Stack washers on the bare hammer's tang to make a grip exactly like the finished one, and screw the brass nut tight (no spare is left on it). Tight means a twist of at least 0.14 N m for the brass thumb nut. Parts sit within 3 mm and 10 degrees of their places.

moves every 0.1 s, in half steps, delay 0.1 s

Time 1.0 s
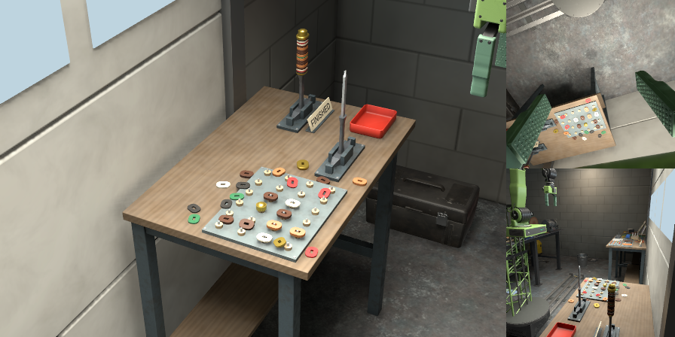C533 R585630512500600500446500416104e646477472

hold
B500500495
B500501483
B500503466
B500504451
B500504440
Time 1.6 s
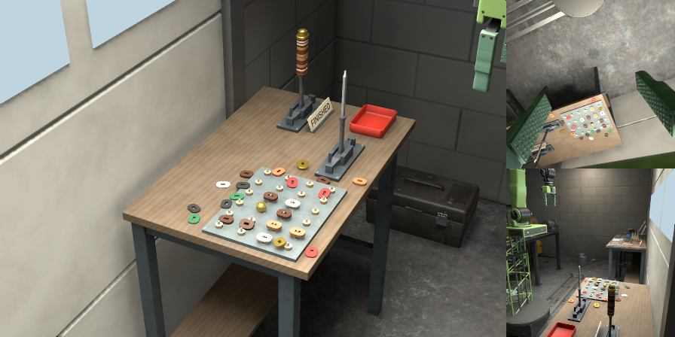C533 R589630516500600500440500420104e647477472

B500505433
B499505431
B499505434
B499504442
B499503454
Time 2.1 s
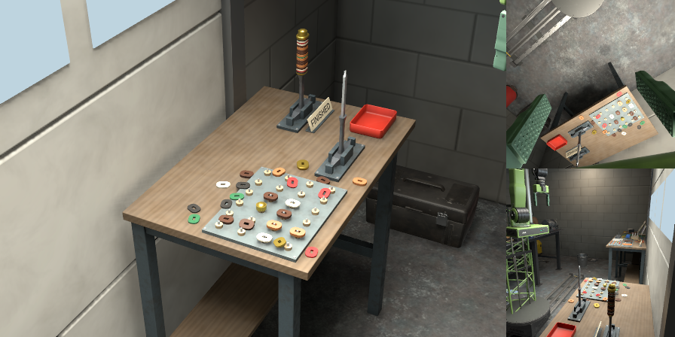C533 R604630532500600500423500437104e650477475

B499502470
B500501487
hold
hold
hold
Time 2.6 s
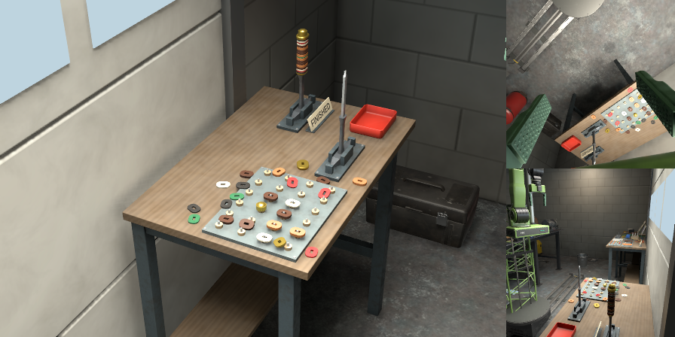C533 R609630536500600500418500443104e651477476

hold
hold
R481500511497504499500
R458502524496508499500
R430506542491514499500
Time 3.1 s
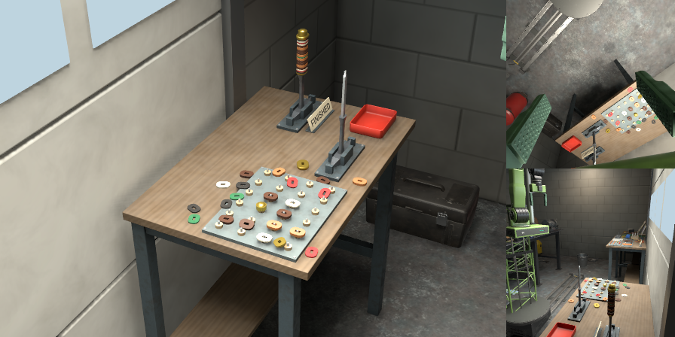C533 R607630537501600499417500444104e650477477

R415504552489518500500
R405504555489520498500
R403506556489520498500
R403506556489520500500
R404504558489520500500
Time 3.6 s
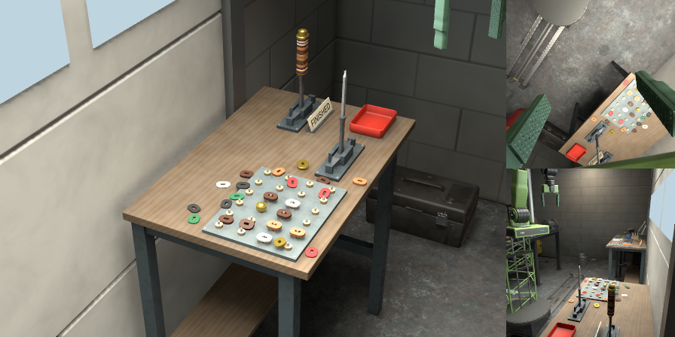C533 R583631551502599489409497459104e633481496

R403504556487520500500
R401504557487520500500
R403504556489520500500
R403504556489520500500
R401504557489520500500
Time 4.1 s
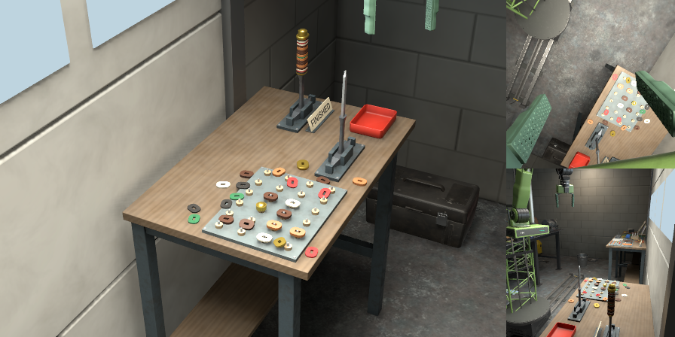C533 R557632565500597478403495478104e614490515

R401506557489520500500
R403504556489522500500
R403504556489522498500
R401504557487520500500
R401504557487520500500
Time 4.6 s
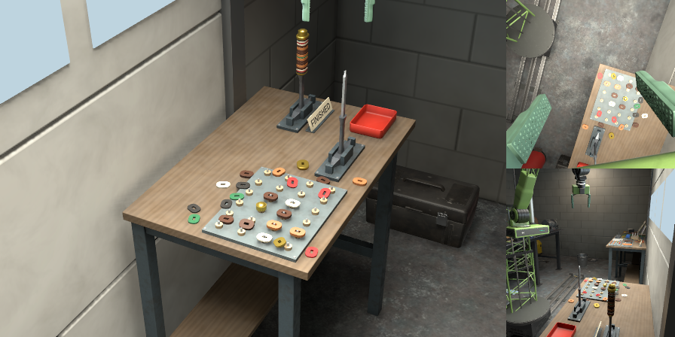C533 R530633580497595468400496497104e597502532

R401504557489520500500
R401504557489520500500
R401504557489520500500
R401504557489520500500
R405504555489520500500
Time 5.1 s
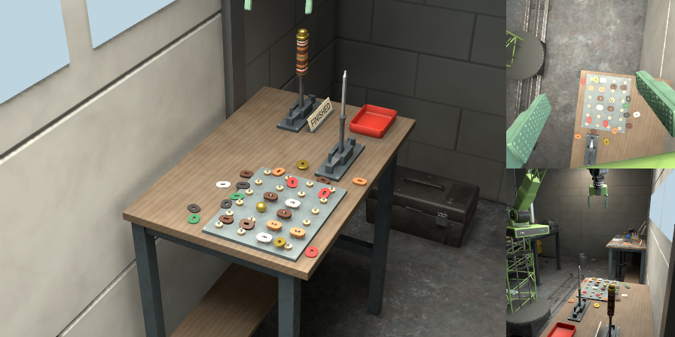C533 R504634596491591459401498516104e580518548

R414504550489518500500
R437502538492514501500
R458502524496510501500
R481500511
hold
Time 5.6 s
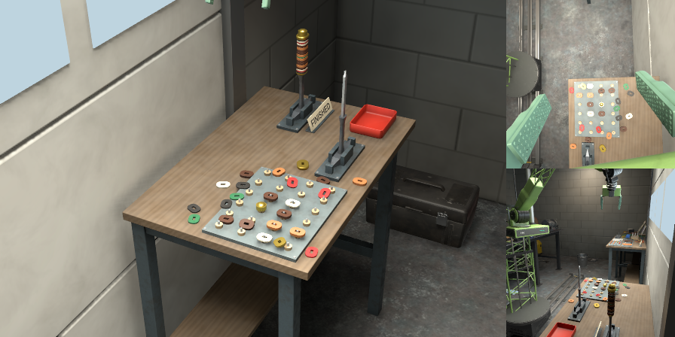C533 R486634606486588454404500528104e569533558

R500500500498500501500
hold
R498500501500500500500
R500500500
R502504499
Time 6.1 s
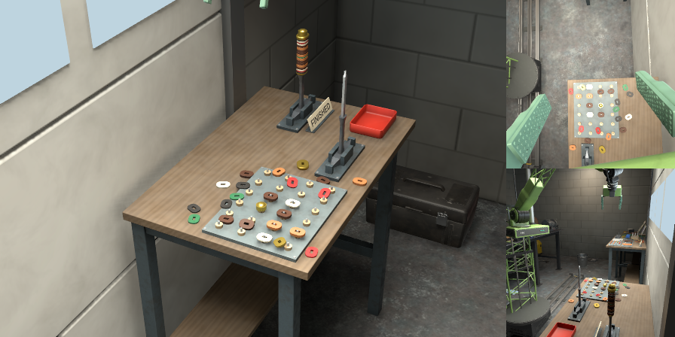C533 R486634606486587454404500529104e568534559

R500512500e500510500
R500520500e500522500
R500526500e502530499
R500534500e502534499
R500542500e500540500
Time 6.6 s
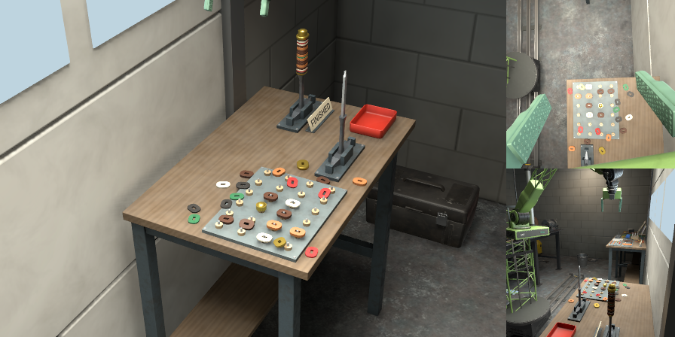C533 R486639606486587454404500529104e568537559

R500548500e498544501
R500552500e499546503
R500548500e498544501
R500544500e500542500
R500540500e500542500
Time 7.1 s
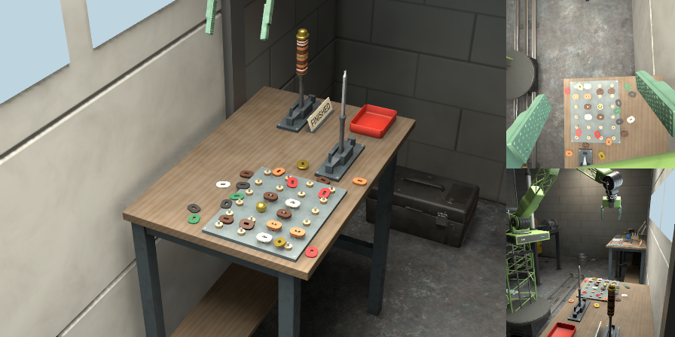C533 R486652606486587454404500529104e568549559

R500540500e500542500
R500542500e500542500
R500544500e500542500
R500542500e500542500
R500540500e500540500
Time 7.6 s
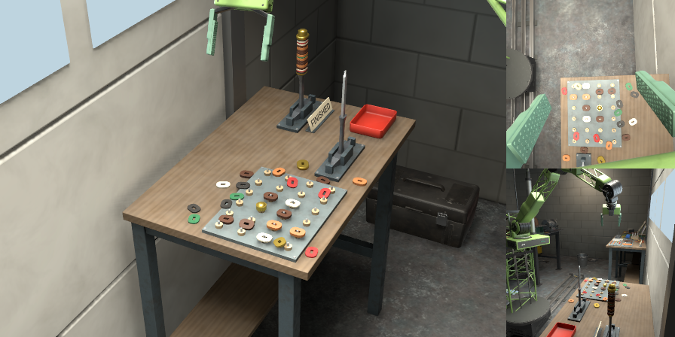C533 R486664606486587454404500529104e568560559

R500538500e500540500
R500542500e500540500
R500542500e500540500
R500540500e500540500
R500538500e500540500
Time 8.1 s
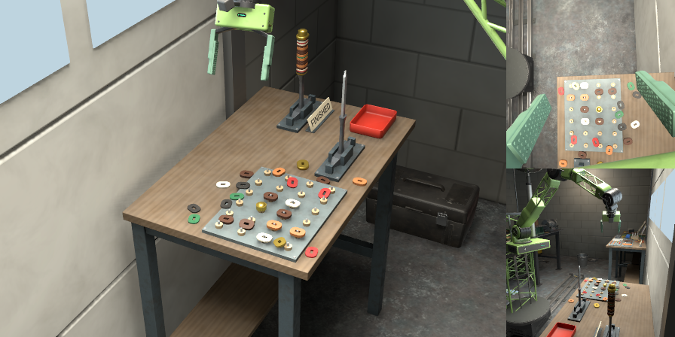C533 R486674606486587454404500529104e568571559

R500538500e500540500
R500538500e502540499
R500542500e500542500
R500542500e500542500
R500542500e500542500
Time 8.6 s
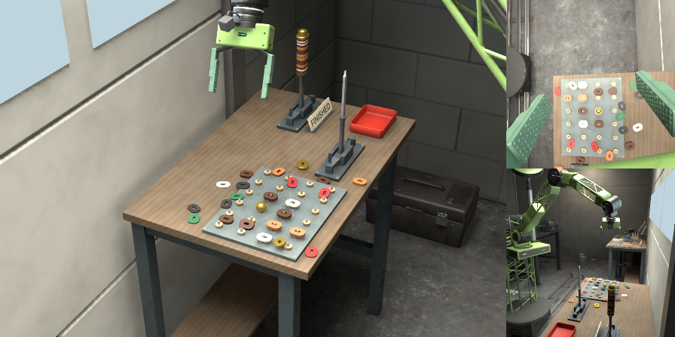C533 R486685606486587454404500529104e568582559

R500540500e500542500
R500542500e500542500
R500544500e500542500
R500542500e500542500
R500540500e500542500
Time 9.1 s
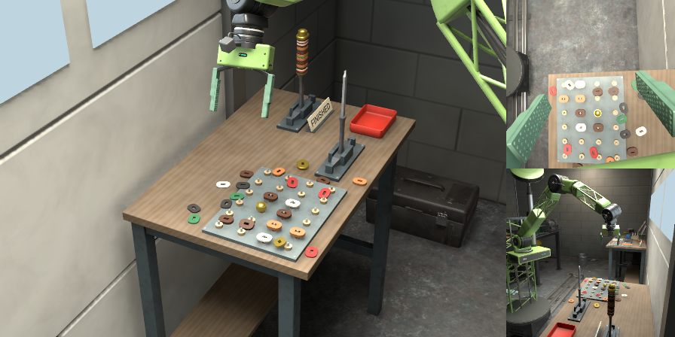C533 R486697606486587454404500529104e568593559

R500542500e500542500
R500542500e500542500
R500542500e500542500
R500540500e502540499
R500534500e502538499
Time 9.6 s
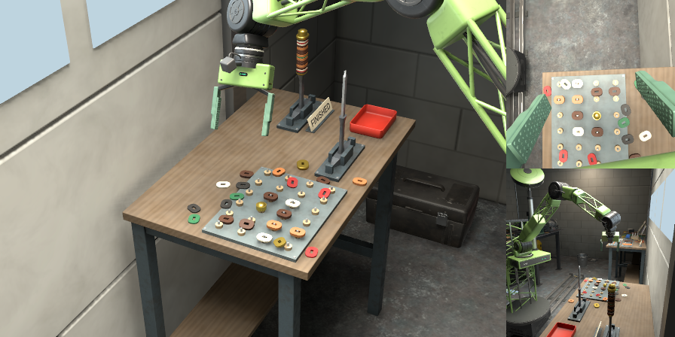C533 R486708606486587454404500529104e568605559

R500526500e503534497
R500518500e501524497
R500510500e502512499
hold
hold
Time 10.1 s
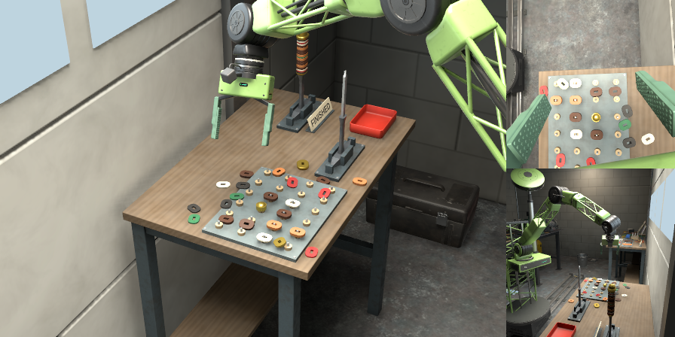C533 R486713606486587454404500529104e569612559

hold
R509500520506498498500
R520498544512496498500
R532496571518494498500
R539494590522492496500
R545494601526492495500
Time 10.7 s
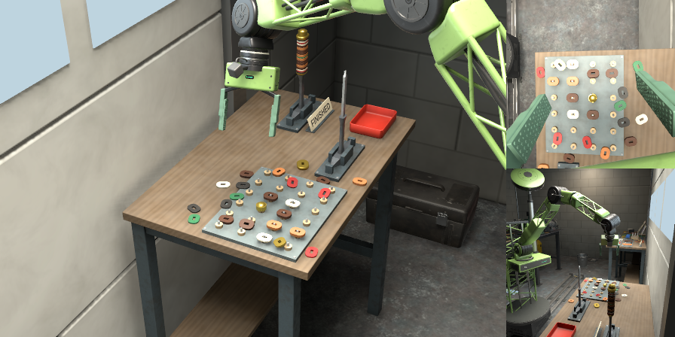C533 R491712617489592462403499525104e570612561

R546494605528492494500
R546492605528492496500
R544492605528492496500
R546490605528492494500
R544490605528492494500
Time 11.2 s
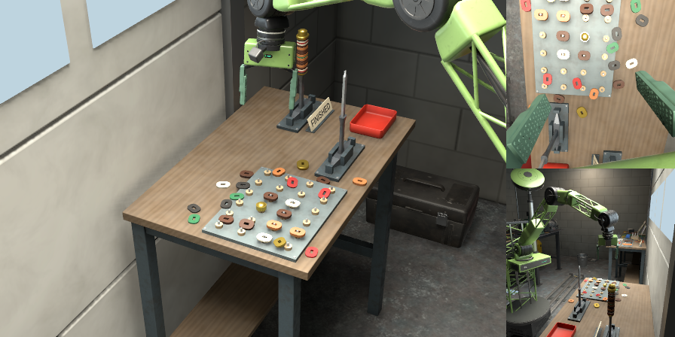C533 R503710645495599485402497517104e575614568

R545492607528492496500
R544488605528490496500
R544488605528490494500
R544490605528492494500
R542490600528492494500
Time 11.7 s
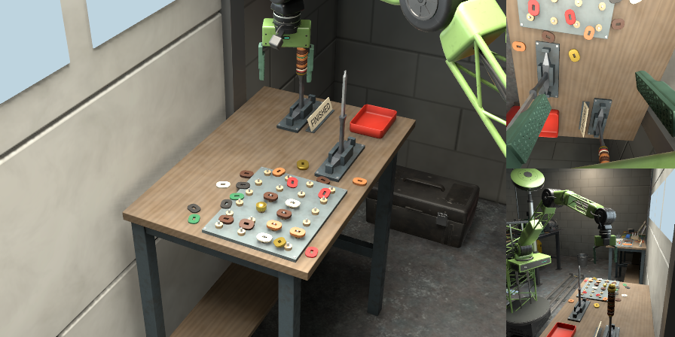C533 R514707673499600509400499509104e580618575

R538490588526492497500
R526492565518494498500
R518494543512498498500
R508498523
hold
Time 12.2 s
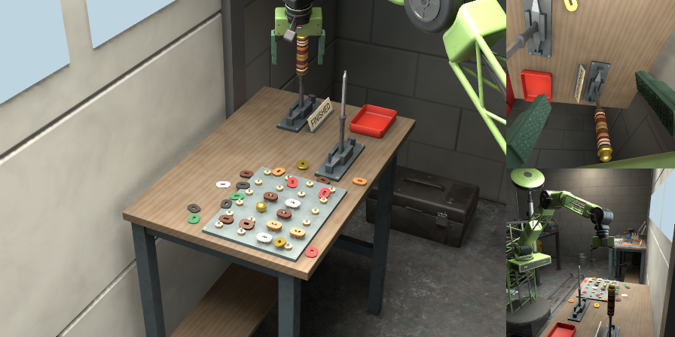C533 R522705691501597525400500504104e583621580

hold
hold
R497512480496498499500
R494526455490496497500
R491542427483496493500
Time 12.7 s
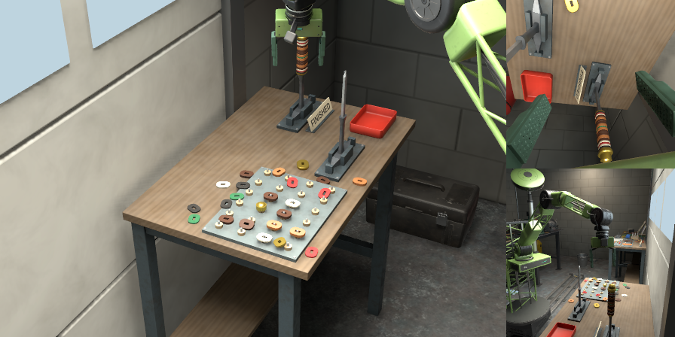C533 R522707688501597523400501503104e583621580

R488552407478496491500
R484558397473494491500
R485558395473494491460
R488558396474496492460
R487556394474496492460
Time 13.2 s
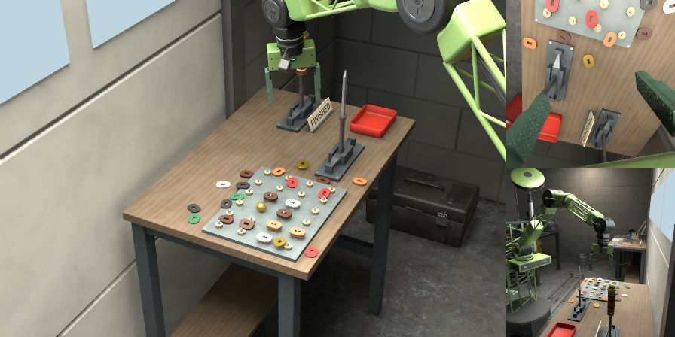C533 R519721663509600503400509497101e578619575

R485556395471494491460
R485558395471494491460
R485558395473494491465
R487554394473496491500
R486556397473496491500
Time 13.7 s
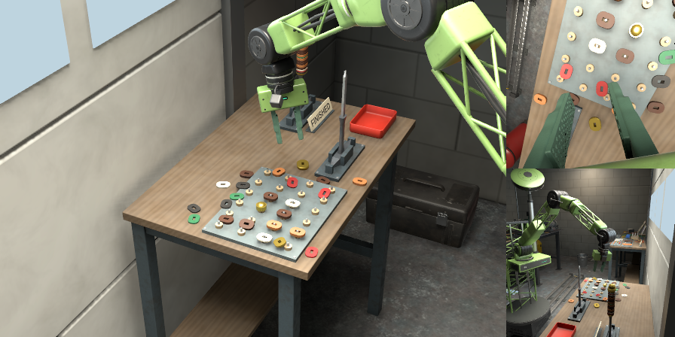C533 R515736635517597480402515489034e571620570

R486556397471494491500
R486556397471494491500
R486556397473496491500
R486552397474496492500
R486552397474494492500
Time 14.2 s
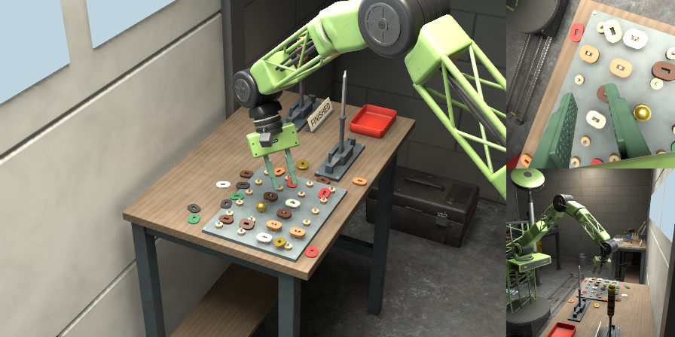C533 R512751607526587459404520481033e561626567

R488552402474494492500
R487546411476496492500
R491536435483498493500
R495522457488498496500
R499508479
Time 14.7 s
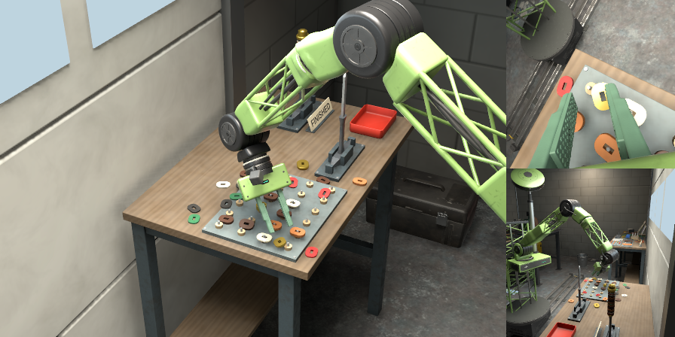C533 R509762585534576444406522473033e550634565

R498504494
hold
hold
R500512500499498498500
R499522498498494494500
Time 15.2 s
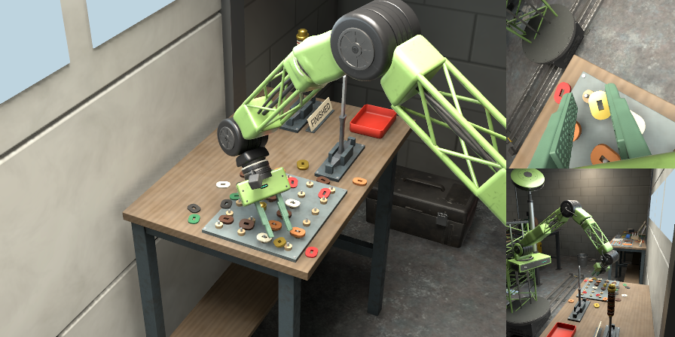C533 R509763584534575443407522472033e549635564

R499526498
R500518500499496498500
R503514501
R500514500
R500508500
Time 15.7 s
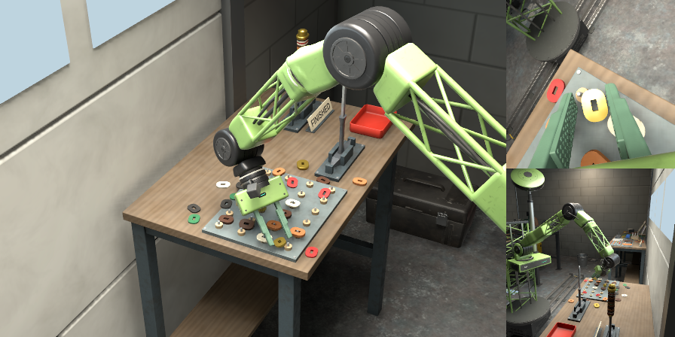C533 R509769583538573444408524468033e546640565

hold
R500500500500500500482
hold
R500500500
hold
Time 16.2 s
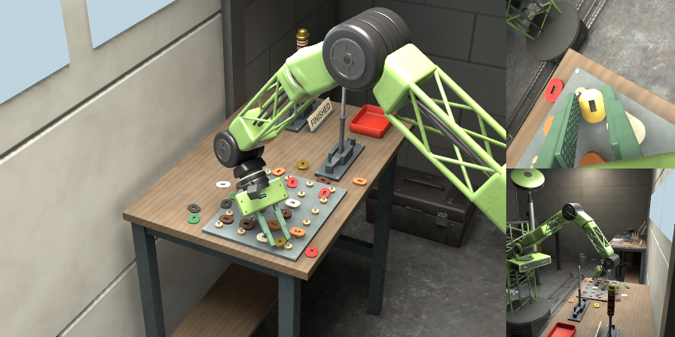C533 R509769583538573444408524468026e546641566

hold
hold
R500486500
R501468502500502500500
R505444515501506502500
R514430533503510503500
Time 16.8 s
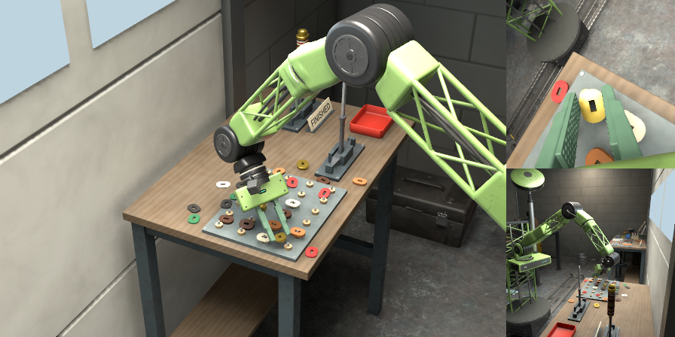C533 R509765584538573443408524469026e547639565

R526426554506516504500
R534432571506520504500
R536438583506520506500
R539440584506520506500
R539440584508520505500
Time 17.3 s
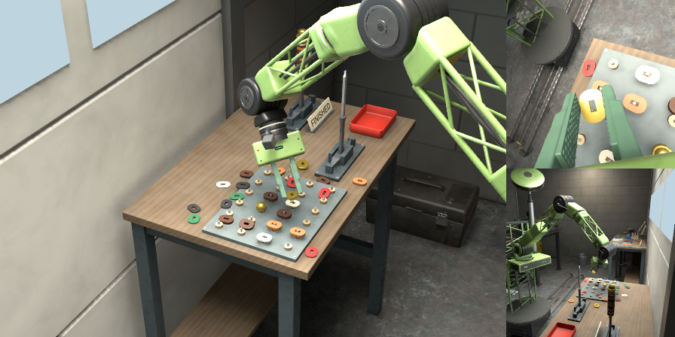C533 R517746601525578442403521486026e561628569

R539442584508522505500
R537440584506522506500
R539440584506520506500
R539442584508520505500
R539442584508520505500
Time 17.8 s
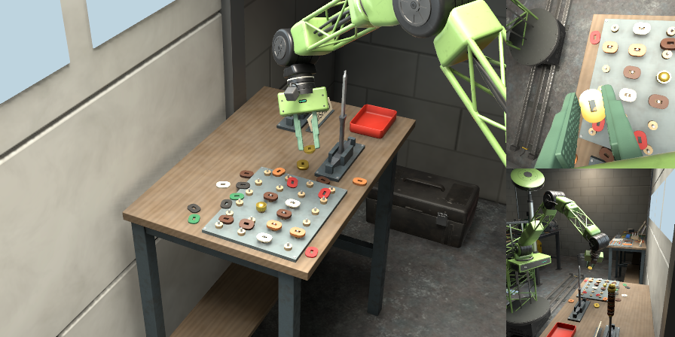C533 R527730624510583444401516506026e578621577

R538442586506520506500
R538442586506520506500
R539440584508520505500
R539440584508522505500
R538442586506522506500
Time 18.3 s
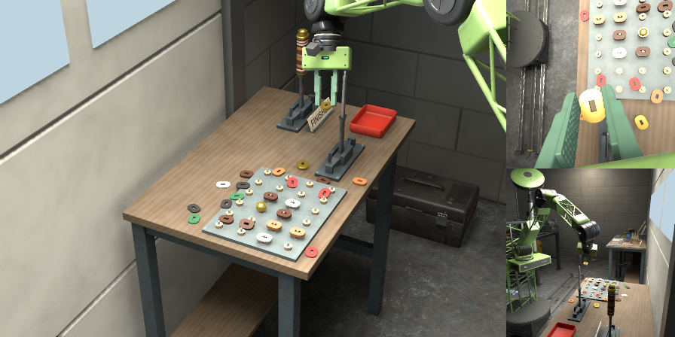C533 R537714647495586450404509525026e591619583

R540444588506520506500
R541452589508520505500
R540462588508520505500
R533488573506516504500
R523508553503510503500
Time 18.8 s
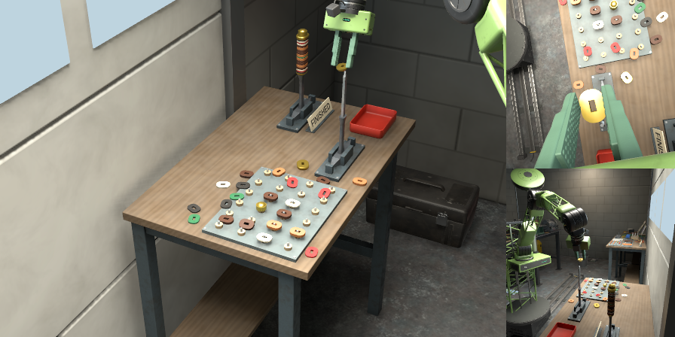C533 R547702670482589458410502544026e603622592

R510516528503506503500
R503516509
R500510500
hold
hold
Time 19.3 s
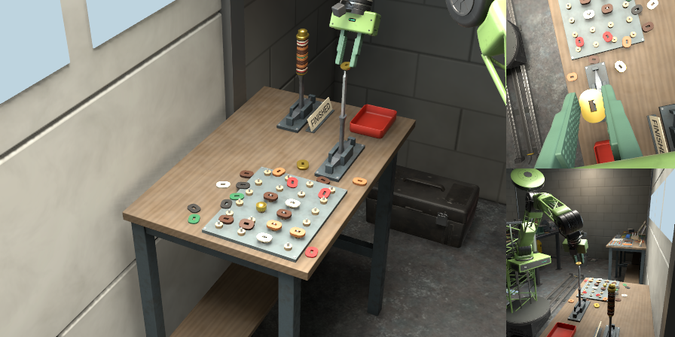C533 R550705676479589460412500547026e606625596

hold
R497502499
R497504497
R497506497
R497506499
R498508501
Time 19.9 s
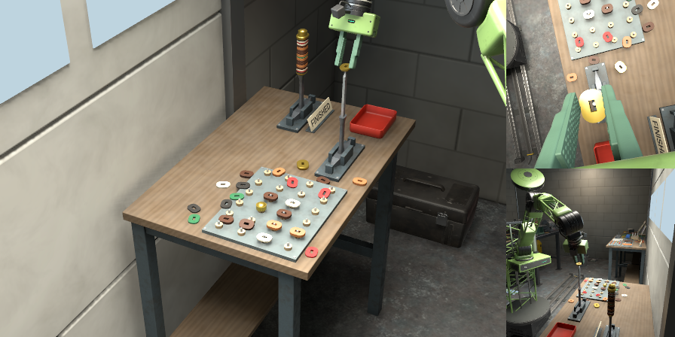C533 R549706675479589460412500547026e605626596

R500508500
hold
hold
hold
R500506500
R500512500500502500500
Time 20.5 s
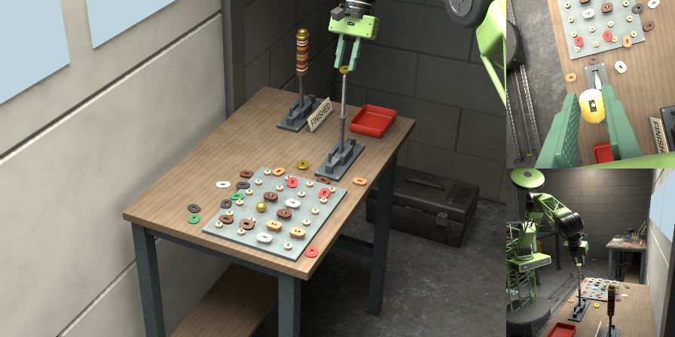C533 R549707675479589460412500547026e605626596

R500518500
R500526500
R500546500
R500578500
R500584500
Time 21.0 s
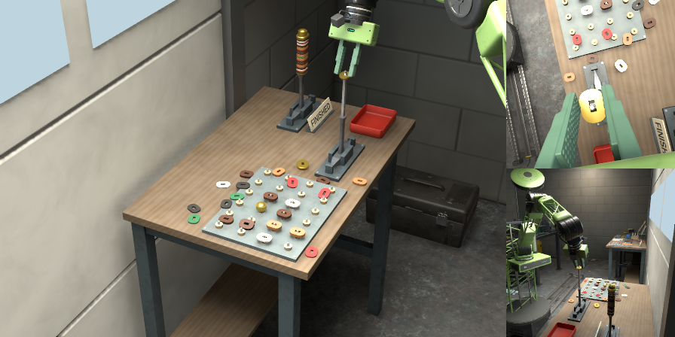C533 R549714675478589460412500548026e605627597

R500584500
R498580501
R500566500
R500544500
R500530500500500500510
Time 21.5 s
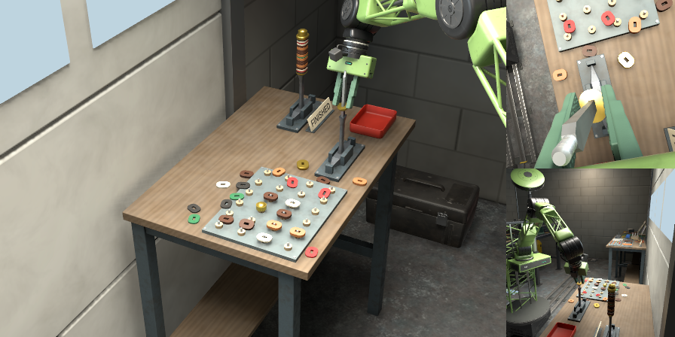C533 R549735675478589460412500548026e603634601

R500514500500500500507
hold
hold
hold
hold
R500478500
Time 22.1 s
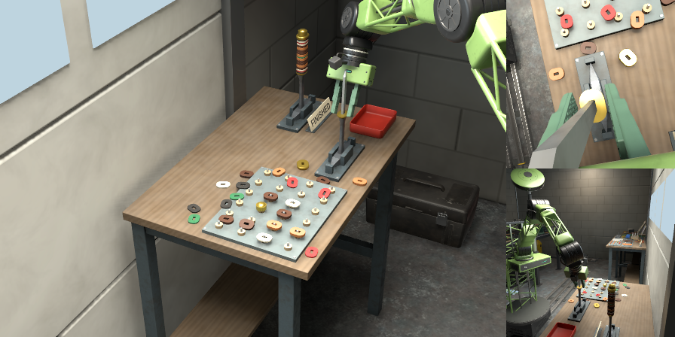C533 R549739675478589460412500548033e602636602

R500452500
R500422500
R500404500
R500392500
R494392496
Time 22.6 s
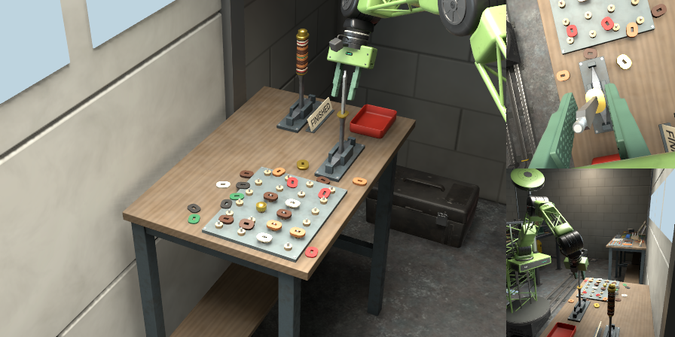C533 R549724675478589460412500548033e604631599

R475406490500510500500
R453422481500520500500
R435470473498530501500
R421522469498536501500
R418558468499538503500
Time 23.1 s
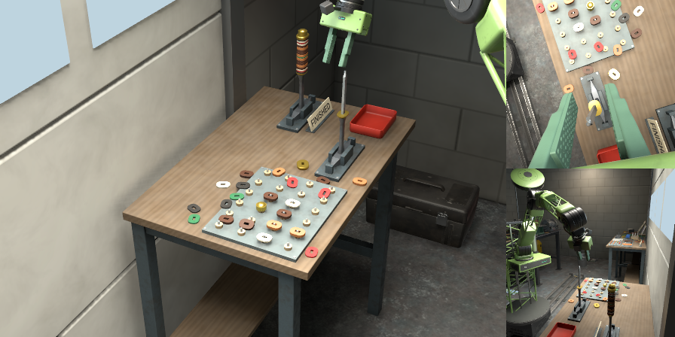C533 R540703671473589464419500559033e603622591

R425568470501538502500
R431574474501538502500
R432576476501538502500
R435576474501538502500
R435576474500538500500
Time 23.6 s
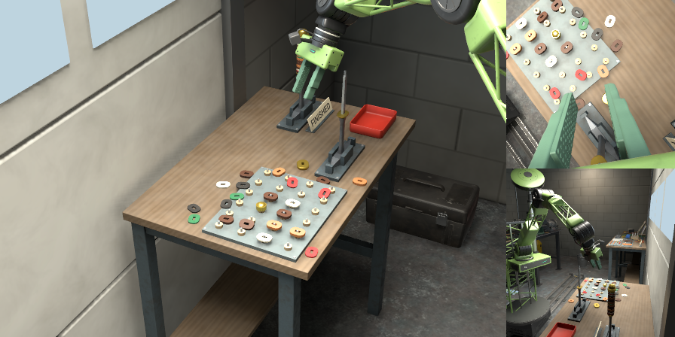C533 R520720663461589475444499583033e595619585

R436576476500538500500
R434576477501538502500
R436576476501540502500
R435576474501538502500
R436576476501538502500
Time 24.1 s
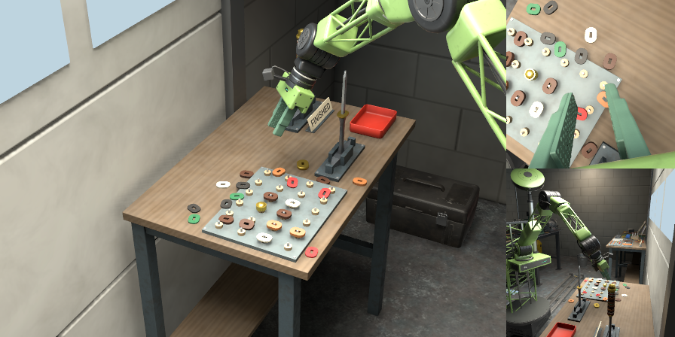C533 R503741657454588490477500597033e584622582

R436574476501538502500
R439572477500536500500
R446568479500534500500
R458552483501526502500
R473532489501516502500
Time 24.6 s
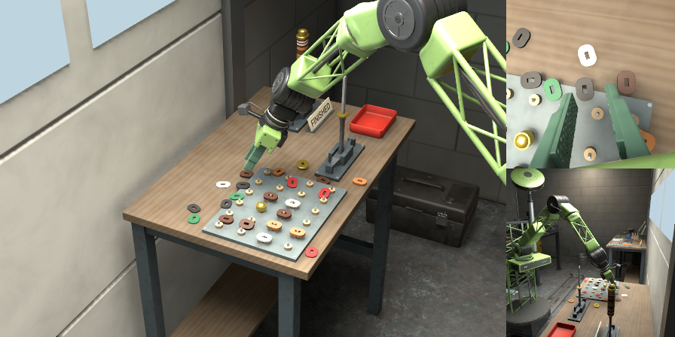C533 R486761650453588505511500599033e570629578

R488516496500508500500
hold
hold
R500500500
R500502500
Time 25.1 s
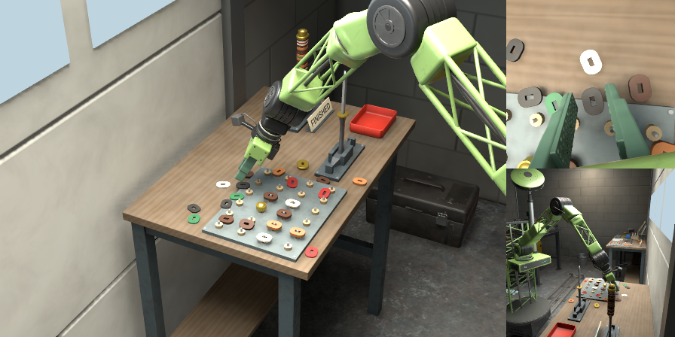C533 R483765649453588509519500598033e567631578

R497512499500498500500
R497524497500496500500
R497526497
R499520498500498500500
R499518498
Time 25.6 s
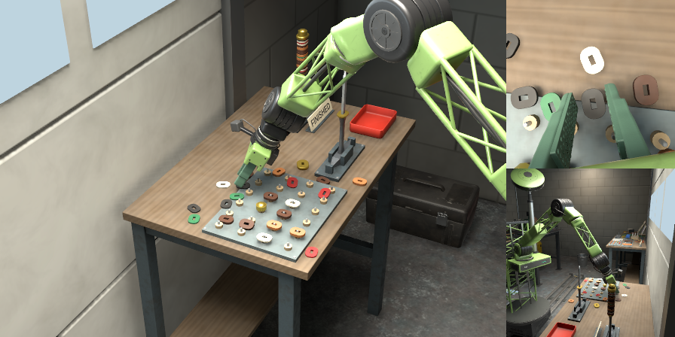C533 R482769648452588508517500599033e565634579

R500516500
R500508500
hold
hold
R500500500500500500483
hold
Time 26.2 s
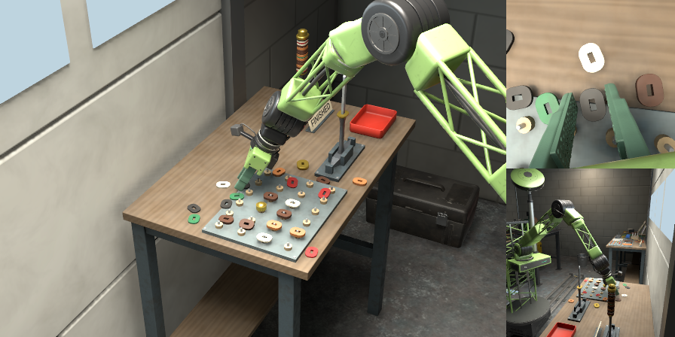C533 R482772648453588508516500599033e565636580

hold
hold
hold
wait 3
R500488500
R502470499500498500500
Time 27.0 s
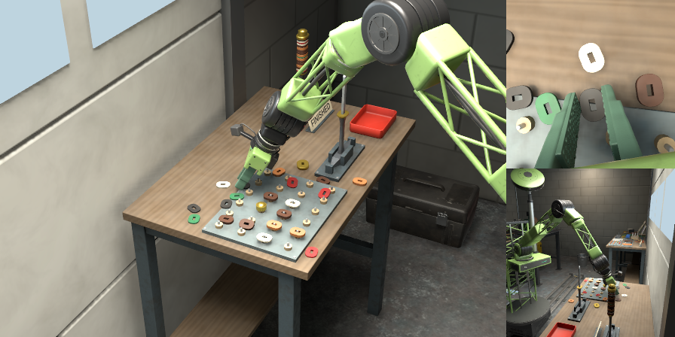C533 R482772648453588508516500599026e565636580

R512444504500490500500
R525428510500480500500
R542422517500470500500
R554422521500464500500
R562426524498462501500
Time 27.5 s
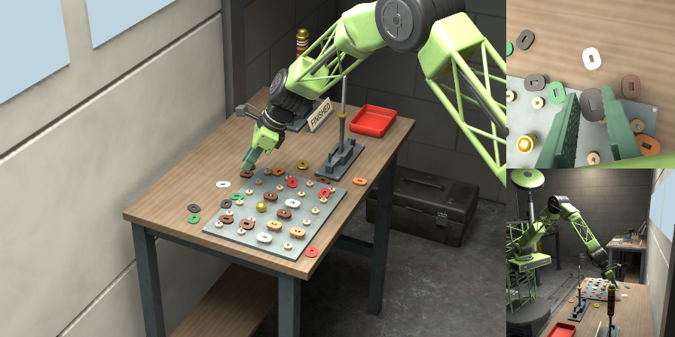C533 R487757650452588502503499600026e572628579

R566426525498462501500
R566430525500462500500
R566430525500462500500
R567428527500462500500
R567430527500464500500
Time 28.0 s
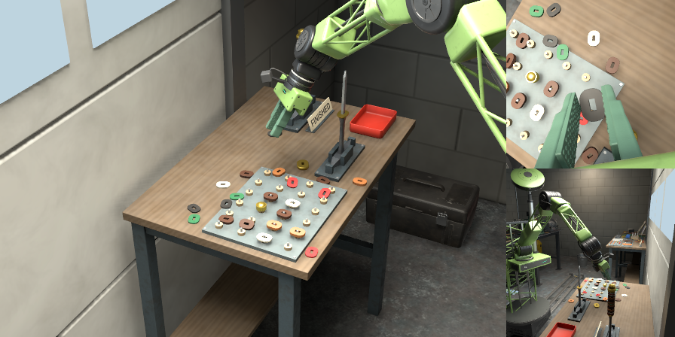C533 R505738657454588485468499595026e586622583

R567430527499464498500
R569430526499462498500
R567432527498462501500
R569430526498462501500
R570432528500462500500
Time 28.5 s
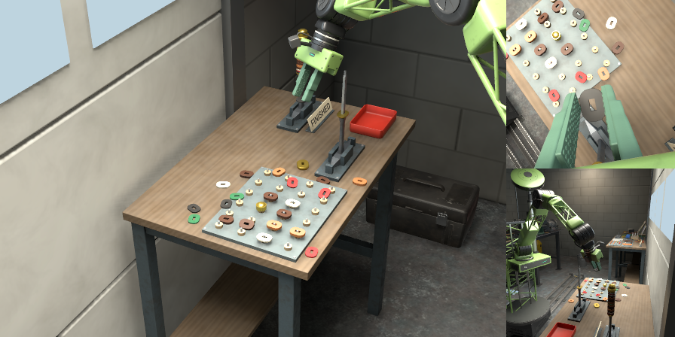C533 R523719664462588471438499578026e596621587

R572436529500462500500
R577448532499464498500
R578464533499466498500
R565488527500472500500
R545508518500480500500
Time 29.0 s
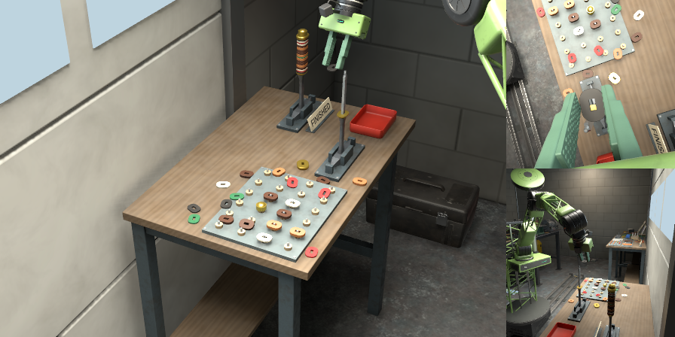C533 R543703672474588460415499553026e604624594

R522520509
R506520504
R500518500
R500516500500500500500
R500510500
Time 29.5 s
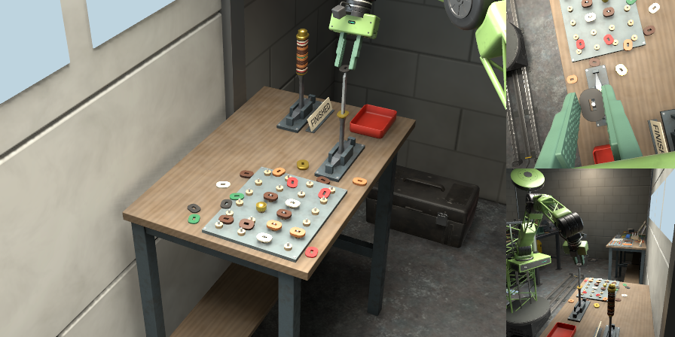C533 R549707675478588458411500546026e605627597

hold
hold
R498504501
R498512501
R500520500
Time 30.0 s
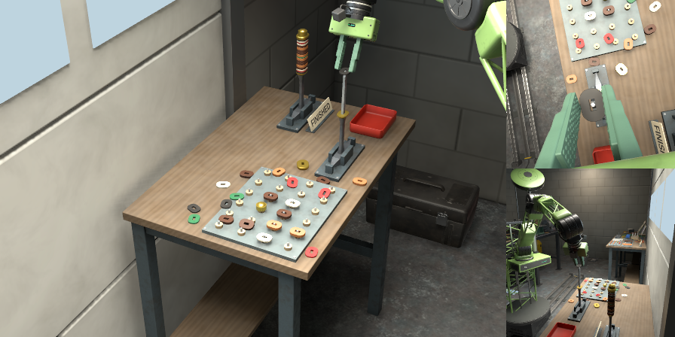C533 R549708675478588457411500545026e605628598

R500526500
R500544500
R500562500
R500578500
R500582500
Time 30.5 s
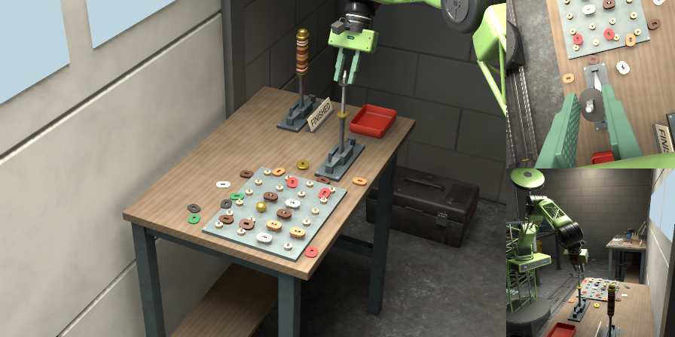C533 R549718675478588457411500545026e604631599

R500574500
R500560500
R500542500
R500526500500500500510
R500512500500500500508
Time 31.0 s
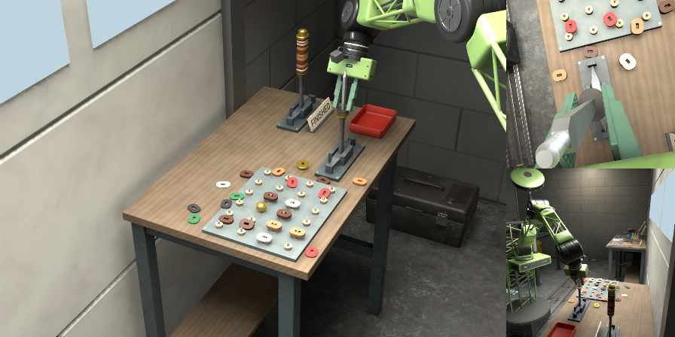C533 R549736675478588457411500545026e603637603

hold
hold
hold
hold
R500478500
R500452500
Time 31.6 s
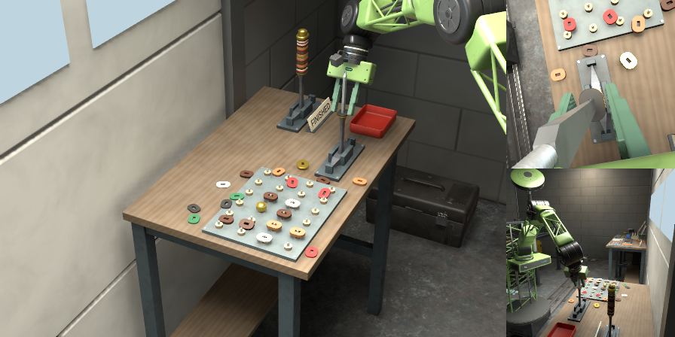C533 R549738675478588457411500545034e603638603

R500420500
R500402500
R499390496
R498392490
R491410469501500497500
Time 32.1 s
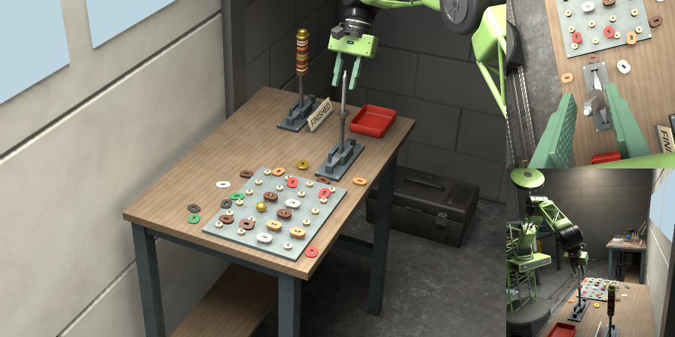C533 R549717675478588457411500546034e604630599

R483438447502500495500
R475494430504502494500
R477550430506502494500
R479586437505500492500
R483594447505500492500
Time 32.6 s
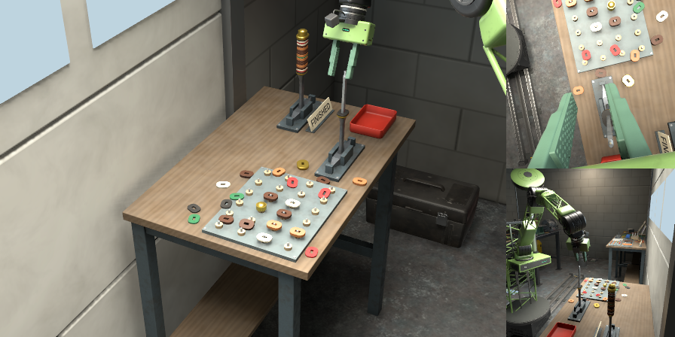C533 R544708661481590461411502546034e603616586

R484600455505502492500
R486598454506502494500
R485598452506500494500
R485598452505500492500
R483600453505500492500
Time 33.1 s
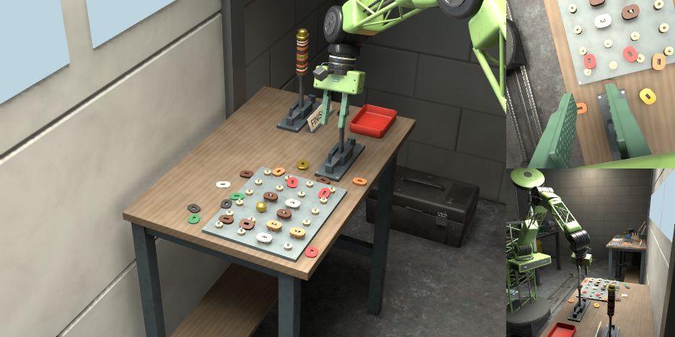C533 R540734648487593465412505547034e595616583

R486598454506500494500
R486592456506502494500
R488582460506502494500
R489564470504500494500
R495542481503500497500
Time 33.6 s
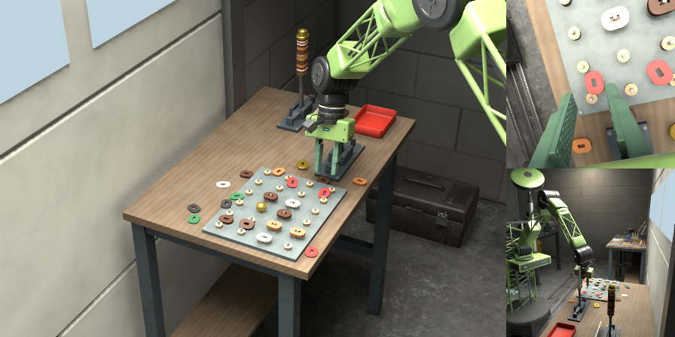C533 R536760636493595470413508548034e586621582

R499520492
R499504496
hold
hold
R498512501501498504500
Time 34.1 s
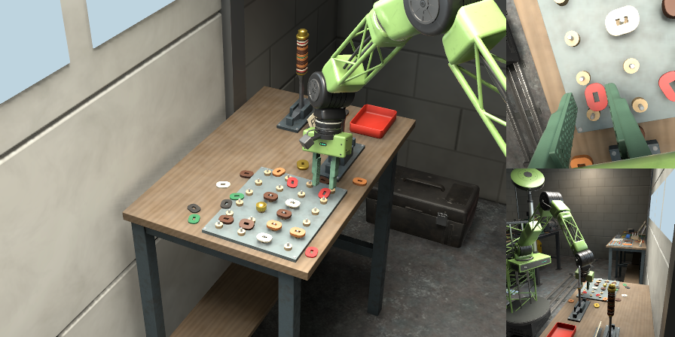C533 R536765633494596472413509549034e583623582

R498524501504498505500
R500526500504498505500
R498520501
R499518503501500502500
R500516500
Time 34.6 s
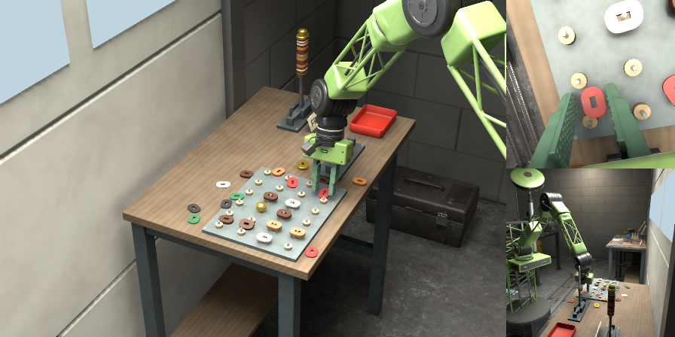C533 R535771633491596474412505547034e583625584

hold
R500502500
R500500500500500500482
hold
R500500500
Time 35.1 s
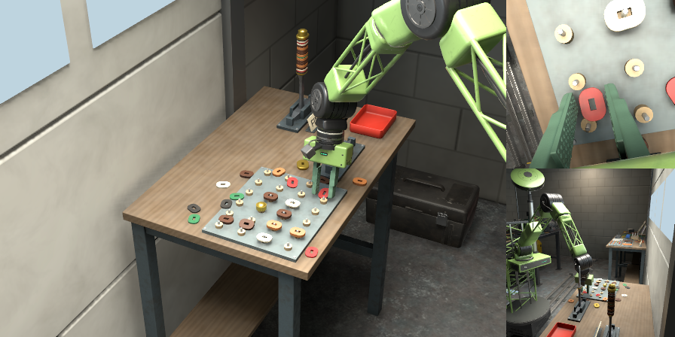C533 R535772633491596474412505548028e583626584

R500502500
hold
hold
R500486500
R501468502
R503440508499500503500
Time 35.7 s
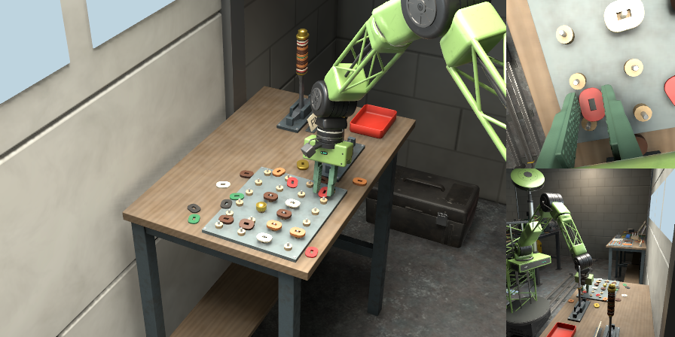C533 R535770633491596474412505548026e583625584

R506420517497500503500
R512406532495500504500
R514404544493500505500
R516404550493500505500
R516404550494500506500
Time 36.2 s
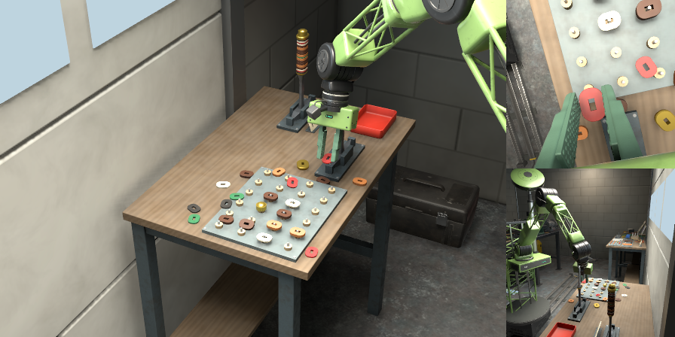C533 R538748641488595470412504547026e590617581

R516406551494500506500
R516406551491500505500
R516404551491498505500
R516406551494498506500
R517406553494500506500
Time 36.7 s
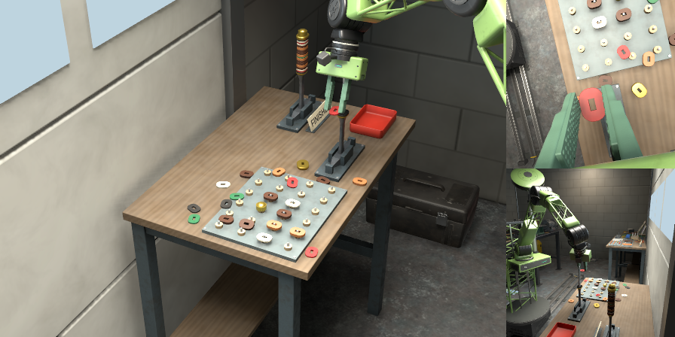C533 R542722655483592464411502546026e599615583

R519410557493500505500
R522428567493500505500
R523450570493500505500
R522482560493500505500
R513508542
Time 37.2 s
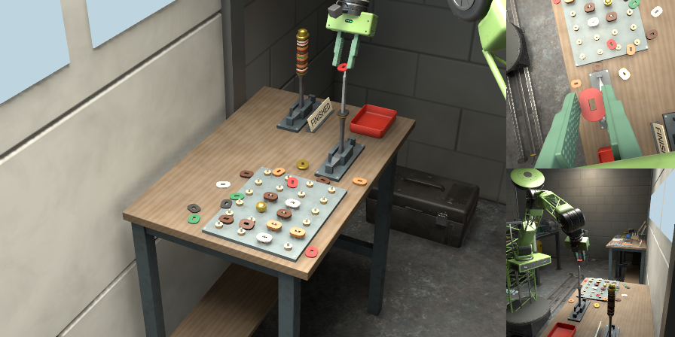C533 R548703671480589459411501546026e604621591

R506520523499500503500
R501522508
R501520502
R500516500
R500510500
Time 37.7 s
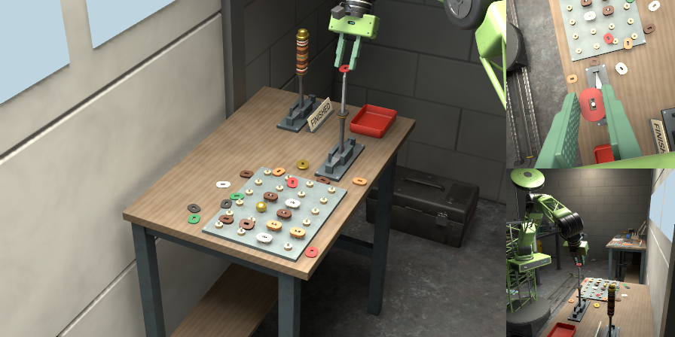C533 R549707675478588458411500546026e605627597

hold
hold
R498506501
R498512501
R500520500
R500526500
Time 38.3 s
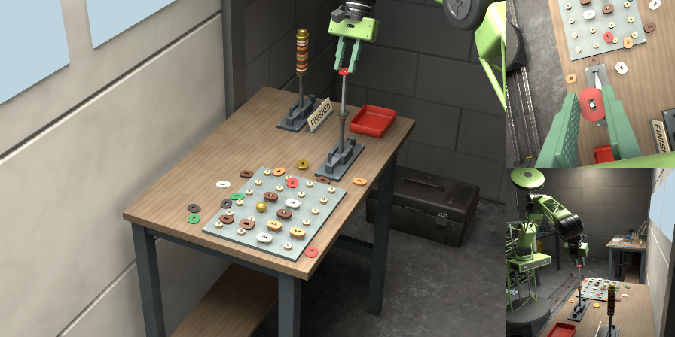C533 R549709675478588458411500546026e605628597

R500542500
R500560500
R500574500
R500580500
R500572500
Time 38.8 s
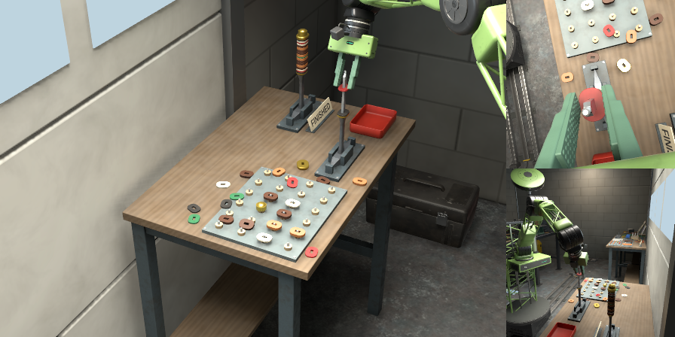C533 R549722675478588458411500546026e604632600

R500558500
R500540500
R500526500500500500510
R500512500500500500508
hold
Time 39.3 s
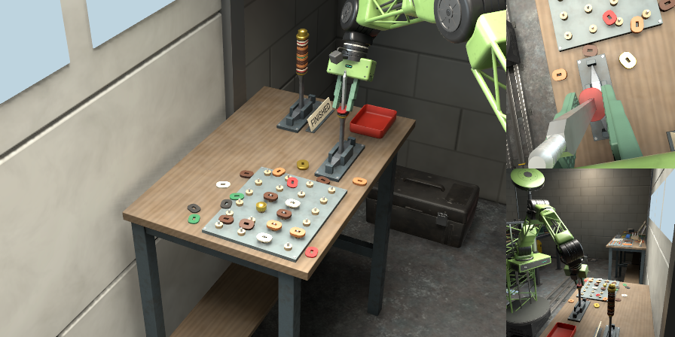C533 R549736675478588458411500546026e603637603

hold
hold
hold
R500476500
R500450500
R500418500
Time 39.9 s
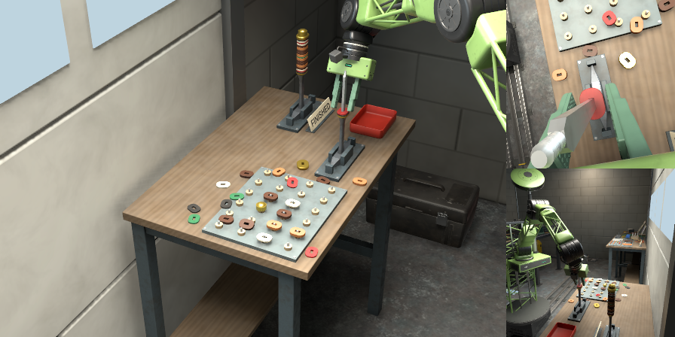C533 R549733675478588458411500546034e603636603

R500400500
R499388498
R492388496500502500500
R471402491500514500500
R446424486500524500500
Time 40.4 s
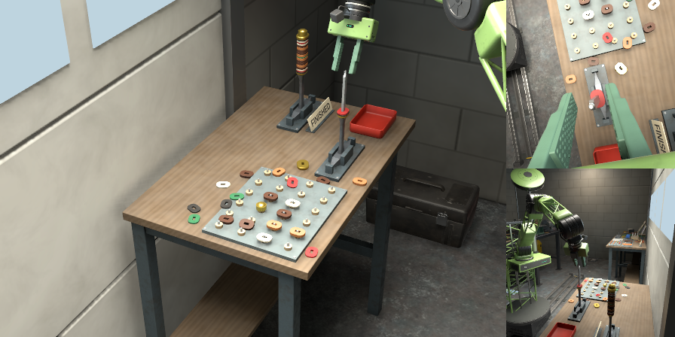C533 R548706675478588459412500548034e605628597

R422474477499530503500
R408530474498532501500
R408564474500532500500
R414572474501532502500
R419578476501532502500
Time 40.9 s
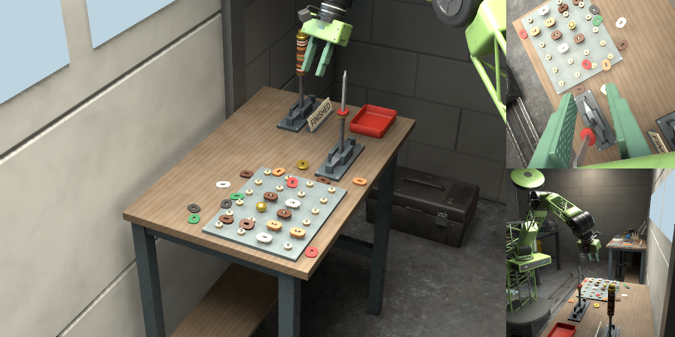C533 R526708668467588466429500570034e598623590

R420580478500532500500
R418580479500532500500
R420580480501532502500
R420580478501532502500
R422580477500532500500
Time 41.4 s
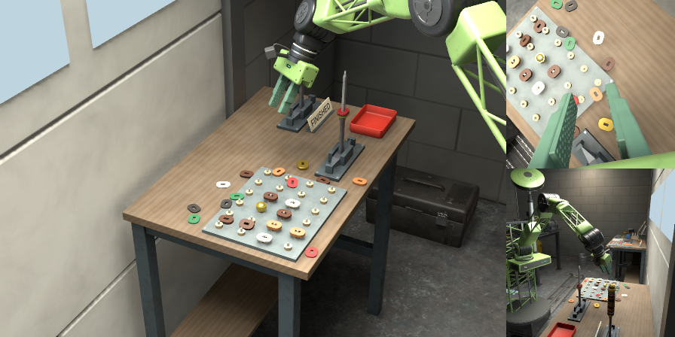C533 R505730662458588477453500588034e587626587

R422580477502532499500
R422580479503532501500
R422580479501532502500
R422580479500532500500
R427574480500530500500
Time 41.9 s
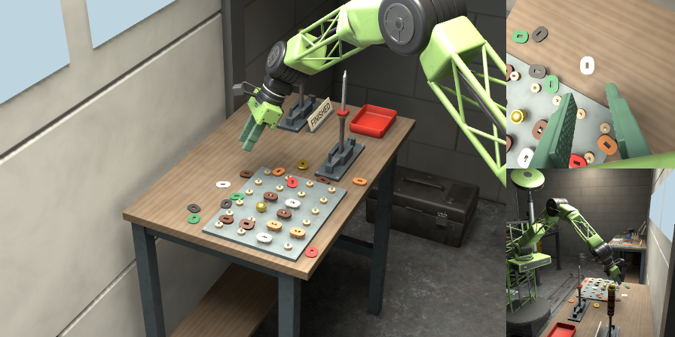C533 R483751656453588490480500598034e573633584

R431568480501526502500
R448552487501520502500
R467534491500514500500
R485514495
hold
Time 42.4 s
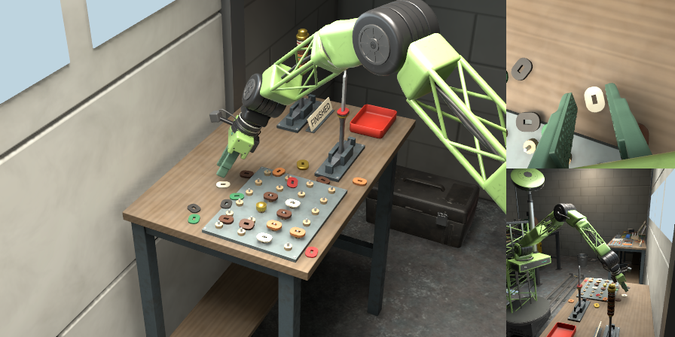C533 R470765652452588499500500600034e561642581

R500500500
hold
R500504500
R500516500
R500532500500502500500
R500538500
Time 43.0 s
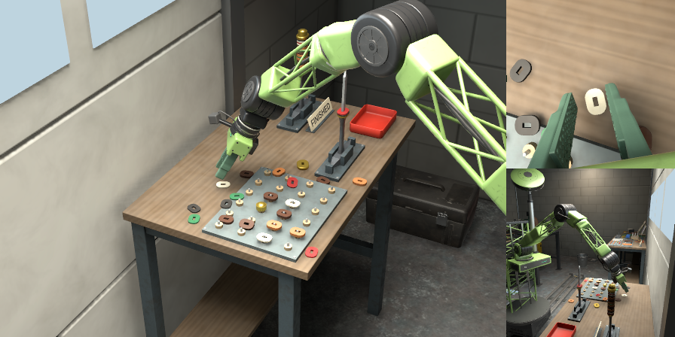C533 R469766652452587500499500600034e560643582

R500532500
R500522500
R500516500
R500508500
hold
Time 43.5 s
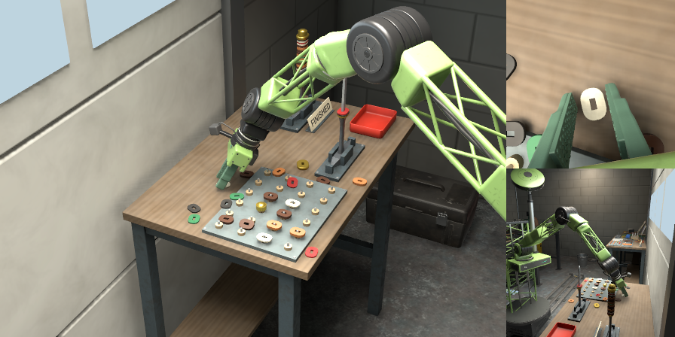C533 R469774652452587500500500600034e559647583

R500500500500500500482
hold
R500502500
hold
hold
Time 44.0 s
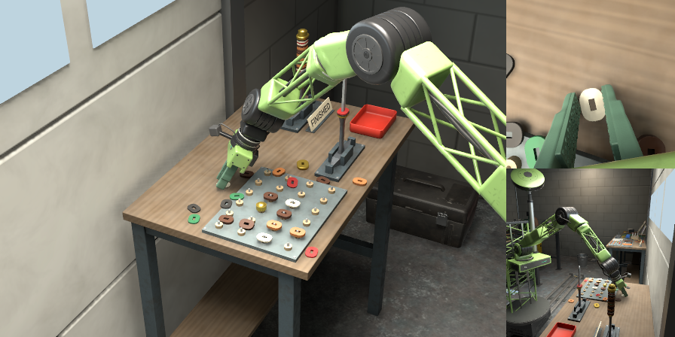C533 R469774652452587500500500600026e559647583

hold
R500486500
R503468501
R512438504500494500500
R524420506500486500500
R546412511500476500500
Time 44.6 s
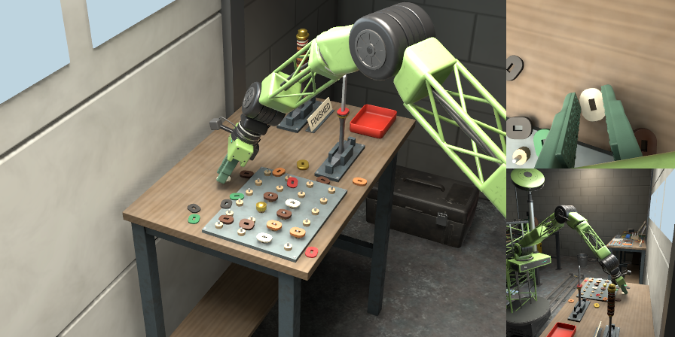C533 R470768652452587499499500600026e561643582

R564418517500470500500
R578424523500468500500
R580426522500466500500
R582428521497466499500
R583428523497468499500
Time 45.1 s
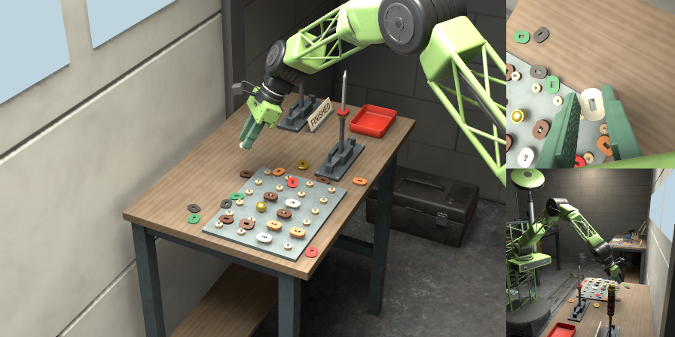C533 R487746657453587487473499596026e574632584

R583428523500468500500
R585428523500466500500
R583430523499466498500
R583430523499468498500
R583428523499468498500
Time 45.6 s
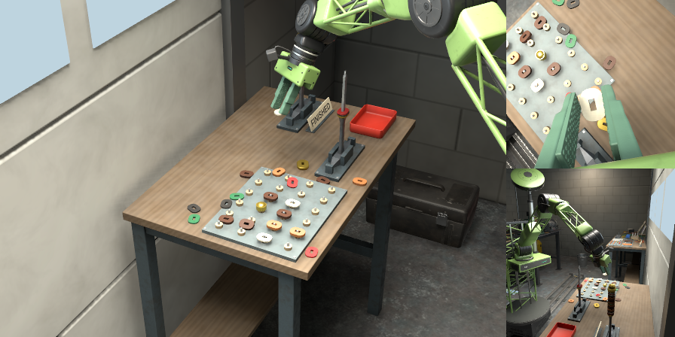C533 R510727663460588474445500583026e588626588

R583430523498466501500
R585432524498466501500
R586434526499468498500
R589444528499468498500
R588460526499470498500
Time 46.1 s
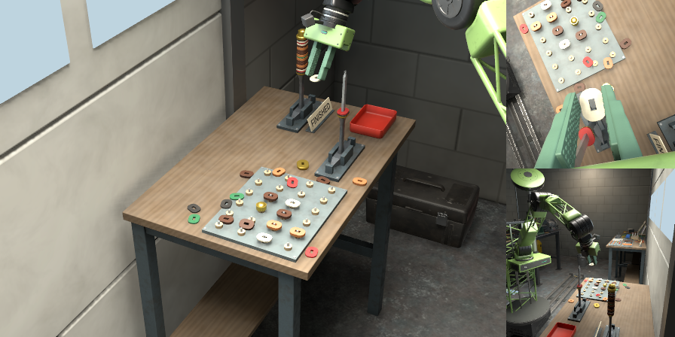C533 R532708670470588463423500563026e599625592

R574486522500476500500
R552508513500484500500
R527520509499490498500
R510520503
R498518501500500500500
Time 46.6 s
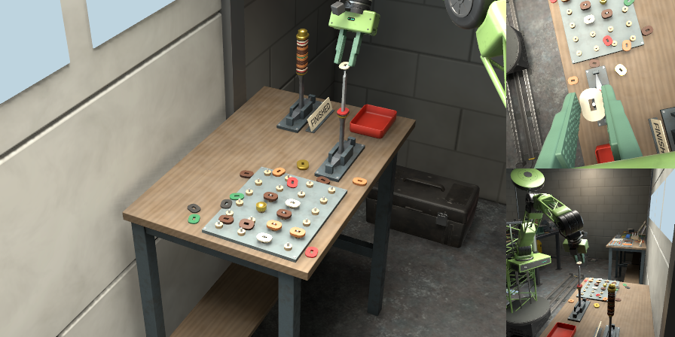C533 R549705675478588457412501547026e605627597

R499516498
R500510500
hold
hold
R498506501
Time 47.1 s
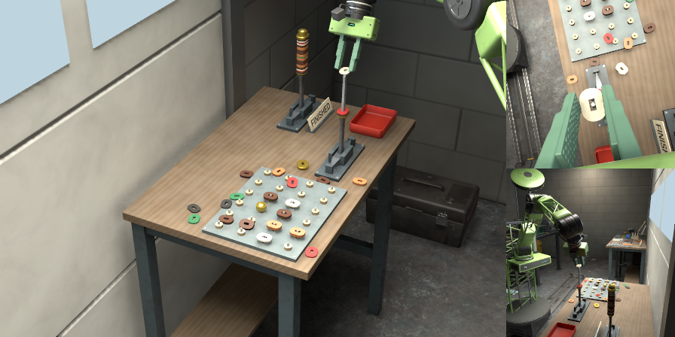C533 R549708675478588457412501547026e605628597

R500512500
R500518500
R500524500
R498542501
R500560500
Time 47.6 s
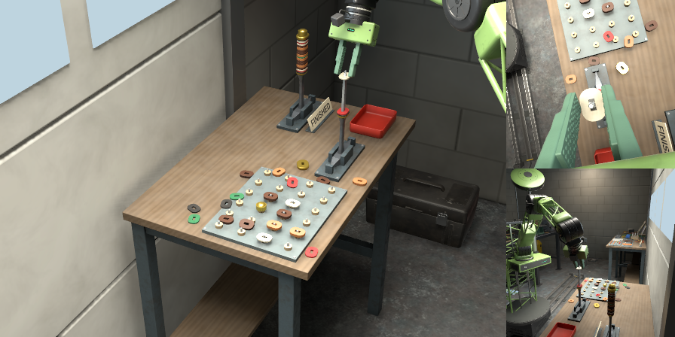C533 R549713675478588457412501547026e605629598

R500572500
R500576500
R500568500
R500556500
R501538502
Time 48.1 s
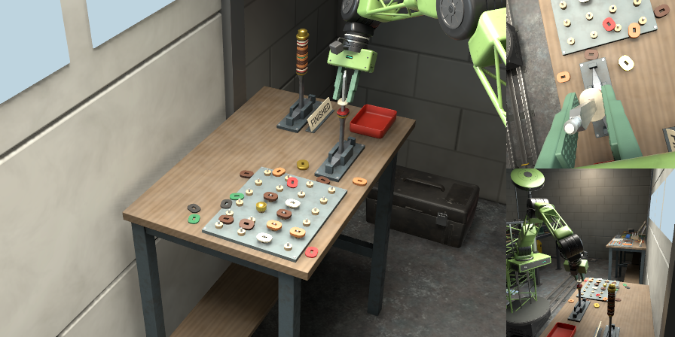C533 R549731675478588457412501547026e603634602

R500526500500500500510
R500510500500500500507
R500504500
hold
hold
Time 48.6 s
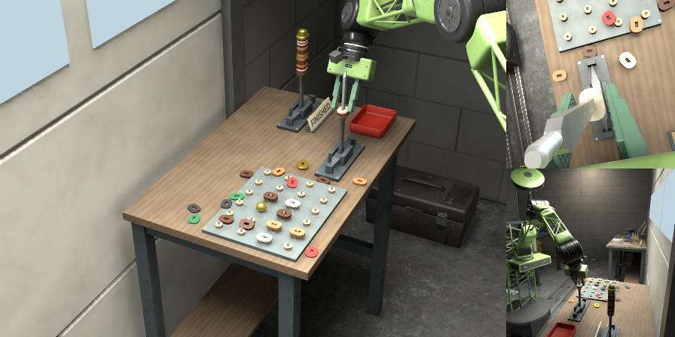C533 R549736675478588457412501547033e603637603

hold
R500476500
R500450500
R500420500
R500402500
R497390499
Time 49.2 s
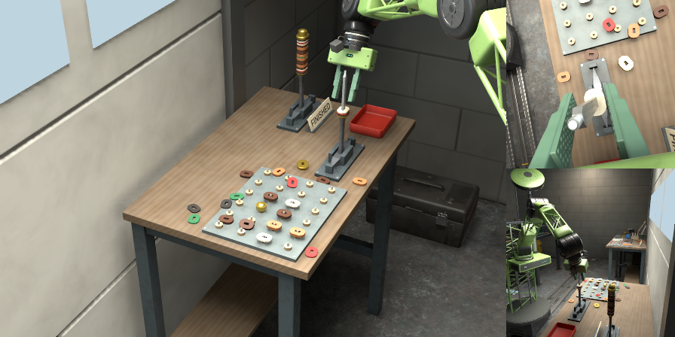C533 R549726675478588457412501547033e604633601

R493390498500504500500
R473406495500516500500
R452426492500530500500
R431472487500538500500
R418524485498540501500
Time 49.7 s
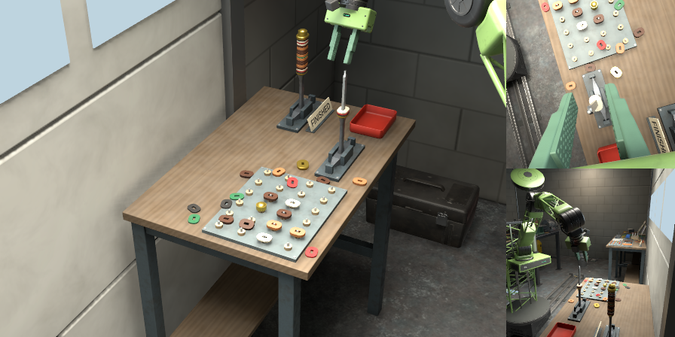C533 R544700674473588461418501557033e604624594

R419560487498538501500
R428572488500538500500
R435576490503540501500
R436580489503540501500
R439580490501538502500
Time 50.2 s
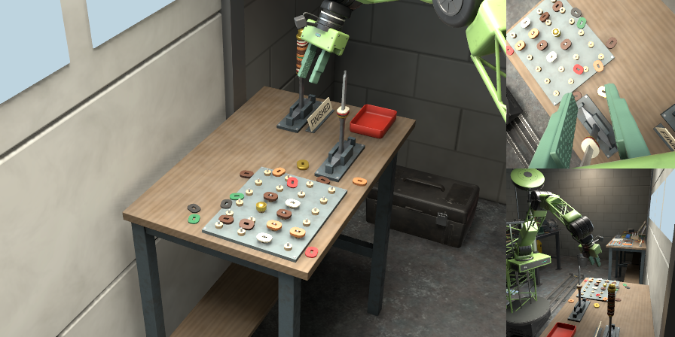C533 R523713671461588472444501583033e597623590

R440580492500538500500
R440580492502540499500
R439580490502540499500
R440582492501540502500
R440584492501538502500
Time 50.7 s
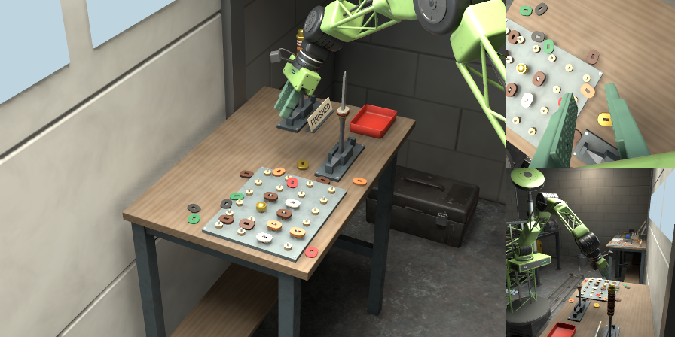C533 R507735668453588488477501597033e588625587

R442578491502538499500
R442578491502538499500
R443578491502538499500
R449574493500536500500
R459554493501528502500
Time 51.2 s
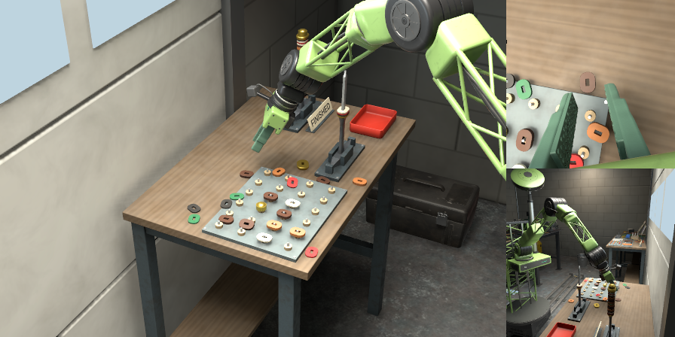C533 R491757666452588506512500599033e575633585

R473538497503518501500
R486516497502508499500
hold
hold
hold
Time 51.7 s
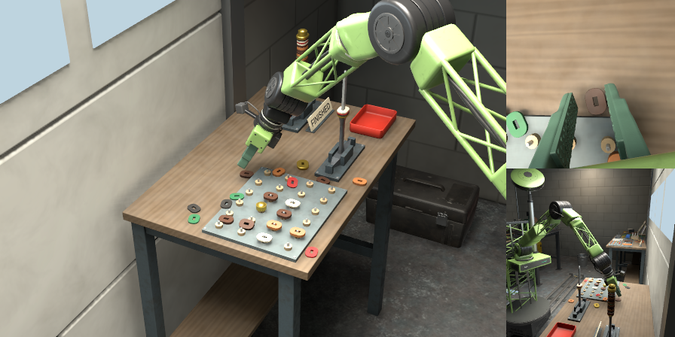C533 R485765664454588513527500596033e569638584

R500518500500502500500
R500534500
R500540500
R500530500
R501522502
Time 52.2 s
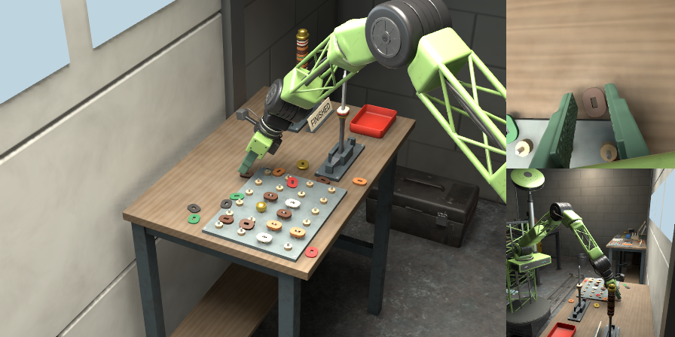C533 R485771664454588513527500596033e567641586

R500518500
hold
hold
R500500500
R500502500500500500483
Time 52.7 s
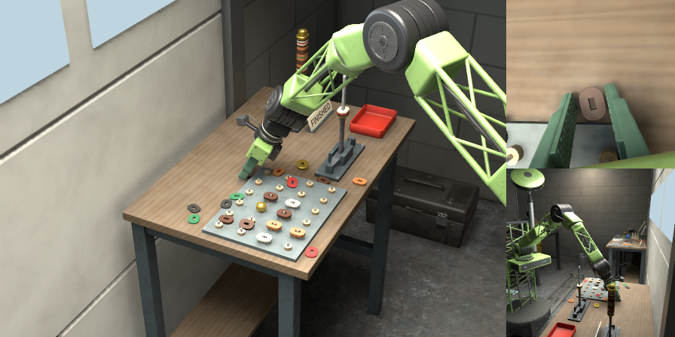C533 R485774664454588514527500596033e567643587

hold
hold
hold
hold
hold
R500486500
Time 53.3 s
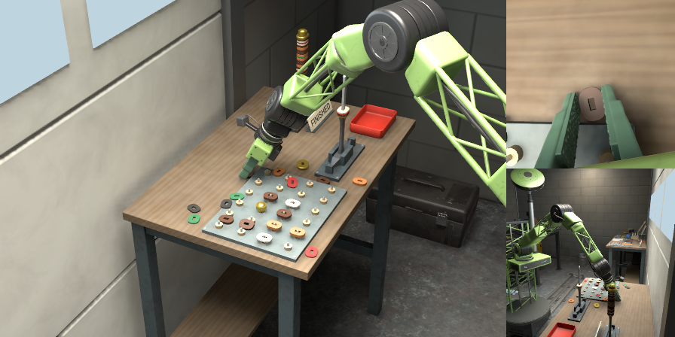C533 R485775664454588514527500596026e567643587

R503470501
R507444502500494500500
R513430502500488500500
R527422503500478500500
R538424505500468500500
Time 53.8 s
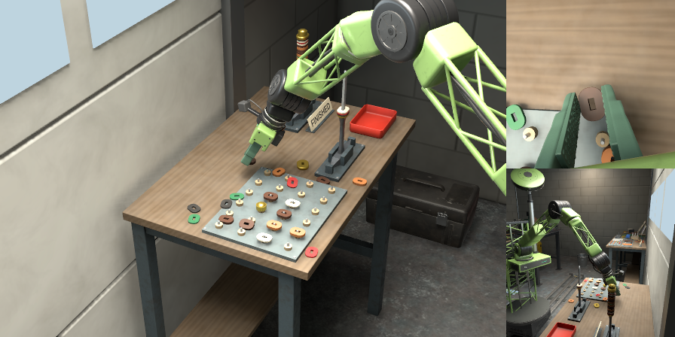C533 R487762665453588511521499598026e570637585

R547428506498462501500
R554432508498462501500
R557434509500462500500
R558434509499464498500
R556436507499464498500
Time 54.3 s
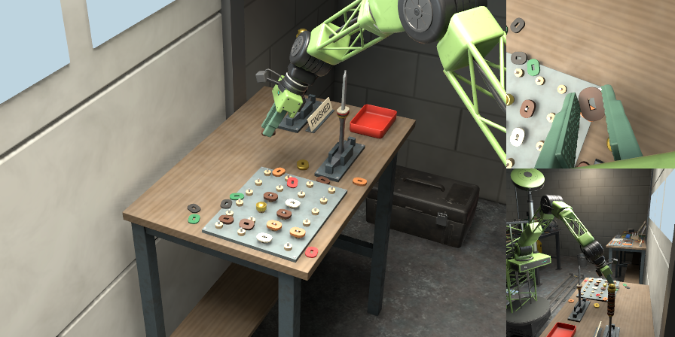C533 R501743667452588495488499599026e582628586

R558434509500462500500
R558434509500462500500
R559436511497464499500
R557436509497464499500
R559434511500462500500
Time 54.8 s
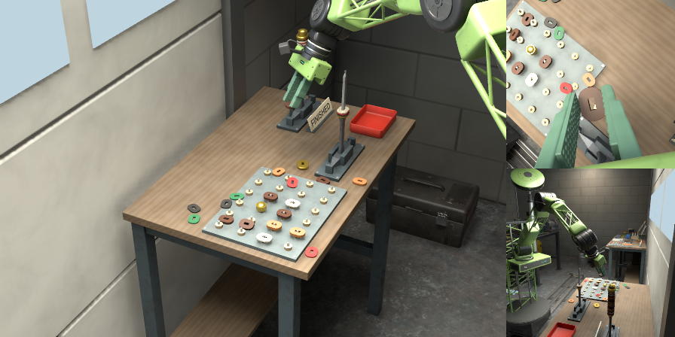C533 R516726669457588479455500589026e592624589

R561434510500462500500
R561436510500462500500
R564438511499464498500
R564440511499464498500
R571452513500462500500
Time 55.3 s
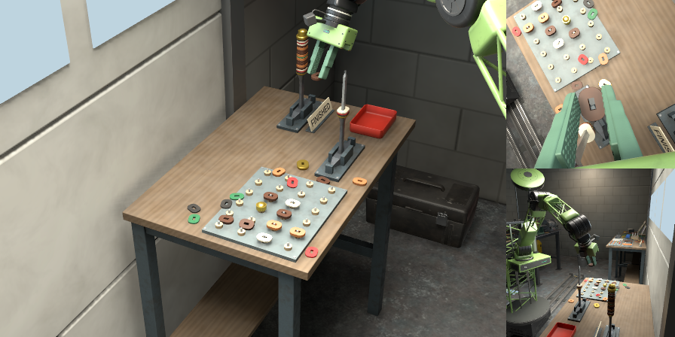C533 R533708672467588466428500569026e600624592

R576468515500464500500
R564490513497472499500
R546510509497480499500
R524520506
R509518501500496500500
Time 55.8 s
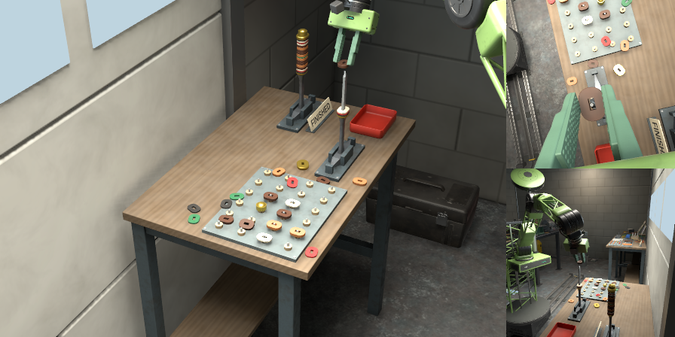C533 R549704676477588458412500548026e605627597

R500518500
R498518501502500499500
hold
R499502498
hold
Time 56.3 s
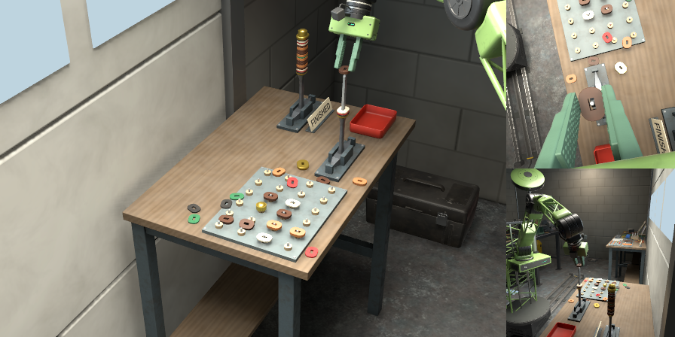C533 R549708676478588458412500547026e605628597

hold
R500506500
R500512500
R500518500499498503500
R500524500
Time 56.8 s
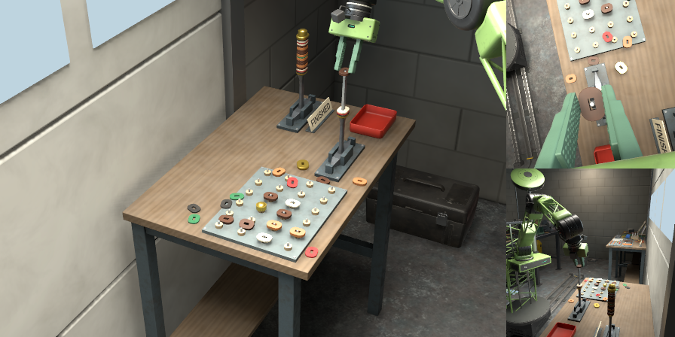C533 R549709676478588458412500547026e605628597

R501540502500500500500
R500556500
R500568500
R500572500
R500564500
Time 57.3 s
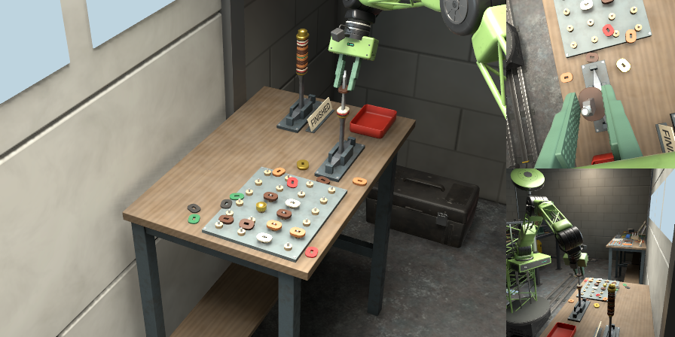C533 R549723676477588458412500547026e604631600

R500554500
R500538500
R500526500500500500510
R500512500500500500507
hold
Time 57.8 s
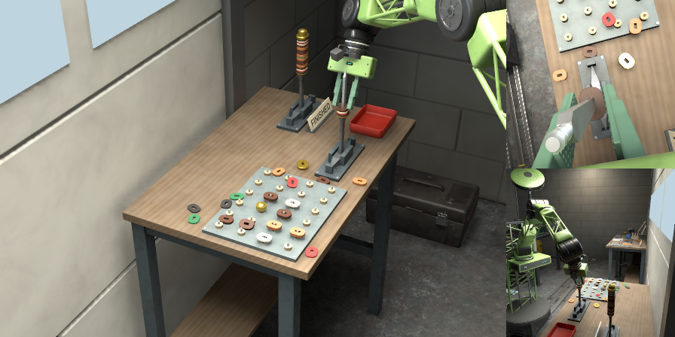C533 R549734675477588458412500547033e603636602

hold
hold
hold
hold
R500478500
R500450500
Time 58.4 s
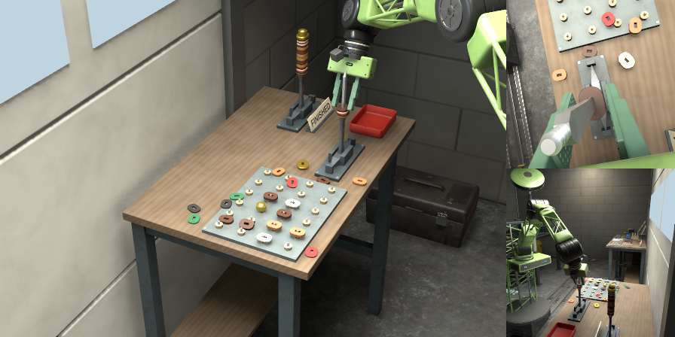C533 R549734676477588458412500547033e603636603

R500420500
R500402500
R495394498
R489396493500498500509
R472424487500484500500
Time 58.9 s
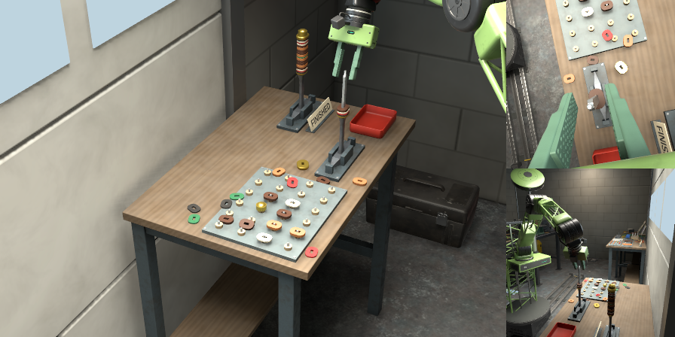C533 R549710675477588458412499547033e605629598

R455454480500470500500
R444500475497462499500
R446536475497460499500
R454562478498460501500
R461568480500460500500
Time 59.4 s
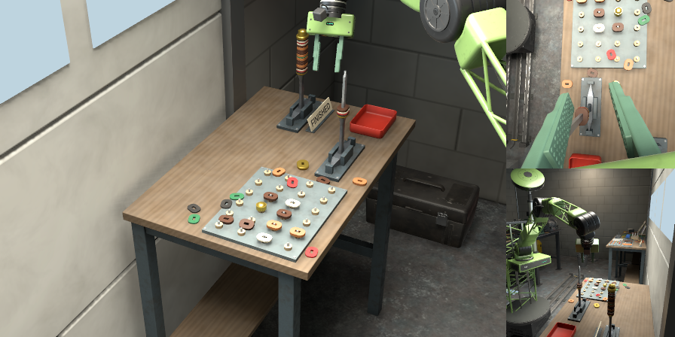C533 R536707670491588453402500519042e595633597

R467572484500460500500
R467574486500460500500
R470574487500462500500
R470574487500462500500
R470574487500462500500
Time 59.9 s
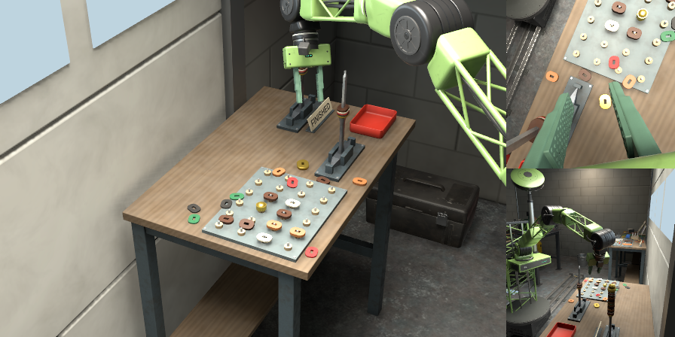C533 R528726666508588452401500483042e581645598

R470574487500462500500
R468572488500460500500
R469574490501460497500
R468574488502462499500
R470574487500462500500
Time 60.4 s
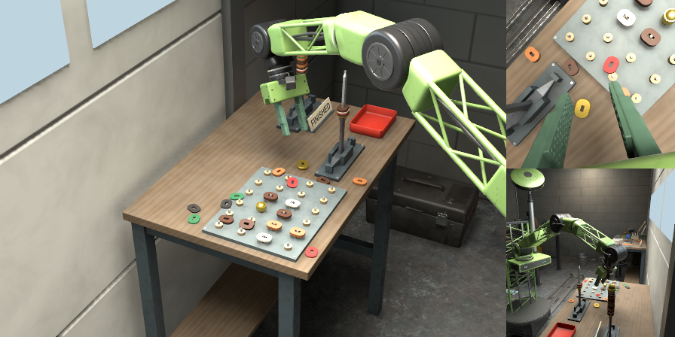C533 R520746662525588459414500449042e568658598

R471572489500462500500
R469570492500464500500
R474554492500470500500
R483538495500478500500
R493522498
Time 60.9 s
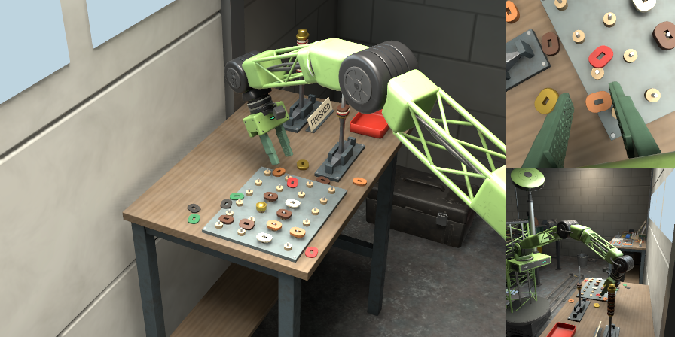C533 R512763660536587468434500425042e557669595

R497506499
R500498500502500499500
hold
hold
R498514501
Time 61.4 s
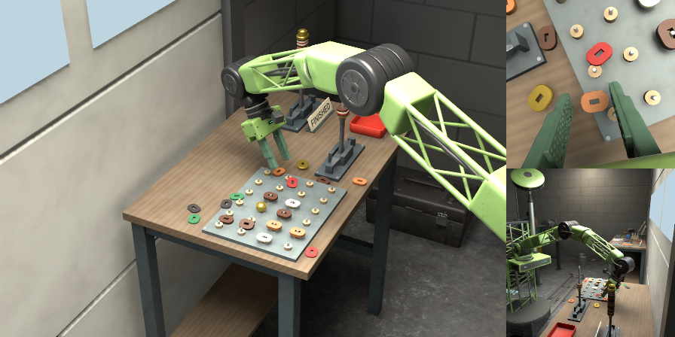C533 R512765660538587469436500423042e556670594

R498526501500502500500
R498528501
R500520500
R500518500
R500516500
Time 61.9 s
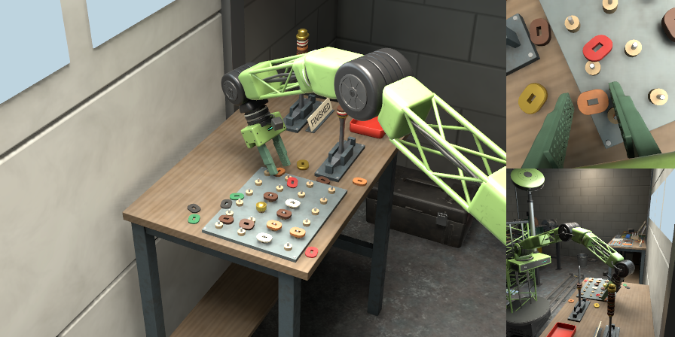C533 R511770660537587469436500423042e555673595

R500508500
hold
R500502500500500500483
hold
hold
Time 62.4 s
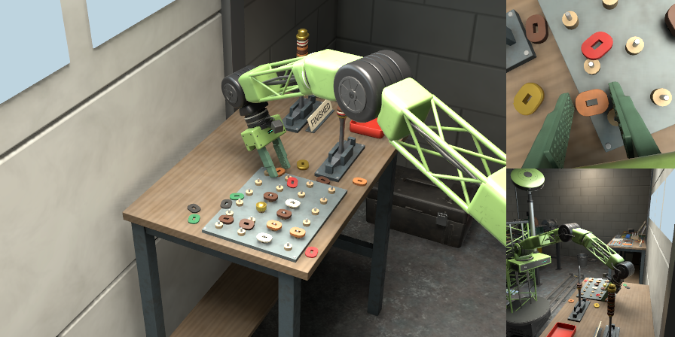C533 R511772660537587469436500423038e555675595

hold
hold
hold
R500486500
R503468501
R510440503500498500500
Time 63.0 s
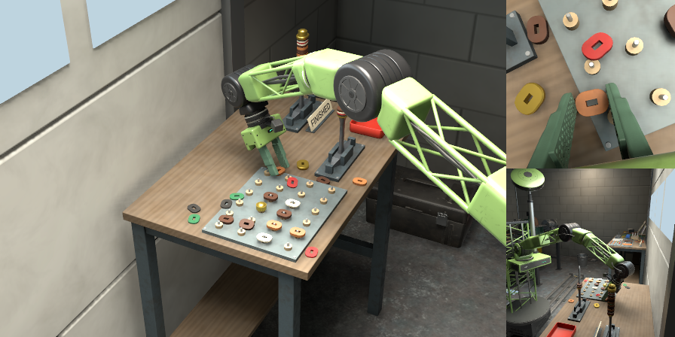C533 R511770660538587469436500423035e555674595

R518422508500496500500
R530408513500494500500
R542404517500492500500
R547404519500492500500
R550404520500492500500
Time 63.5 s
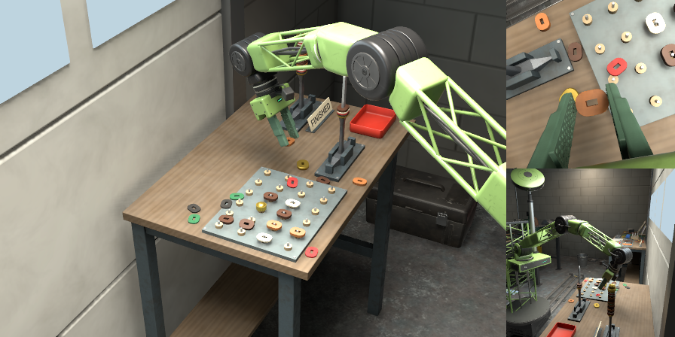C533 R519748663539588471440500420035e560661593

R552406520499492498500
R552406520499492498500
R550406520500492500500
R551406522500492500500
R552406521499492498500
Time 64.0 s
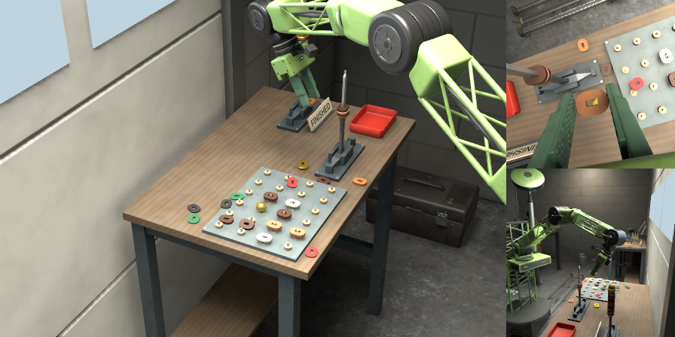C533 R532722668541588474446500416035e570646592

R554412521499492498500
R565424526501492497500
R572440529502492499500
R562474524500492500500
R547502519
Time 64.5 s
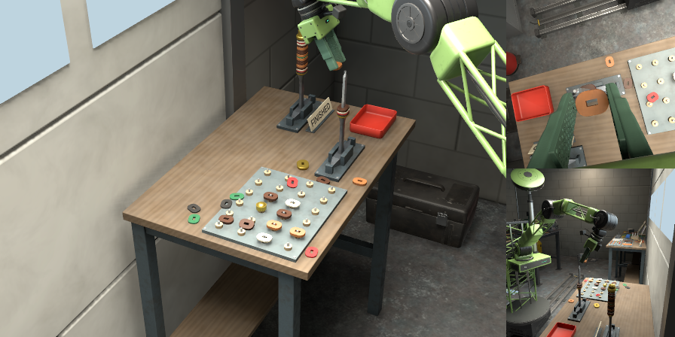C533 R549703675543587477452501412035e580636591

R526518512
R510518503
hold
hold
hold
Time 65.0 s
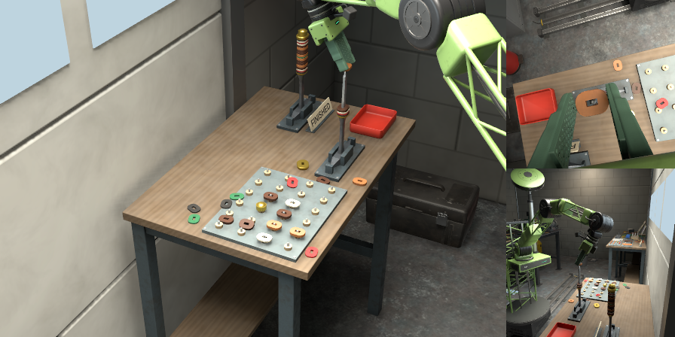C533 R554705677543587478453501412035e584635592

R500506500
R500510500500502500500
R498512501
R500510500
R500506500
hold
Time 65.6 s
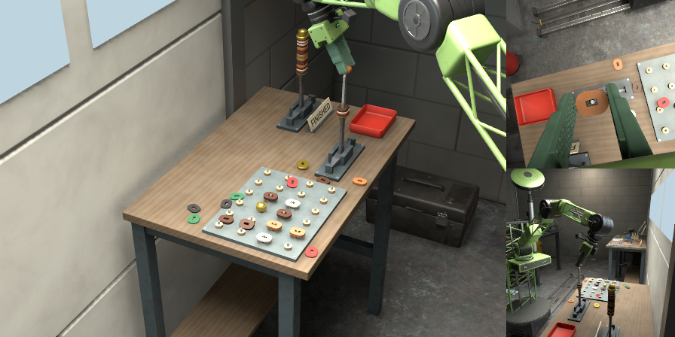C533 R553708677543587477452501412035e584635593

hold
R500504500501502497500
R500510500
R500518500
R500524500
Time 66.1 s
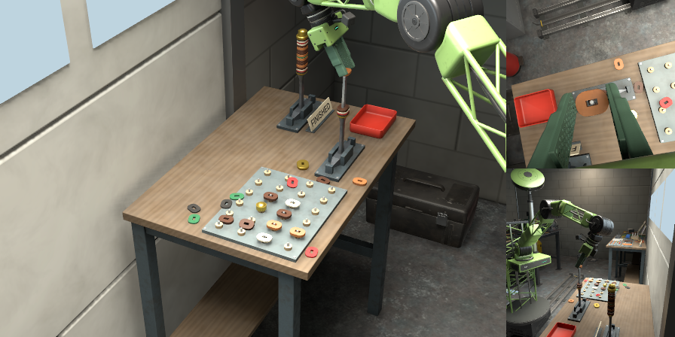C533 R553709677544587478452502412035e583636593

R500538500
R500552500
R500560500
R500564500
R500560500
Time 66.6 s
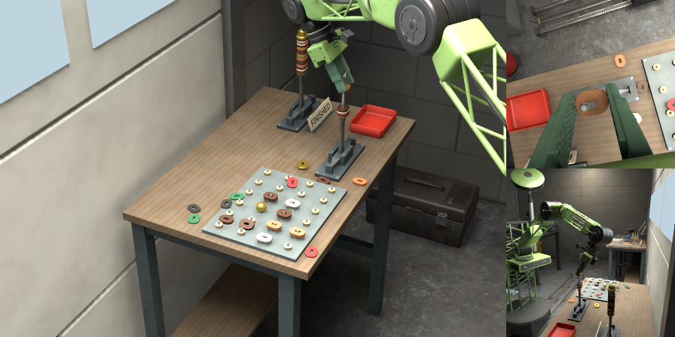C533 R553722677544587477452502413035e583639594

R500552500
R500536500
R500524500500500500510
R500510500500500500507
hold
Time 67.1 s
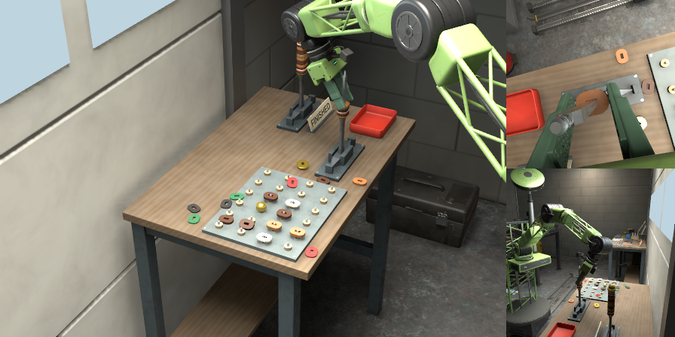C533 R554732677544587477452502412041e582642596

R500500500
hold
hold
hold
R500478500
R500452500
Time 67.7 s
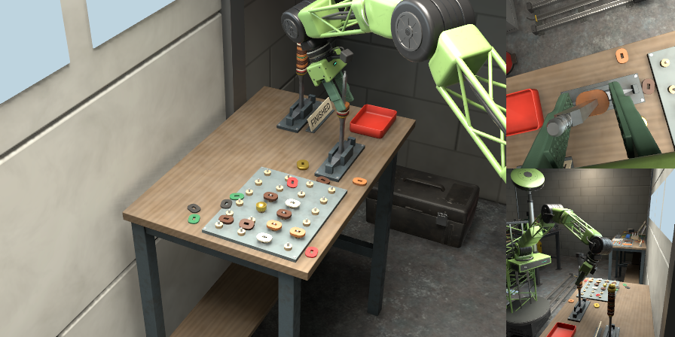C533 R554732677544587477452502412042e581643596

R500418500
R500400500
R497388497
R490394491500500500492
R470420470
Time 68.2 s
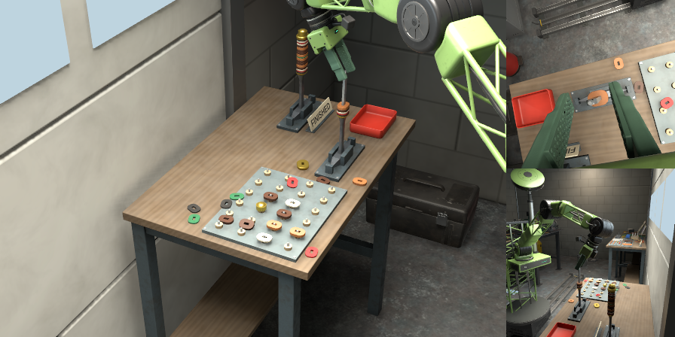C533 R553708677544587478452502412042e583636593

R450454450
R438508440
R438552441
R442578445498500501500
R445586448
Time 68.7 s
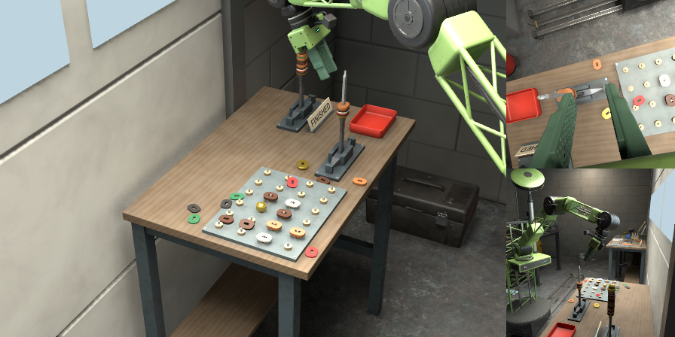C533 R539707663544587478452502412034e577630585

R450588450
R450588450
R448588451
R448586451499500503500
R448588451
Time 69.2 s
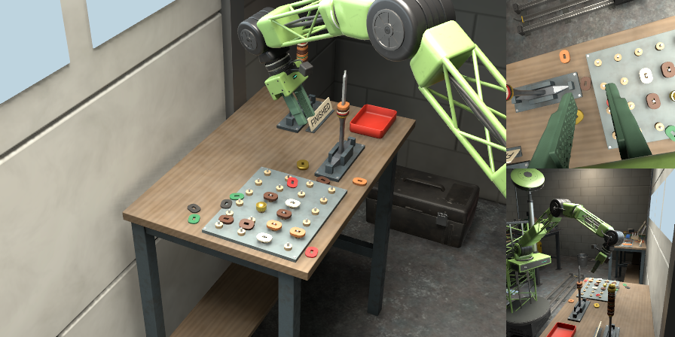C533 R526731650544587477452501412034e567634580

R451588452
R448588451
R451586452
R451582454
R457574458
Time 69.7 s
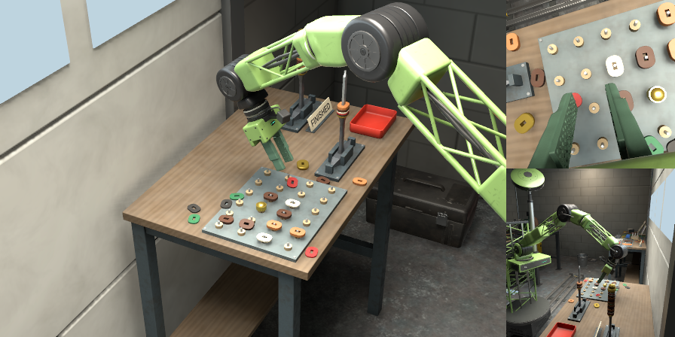C533 R513754636543587477452501412034e556643577

R465558468
R477536478
R490518491
hold
hold
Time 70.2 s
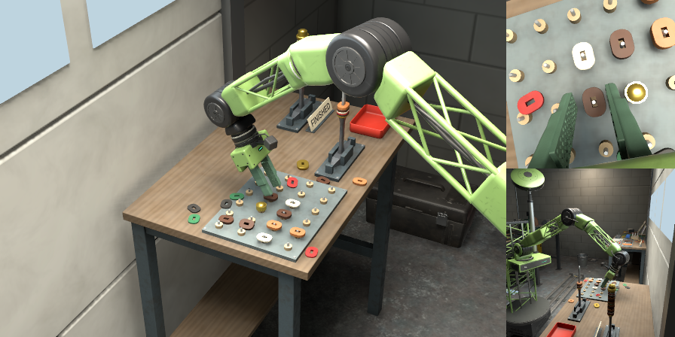C533 R506765630543587477452500412034e548649576

hold
hold
R500512500
R500522500500498500500
R500526500
R500518500501498502500
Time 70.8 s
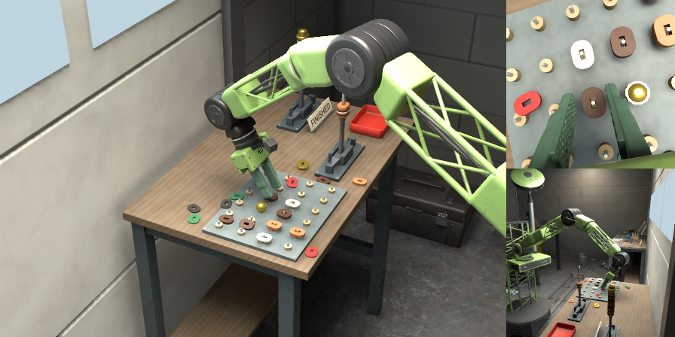C533 R506768630543587477452500412034e548651576

hold
hold
R500500500
R500500500500500500482
R500502500
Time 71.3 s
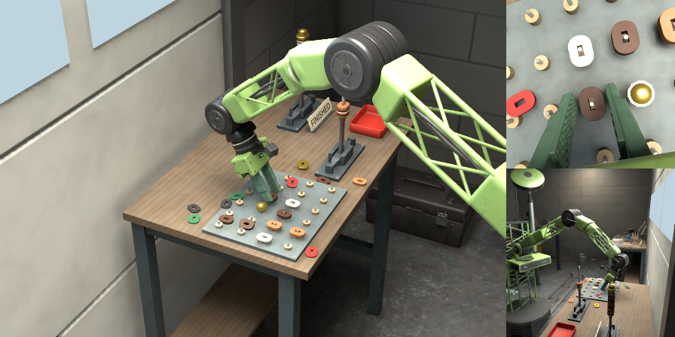C533 R506770630543588478453500412034e548651576

hold
hold
hold
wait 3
R500486500
R501468502500496500500
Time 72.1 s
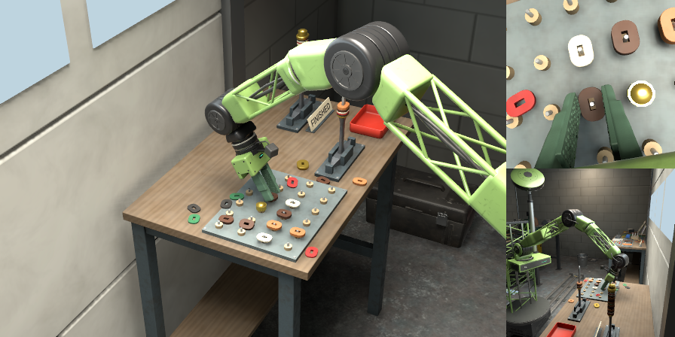C533 R506770630543588478453500412026e548651576

R513446512500484500500
R524436525500470500500
R534432535500464500500
R538434540499462498500
R543438544499460498500
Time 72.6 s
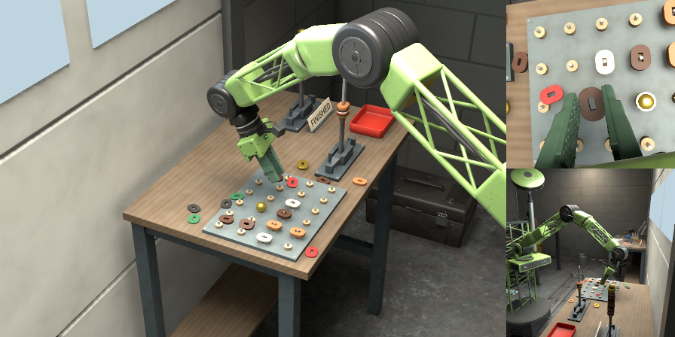C533 R510757635546588486470500405026e552642573

R543438544500460500500
R543438544502462499500
R540438545502462499500
R540440545500460500500
R542438545500460500500
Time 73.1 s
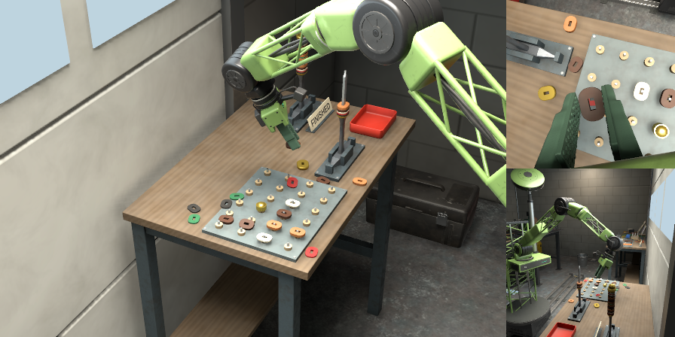C533 R522740647548587503506500400026e560630571

R541438543502462499500
R539440543502462499500
R537438544500460500500
R539440543500460500500
R539440543500462500500
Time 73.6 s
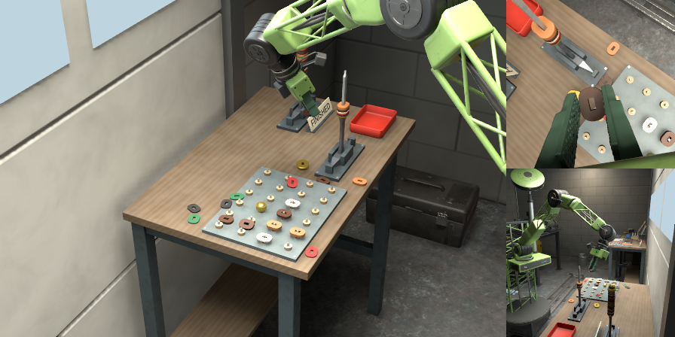C533 R532724659544588520542500409026e571617567

R537440544500462500500
R540442545502462499500
R542444545502462499500
R542450546500462500500
R546462551500462500500
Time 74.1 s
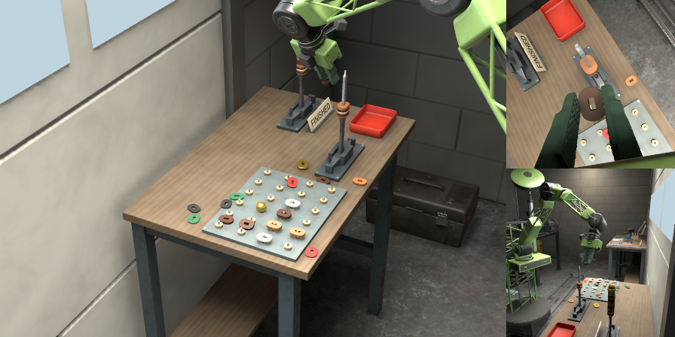C533 R543708671535587534571500429026e584606564

R543484548501466502500
R536504540501472502500
R521516524500482500500
R507518508
hold
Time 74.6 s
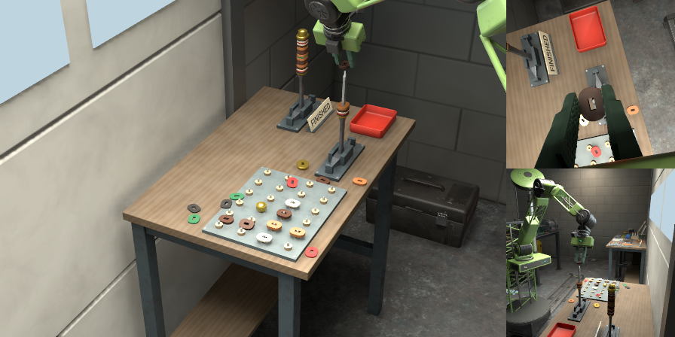C533 R552705682523588542587500451026e594602566

R499504498
R502500499
hold
hold
R500504500
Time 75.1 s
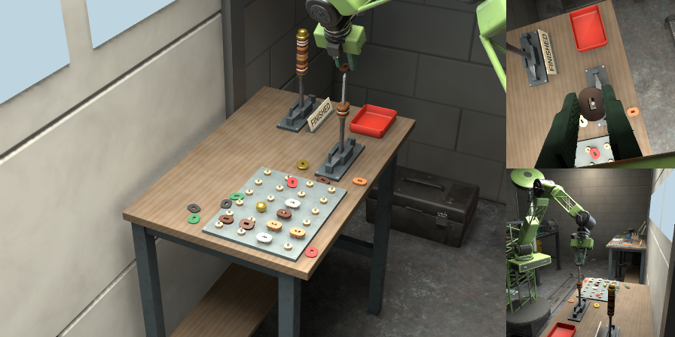C533 R552706682523588542588500452026e594602566

R500508500501500502500
R500512500
R500508500
R498506501
hold
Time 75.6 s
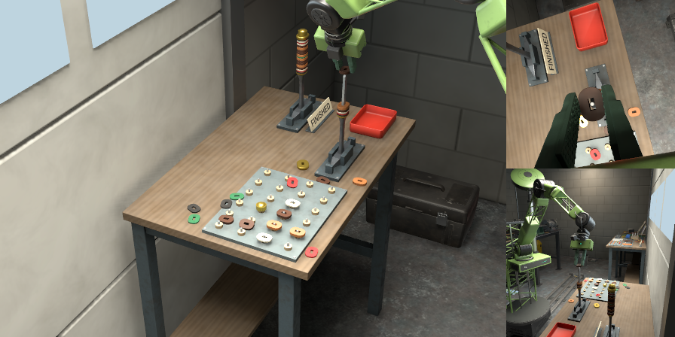C533 R552708682523588543588501452026e594602567

hold
hold
R500504500
R500510500
R500516500
R499522498
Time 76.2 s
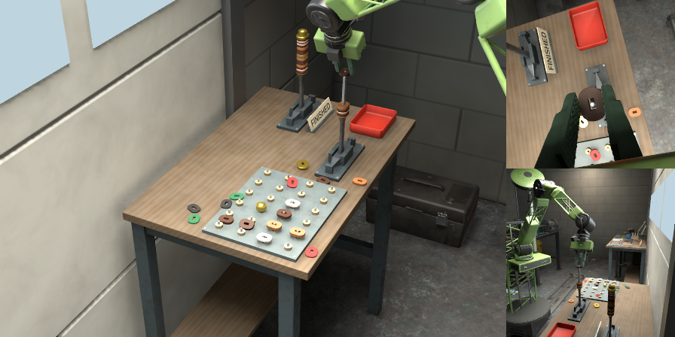C533 R552710682523588543588501452026e594603567

R499534498
R500548500
R500558500
R500560500
R500554500
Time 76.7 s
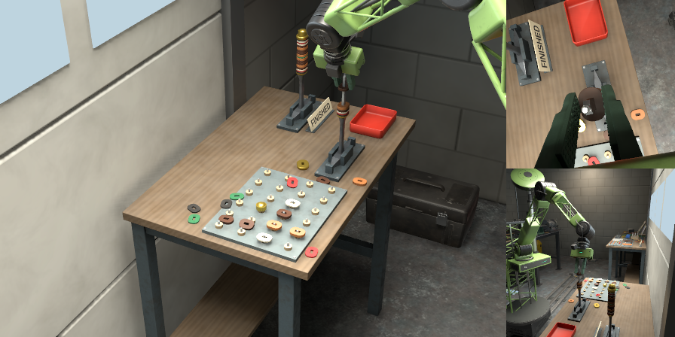C533 R552721682523588543588501452026e592606570

R500548500
R500536500
R500524500498500501510
R502510499500500500507
hold
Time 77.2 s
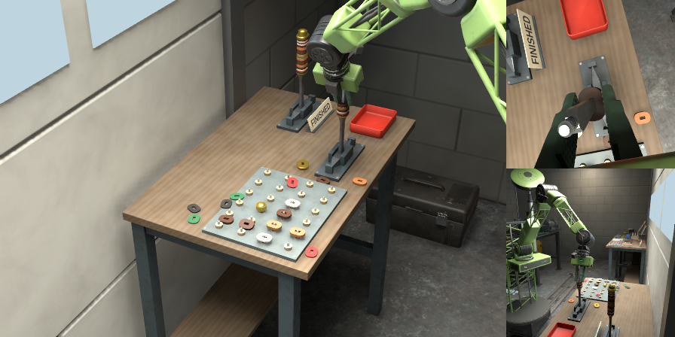C533 R552731682523588542588501452029e589611574

hold
hold
hold
R500480500
R500454500
R500424500
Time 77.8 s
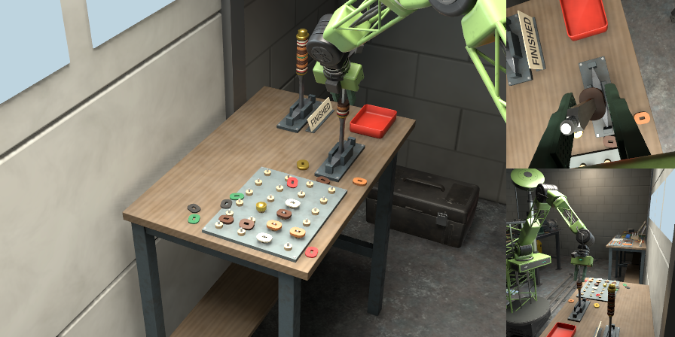C533 R552729682523588542588501452033e590610574

R497406499
R495400493500504500500
R492406484500508500500
R481436466500518500500
R471466449500530500500
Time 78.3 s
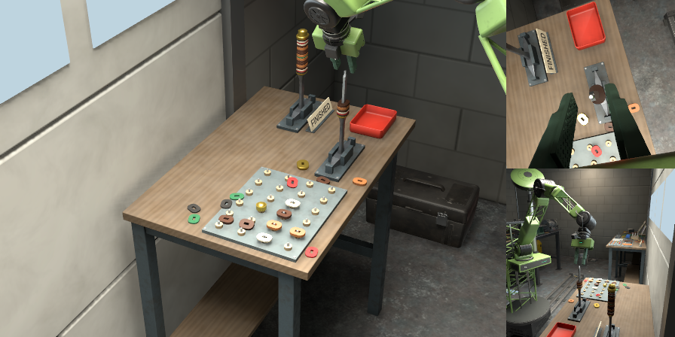C533 R551705679524588541585501448033e593602566

R466504440500538500500
R467530439497538499500
R468548441497538499500
R469556443500538500500
R472558446500538500500
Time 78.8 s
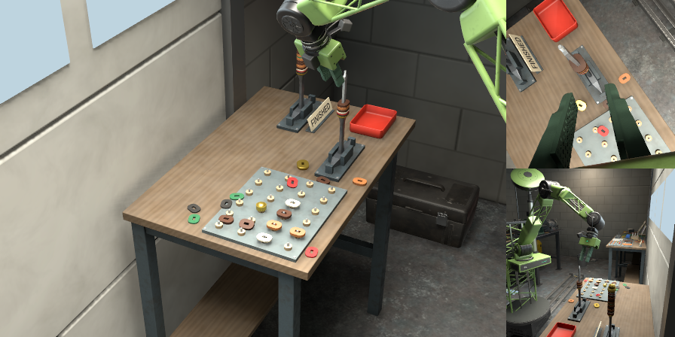C533 R543710663537588531563501423033e585603562

R472558446499536498500
R470560447497536499500
R470558447498538501500
R472558446500538500500
R470560447500536500500
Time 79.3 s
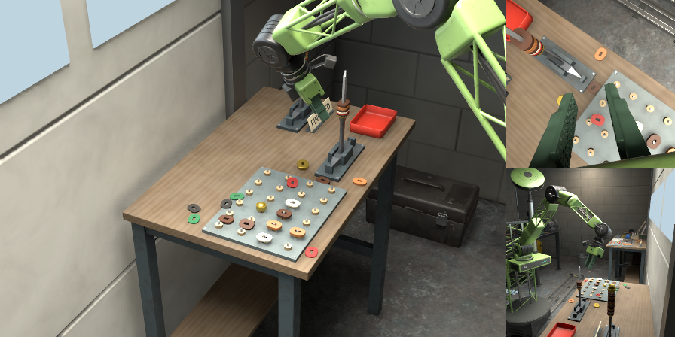C533 R535725649545588516533501406033e574611563

R470558445498536501500
R470558447498538501500
R470558447500538500500
R468560446500538500500
R467558444498536501500
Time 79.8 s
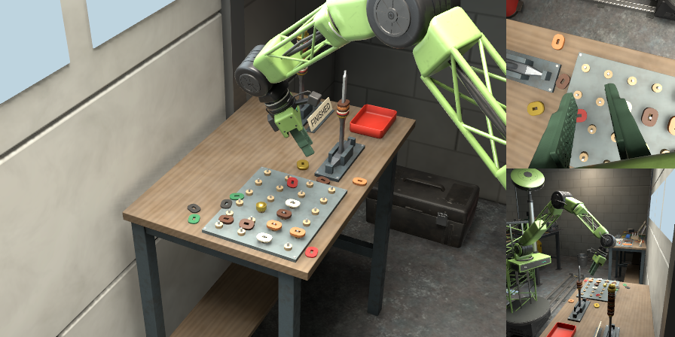C533 R527741634548588500499501400033e564620565

R468560446498536501500
R468558448500538500500
R468558448500538500500
R466558446498536501500
R467554450498534501500
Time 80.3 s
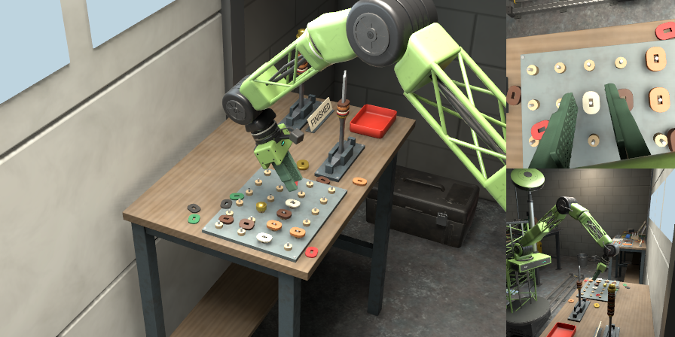C533 R519757620545588484465501406033e556630566

R475544460498528501500
R484528474500520500500
R491514486500510500500
hold
R500500500
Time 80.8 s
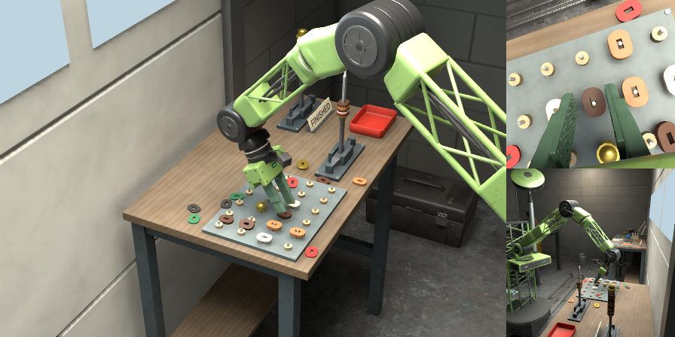C533 R513765612542587475448500414033e551635567

hold
R501502502
R501510502500496500500
R501522502500494500500
R500524500500494500500
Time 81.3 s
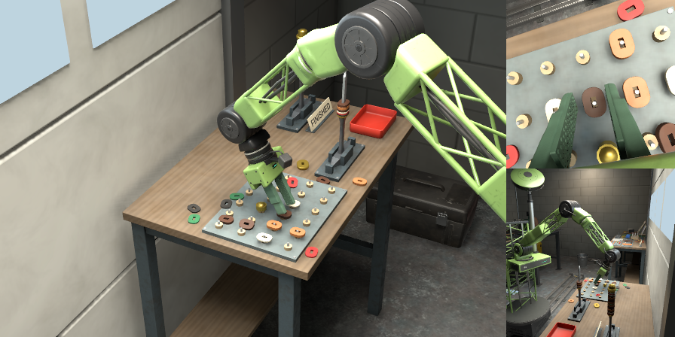C533 R514767612542587476450500413033e551636567

R500518500
R500510500
hold
hold
R500500500500500500483
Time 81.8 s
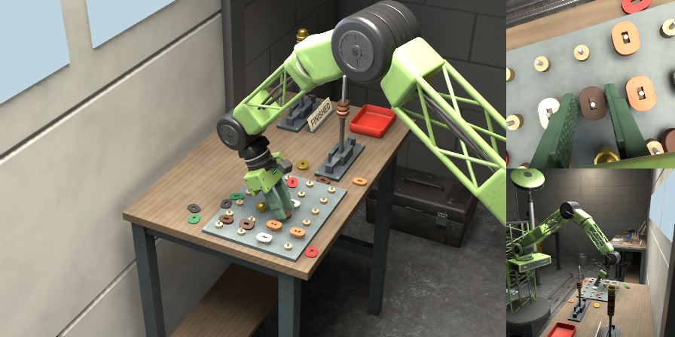C533 R514770612543587477452500412033e550638568

hold
hold
hold
hold
R500502500
hold
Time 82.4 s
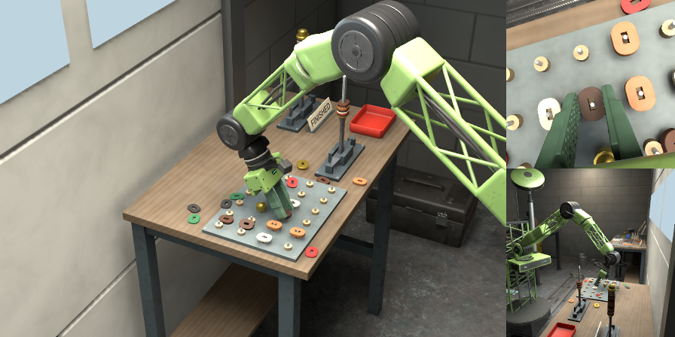C533 R514770612543587477452500412026e550638568

R500500500
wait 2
R500484500
R501466502500504500500
R509442514500518500500
R518428525500532500500
R524424538500538500500
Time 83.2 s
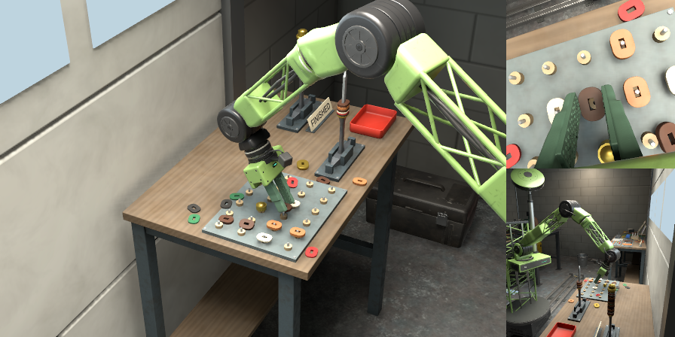C533 R514764613541587475447500415026e552635568

R526428544498538501500
R530430547498540501500
R530428547500540500500
R528430549500540500500
R528432549500540500500
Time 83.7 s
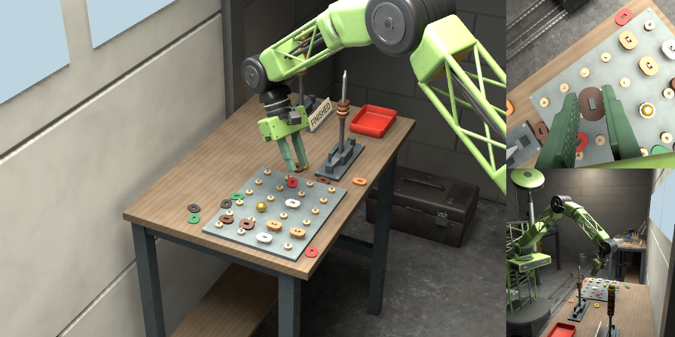C533 R521744624529588461420500439026e566628574

R530430549500540500500
R528430549500538500500
R529432551498538501500
R528430549498540501500
R529430551500540500500
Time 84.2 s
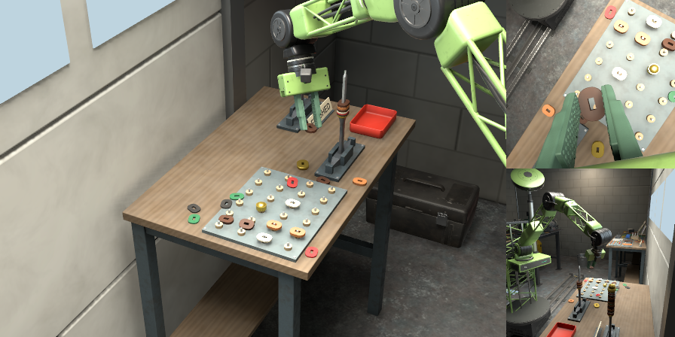C533 R529725638513587453404500472026e580623580

R527430552500540500500
R528434554500538500500
R531438557500538500500
R536450564500540500500
R540464570498540501500
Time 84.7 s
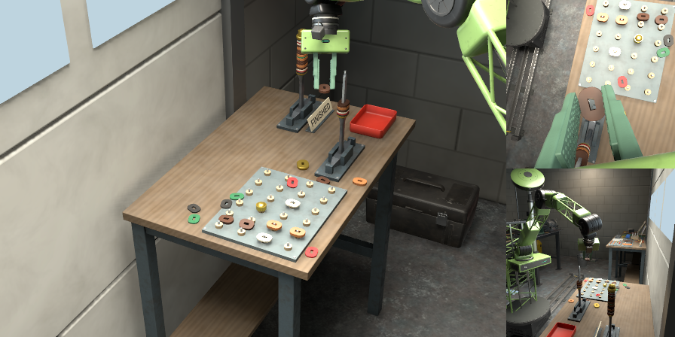C533 R536707652496588452400500508026e593620585

R542482576498540501500
R543498578500538500500
R537512567500532500500
R529520551500526500500
R515524531500516500500
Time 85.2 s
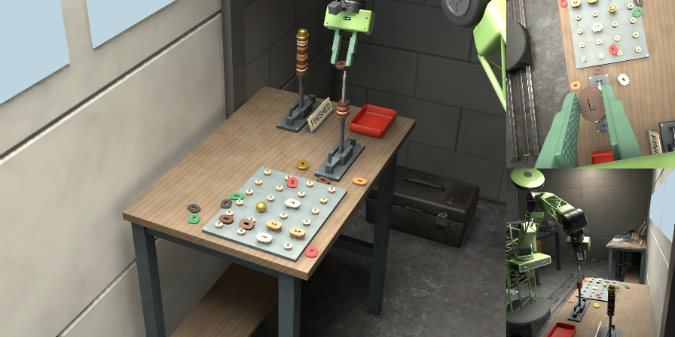C533 R547702672479587455409500542026e604626595

R506520511
R500518500
R500516500
R500510500
R500504500
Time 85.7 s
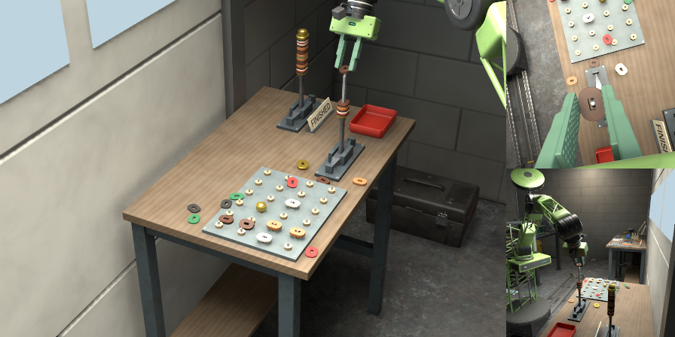C533 R549708676476587457412500548026e606628598

hold
hold
R500506500
R500510500
R500516500
R499522498
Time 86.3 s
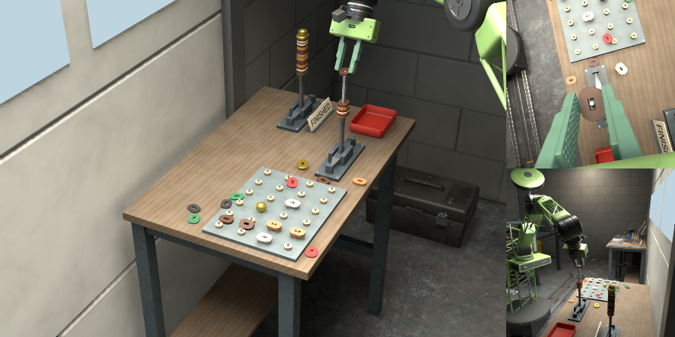C533 R549710676476587457412500548026e606629598

R500534500
R500544500
R500550500
R500552500
R500550500
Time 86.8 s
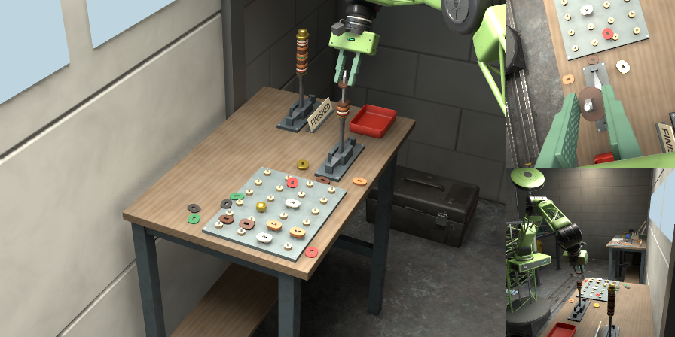C533 R549719676476587457412500548026e605631600

R500544500
R500532500
R500522500500500500510
R500510500502500499507
R500504500
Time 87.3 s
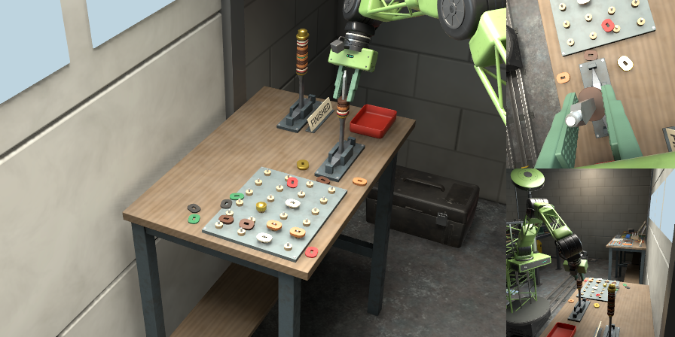C533 R549729675476587457412500548026e604635602

hold
hold
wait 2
R500476500
R500450500
R500418500
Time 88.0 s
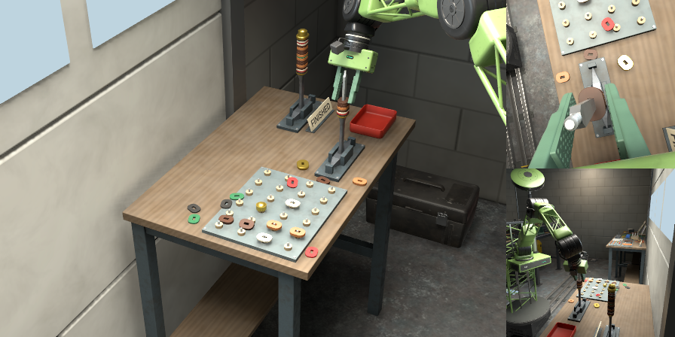C533 R549728676477587457412500548033e604634601

R499402498498498501500
R494396483498492501500
R488410468500484500500
R479452442500472500500
R474496422500464500500
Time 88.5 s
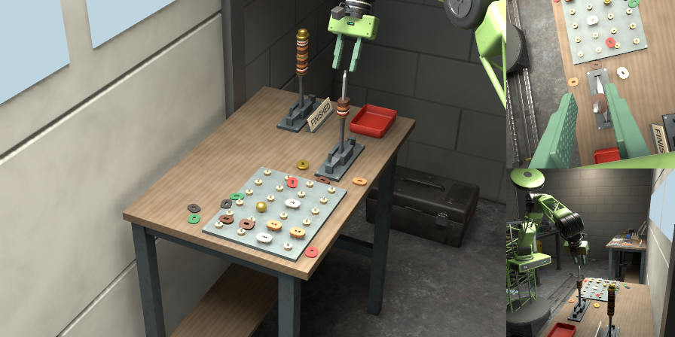C533 R548704672479587456410500543033e604626596

R471534419500460500500
R474548422500460500500
R476558428500460500500
R477560430500460500500
R475560430500462500500
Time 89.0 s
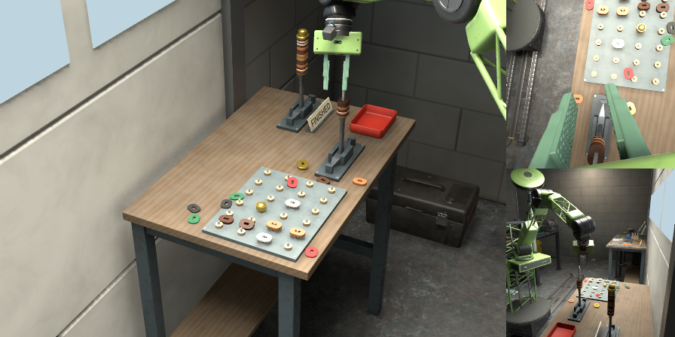C533 R541712652495587452400500509033e595619586

R477562432499462498500
R477562432499460498500
R476562432500460500500
R476560432500462500500
R476560434500462500500
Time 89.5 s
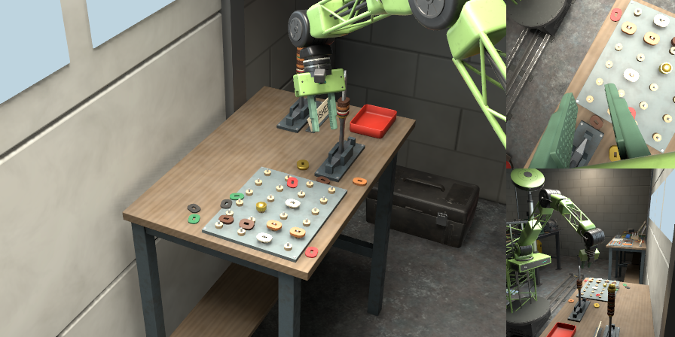C533 R535729633513587453404500473033e583619578

R476560434502460499500
R476562434502460499500
R474560435500460500500
R474562435500462500500
R474562435500462500500
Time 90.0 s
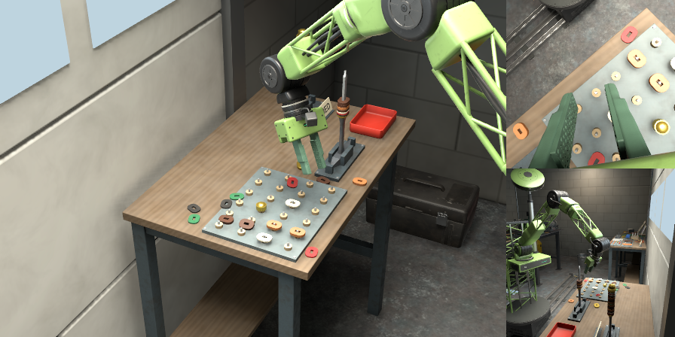C533 R529745615529587461420500440033e570620570

R474562435500460500500
R475560437500462500500
R476554440500464500500
R482542456501472502500
R487530469500480500500
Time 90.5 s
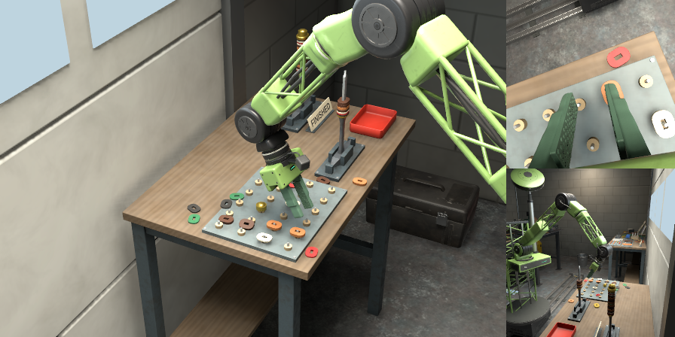C533 R523761598541587474446500416033e556624560

R495514485
hold
hold
hold
R498512501
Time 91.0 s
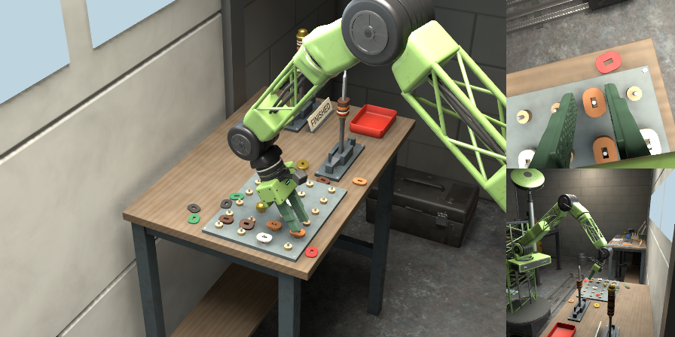C533 R521765594543587477454500411033e553625557

R500522500
R500526500
R500518500
hold
R500502500
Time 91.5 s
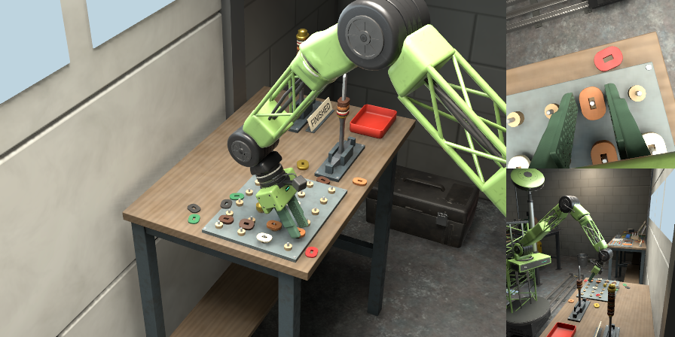C533 R521770594543587477454500411033e551628559

R500500500501498502483
hold
R500500500500500500500
hold
hold
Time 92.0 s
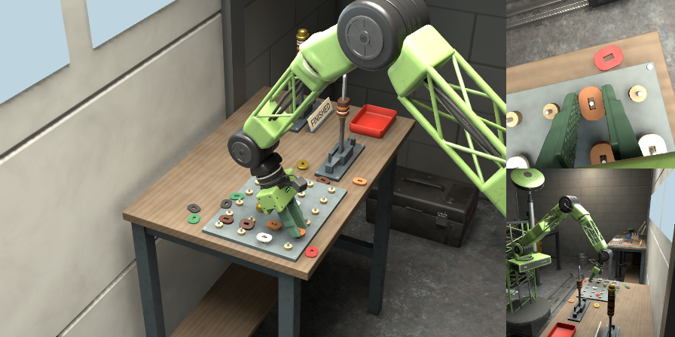C533 R521770594543587478454500411026e551628559

hold
R500486500
R501470504500498500500
R509450518500486500500
R515438537500474500500
R524434555500466500500
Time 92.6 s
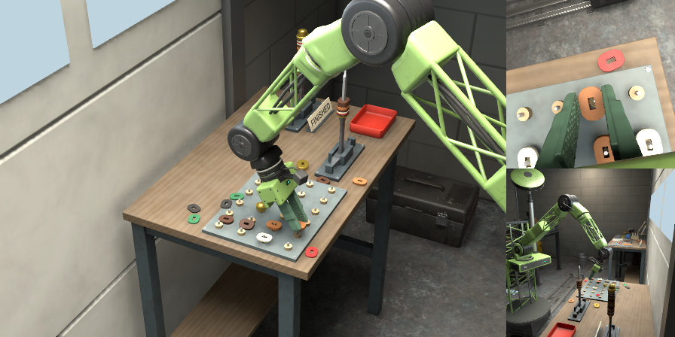C533 R521764596544587479458500409026e553624557

R528438566502464499500
R530444570502462499500
R528442573502462499500
R528442573500462500500
R528446573499462498500
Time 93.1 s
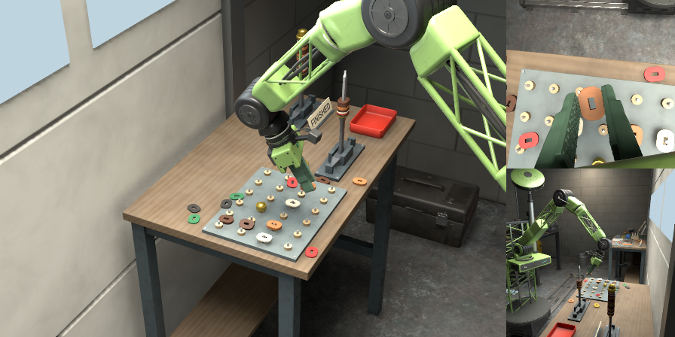C533 R528748613548588495490500401026e561616557

R528444573502462499500
R528444573502462499500
R528444571502462499500
R526444571502464499500
R526442571500464500500
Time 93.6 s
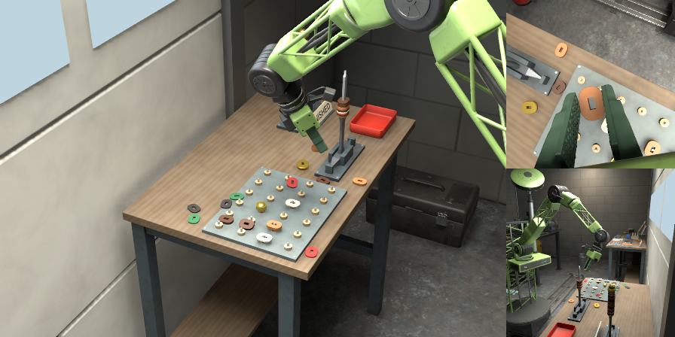C533 R536733632547587512525500403026e571609557

R526446571500462500500
R526446573502462499500
R526442571503462501500
R524444572500462500500
R526444571500464500500
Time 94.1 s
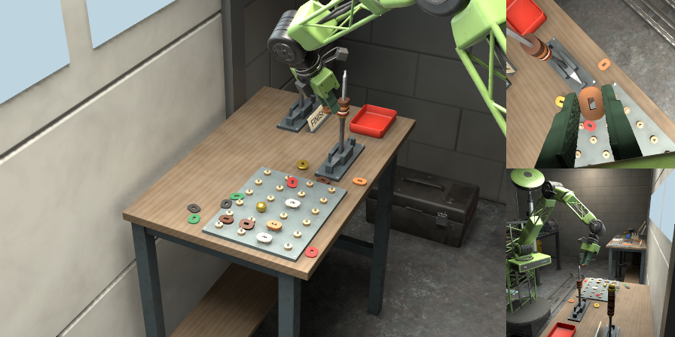C533 R542718652540588527556500417026e581603558

R524446572502464499500
R526450573502462499500
R525462576503462501500
R526472578501464502500
R521492563500472500500
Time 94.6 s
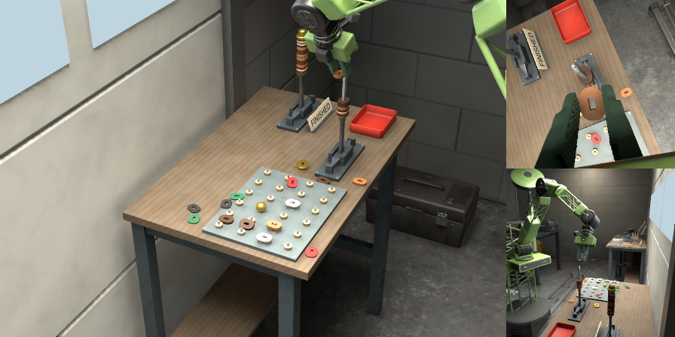C533 R549704671529587539581500441026e591600561

R514510544502482499500
R507520521502490499500
R504520505
R500518500
R498518501
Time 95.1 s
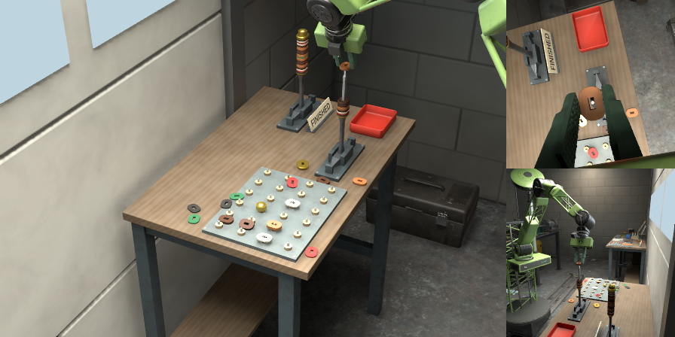C533 R552706681522587544589500455026e594601566

hold
hold
hold
hold
R500506500500502500500
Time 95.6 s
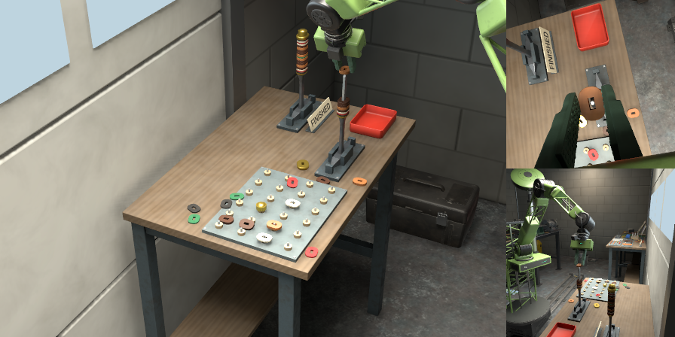C533 R552708681522587543589500454026e594602566

R500512500
R500518500500502500500
R502520499
R500530500
R500540500
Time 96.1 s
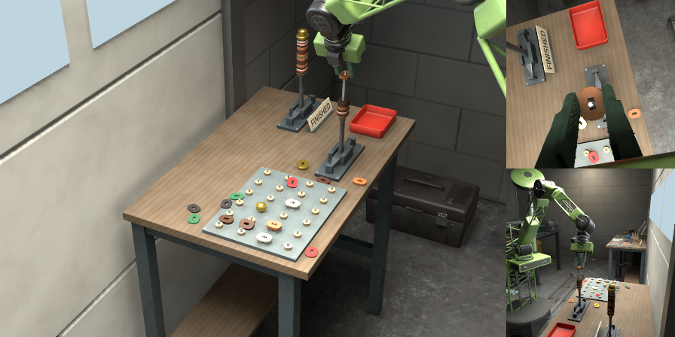C533 R552712681523587543588500453026e593603567

R500546500
R500546500
R500546500
R500540500
R499528498
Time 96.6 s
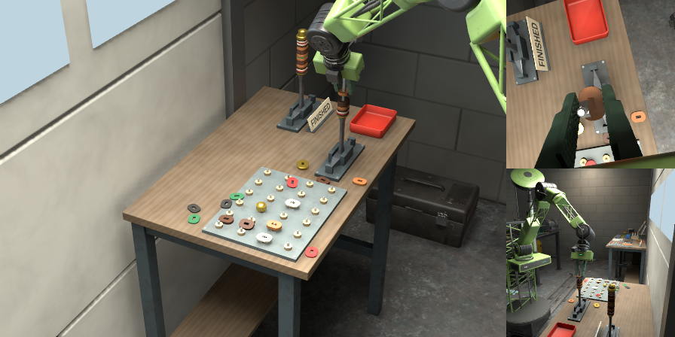C533 R552724681523587543588500453026e591608571

R499520498500500500510
R500510500500500500508
hold
R500500500
hold
hold
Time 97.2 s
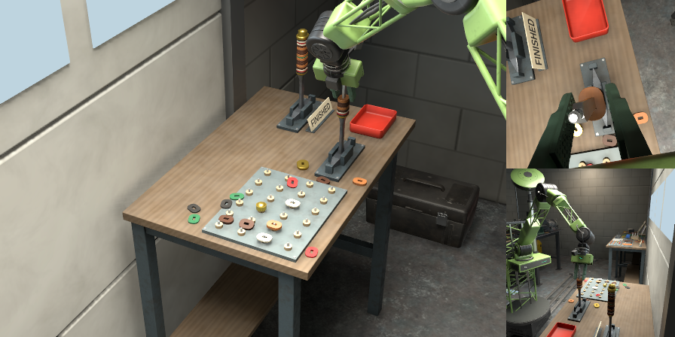C533 R552728681523587543588500453034e590609572

R500478500
R500452500
R499420498
R495402498
R477400485500498500500
R456420473500494500500
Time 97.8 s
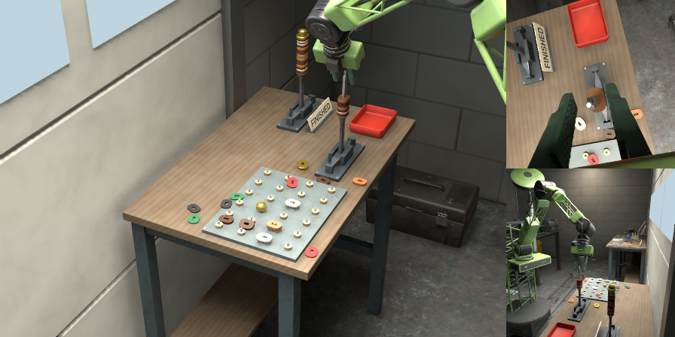C533 R552713681523587543588500453034e593604568

R432468459500492500500
R420514448500492500500
R413548446500492500500
R415556448500490500500
R418560449498490501500
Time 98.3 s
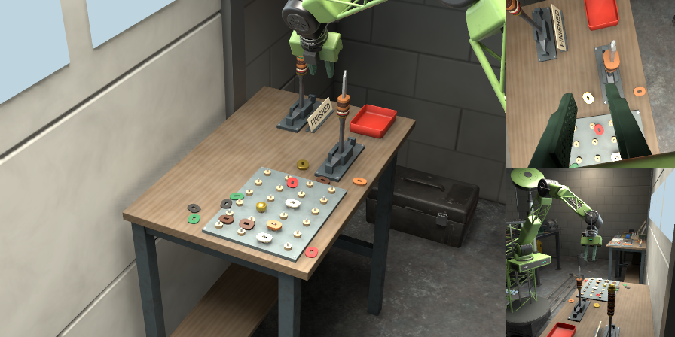C533 R534707670520587545591500459034e585601559

R420562448498490501500
R420560448500490500500
R420562448500492500500
R418562449500490500500
R420560448500490500500
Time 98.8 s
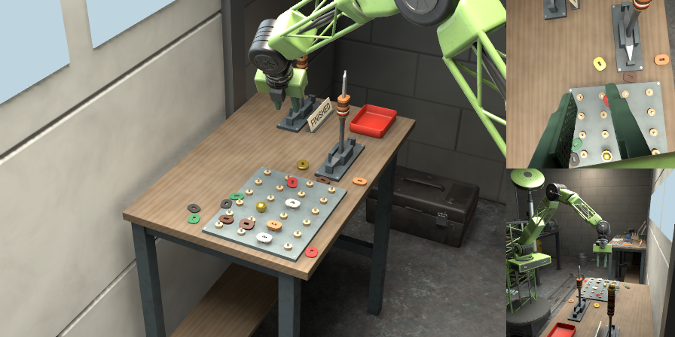C533 R513723656516587546594500467034e571608556

R420560448500490500500
R418562451500490500500
R418562451498490501500
R420560448498492501500
R422560448501492502500
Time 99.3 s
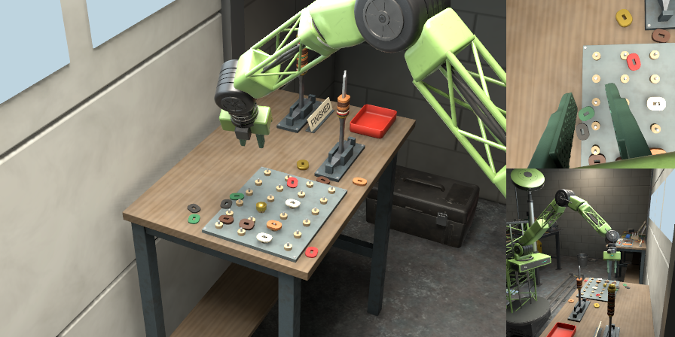C533 R491740642512587547597500476034e556617552

R420562448501490502500
R418562449500490500500
R418560451500490500500
R423558451500490500500
R433552456500492500500
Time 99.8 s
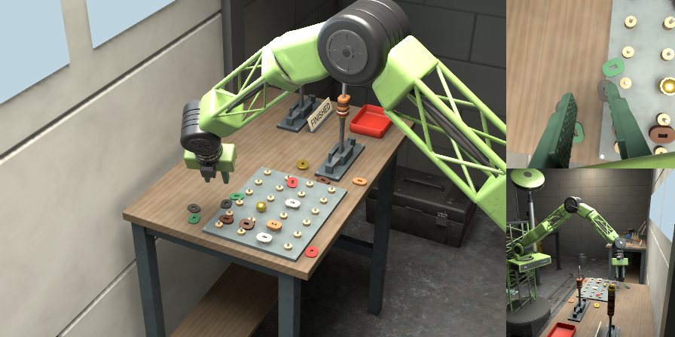C533 R469756628508587548599500484034e540630547

R447540466500494500500
R466526476
R483510489501498502500
hold
R501500502
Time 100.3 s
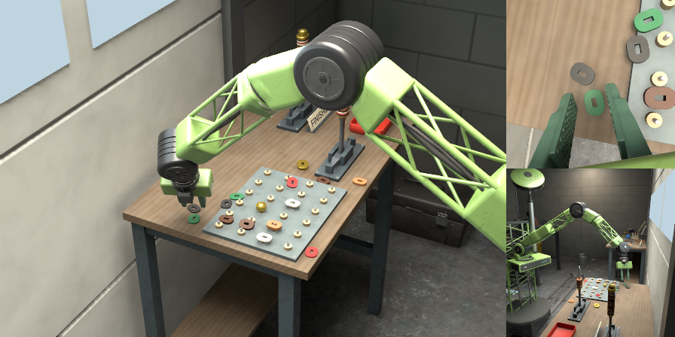C533 R457765620506587548599500489034e531638543

hold
R500502500
R500516500
R498532501
R498538501
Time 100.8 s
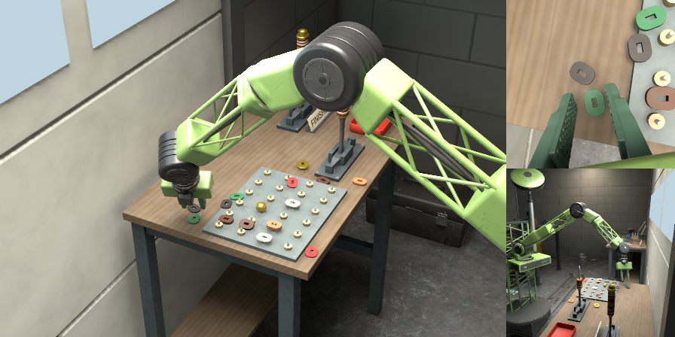C533 R457767620505587549599500489034e531638543

R498530501
R500522500
R500518500
hold
hold
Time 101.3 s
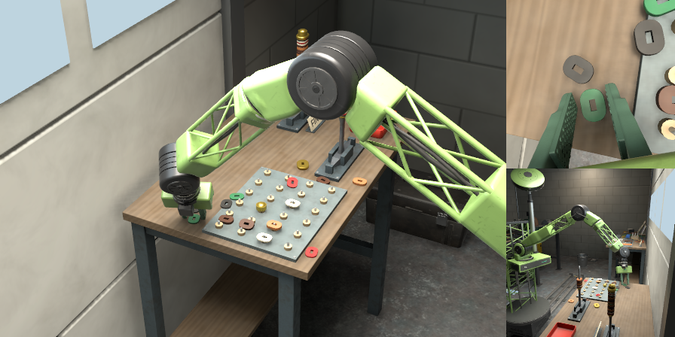C533 R457774620505587549599500489034e528643545

R500500500500500500482
R500502500
hold
hold
hold
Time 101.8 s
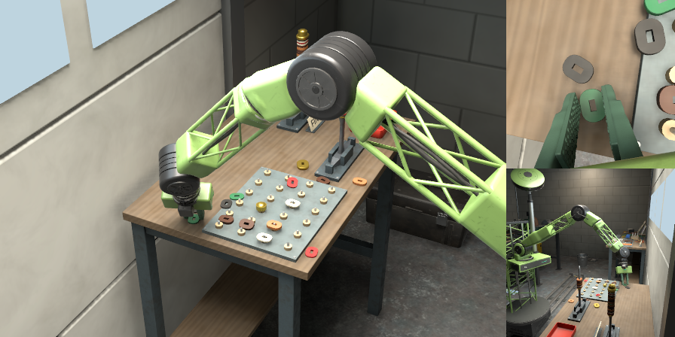C533 R457774620505587549599500489026e528643545

hold
R500486500
R503466501
R513438508
R528422518500504500500
R549420531498506501500
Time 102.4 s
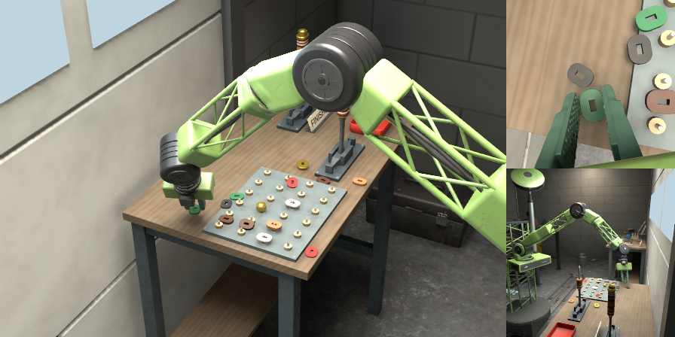C533 R459765621505587549599500489026e531639544

R566430542498508501500
R580438550500510500500
R583440553499510498500
R583442553499510498500
R583444553500508500500
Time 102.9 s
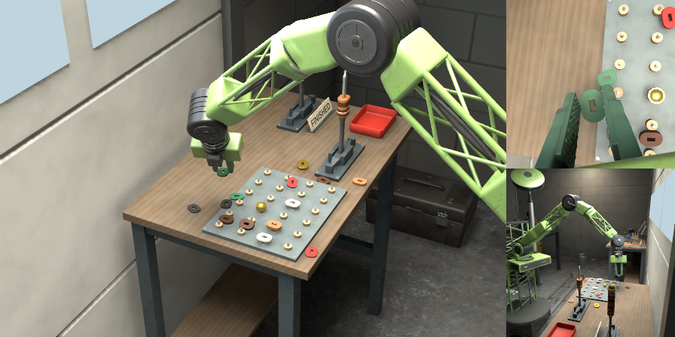C533 R478747634509588547598500481026e545624548

R583442553500508500500
R583442553500510500500
R583444553500510500500
R583444553502510499500
R583442553502510499500
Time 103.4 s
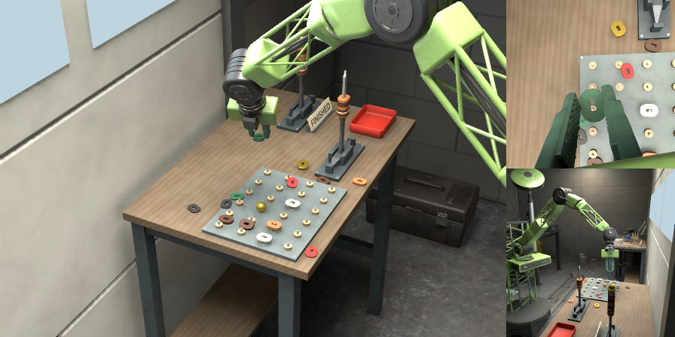C533 R500732648513588546596501473026e561613553

R583444553500508500500
R583442553500508500500
R583442553499510498500
R583442553499510498500
R583444553500510500500
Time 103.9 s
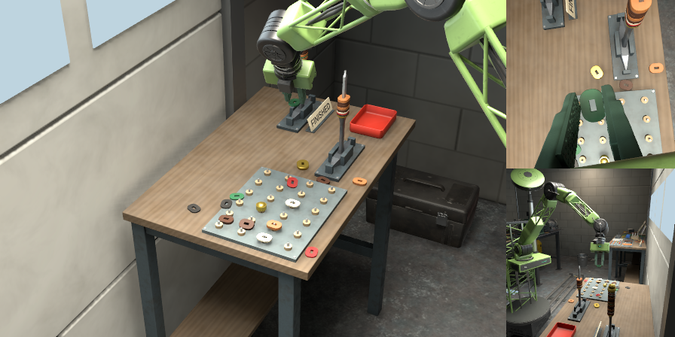C533 R522717662517588545594500465026e576605557

R583446553500508500500
R583448553502508499500
R585456554502510499500
R582468551500510500500
R564490543
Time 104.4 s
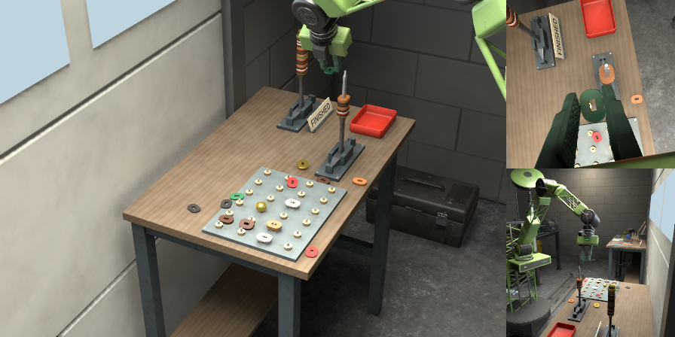C533 R544703677520588544590501457026e590600562

R544508529500504500500
R522518513
R506520504
R500518500
R500518500
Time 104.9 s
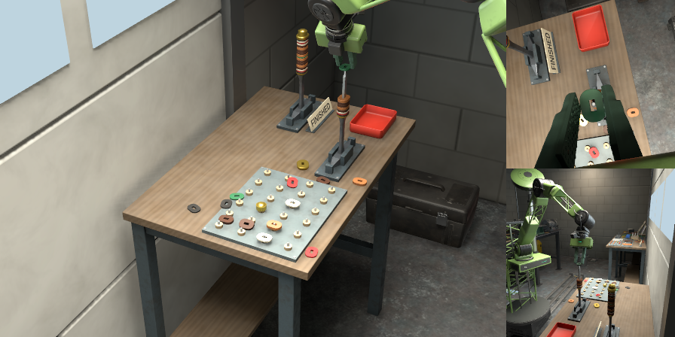C533 R552706682521588543589501454026e595601566

hold
hold
R500500500
hold
hold
hold
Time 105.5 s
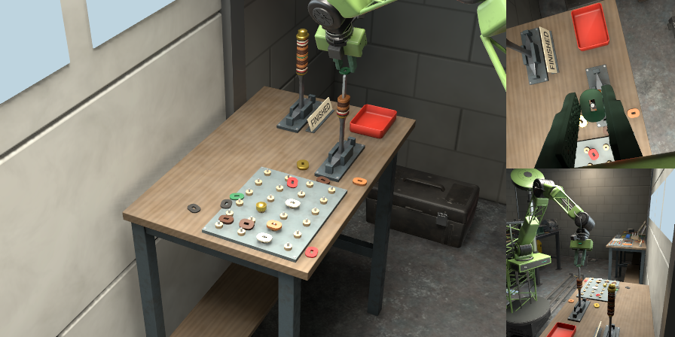C533 R553708682521588543589501454026e594602567

R500504500
R500510500500502500500
R500520500
R500528500
R500538500
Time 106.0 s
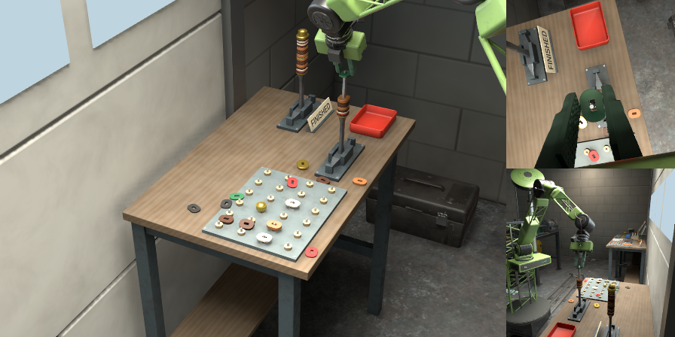C533 R553711682522588543589501454026e594603567

R500548500
R500552500
R500550500
R499538498
R500526500500500500510
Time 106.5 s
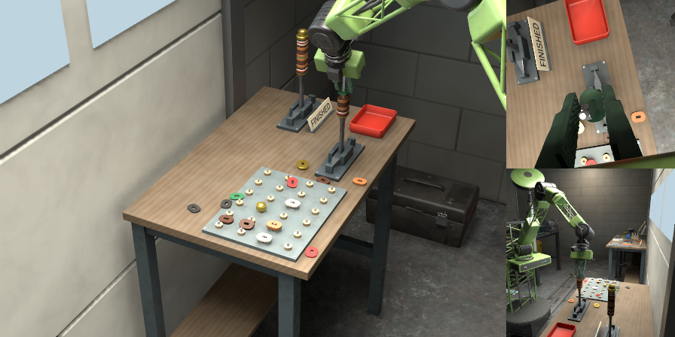C533 R553723682522588543589501454026e592607571

R500512500500500500508
R500506500
hold
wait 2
R500480500
R500456500
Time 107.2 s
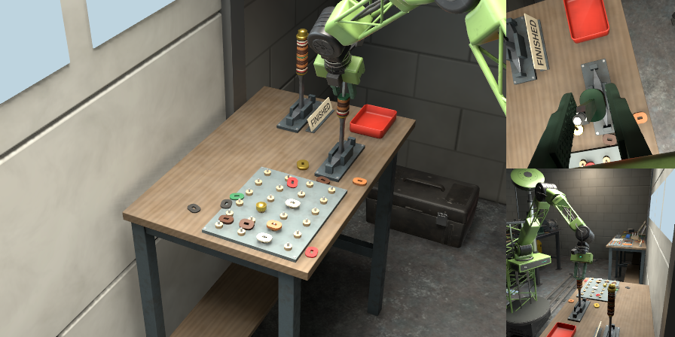C533 R553726682522588543589501454034e591609572

R501426497
R502410495
R509406478
R515424459500500500509
R519480442
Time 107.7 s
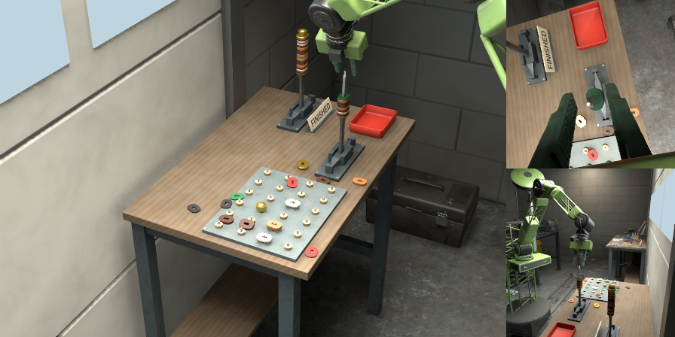C533 R553707680522588543589501454034e595601565

R521538439
R517582452499500498500
R512596464
R509604473
R509602478
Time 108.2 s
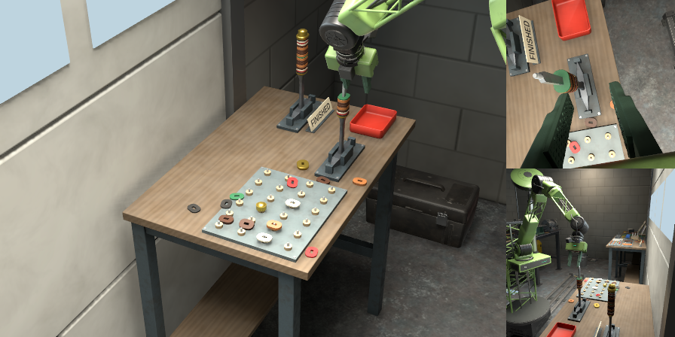C533 R558717667522587543589500454043e596596560

R509602478
R508604476
R508602476
R509600478
R507596478
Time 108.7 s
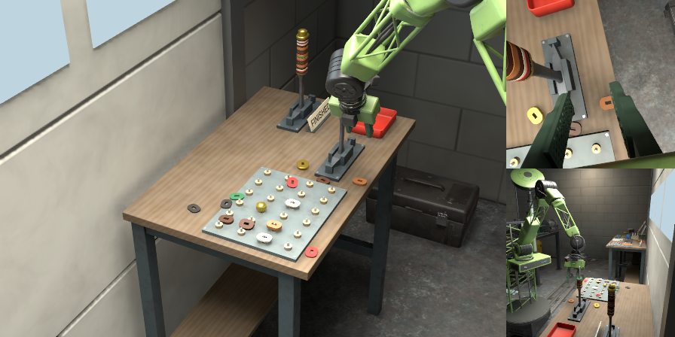C533 R561744660522587543589500454043e590605567

R508586480
R505564485
R503542490
R502518493500502500500
hold
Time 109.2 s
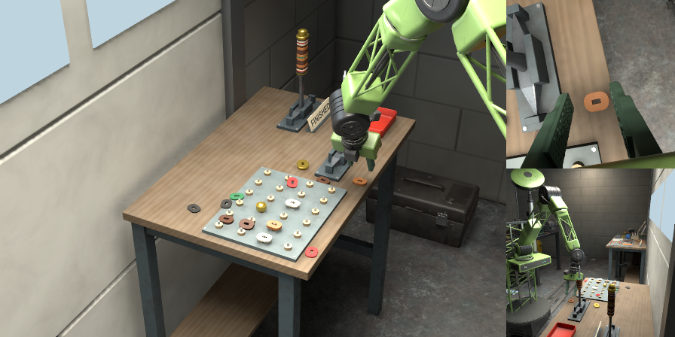C533 R562764656522587543589500454043e585614574

R500498500
hold
R500504500
R500518500
R498532501
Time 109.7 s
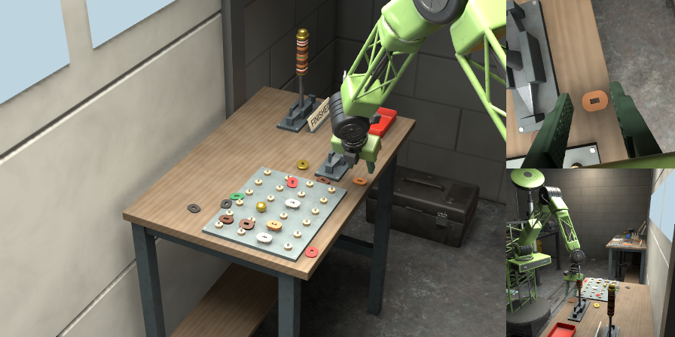C533 R562765656523587543588500453043e585614575

R498536501
R499530498
R499524498
R500518500
hold
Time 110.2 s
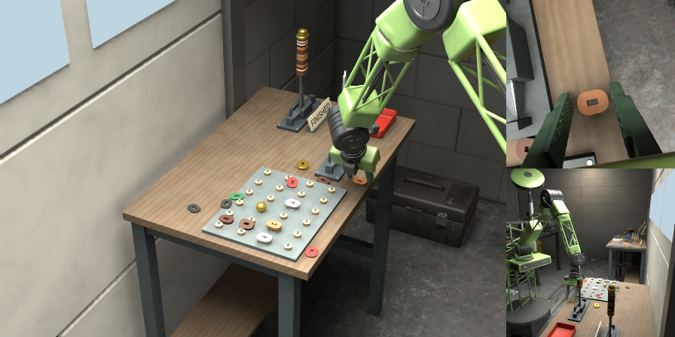C533 R562773656523587543588500453043e582620578

hold
R500500500500500500490
R500502500500500500482
hold
hold
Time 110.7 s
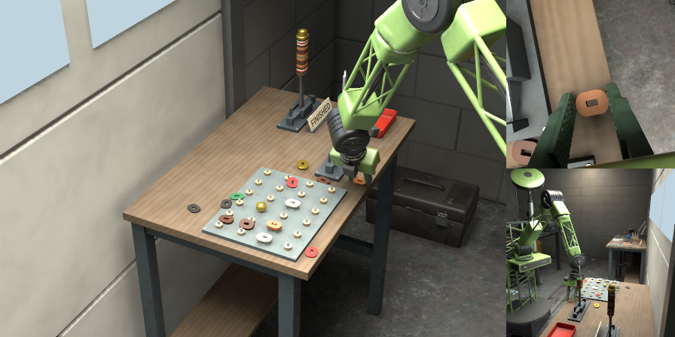C533 R562774656523587543588500453035e582620579

hold
hold
R500486500
R500468500500502500500
R501448502500506500500
R499438504500512500500
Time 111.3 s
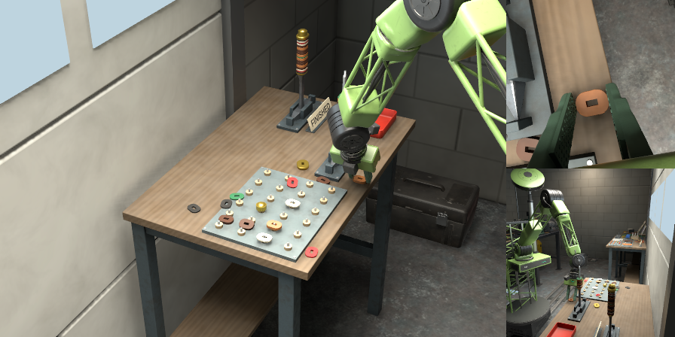C533 R562771656523587543588500452035e583618577

R500434506500524500500
R500436506500534500500
R499438509499538498500
R500438511499538498500
R498440511500538500500
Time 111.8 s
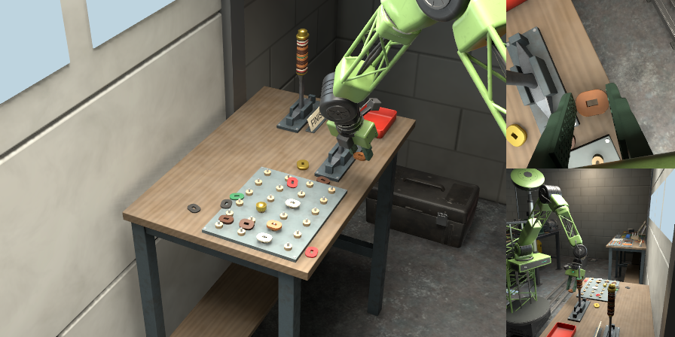C533 R562754657532587536575500433035e585612572

R498440513500538500500
R497440514500538500500
R497440514500538500500
R498440511500538500500
R496440512499538498500
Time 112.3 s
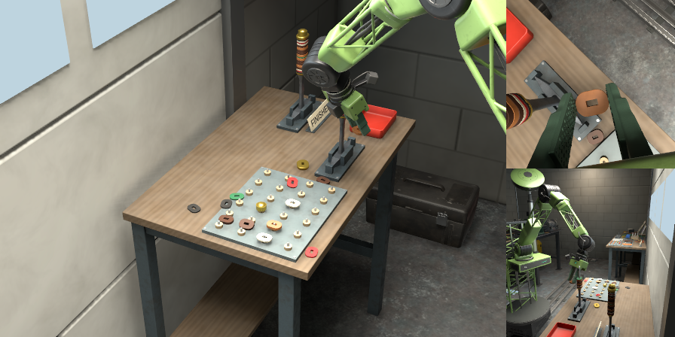C533 R561738661543588523547500412035e586611571

R496440512499538498500
R496440512500538500500
R496440512500538500500
R494442513500538500500
R494444513500538500500
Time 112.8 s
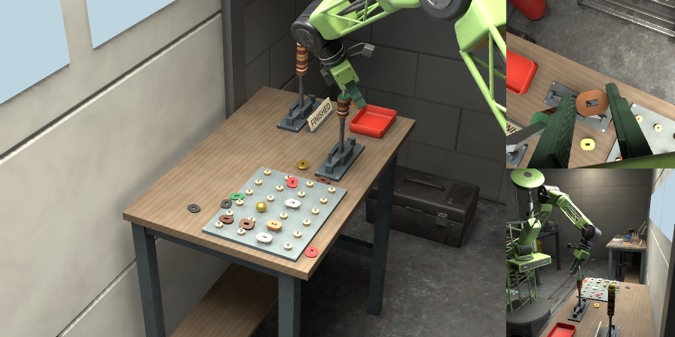C533 R560721664548588506513500401035e586613574

R495442515499538498500
R492442518499538498500
R489448521500538500500
R486456531500538500500
R483470540500538500500
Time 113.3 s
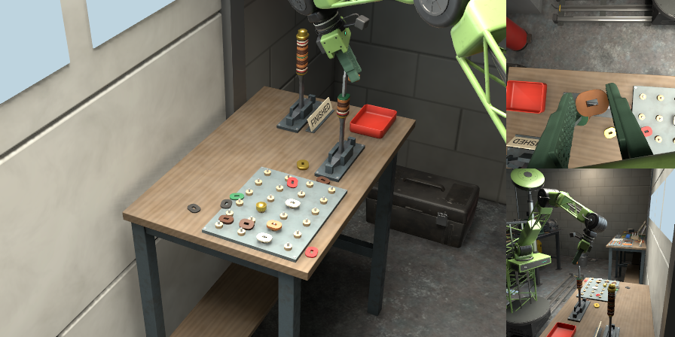C533 R558706668547588489478500403035e587619580

R481496543499534498500
R486512537499528498500
R489520523500516500500
R497522510
R500518500
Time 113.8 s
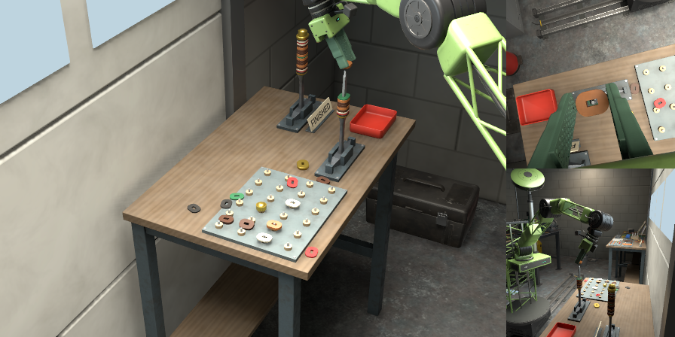C533 R553704677543587477452500412035e584635593

R500520500
R500512500
hold
hold
R500506500
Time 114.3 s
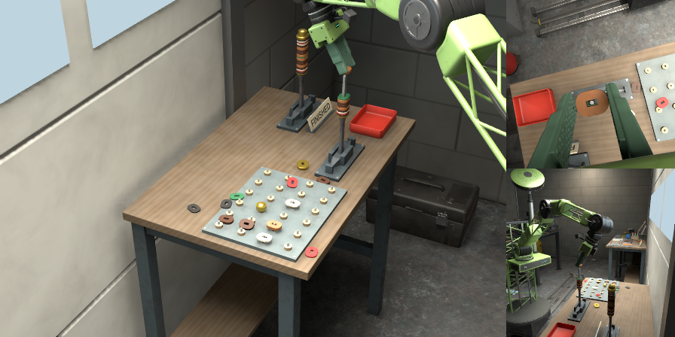C533 R553707677543587477452500412035e584635593

R501512502499502498500
R501518502
R500526500
R499534498
R500544500
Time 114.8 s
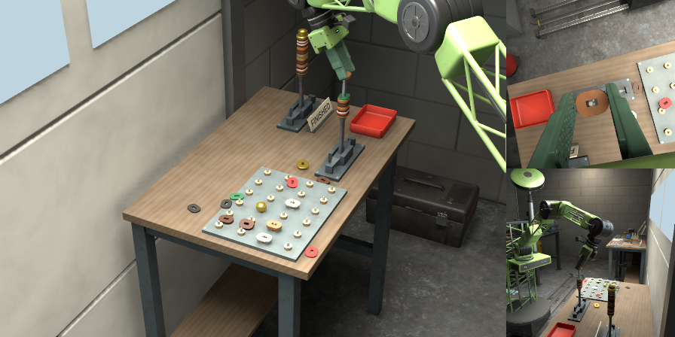C533 R554712677543587476451500413035e584637594

R500548500
R500546500
R500538500
R500526500502500499510
R500512500503500501507
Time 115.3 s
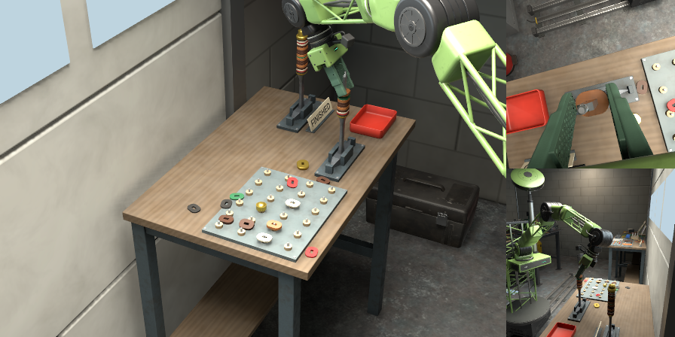C533 R554723677543587476451500413035e583640595

hold
hold
hold
hold
R500478500
R500452500
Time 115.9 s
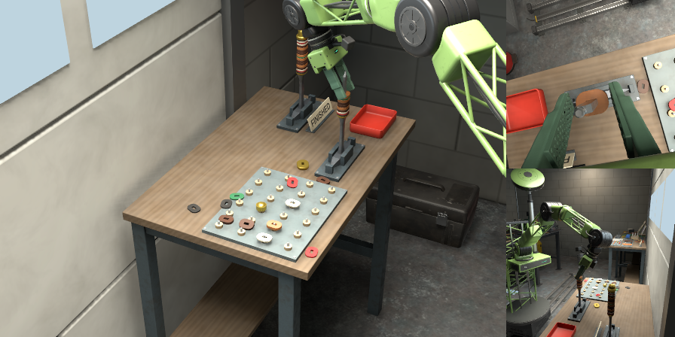C533 R553724677543587477451501413042e583640595

R499422498
R494408494500502500500
R472414474500514500500
R449440453499526498500
R431492438497534499500
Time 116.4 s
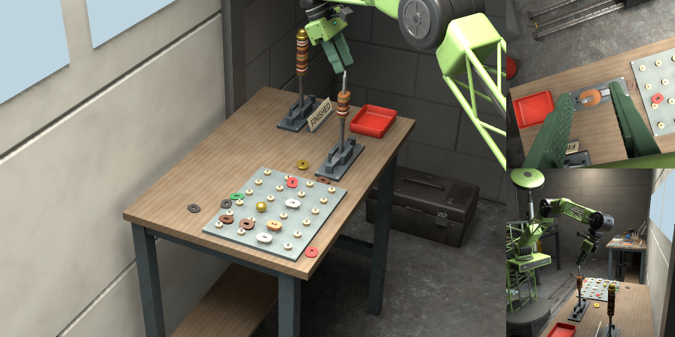C533 R550703673541588475446501416042e583634592

R424532430498538501500
R424556432500540500500
R425564434500540500500
R428568437498538501500
R430566436499538503500
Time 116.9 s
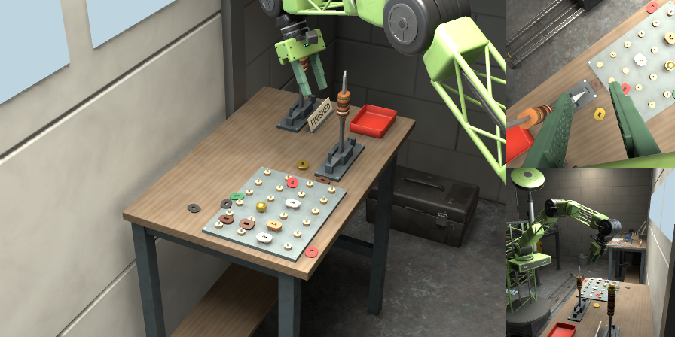C533 R530714655530587462420501440042e576634587

R428566437501540502500
R426566437501540502500
R427568439498538501500
R427568439498538501500
R429566439501540502500
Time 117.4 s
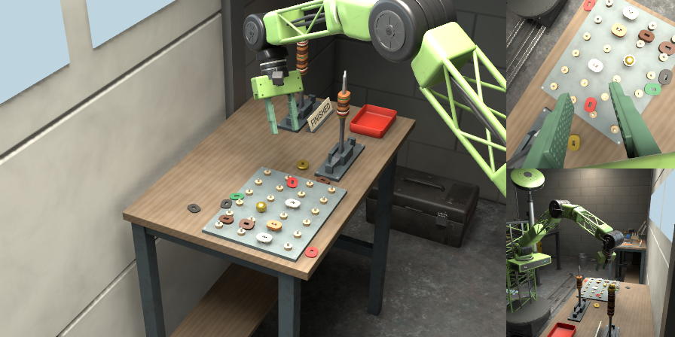C533 R511732638515587453404501471042e569636583

R427564439501540502500
R427564439501538502500
R428568441501538502500
R428564441501538502500
R429564445501538502500
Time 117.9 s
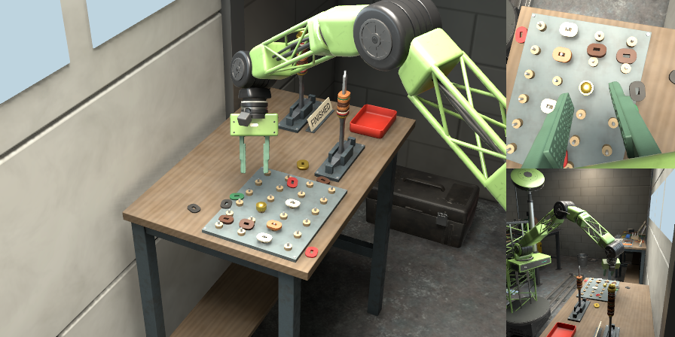C533 R492750622497587451400500507042e561637578

R432562446500536500500
R437556450500534500500
R452544462501526502500
R470528477501516502500
R486512490501508502500
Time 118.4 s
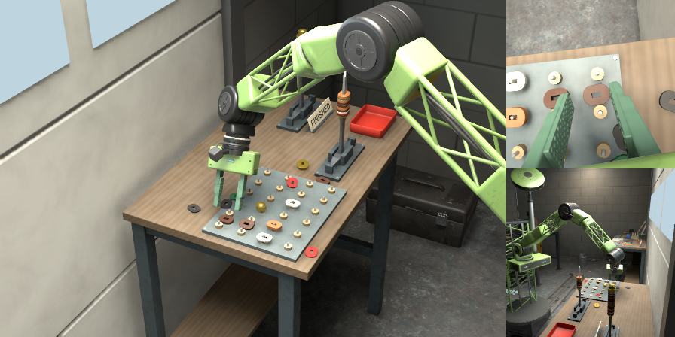C533 R476764609483587454406500535042e553640573

hold
hold
R500498500500500500500
R500502500
R502512499
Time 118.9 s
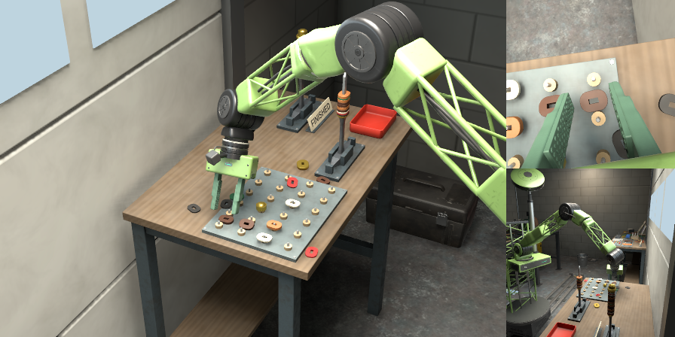C533 R475765608482587455407500537042e552640572

R502524499
R500526500
R500520500
R500516500
R500514500
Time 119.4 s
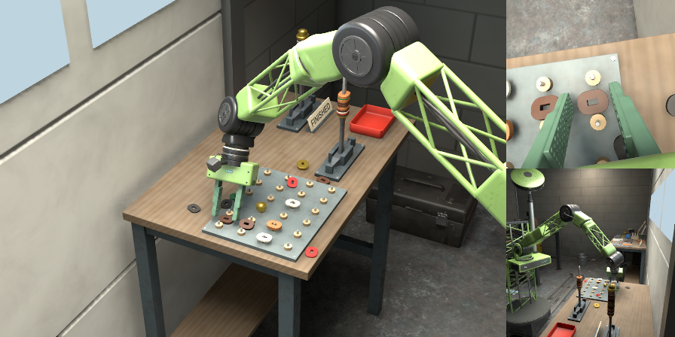C533 R475770608482587455407500537042e551643573

R500510500
hold
hold
R500500500500500500483
hold
hold
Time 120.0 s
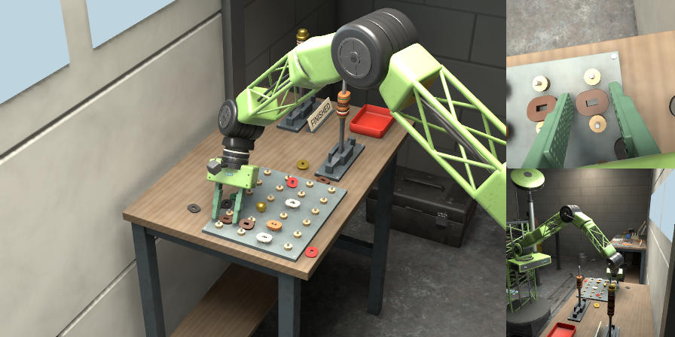C533 R475772608482587455407500537040e550644574

hold
hold
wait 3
R500486500
R503468501500498500500
R517444511500490500500
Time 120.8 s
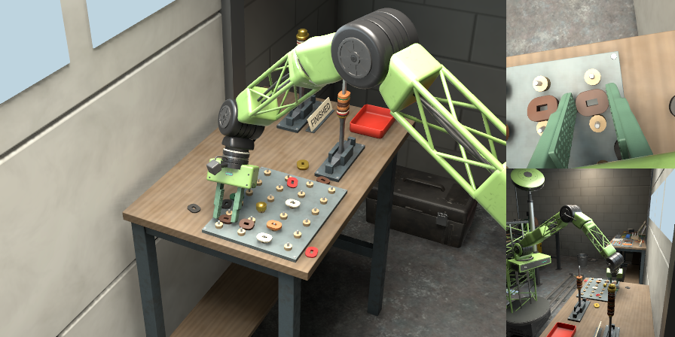C533 R475771608482587455407500537035e551643573

R532430525500478500500
R551424541500468500500
R563430552499464498500
R570436560499462498500
R572436559500460500500
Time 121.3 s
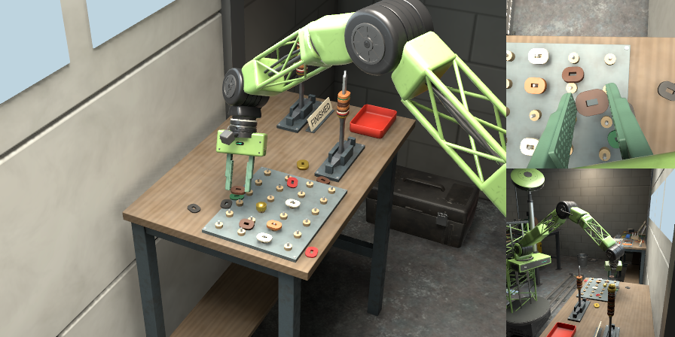C533 R485753616492587452401500517035e557637575

R575438560500460500500
R575438560499460498500
R574438563499460498500
R574438563502462499500
R574440563502462499500
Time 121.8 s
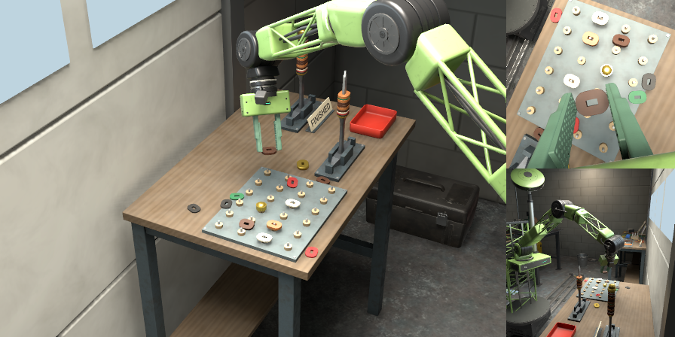C533 R505736633509587452402500480035e566636581

R574438563499460498500
R572440563499460498500
R574440565500460500500
R574438563502460499500
R572440565501462497500
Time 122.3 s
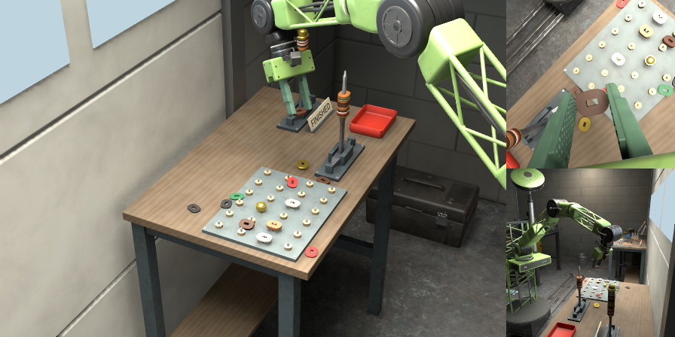C533 R524720650525588459415499447035e573634585

R572440565499462498500
R573444567499460498500
R574452569502460499500
R571466568502464499500
R560488555499472498500
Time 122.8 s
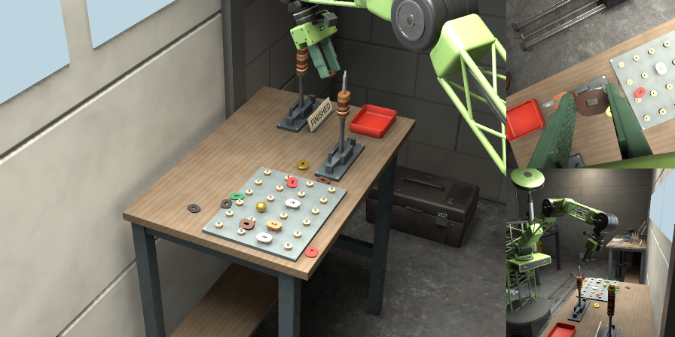C533 R544704668538588471440500420035e580634590

R542508540499480498500
R520520520502488499500
R506520506
R500518500
R498518501
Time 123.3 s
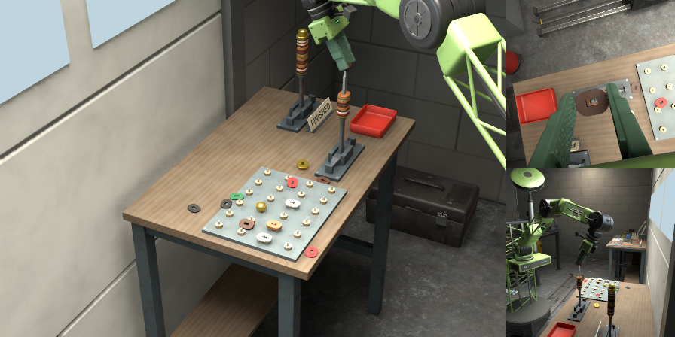C533 R553705677543588478453501412035e584635592

hold
hold
R500500500
hold
R500502500
R502506499498500501500
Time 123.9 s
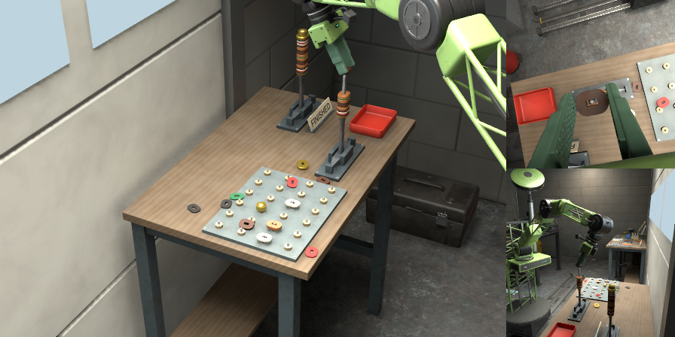C533 R553708677543588478453501412035e584635593

R502512499
R500518500
R500522500500502500500
R500532500
R500538500
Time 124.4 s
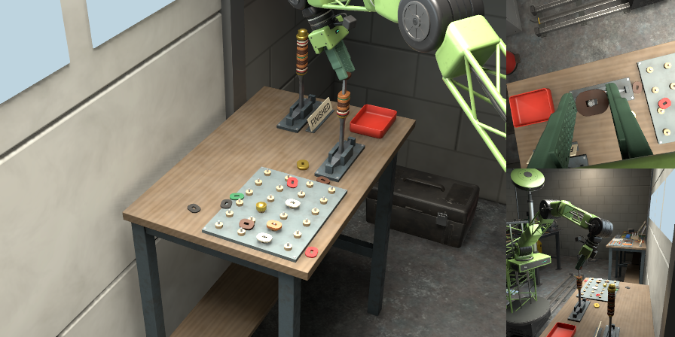C533 R554712677543588477452500412035e584636593

R500540500
R500540500
R500534500
R500524500500500500510
R500512500500500500507
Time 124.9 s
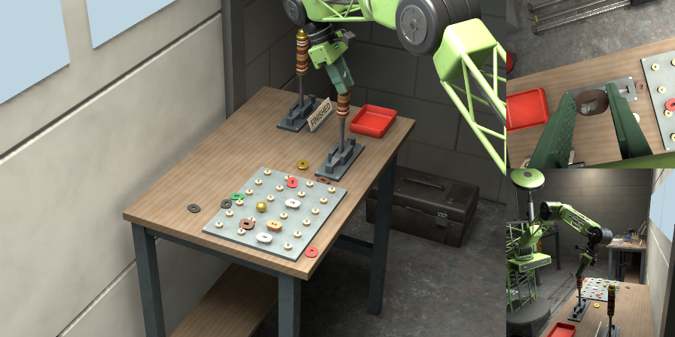C533 R554722677543587477452500412035e583639595

hold
hold
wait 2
R500478500
R500450500
R499418498
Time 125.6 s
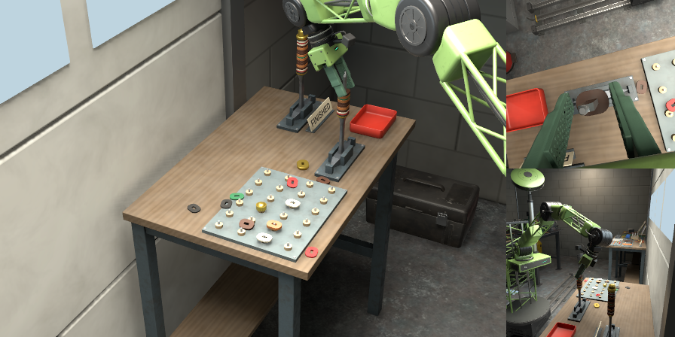C533 R553721677543587477452500412042e583639595

R494404494500502500500
R478408474504516501500
R460430453507530502500
R445480435507538502500
R435528426508540504500
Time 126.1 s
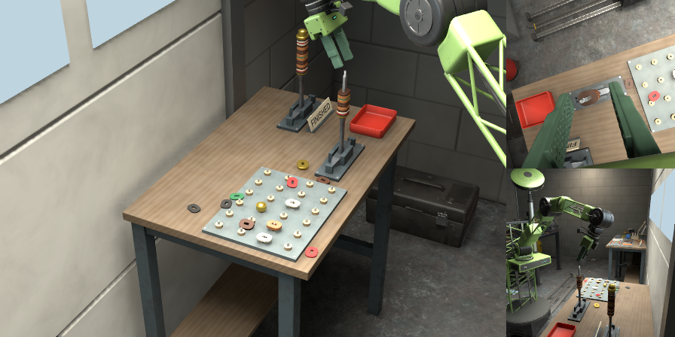C533 R549700672539589475443502418042e584631589

R432558424508538504500
R436564428510538503500
R437570431510538503500
R439572433508538504500
R439570431508538504500
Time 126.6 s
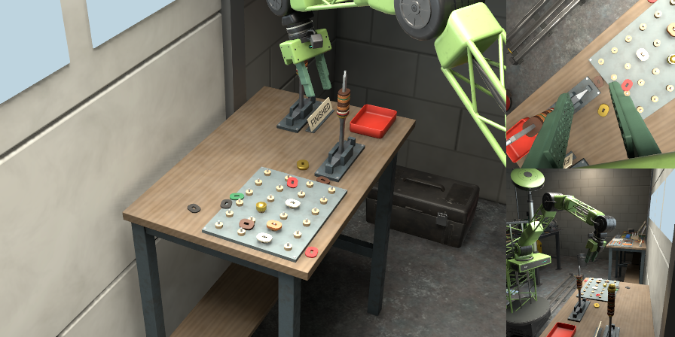C533 R532713652527592471418506443042e579624580

R439570433508540505500
R438570433508538505500
R438570435508538504500
R438572433510538503500
R440570434510538503500
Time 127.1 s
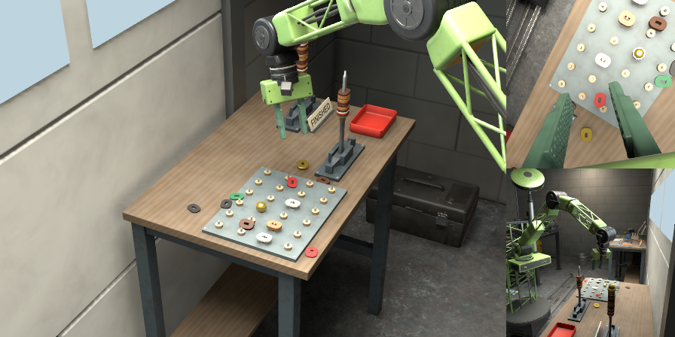C533 R516732634514594470403507476042e572621572

R440570434508538505500
R438572435508538505500
R440570434510538503500
R441570436510538503500
R444566439508536504500
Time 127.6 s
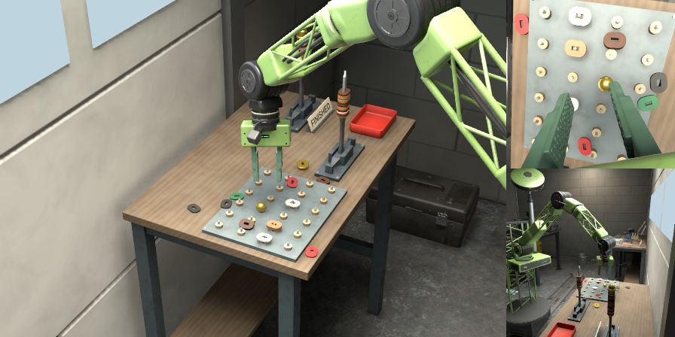C533 R500751616501597476401505512042e563621565

R448560444508532504500
R459546457507524502500
R475530473505516502500
R488512490
R497504497501504502500
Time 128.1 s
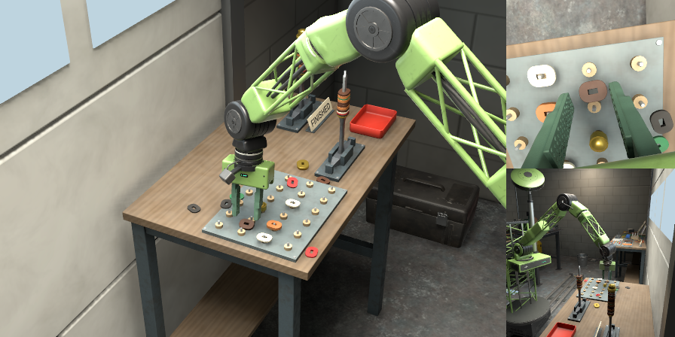C533 R488765603494598483407501537042e555624558

hold
hold
R500510500
R500520500
R500522500
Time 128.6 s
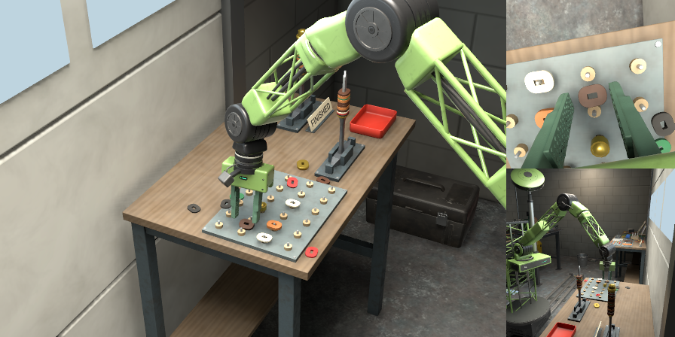C533 R488767603493598483408500539042e554624558

R500516500
R500514500
R500512500
R500508500
hold
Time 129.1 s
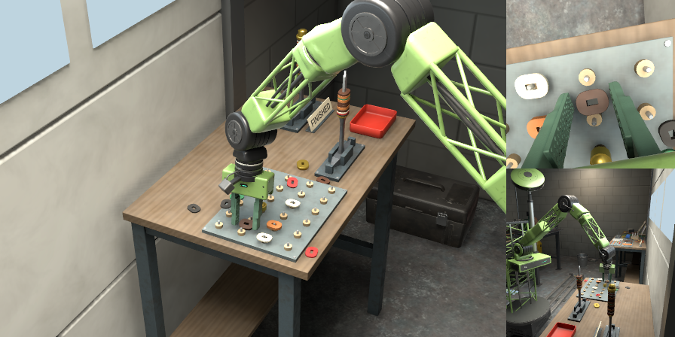C533 R488771603493598483408500539042e553627560

R500500500500500500483
hold
hold
hold
hold
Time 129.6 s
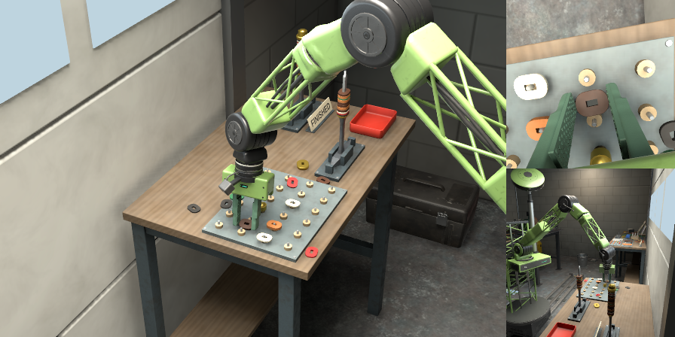C533 R488772603493598483408500539035e553627560

hold
R500486500
R503466503498498501500
R514442514497490499500
R525430529495478498500
R541426543492470496500
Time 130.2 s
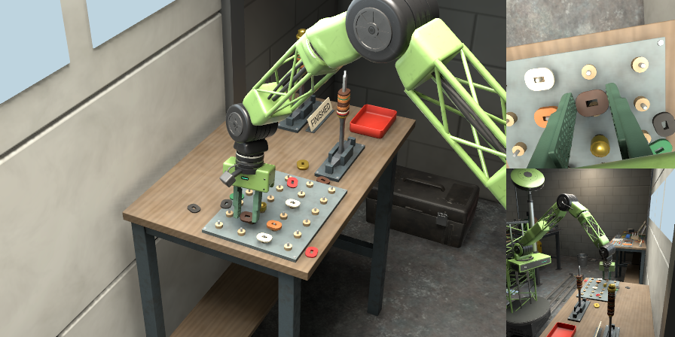C533 R489765604494598482407500536035e555623559

R554430555492464496500
R558438562492462495500
R560440566492462495500
R560440566492462495500
R562438565492460496500
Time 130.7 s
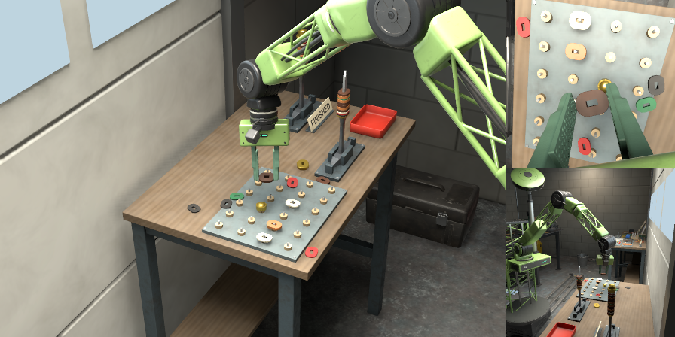C533 R502747619504597475400505505035e565620565

R562440567492460495500
R562440567492462495500
R561442567492462495500
R561440567492462495500
R561440567492462495500
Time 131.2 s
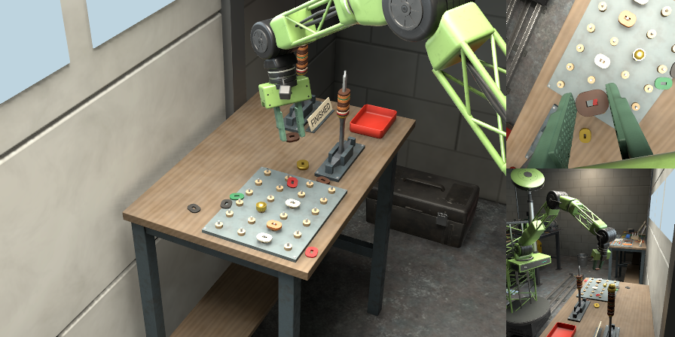C533 R519730637517594471405508468035e573621573

R562440567492462496500
R562440567492462496500
R561440569492462495500
R559440570494460494500
R562444571494460494500
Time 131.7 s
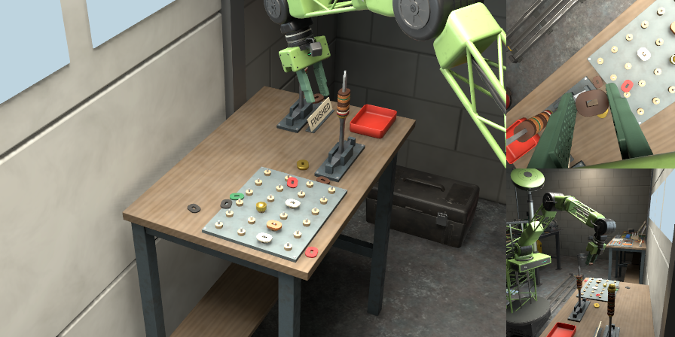C533 R535713655531591473423507437035e579625581

R563452573492462495500
R563464575492464495500
R552484562494470496500
R540506545497478497500
R520520527499486498500
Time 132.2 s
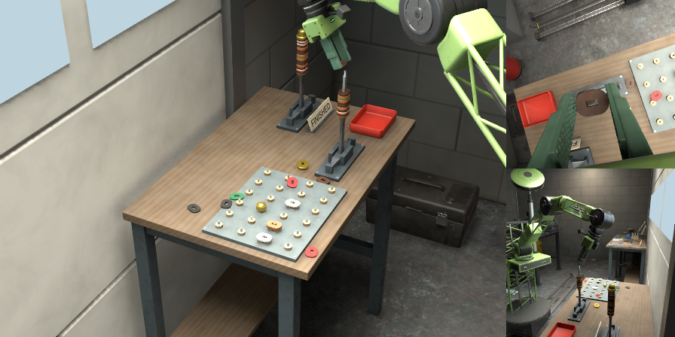C533 R551702674542588479448504415035e583631589

R508520510
R500518500
R500518500
R500512500
hold
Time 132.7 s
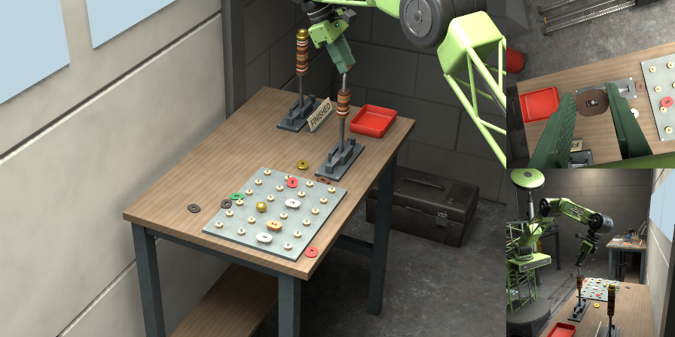C533 R554707677544588481453504412035e584633591

hold
hold
R500504500498502501500
R500510500497502499500
R500518500
R497524499
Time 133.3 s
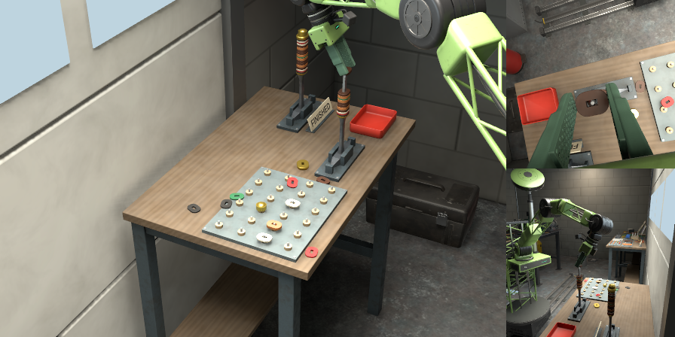C533 R554708677544587480452504412035e584634592

R500528500
R500534500
R500534500
R500532500
R500528500
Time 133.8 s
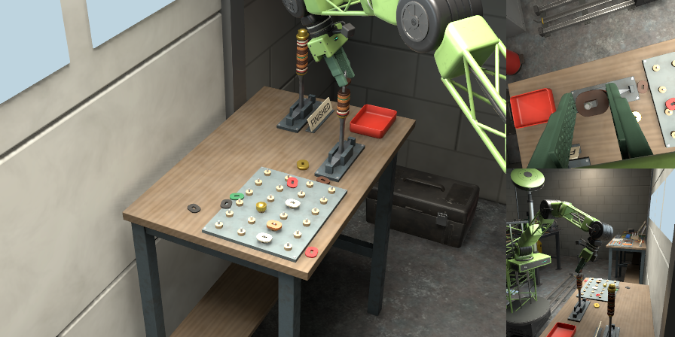C533 R554716677545587480452504412035e583636593

R500520500500500500510
R500510500500500500507
R500504500
hold
hold
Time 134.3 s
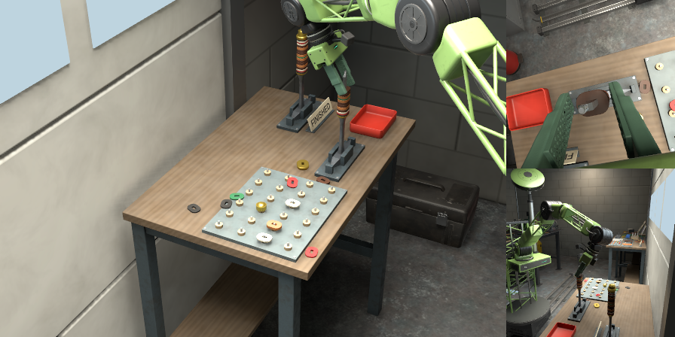C533 R554721677545587480452504412042e583638594

hold
R500480500
R500454500
R499424498
R495410493
R482414475
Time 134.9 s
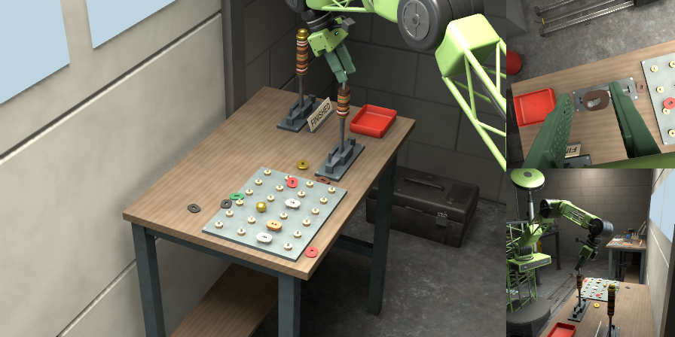C533 R553709677544587480452504412042e583635592

R470436451498500501492
R458482432
R453526423
R451556424
R455566427
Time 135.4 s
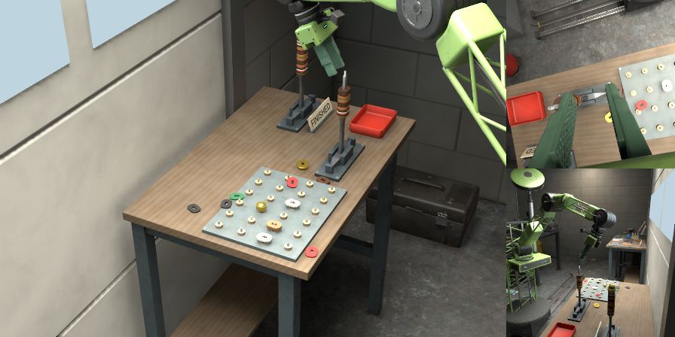C533 R544703661544587479453503412034e580625582

R458570430
R458570432499500503500
R457568433
R457570433498500501500
R456572431498500501500
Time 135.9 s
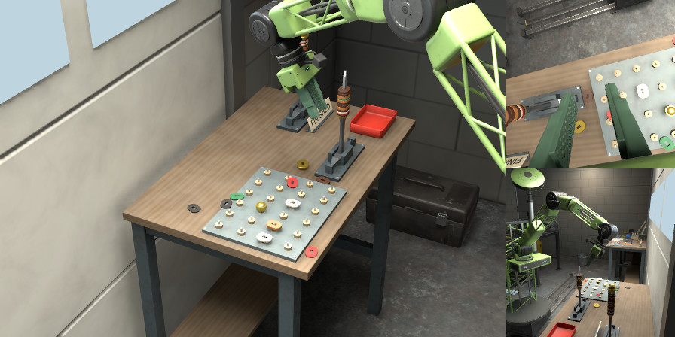C533 R533722643544587479453502412034e573622574

R458572432
R458570430
R456570431
R458570430498500501500
R458570432
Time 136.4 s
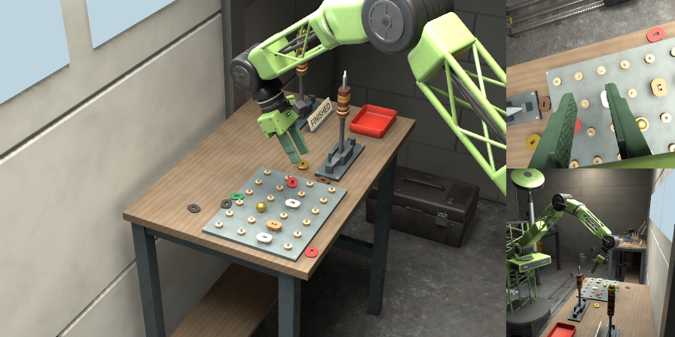C533 R521741624544587478453502412034e563624568

R457572433499500503500
R458570432
R462566437
R464560443498500501500
R472546457
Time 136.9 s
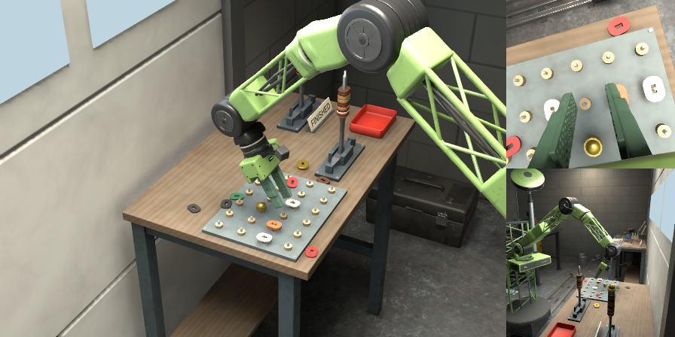C533 R511760606543587478453501412034e551630562

R482528473
R491512486
hold
hold
hold
R501512502
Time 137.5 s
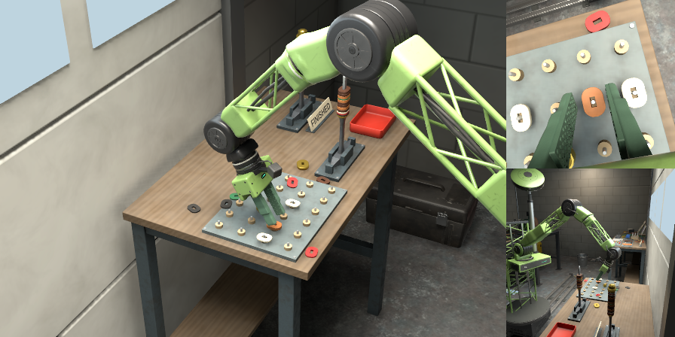C533 R507765601543587477453500412034e547633560

R501522502
R500526500
R500518500
R500510500
hold
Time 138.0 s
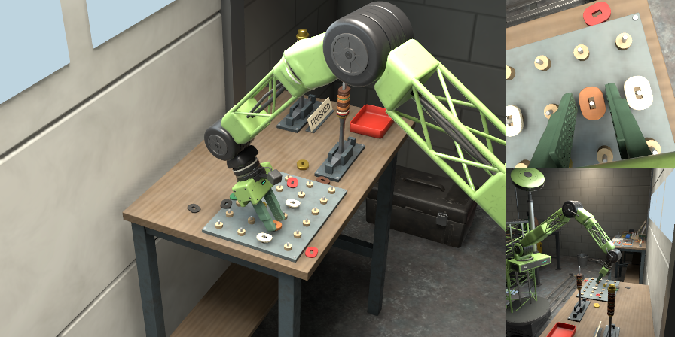C533 R507770601543587477453500412034e545636561

hold
R500500500500500500482
hold
hold
hold
hold
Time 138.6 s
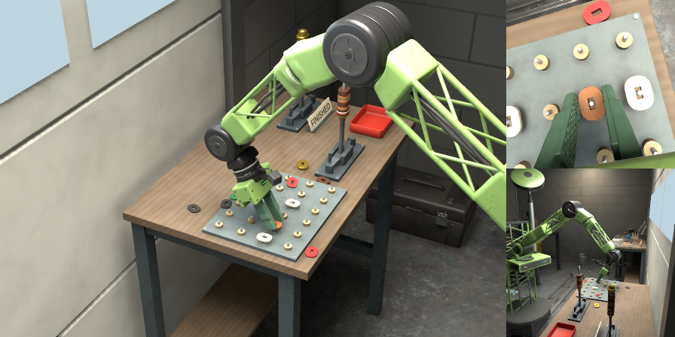C533 R507770601543587477453500412026e545636561

hold
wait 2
R500486500
R503470503500502500500
R509448514500514500500
R518438527500526500500
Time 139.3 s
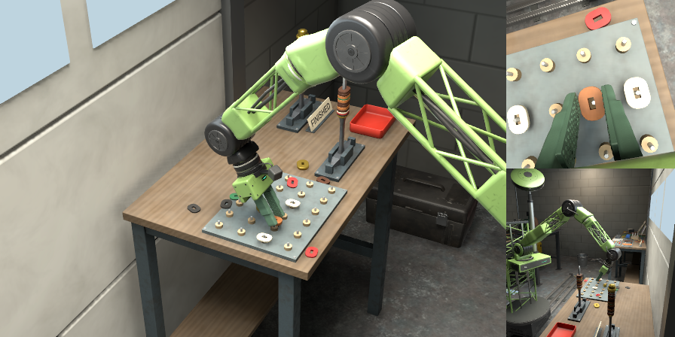C533 R508766602542587477452500413026e546634561

R528436543500534500500
R532438552500536500500
R536442557500538500500
R536444557500538500500
R536444559500538500500
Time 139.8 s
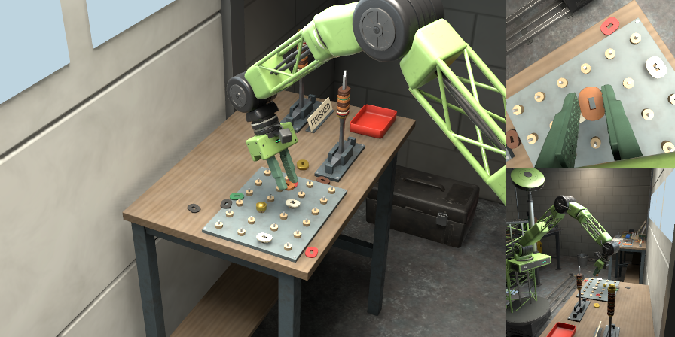C533 R516749614533588465426500432026e559628567

R534444560500538500500
R534444560498536501500
R534444560498536501500
R535446562499538498500
R536444559499538498500
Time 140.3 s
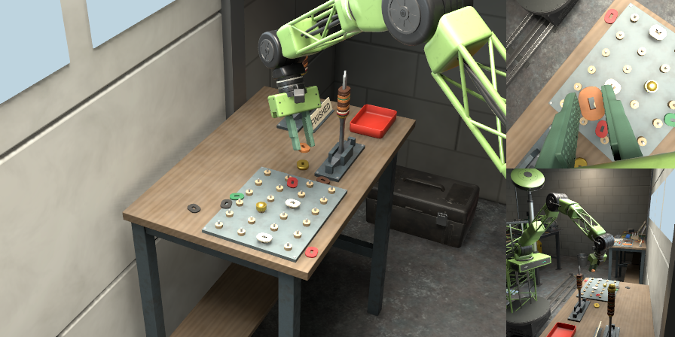C533 R525734630519587455408500462026e573625577

R534446560500538500500
R535444562500538500500
R535444562500536500500
R533446562500536500500
R533444562500538500500
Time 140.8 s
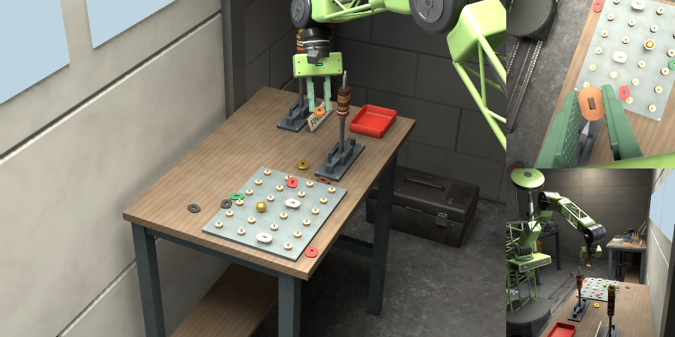C533 R534719647503587451400501496026e586623584

R536444564500538500500
R536446566500538500500
R535452568500538500500
R538462569500536500500
R538474569501534502500
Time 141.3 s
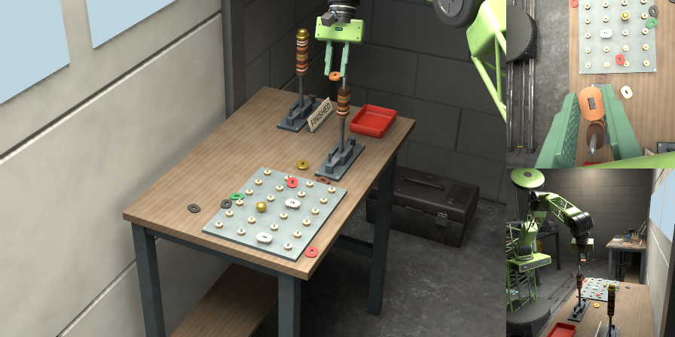C533 R543705665486587453405501531026e598624591

R531494557501528502500
R520512537500518500500
R509520518500510500500
R502520506
R500516500
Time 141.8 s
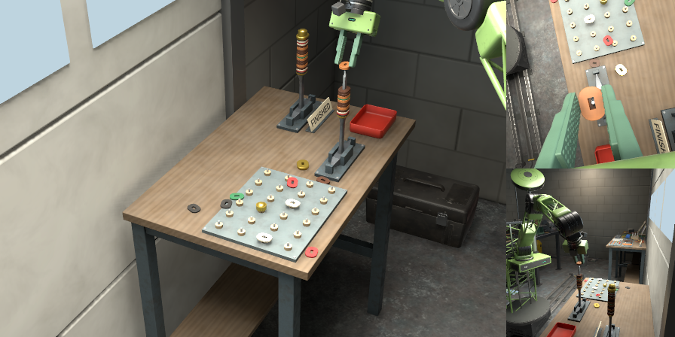C533 R549705676477587457412500548026e605628598

R500516500
R500510500
R500504500
hold
hold
R500504500
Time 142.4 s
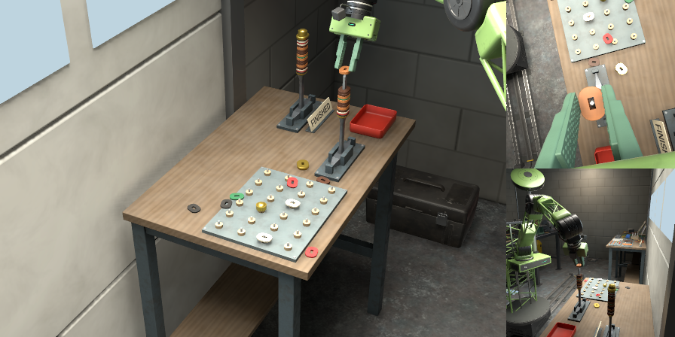C533 R549708676477587457412500548026e605628598

R500510500501498497500
R500516500
R500520500
R502524499
R500528500
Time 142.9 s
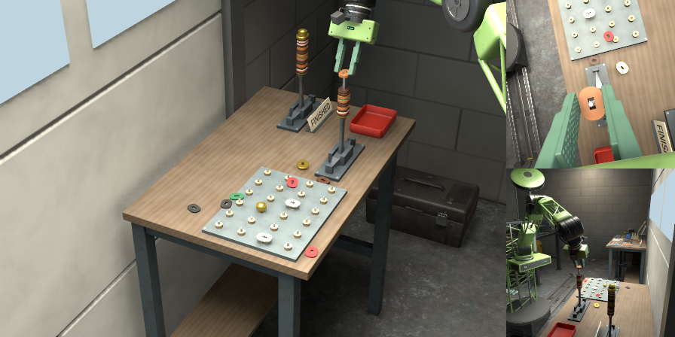C533 R549711676478588457412501547026e605629598

R500530500
R500528500
R500524500
R500518500501500502510
R500510500500500500507
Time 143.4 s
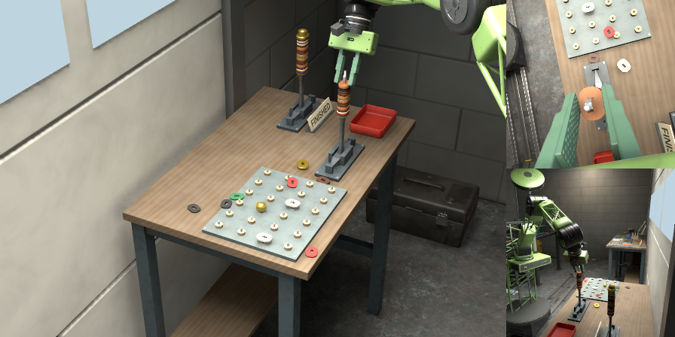C533 R549718676478588457412501547026e604631600

R500502500500500500500
hold
hold
hold
R500478500
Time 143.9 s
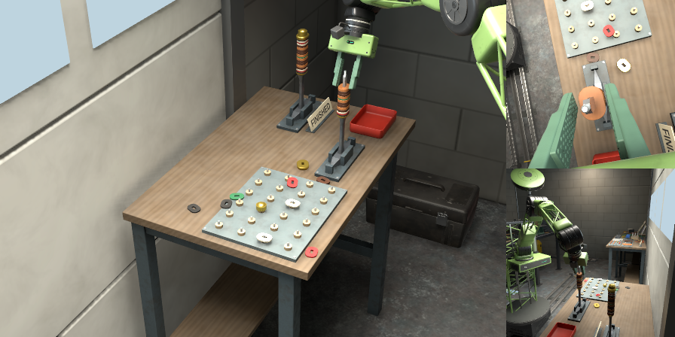C533 R549720676478588457412501547033e604632600

R500454500
R499436498
R499434496500498500500
R497446491501488502500
R495460487501474502510
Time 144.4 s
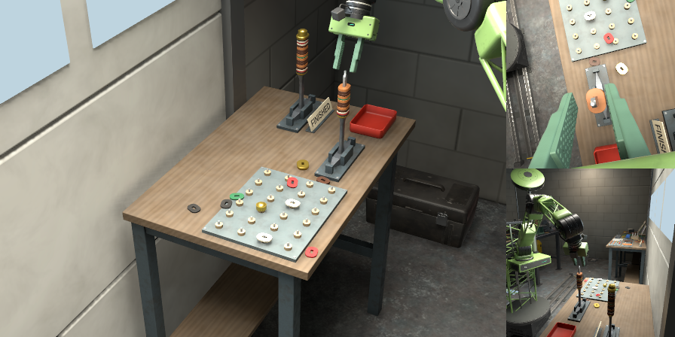C533 R549706675478588457411500545033e605628598

R493476481501466502500
R491484476501464504500
R492490473501462504500
R490500472501462504500
R489514474501462504500
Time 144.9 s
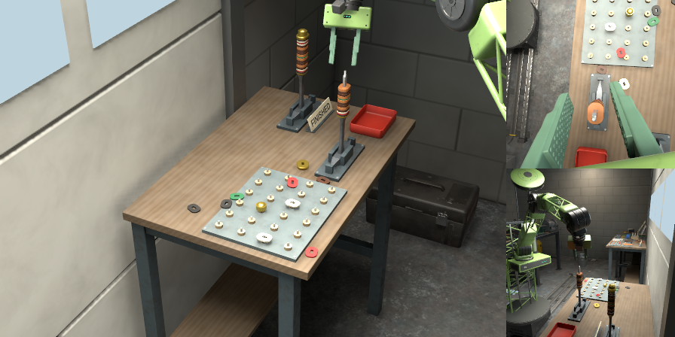C533 R547701669490588453401497515043e601627595

R491518476501462504500
R493524481501462504500
R494528483503462503500
R497528486503462503500
R498530490501462504500
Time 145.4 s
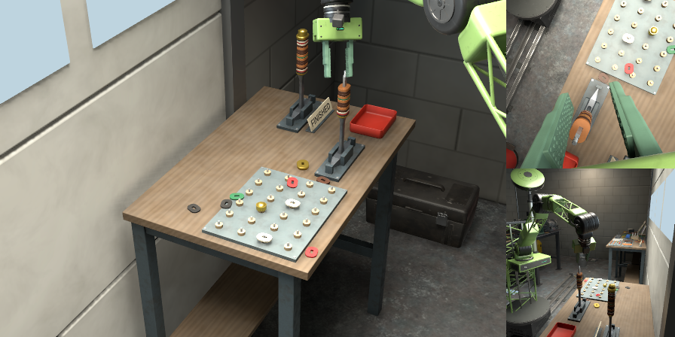C533 R545707664504589454402493480043e595627592

R499532492501462504500
R499534492503462503500
R499532492503462503500
R500532494503462503500
R499532496501462504500
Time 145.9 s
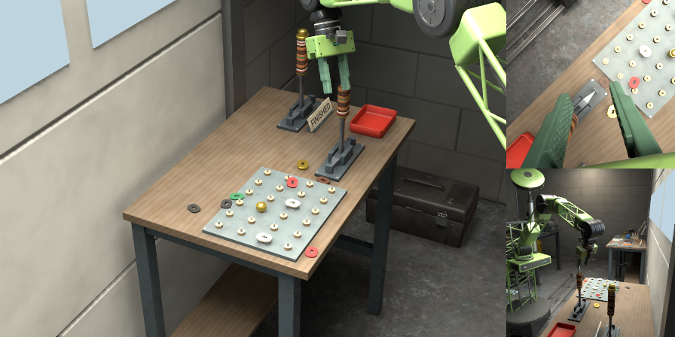C533 R545716661516590459416491447043e589628590

R499530496501462504500
R499534496503464503500
R498534494503464503500
R498532494503462503500
R499532496503462503500
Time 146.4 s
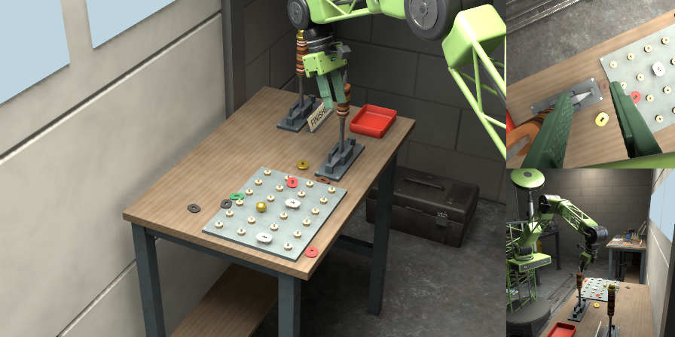C533 R545724660526591468439489421043e585628588

R499530496501462504500
R499532498501462504500
R497534497503462503500
R496532495503462503500
R495532498503462503500
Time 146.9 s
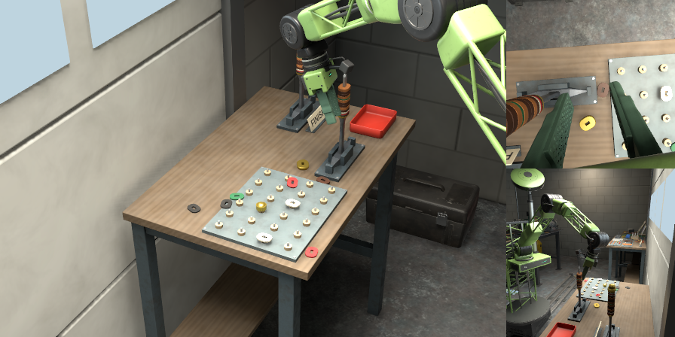C533 R544733659532593480471490405043e582627584

R497532497501462504500
R497532497502464506500
R497532497504464505500
R495532498503462503500
R492532496501462504500
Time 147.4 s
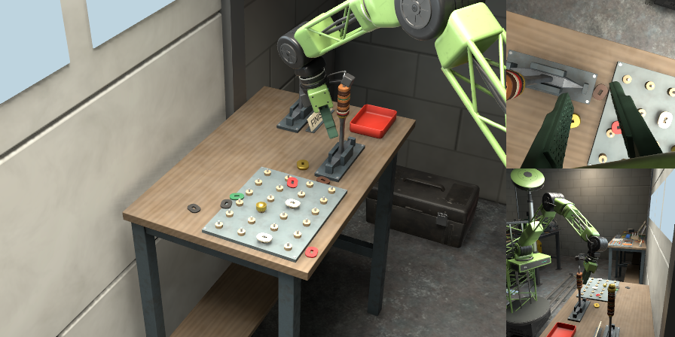C533 R543742658533594494506491401043e579624581

R494532496501462504500
R495532498503462503500
R495532498503462503500
R494532496502462506500
R494530496502462506500
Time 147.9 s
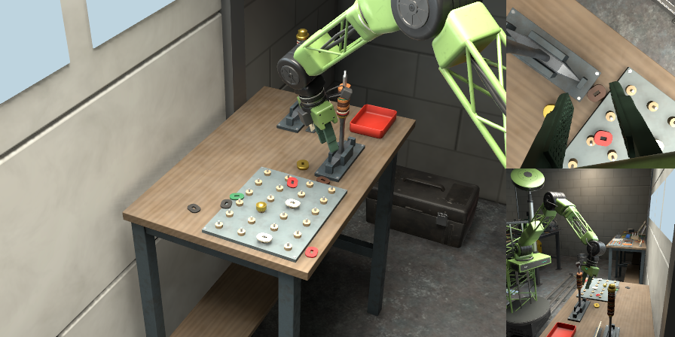C533 R542751658530595507541493409043e577623578

R492532496501462504500
R492534496503464503500
R492532495503464503500
R492530495501462504500
R490532495501462504500
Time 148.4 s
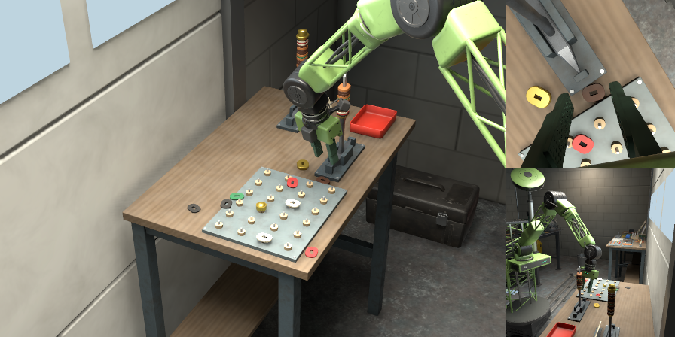C533 R540759656523596518570497428043e577622576

R492530496502464506500
R494526496501470504500
R497516497501482502500
hold
hold
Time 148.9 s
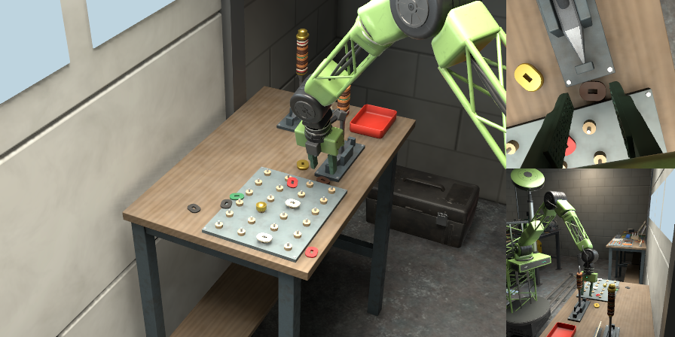C533 R538766655515596523586499448043e576622576

hold
R503514501512500493500
R503526503524500485500
R499532503526500484500
R501528504522500486500
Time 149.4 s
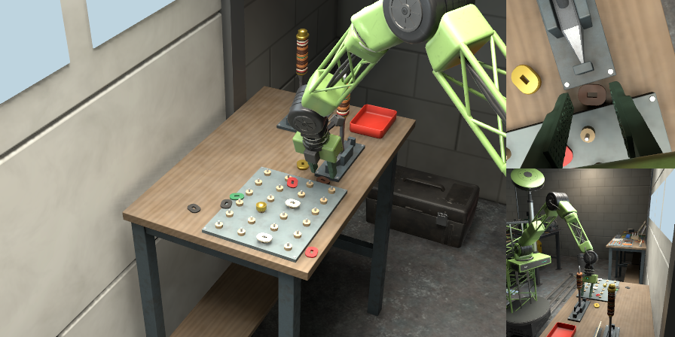C533 R538769656521592534586500448043e573623575

R501524502516500490500
R500522500
hold
R500502500
hold
R500500500500500500482
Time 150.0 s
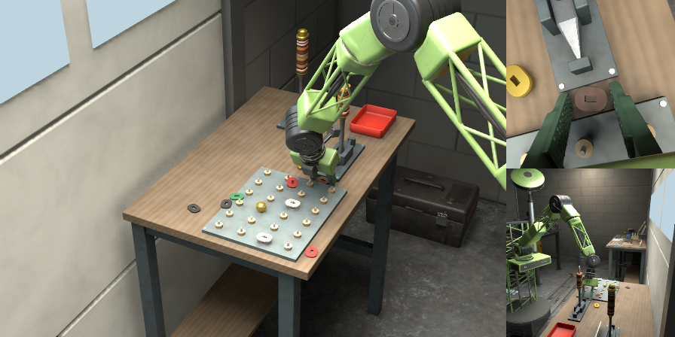C533 R538774656525587542586500448043e568628575

hold
R500502500
hold
hold
hold
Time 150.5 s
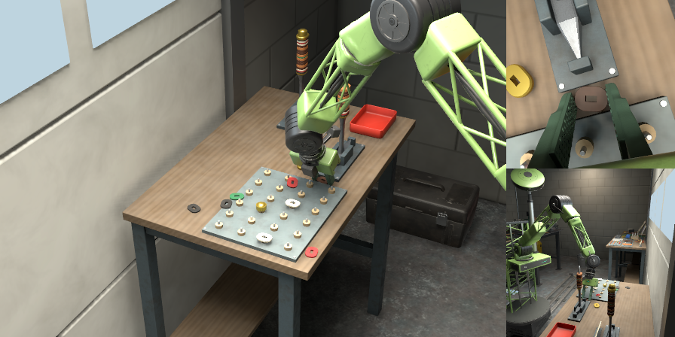C533 R538774656526587542586500448034e568628575

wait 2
R500486500
R500468500
R503444501501506502500
R504430505500514500500
R507424508498524501500
R510422511500532500500
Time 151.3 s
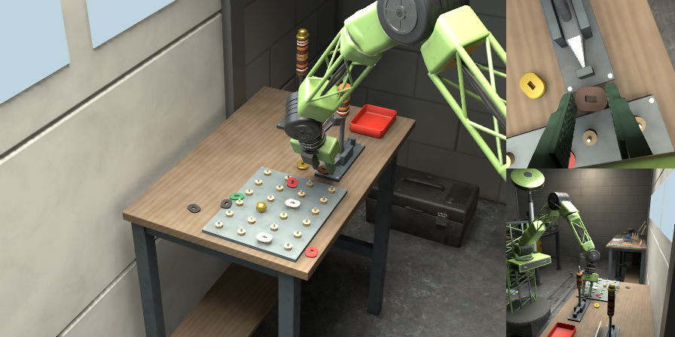C533 R539764657527587541583500444034e571622572

R514424514499538498500
R514424514499538498500
R514426516500538500500
R514426516500538500500
R512426517500538500500
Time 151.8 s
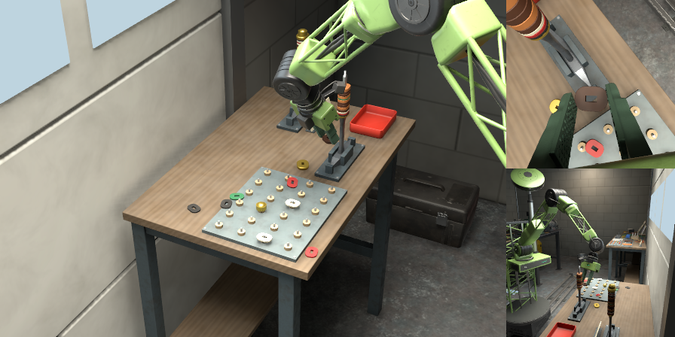C533 R542743660538588529560500420034e575617570

R512426517500538500500
R512426517499538498500
R512428517499538498500
R512428515500538500500
R512426517500538500500
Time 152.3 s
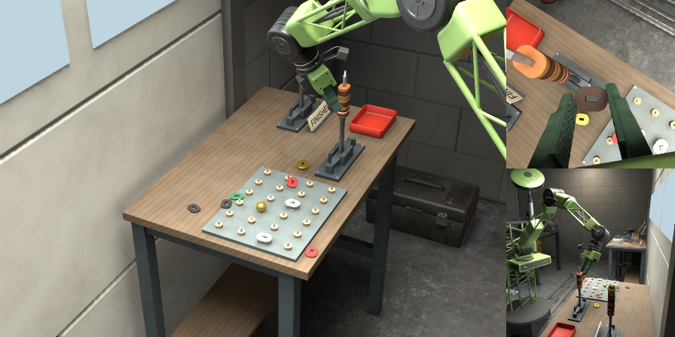C533 R545723664546588514529500404034e578617573

R513428519499536498500
R515432524499536498500
R519440536500538500500
R523458545500538500500
R523488545499532498500
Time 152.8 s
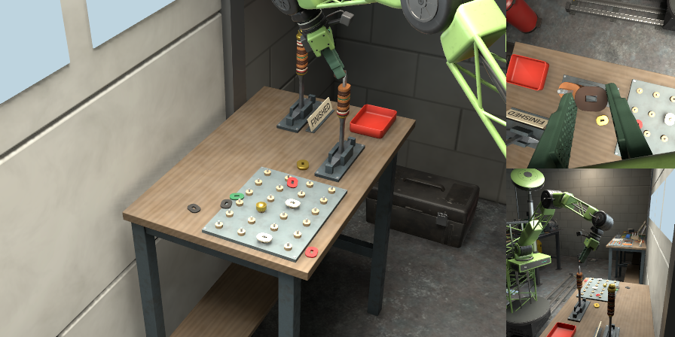C533 R549704670548588497495500400034e581621579

R520510537499524498500
R511520524502512499500
R505520509
R502518499
R500518500
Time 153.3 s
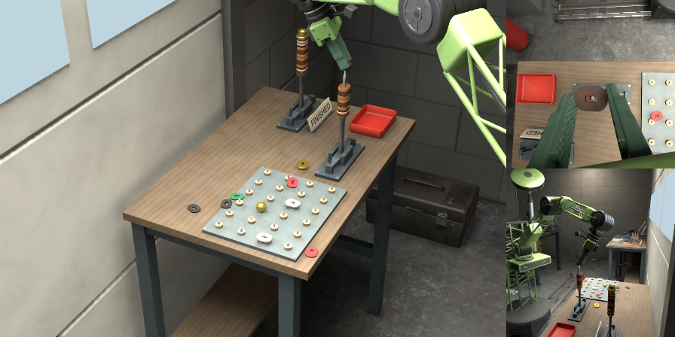C533 R553705678547587489477500403034e583630588

R500512500
hold
hold
R500506500
R501512502499500498500
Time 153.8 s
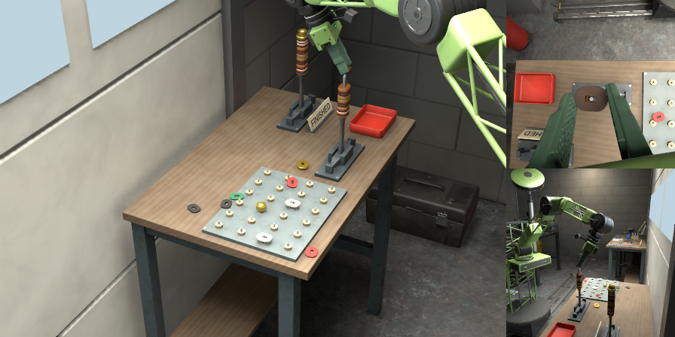C533 R553707678547588489477500403034e583631588

R499516503
R498518501
R499518498
R500520500
R500522500
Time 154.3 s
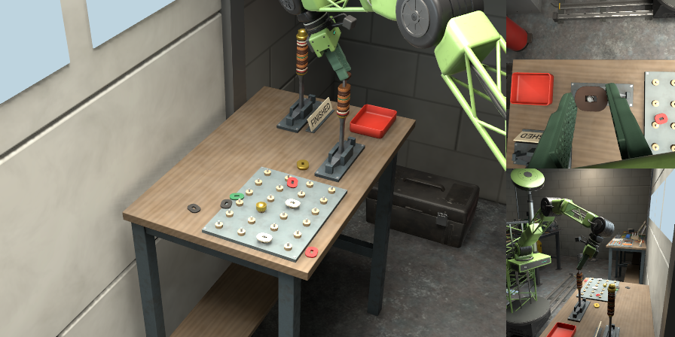C533 R553712678548587489477500403034e582632589

R502522499
R500520500
R500516500500500500510
R500510500500500500508
hold
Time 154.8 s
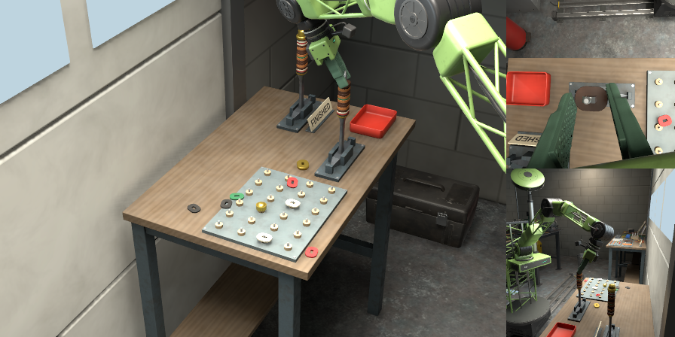C533 R553717678548587489477500403039e581633590

hold
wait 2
R500480500
R500454500
R498424494500502500500
R491414486498504501500
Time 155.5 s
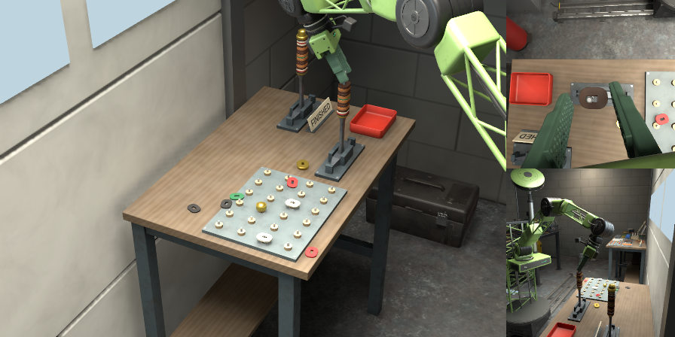C533 R553711678548587489477500403042e582632589

R474436458500506500500
R459478434500508500491
R451524424500508500500
R456558431500508500500
R460580438500508500500
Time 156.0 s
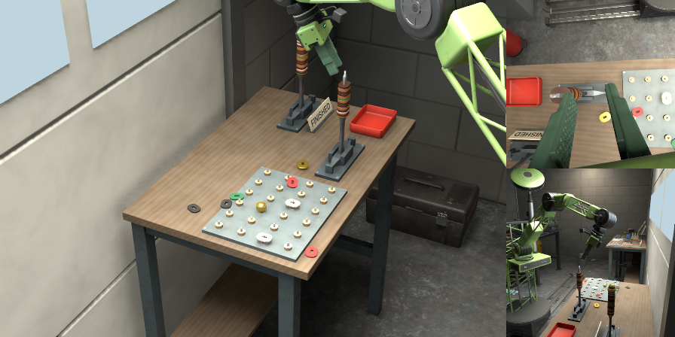C533 R544704664547587486471500404033e580624581

R464586441500508500500
R466586442498510501500
R464586443499510503500
R465586445501508502500
R464586443500508500500
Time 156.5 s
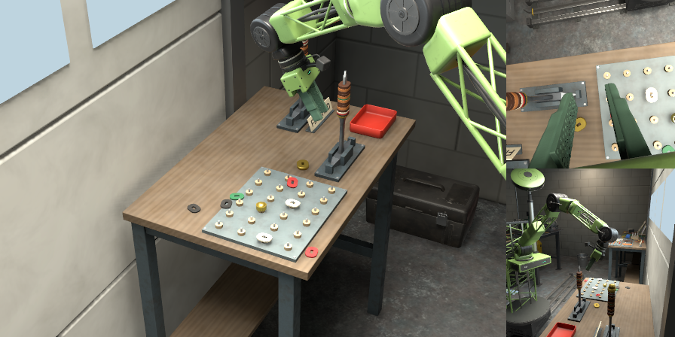C533 R535727648545587482463500407033e572625577

R463588443500510500500
R465586445500510500500
R464584443501508502500
R465586445501508502500
R468580448498508501500
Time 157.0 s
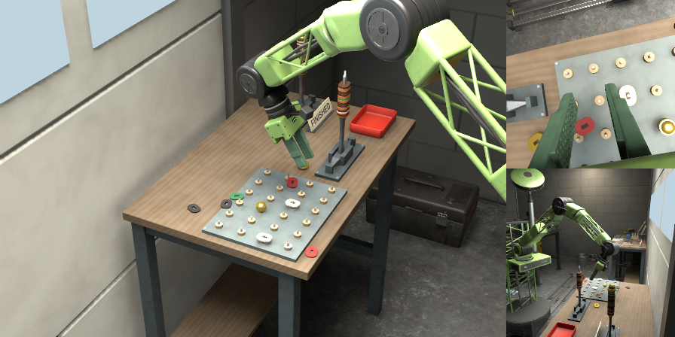C533 R525750633544587479456501410033e563631574

R470572451498508501500
R476556464500506500500
R486534478501504502500
R494516489
hold
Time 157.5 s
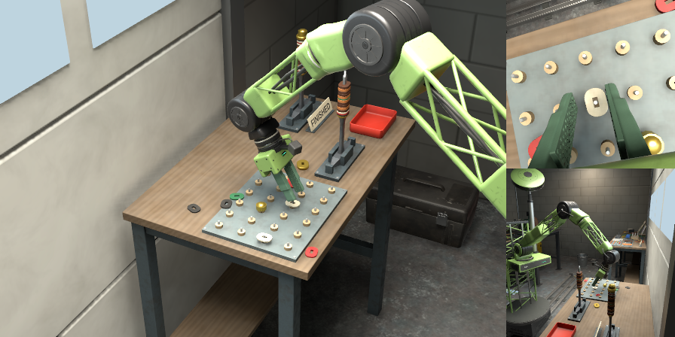C533 R520765623542587476451500413033e555637573

hold
hold
R500512500500498500500
R498524501500496500500
R498526501
R500518500
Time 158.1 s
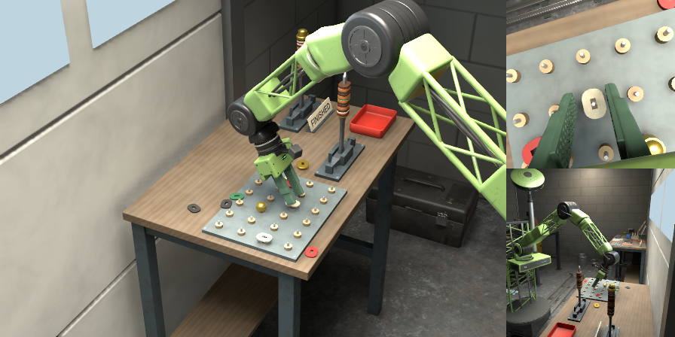C533 R520768623543587477453500412033e555639573

R500510500
hold
hold
R500498500500500500482
R500500500
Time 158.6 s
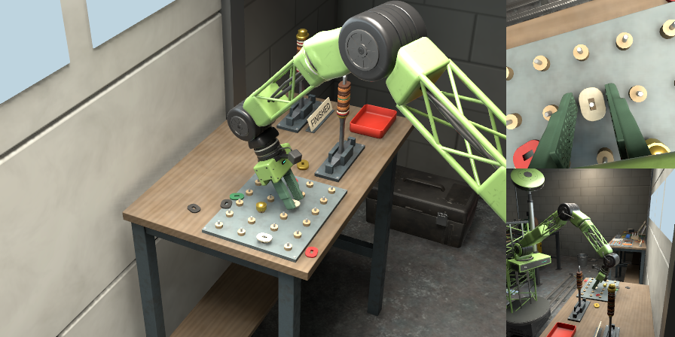C533 R519770623543588477453500412033e554641574

hold
hold
hold
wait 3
R500486500
R501470502500502500500
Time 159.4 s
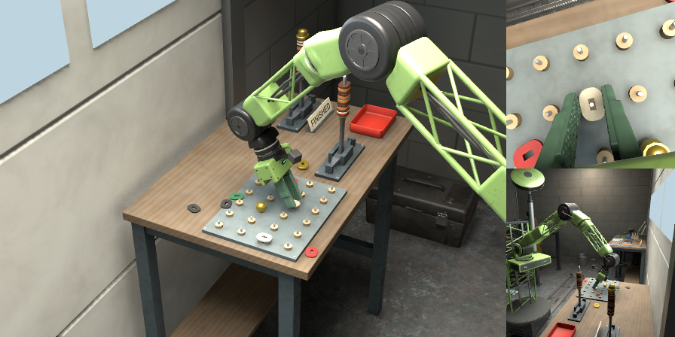C533 R519770623543588477453500412026e554641574

R507450508500514500500
R512442517500526500500
R518438527500534500500
R520438533500536500500
R524442536497538499500
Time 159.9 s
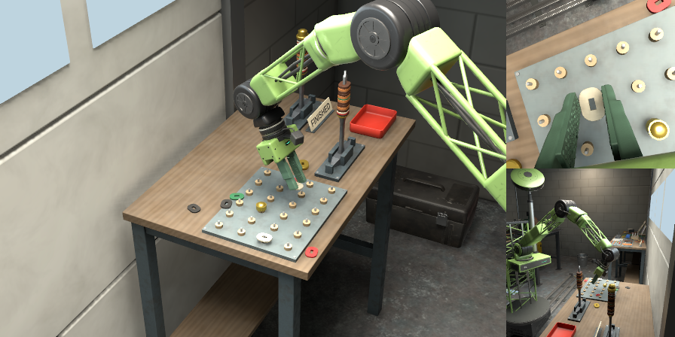C533 R522758626538588471439500421026e560635575

R524442538497538499500
R525444540500538500500
R525442540500536500500
R524444538500536500500
R523444541500538500500
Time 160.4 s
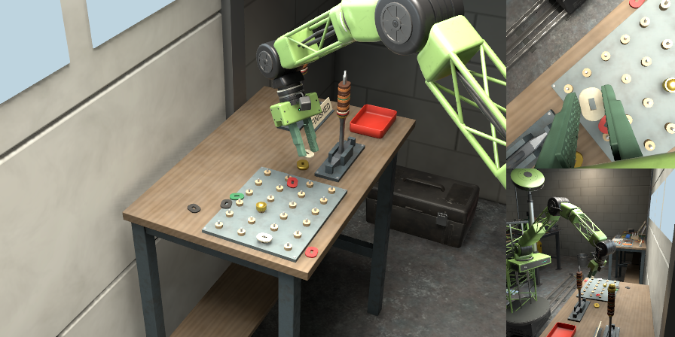C533 R528742637526587459416500446026e572631582

R523444541500538500500
R523444541500536500500
R523446541500536500500
R523442541500538500500
R524444542500538500500
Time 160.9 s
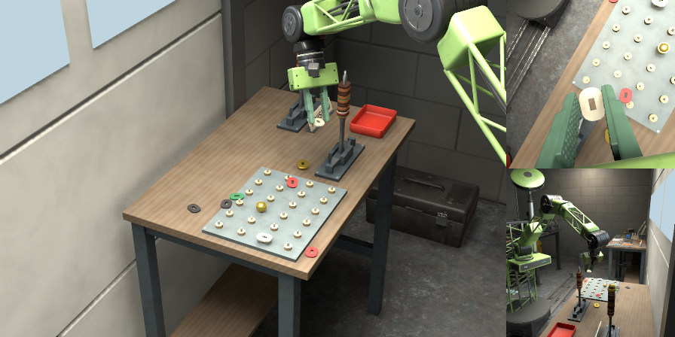C533 R534727648511588453402500478026e583628587

R524444542500536500500
R524444542498536501500
R522444543498538501500
R525448546500538500500
R526452548500536500500
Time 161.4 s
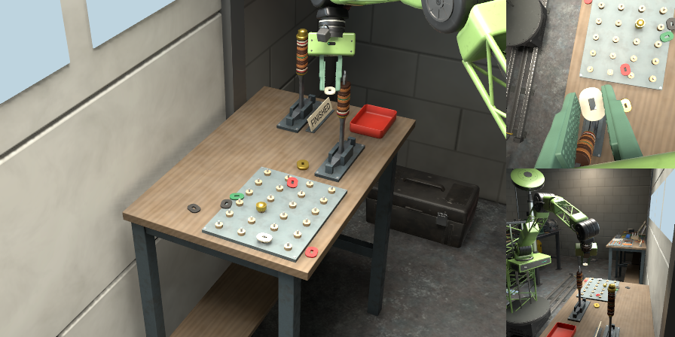C533 R540711659494587451401500513026e594625591

R530462555500536500500
R531474557500536500500
R528494549500530500500
R519512536501522502500
R509520520
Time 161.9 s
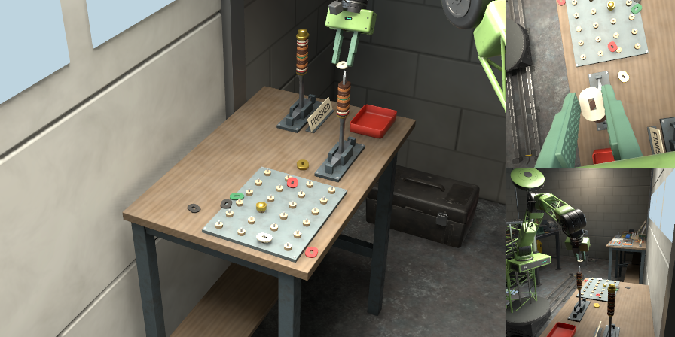C533 R548703673479587456410501544026e604627596

R505518507500504500500
R500518500
R500516500
R500510500
hold
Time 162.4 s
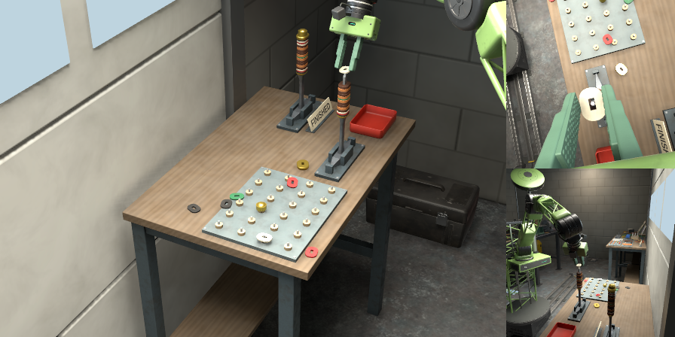C533 R549708676477587457413500549026e606628598

hold
hold
R500504500
R500510500
R500516500
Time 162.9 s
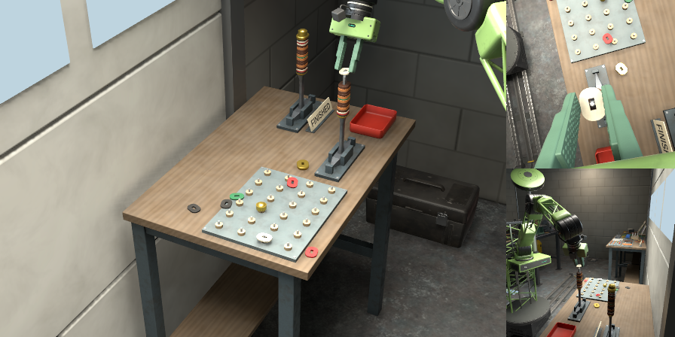C533 R549709676477587457412500548026e605628598

R500520500502498499500
R500522500
R500522500500500500500
R500522500
R500520500500500500510
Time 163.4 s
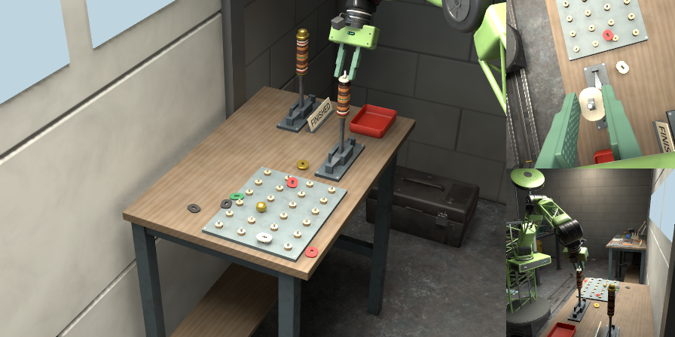C533 R549714676477587457412500548026e605630599

R500512500500500500507
hold
R500500500
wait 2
R500478500
R499456498
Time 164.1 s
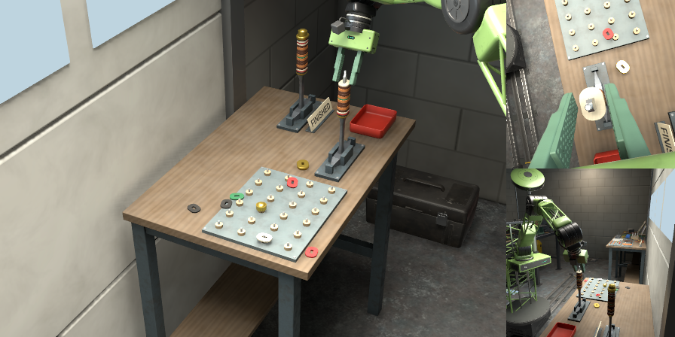C533 R549716676477587457412500548033e605630599

R498432488500494500500
R495428474500484500500
R488450449500474500500
R483486430500466500509
R482520421499464498500
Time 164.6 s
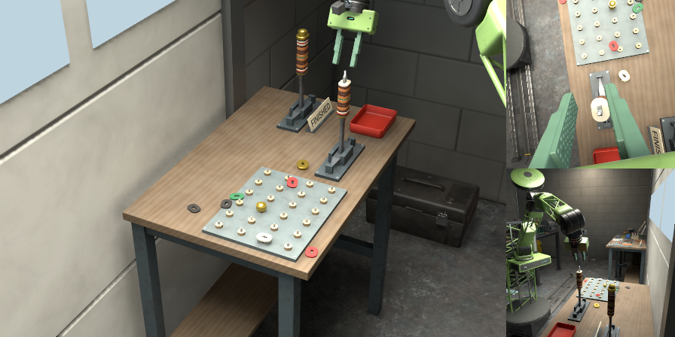C533 R548702670481587455408500538033e604624594

R485534423499462498500
R486544426500462500500
R485550429500462500500
R486550431500464500500
R484552431500464500500
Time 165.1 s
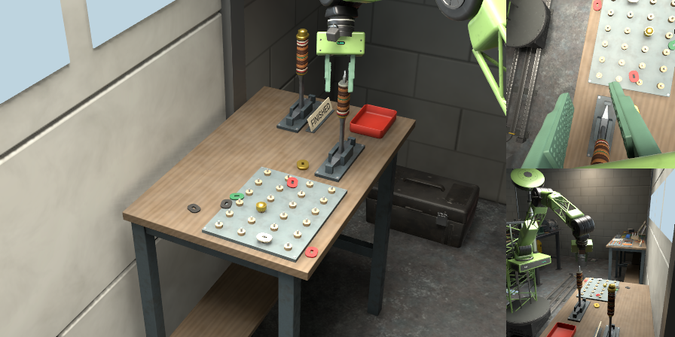C533 R544711649498588452400500504042e596617584

R486552433500462500500
R486552433500462500500
R485552435500462500500
R485550435500464500500
R484550433499464498500
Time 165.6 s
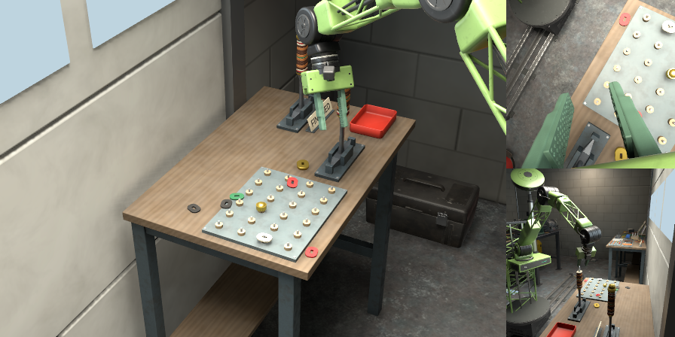C533 R540725631514587454405500470042e586614576

R486552433499462498500
R485554435500462500500
R485552435501464502500
R485550435500464500500
R483552436500462500500
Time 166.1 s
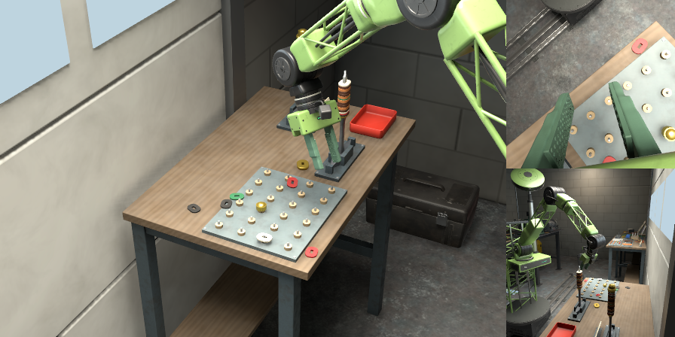C533 R537739614529587461420500440042e576614567

R483552436500462500500
R483550436500464500500
R481552437500464500500
R482552438500462500500
R482550438500464500500
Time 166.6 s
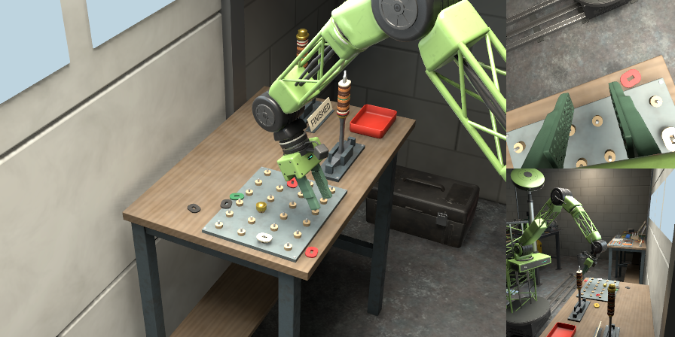C533 R532754596541587473446500416042e564615558

R483546442501466502500
R488538455501474502500
R491524469500482500500
R495512485
hold
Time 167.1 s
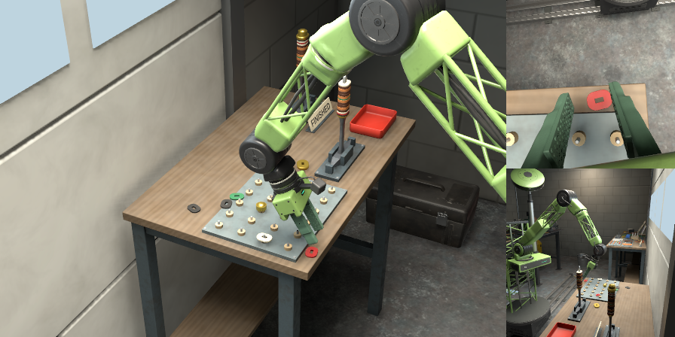C533 R529764583546587486470500404042e554617549

R503500501500500500500
hold
R500504500
R500518500
R500532500500502500500
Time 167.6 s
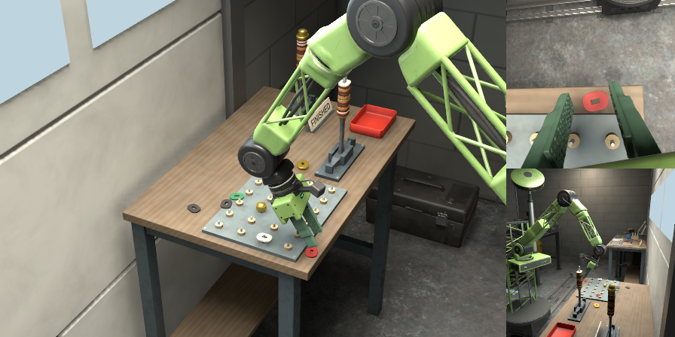C533 R529765582547587486472500404042e553617549

R500536500
R500530500
R500524500
R498518501
R498508501
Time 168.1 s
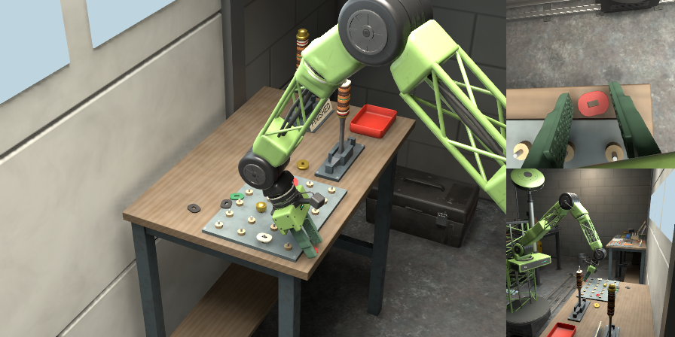C533 R529773582547587486471500404042e550622551

R500502500
hold
R500500500500500500483
R500502500
hold
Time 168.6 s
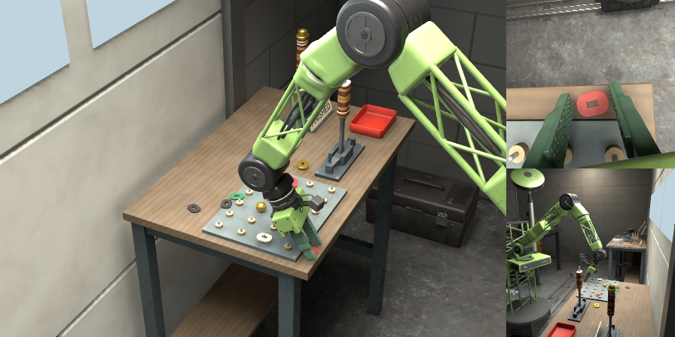C533 R529774582547587486471500404038e550623552

hold
hold
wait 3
R500486500
R501468502
R504440511500502500500
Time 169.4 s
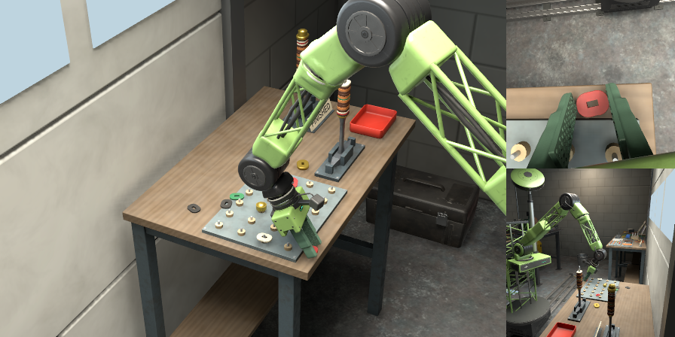C533 R528772582547587486471500404035e550622551

R508422527
R514418550500504500500
R519424572500506500500
R524432585
R526434589500504500500
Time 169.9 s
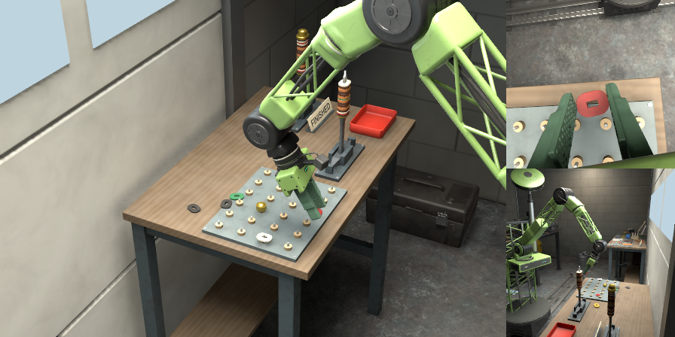C533 R532753595546588484467500405035e560613552

R524436589502506499500
R524438591502506499500
R524438589500504500500
R526438589500504500500
R526436589502504499500
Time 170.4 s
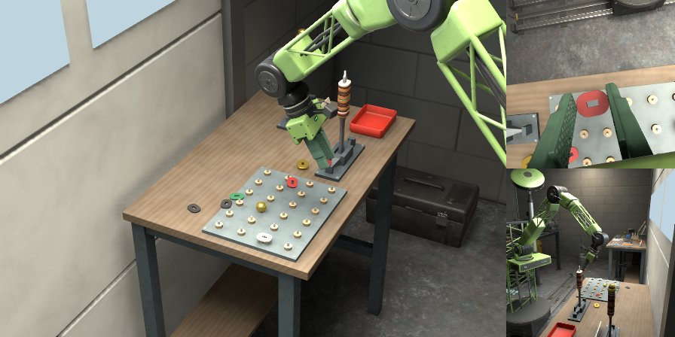C533 R538735619545588482463500407035e571611560

R526436589502506499500
R524438591
R526440590499504498500
R526438589499506498500
R524438591
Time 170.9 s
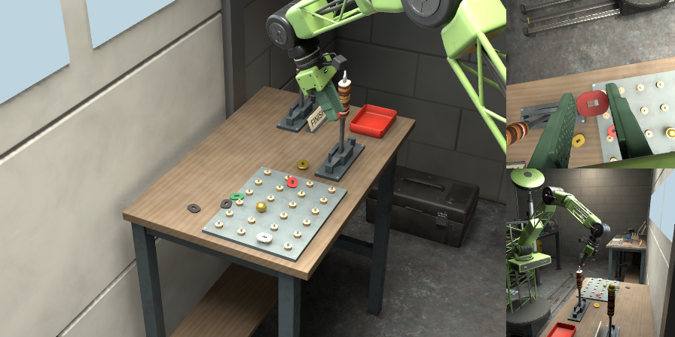C533 R545718643544587480459500409035e579614570

R524438591502504499500
R524444591502506499500
R525452593
R524466591500504500500
R520490574
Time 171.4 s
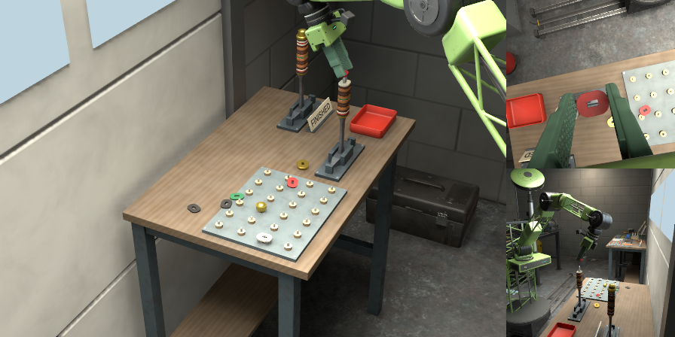C533 R551703667543588478455500411035e584624583

R515510552500502500500
R507520525
R502522510
R500520500
R498520501
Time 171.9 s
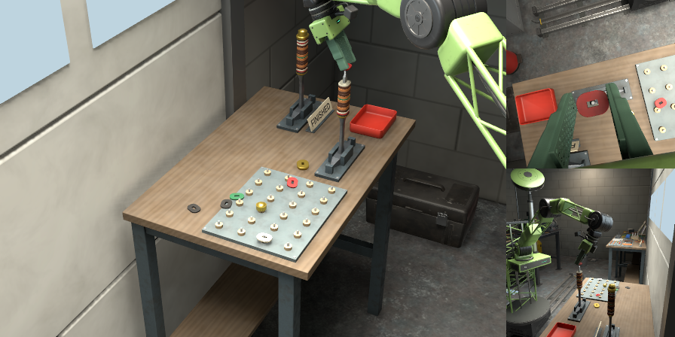C533 R554705677543588478453500412035e584634592

R500512500
hold
hold
hold
R500504500499502498500
R500510500499504498500
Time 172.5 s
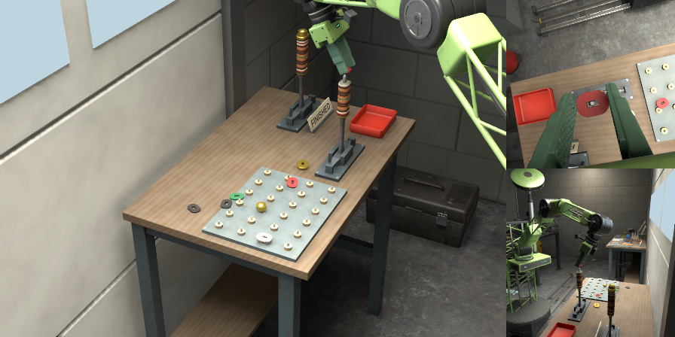C533 R554707677543588478453500412035e584635592

R500516500
R502518499
R500518500
R500518500
R500516500
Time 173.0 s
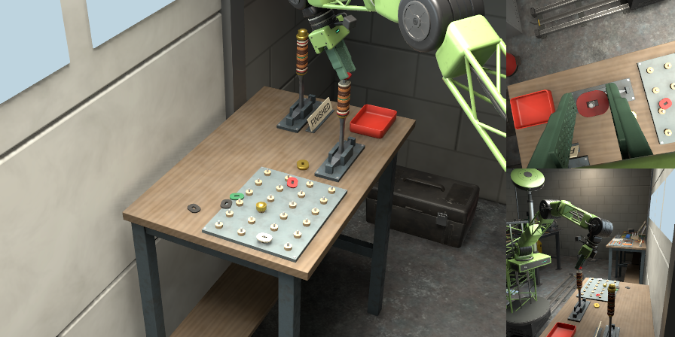C533 R554711677543587477452500412035e584636593

R500516500500500500510
R500512500500500500507
hold
hold
hold
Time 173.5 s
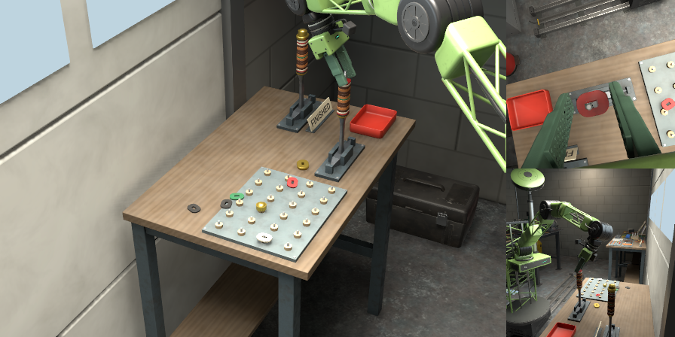C533 R554715677543587477452500412042e584637594

hold
R500480500
R497458497
R489438481
R476436464
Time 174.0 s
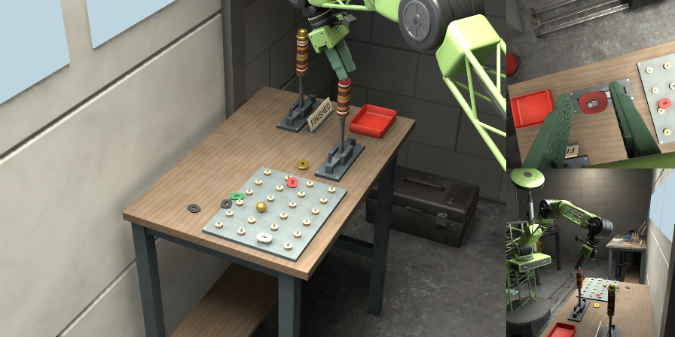C533 R553709676543587477452500412042e584636593

R463468439
R453510423500500500492
R449542418
R452552421
R454560425
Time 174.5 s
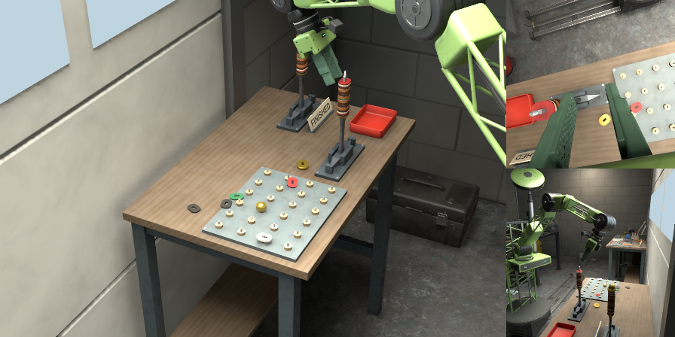C533 R543708658543587477452501412034e580625582

R454560425
R455560427
R455562427
R455562427
R455562427
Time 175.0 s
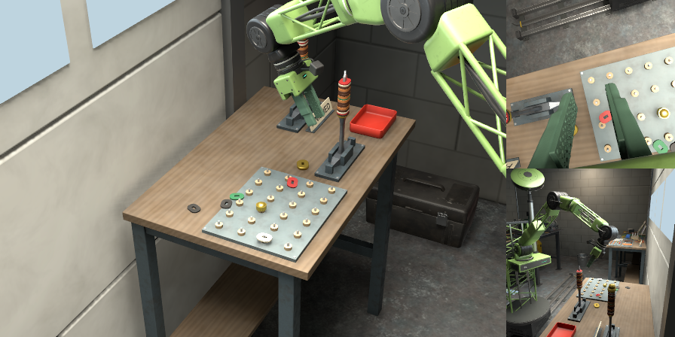C533 R531725638543587477452501412034e572622573

R455560427
R455562427
R454562425
R455562427
R455562427
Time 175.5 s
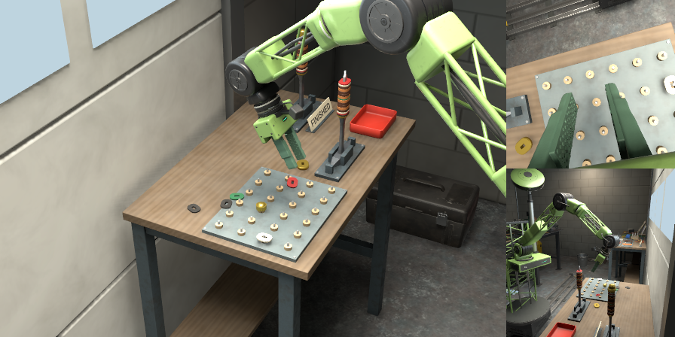C533 R519741618543587477452501412034e561623565

R456562426
R456562426
R455560427499498503500
R458556432
R463550439
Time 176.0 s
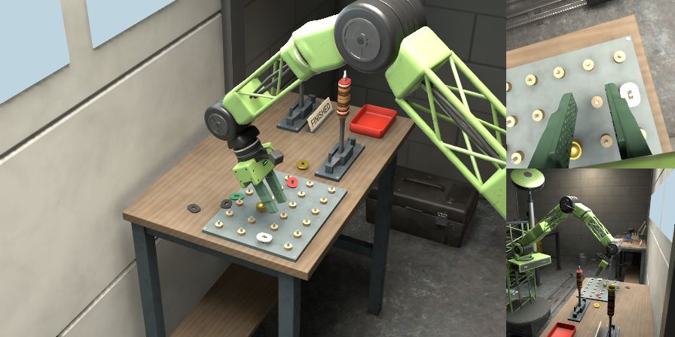C533 R507758599543587477453500412034e550628558

R470540453
R481526471
R491510486
hold
hold
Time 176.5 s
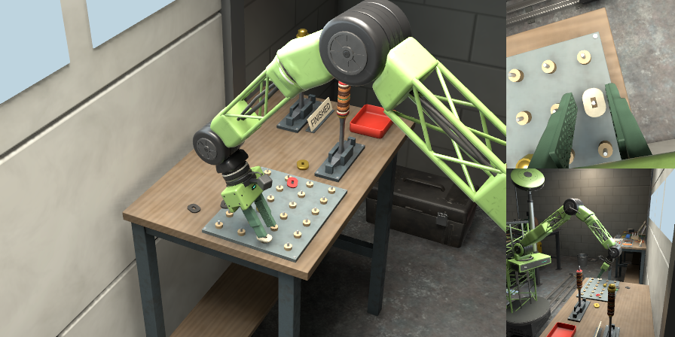C533 R502765590543588477453500412034e543632553

hold
R501512502
R501524502500498500500
R501526502
R500518500
R500510500
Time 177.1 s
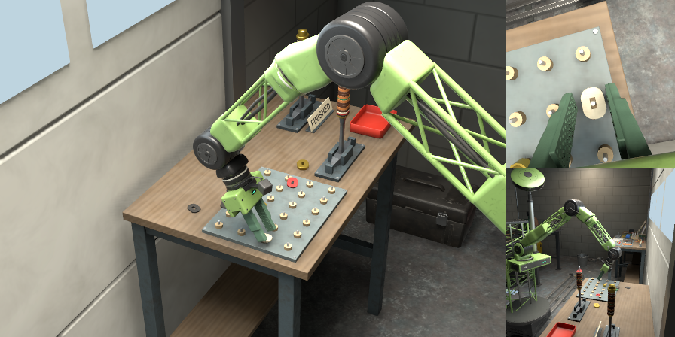C533 R502769590543588477453500412034e542634554

R500506500
hold
R500500500500500500482
hold
R500500500
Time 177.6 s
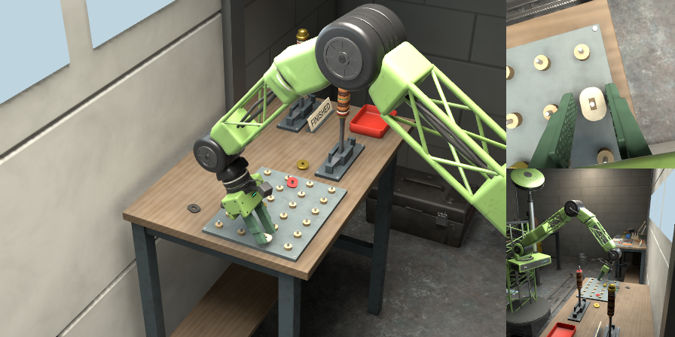C533 R502770590543588477453500412033e541635555

hold
hold
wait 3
R500486500
R503470501500502500500
R510450516500512500500
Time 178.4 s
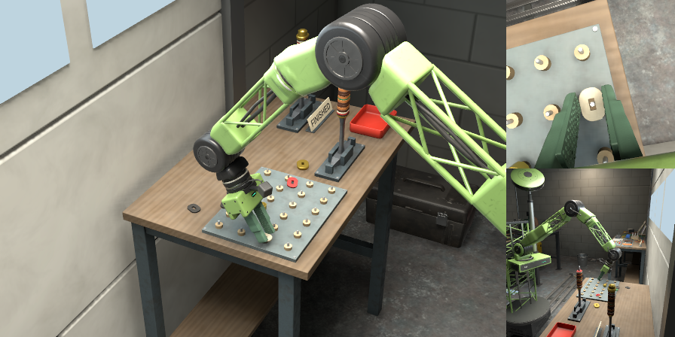C533 R502769590543588477453500412026e542634554

R520438533500526500500
R531434550500534500500
R539438560500536500500
R541444566499538498500
R542442568499538498500
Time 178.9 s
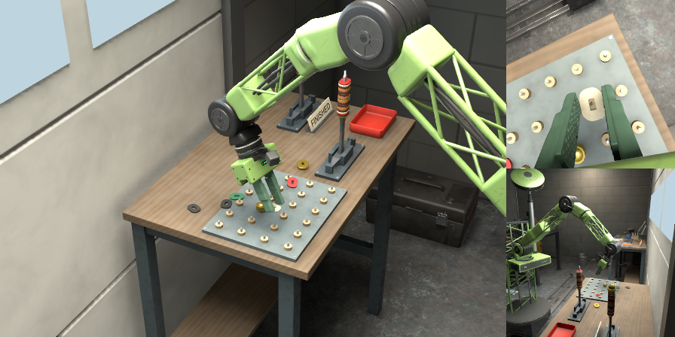C533 R508754600536588469435500424026e553627560

R540444570500538500500
R540446570500538500500
R542446570500538500500
R540446569500538500500
R540444569500538500500
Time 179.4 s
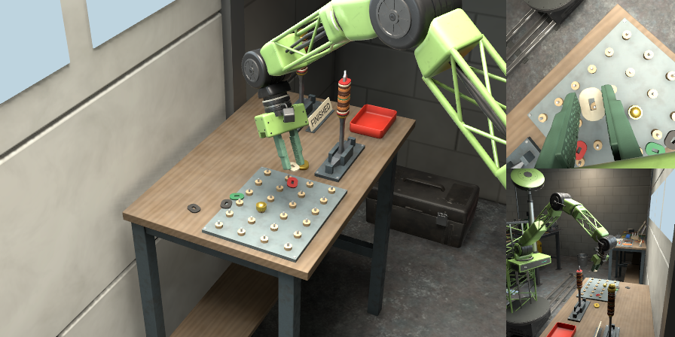C533 R519739619524588458412500452026e568623571

R538444571500538500500
R540444570500538500500
R540444570500538500500
R538446571500538500500
R539446573500538500500
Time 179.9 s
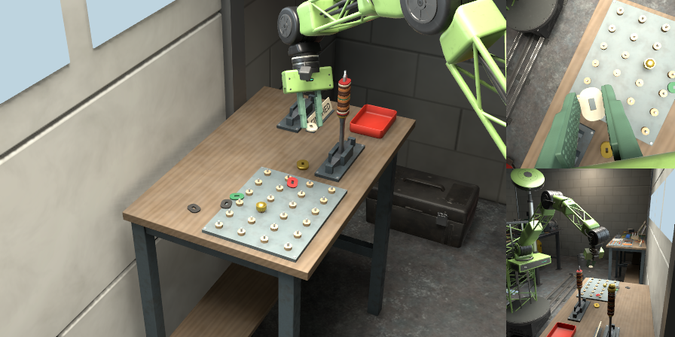C533 R529724638507588452401500486026e583621580

R539446573500538500500
R539446573500538500500
R539448573500538500500
R540450575501538502500
R543458578501536502500
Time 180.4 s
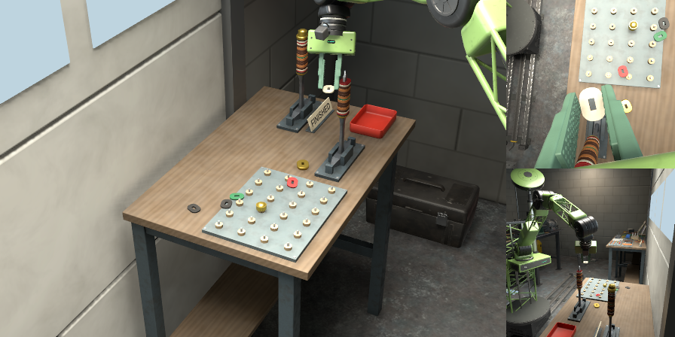C533 R539709657490588453402501521026e596622588

R542472576500534500500
R533494561500528500500
R521510541500518500500
R510520522500508500500
R503520508
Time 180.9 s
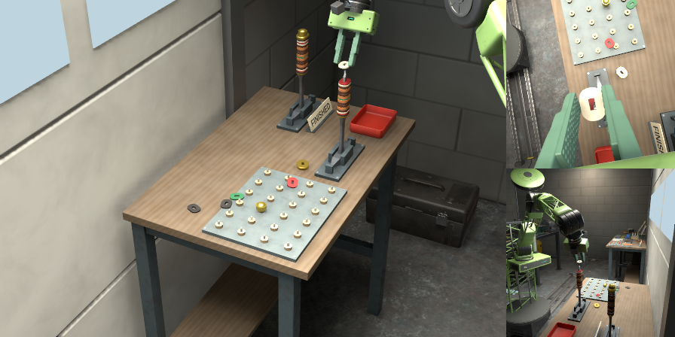C533 R549704675478588457412500547026e605627597

R499516498
R500516500
hold
R500504500
hold
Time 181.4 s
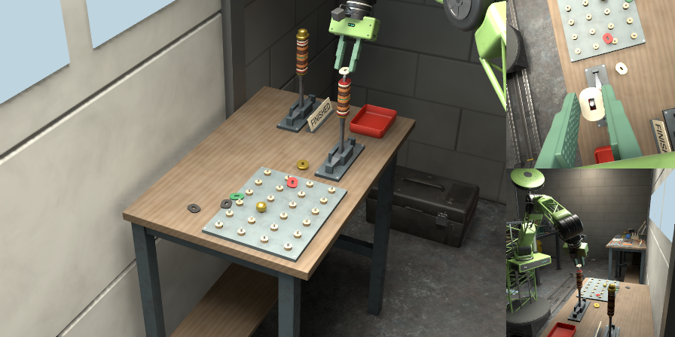C533 R549708676477588457412500547026e605628598

hold
R500504500
R500510500
R500514500
R500516500
R500516500
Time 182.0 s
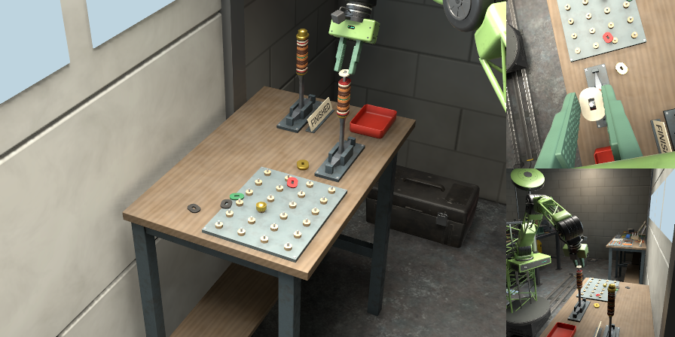C533 R549710676477588457412500547026e605629598

R500516500
R500514500
R500514500500500500510
R500510500500500500507
hold
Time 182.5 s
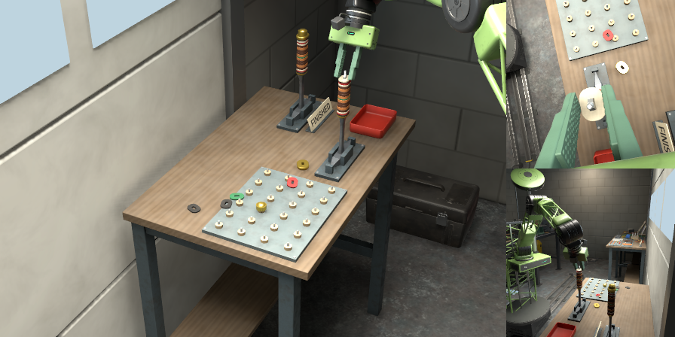C533 R549714676477588457412500547027e605630599

hold
hold
hold
R500478500
R497454497500498500500
R480436486500492500500
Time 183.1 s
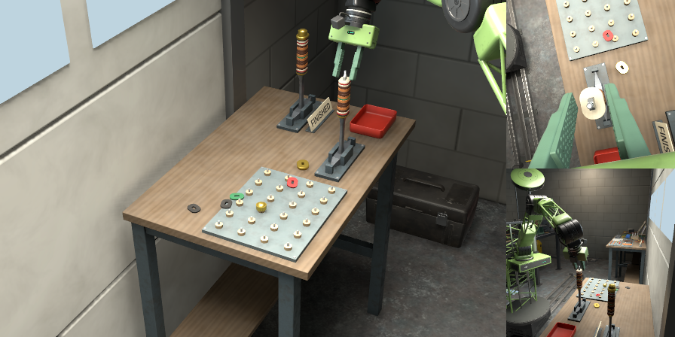C533 R549712676477588457412500547033e605629599

R457440475500484500500
R433474462500478500500
R420514455500474500500
R415546452497472499500
R419556453497472499500
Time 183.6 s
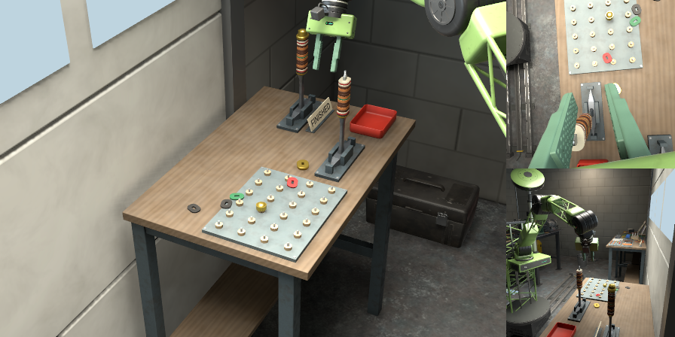C533 R534705667485588454405500531033e596629594

R422560456500472500500
R422560456501472502500
R422562456500472500500
R423564458500472500500
R423562458500472500500
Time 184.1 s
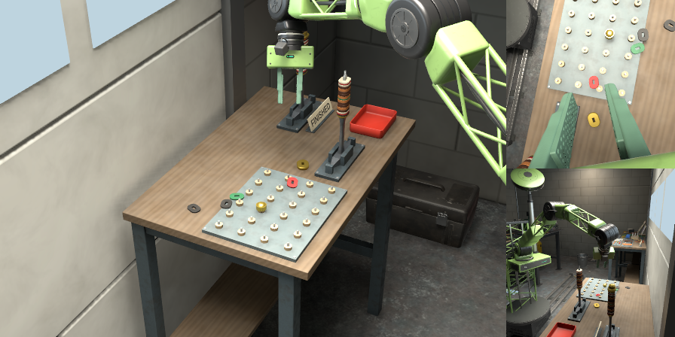C533 R513722654498587451400501505033e578639592

R423560458500472500500
R423562458500472500500
R423560458501474502500
R423562458501474502500
R423562458500472500500
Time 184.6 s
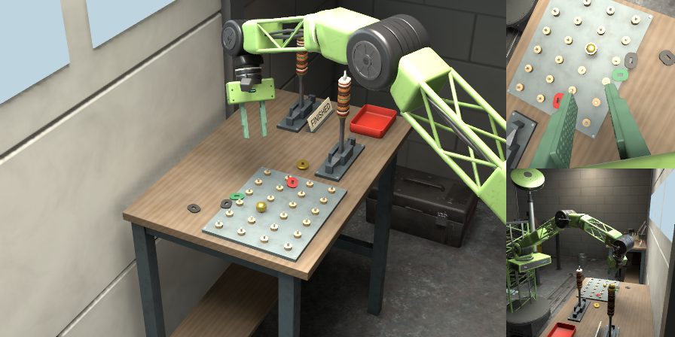C533 R493738643510587452402500479033e559652588

R421562458500472500500
R422562460500472500500
R424560460500472500500
R423562458500474500500
R428558460500474500500
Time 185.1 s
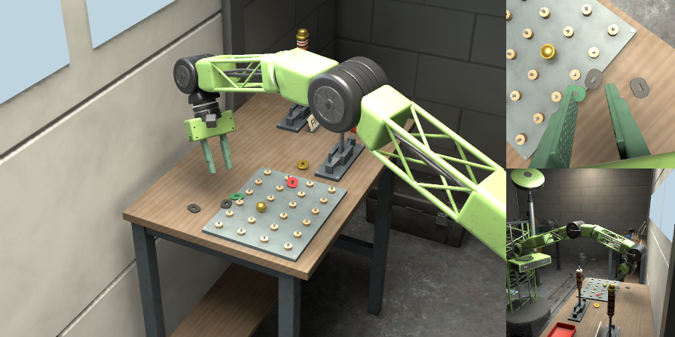C533 R472755632523587457411500455033e541672582

R432552465501476502500
R448542474500482500500
R468526482500488500500
R487514492
hold
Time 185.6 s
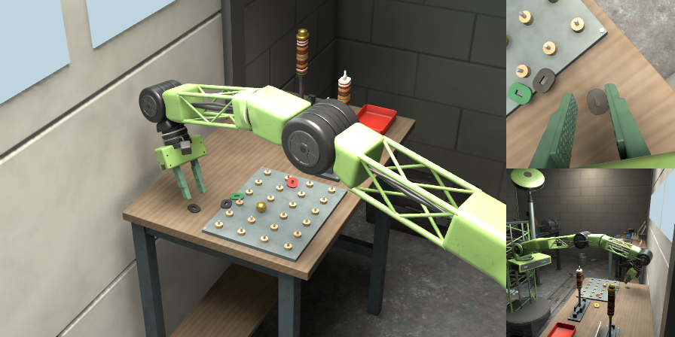C533 R458765624529587461420500440033e528692576

hold
hold
R498516501500498500500
R498532501
R500540500500498500500
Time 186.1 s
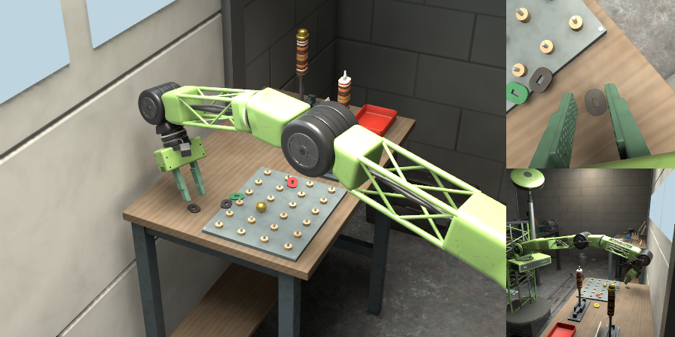C533 R458767624529587461420500440033e527693576

R502530499500498500500
R500522500
R498520501
R500508500
hold
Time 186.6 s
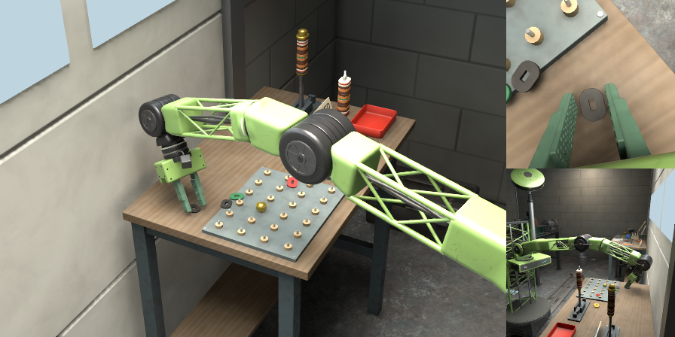C533 R458774624530587462421500439033e527698576

R500502500500500500490
R500502500500500500483
hold
hold
hold
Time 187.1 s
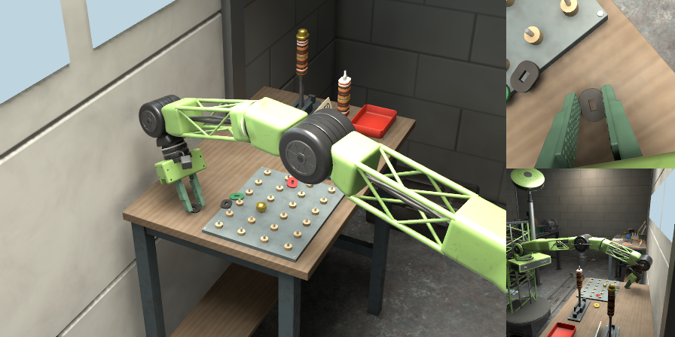C533 R458775624530587462421500439026e527698576

hold
R500486500
R503468501
R511440507500506500500
R526424514500512500500
R547422525500520500500
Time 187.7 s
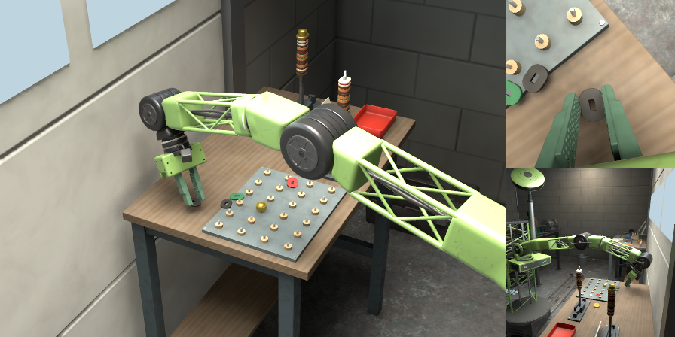C533 R459768625529587461420500440026e528693576

R565428534500526500500
R576436539498528501500
R579440542500530500500
R578442544500530500500
R579442542500528500500
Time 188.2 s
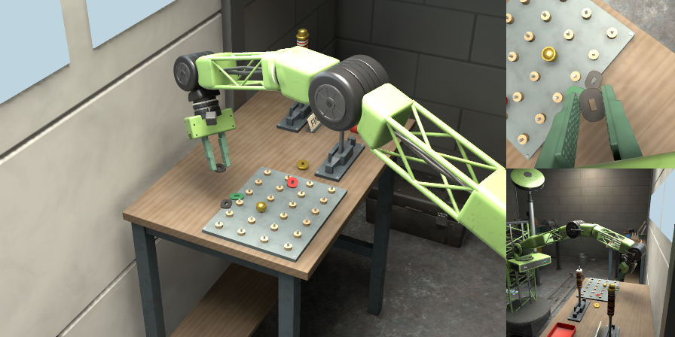C533 R476750634520587455408500460026e543669582

R579442542500528500500
R580442544500528500500
R578442544500528500500
R578442544500528500500
R577442542500528500500
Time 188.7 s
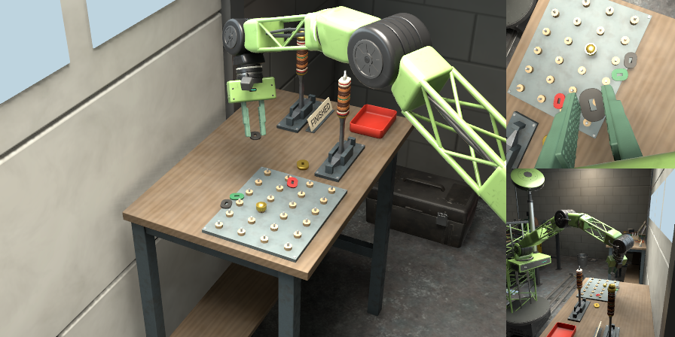C533 R497734645507587452401500486026e562650588

R580442544500528500500
R580442544500528500500
R578444544500528500500
R578444544499530498500
R578444546500530500500
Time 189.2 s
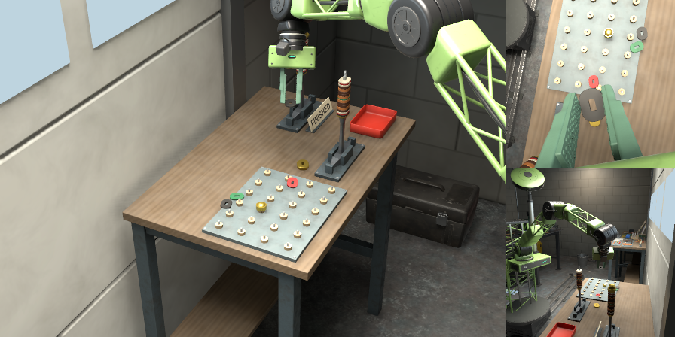C533 R518719657494587452401500512026e581637592

R580444545500528500500
R580446545500528500500
R580456545500528500500
R580470545500526500500
R562492537500520500500
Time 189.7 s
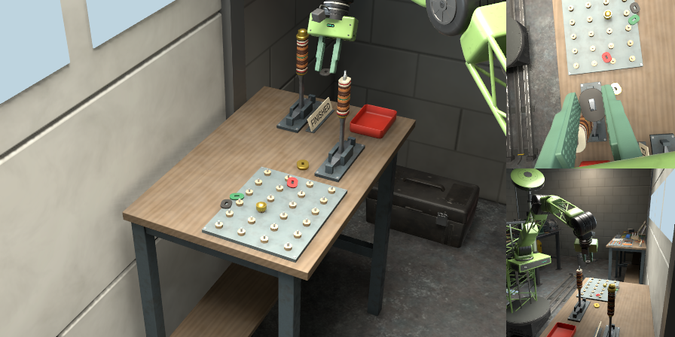C533 R539705669481587455408500538026e598628595

R540510524500512500500
R519518510500506500500
R508520504
R500518500
R500516500
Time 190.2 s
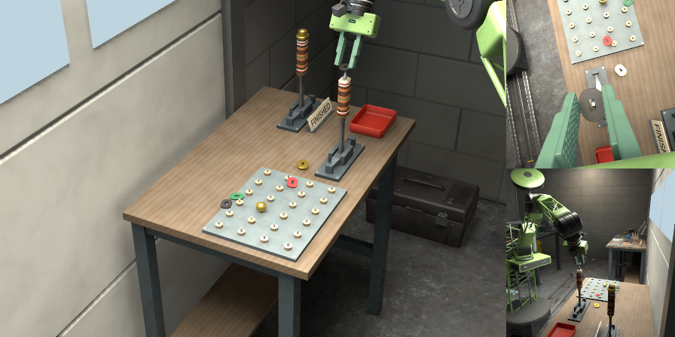C533 R549706675476587457412500548026e606627597

R500510500
hold
hold
hold
R500504500
R500510500500502500500
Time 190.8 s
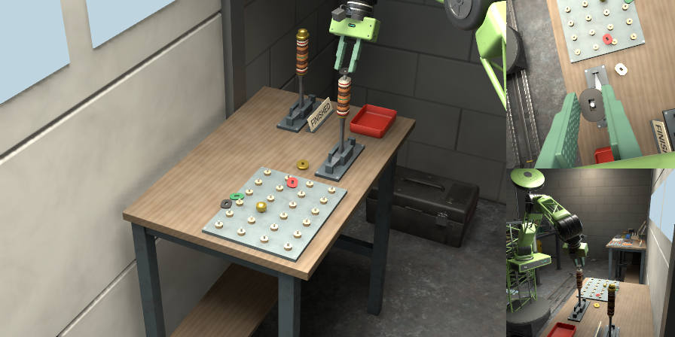C533 R549708675476587457412500548026e606628598

R500514500
R500512500
R500512500
R500512500
R500512500
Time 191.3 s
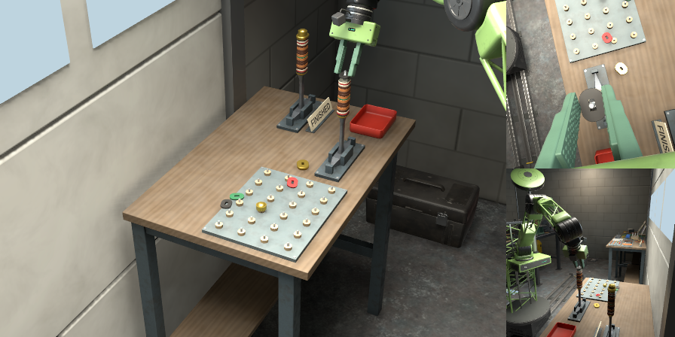C533 R549711675476587457413500549026e605628598

R500510500500500500510
R500506500500500500507
R500504500
hold
hold
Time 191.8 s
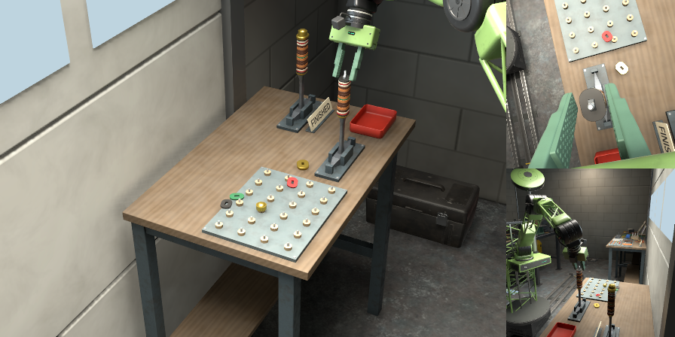C533 R549714675476587457413500549033e605629598

hold
R500478500
R498454501500498500500
R493442498500490500500
R483448495503480501500
R469466492503470503500
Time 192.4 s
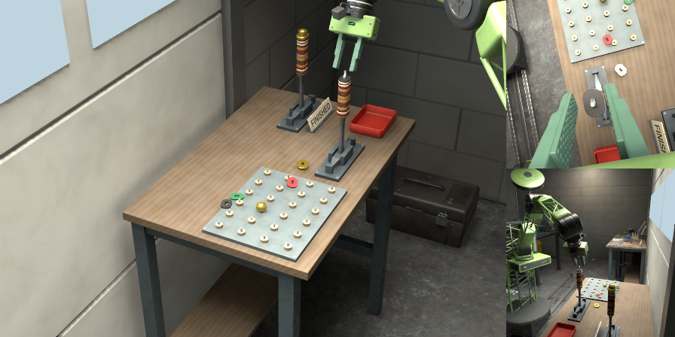C533 R549706675477587457411500546033e605628598

R459480487503464503515
R454502489504460501500
R453510487505460502500
R454516489503462503500
R456524490503462503500
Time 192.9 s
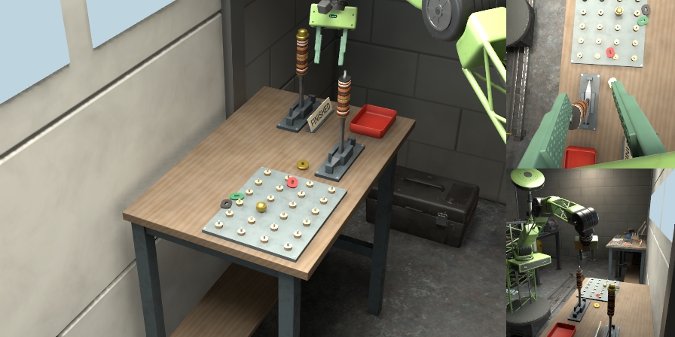C533 R538702672490589455401496515048e595634597

R456530490505460502500
R462530490505460502500
R470540494505462502500
R475548496505462502500
R483550495505462502500
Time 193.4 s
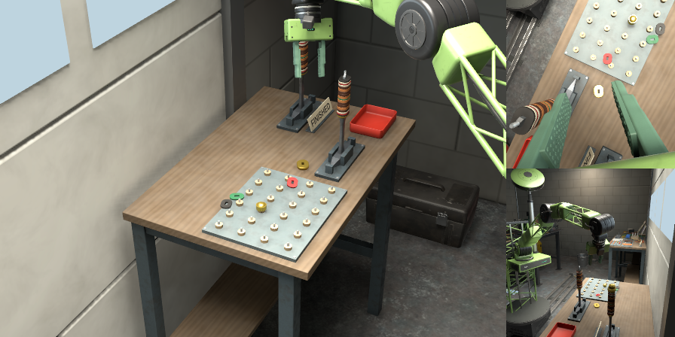C533 R528710670504590457402494479048e583643597

R489556500503462503500
R496556501503462503500
R499554503505460502500
R503554503507460502500
R504556505505462502500
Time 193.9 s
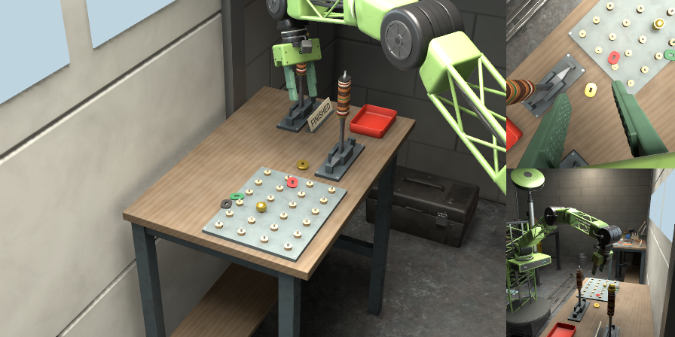C533 R525724670516592464417493445048e576647596

R504556505505462502500
R501556504505462502500
R501554504505462502500
R502556506505462502500
R502556506505460502500
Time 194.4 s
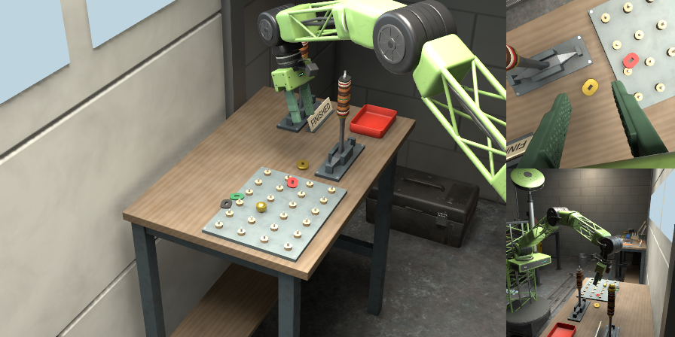C533 R526739671524594476441494419048e572648594

R501554504505460502500
R501556504505462502500
R502556506506462504500
R500554506506462504500
R500552506505462502500
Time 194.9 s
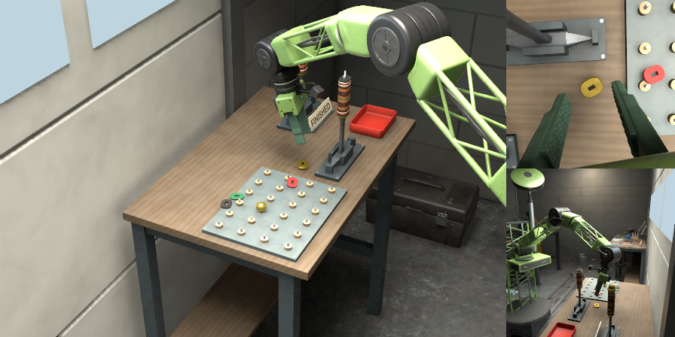C533 R526755672528595489474497403048e570648592

R499548504505466502500
R499538503505474502500
R501520502503484501500
R500508500
hold
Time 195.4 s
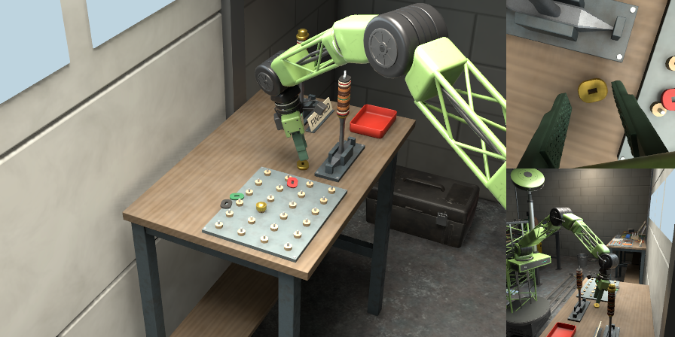C533 R526765673528596500501500400048e568648591

hold
R503512501499502485500
R506526500501502472500
R504536501501500468500
R506526498501500472500
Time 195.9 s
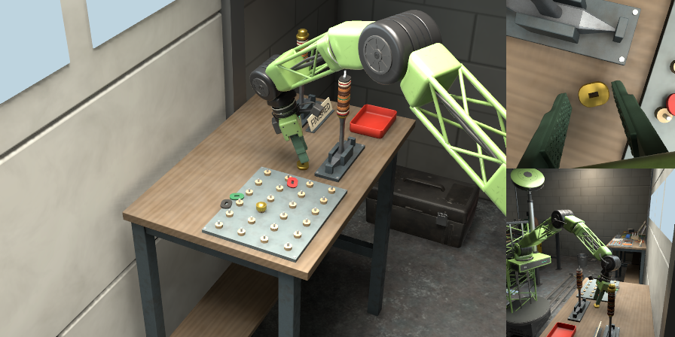C533 R527768673537593500501500400048e564654592

R504524501500500483500
R502522499500500494500
hold
R500504500
R500502500500500500482
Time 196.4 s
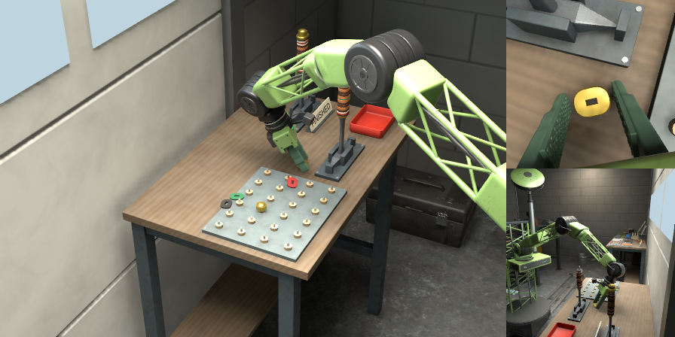C533 R528774673549587500501500400048e559662593

hold
hold
hold
hold
hold
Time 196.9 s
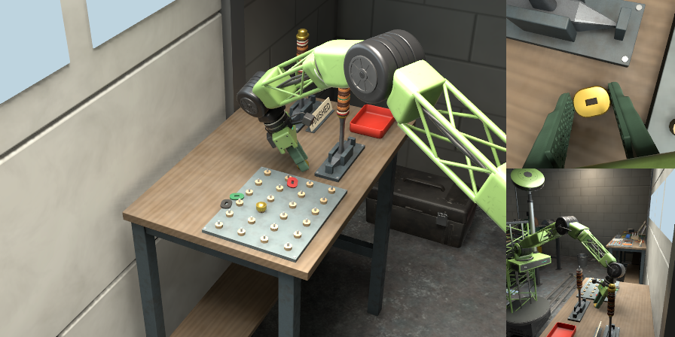C533 R528774673549587500501500400040e559663593

R500488500
R500470500
R502442499500504500500
R504420501500508500500
R511404502500512500500
R518400502500516500500
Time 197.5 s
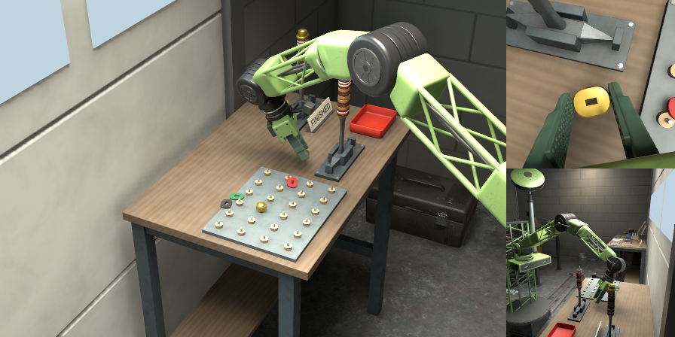C533 R528763673548587499498500400040e561657592

R522396503500520500500
R525396504500522500500
R527396503499522498500
R526398501499520498500
R524398502500520500500
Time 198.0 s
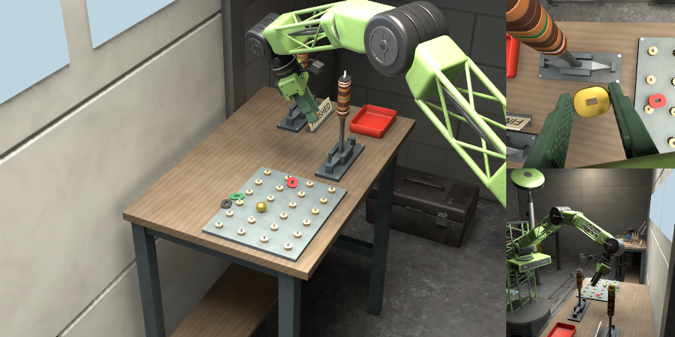C533 R534735674547588491480500402040e569646590

R527396503500520500500
R529400504500520500500
R534404505500520500500
R548422510499520498500
R560448512499518498500
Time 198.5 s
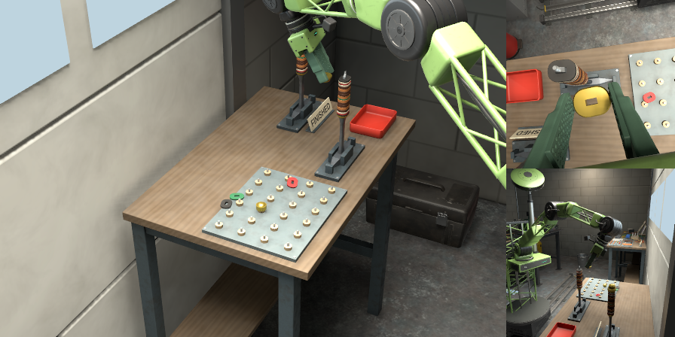C533 R542708675545588483462501407040e576638590

R553482511500514500500
R538504505500508500500
R518520504
R505520502
R502518499
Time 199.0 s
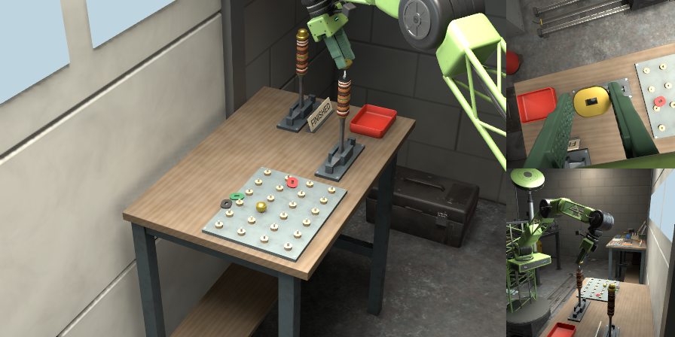C533 R553704677543587478453501412040e584635592

R500516500
R500510500
hold
R500500500
hold
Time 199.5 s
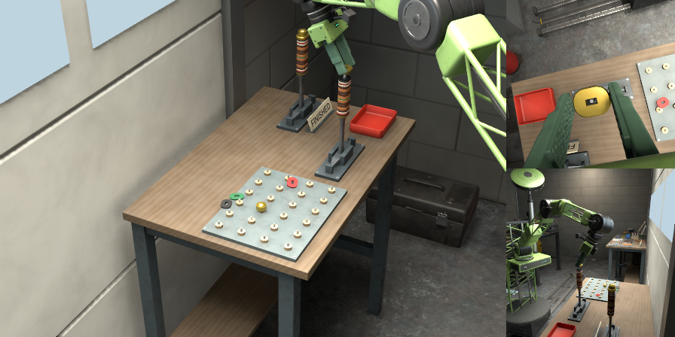C533 R553707677543587478453501412040e584635593

hold
R500504500
R500508500
R500510500
R500508500
R500508500
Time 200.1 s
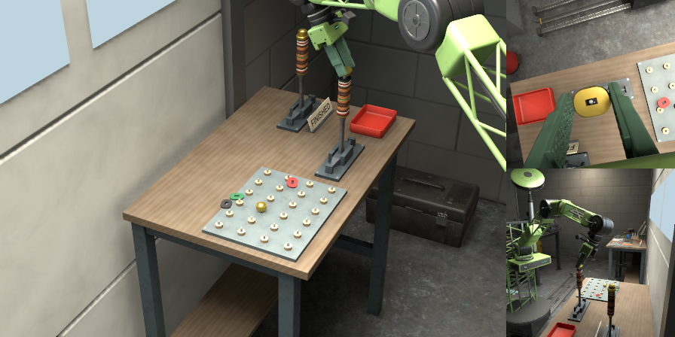C533 R553709677543587478453501412040e584636593

R500508500
R500508500
R500508500500500500510
R500506500500500500507
hold
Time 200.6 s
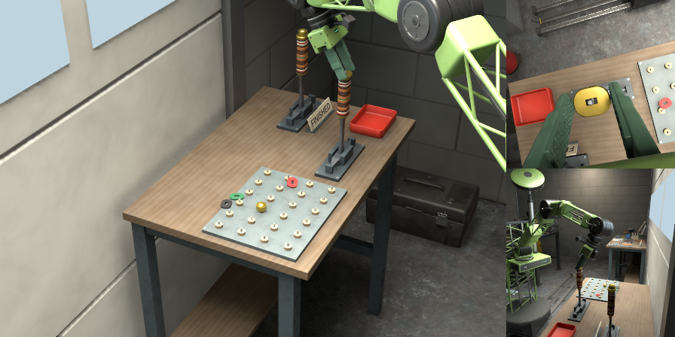C533 R553711677543587478453501412045e583636593

hold
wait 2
R500480500
R495460498501498502500
R477454477500488506500
R453466453500476511500
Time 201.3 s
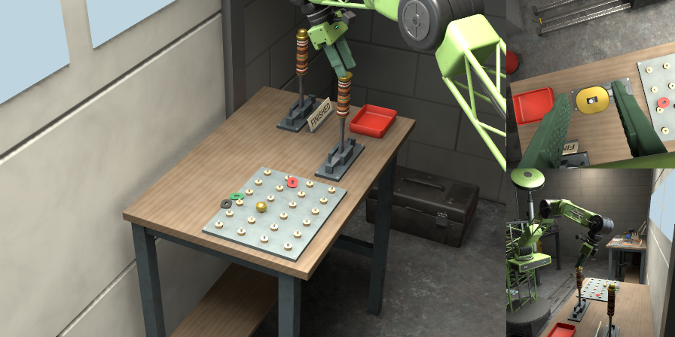C533 R553707677543588478453501411047e584635592

R440500439499470515500
R437538438499468515485
R438566441499468515500
R441572443499468515500
R444572446498468518500
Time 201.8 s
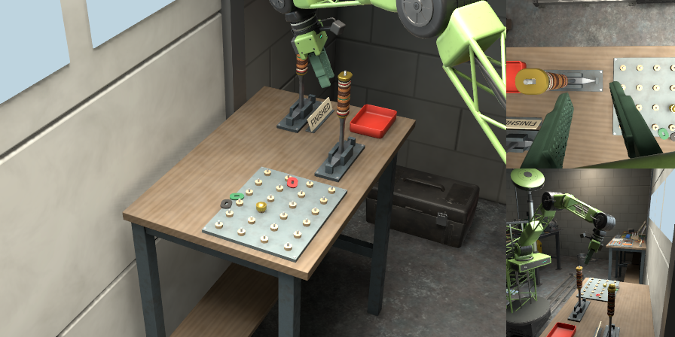C533 R538711662536592488478496402038e579622579

R444576446498468518500
R444576444500468517500
R444574444500468517500
R442574446497468516500
R444576446497470516500
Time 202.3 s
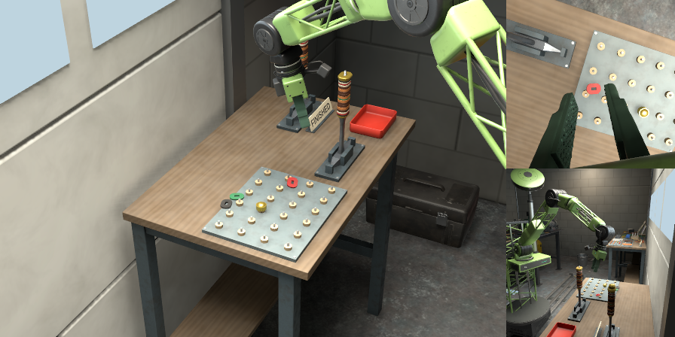C533 R523731647525597496509494401032e573618570

R444574444500470517500
R444574444500468517500
R444576444499468515500
R444574444499468515500
R447568447499470515500
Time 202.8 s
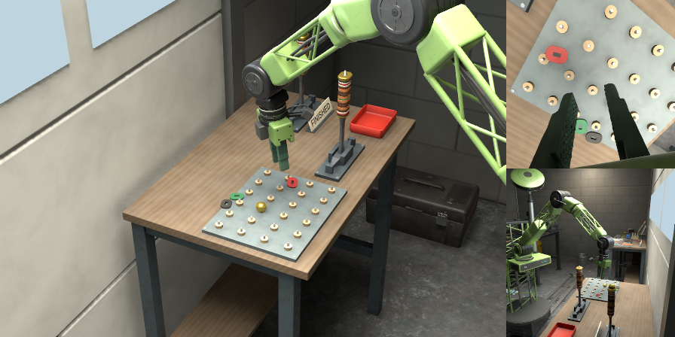C533 R508751632511599500539495408032e565620565

R453562451498474513500
R464548464498480511500
R477530477499486509500
R490514489
R497504497
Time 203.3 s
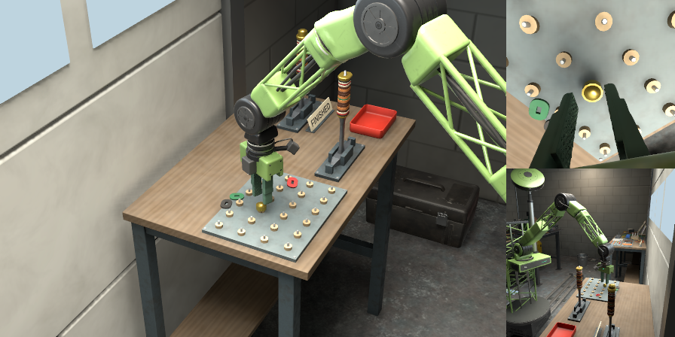C533 R498766621501600500558500418032e558624562

hold
hold
R500512500
R500522500500498500500
R500526500
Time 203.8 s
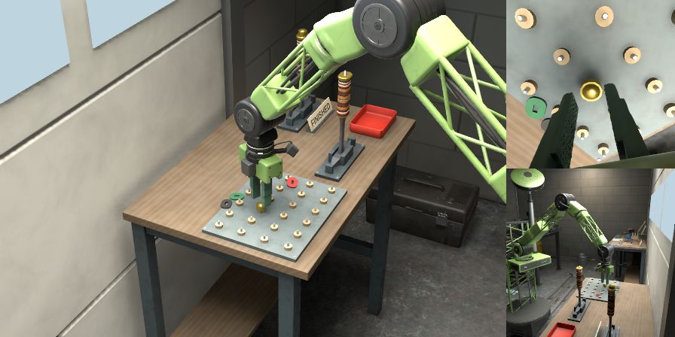C533 R497767621500600500558500419032e558624563

R502518499
R500510500
hold
hold
R500500500500500500482
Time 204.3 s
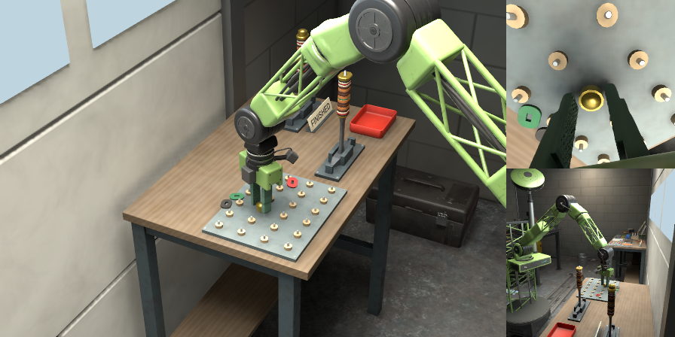C533 R497771621500600500559500419032e557627564

hold
hold
hold
hold
hold
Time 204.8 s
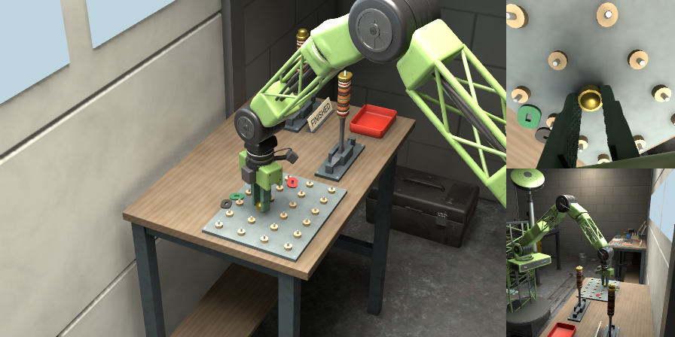C533 R497771621500600500559500419023e556627564

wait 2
R500486500
R503470501500498500500
R513446512500490500500
R525432527500482500500
R538422540500476500500
R546422549500472500500
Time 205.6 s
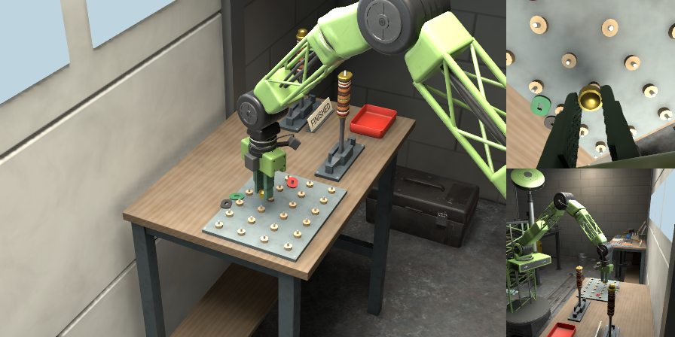C533 R500761624500600500564500423023e561621563

R551426554500470500500
R552426556499470498500
R552426556499470498500
R552428556500470500500
R554428555500472500500
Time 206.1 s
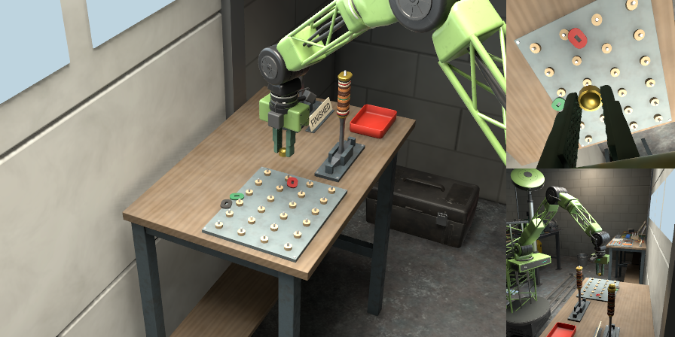C533 R513741638500600500583500444023e574613565

R552428556500472500500
R552426556500470500500
R552426556500470500500
R549428554500472500500
R552428556502472499500
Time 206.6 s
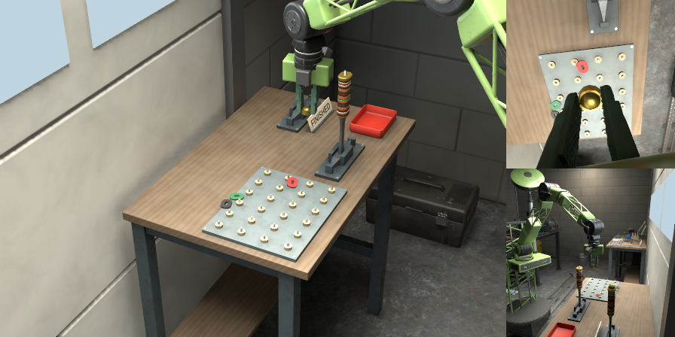C533 R527721653500600499595500468023e586607568

R552428556502470499500
R555430557500470500500
R555436559500472500500
R558444562500472500500
R555468559500476500500
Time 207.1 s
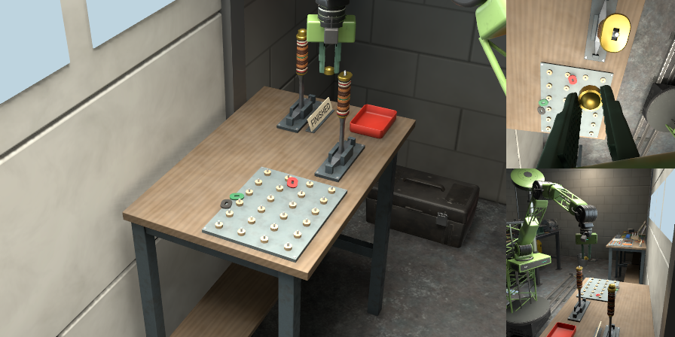C533 R541702668500600500600500495023e596606572

R548492551500480500500
R529510532500486500500
R511516513
R501514502
hold
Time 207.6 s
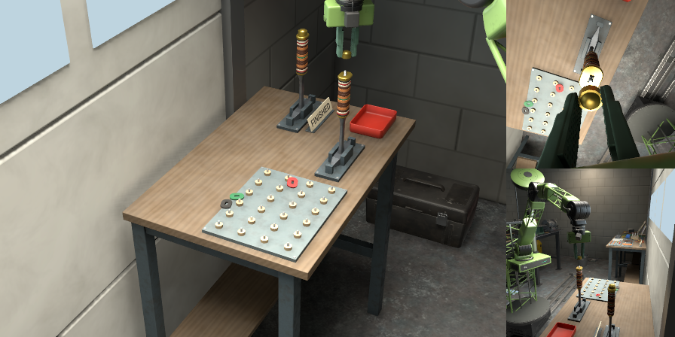C533 R551700679500600499599500511023e601609579

hold
R500514500
R500528500
R500534500
R500530500
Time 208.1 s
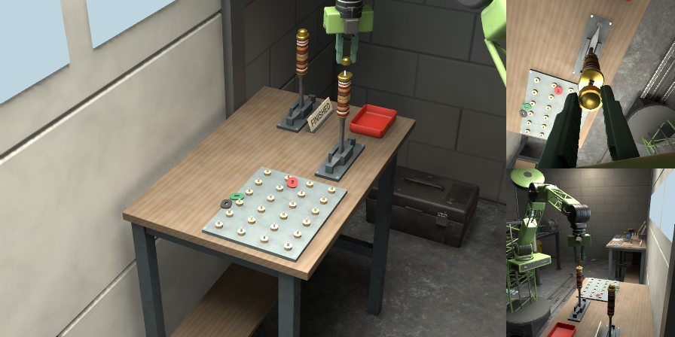C533 R551704679500600500599500510023e601610579

R501522497
R500516500
R500510500
R500512500
hold
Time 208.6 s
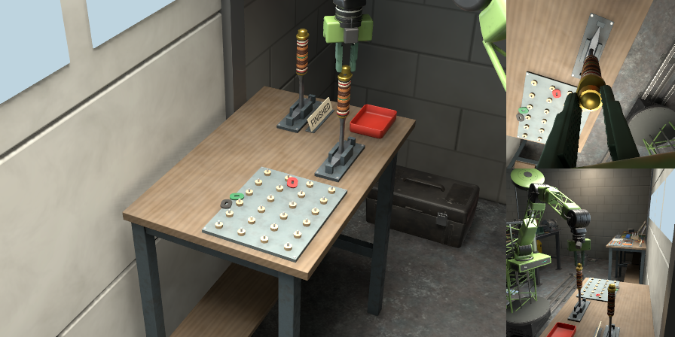C533 R551710678500600500599500510023e600611580

hold
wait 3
R500502500500518500500
R500502500500550500500
R500502500500576500500
R500502500500584500500
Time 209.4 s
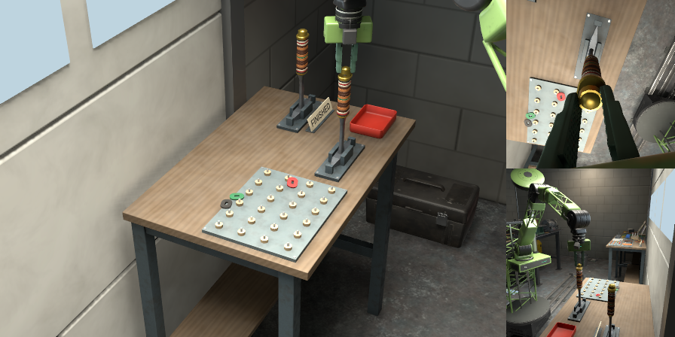C533 R551710678500600500600500494023e600611580

R500502500500584500500
R500502500499584498500
R500502500499584498500
R500502500500584500500
R500502500500584500500
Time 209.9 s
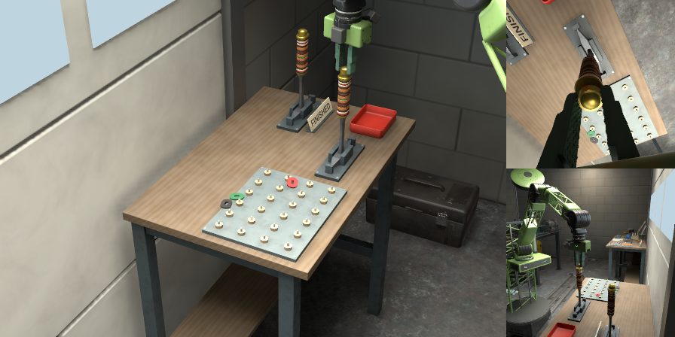C533 R551710678500600500567500426023e600611580

R500502500500584500500
R500502500500584500500
R500502500500584500500
R500502500500582500500
R500502500500582500500
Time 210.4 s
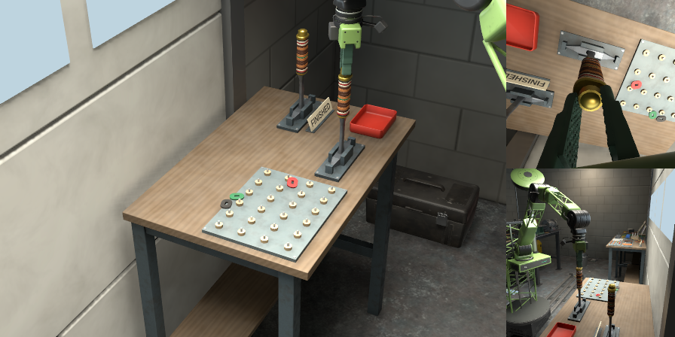C533 R551710678500600500495500400023e600611580

R500504500498584501500
R500504500498584501500
R500504500500584500500
R500504500500584500500
R498504501498584501500
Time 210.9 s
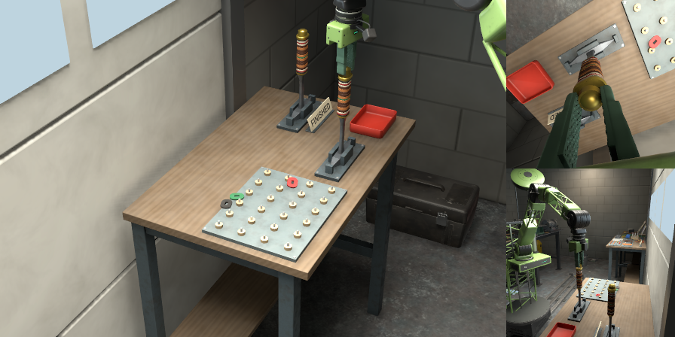C533 R551710679500600500427500432023e600611580

R500504500500584500500
R500504500500584500500
R500504500500584500500
R498504501500582500500
R500504500500582500500
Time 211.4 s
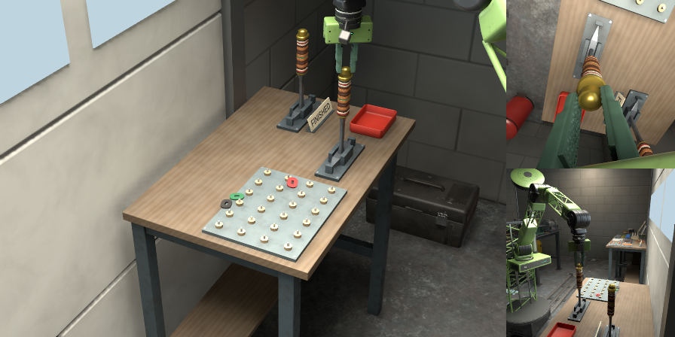C533 R551710679500600500400500503023e600611580

R500504500500584500500
R500504500500584500500
R500504500500584500500
R500504500500584500500
R500504500500584500500
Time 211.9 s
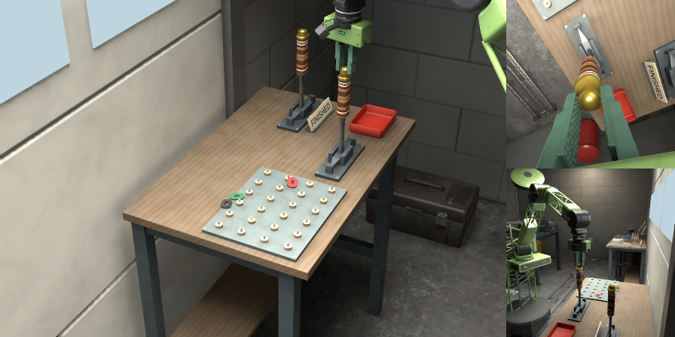C533 R551710679500600500430500572023e600611580

R500504500500584500500
R500504500500584500500
R500504500500584500500
R500504500500584500500
R500504500500582500500
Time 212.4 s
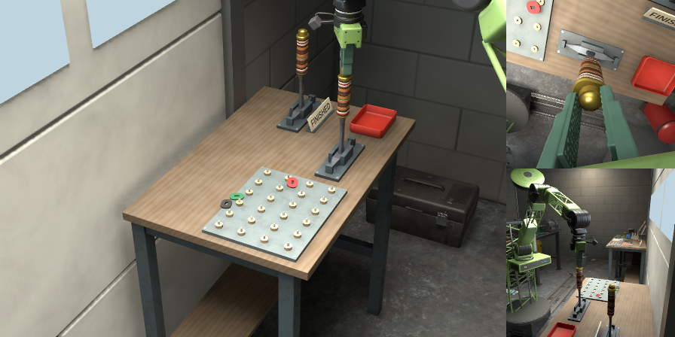C533 R551710679500600500500500600023e600611580

R500504500500582500500
R500504500500584500500
R500504500500576500500
R500504500500546500500
hold
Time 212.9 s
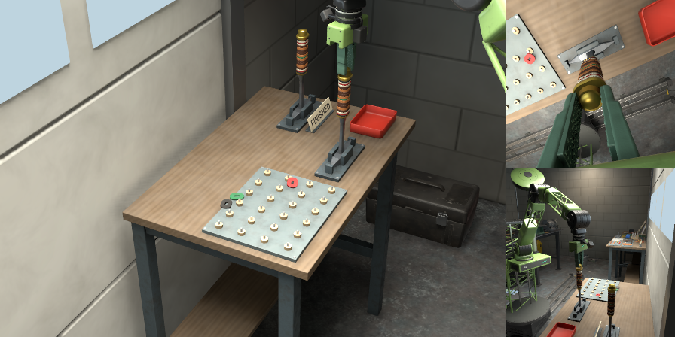C533 R551710678500600500569500573023e600611580

R500504500500502500500
hold
R500500500
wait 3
R500500500500500500510
R500500500500500500509
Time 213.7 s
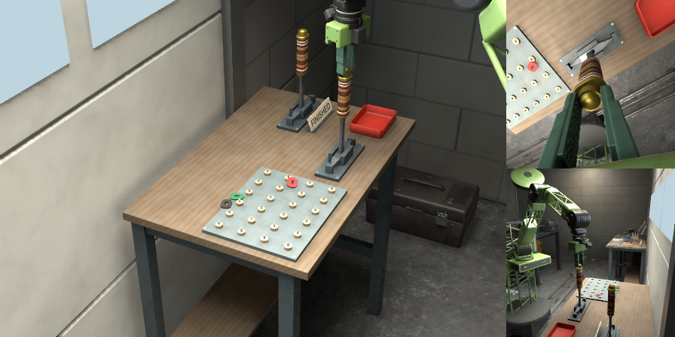C533 R551710678500600500574500568023e600611580

hold
hold
R500500500500496500500
R500502500500470500500
R500502500500438500500
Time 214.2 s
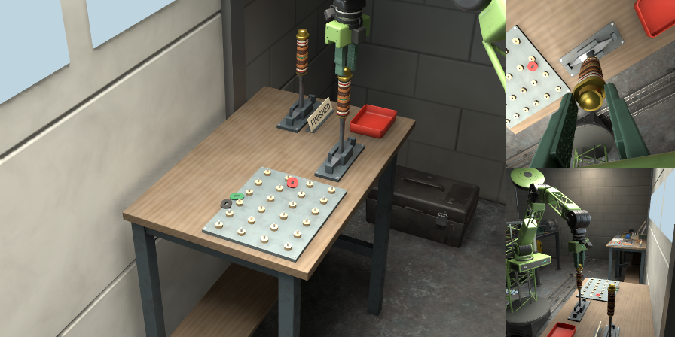C533 R551710678500600500573500568032e600611580

R498502501500422500500
R498502501500418500500
R500500500500418500500
R500500500500420500500
R500500500500420500500
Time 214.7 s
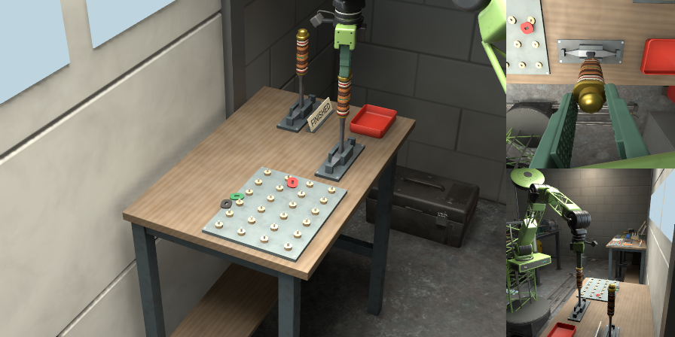C533 R551710678500600500514500599032e600611580

R500500500500418500500
R500500500500418500500
R500500500500418500500
R500500500500420500500
R500498500500420500500
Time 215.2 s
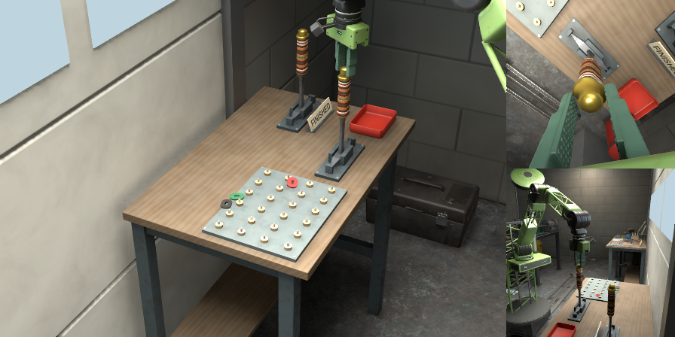C533 R551710679500600500443500582032e600611580

R500500500500418500500
R500502500500418500500
R500500500500418500500
R500498500500420500500
R500500500500420500500
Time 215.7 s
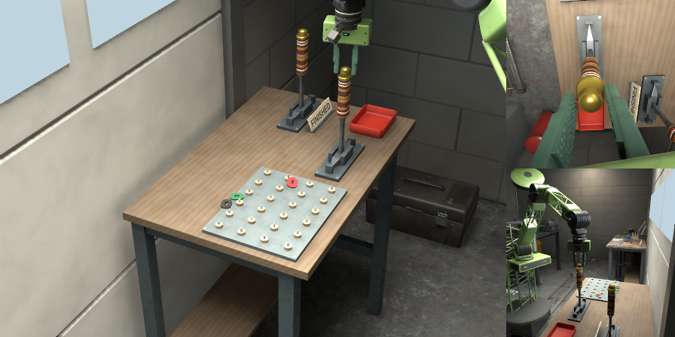C533 R551710678500600500402500520032e600611580

R500500500500418500500
R500500500500418500500
R500500500500418500500
R500500500500420500500
R500500500500420500500
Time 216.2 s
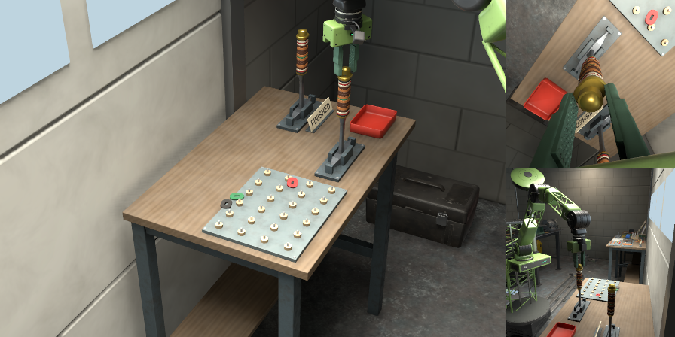C533 R551710678500600500415500448032e600611580

R500500500500418500500
R500500500500418500500
R500500500500418500500
R500500500500420500500
R500500500500420500500
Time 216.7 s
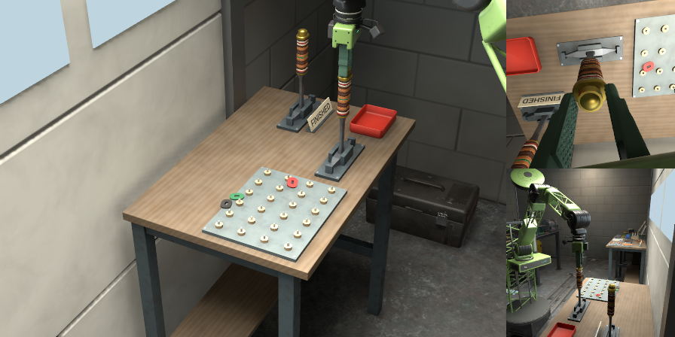C533 R551710678500600500474500404032e600611580

R500500500500418500500
R500500500500418500500
R500498500502418499500
R500500500502420499500
R500500500500420500500
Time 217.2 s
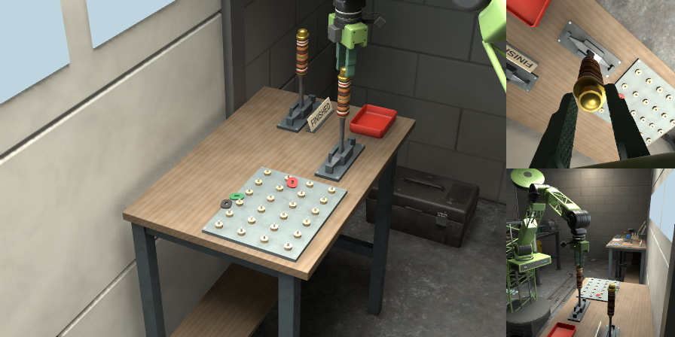C533 R551710679500600500547500412032e600611580

R500500500500418500500
R500500500500418500500
R499498498500418500500
R500500500500420500500
R500500500500438500500
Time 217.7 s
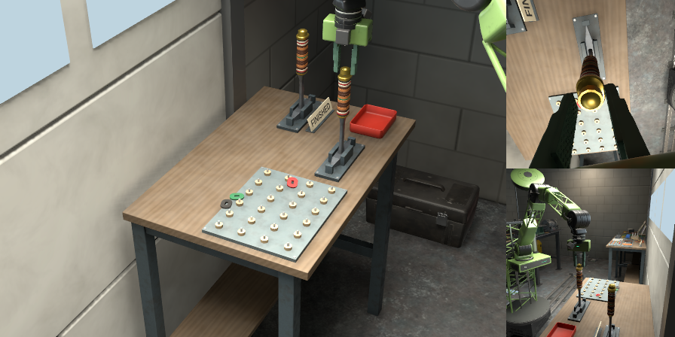C533 R551710678500600500595500468032e600611580

R500500500500468500500
hold
hold
R500500500500502500481
hold
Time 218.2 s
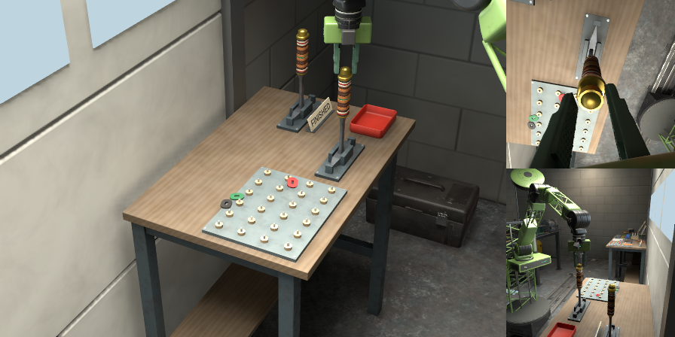C533 R551710678500600500600500496032e600611580

hold
hold
R500500500500506500500
R500500500500534500500
R500500500500564500500
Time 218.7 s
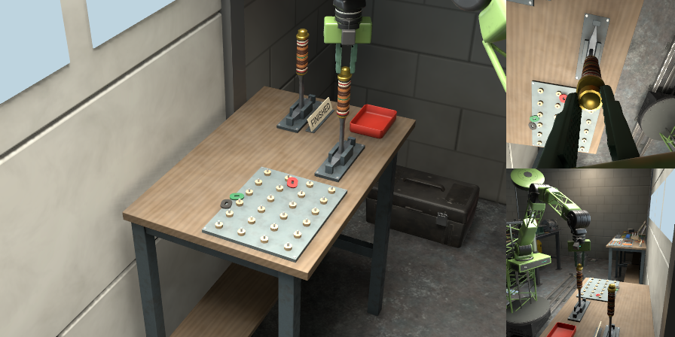C533 R551710678500600500600500494023e600611580

R500500500500578500500
R500500500500580500500
R500500500500580500500
R500500500500582500500
R500500500500582500500
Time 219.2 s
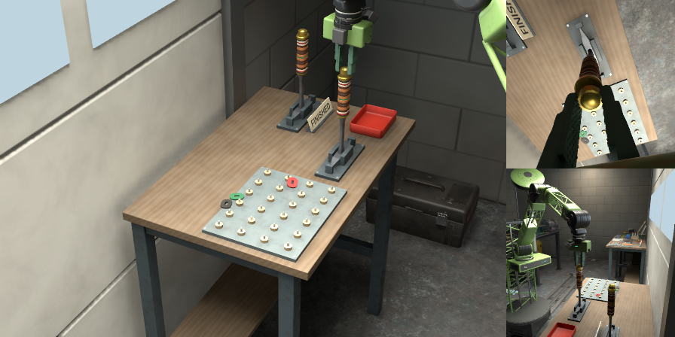C533 R551710678500600500575500433023e600611580

R500500500500582500500
R500500500500582500500
R500500500500582500500
R500500500498582501500
R500500500498580501500
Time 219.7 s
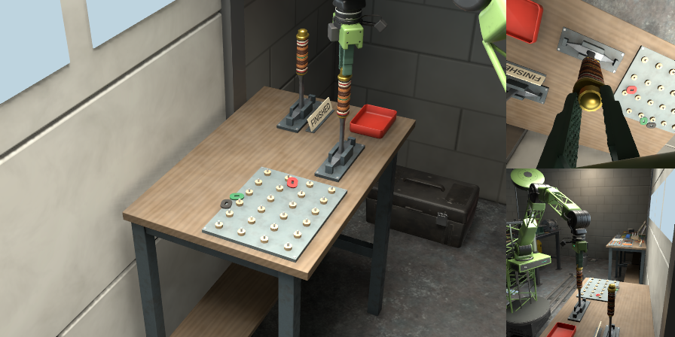C533 R551710679500600501508501400023e600611580

R500500500500580500500
R500500500500582500500
R500500500500582500500
R500500500500582500500
R499500498500582500500
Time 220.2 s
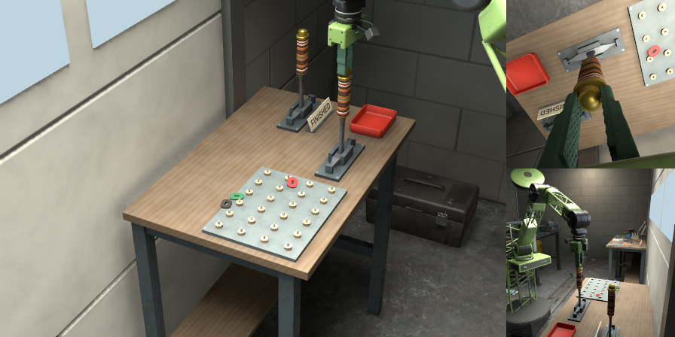C533 R551710679500600500438500422023e600611580

R499500498500582500500
R500500500500580500500
R500500500498580501500
R500500500499582503500
R499500498500582500500
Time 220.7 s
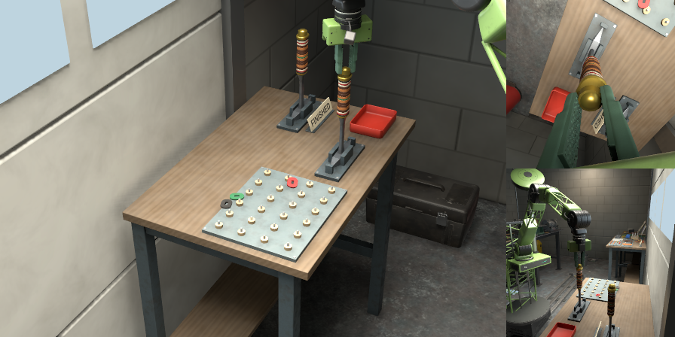C533 R551710679500600500401500486023e600611580

R499500498500582500500
R500500500500582500500
R500500500501582502500
R500500500501582502500
R500500500500580500500
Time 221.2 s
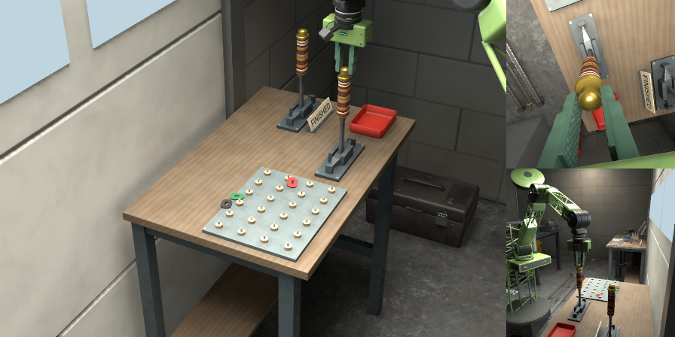C533 R551710679500600500419500558023e600611580

R498500501500580500500
R498500501500582500500
R500500500501582502500
R500500500501582502500
R499500498500582500500
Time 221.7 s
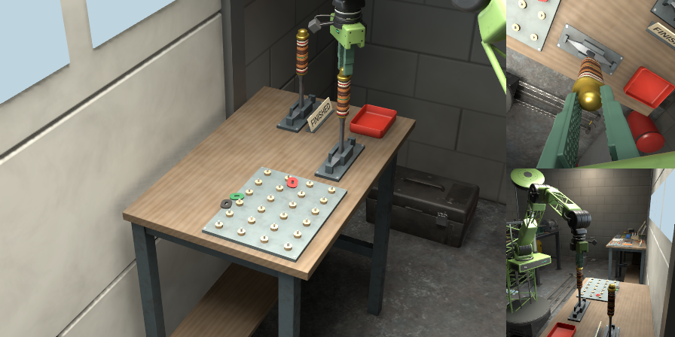C533 R551710679500600500480500598023e600611581

R498500501500582500500
R500500500500582500500
R500500500500580500500
R500500500500580500500
R500500500500560500500
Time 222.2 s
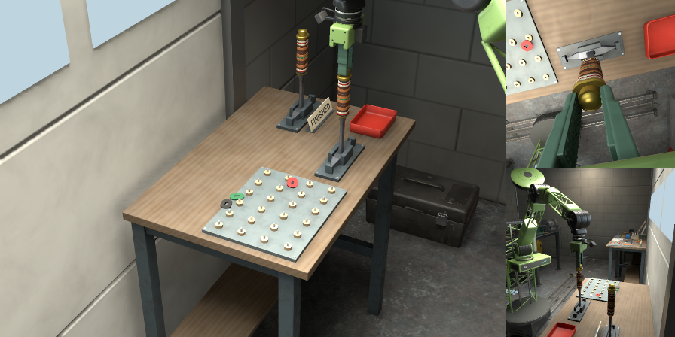C533 R551710679500600500553500585023e600611581

R500500500500528500500
hold
hold
R500500500500500500510
hold
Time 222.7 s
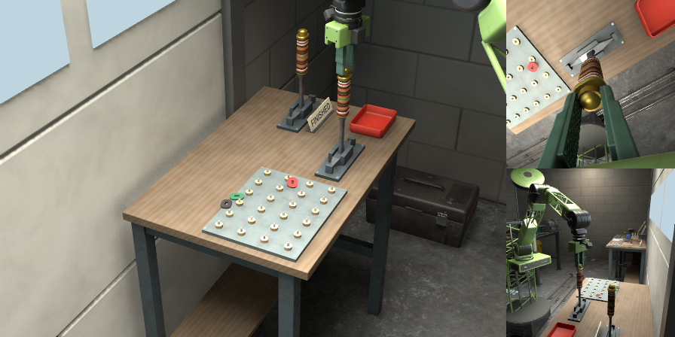C533 R551710679500600500574500568023e600611581

hold
hold
R500500500500492500500
R500500500500464500500
R500500500500434500500
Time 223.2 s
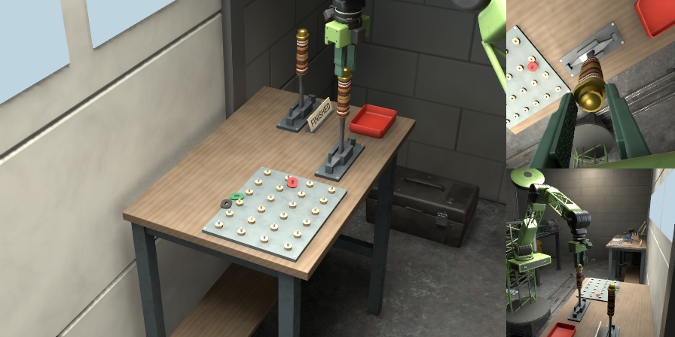C533 R551710679500600500572500569033e600611581

R500500500500420500500
R500500500500420500500
R500500500500420500500
R500500500501418502500
R500500500501418502500
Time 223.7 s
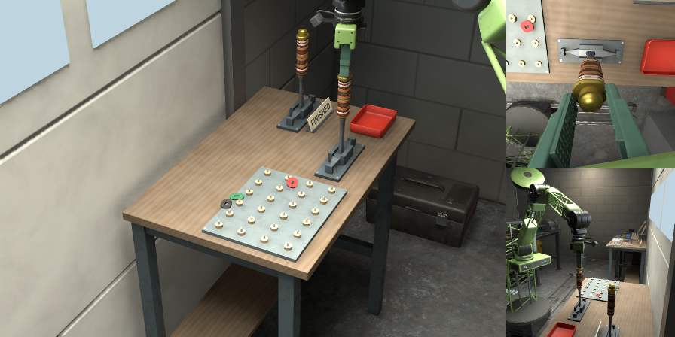C533 R551710679500600500513500599033e600611581

R500500500500418500500
R500500500500418500500
R500500500500420500500
R502498499500420500500
R500500500500418500500
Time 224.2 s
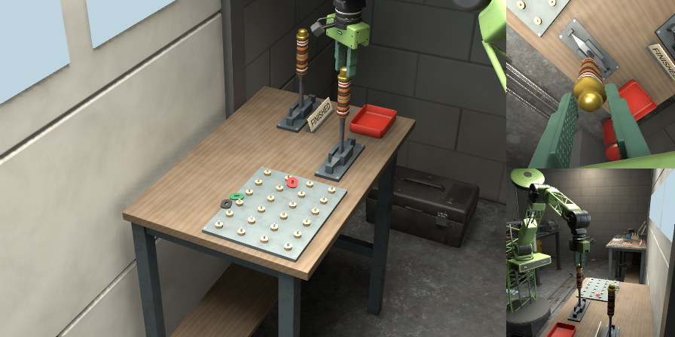C533 R551710679500600500441500581033e600611580

R500500500500418500500
R500500500500420500500
R500500500500420500500
R500500500500418500500
R500500500500418500500
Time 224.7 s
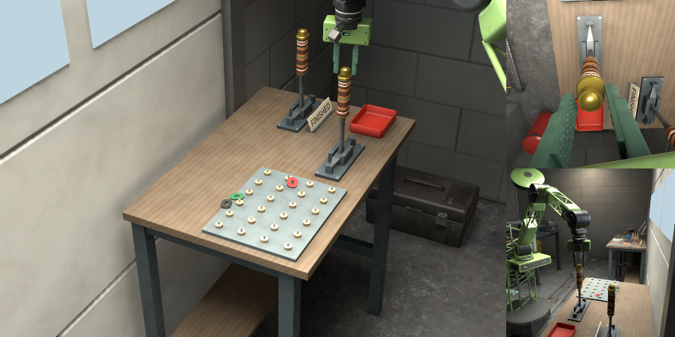C533 R551710679500600500402500519033e600611580

R500500500500418500500
R500500500500420500500
R500500500500420500500
R500500500500418500500
R500500500500418500500
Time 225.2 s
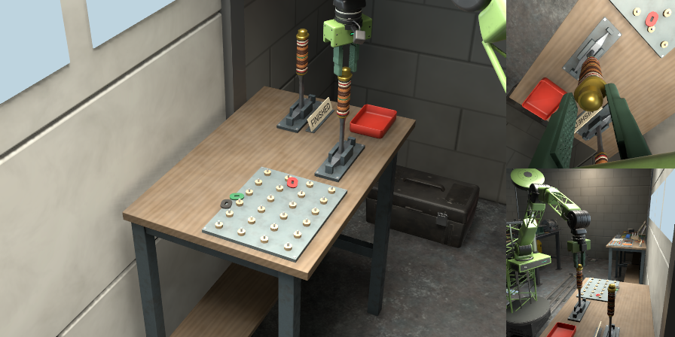C533 R551710679500600500416500446033e600611581

R500500500500418500500
R500500500500420500500
R500500500500420500500
R500500500500418500500
R500500500500418500500
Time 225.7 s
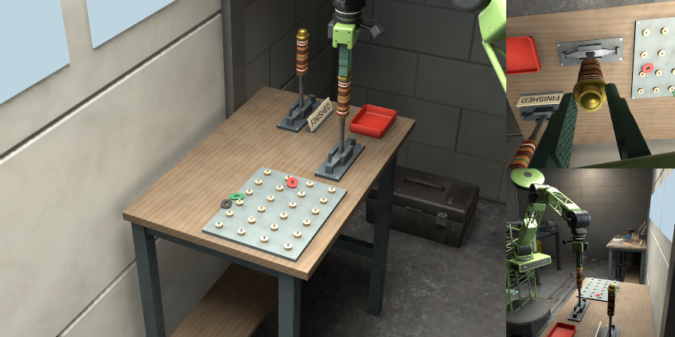C533 R551710679500600500475500403033e600611581

R500500500500418500500
R500500500500420500500
R500500500500420500500
R500500500501418502500
R500500500501418502500
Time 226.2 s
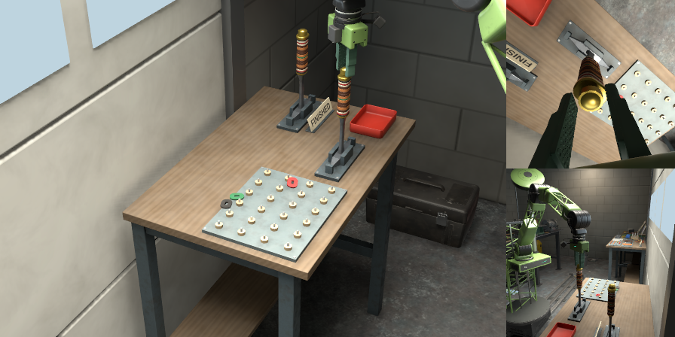C533 R551710678500600500549499413033e600611581

R500500500500418500500
R500500500502420499500
R500500500500420500500
R499500498500420500500
R498502501500442500500
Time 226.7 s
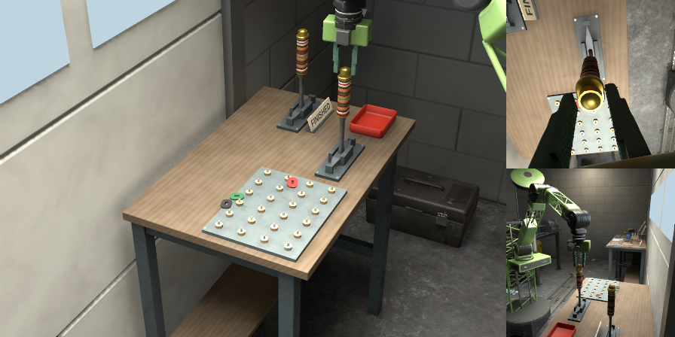C533 R551710678500600500595500470033e600611580

R500500500500474500500
hold
hold
R500500500500502500480
hold
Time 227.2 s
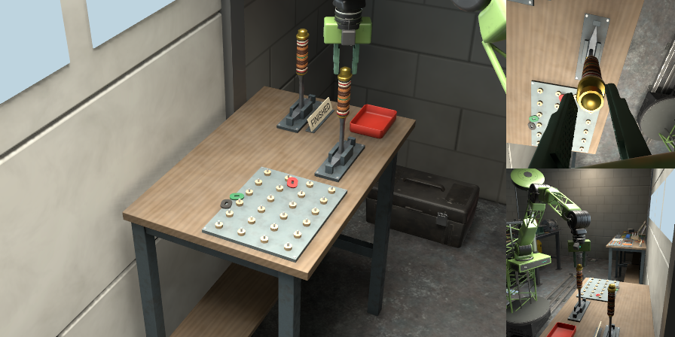C533 R551710679500600500600500496033e600611581

R500500500500500500500
hold
hold
R500500500500524500500
R500500500500556500500
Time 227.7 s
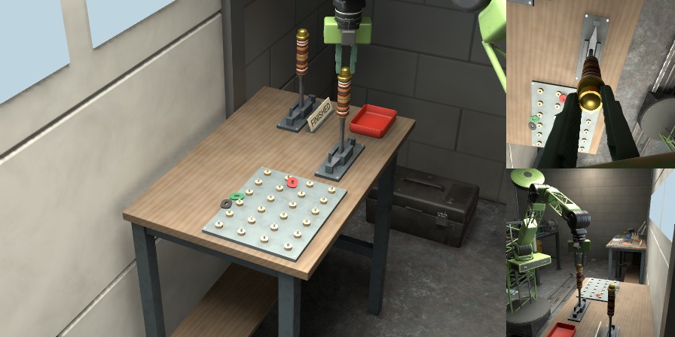C533 R551710679500600500600500495023e600611581

R500500500500576500500
R500500500500582500500
R500500500500582500500
R500500500500582500500
R500500500500580500500
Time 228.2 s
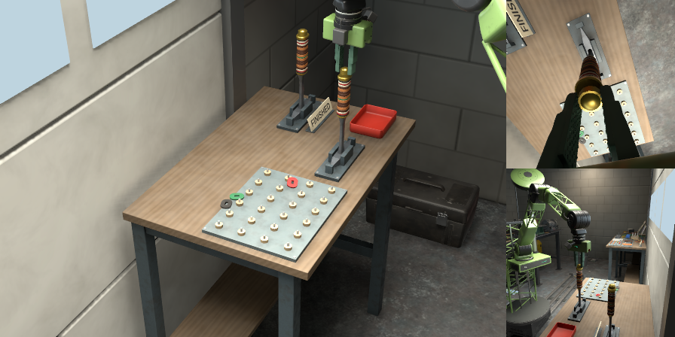C533 R551710679500600500577500436023e600611580

R500500500500580500500
R500500500500582500500
R500498500500582500500
R500498500500582500500
R500498500500582500500
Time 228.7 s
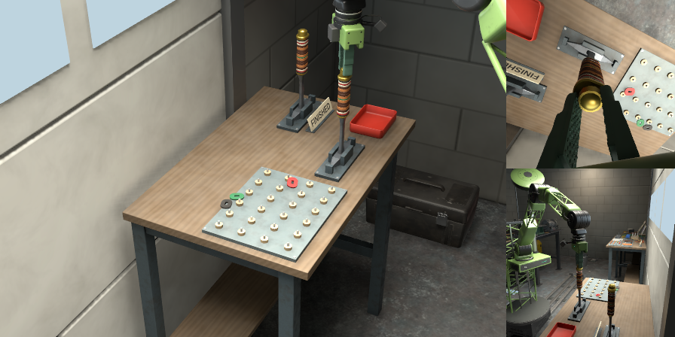C533 R551710679500600500512500401023e600611580

R500500500500582500500
R500500500500580500500
R500500500500580500500
R500500500500582500500
R500500500500582500500
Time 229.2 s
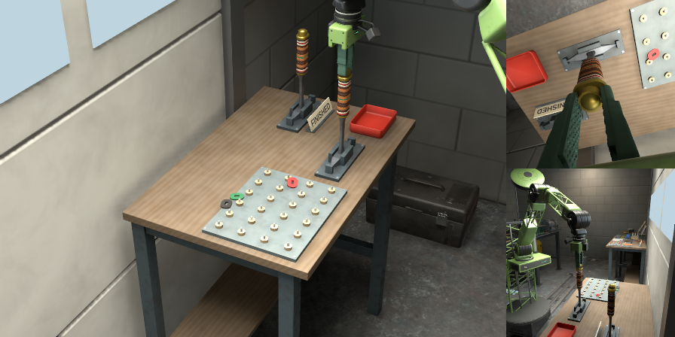C533 R551710679500600500441500419023e600611580

R500498500500582500500
R500498500500582500500
R500500500500582500500
R500500500501580502500
R500500500501580502500
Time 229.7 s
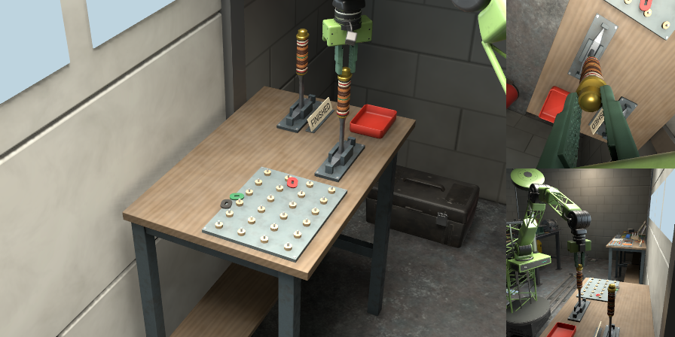C533 R551710679501600500402501482023e600611581

R500500500500582500500
R500500500500582500500
R500500500500582500500
R500500500501582502500
R500500500500582500500
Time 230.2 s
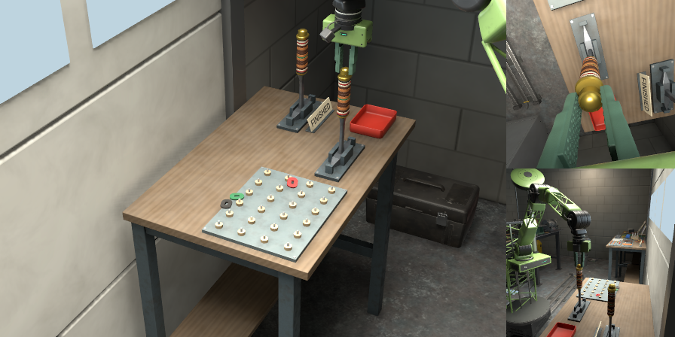C533 R551710678500600500416500554023e600611581

R500500500500580500500
R498500501500580500500
R500500500500582500500
R500500500500582500500
R500500500500582500500
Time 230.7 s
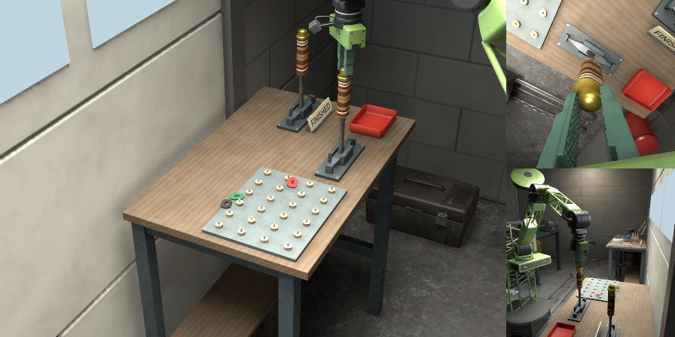C533 R551711679500600500476500597023e600612581

R500500500500582500500
R500500500500580500500
R500500500500580500500
R500500500500582500500
R500500500500570500500
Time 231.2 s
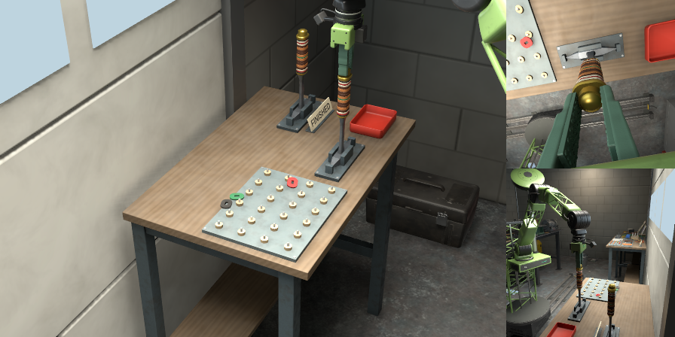C533 R551711679500600500549500587023e600612581

R500500500500538500500
hold
hold
R500498500500500500510
hold
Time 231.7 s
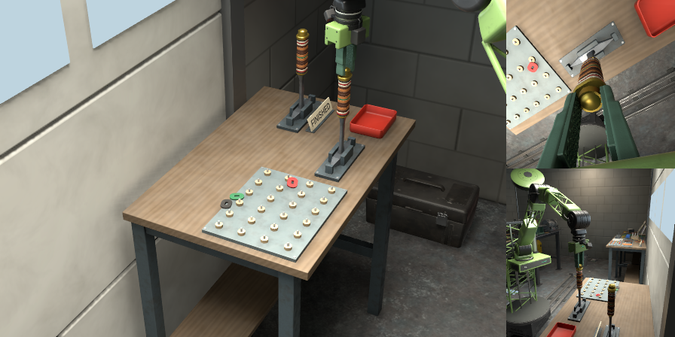C533 R551711679500600500574500567023e600612581

hold
hold
R500502500500498500500
R500500500500472500500
R500500500500440500500
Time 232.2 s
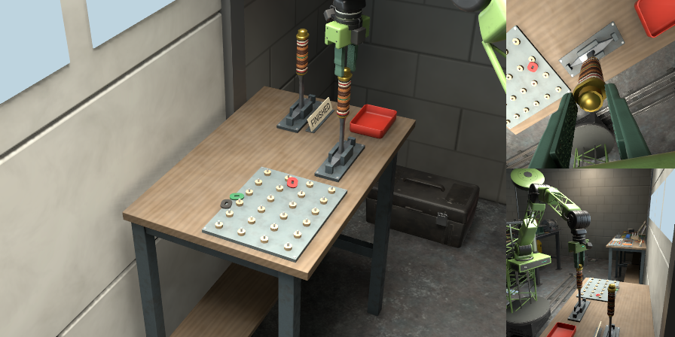C533 R551710679500600500572500569033e600611581

R500500500500424500500
R500500500500420500500
R500500500500418500500
R500500500500418500500
R500500500500418500500
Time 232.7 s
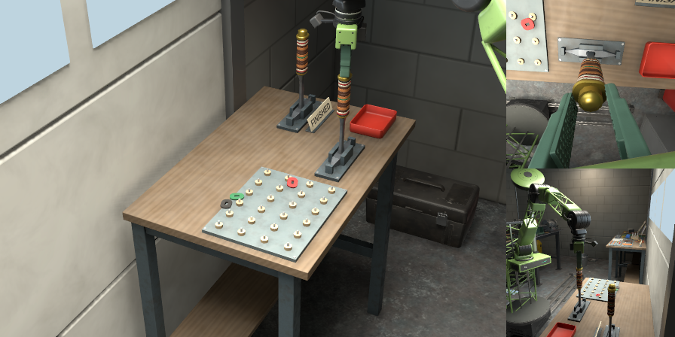C533 R551710679500600500509500600033e600611581

R500500500500420500500
R500500500500420500500
R500500500500418500500
R500500500500418500500
R500500500500418500500
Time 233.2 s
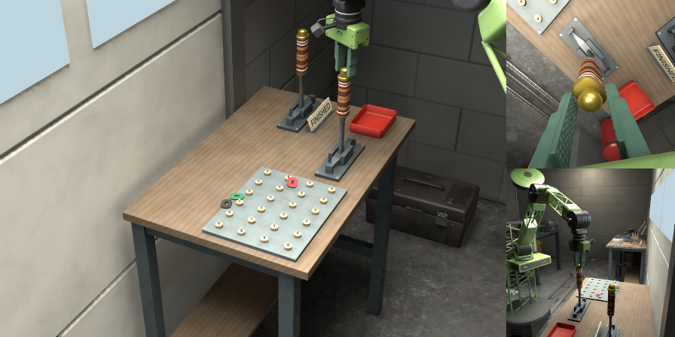C533 R551710679500600500438500579033e600611581

R500500500500420500500
R500500500500420500500
R500500500500418500500
R500500500500418500500
R500500500500418500500
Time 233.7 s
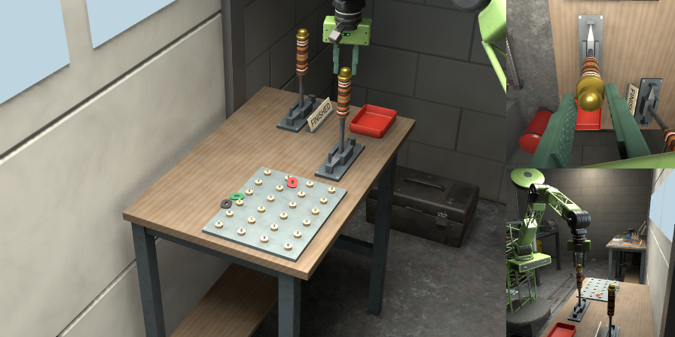C533 R551710679500600500401500515033e600611580

R500500500500420500500
R500500500500420500500
R500500500500418500500
R500500500500418500500
R500500500500420500500
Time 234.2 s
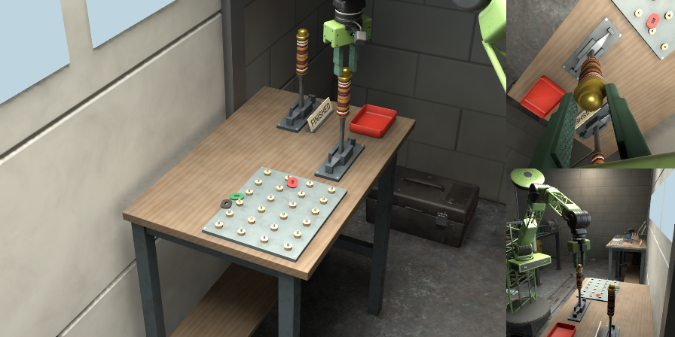C533 R551710679500600500418500443033e600611580

R500500500500420500500
R500500500500418500500
R500500500500418500500
R500500500500418500500
R500500500500418500500
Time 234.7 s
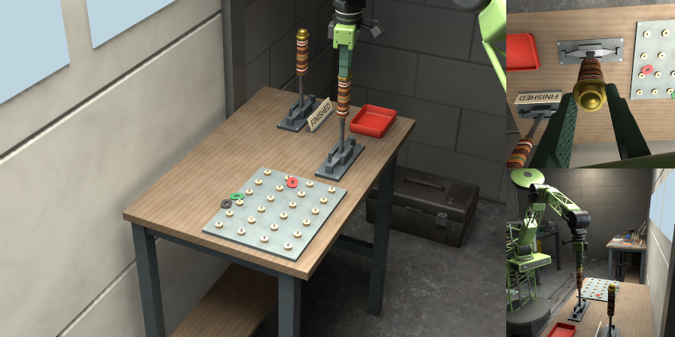C533 R551710679500600500479500402033e600611580

R500500500500420500500
R500500500500420500500
R500500500500418500500
R500500500500418500500
R500500500500420500500
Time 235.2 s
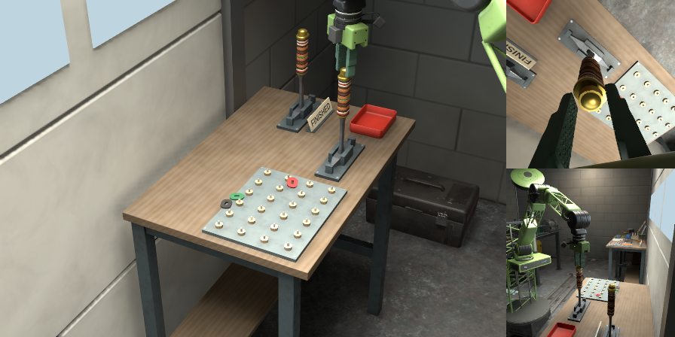C533 R551710679500600500552500414033e600611581

R500500500502420499500
R500500500502418499500
R499500498500418500500
R500500500500418500500
R500500500500434500500
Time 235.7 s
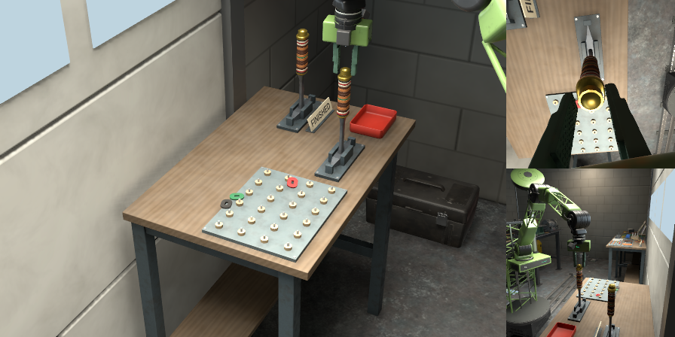C533 R551711678500600500596500473033e600611580

R500500500500466500500
hold
R500500500
hold
R500500500500500500480
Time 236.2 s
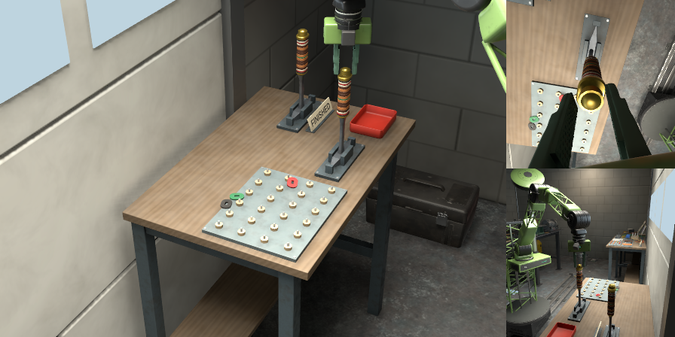C533 R551710678500600500600500495033e600611580

hold
hold
hold
hold
hold
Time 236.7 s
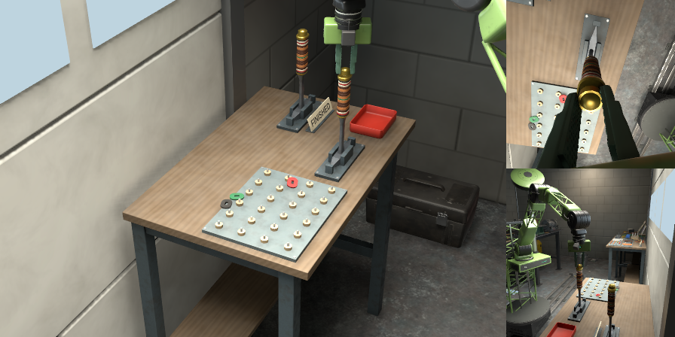C533 R551711679500600500600500495023e600611580

R500500500500516500500
R500500500500546500500
R500500500500572500500
R500500500500580500500
R500500500500580500500
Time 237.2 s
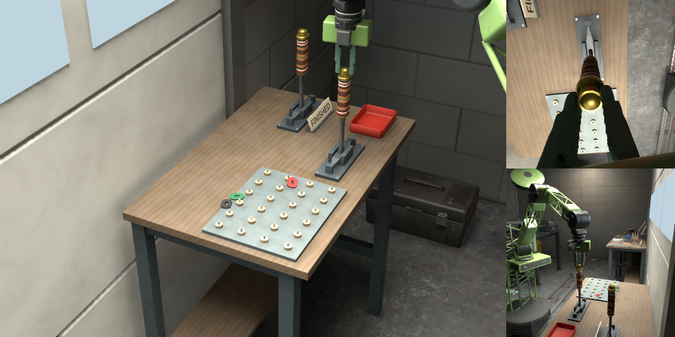C533 R551711679500600500591500459023e600611580

R500500500500582500500
R500500500500582500500
R500500500500582500500
R500500500500582500500
R500500500500580500500
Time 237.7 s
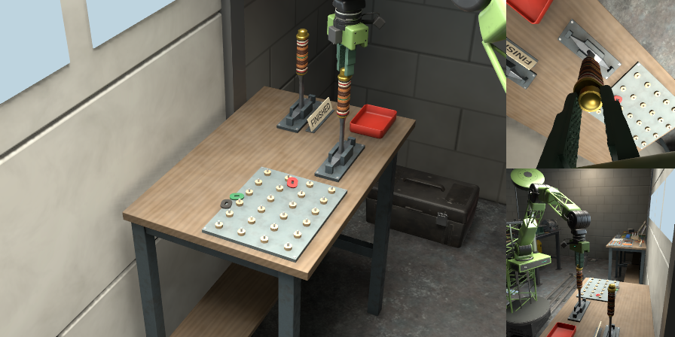C533 R551711679500600500538500408023e600611580

R500500500500580500500
R500500500500582500500
R500500500500582500500
R500500500500582500500
R500500500500582500500
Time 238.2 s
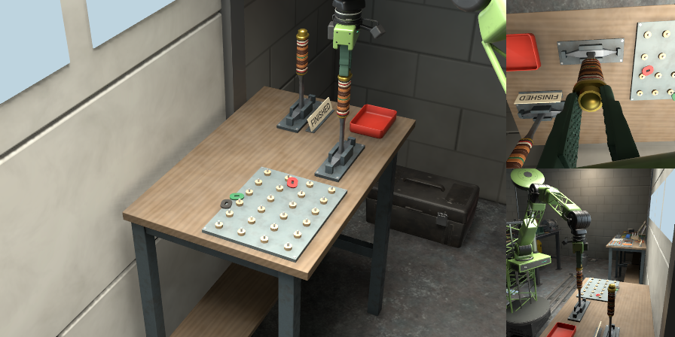C533 R551711679500600500465500406023e600611580

R500500500500580500500
R500500500500580500500
R500500500501582502500
R500500500501582502500
R500500500500582500500
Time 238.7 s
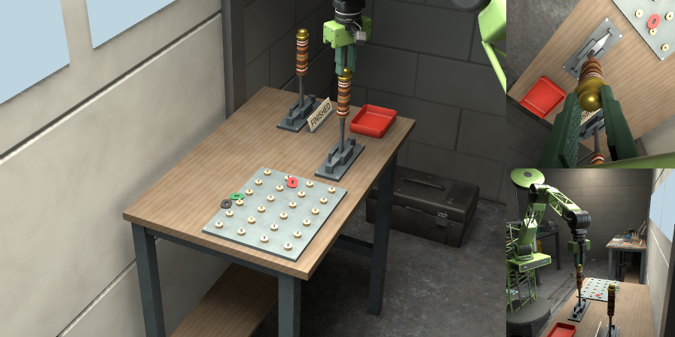C533 R551711679500600500410500456023e600611580

R500500500500582500500
R499500498500580500500
R499500498500580500500
R500500500500582500500
R500500500501582502500
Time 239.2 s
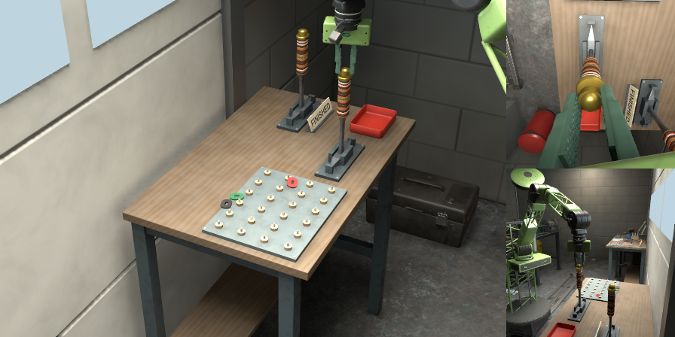C533 R551711678501600500404500529023e600611580

R500500500500582500500
R500500500500582500500
R498500501500580500500
R500500500500580500500
R500500500500582500500
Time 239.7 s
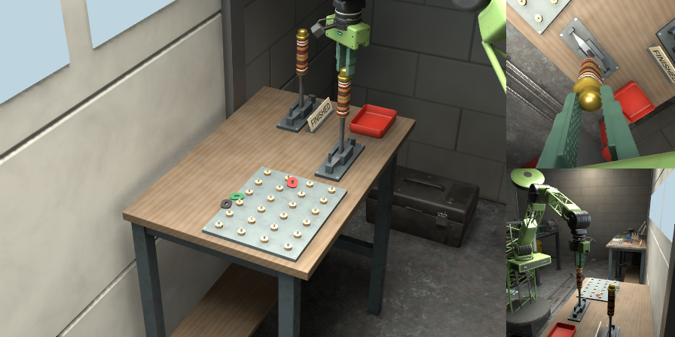C533 R551711679500600500450500587023e600612581

R500500500500582500500
R500500500500582500500
R500500500500580500500
R500500500500580500500
R500500500500582500500
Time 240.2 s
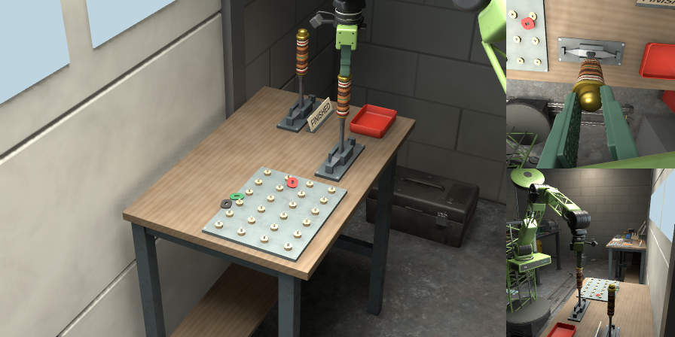C533 R551711679500600500523500597023e600612581

R500500500500582500500
R500500500500576500500
R500500500500548500500
hold
hold
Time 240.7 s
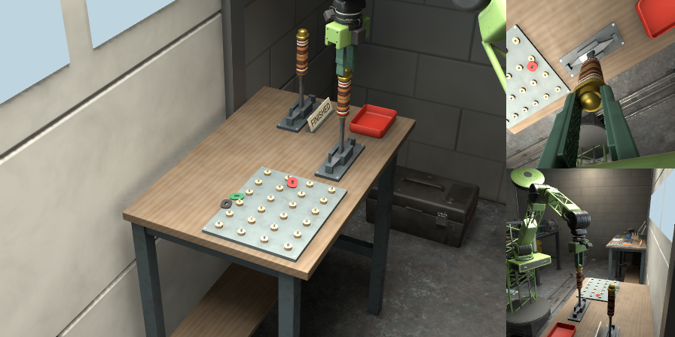C533 R551711678500600500573500568023e600611581

hold
R500500500500500500510
hold
hold
hold
R500500500500482500500
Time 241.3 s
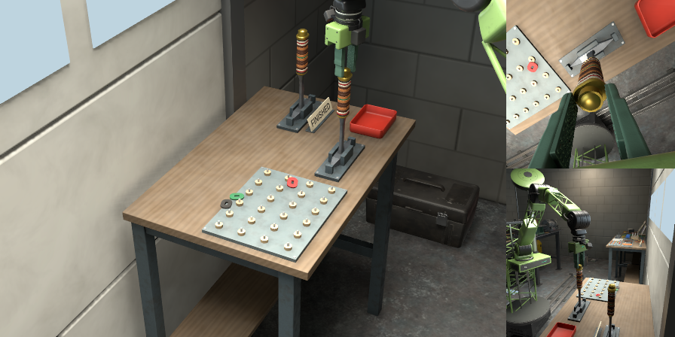C533 R551711679500600500573500568033e600611581

R500500500500450500500
R500500500500428500500
R500500500500420500500
R500500500500418500500
R500500500500418500500
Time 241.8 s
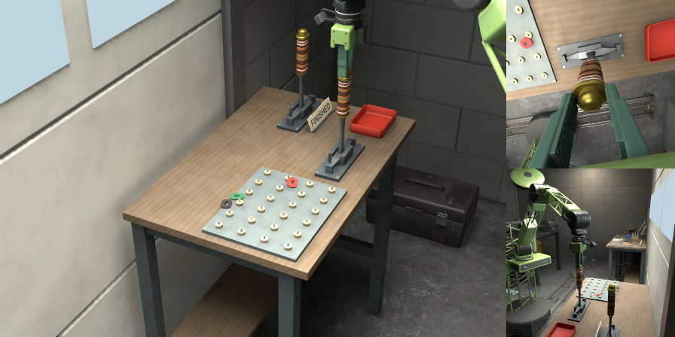C533 R551711679500600500536500593033e600612581

R500500500500418500500
R500500500500418500500
R500500500500420500500
R500500500500420500500
R500500500500418500500
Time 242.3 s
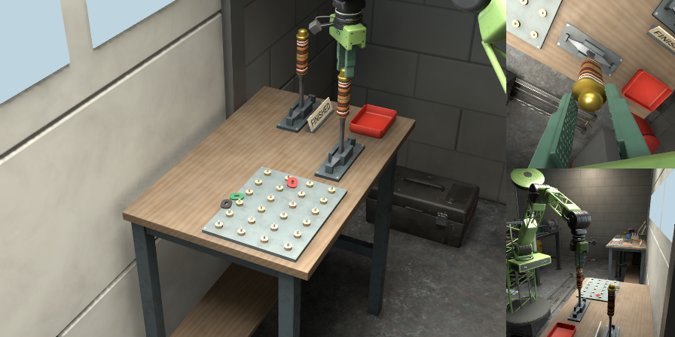C533 R551711679500600500462500592033e600612581

R500500500500418500500
R500500500500420500500
R500500500500420500500
R500500500500418500500
R500500500500418500500
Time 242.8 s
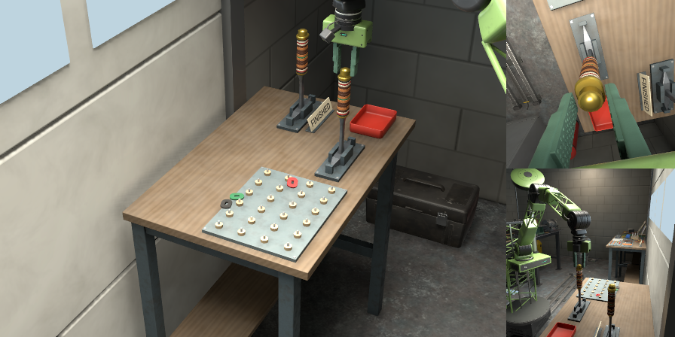C533 R551711679500600500409500541033e600611581

R500500500500418500500
R500500500500418500500
R500500500500420500500
R500500500500420500500
R500500500500418500500
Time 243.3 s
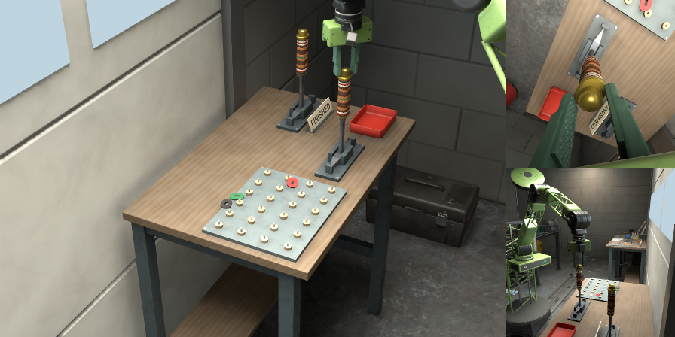C533 R551711679500600500406500467033e600611580

R500500500500418500500
R500500500500420500500
R500500500500420500500
R500500500500418500500
R500500500500418500500
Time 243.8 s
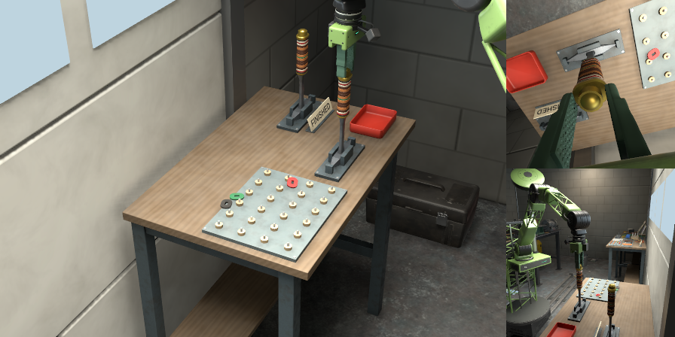C533 R551711679500600500453500411033e600611580

R500500500500436500500
R500500500500470500500
R500500500500492500500
hold
hold
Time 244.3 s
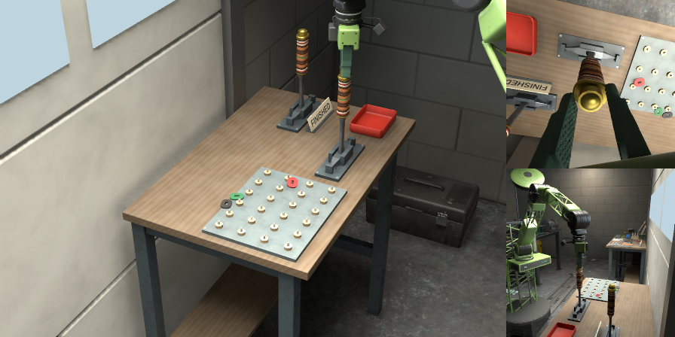C533 R551711679500600500496500400033e600611581

R500500500500502500480
hold
hold
hold
hold
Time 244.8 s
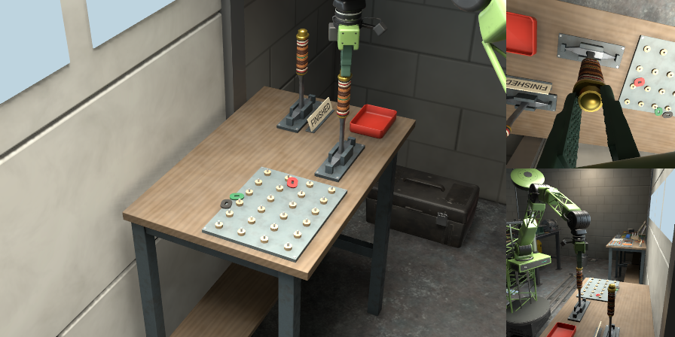C533 R551711679500600500496500400023e600611581

hold
R500500500500518500500
R500500500500550500500
R500500500500572500500
R500500500500580500500
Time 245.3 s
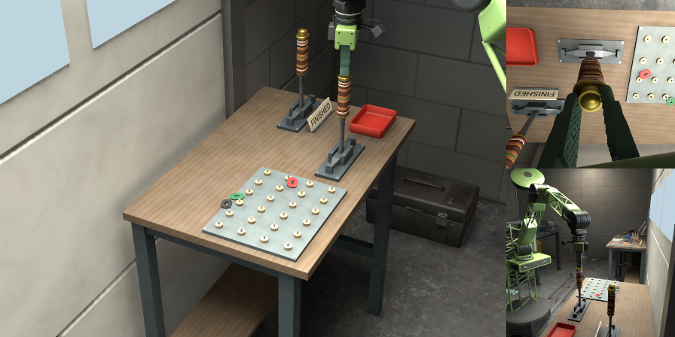C533 R551711679500600500472500404023e600611580

R500500500500582500500
R500500500500582500500
R500500500500582500500
R500500500500582500500
R500500500500582500500
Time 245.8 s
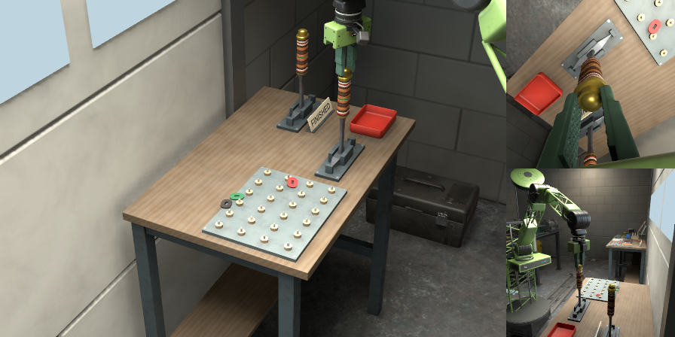C533 R551711679500600500414500449023e600611580

R500500500500582500500
R500500500500582500500
R500500500500582500500
R500500500500582500500
R500500500500582500500
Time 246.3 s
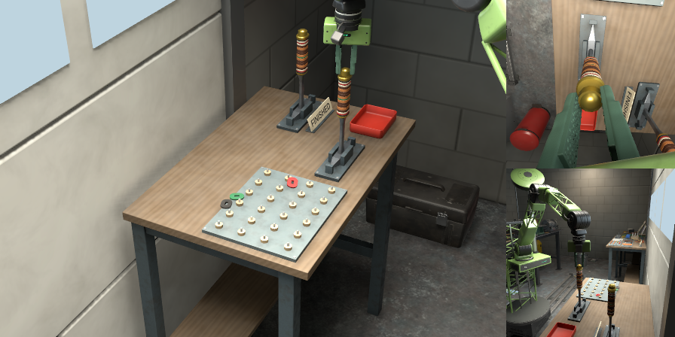C533 R551711679500600500403500523023e600611581

R499500498500582500500
R499500498500582500500
R500500500500582500500
R500500500500582500500
R500500500500582500500
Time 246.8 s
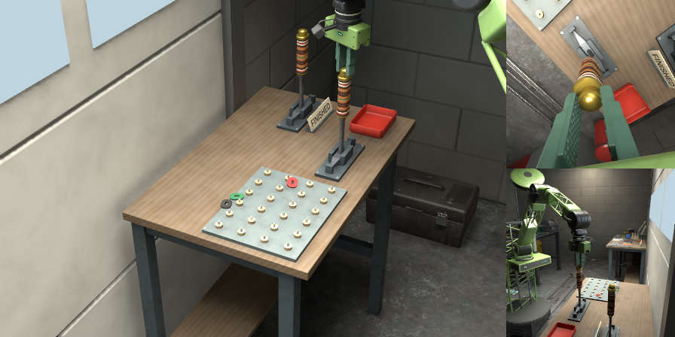C533 R551711679500600500445500584023e600611580

R500500500500582500500
R500500500500564500500
R500500500500532500500
R500500500500510500500
hold
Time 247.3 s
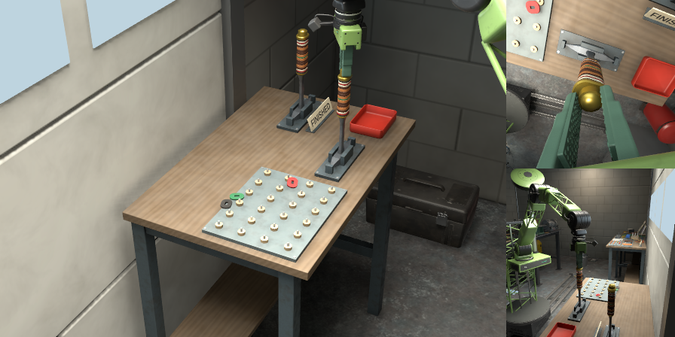C533 R551711679500600500493500600023e600612581

hold
R500500500500530500500
R500500500500552500500
R500500500500540500500
R500500500500516500500
hold
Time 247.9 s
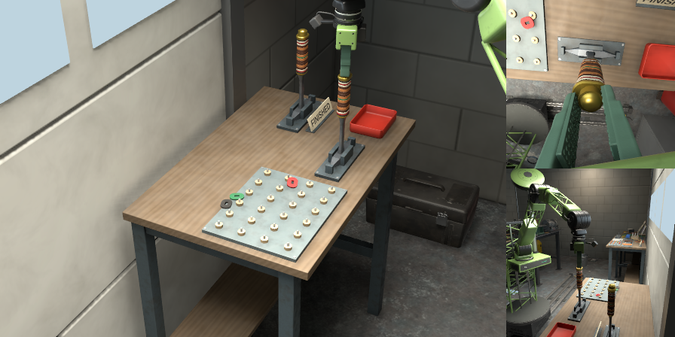C533 R551711679500600500516500599025e600612581

hold
R500500500500502500517
hold
hold
hold
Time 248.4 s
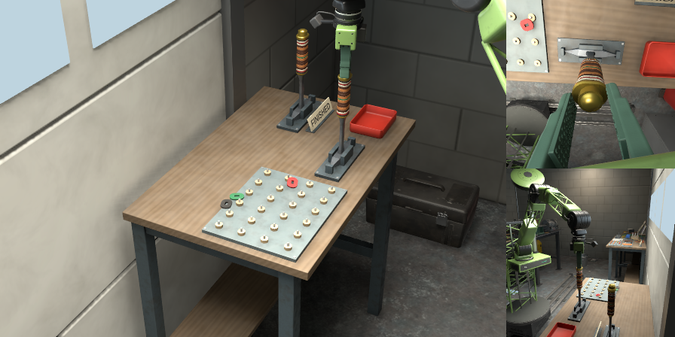C533 R551711679500600500518500598041e600612581

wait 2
R500488500
R500468500
R500442500
R500416500
R499402498
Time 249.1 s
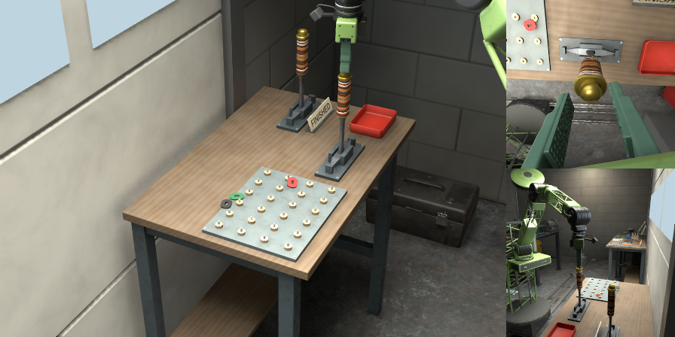C533 R551704679500600500518500598042e601610579

R500404500
R498424501
R500446500
R500468500
R501488502
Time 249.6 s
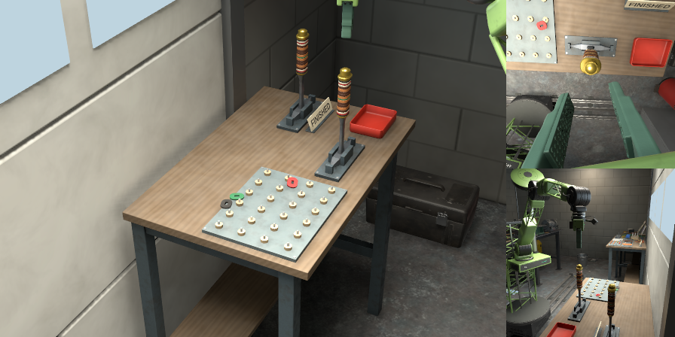C533 R551682678500600500518500598042e602606576

hold
R500500500
hold
hold
hold
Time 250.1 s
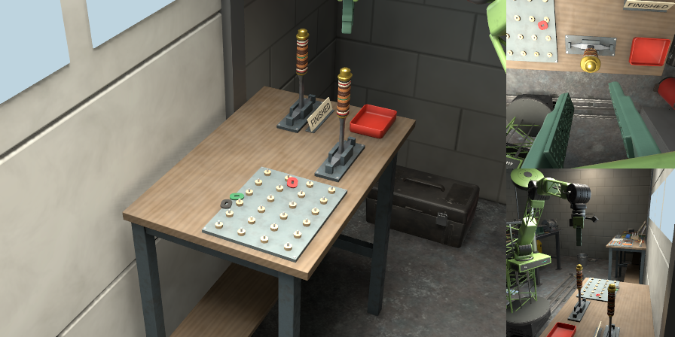C533 R551681678500600500518500598042e602606576

hold
hold
hold
hold
hold
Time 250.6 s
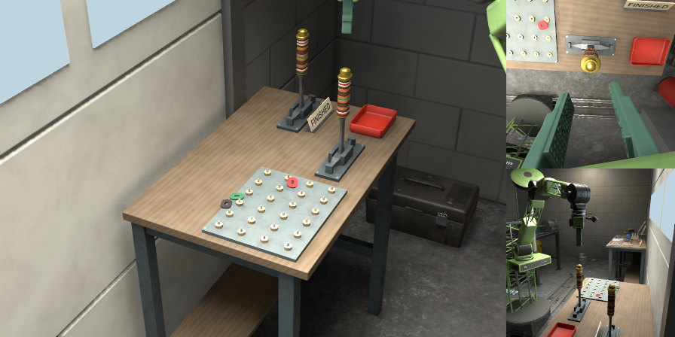C533 R551681678500600500518500598042e602606576

done
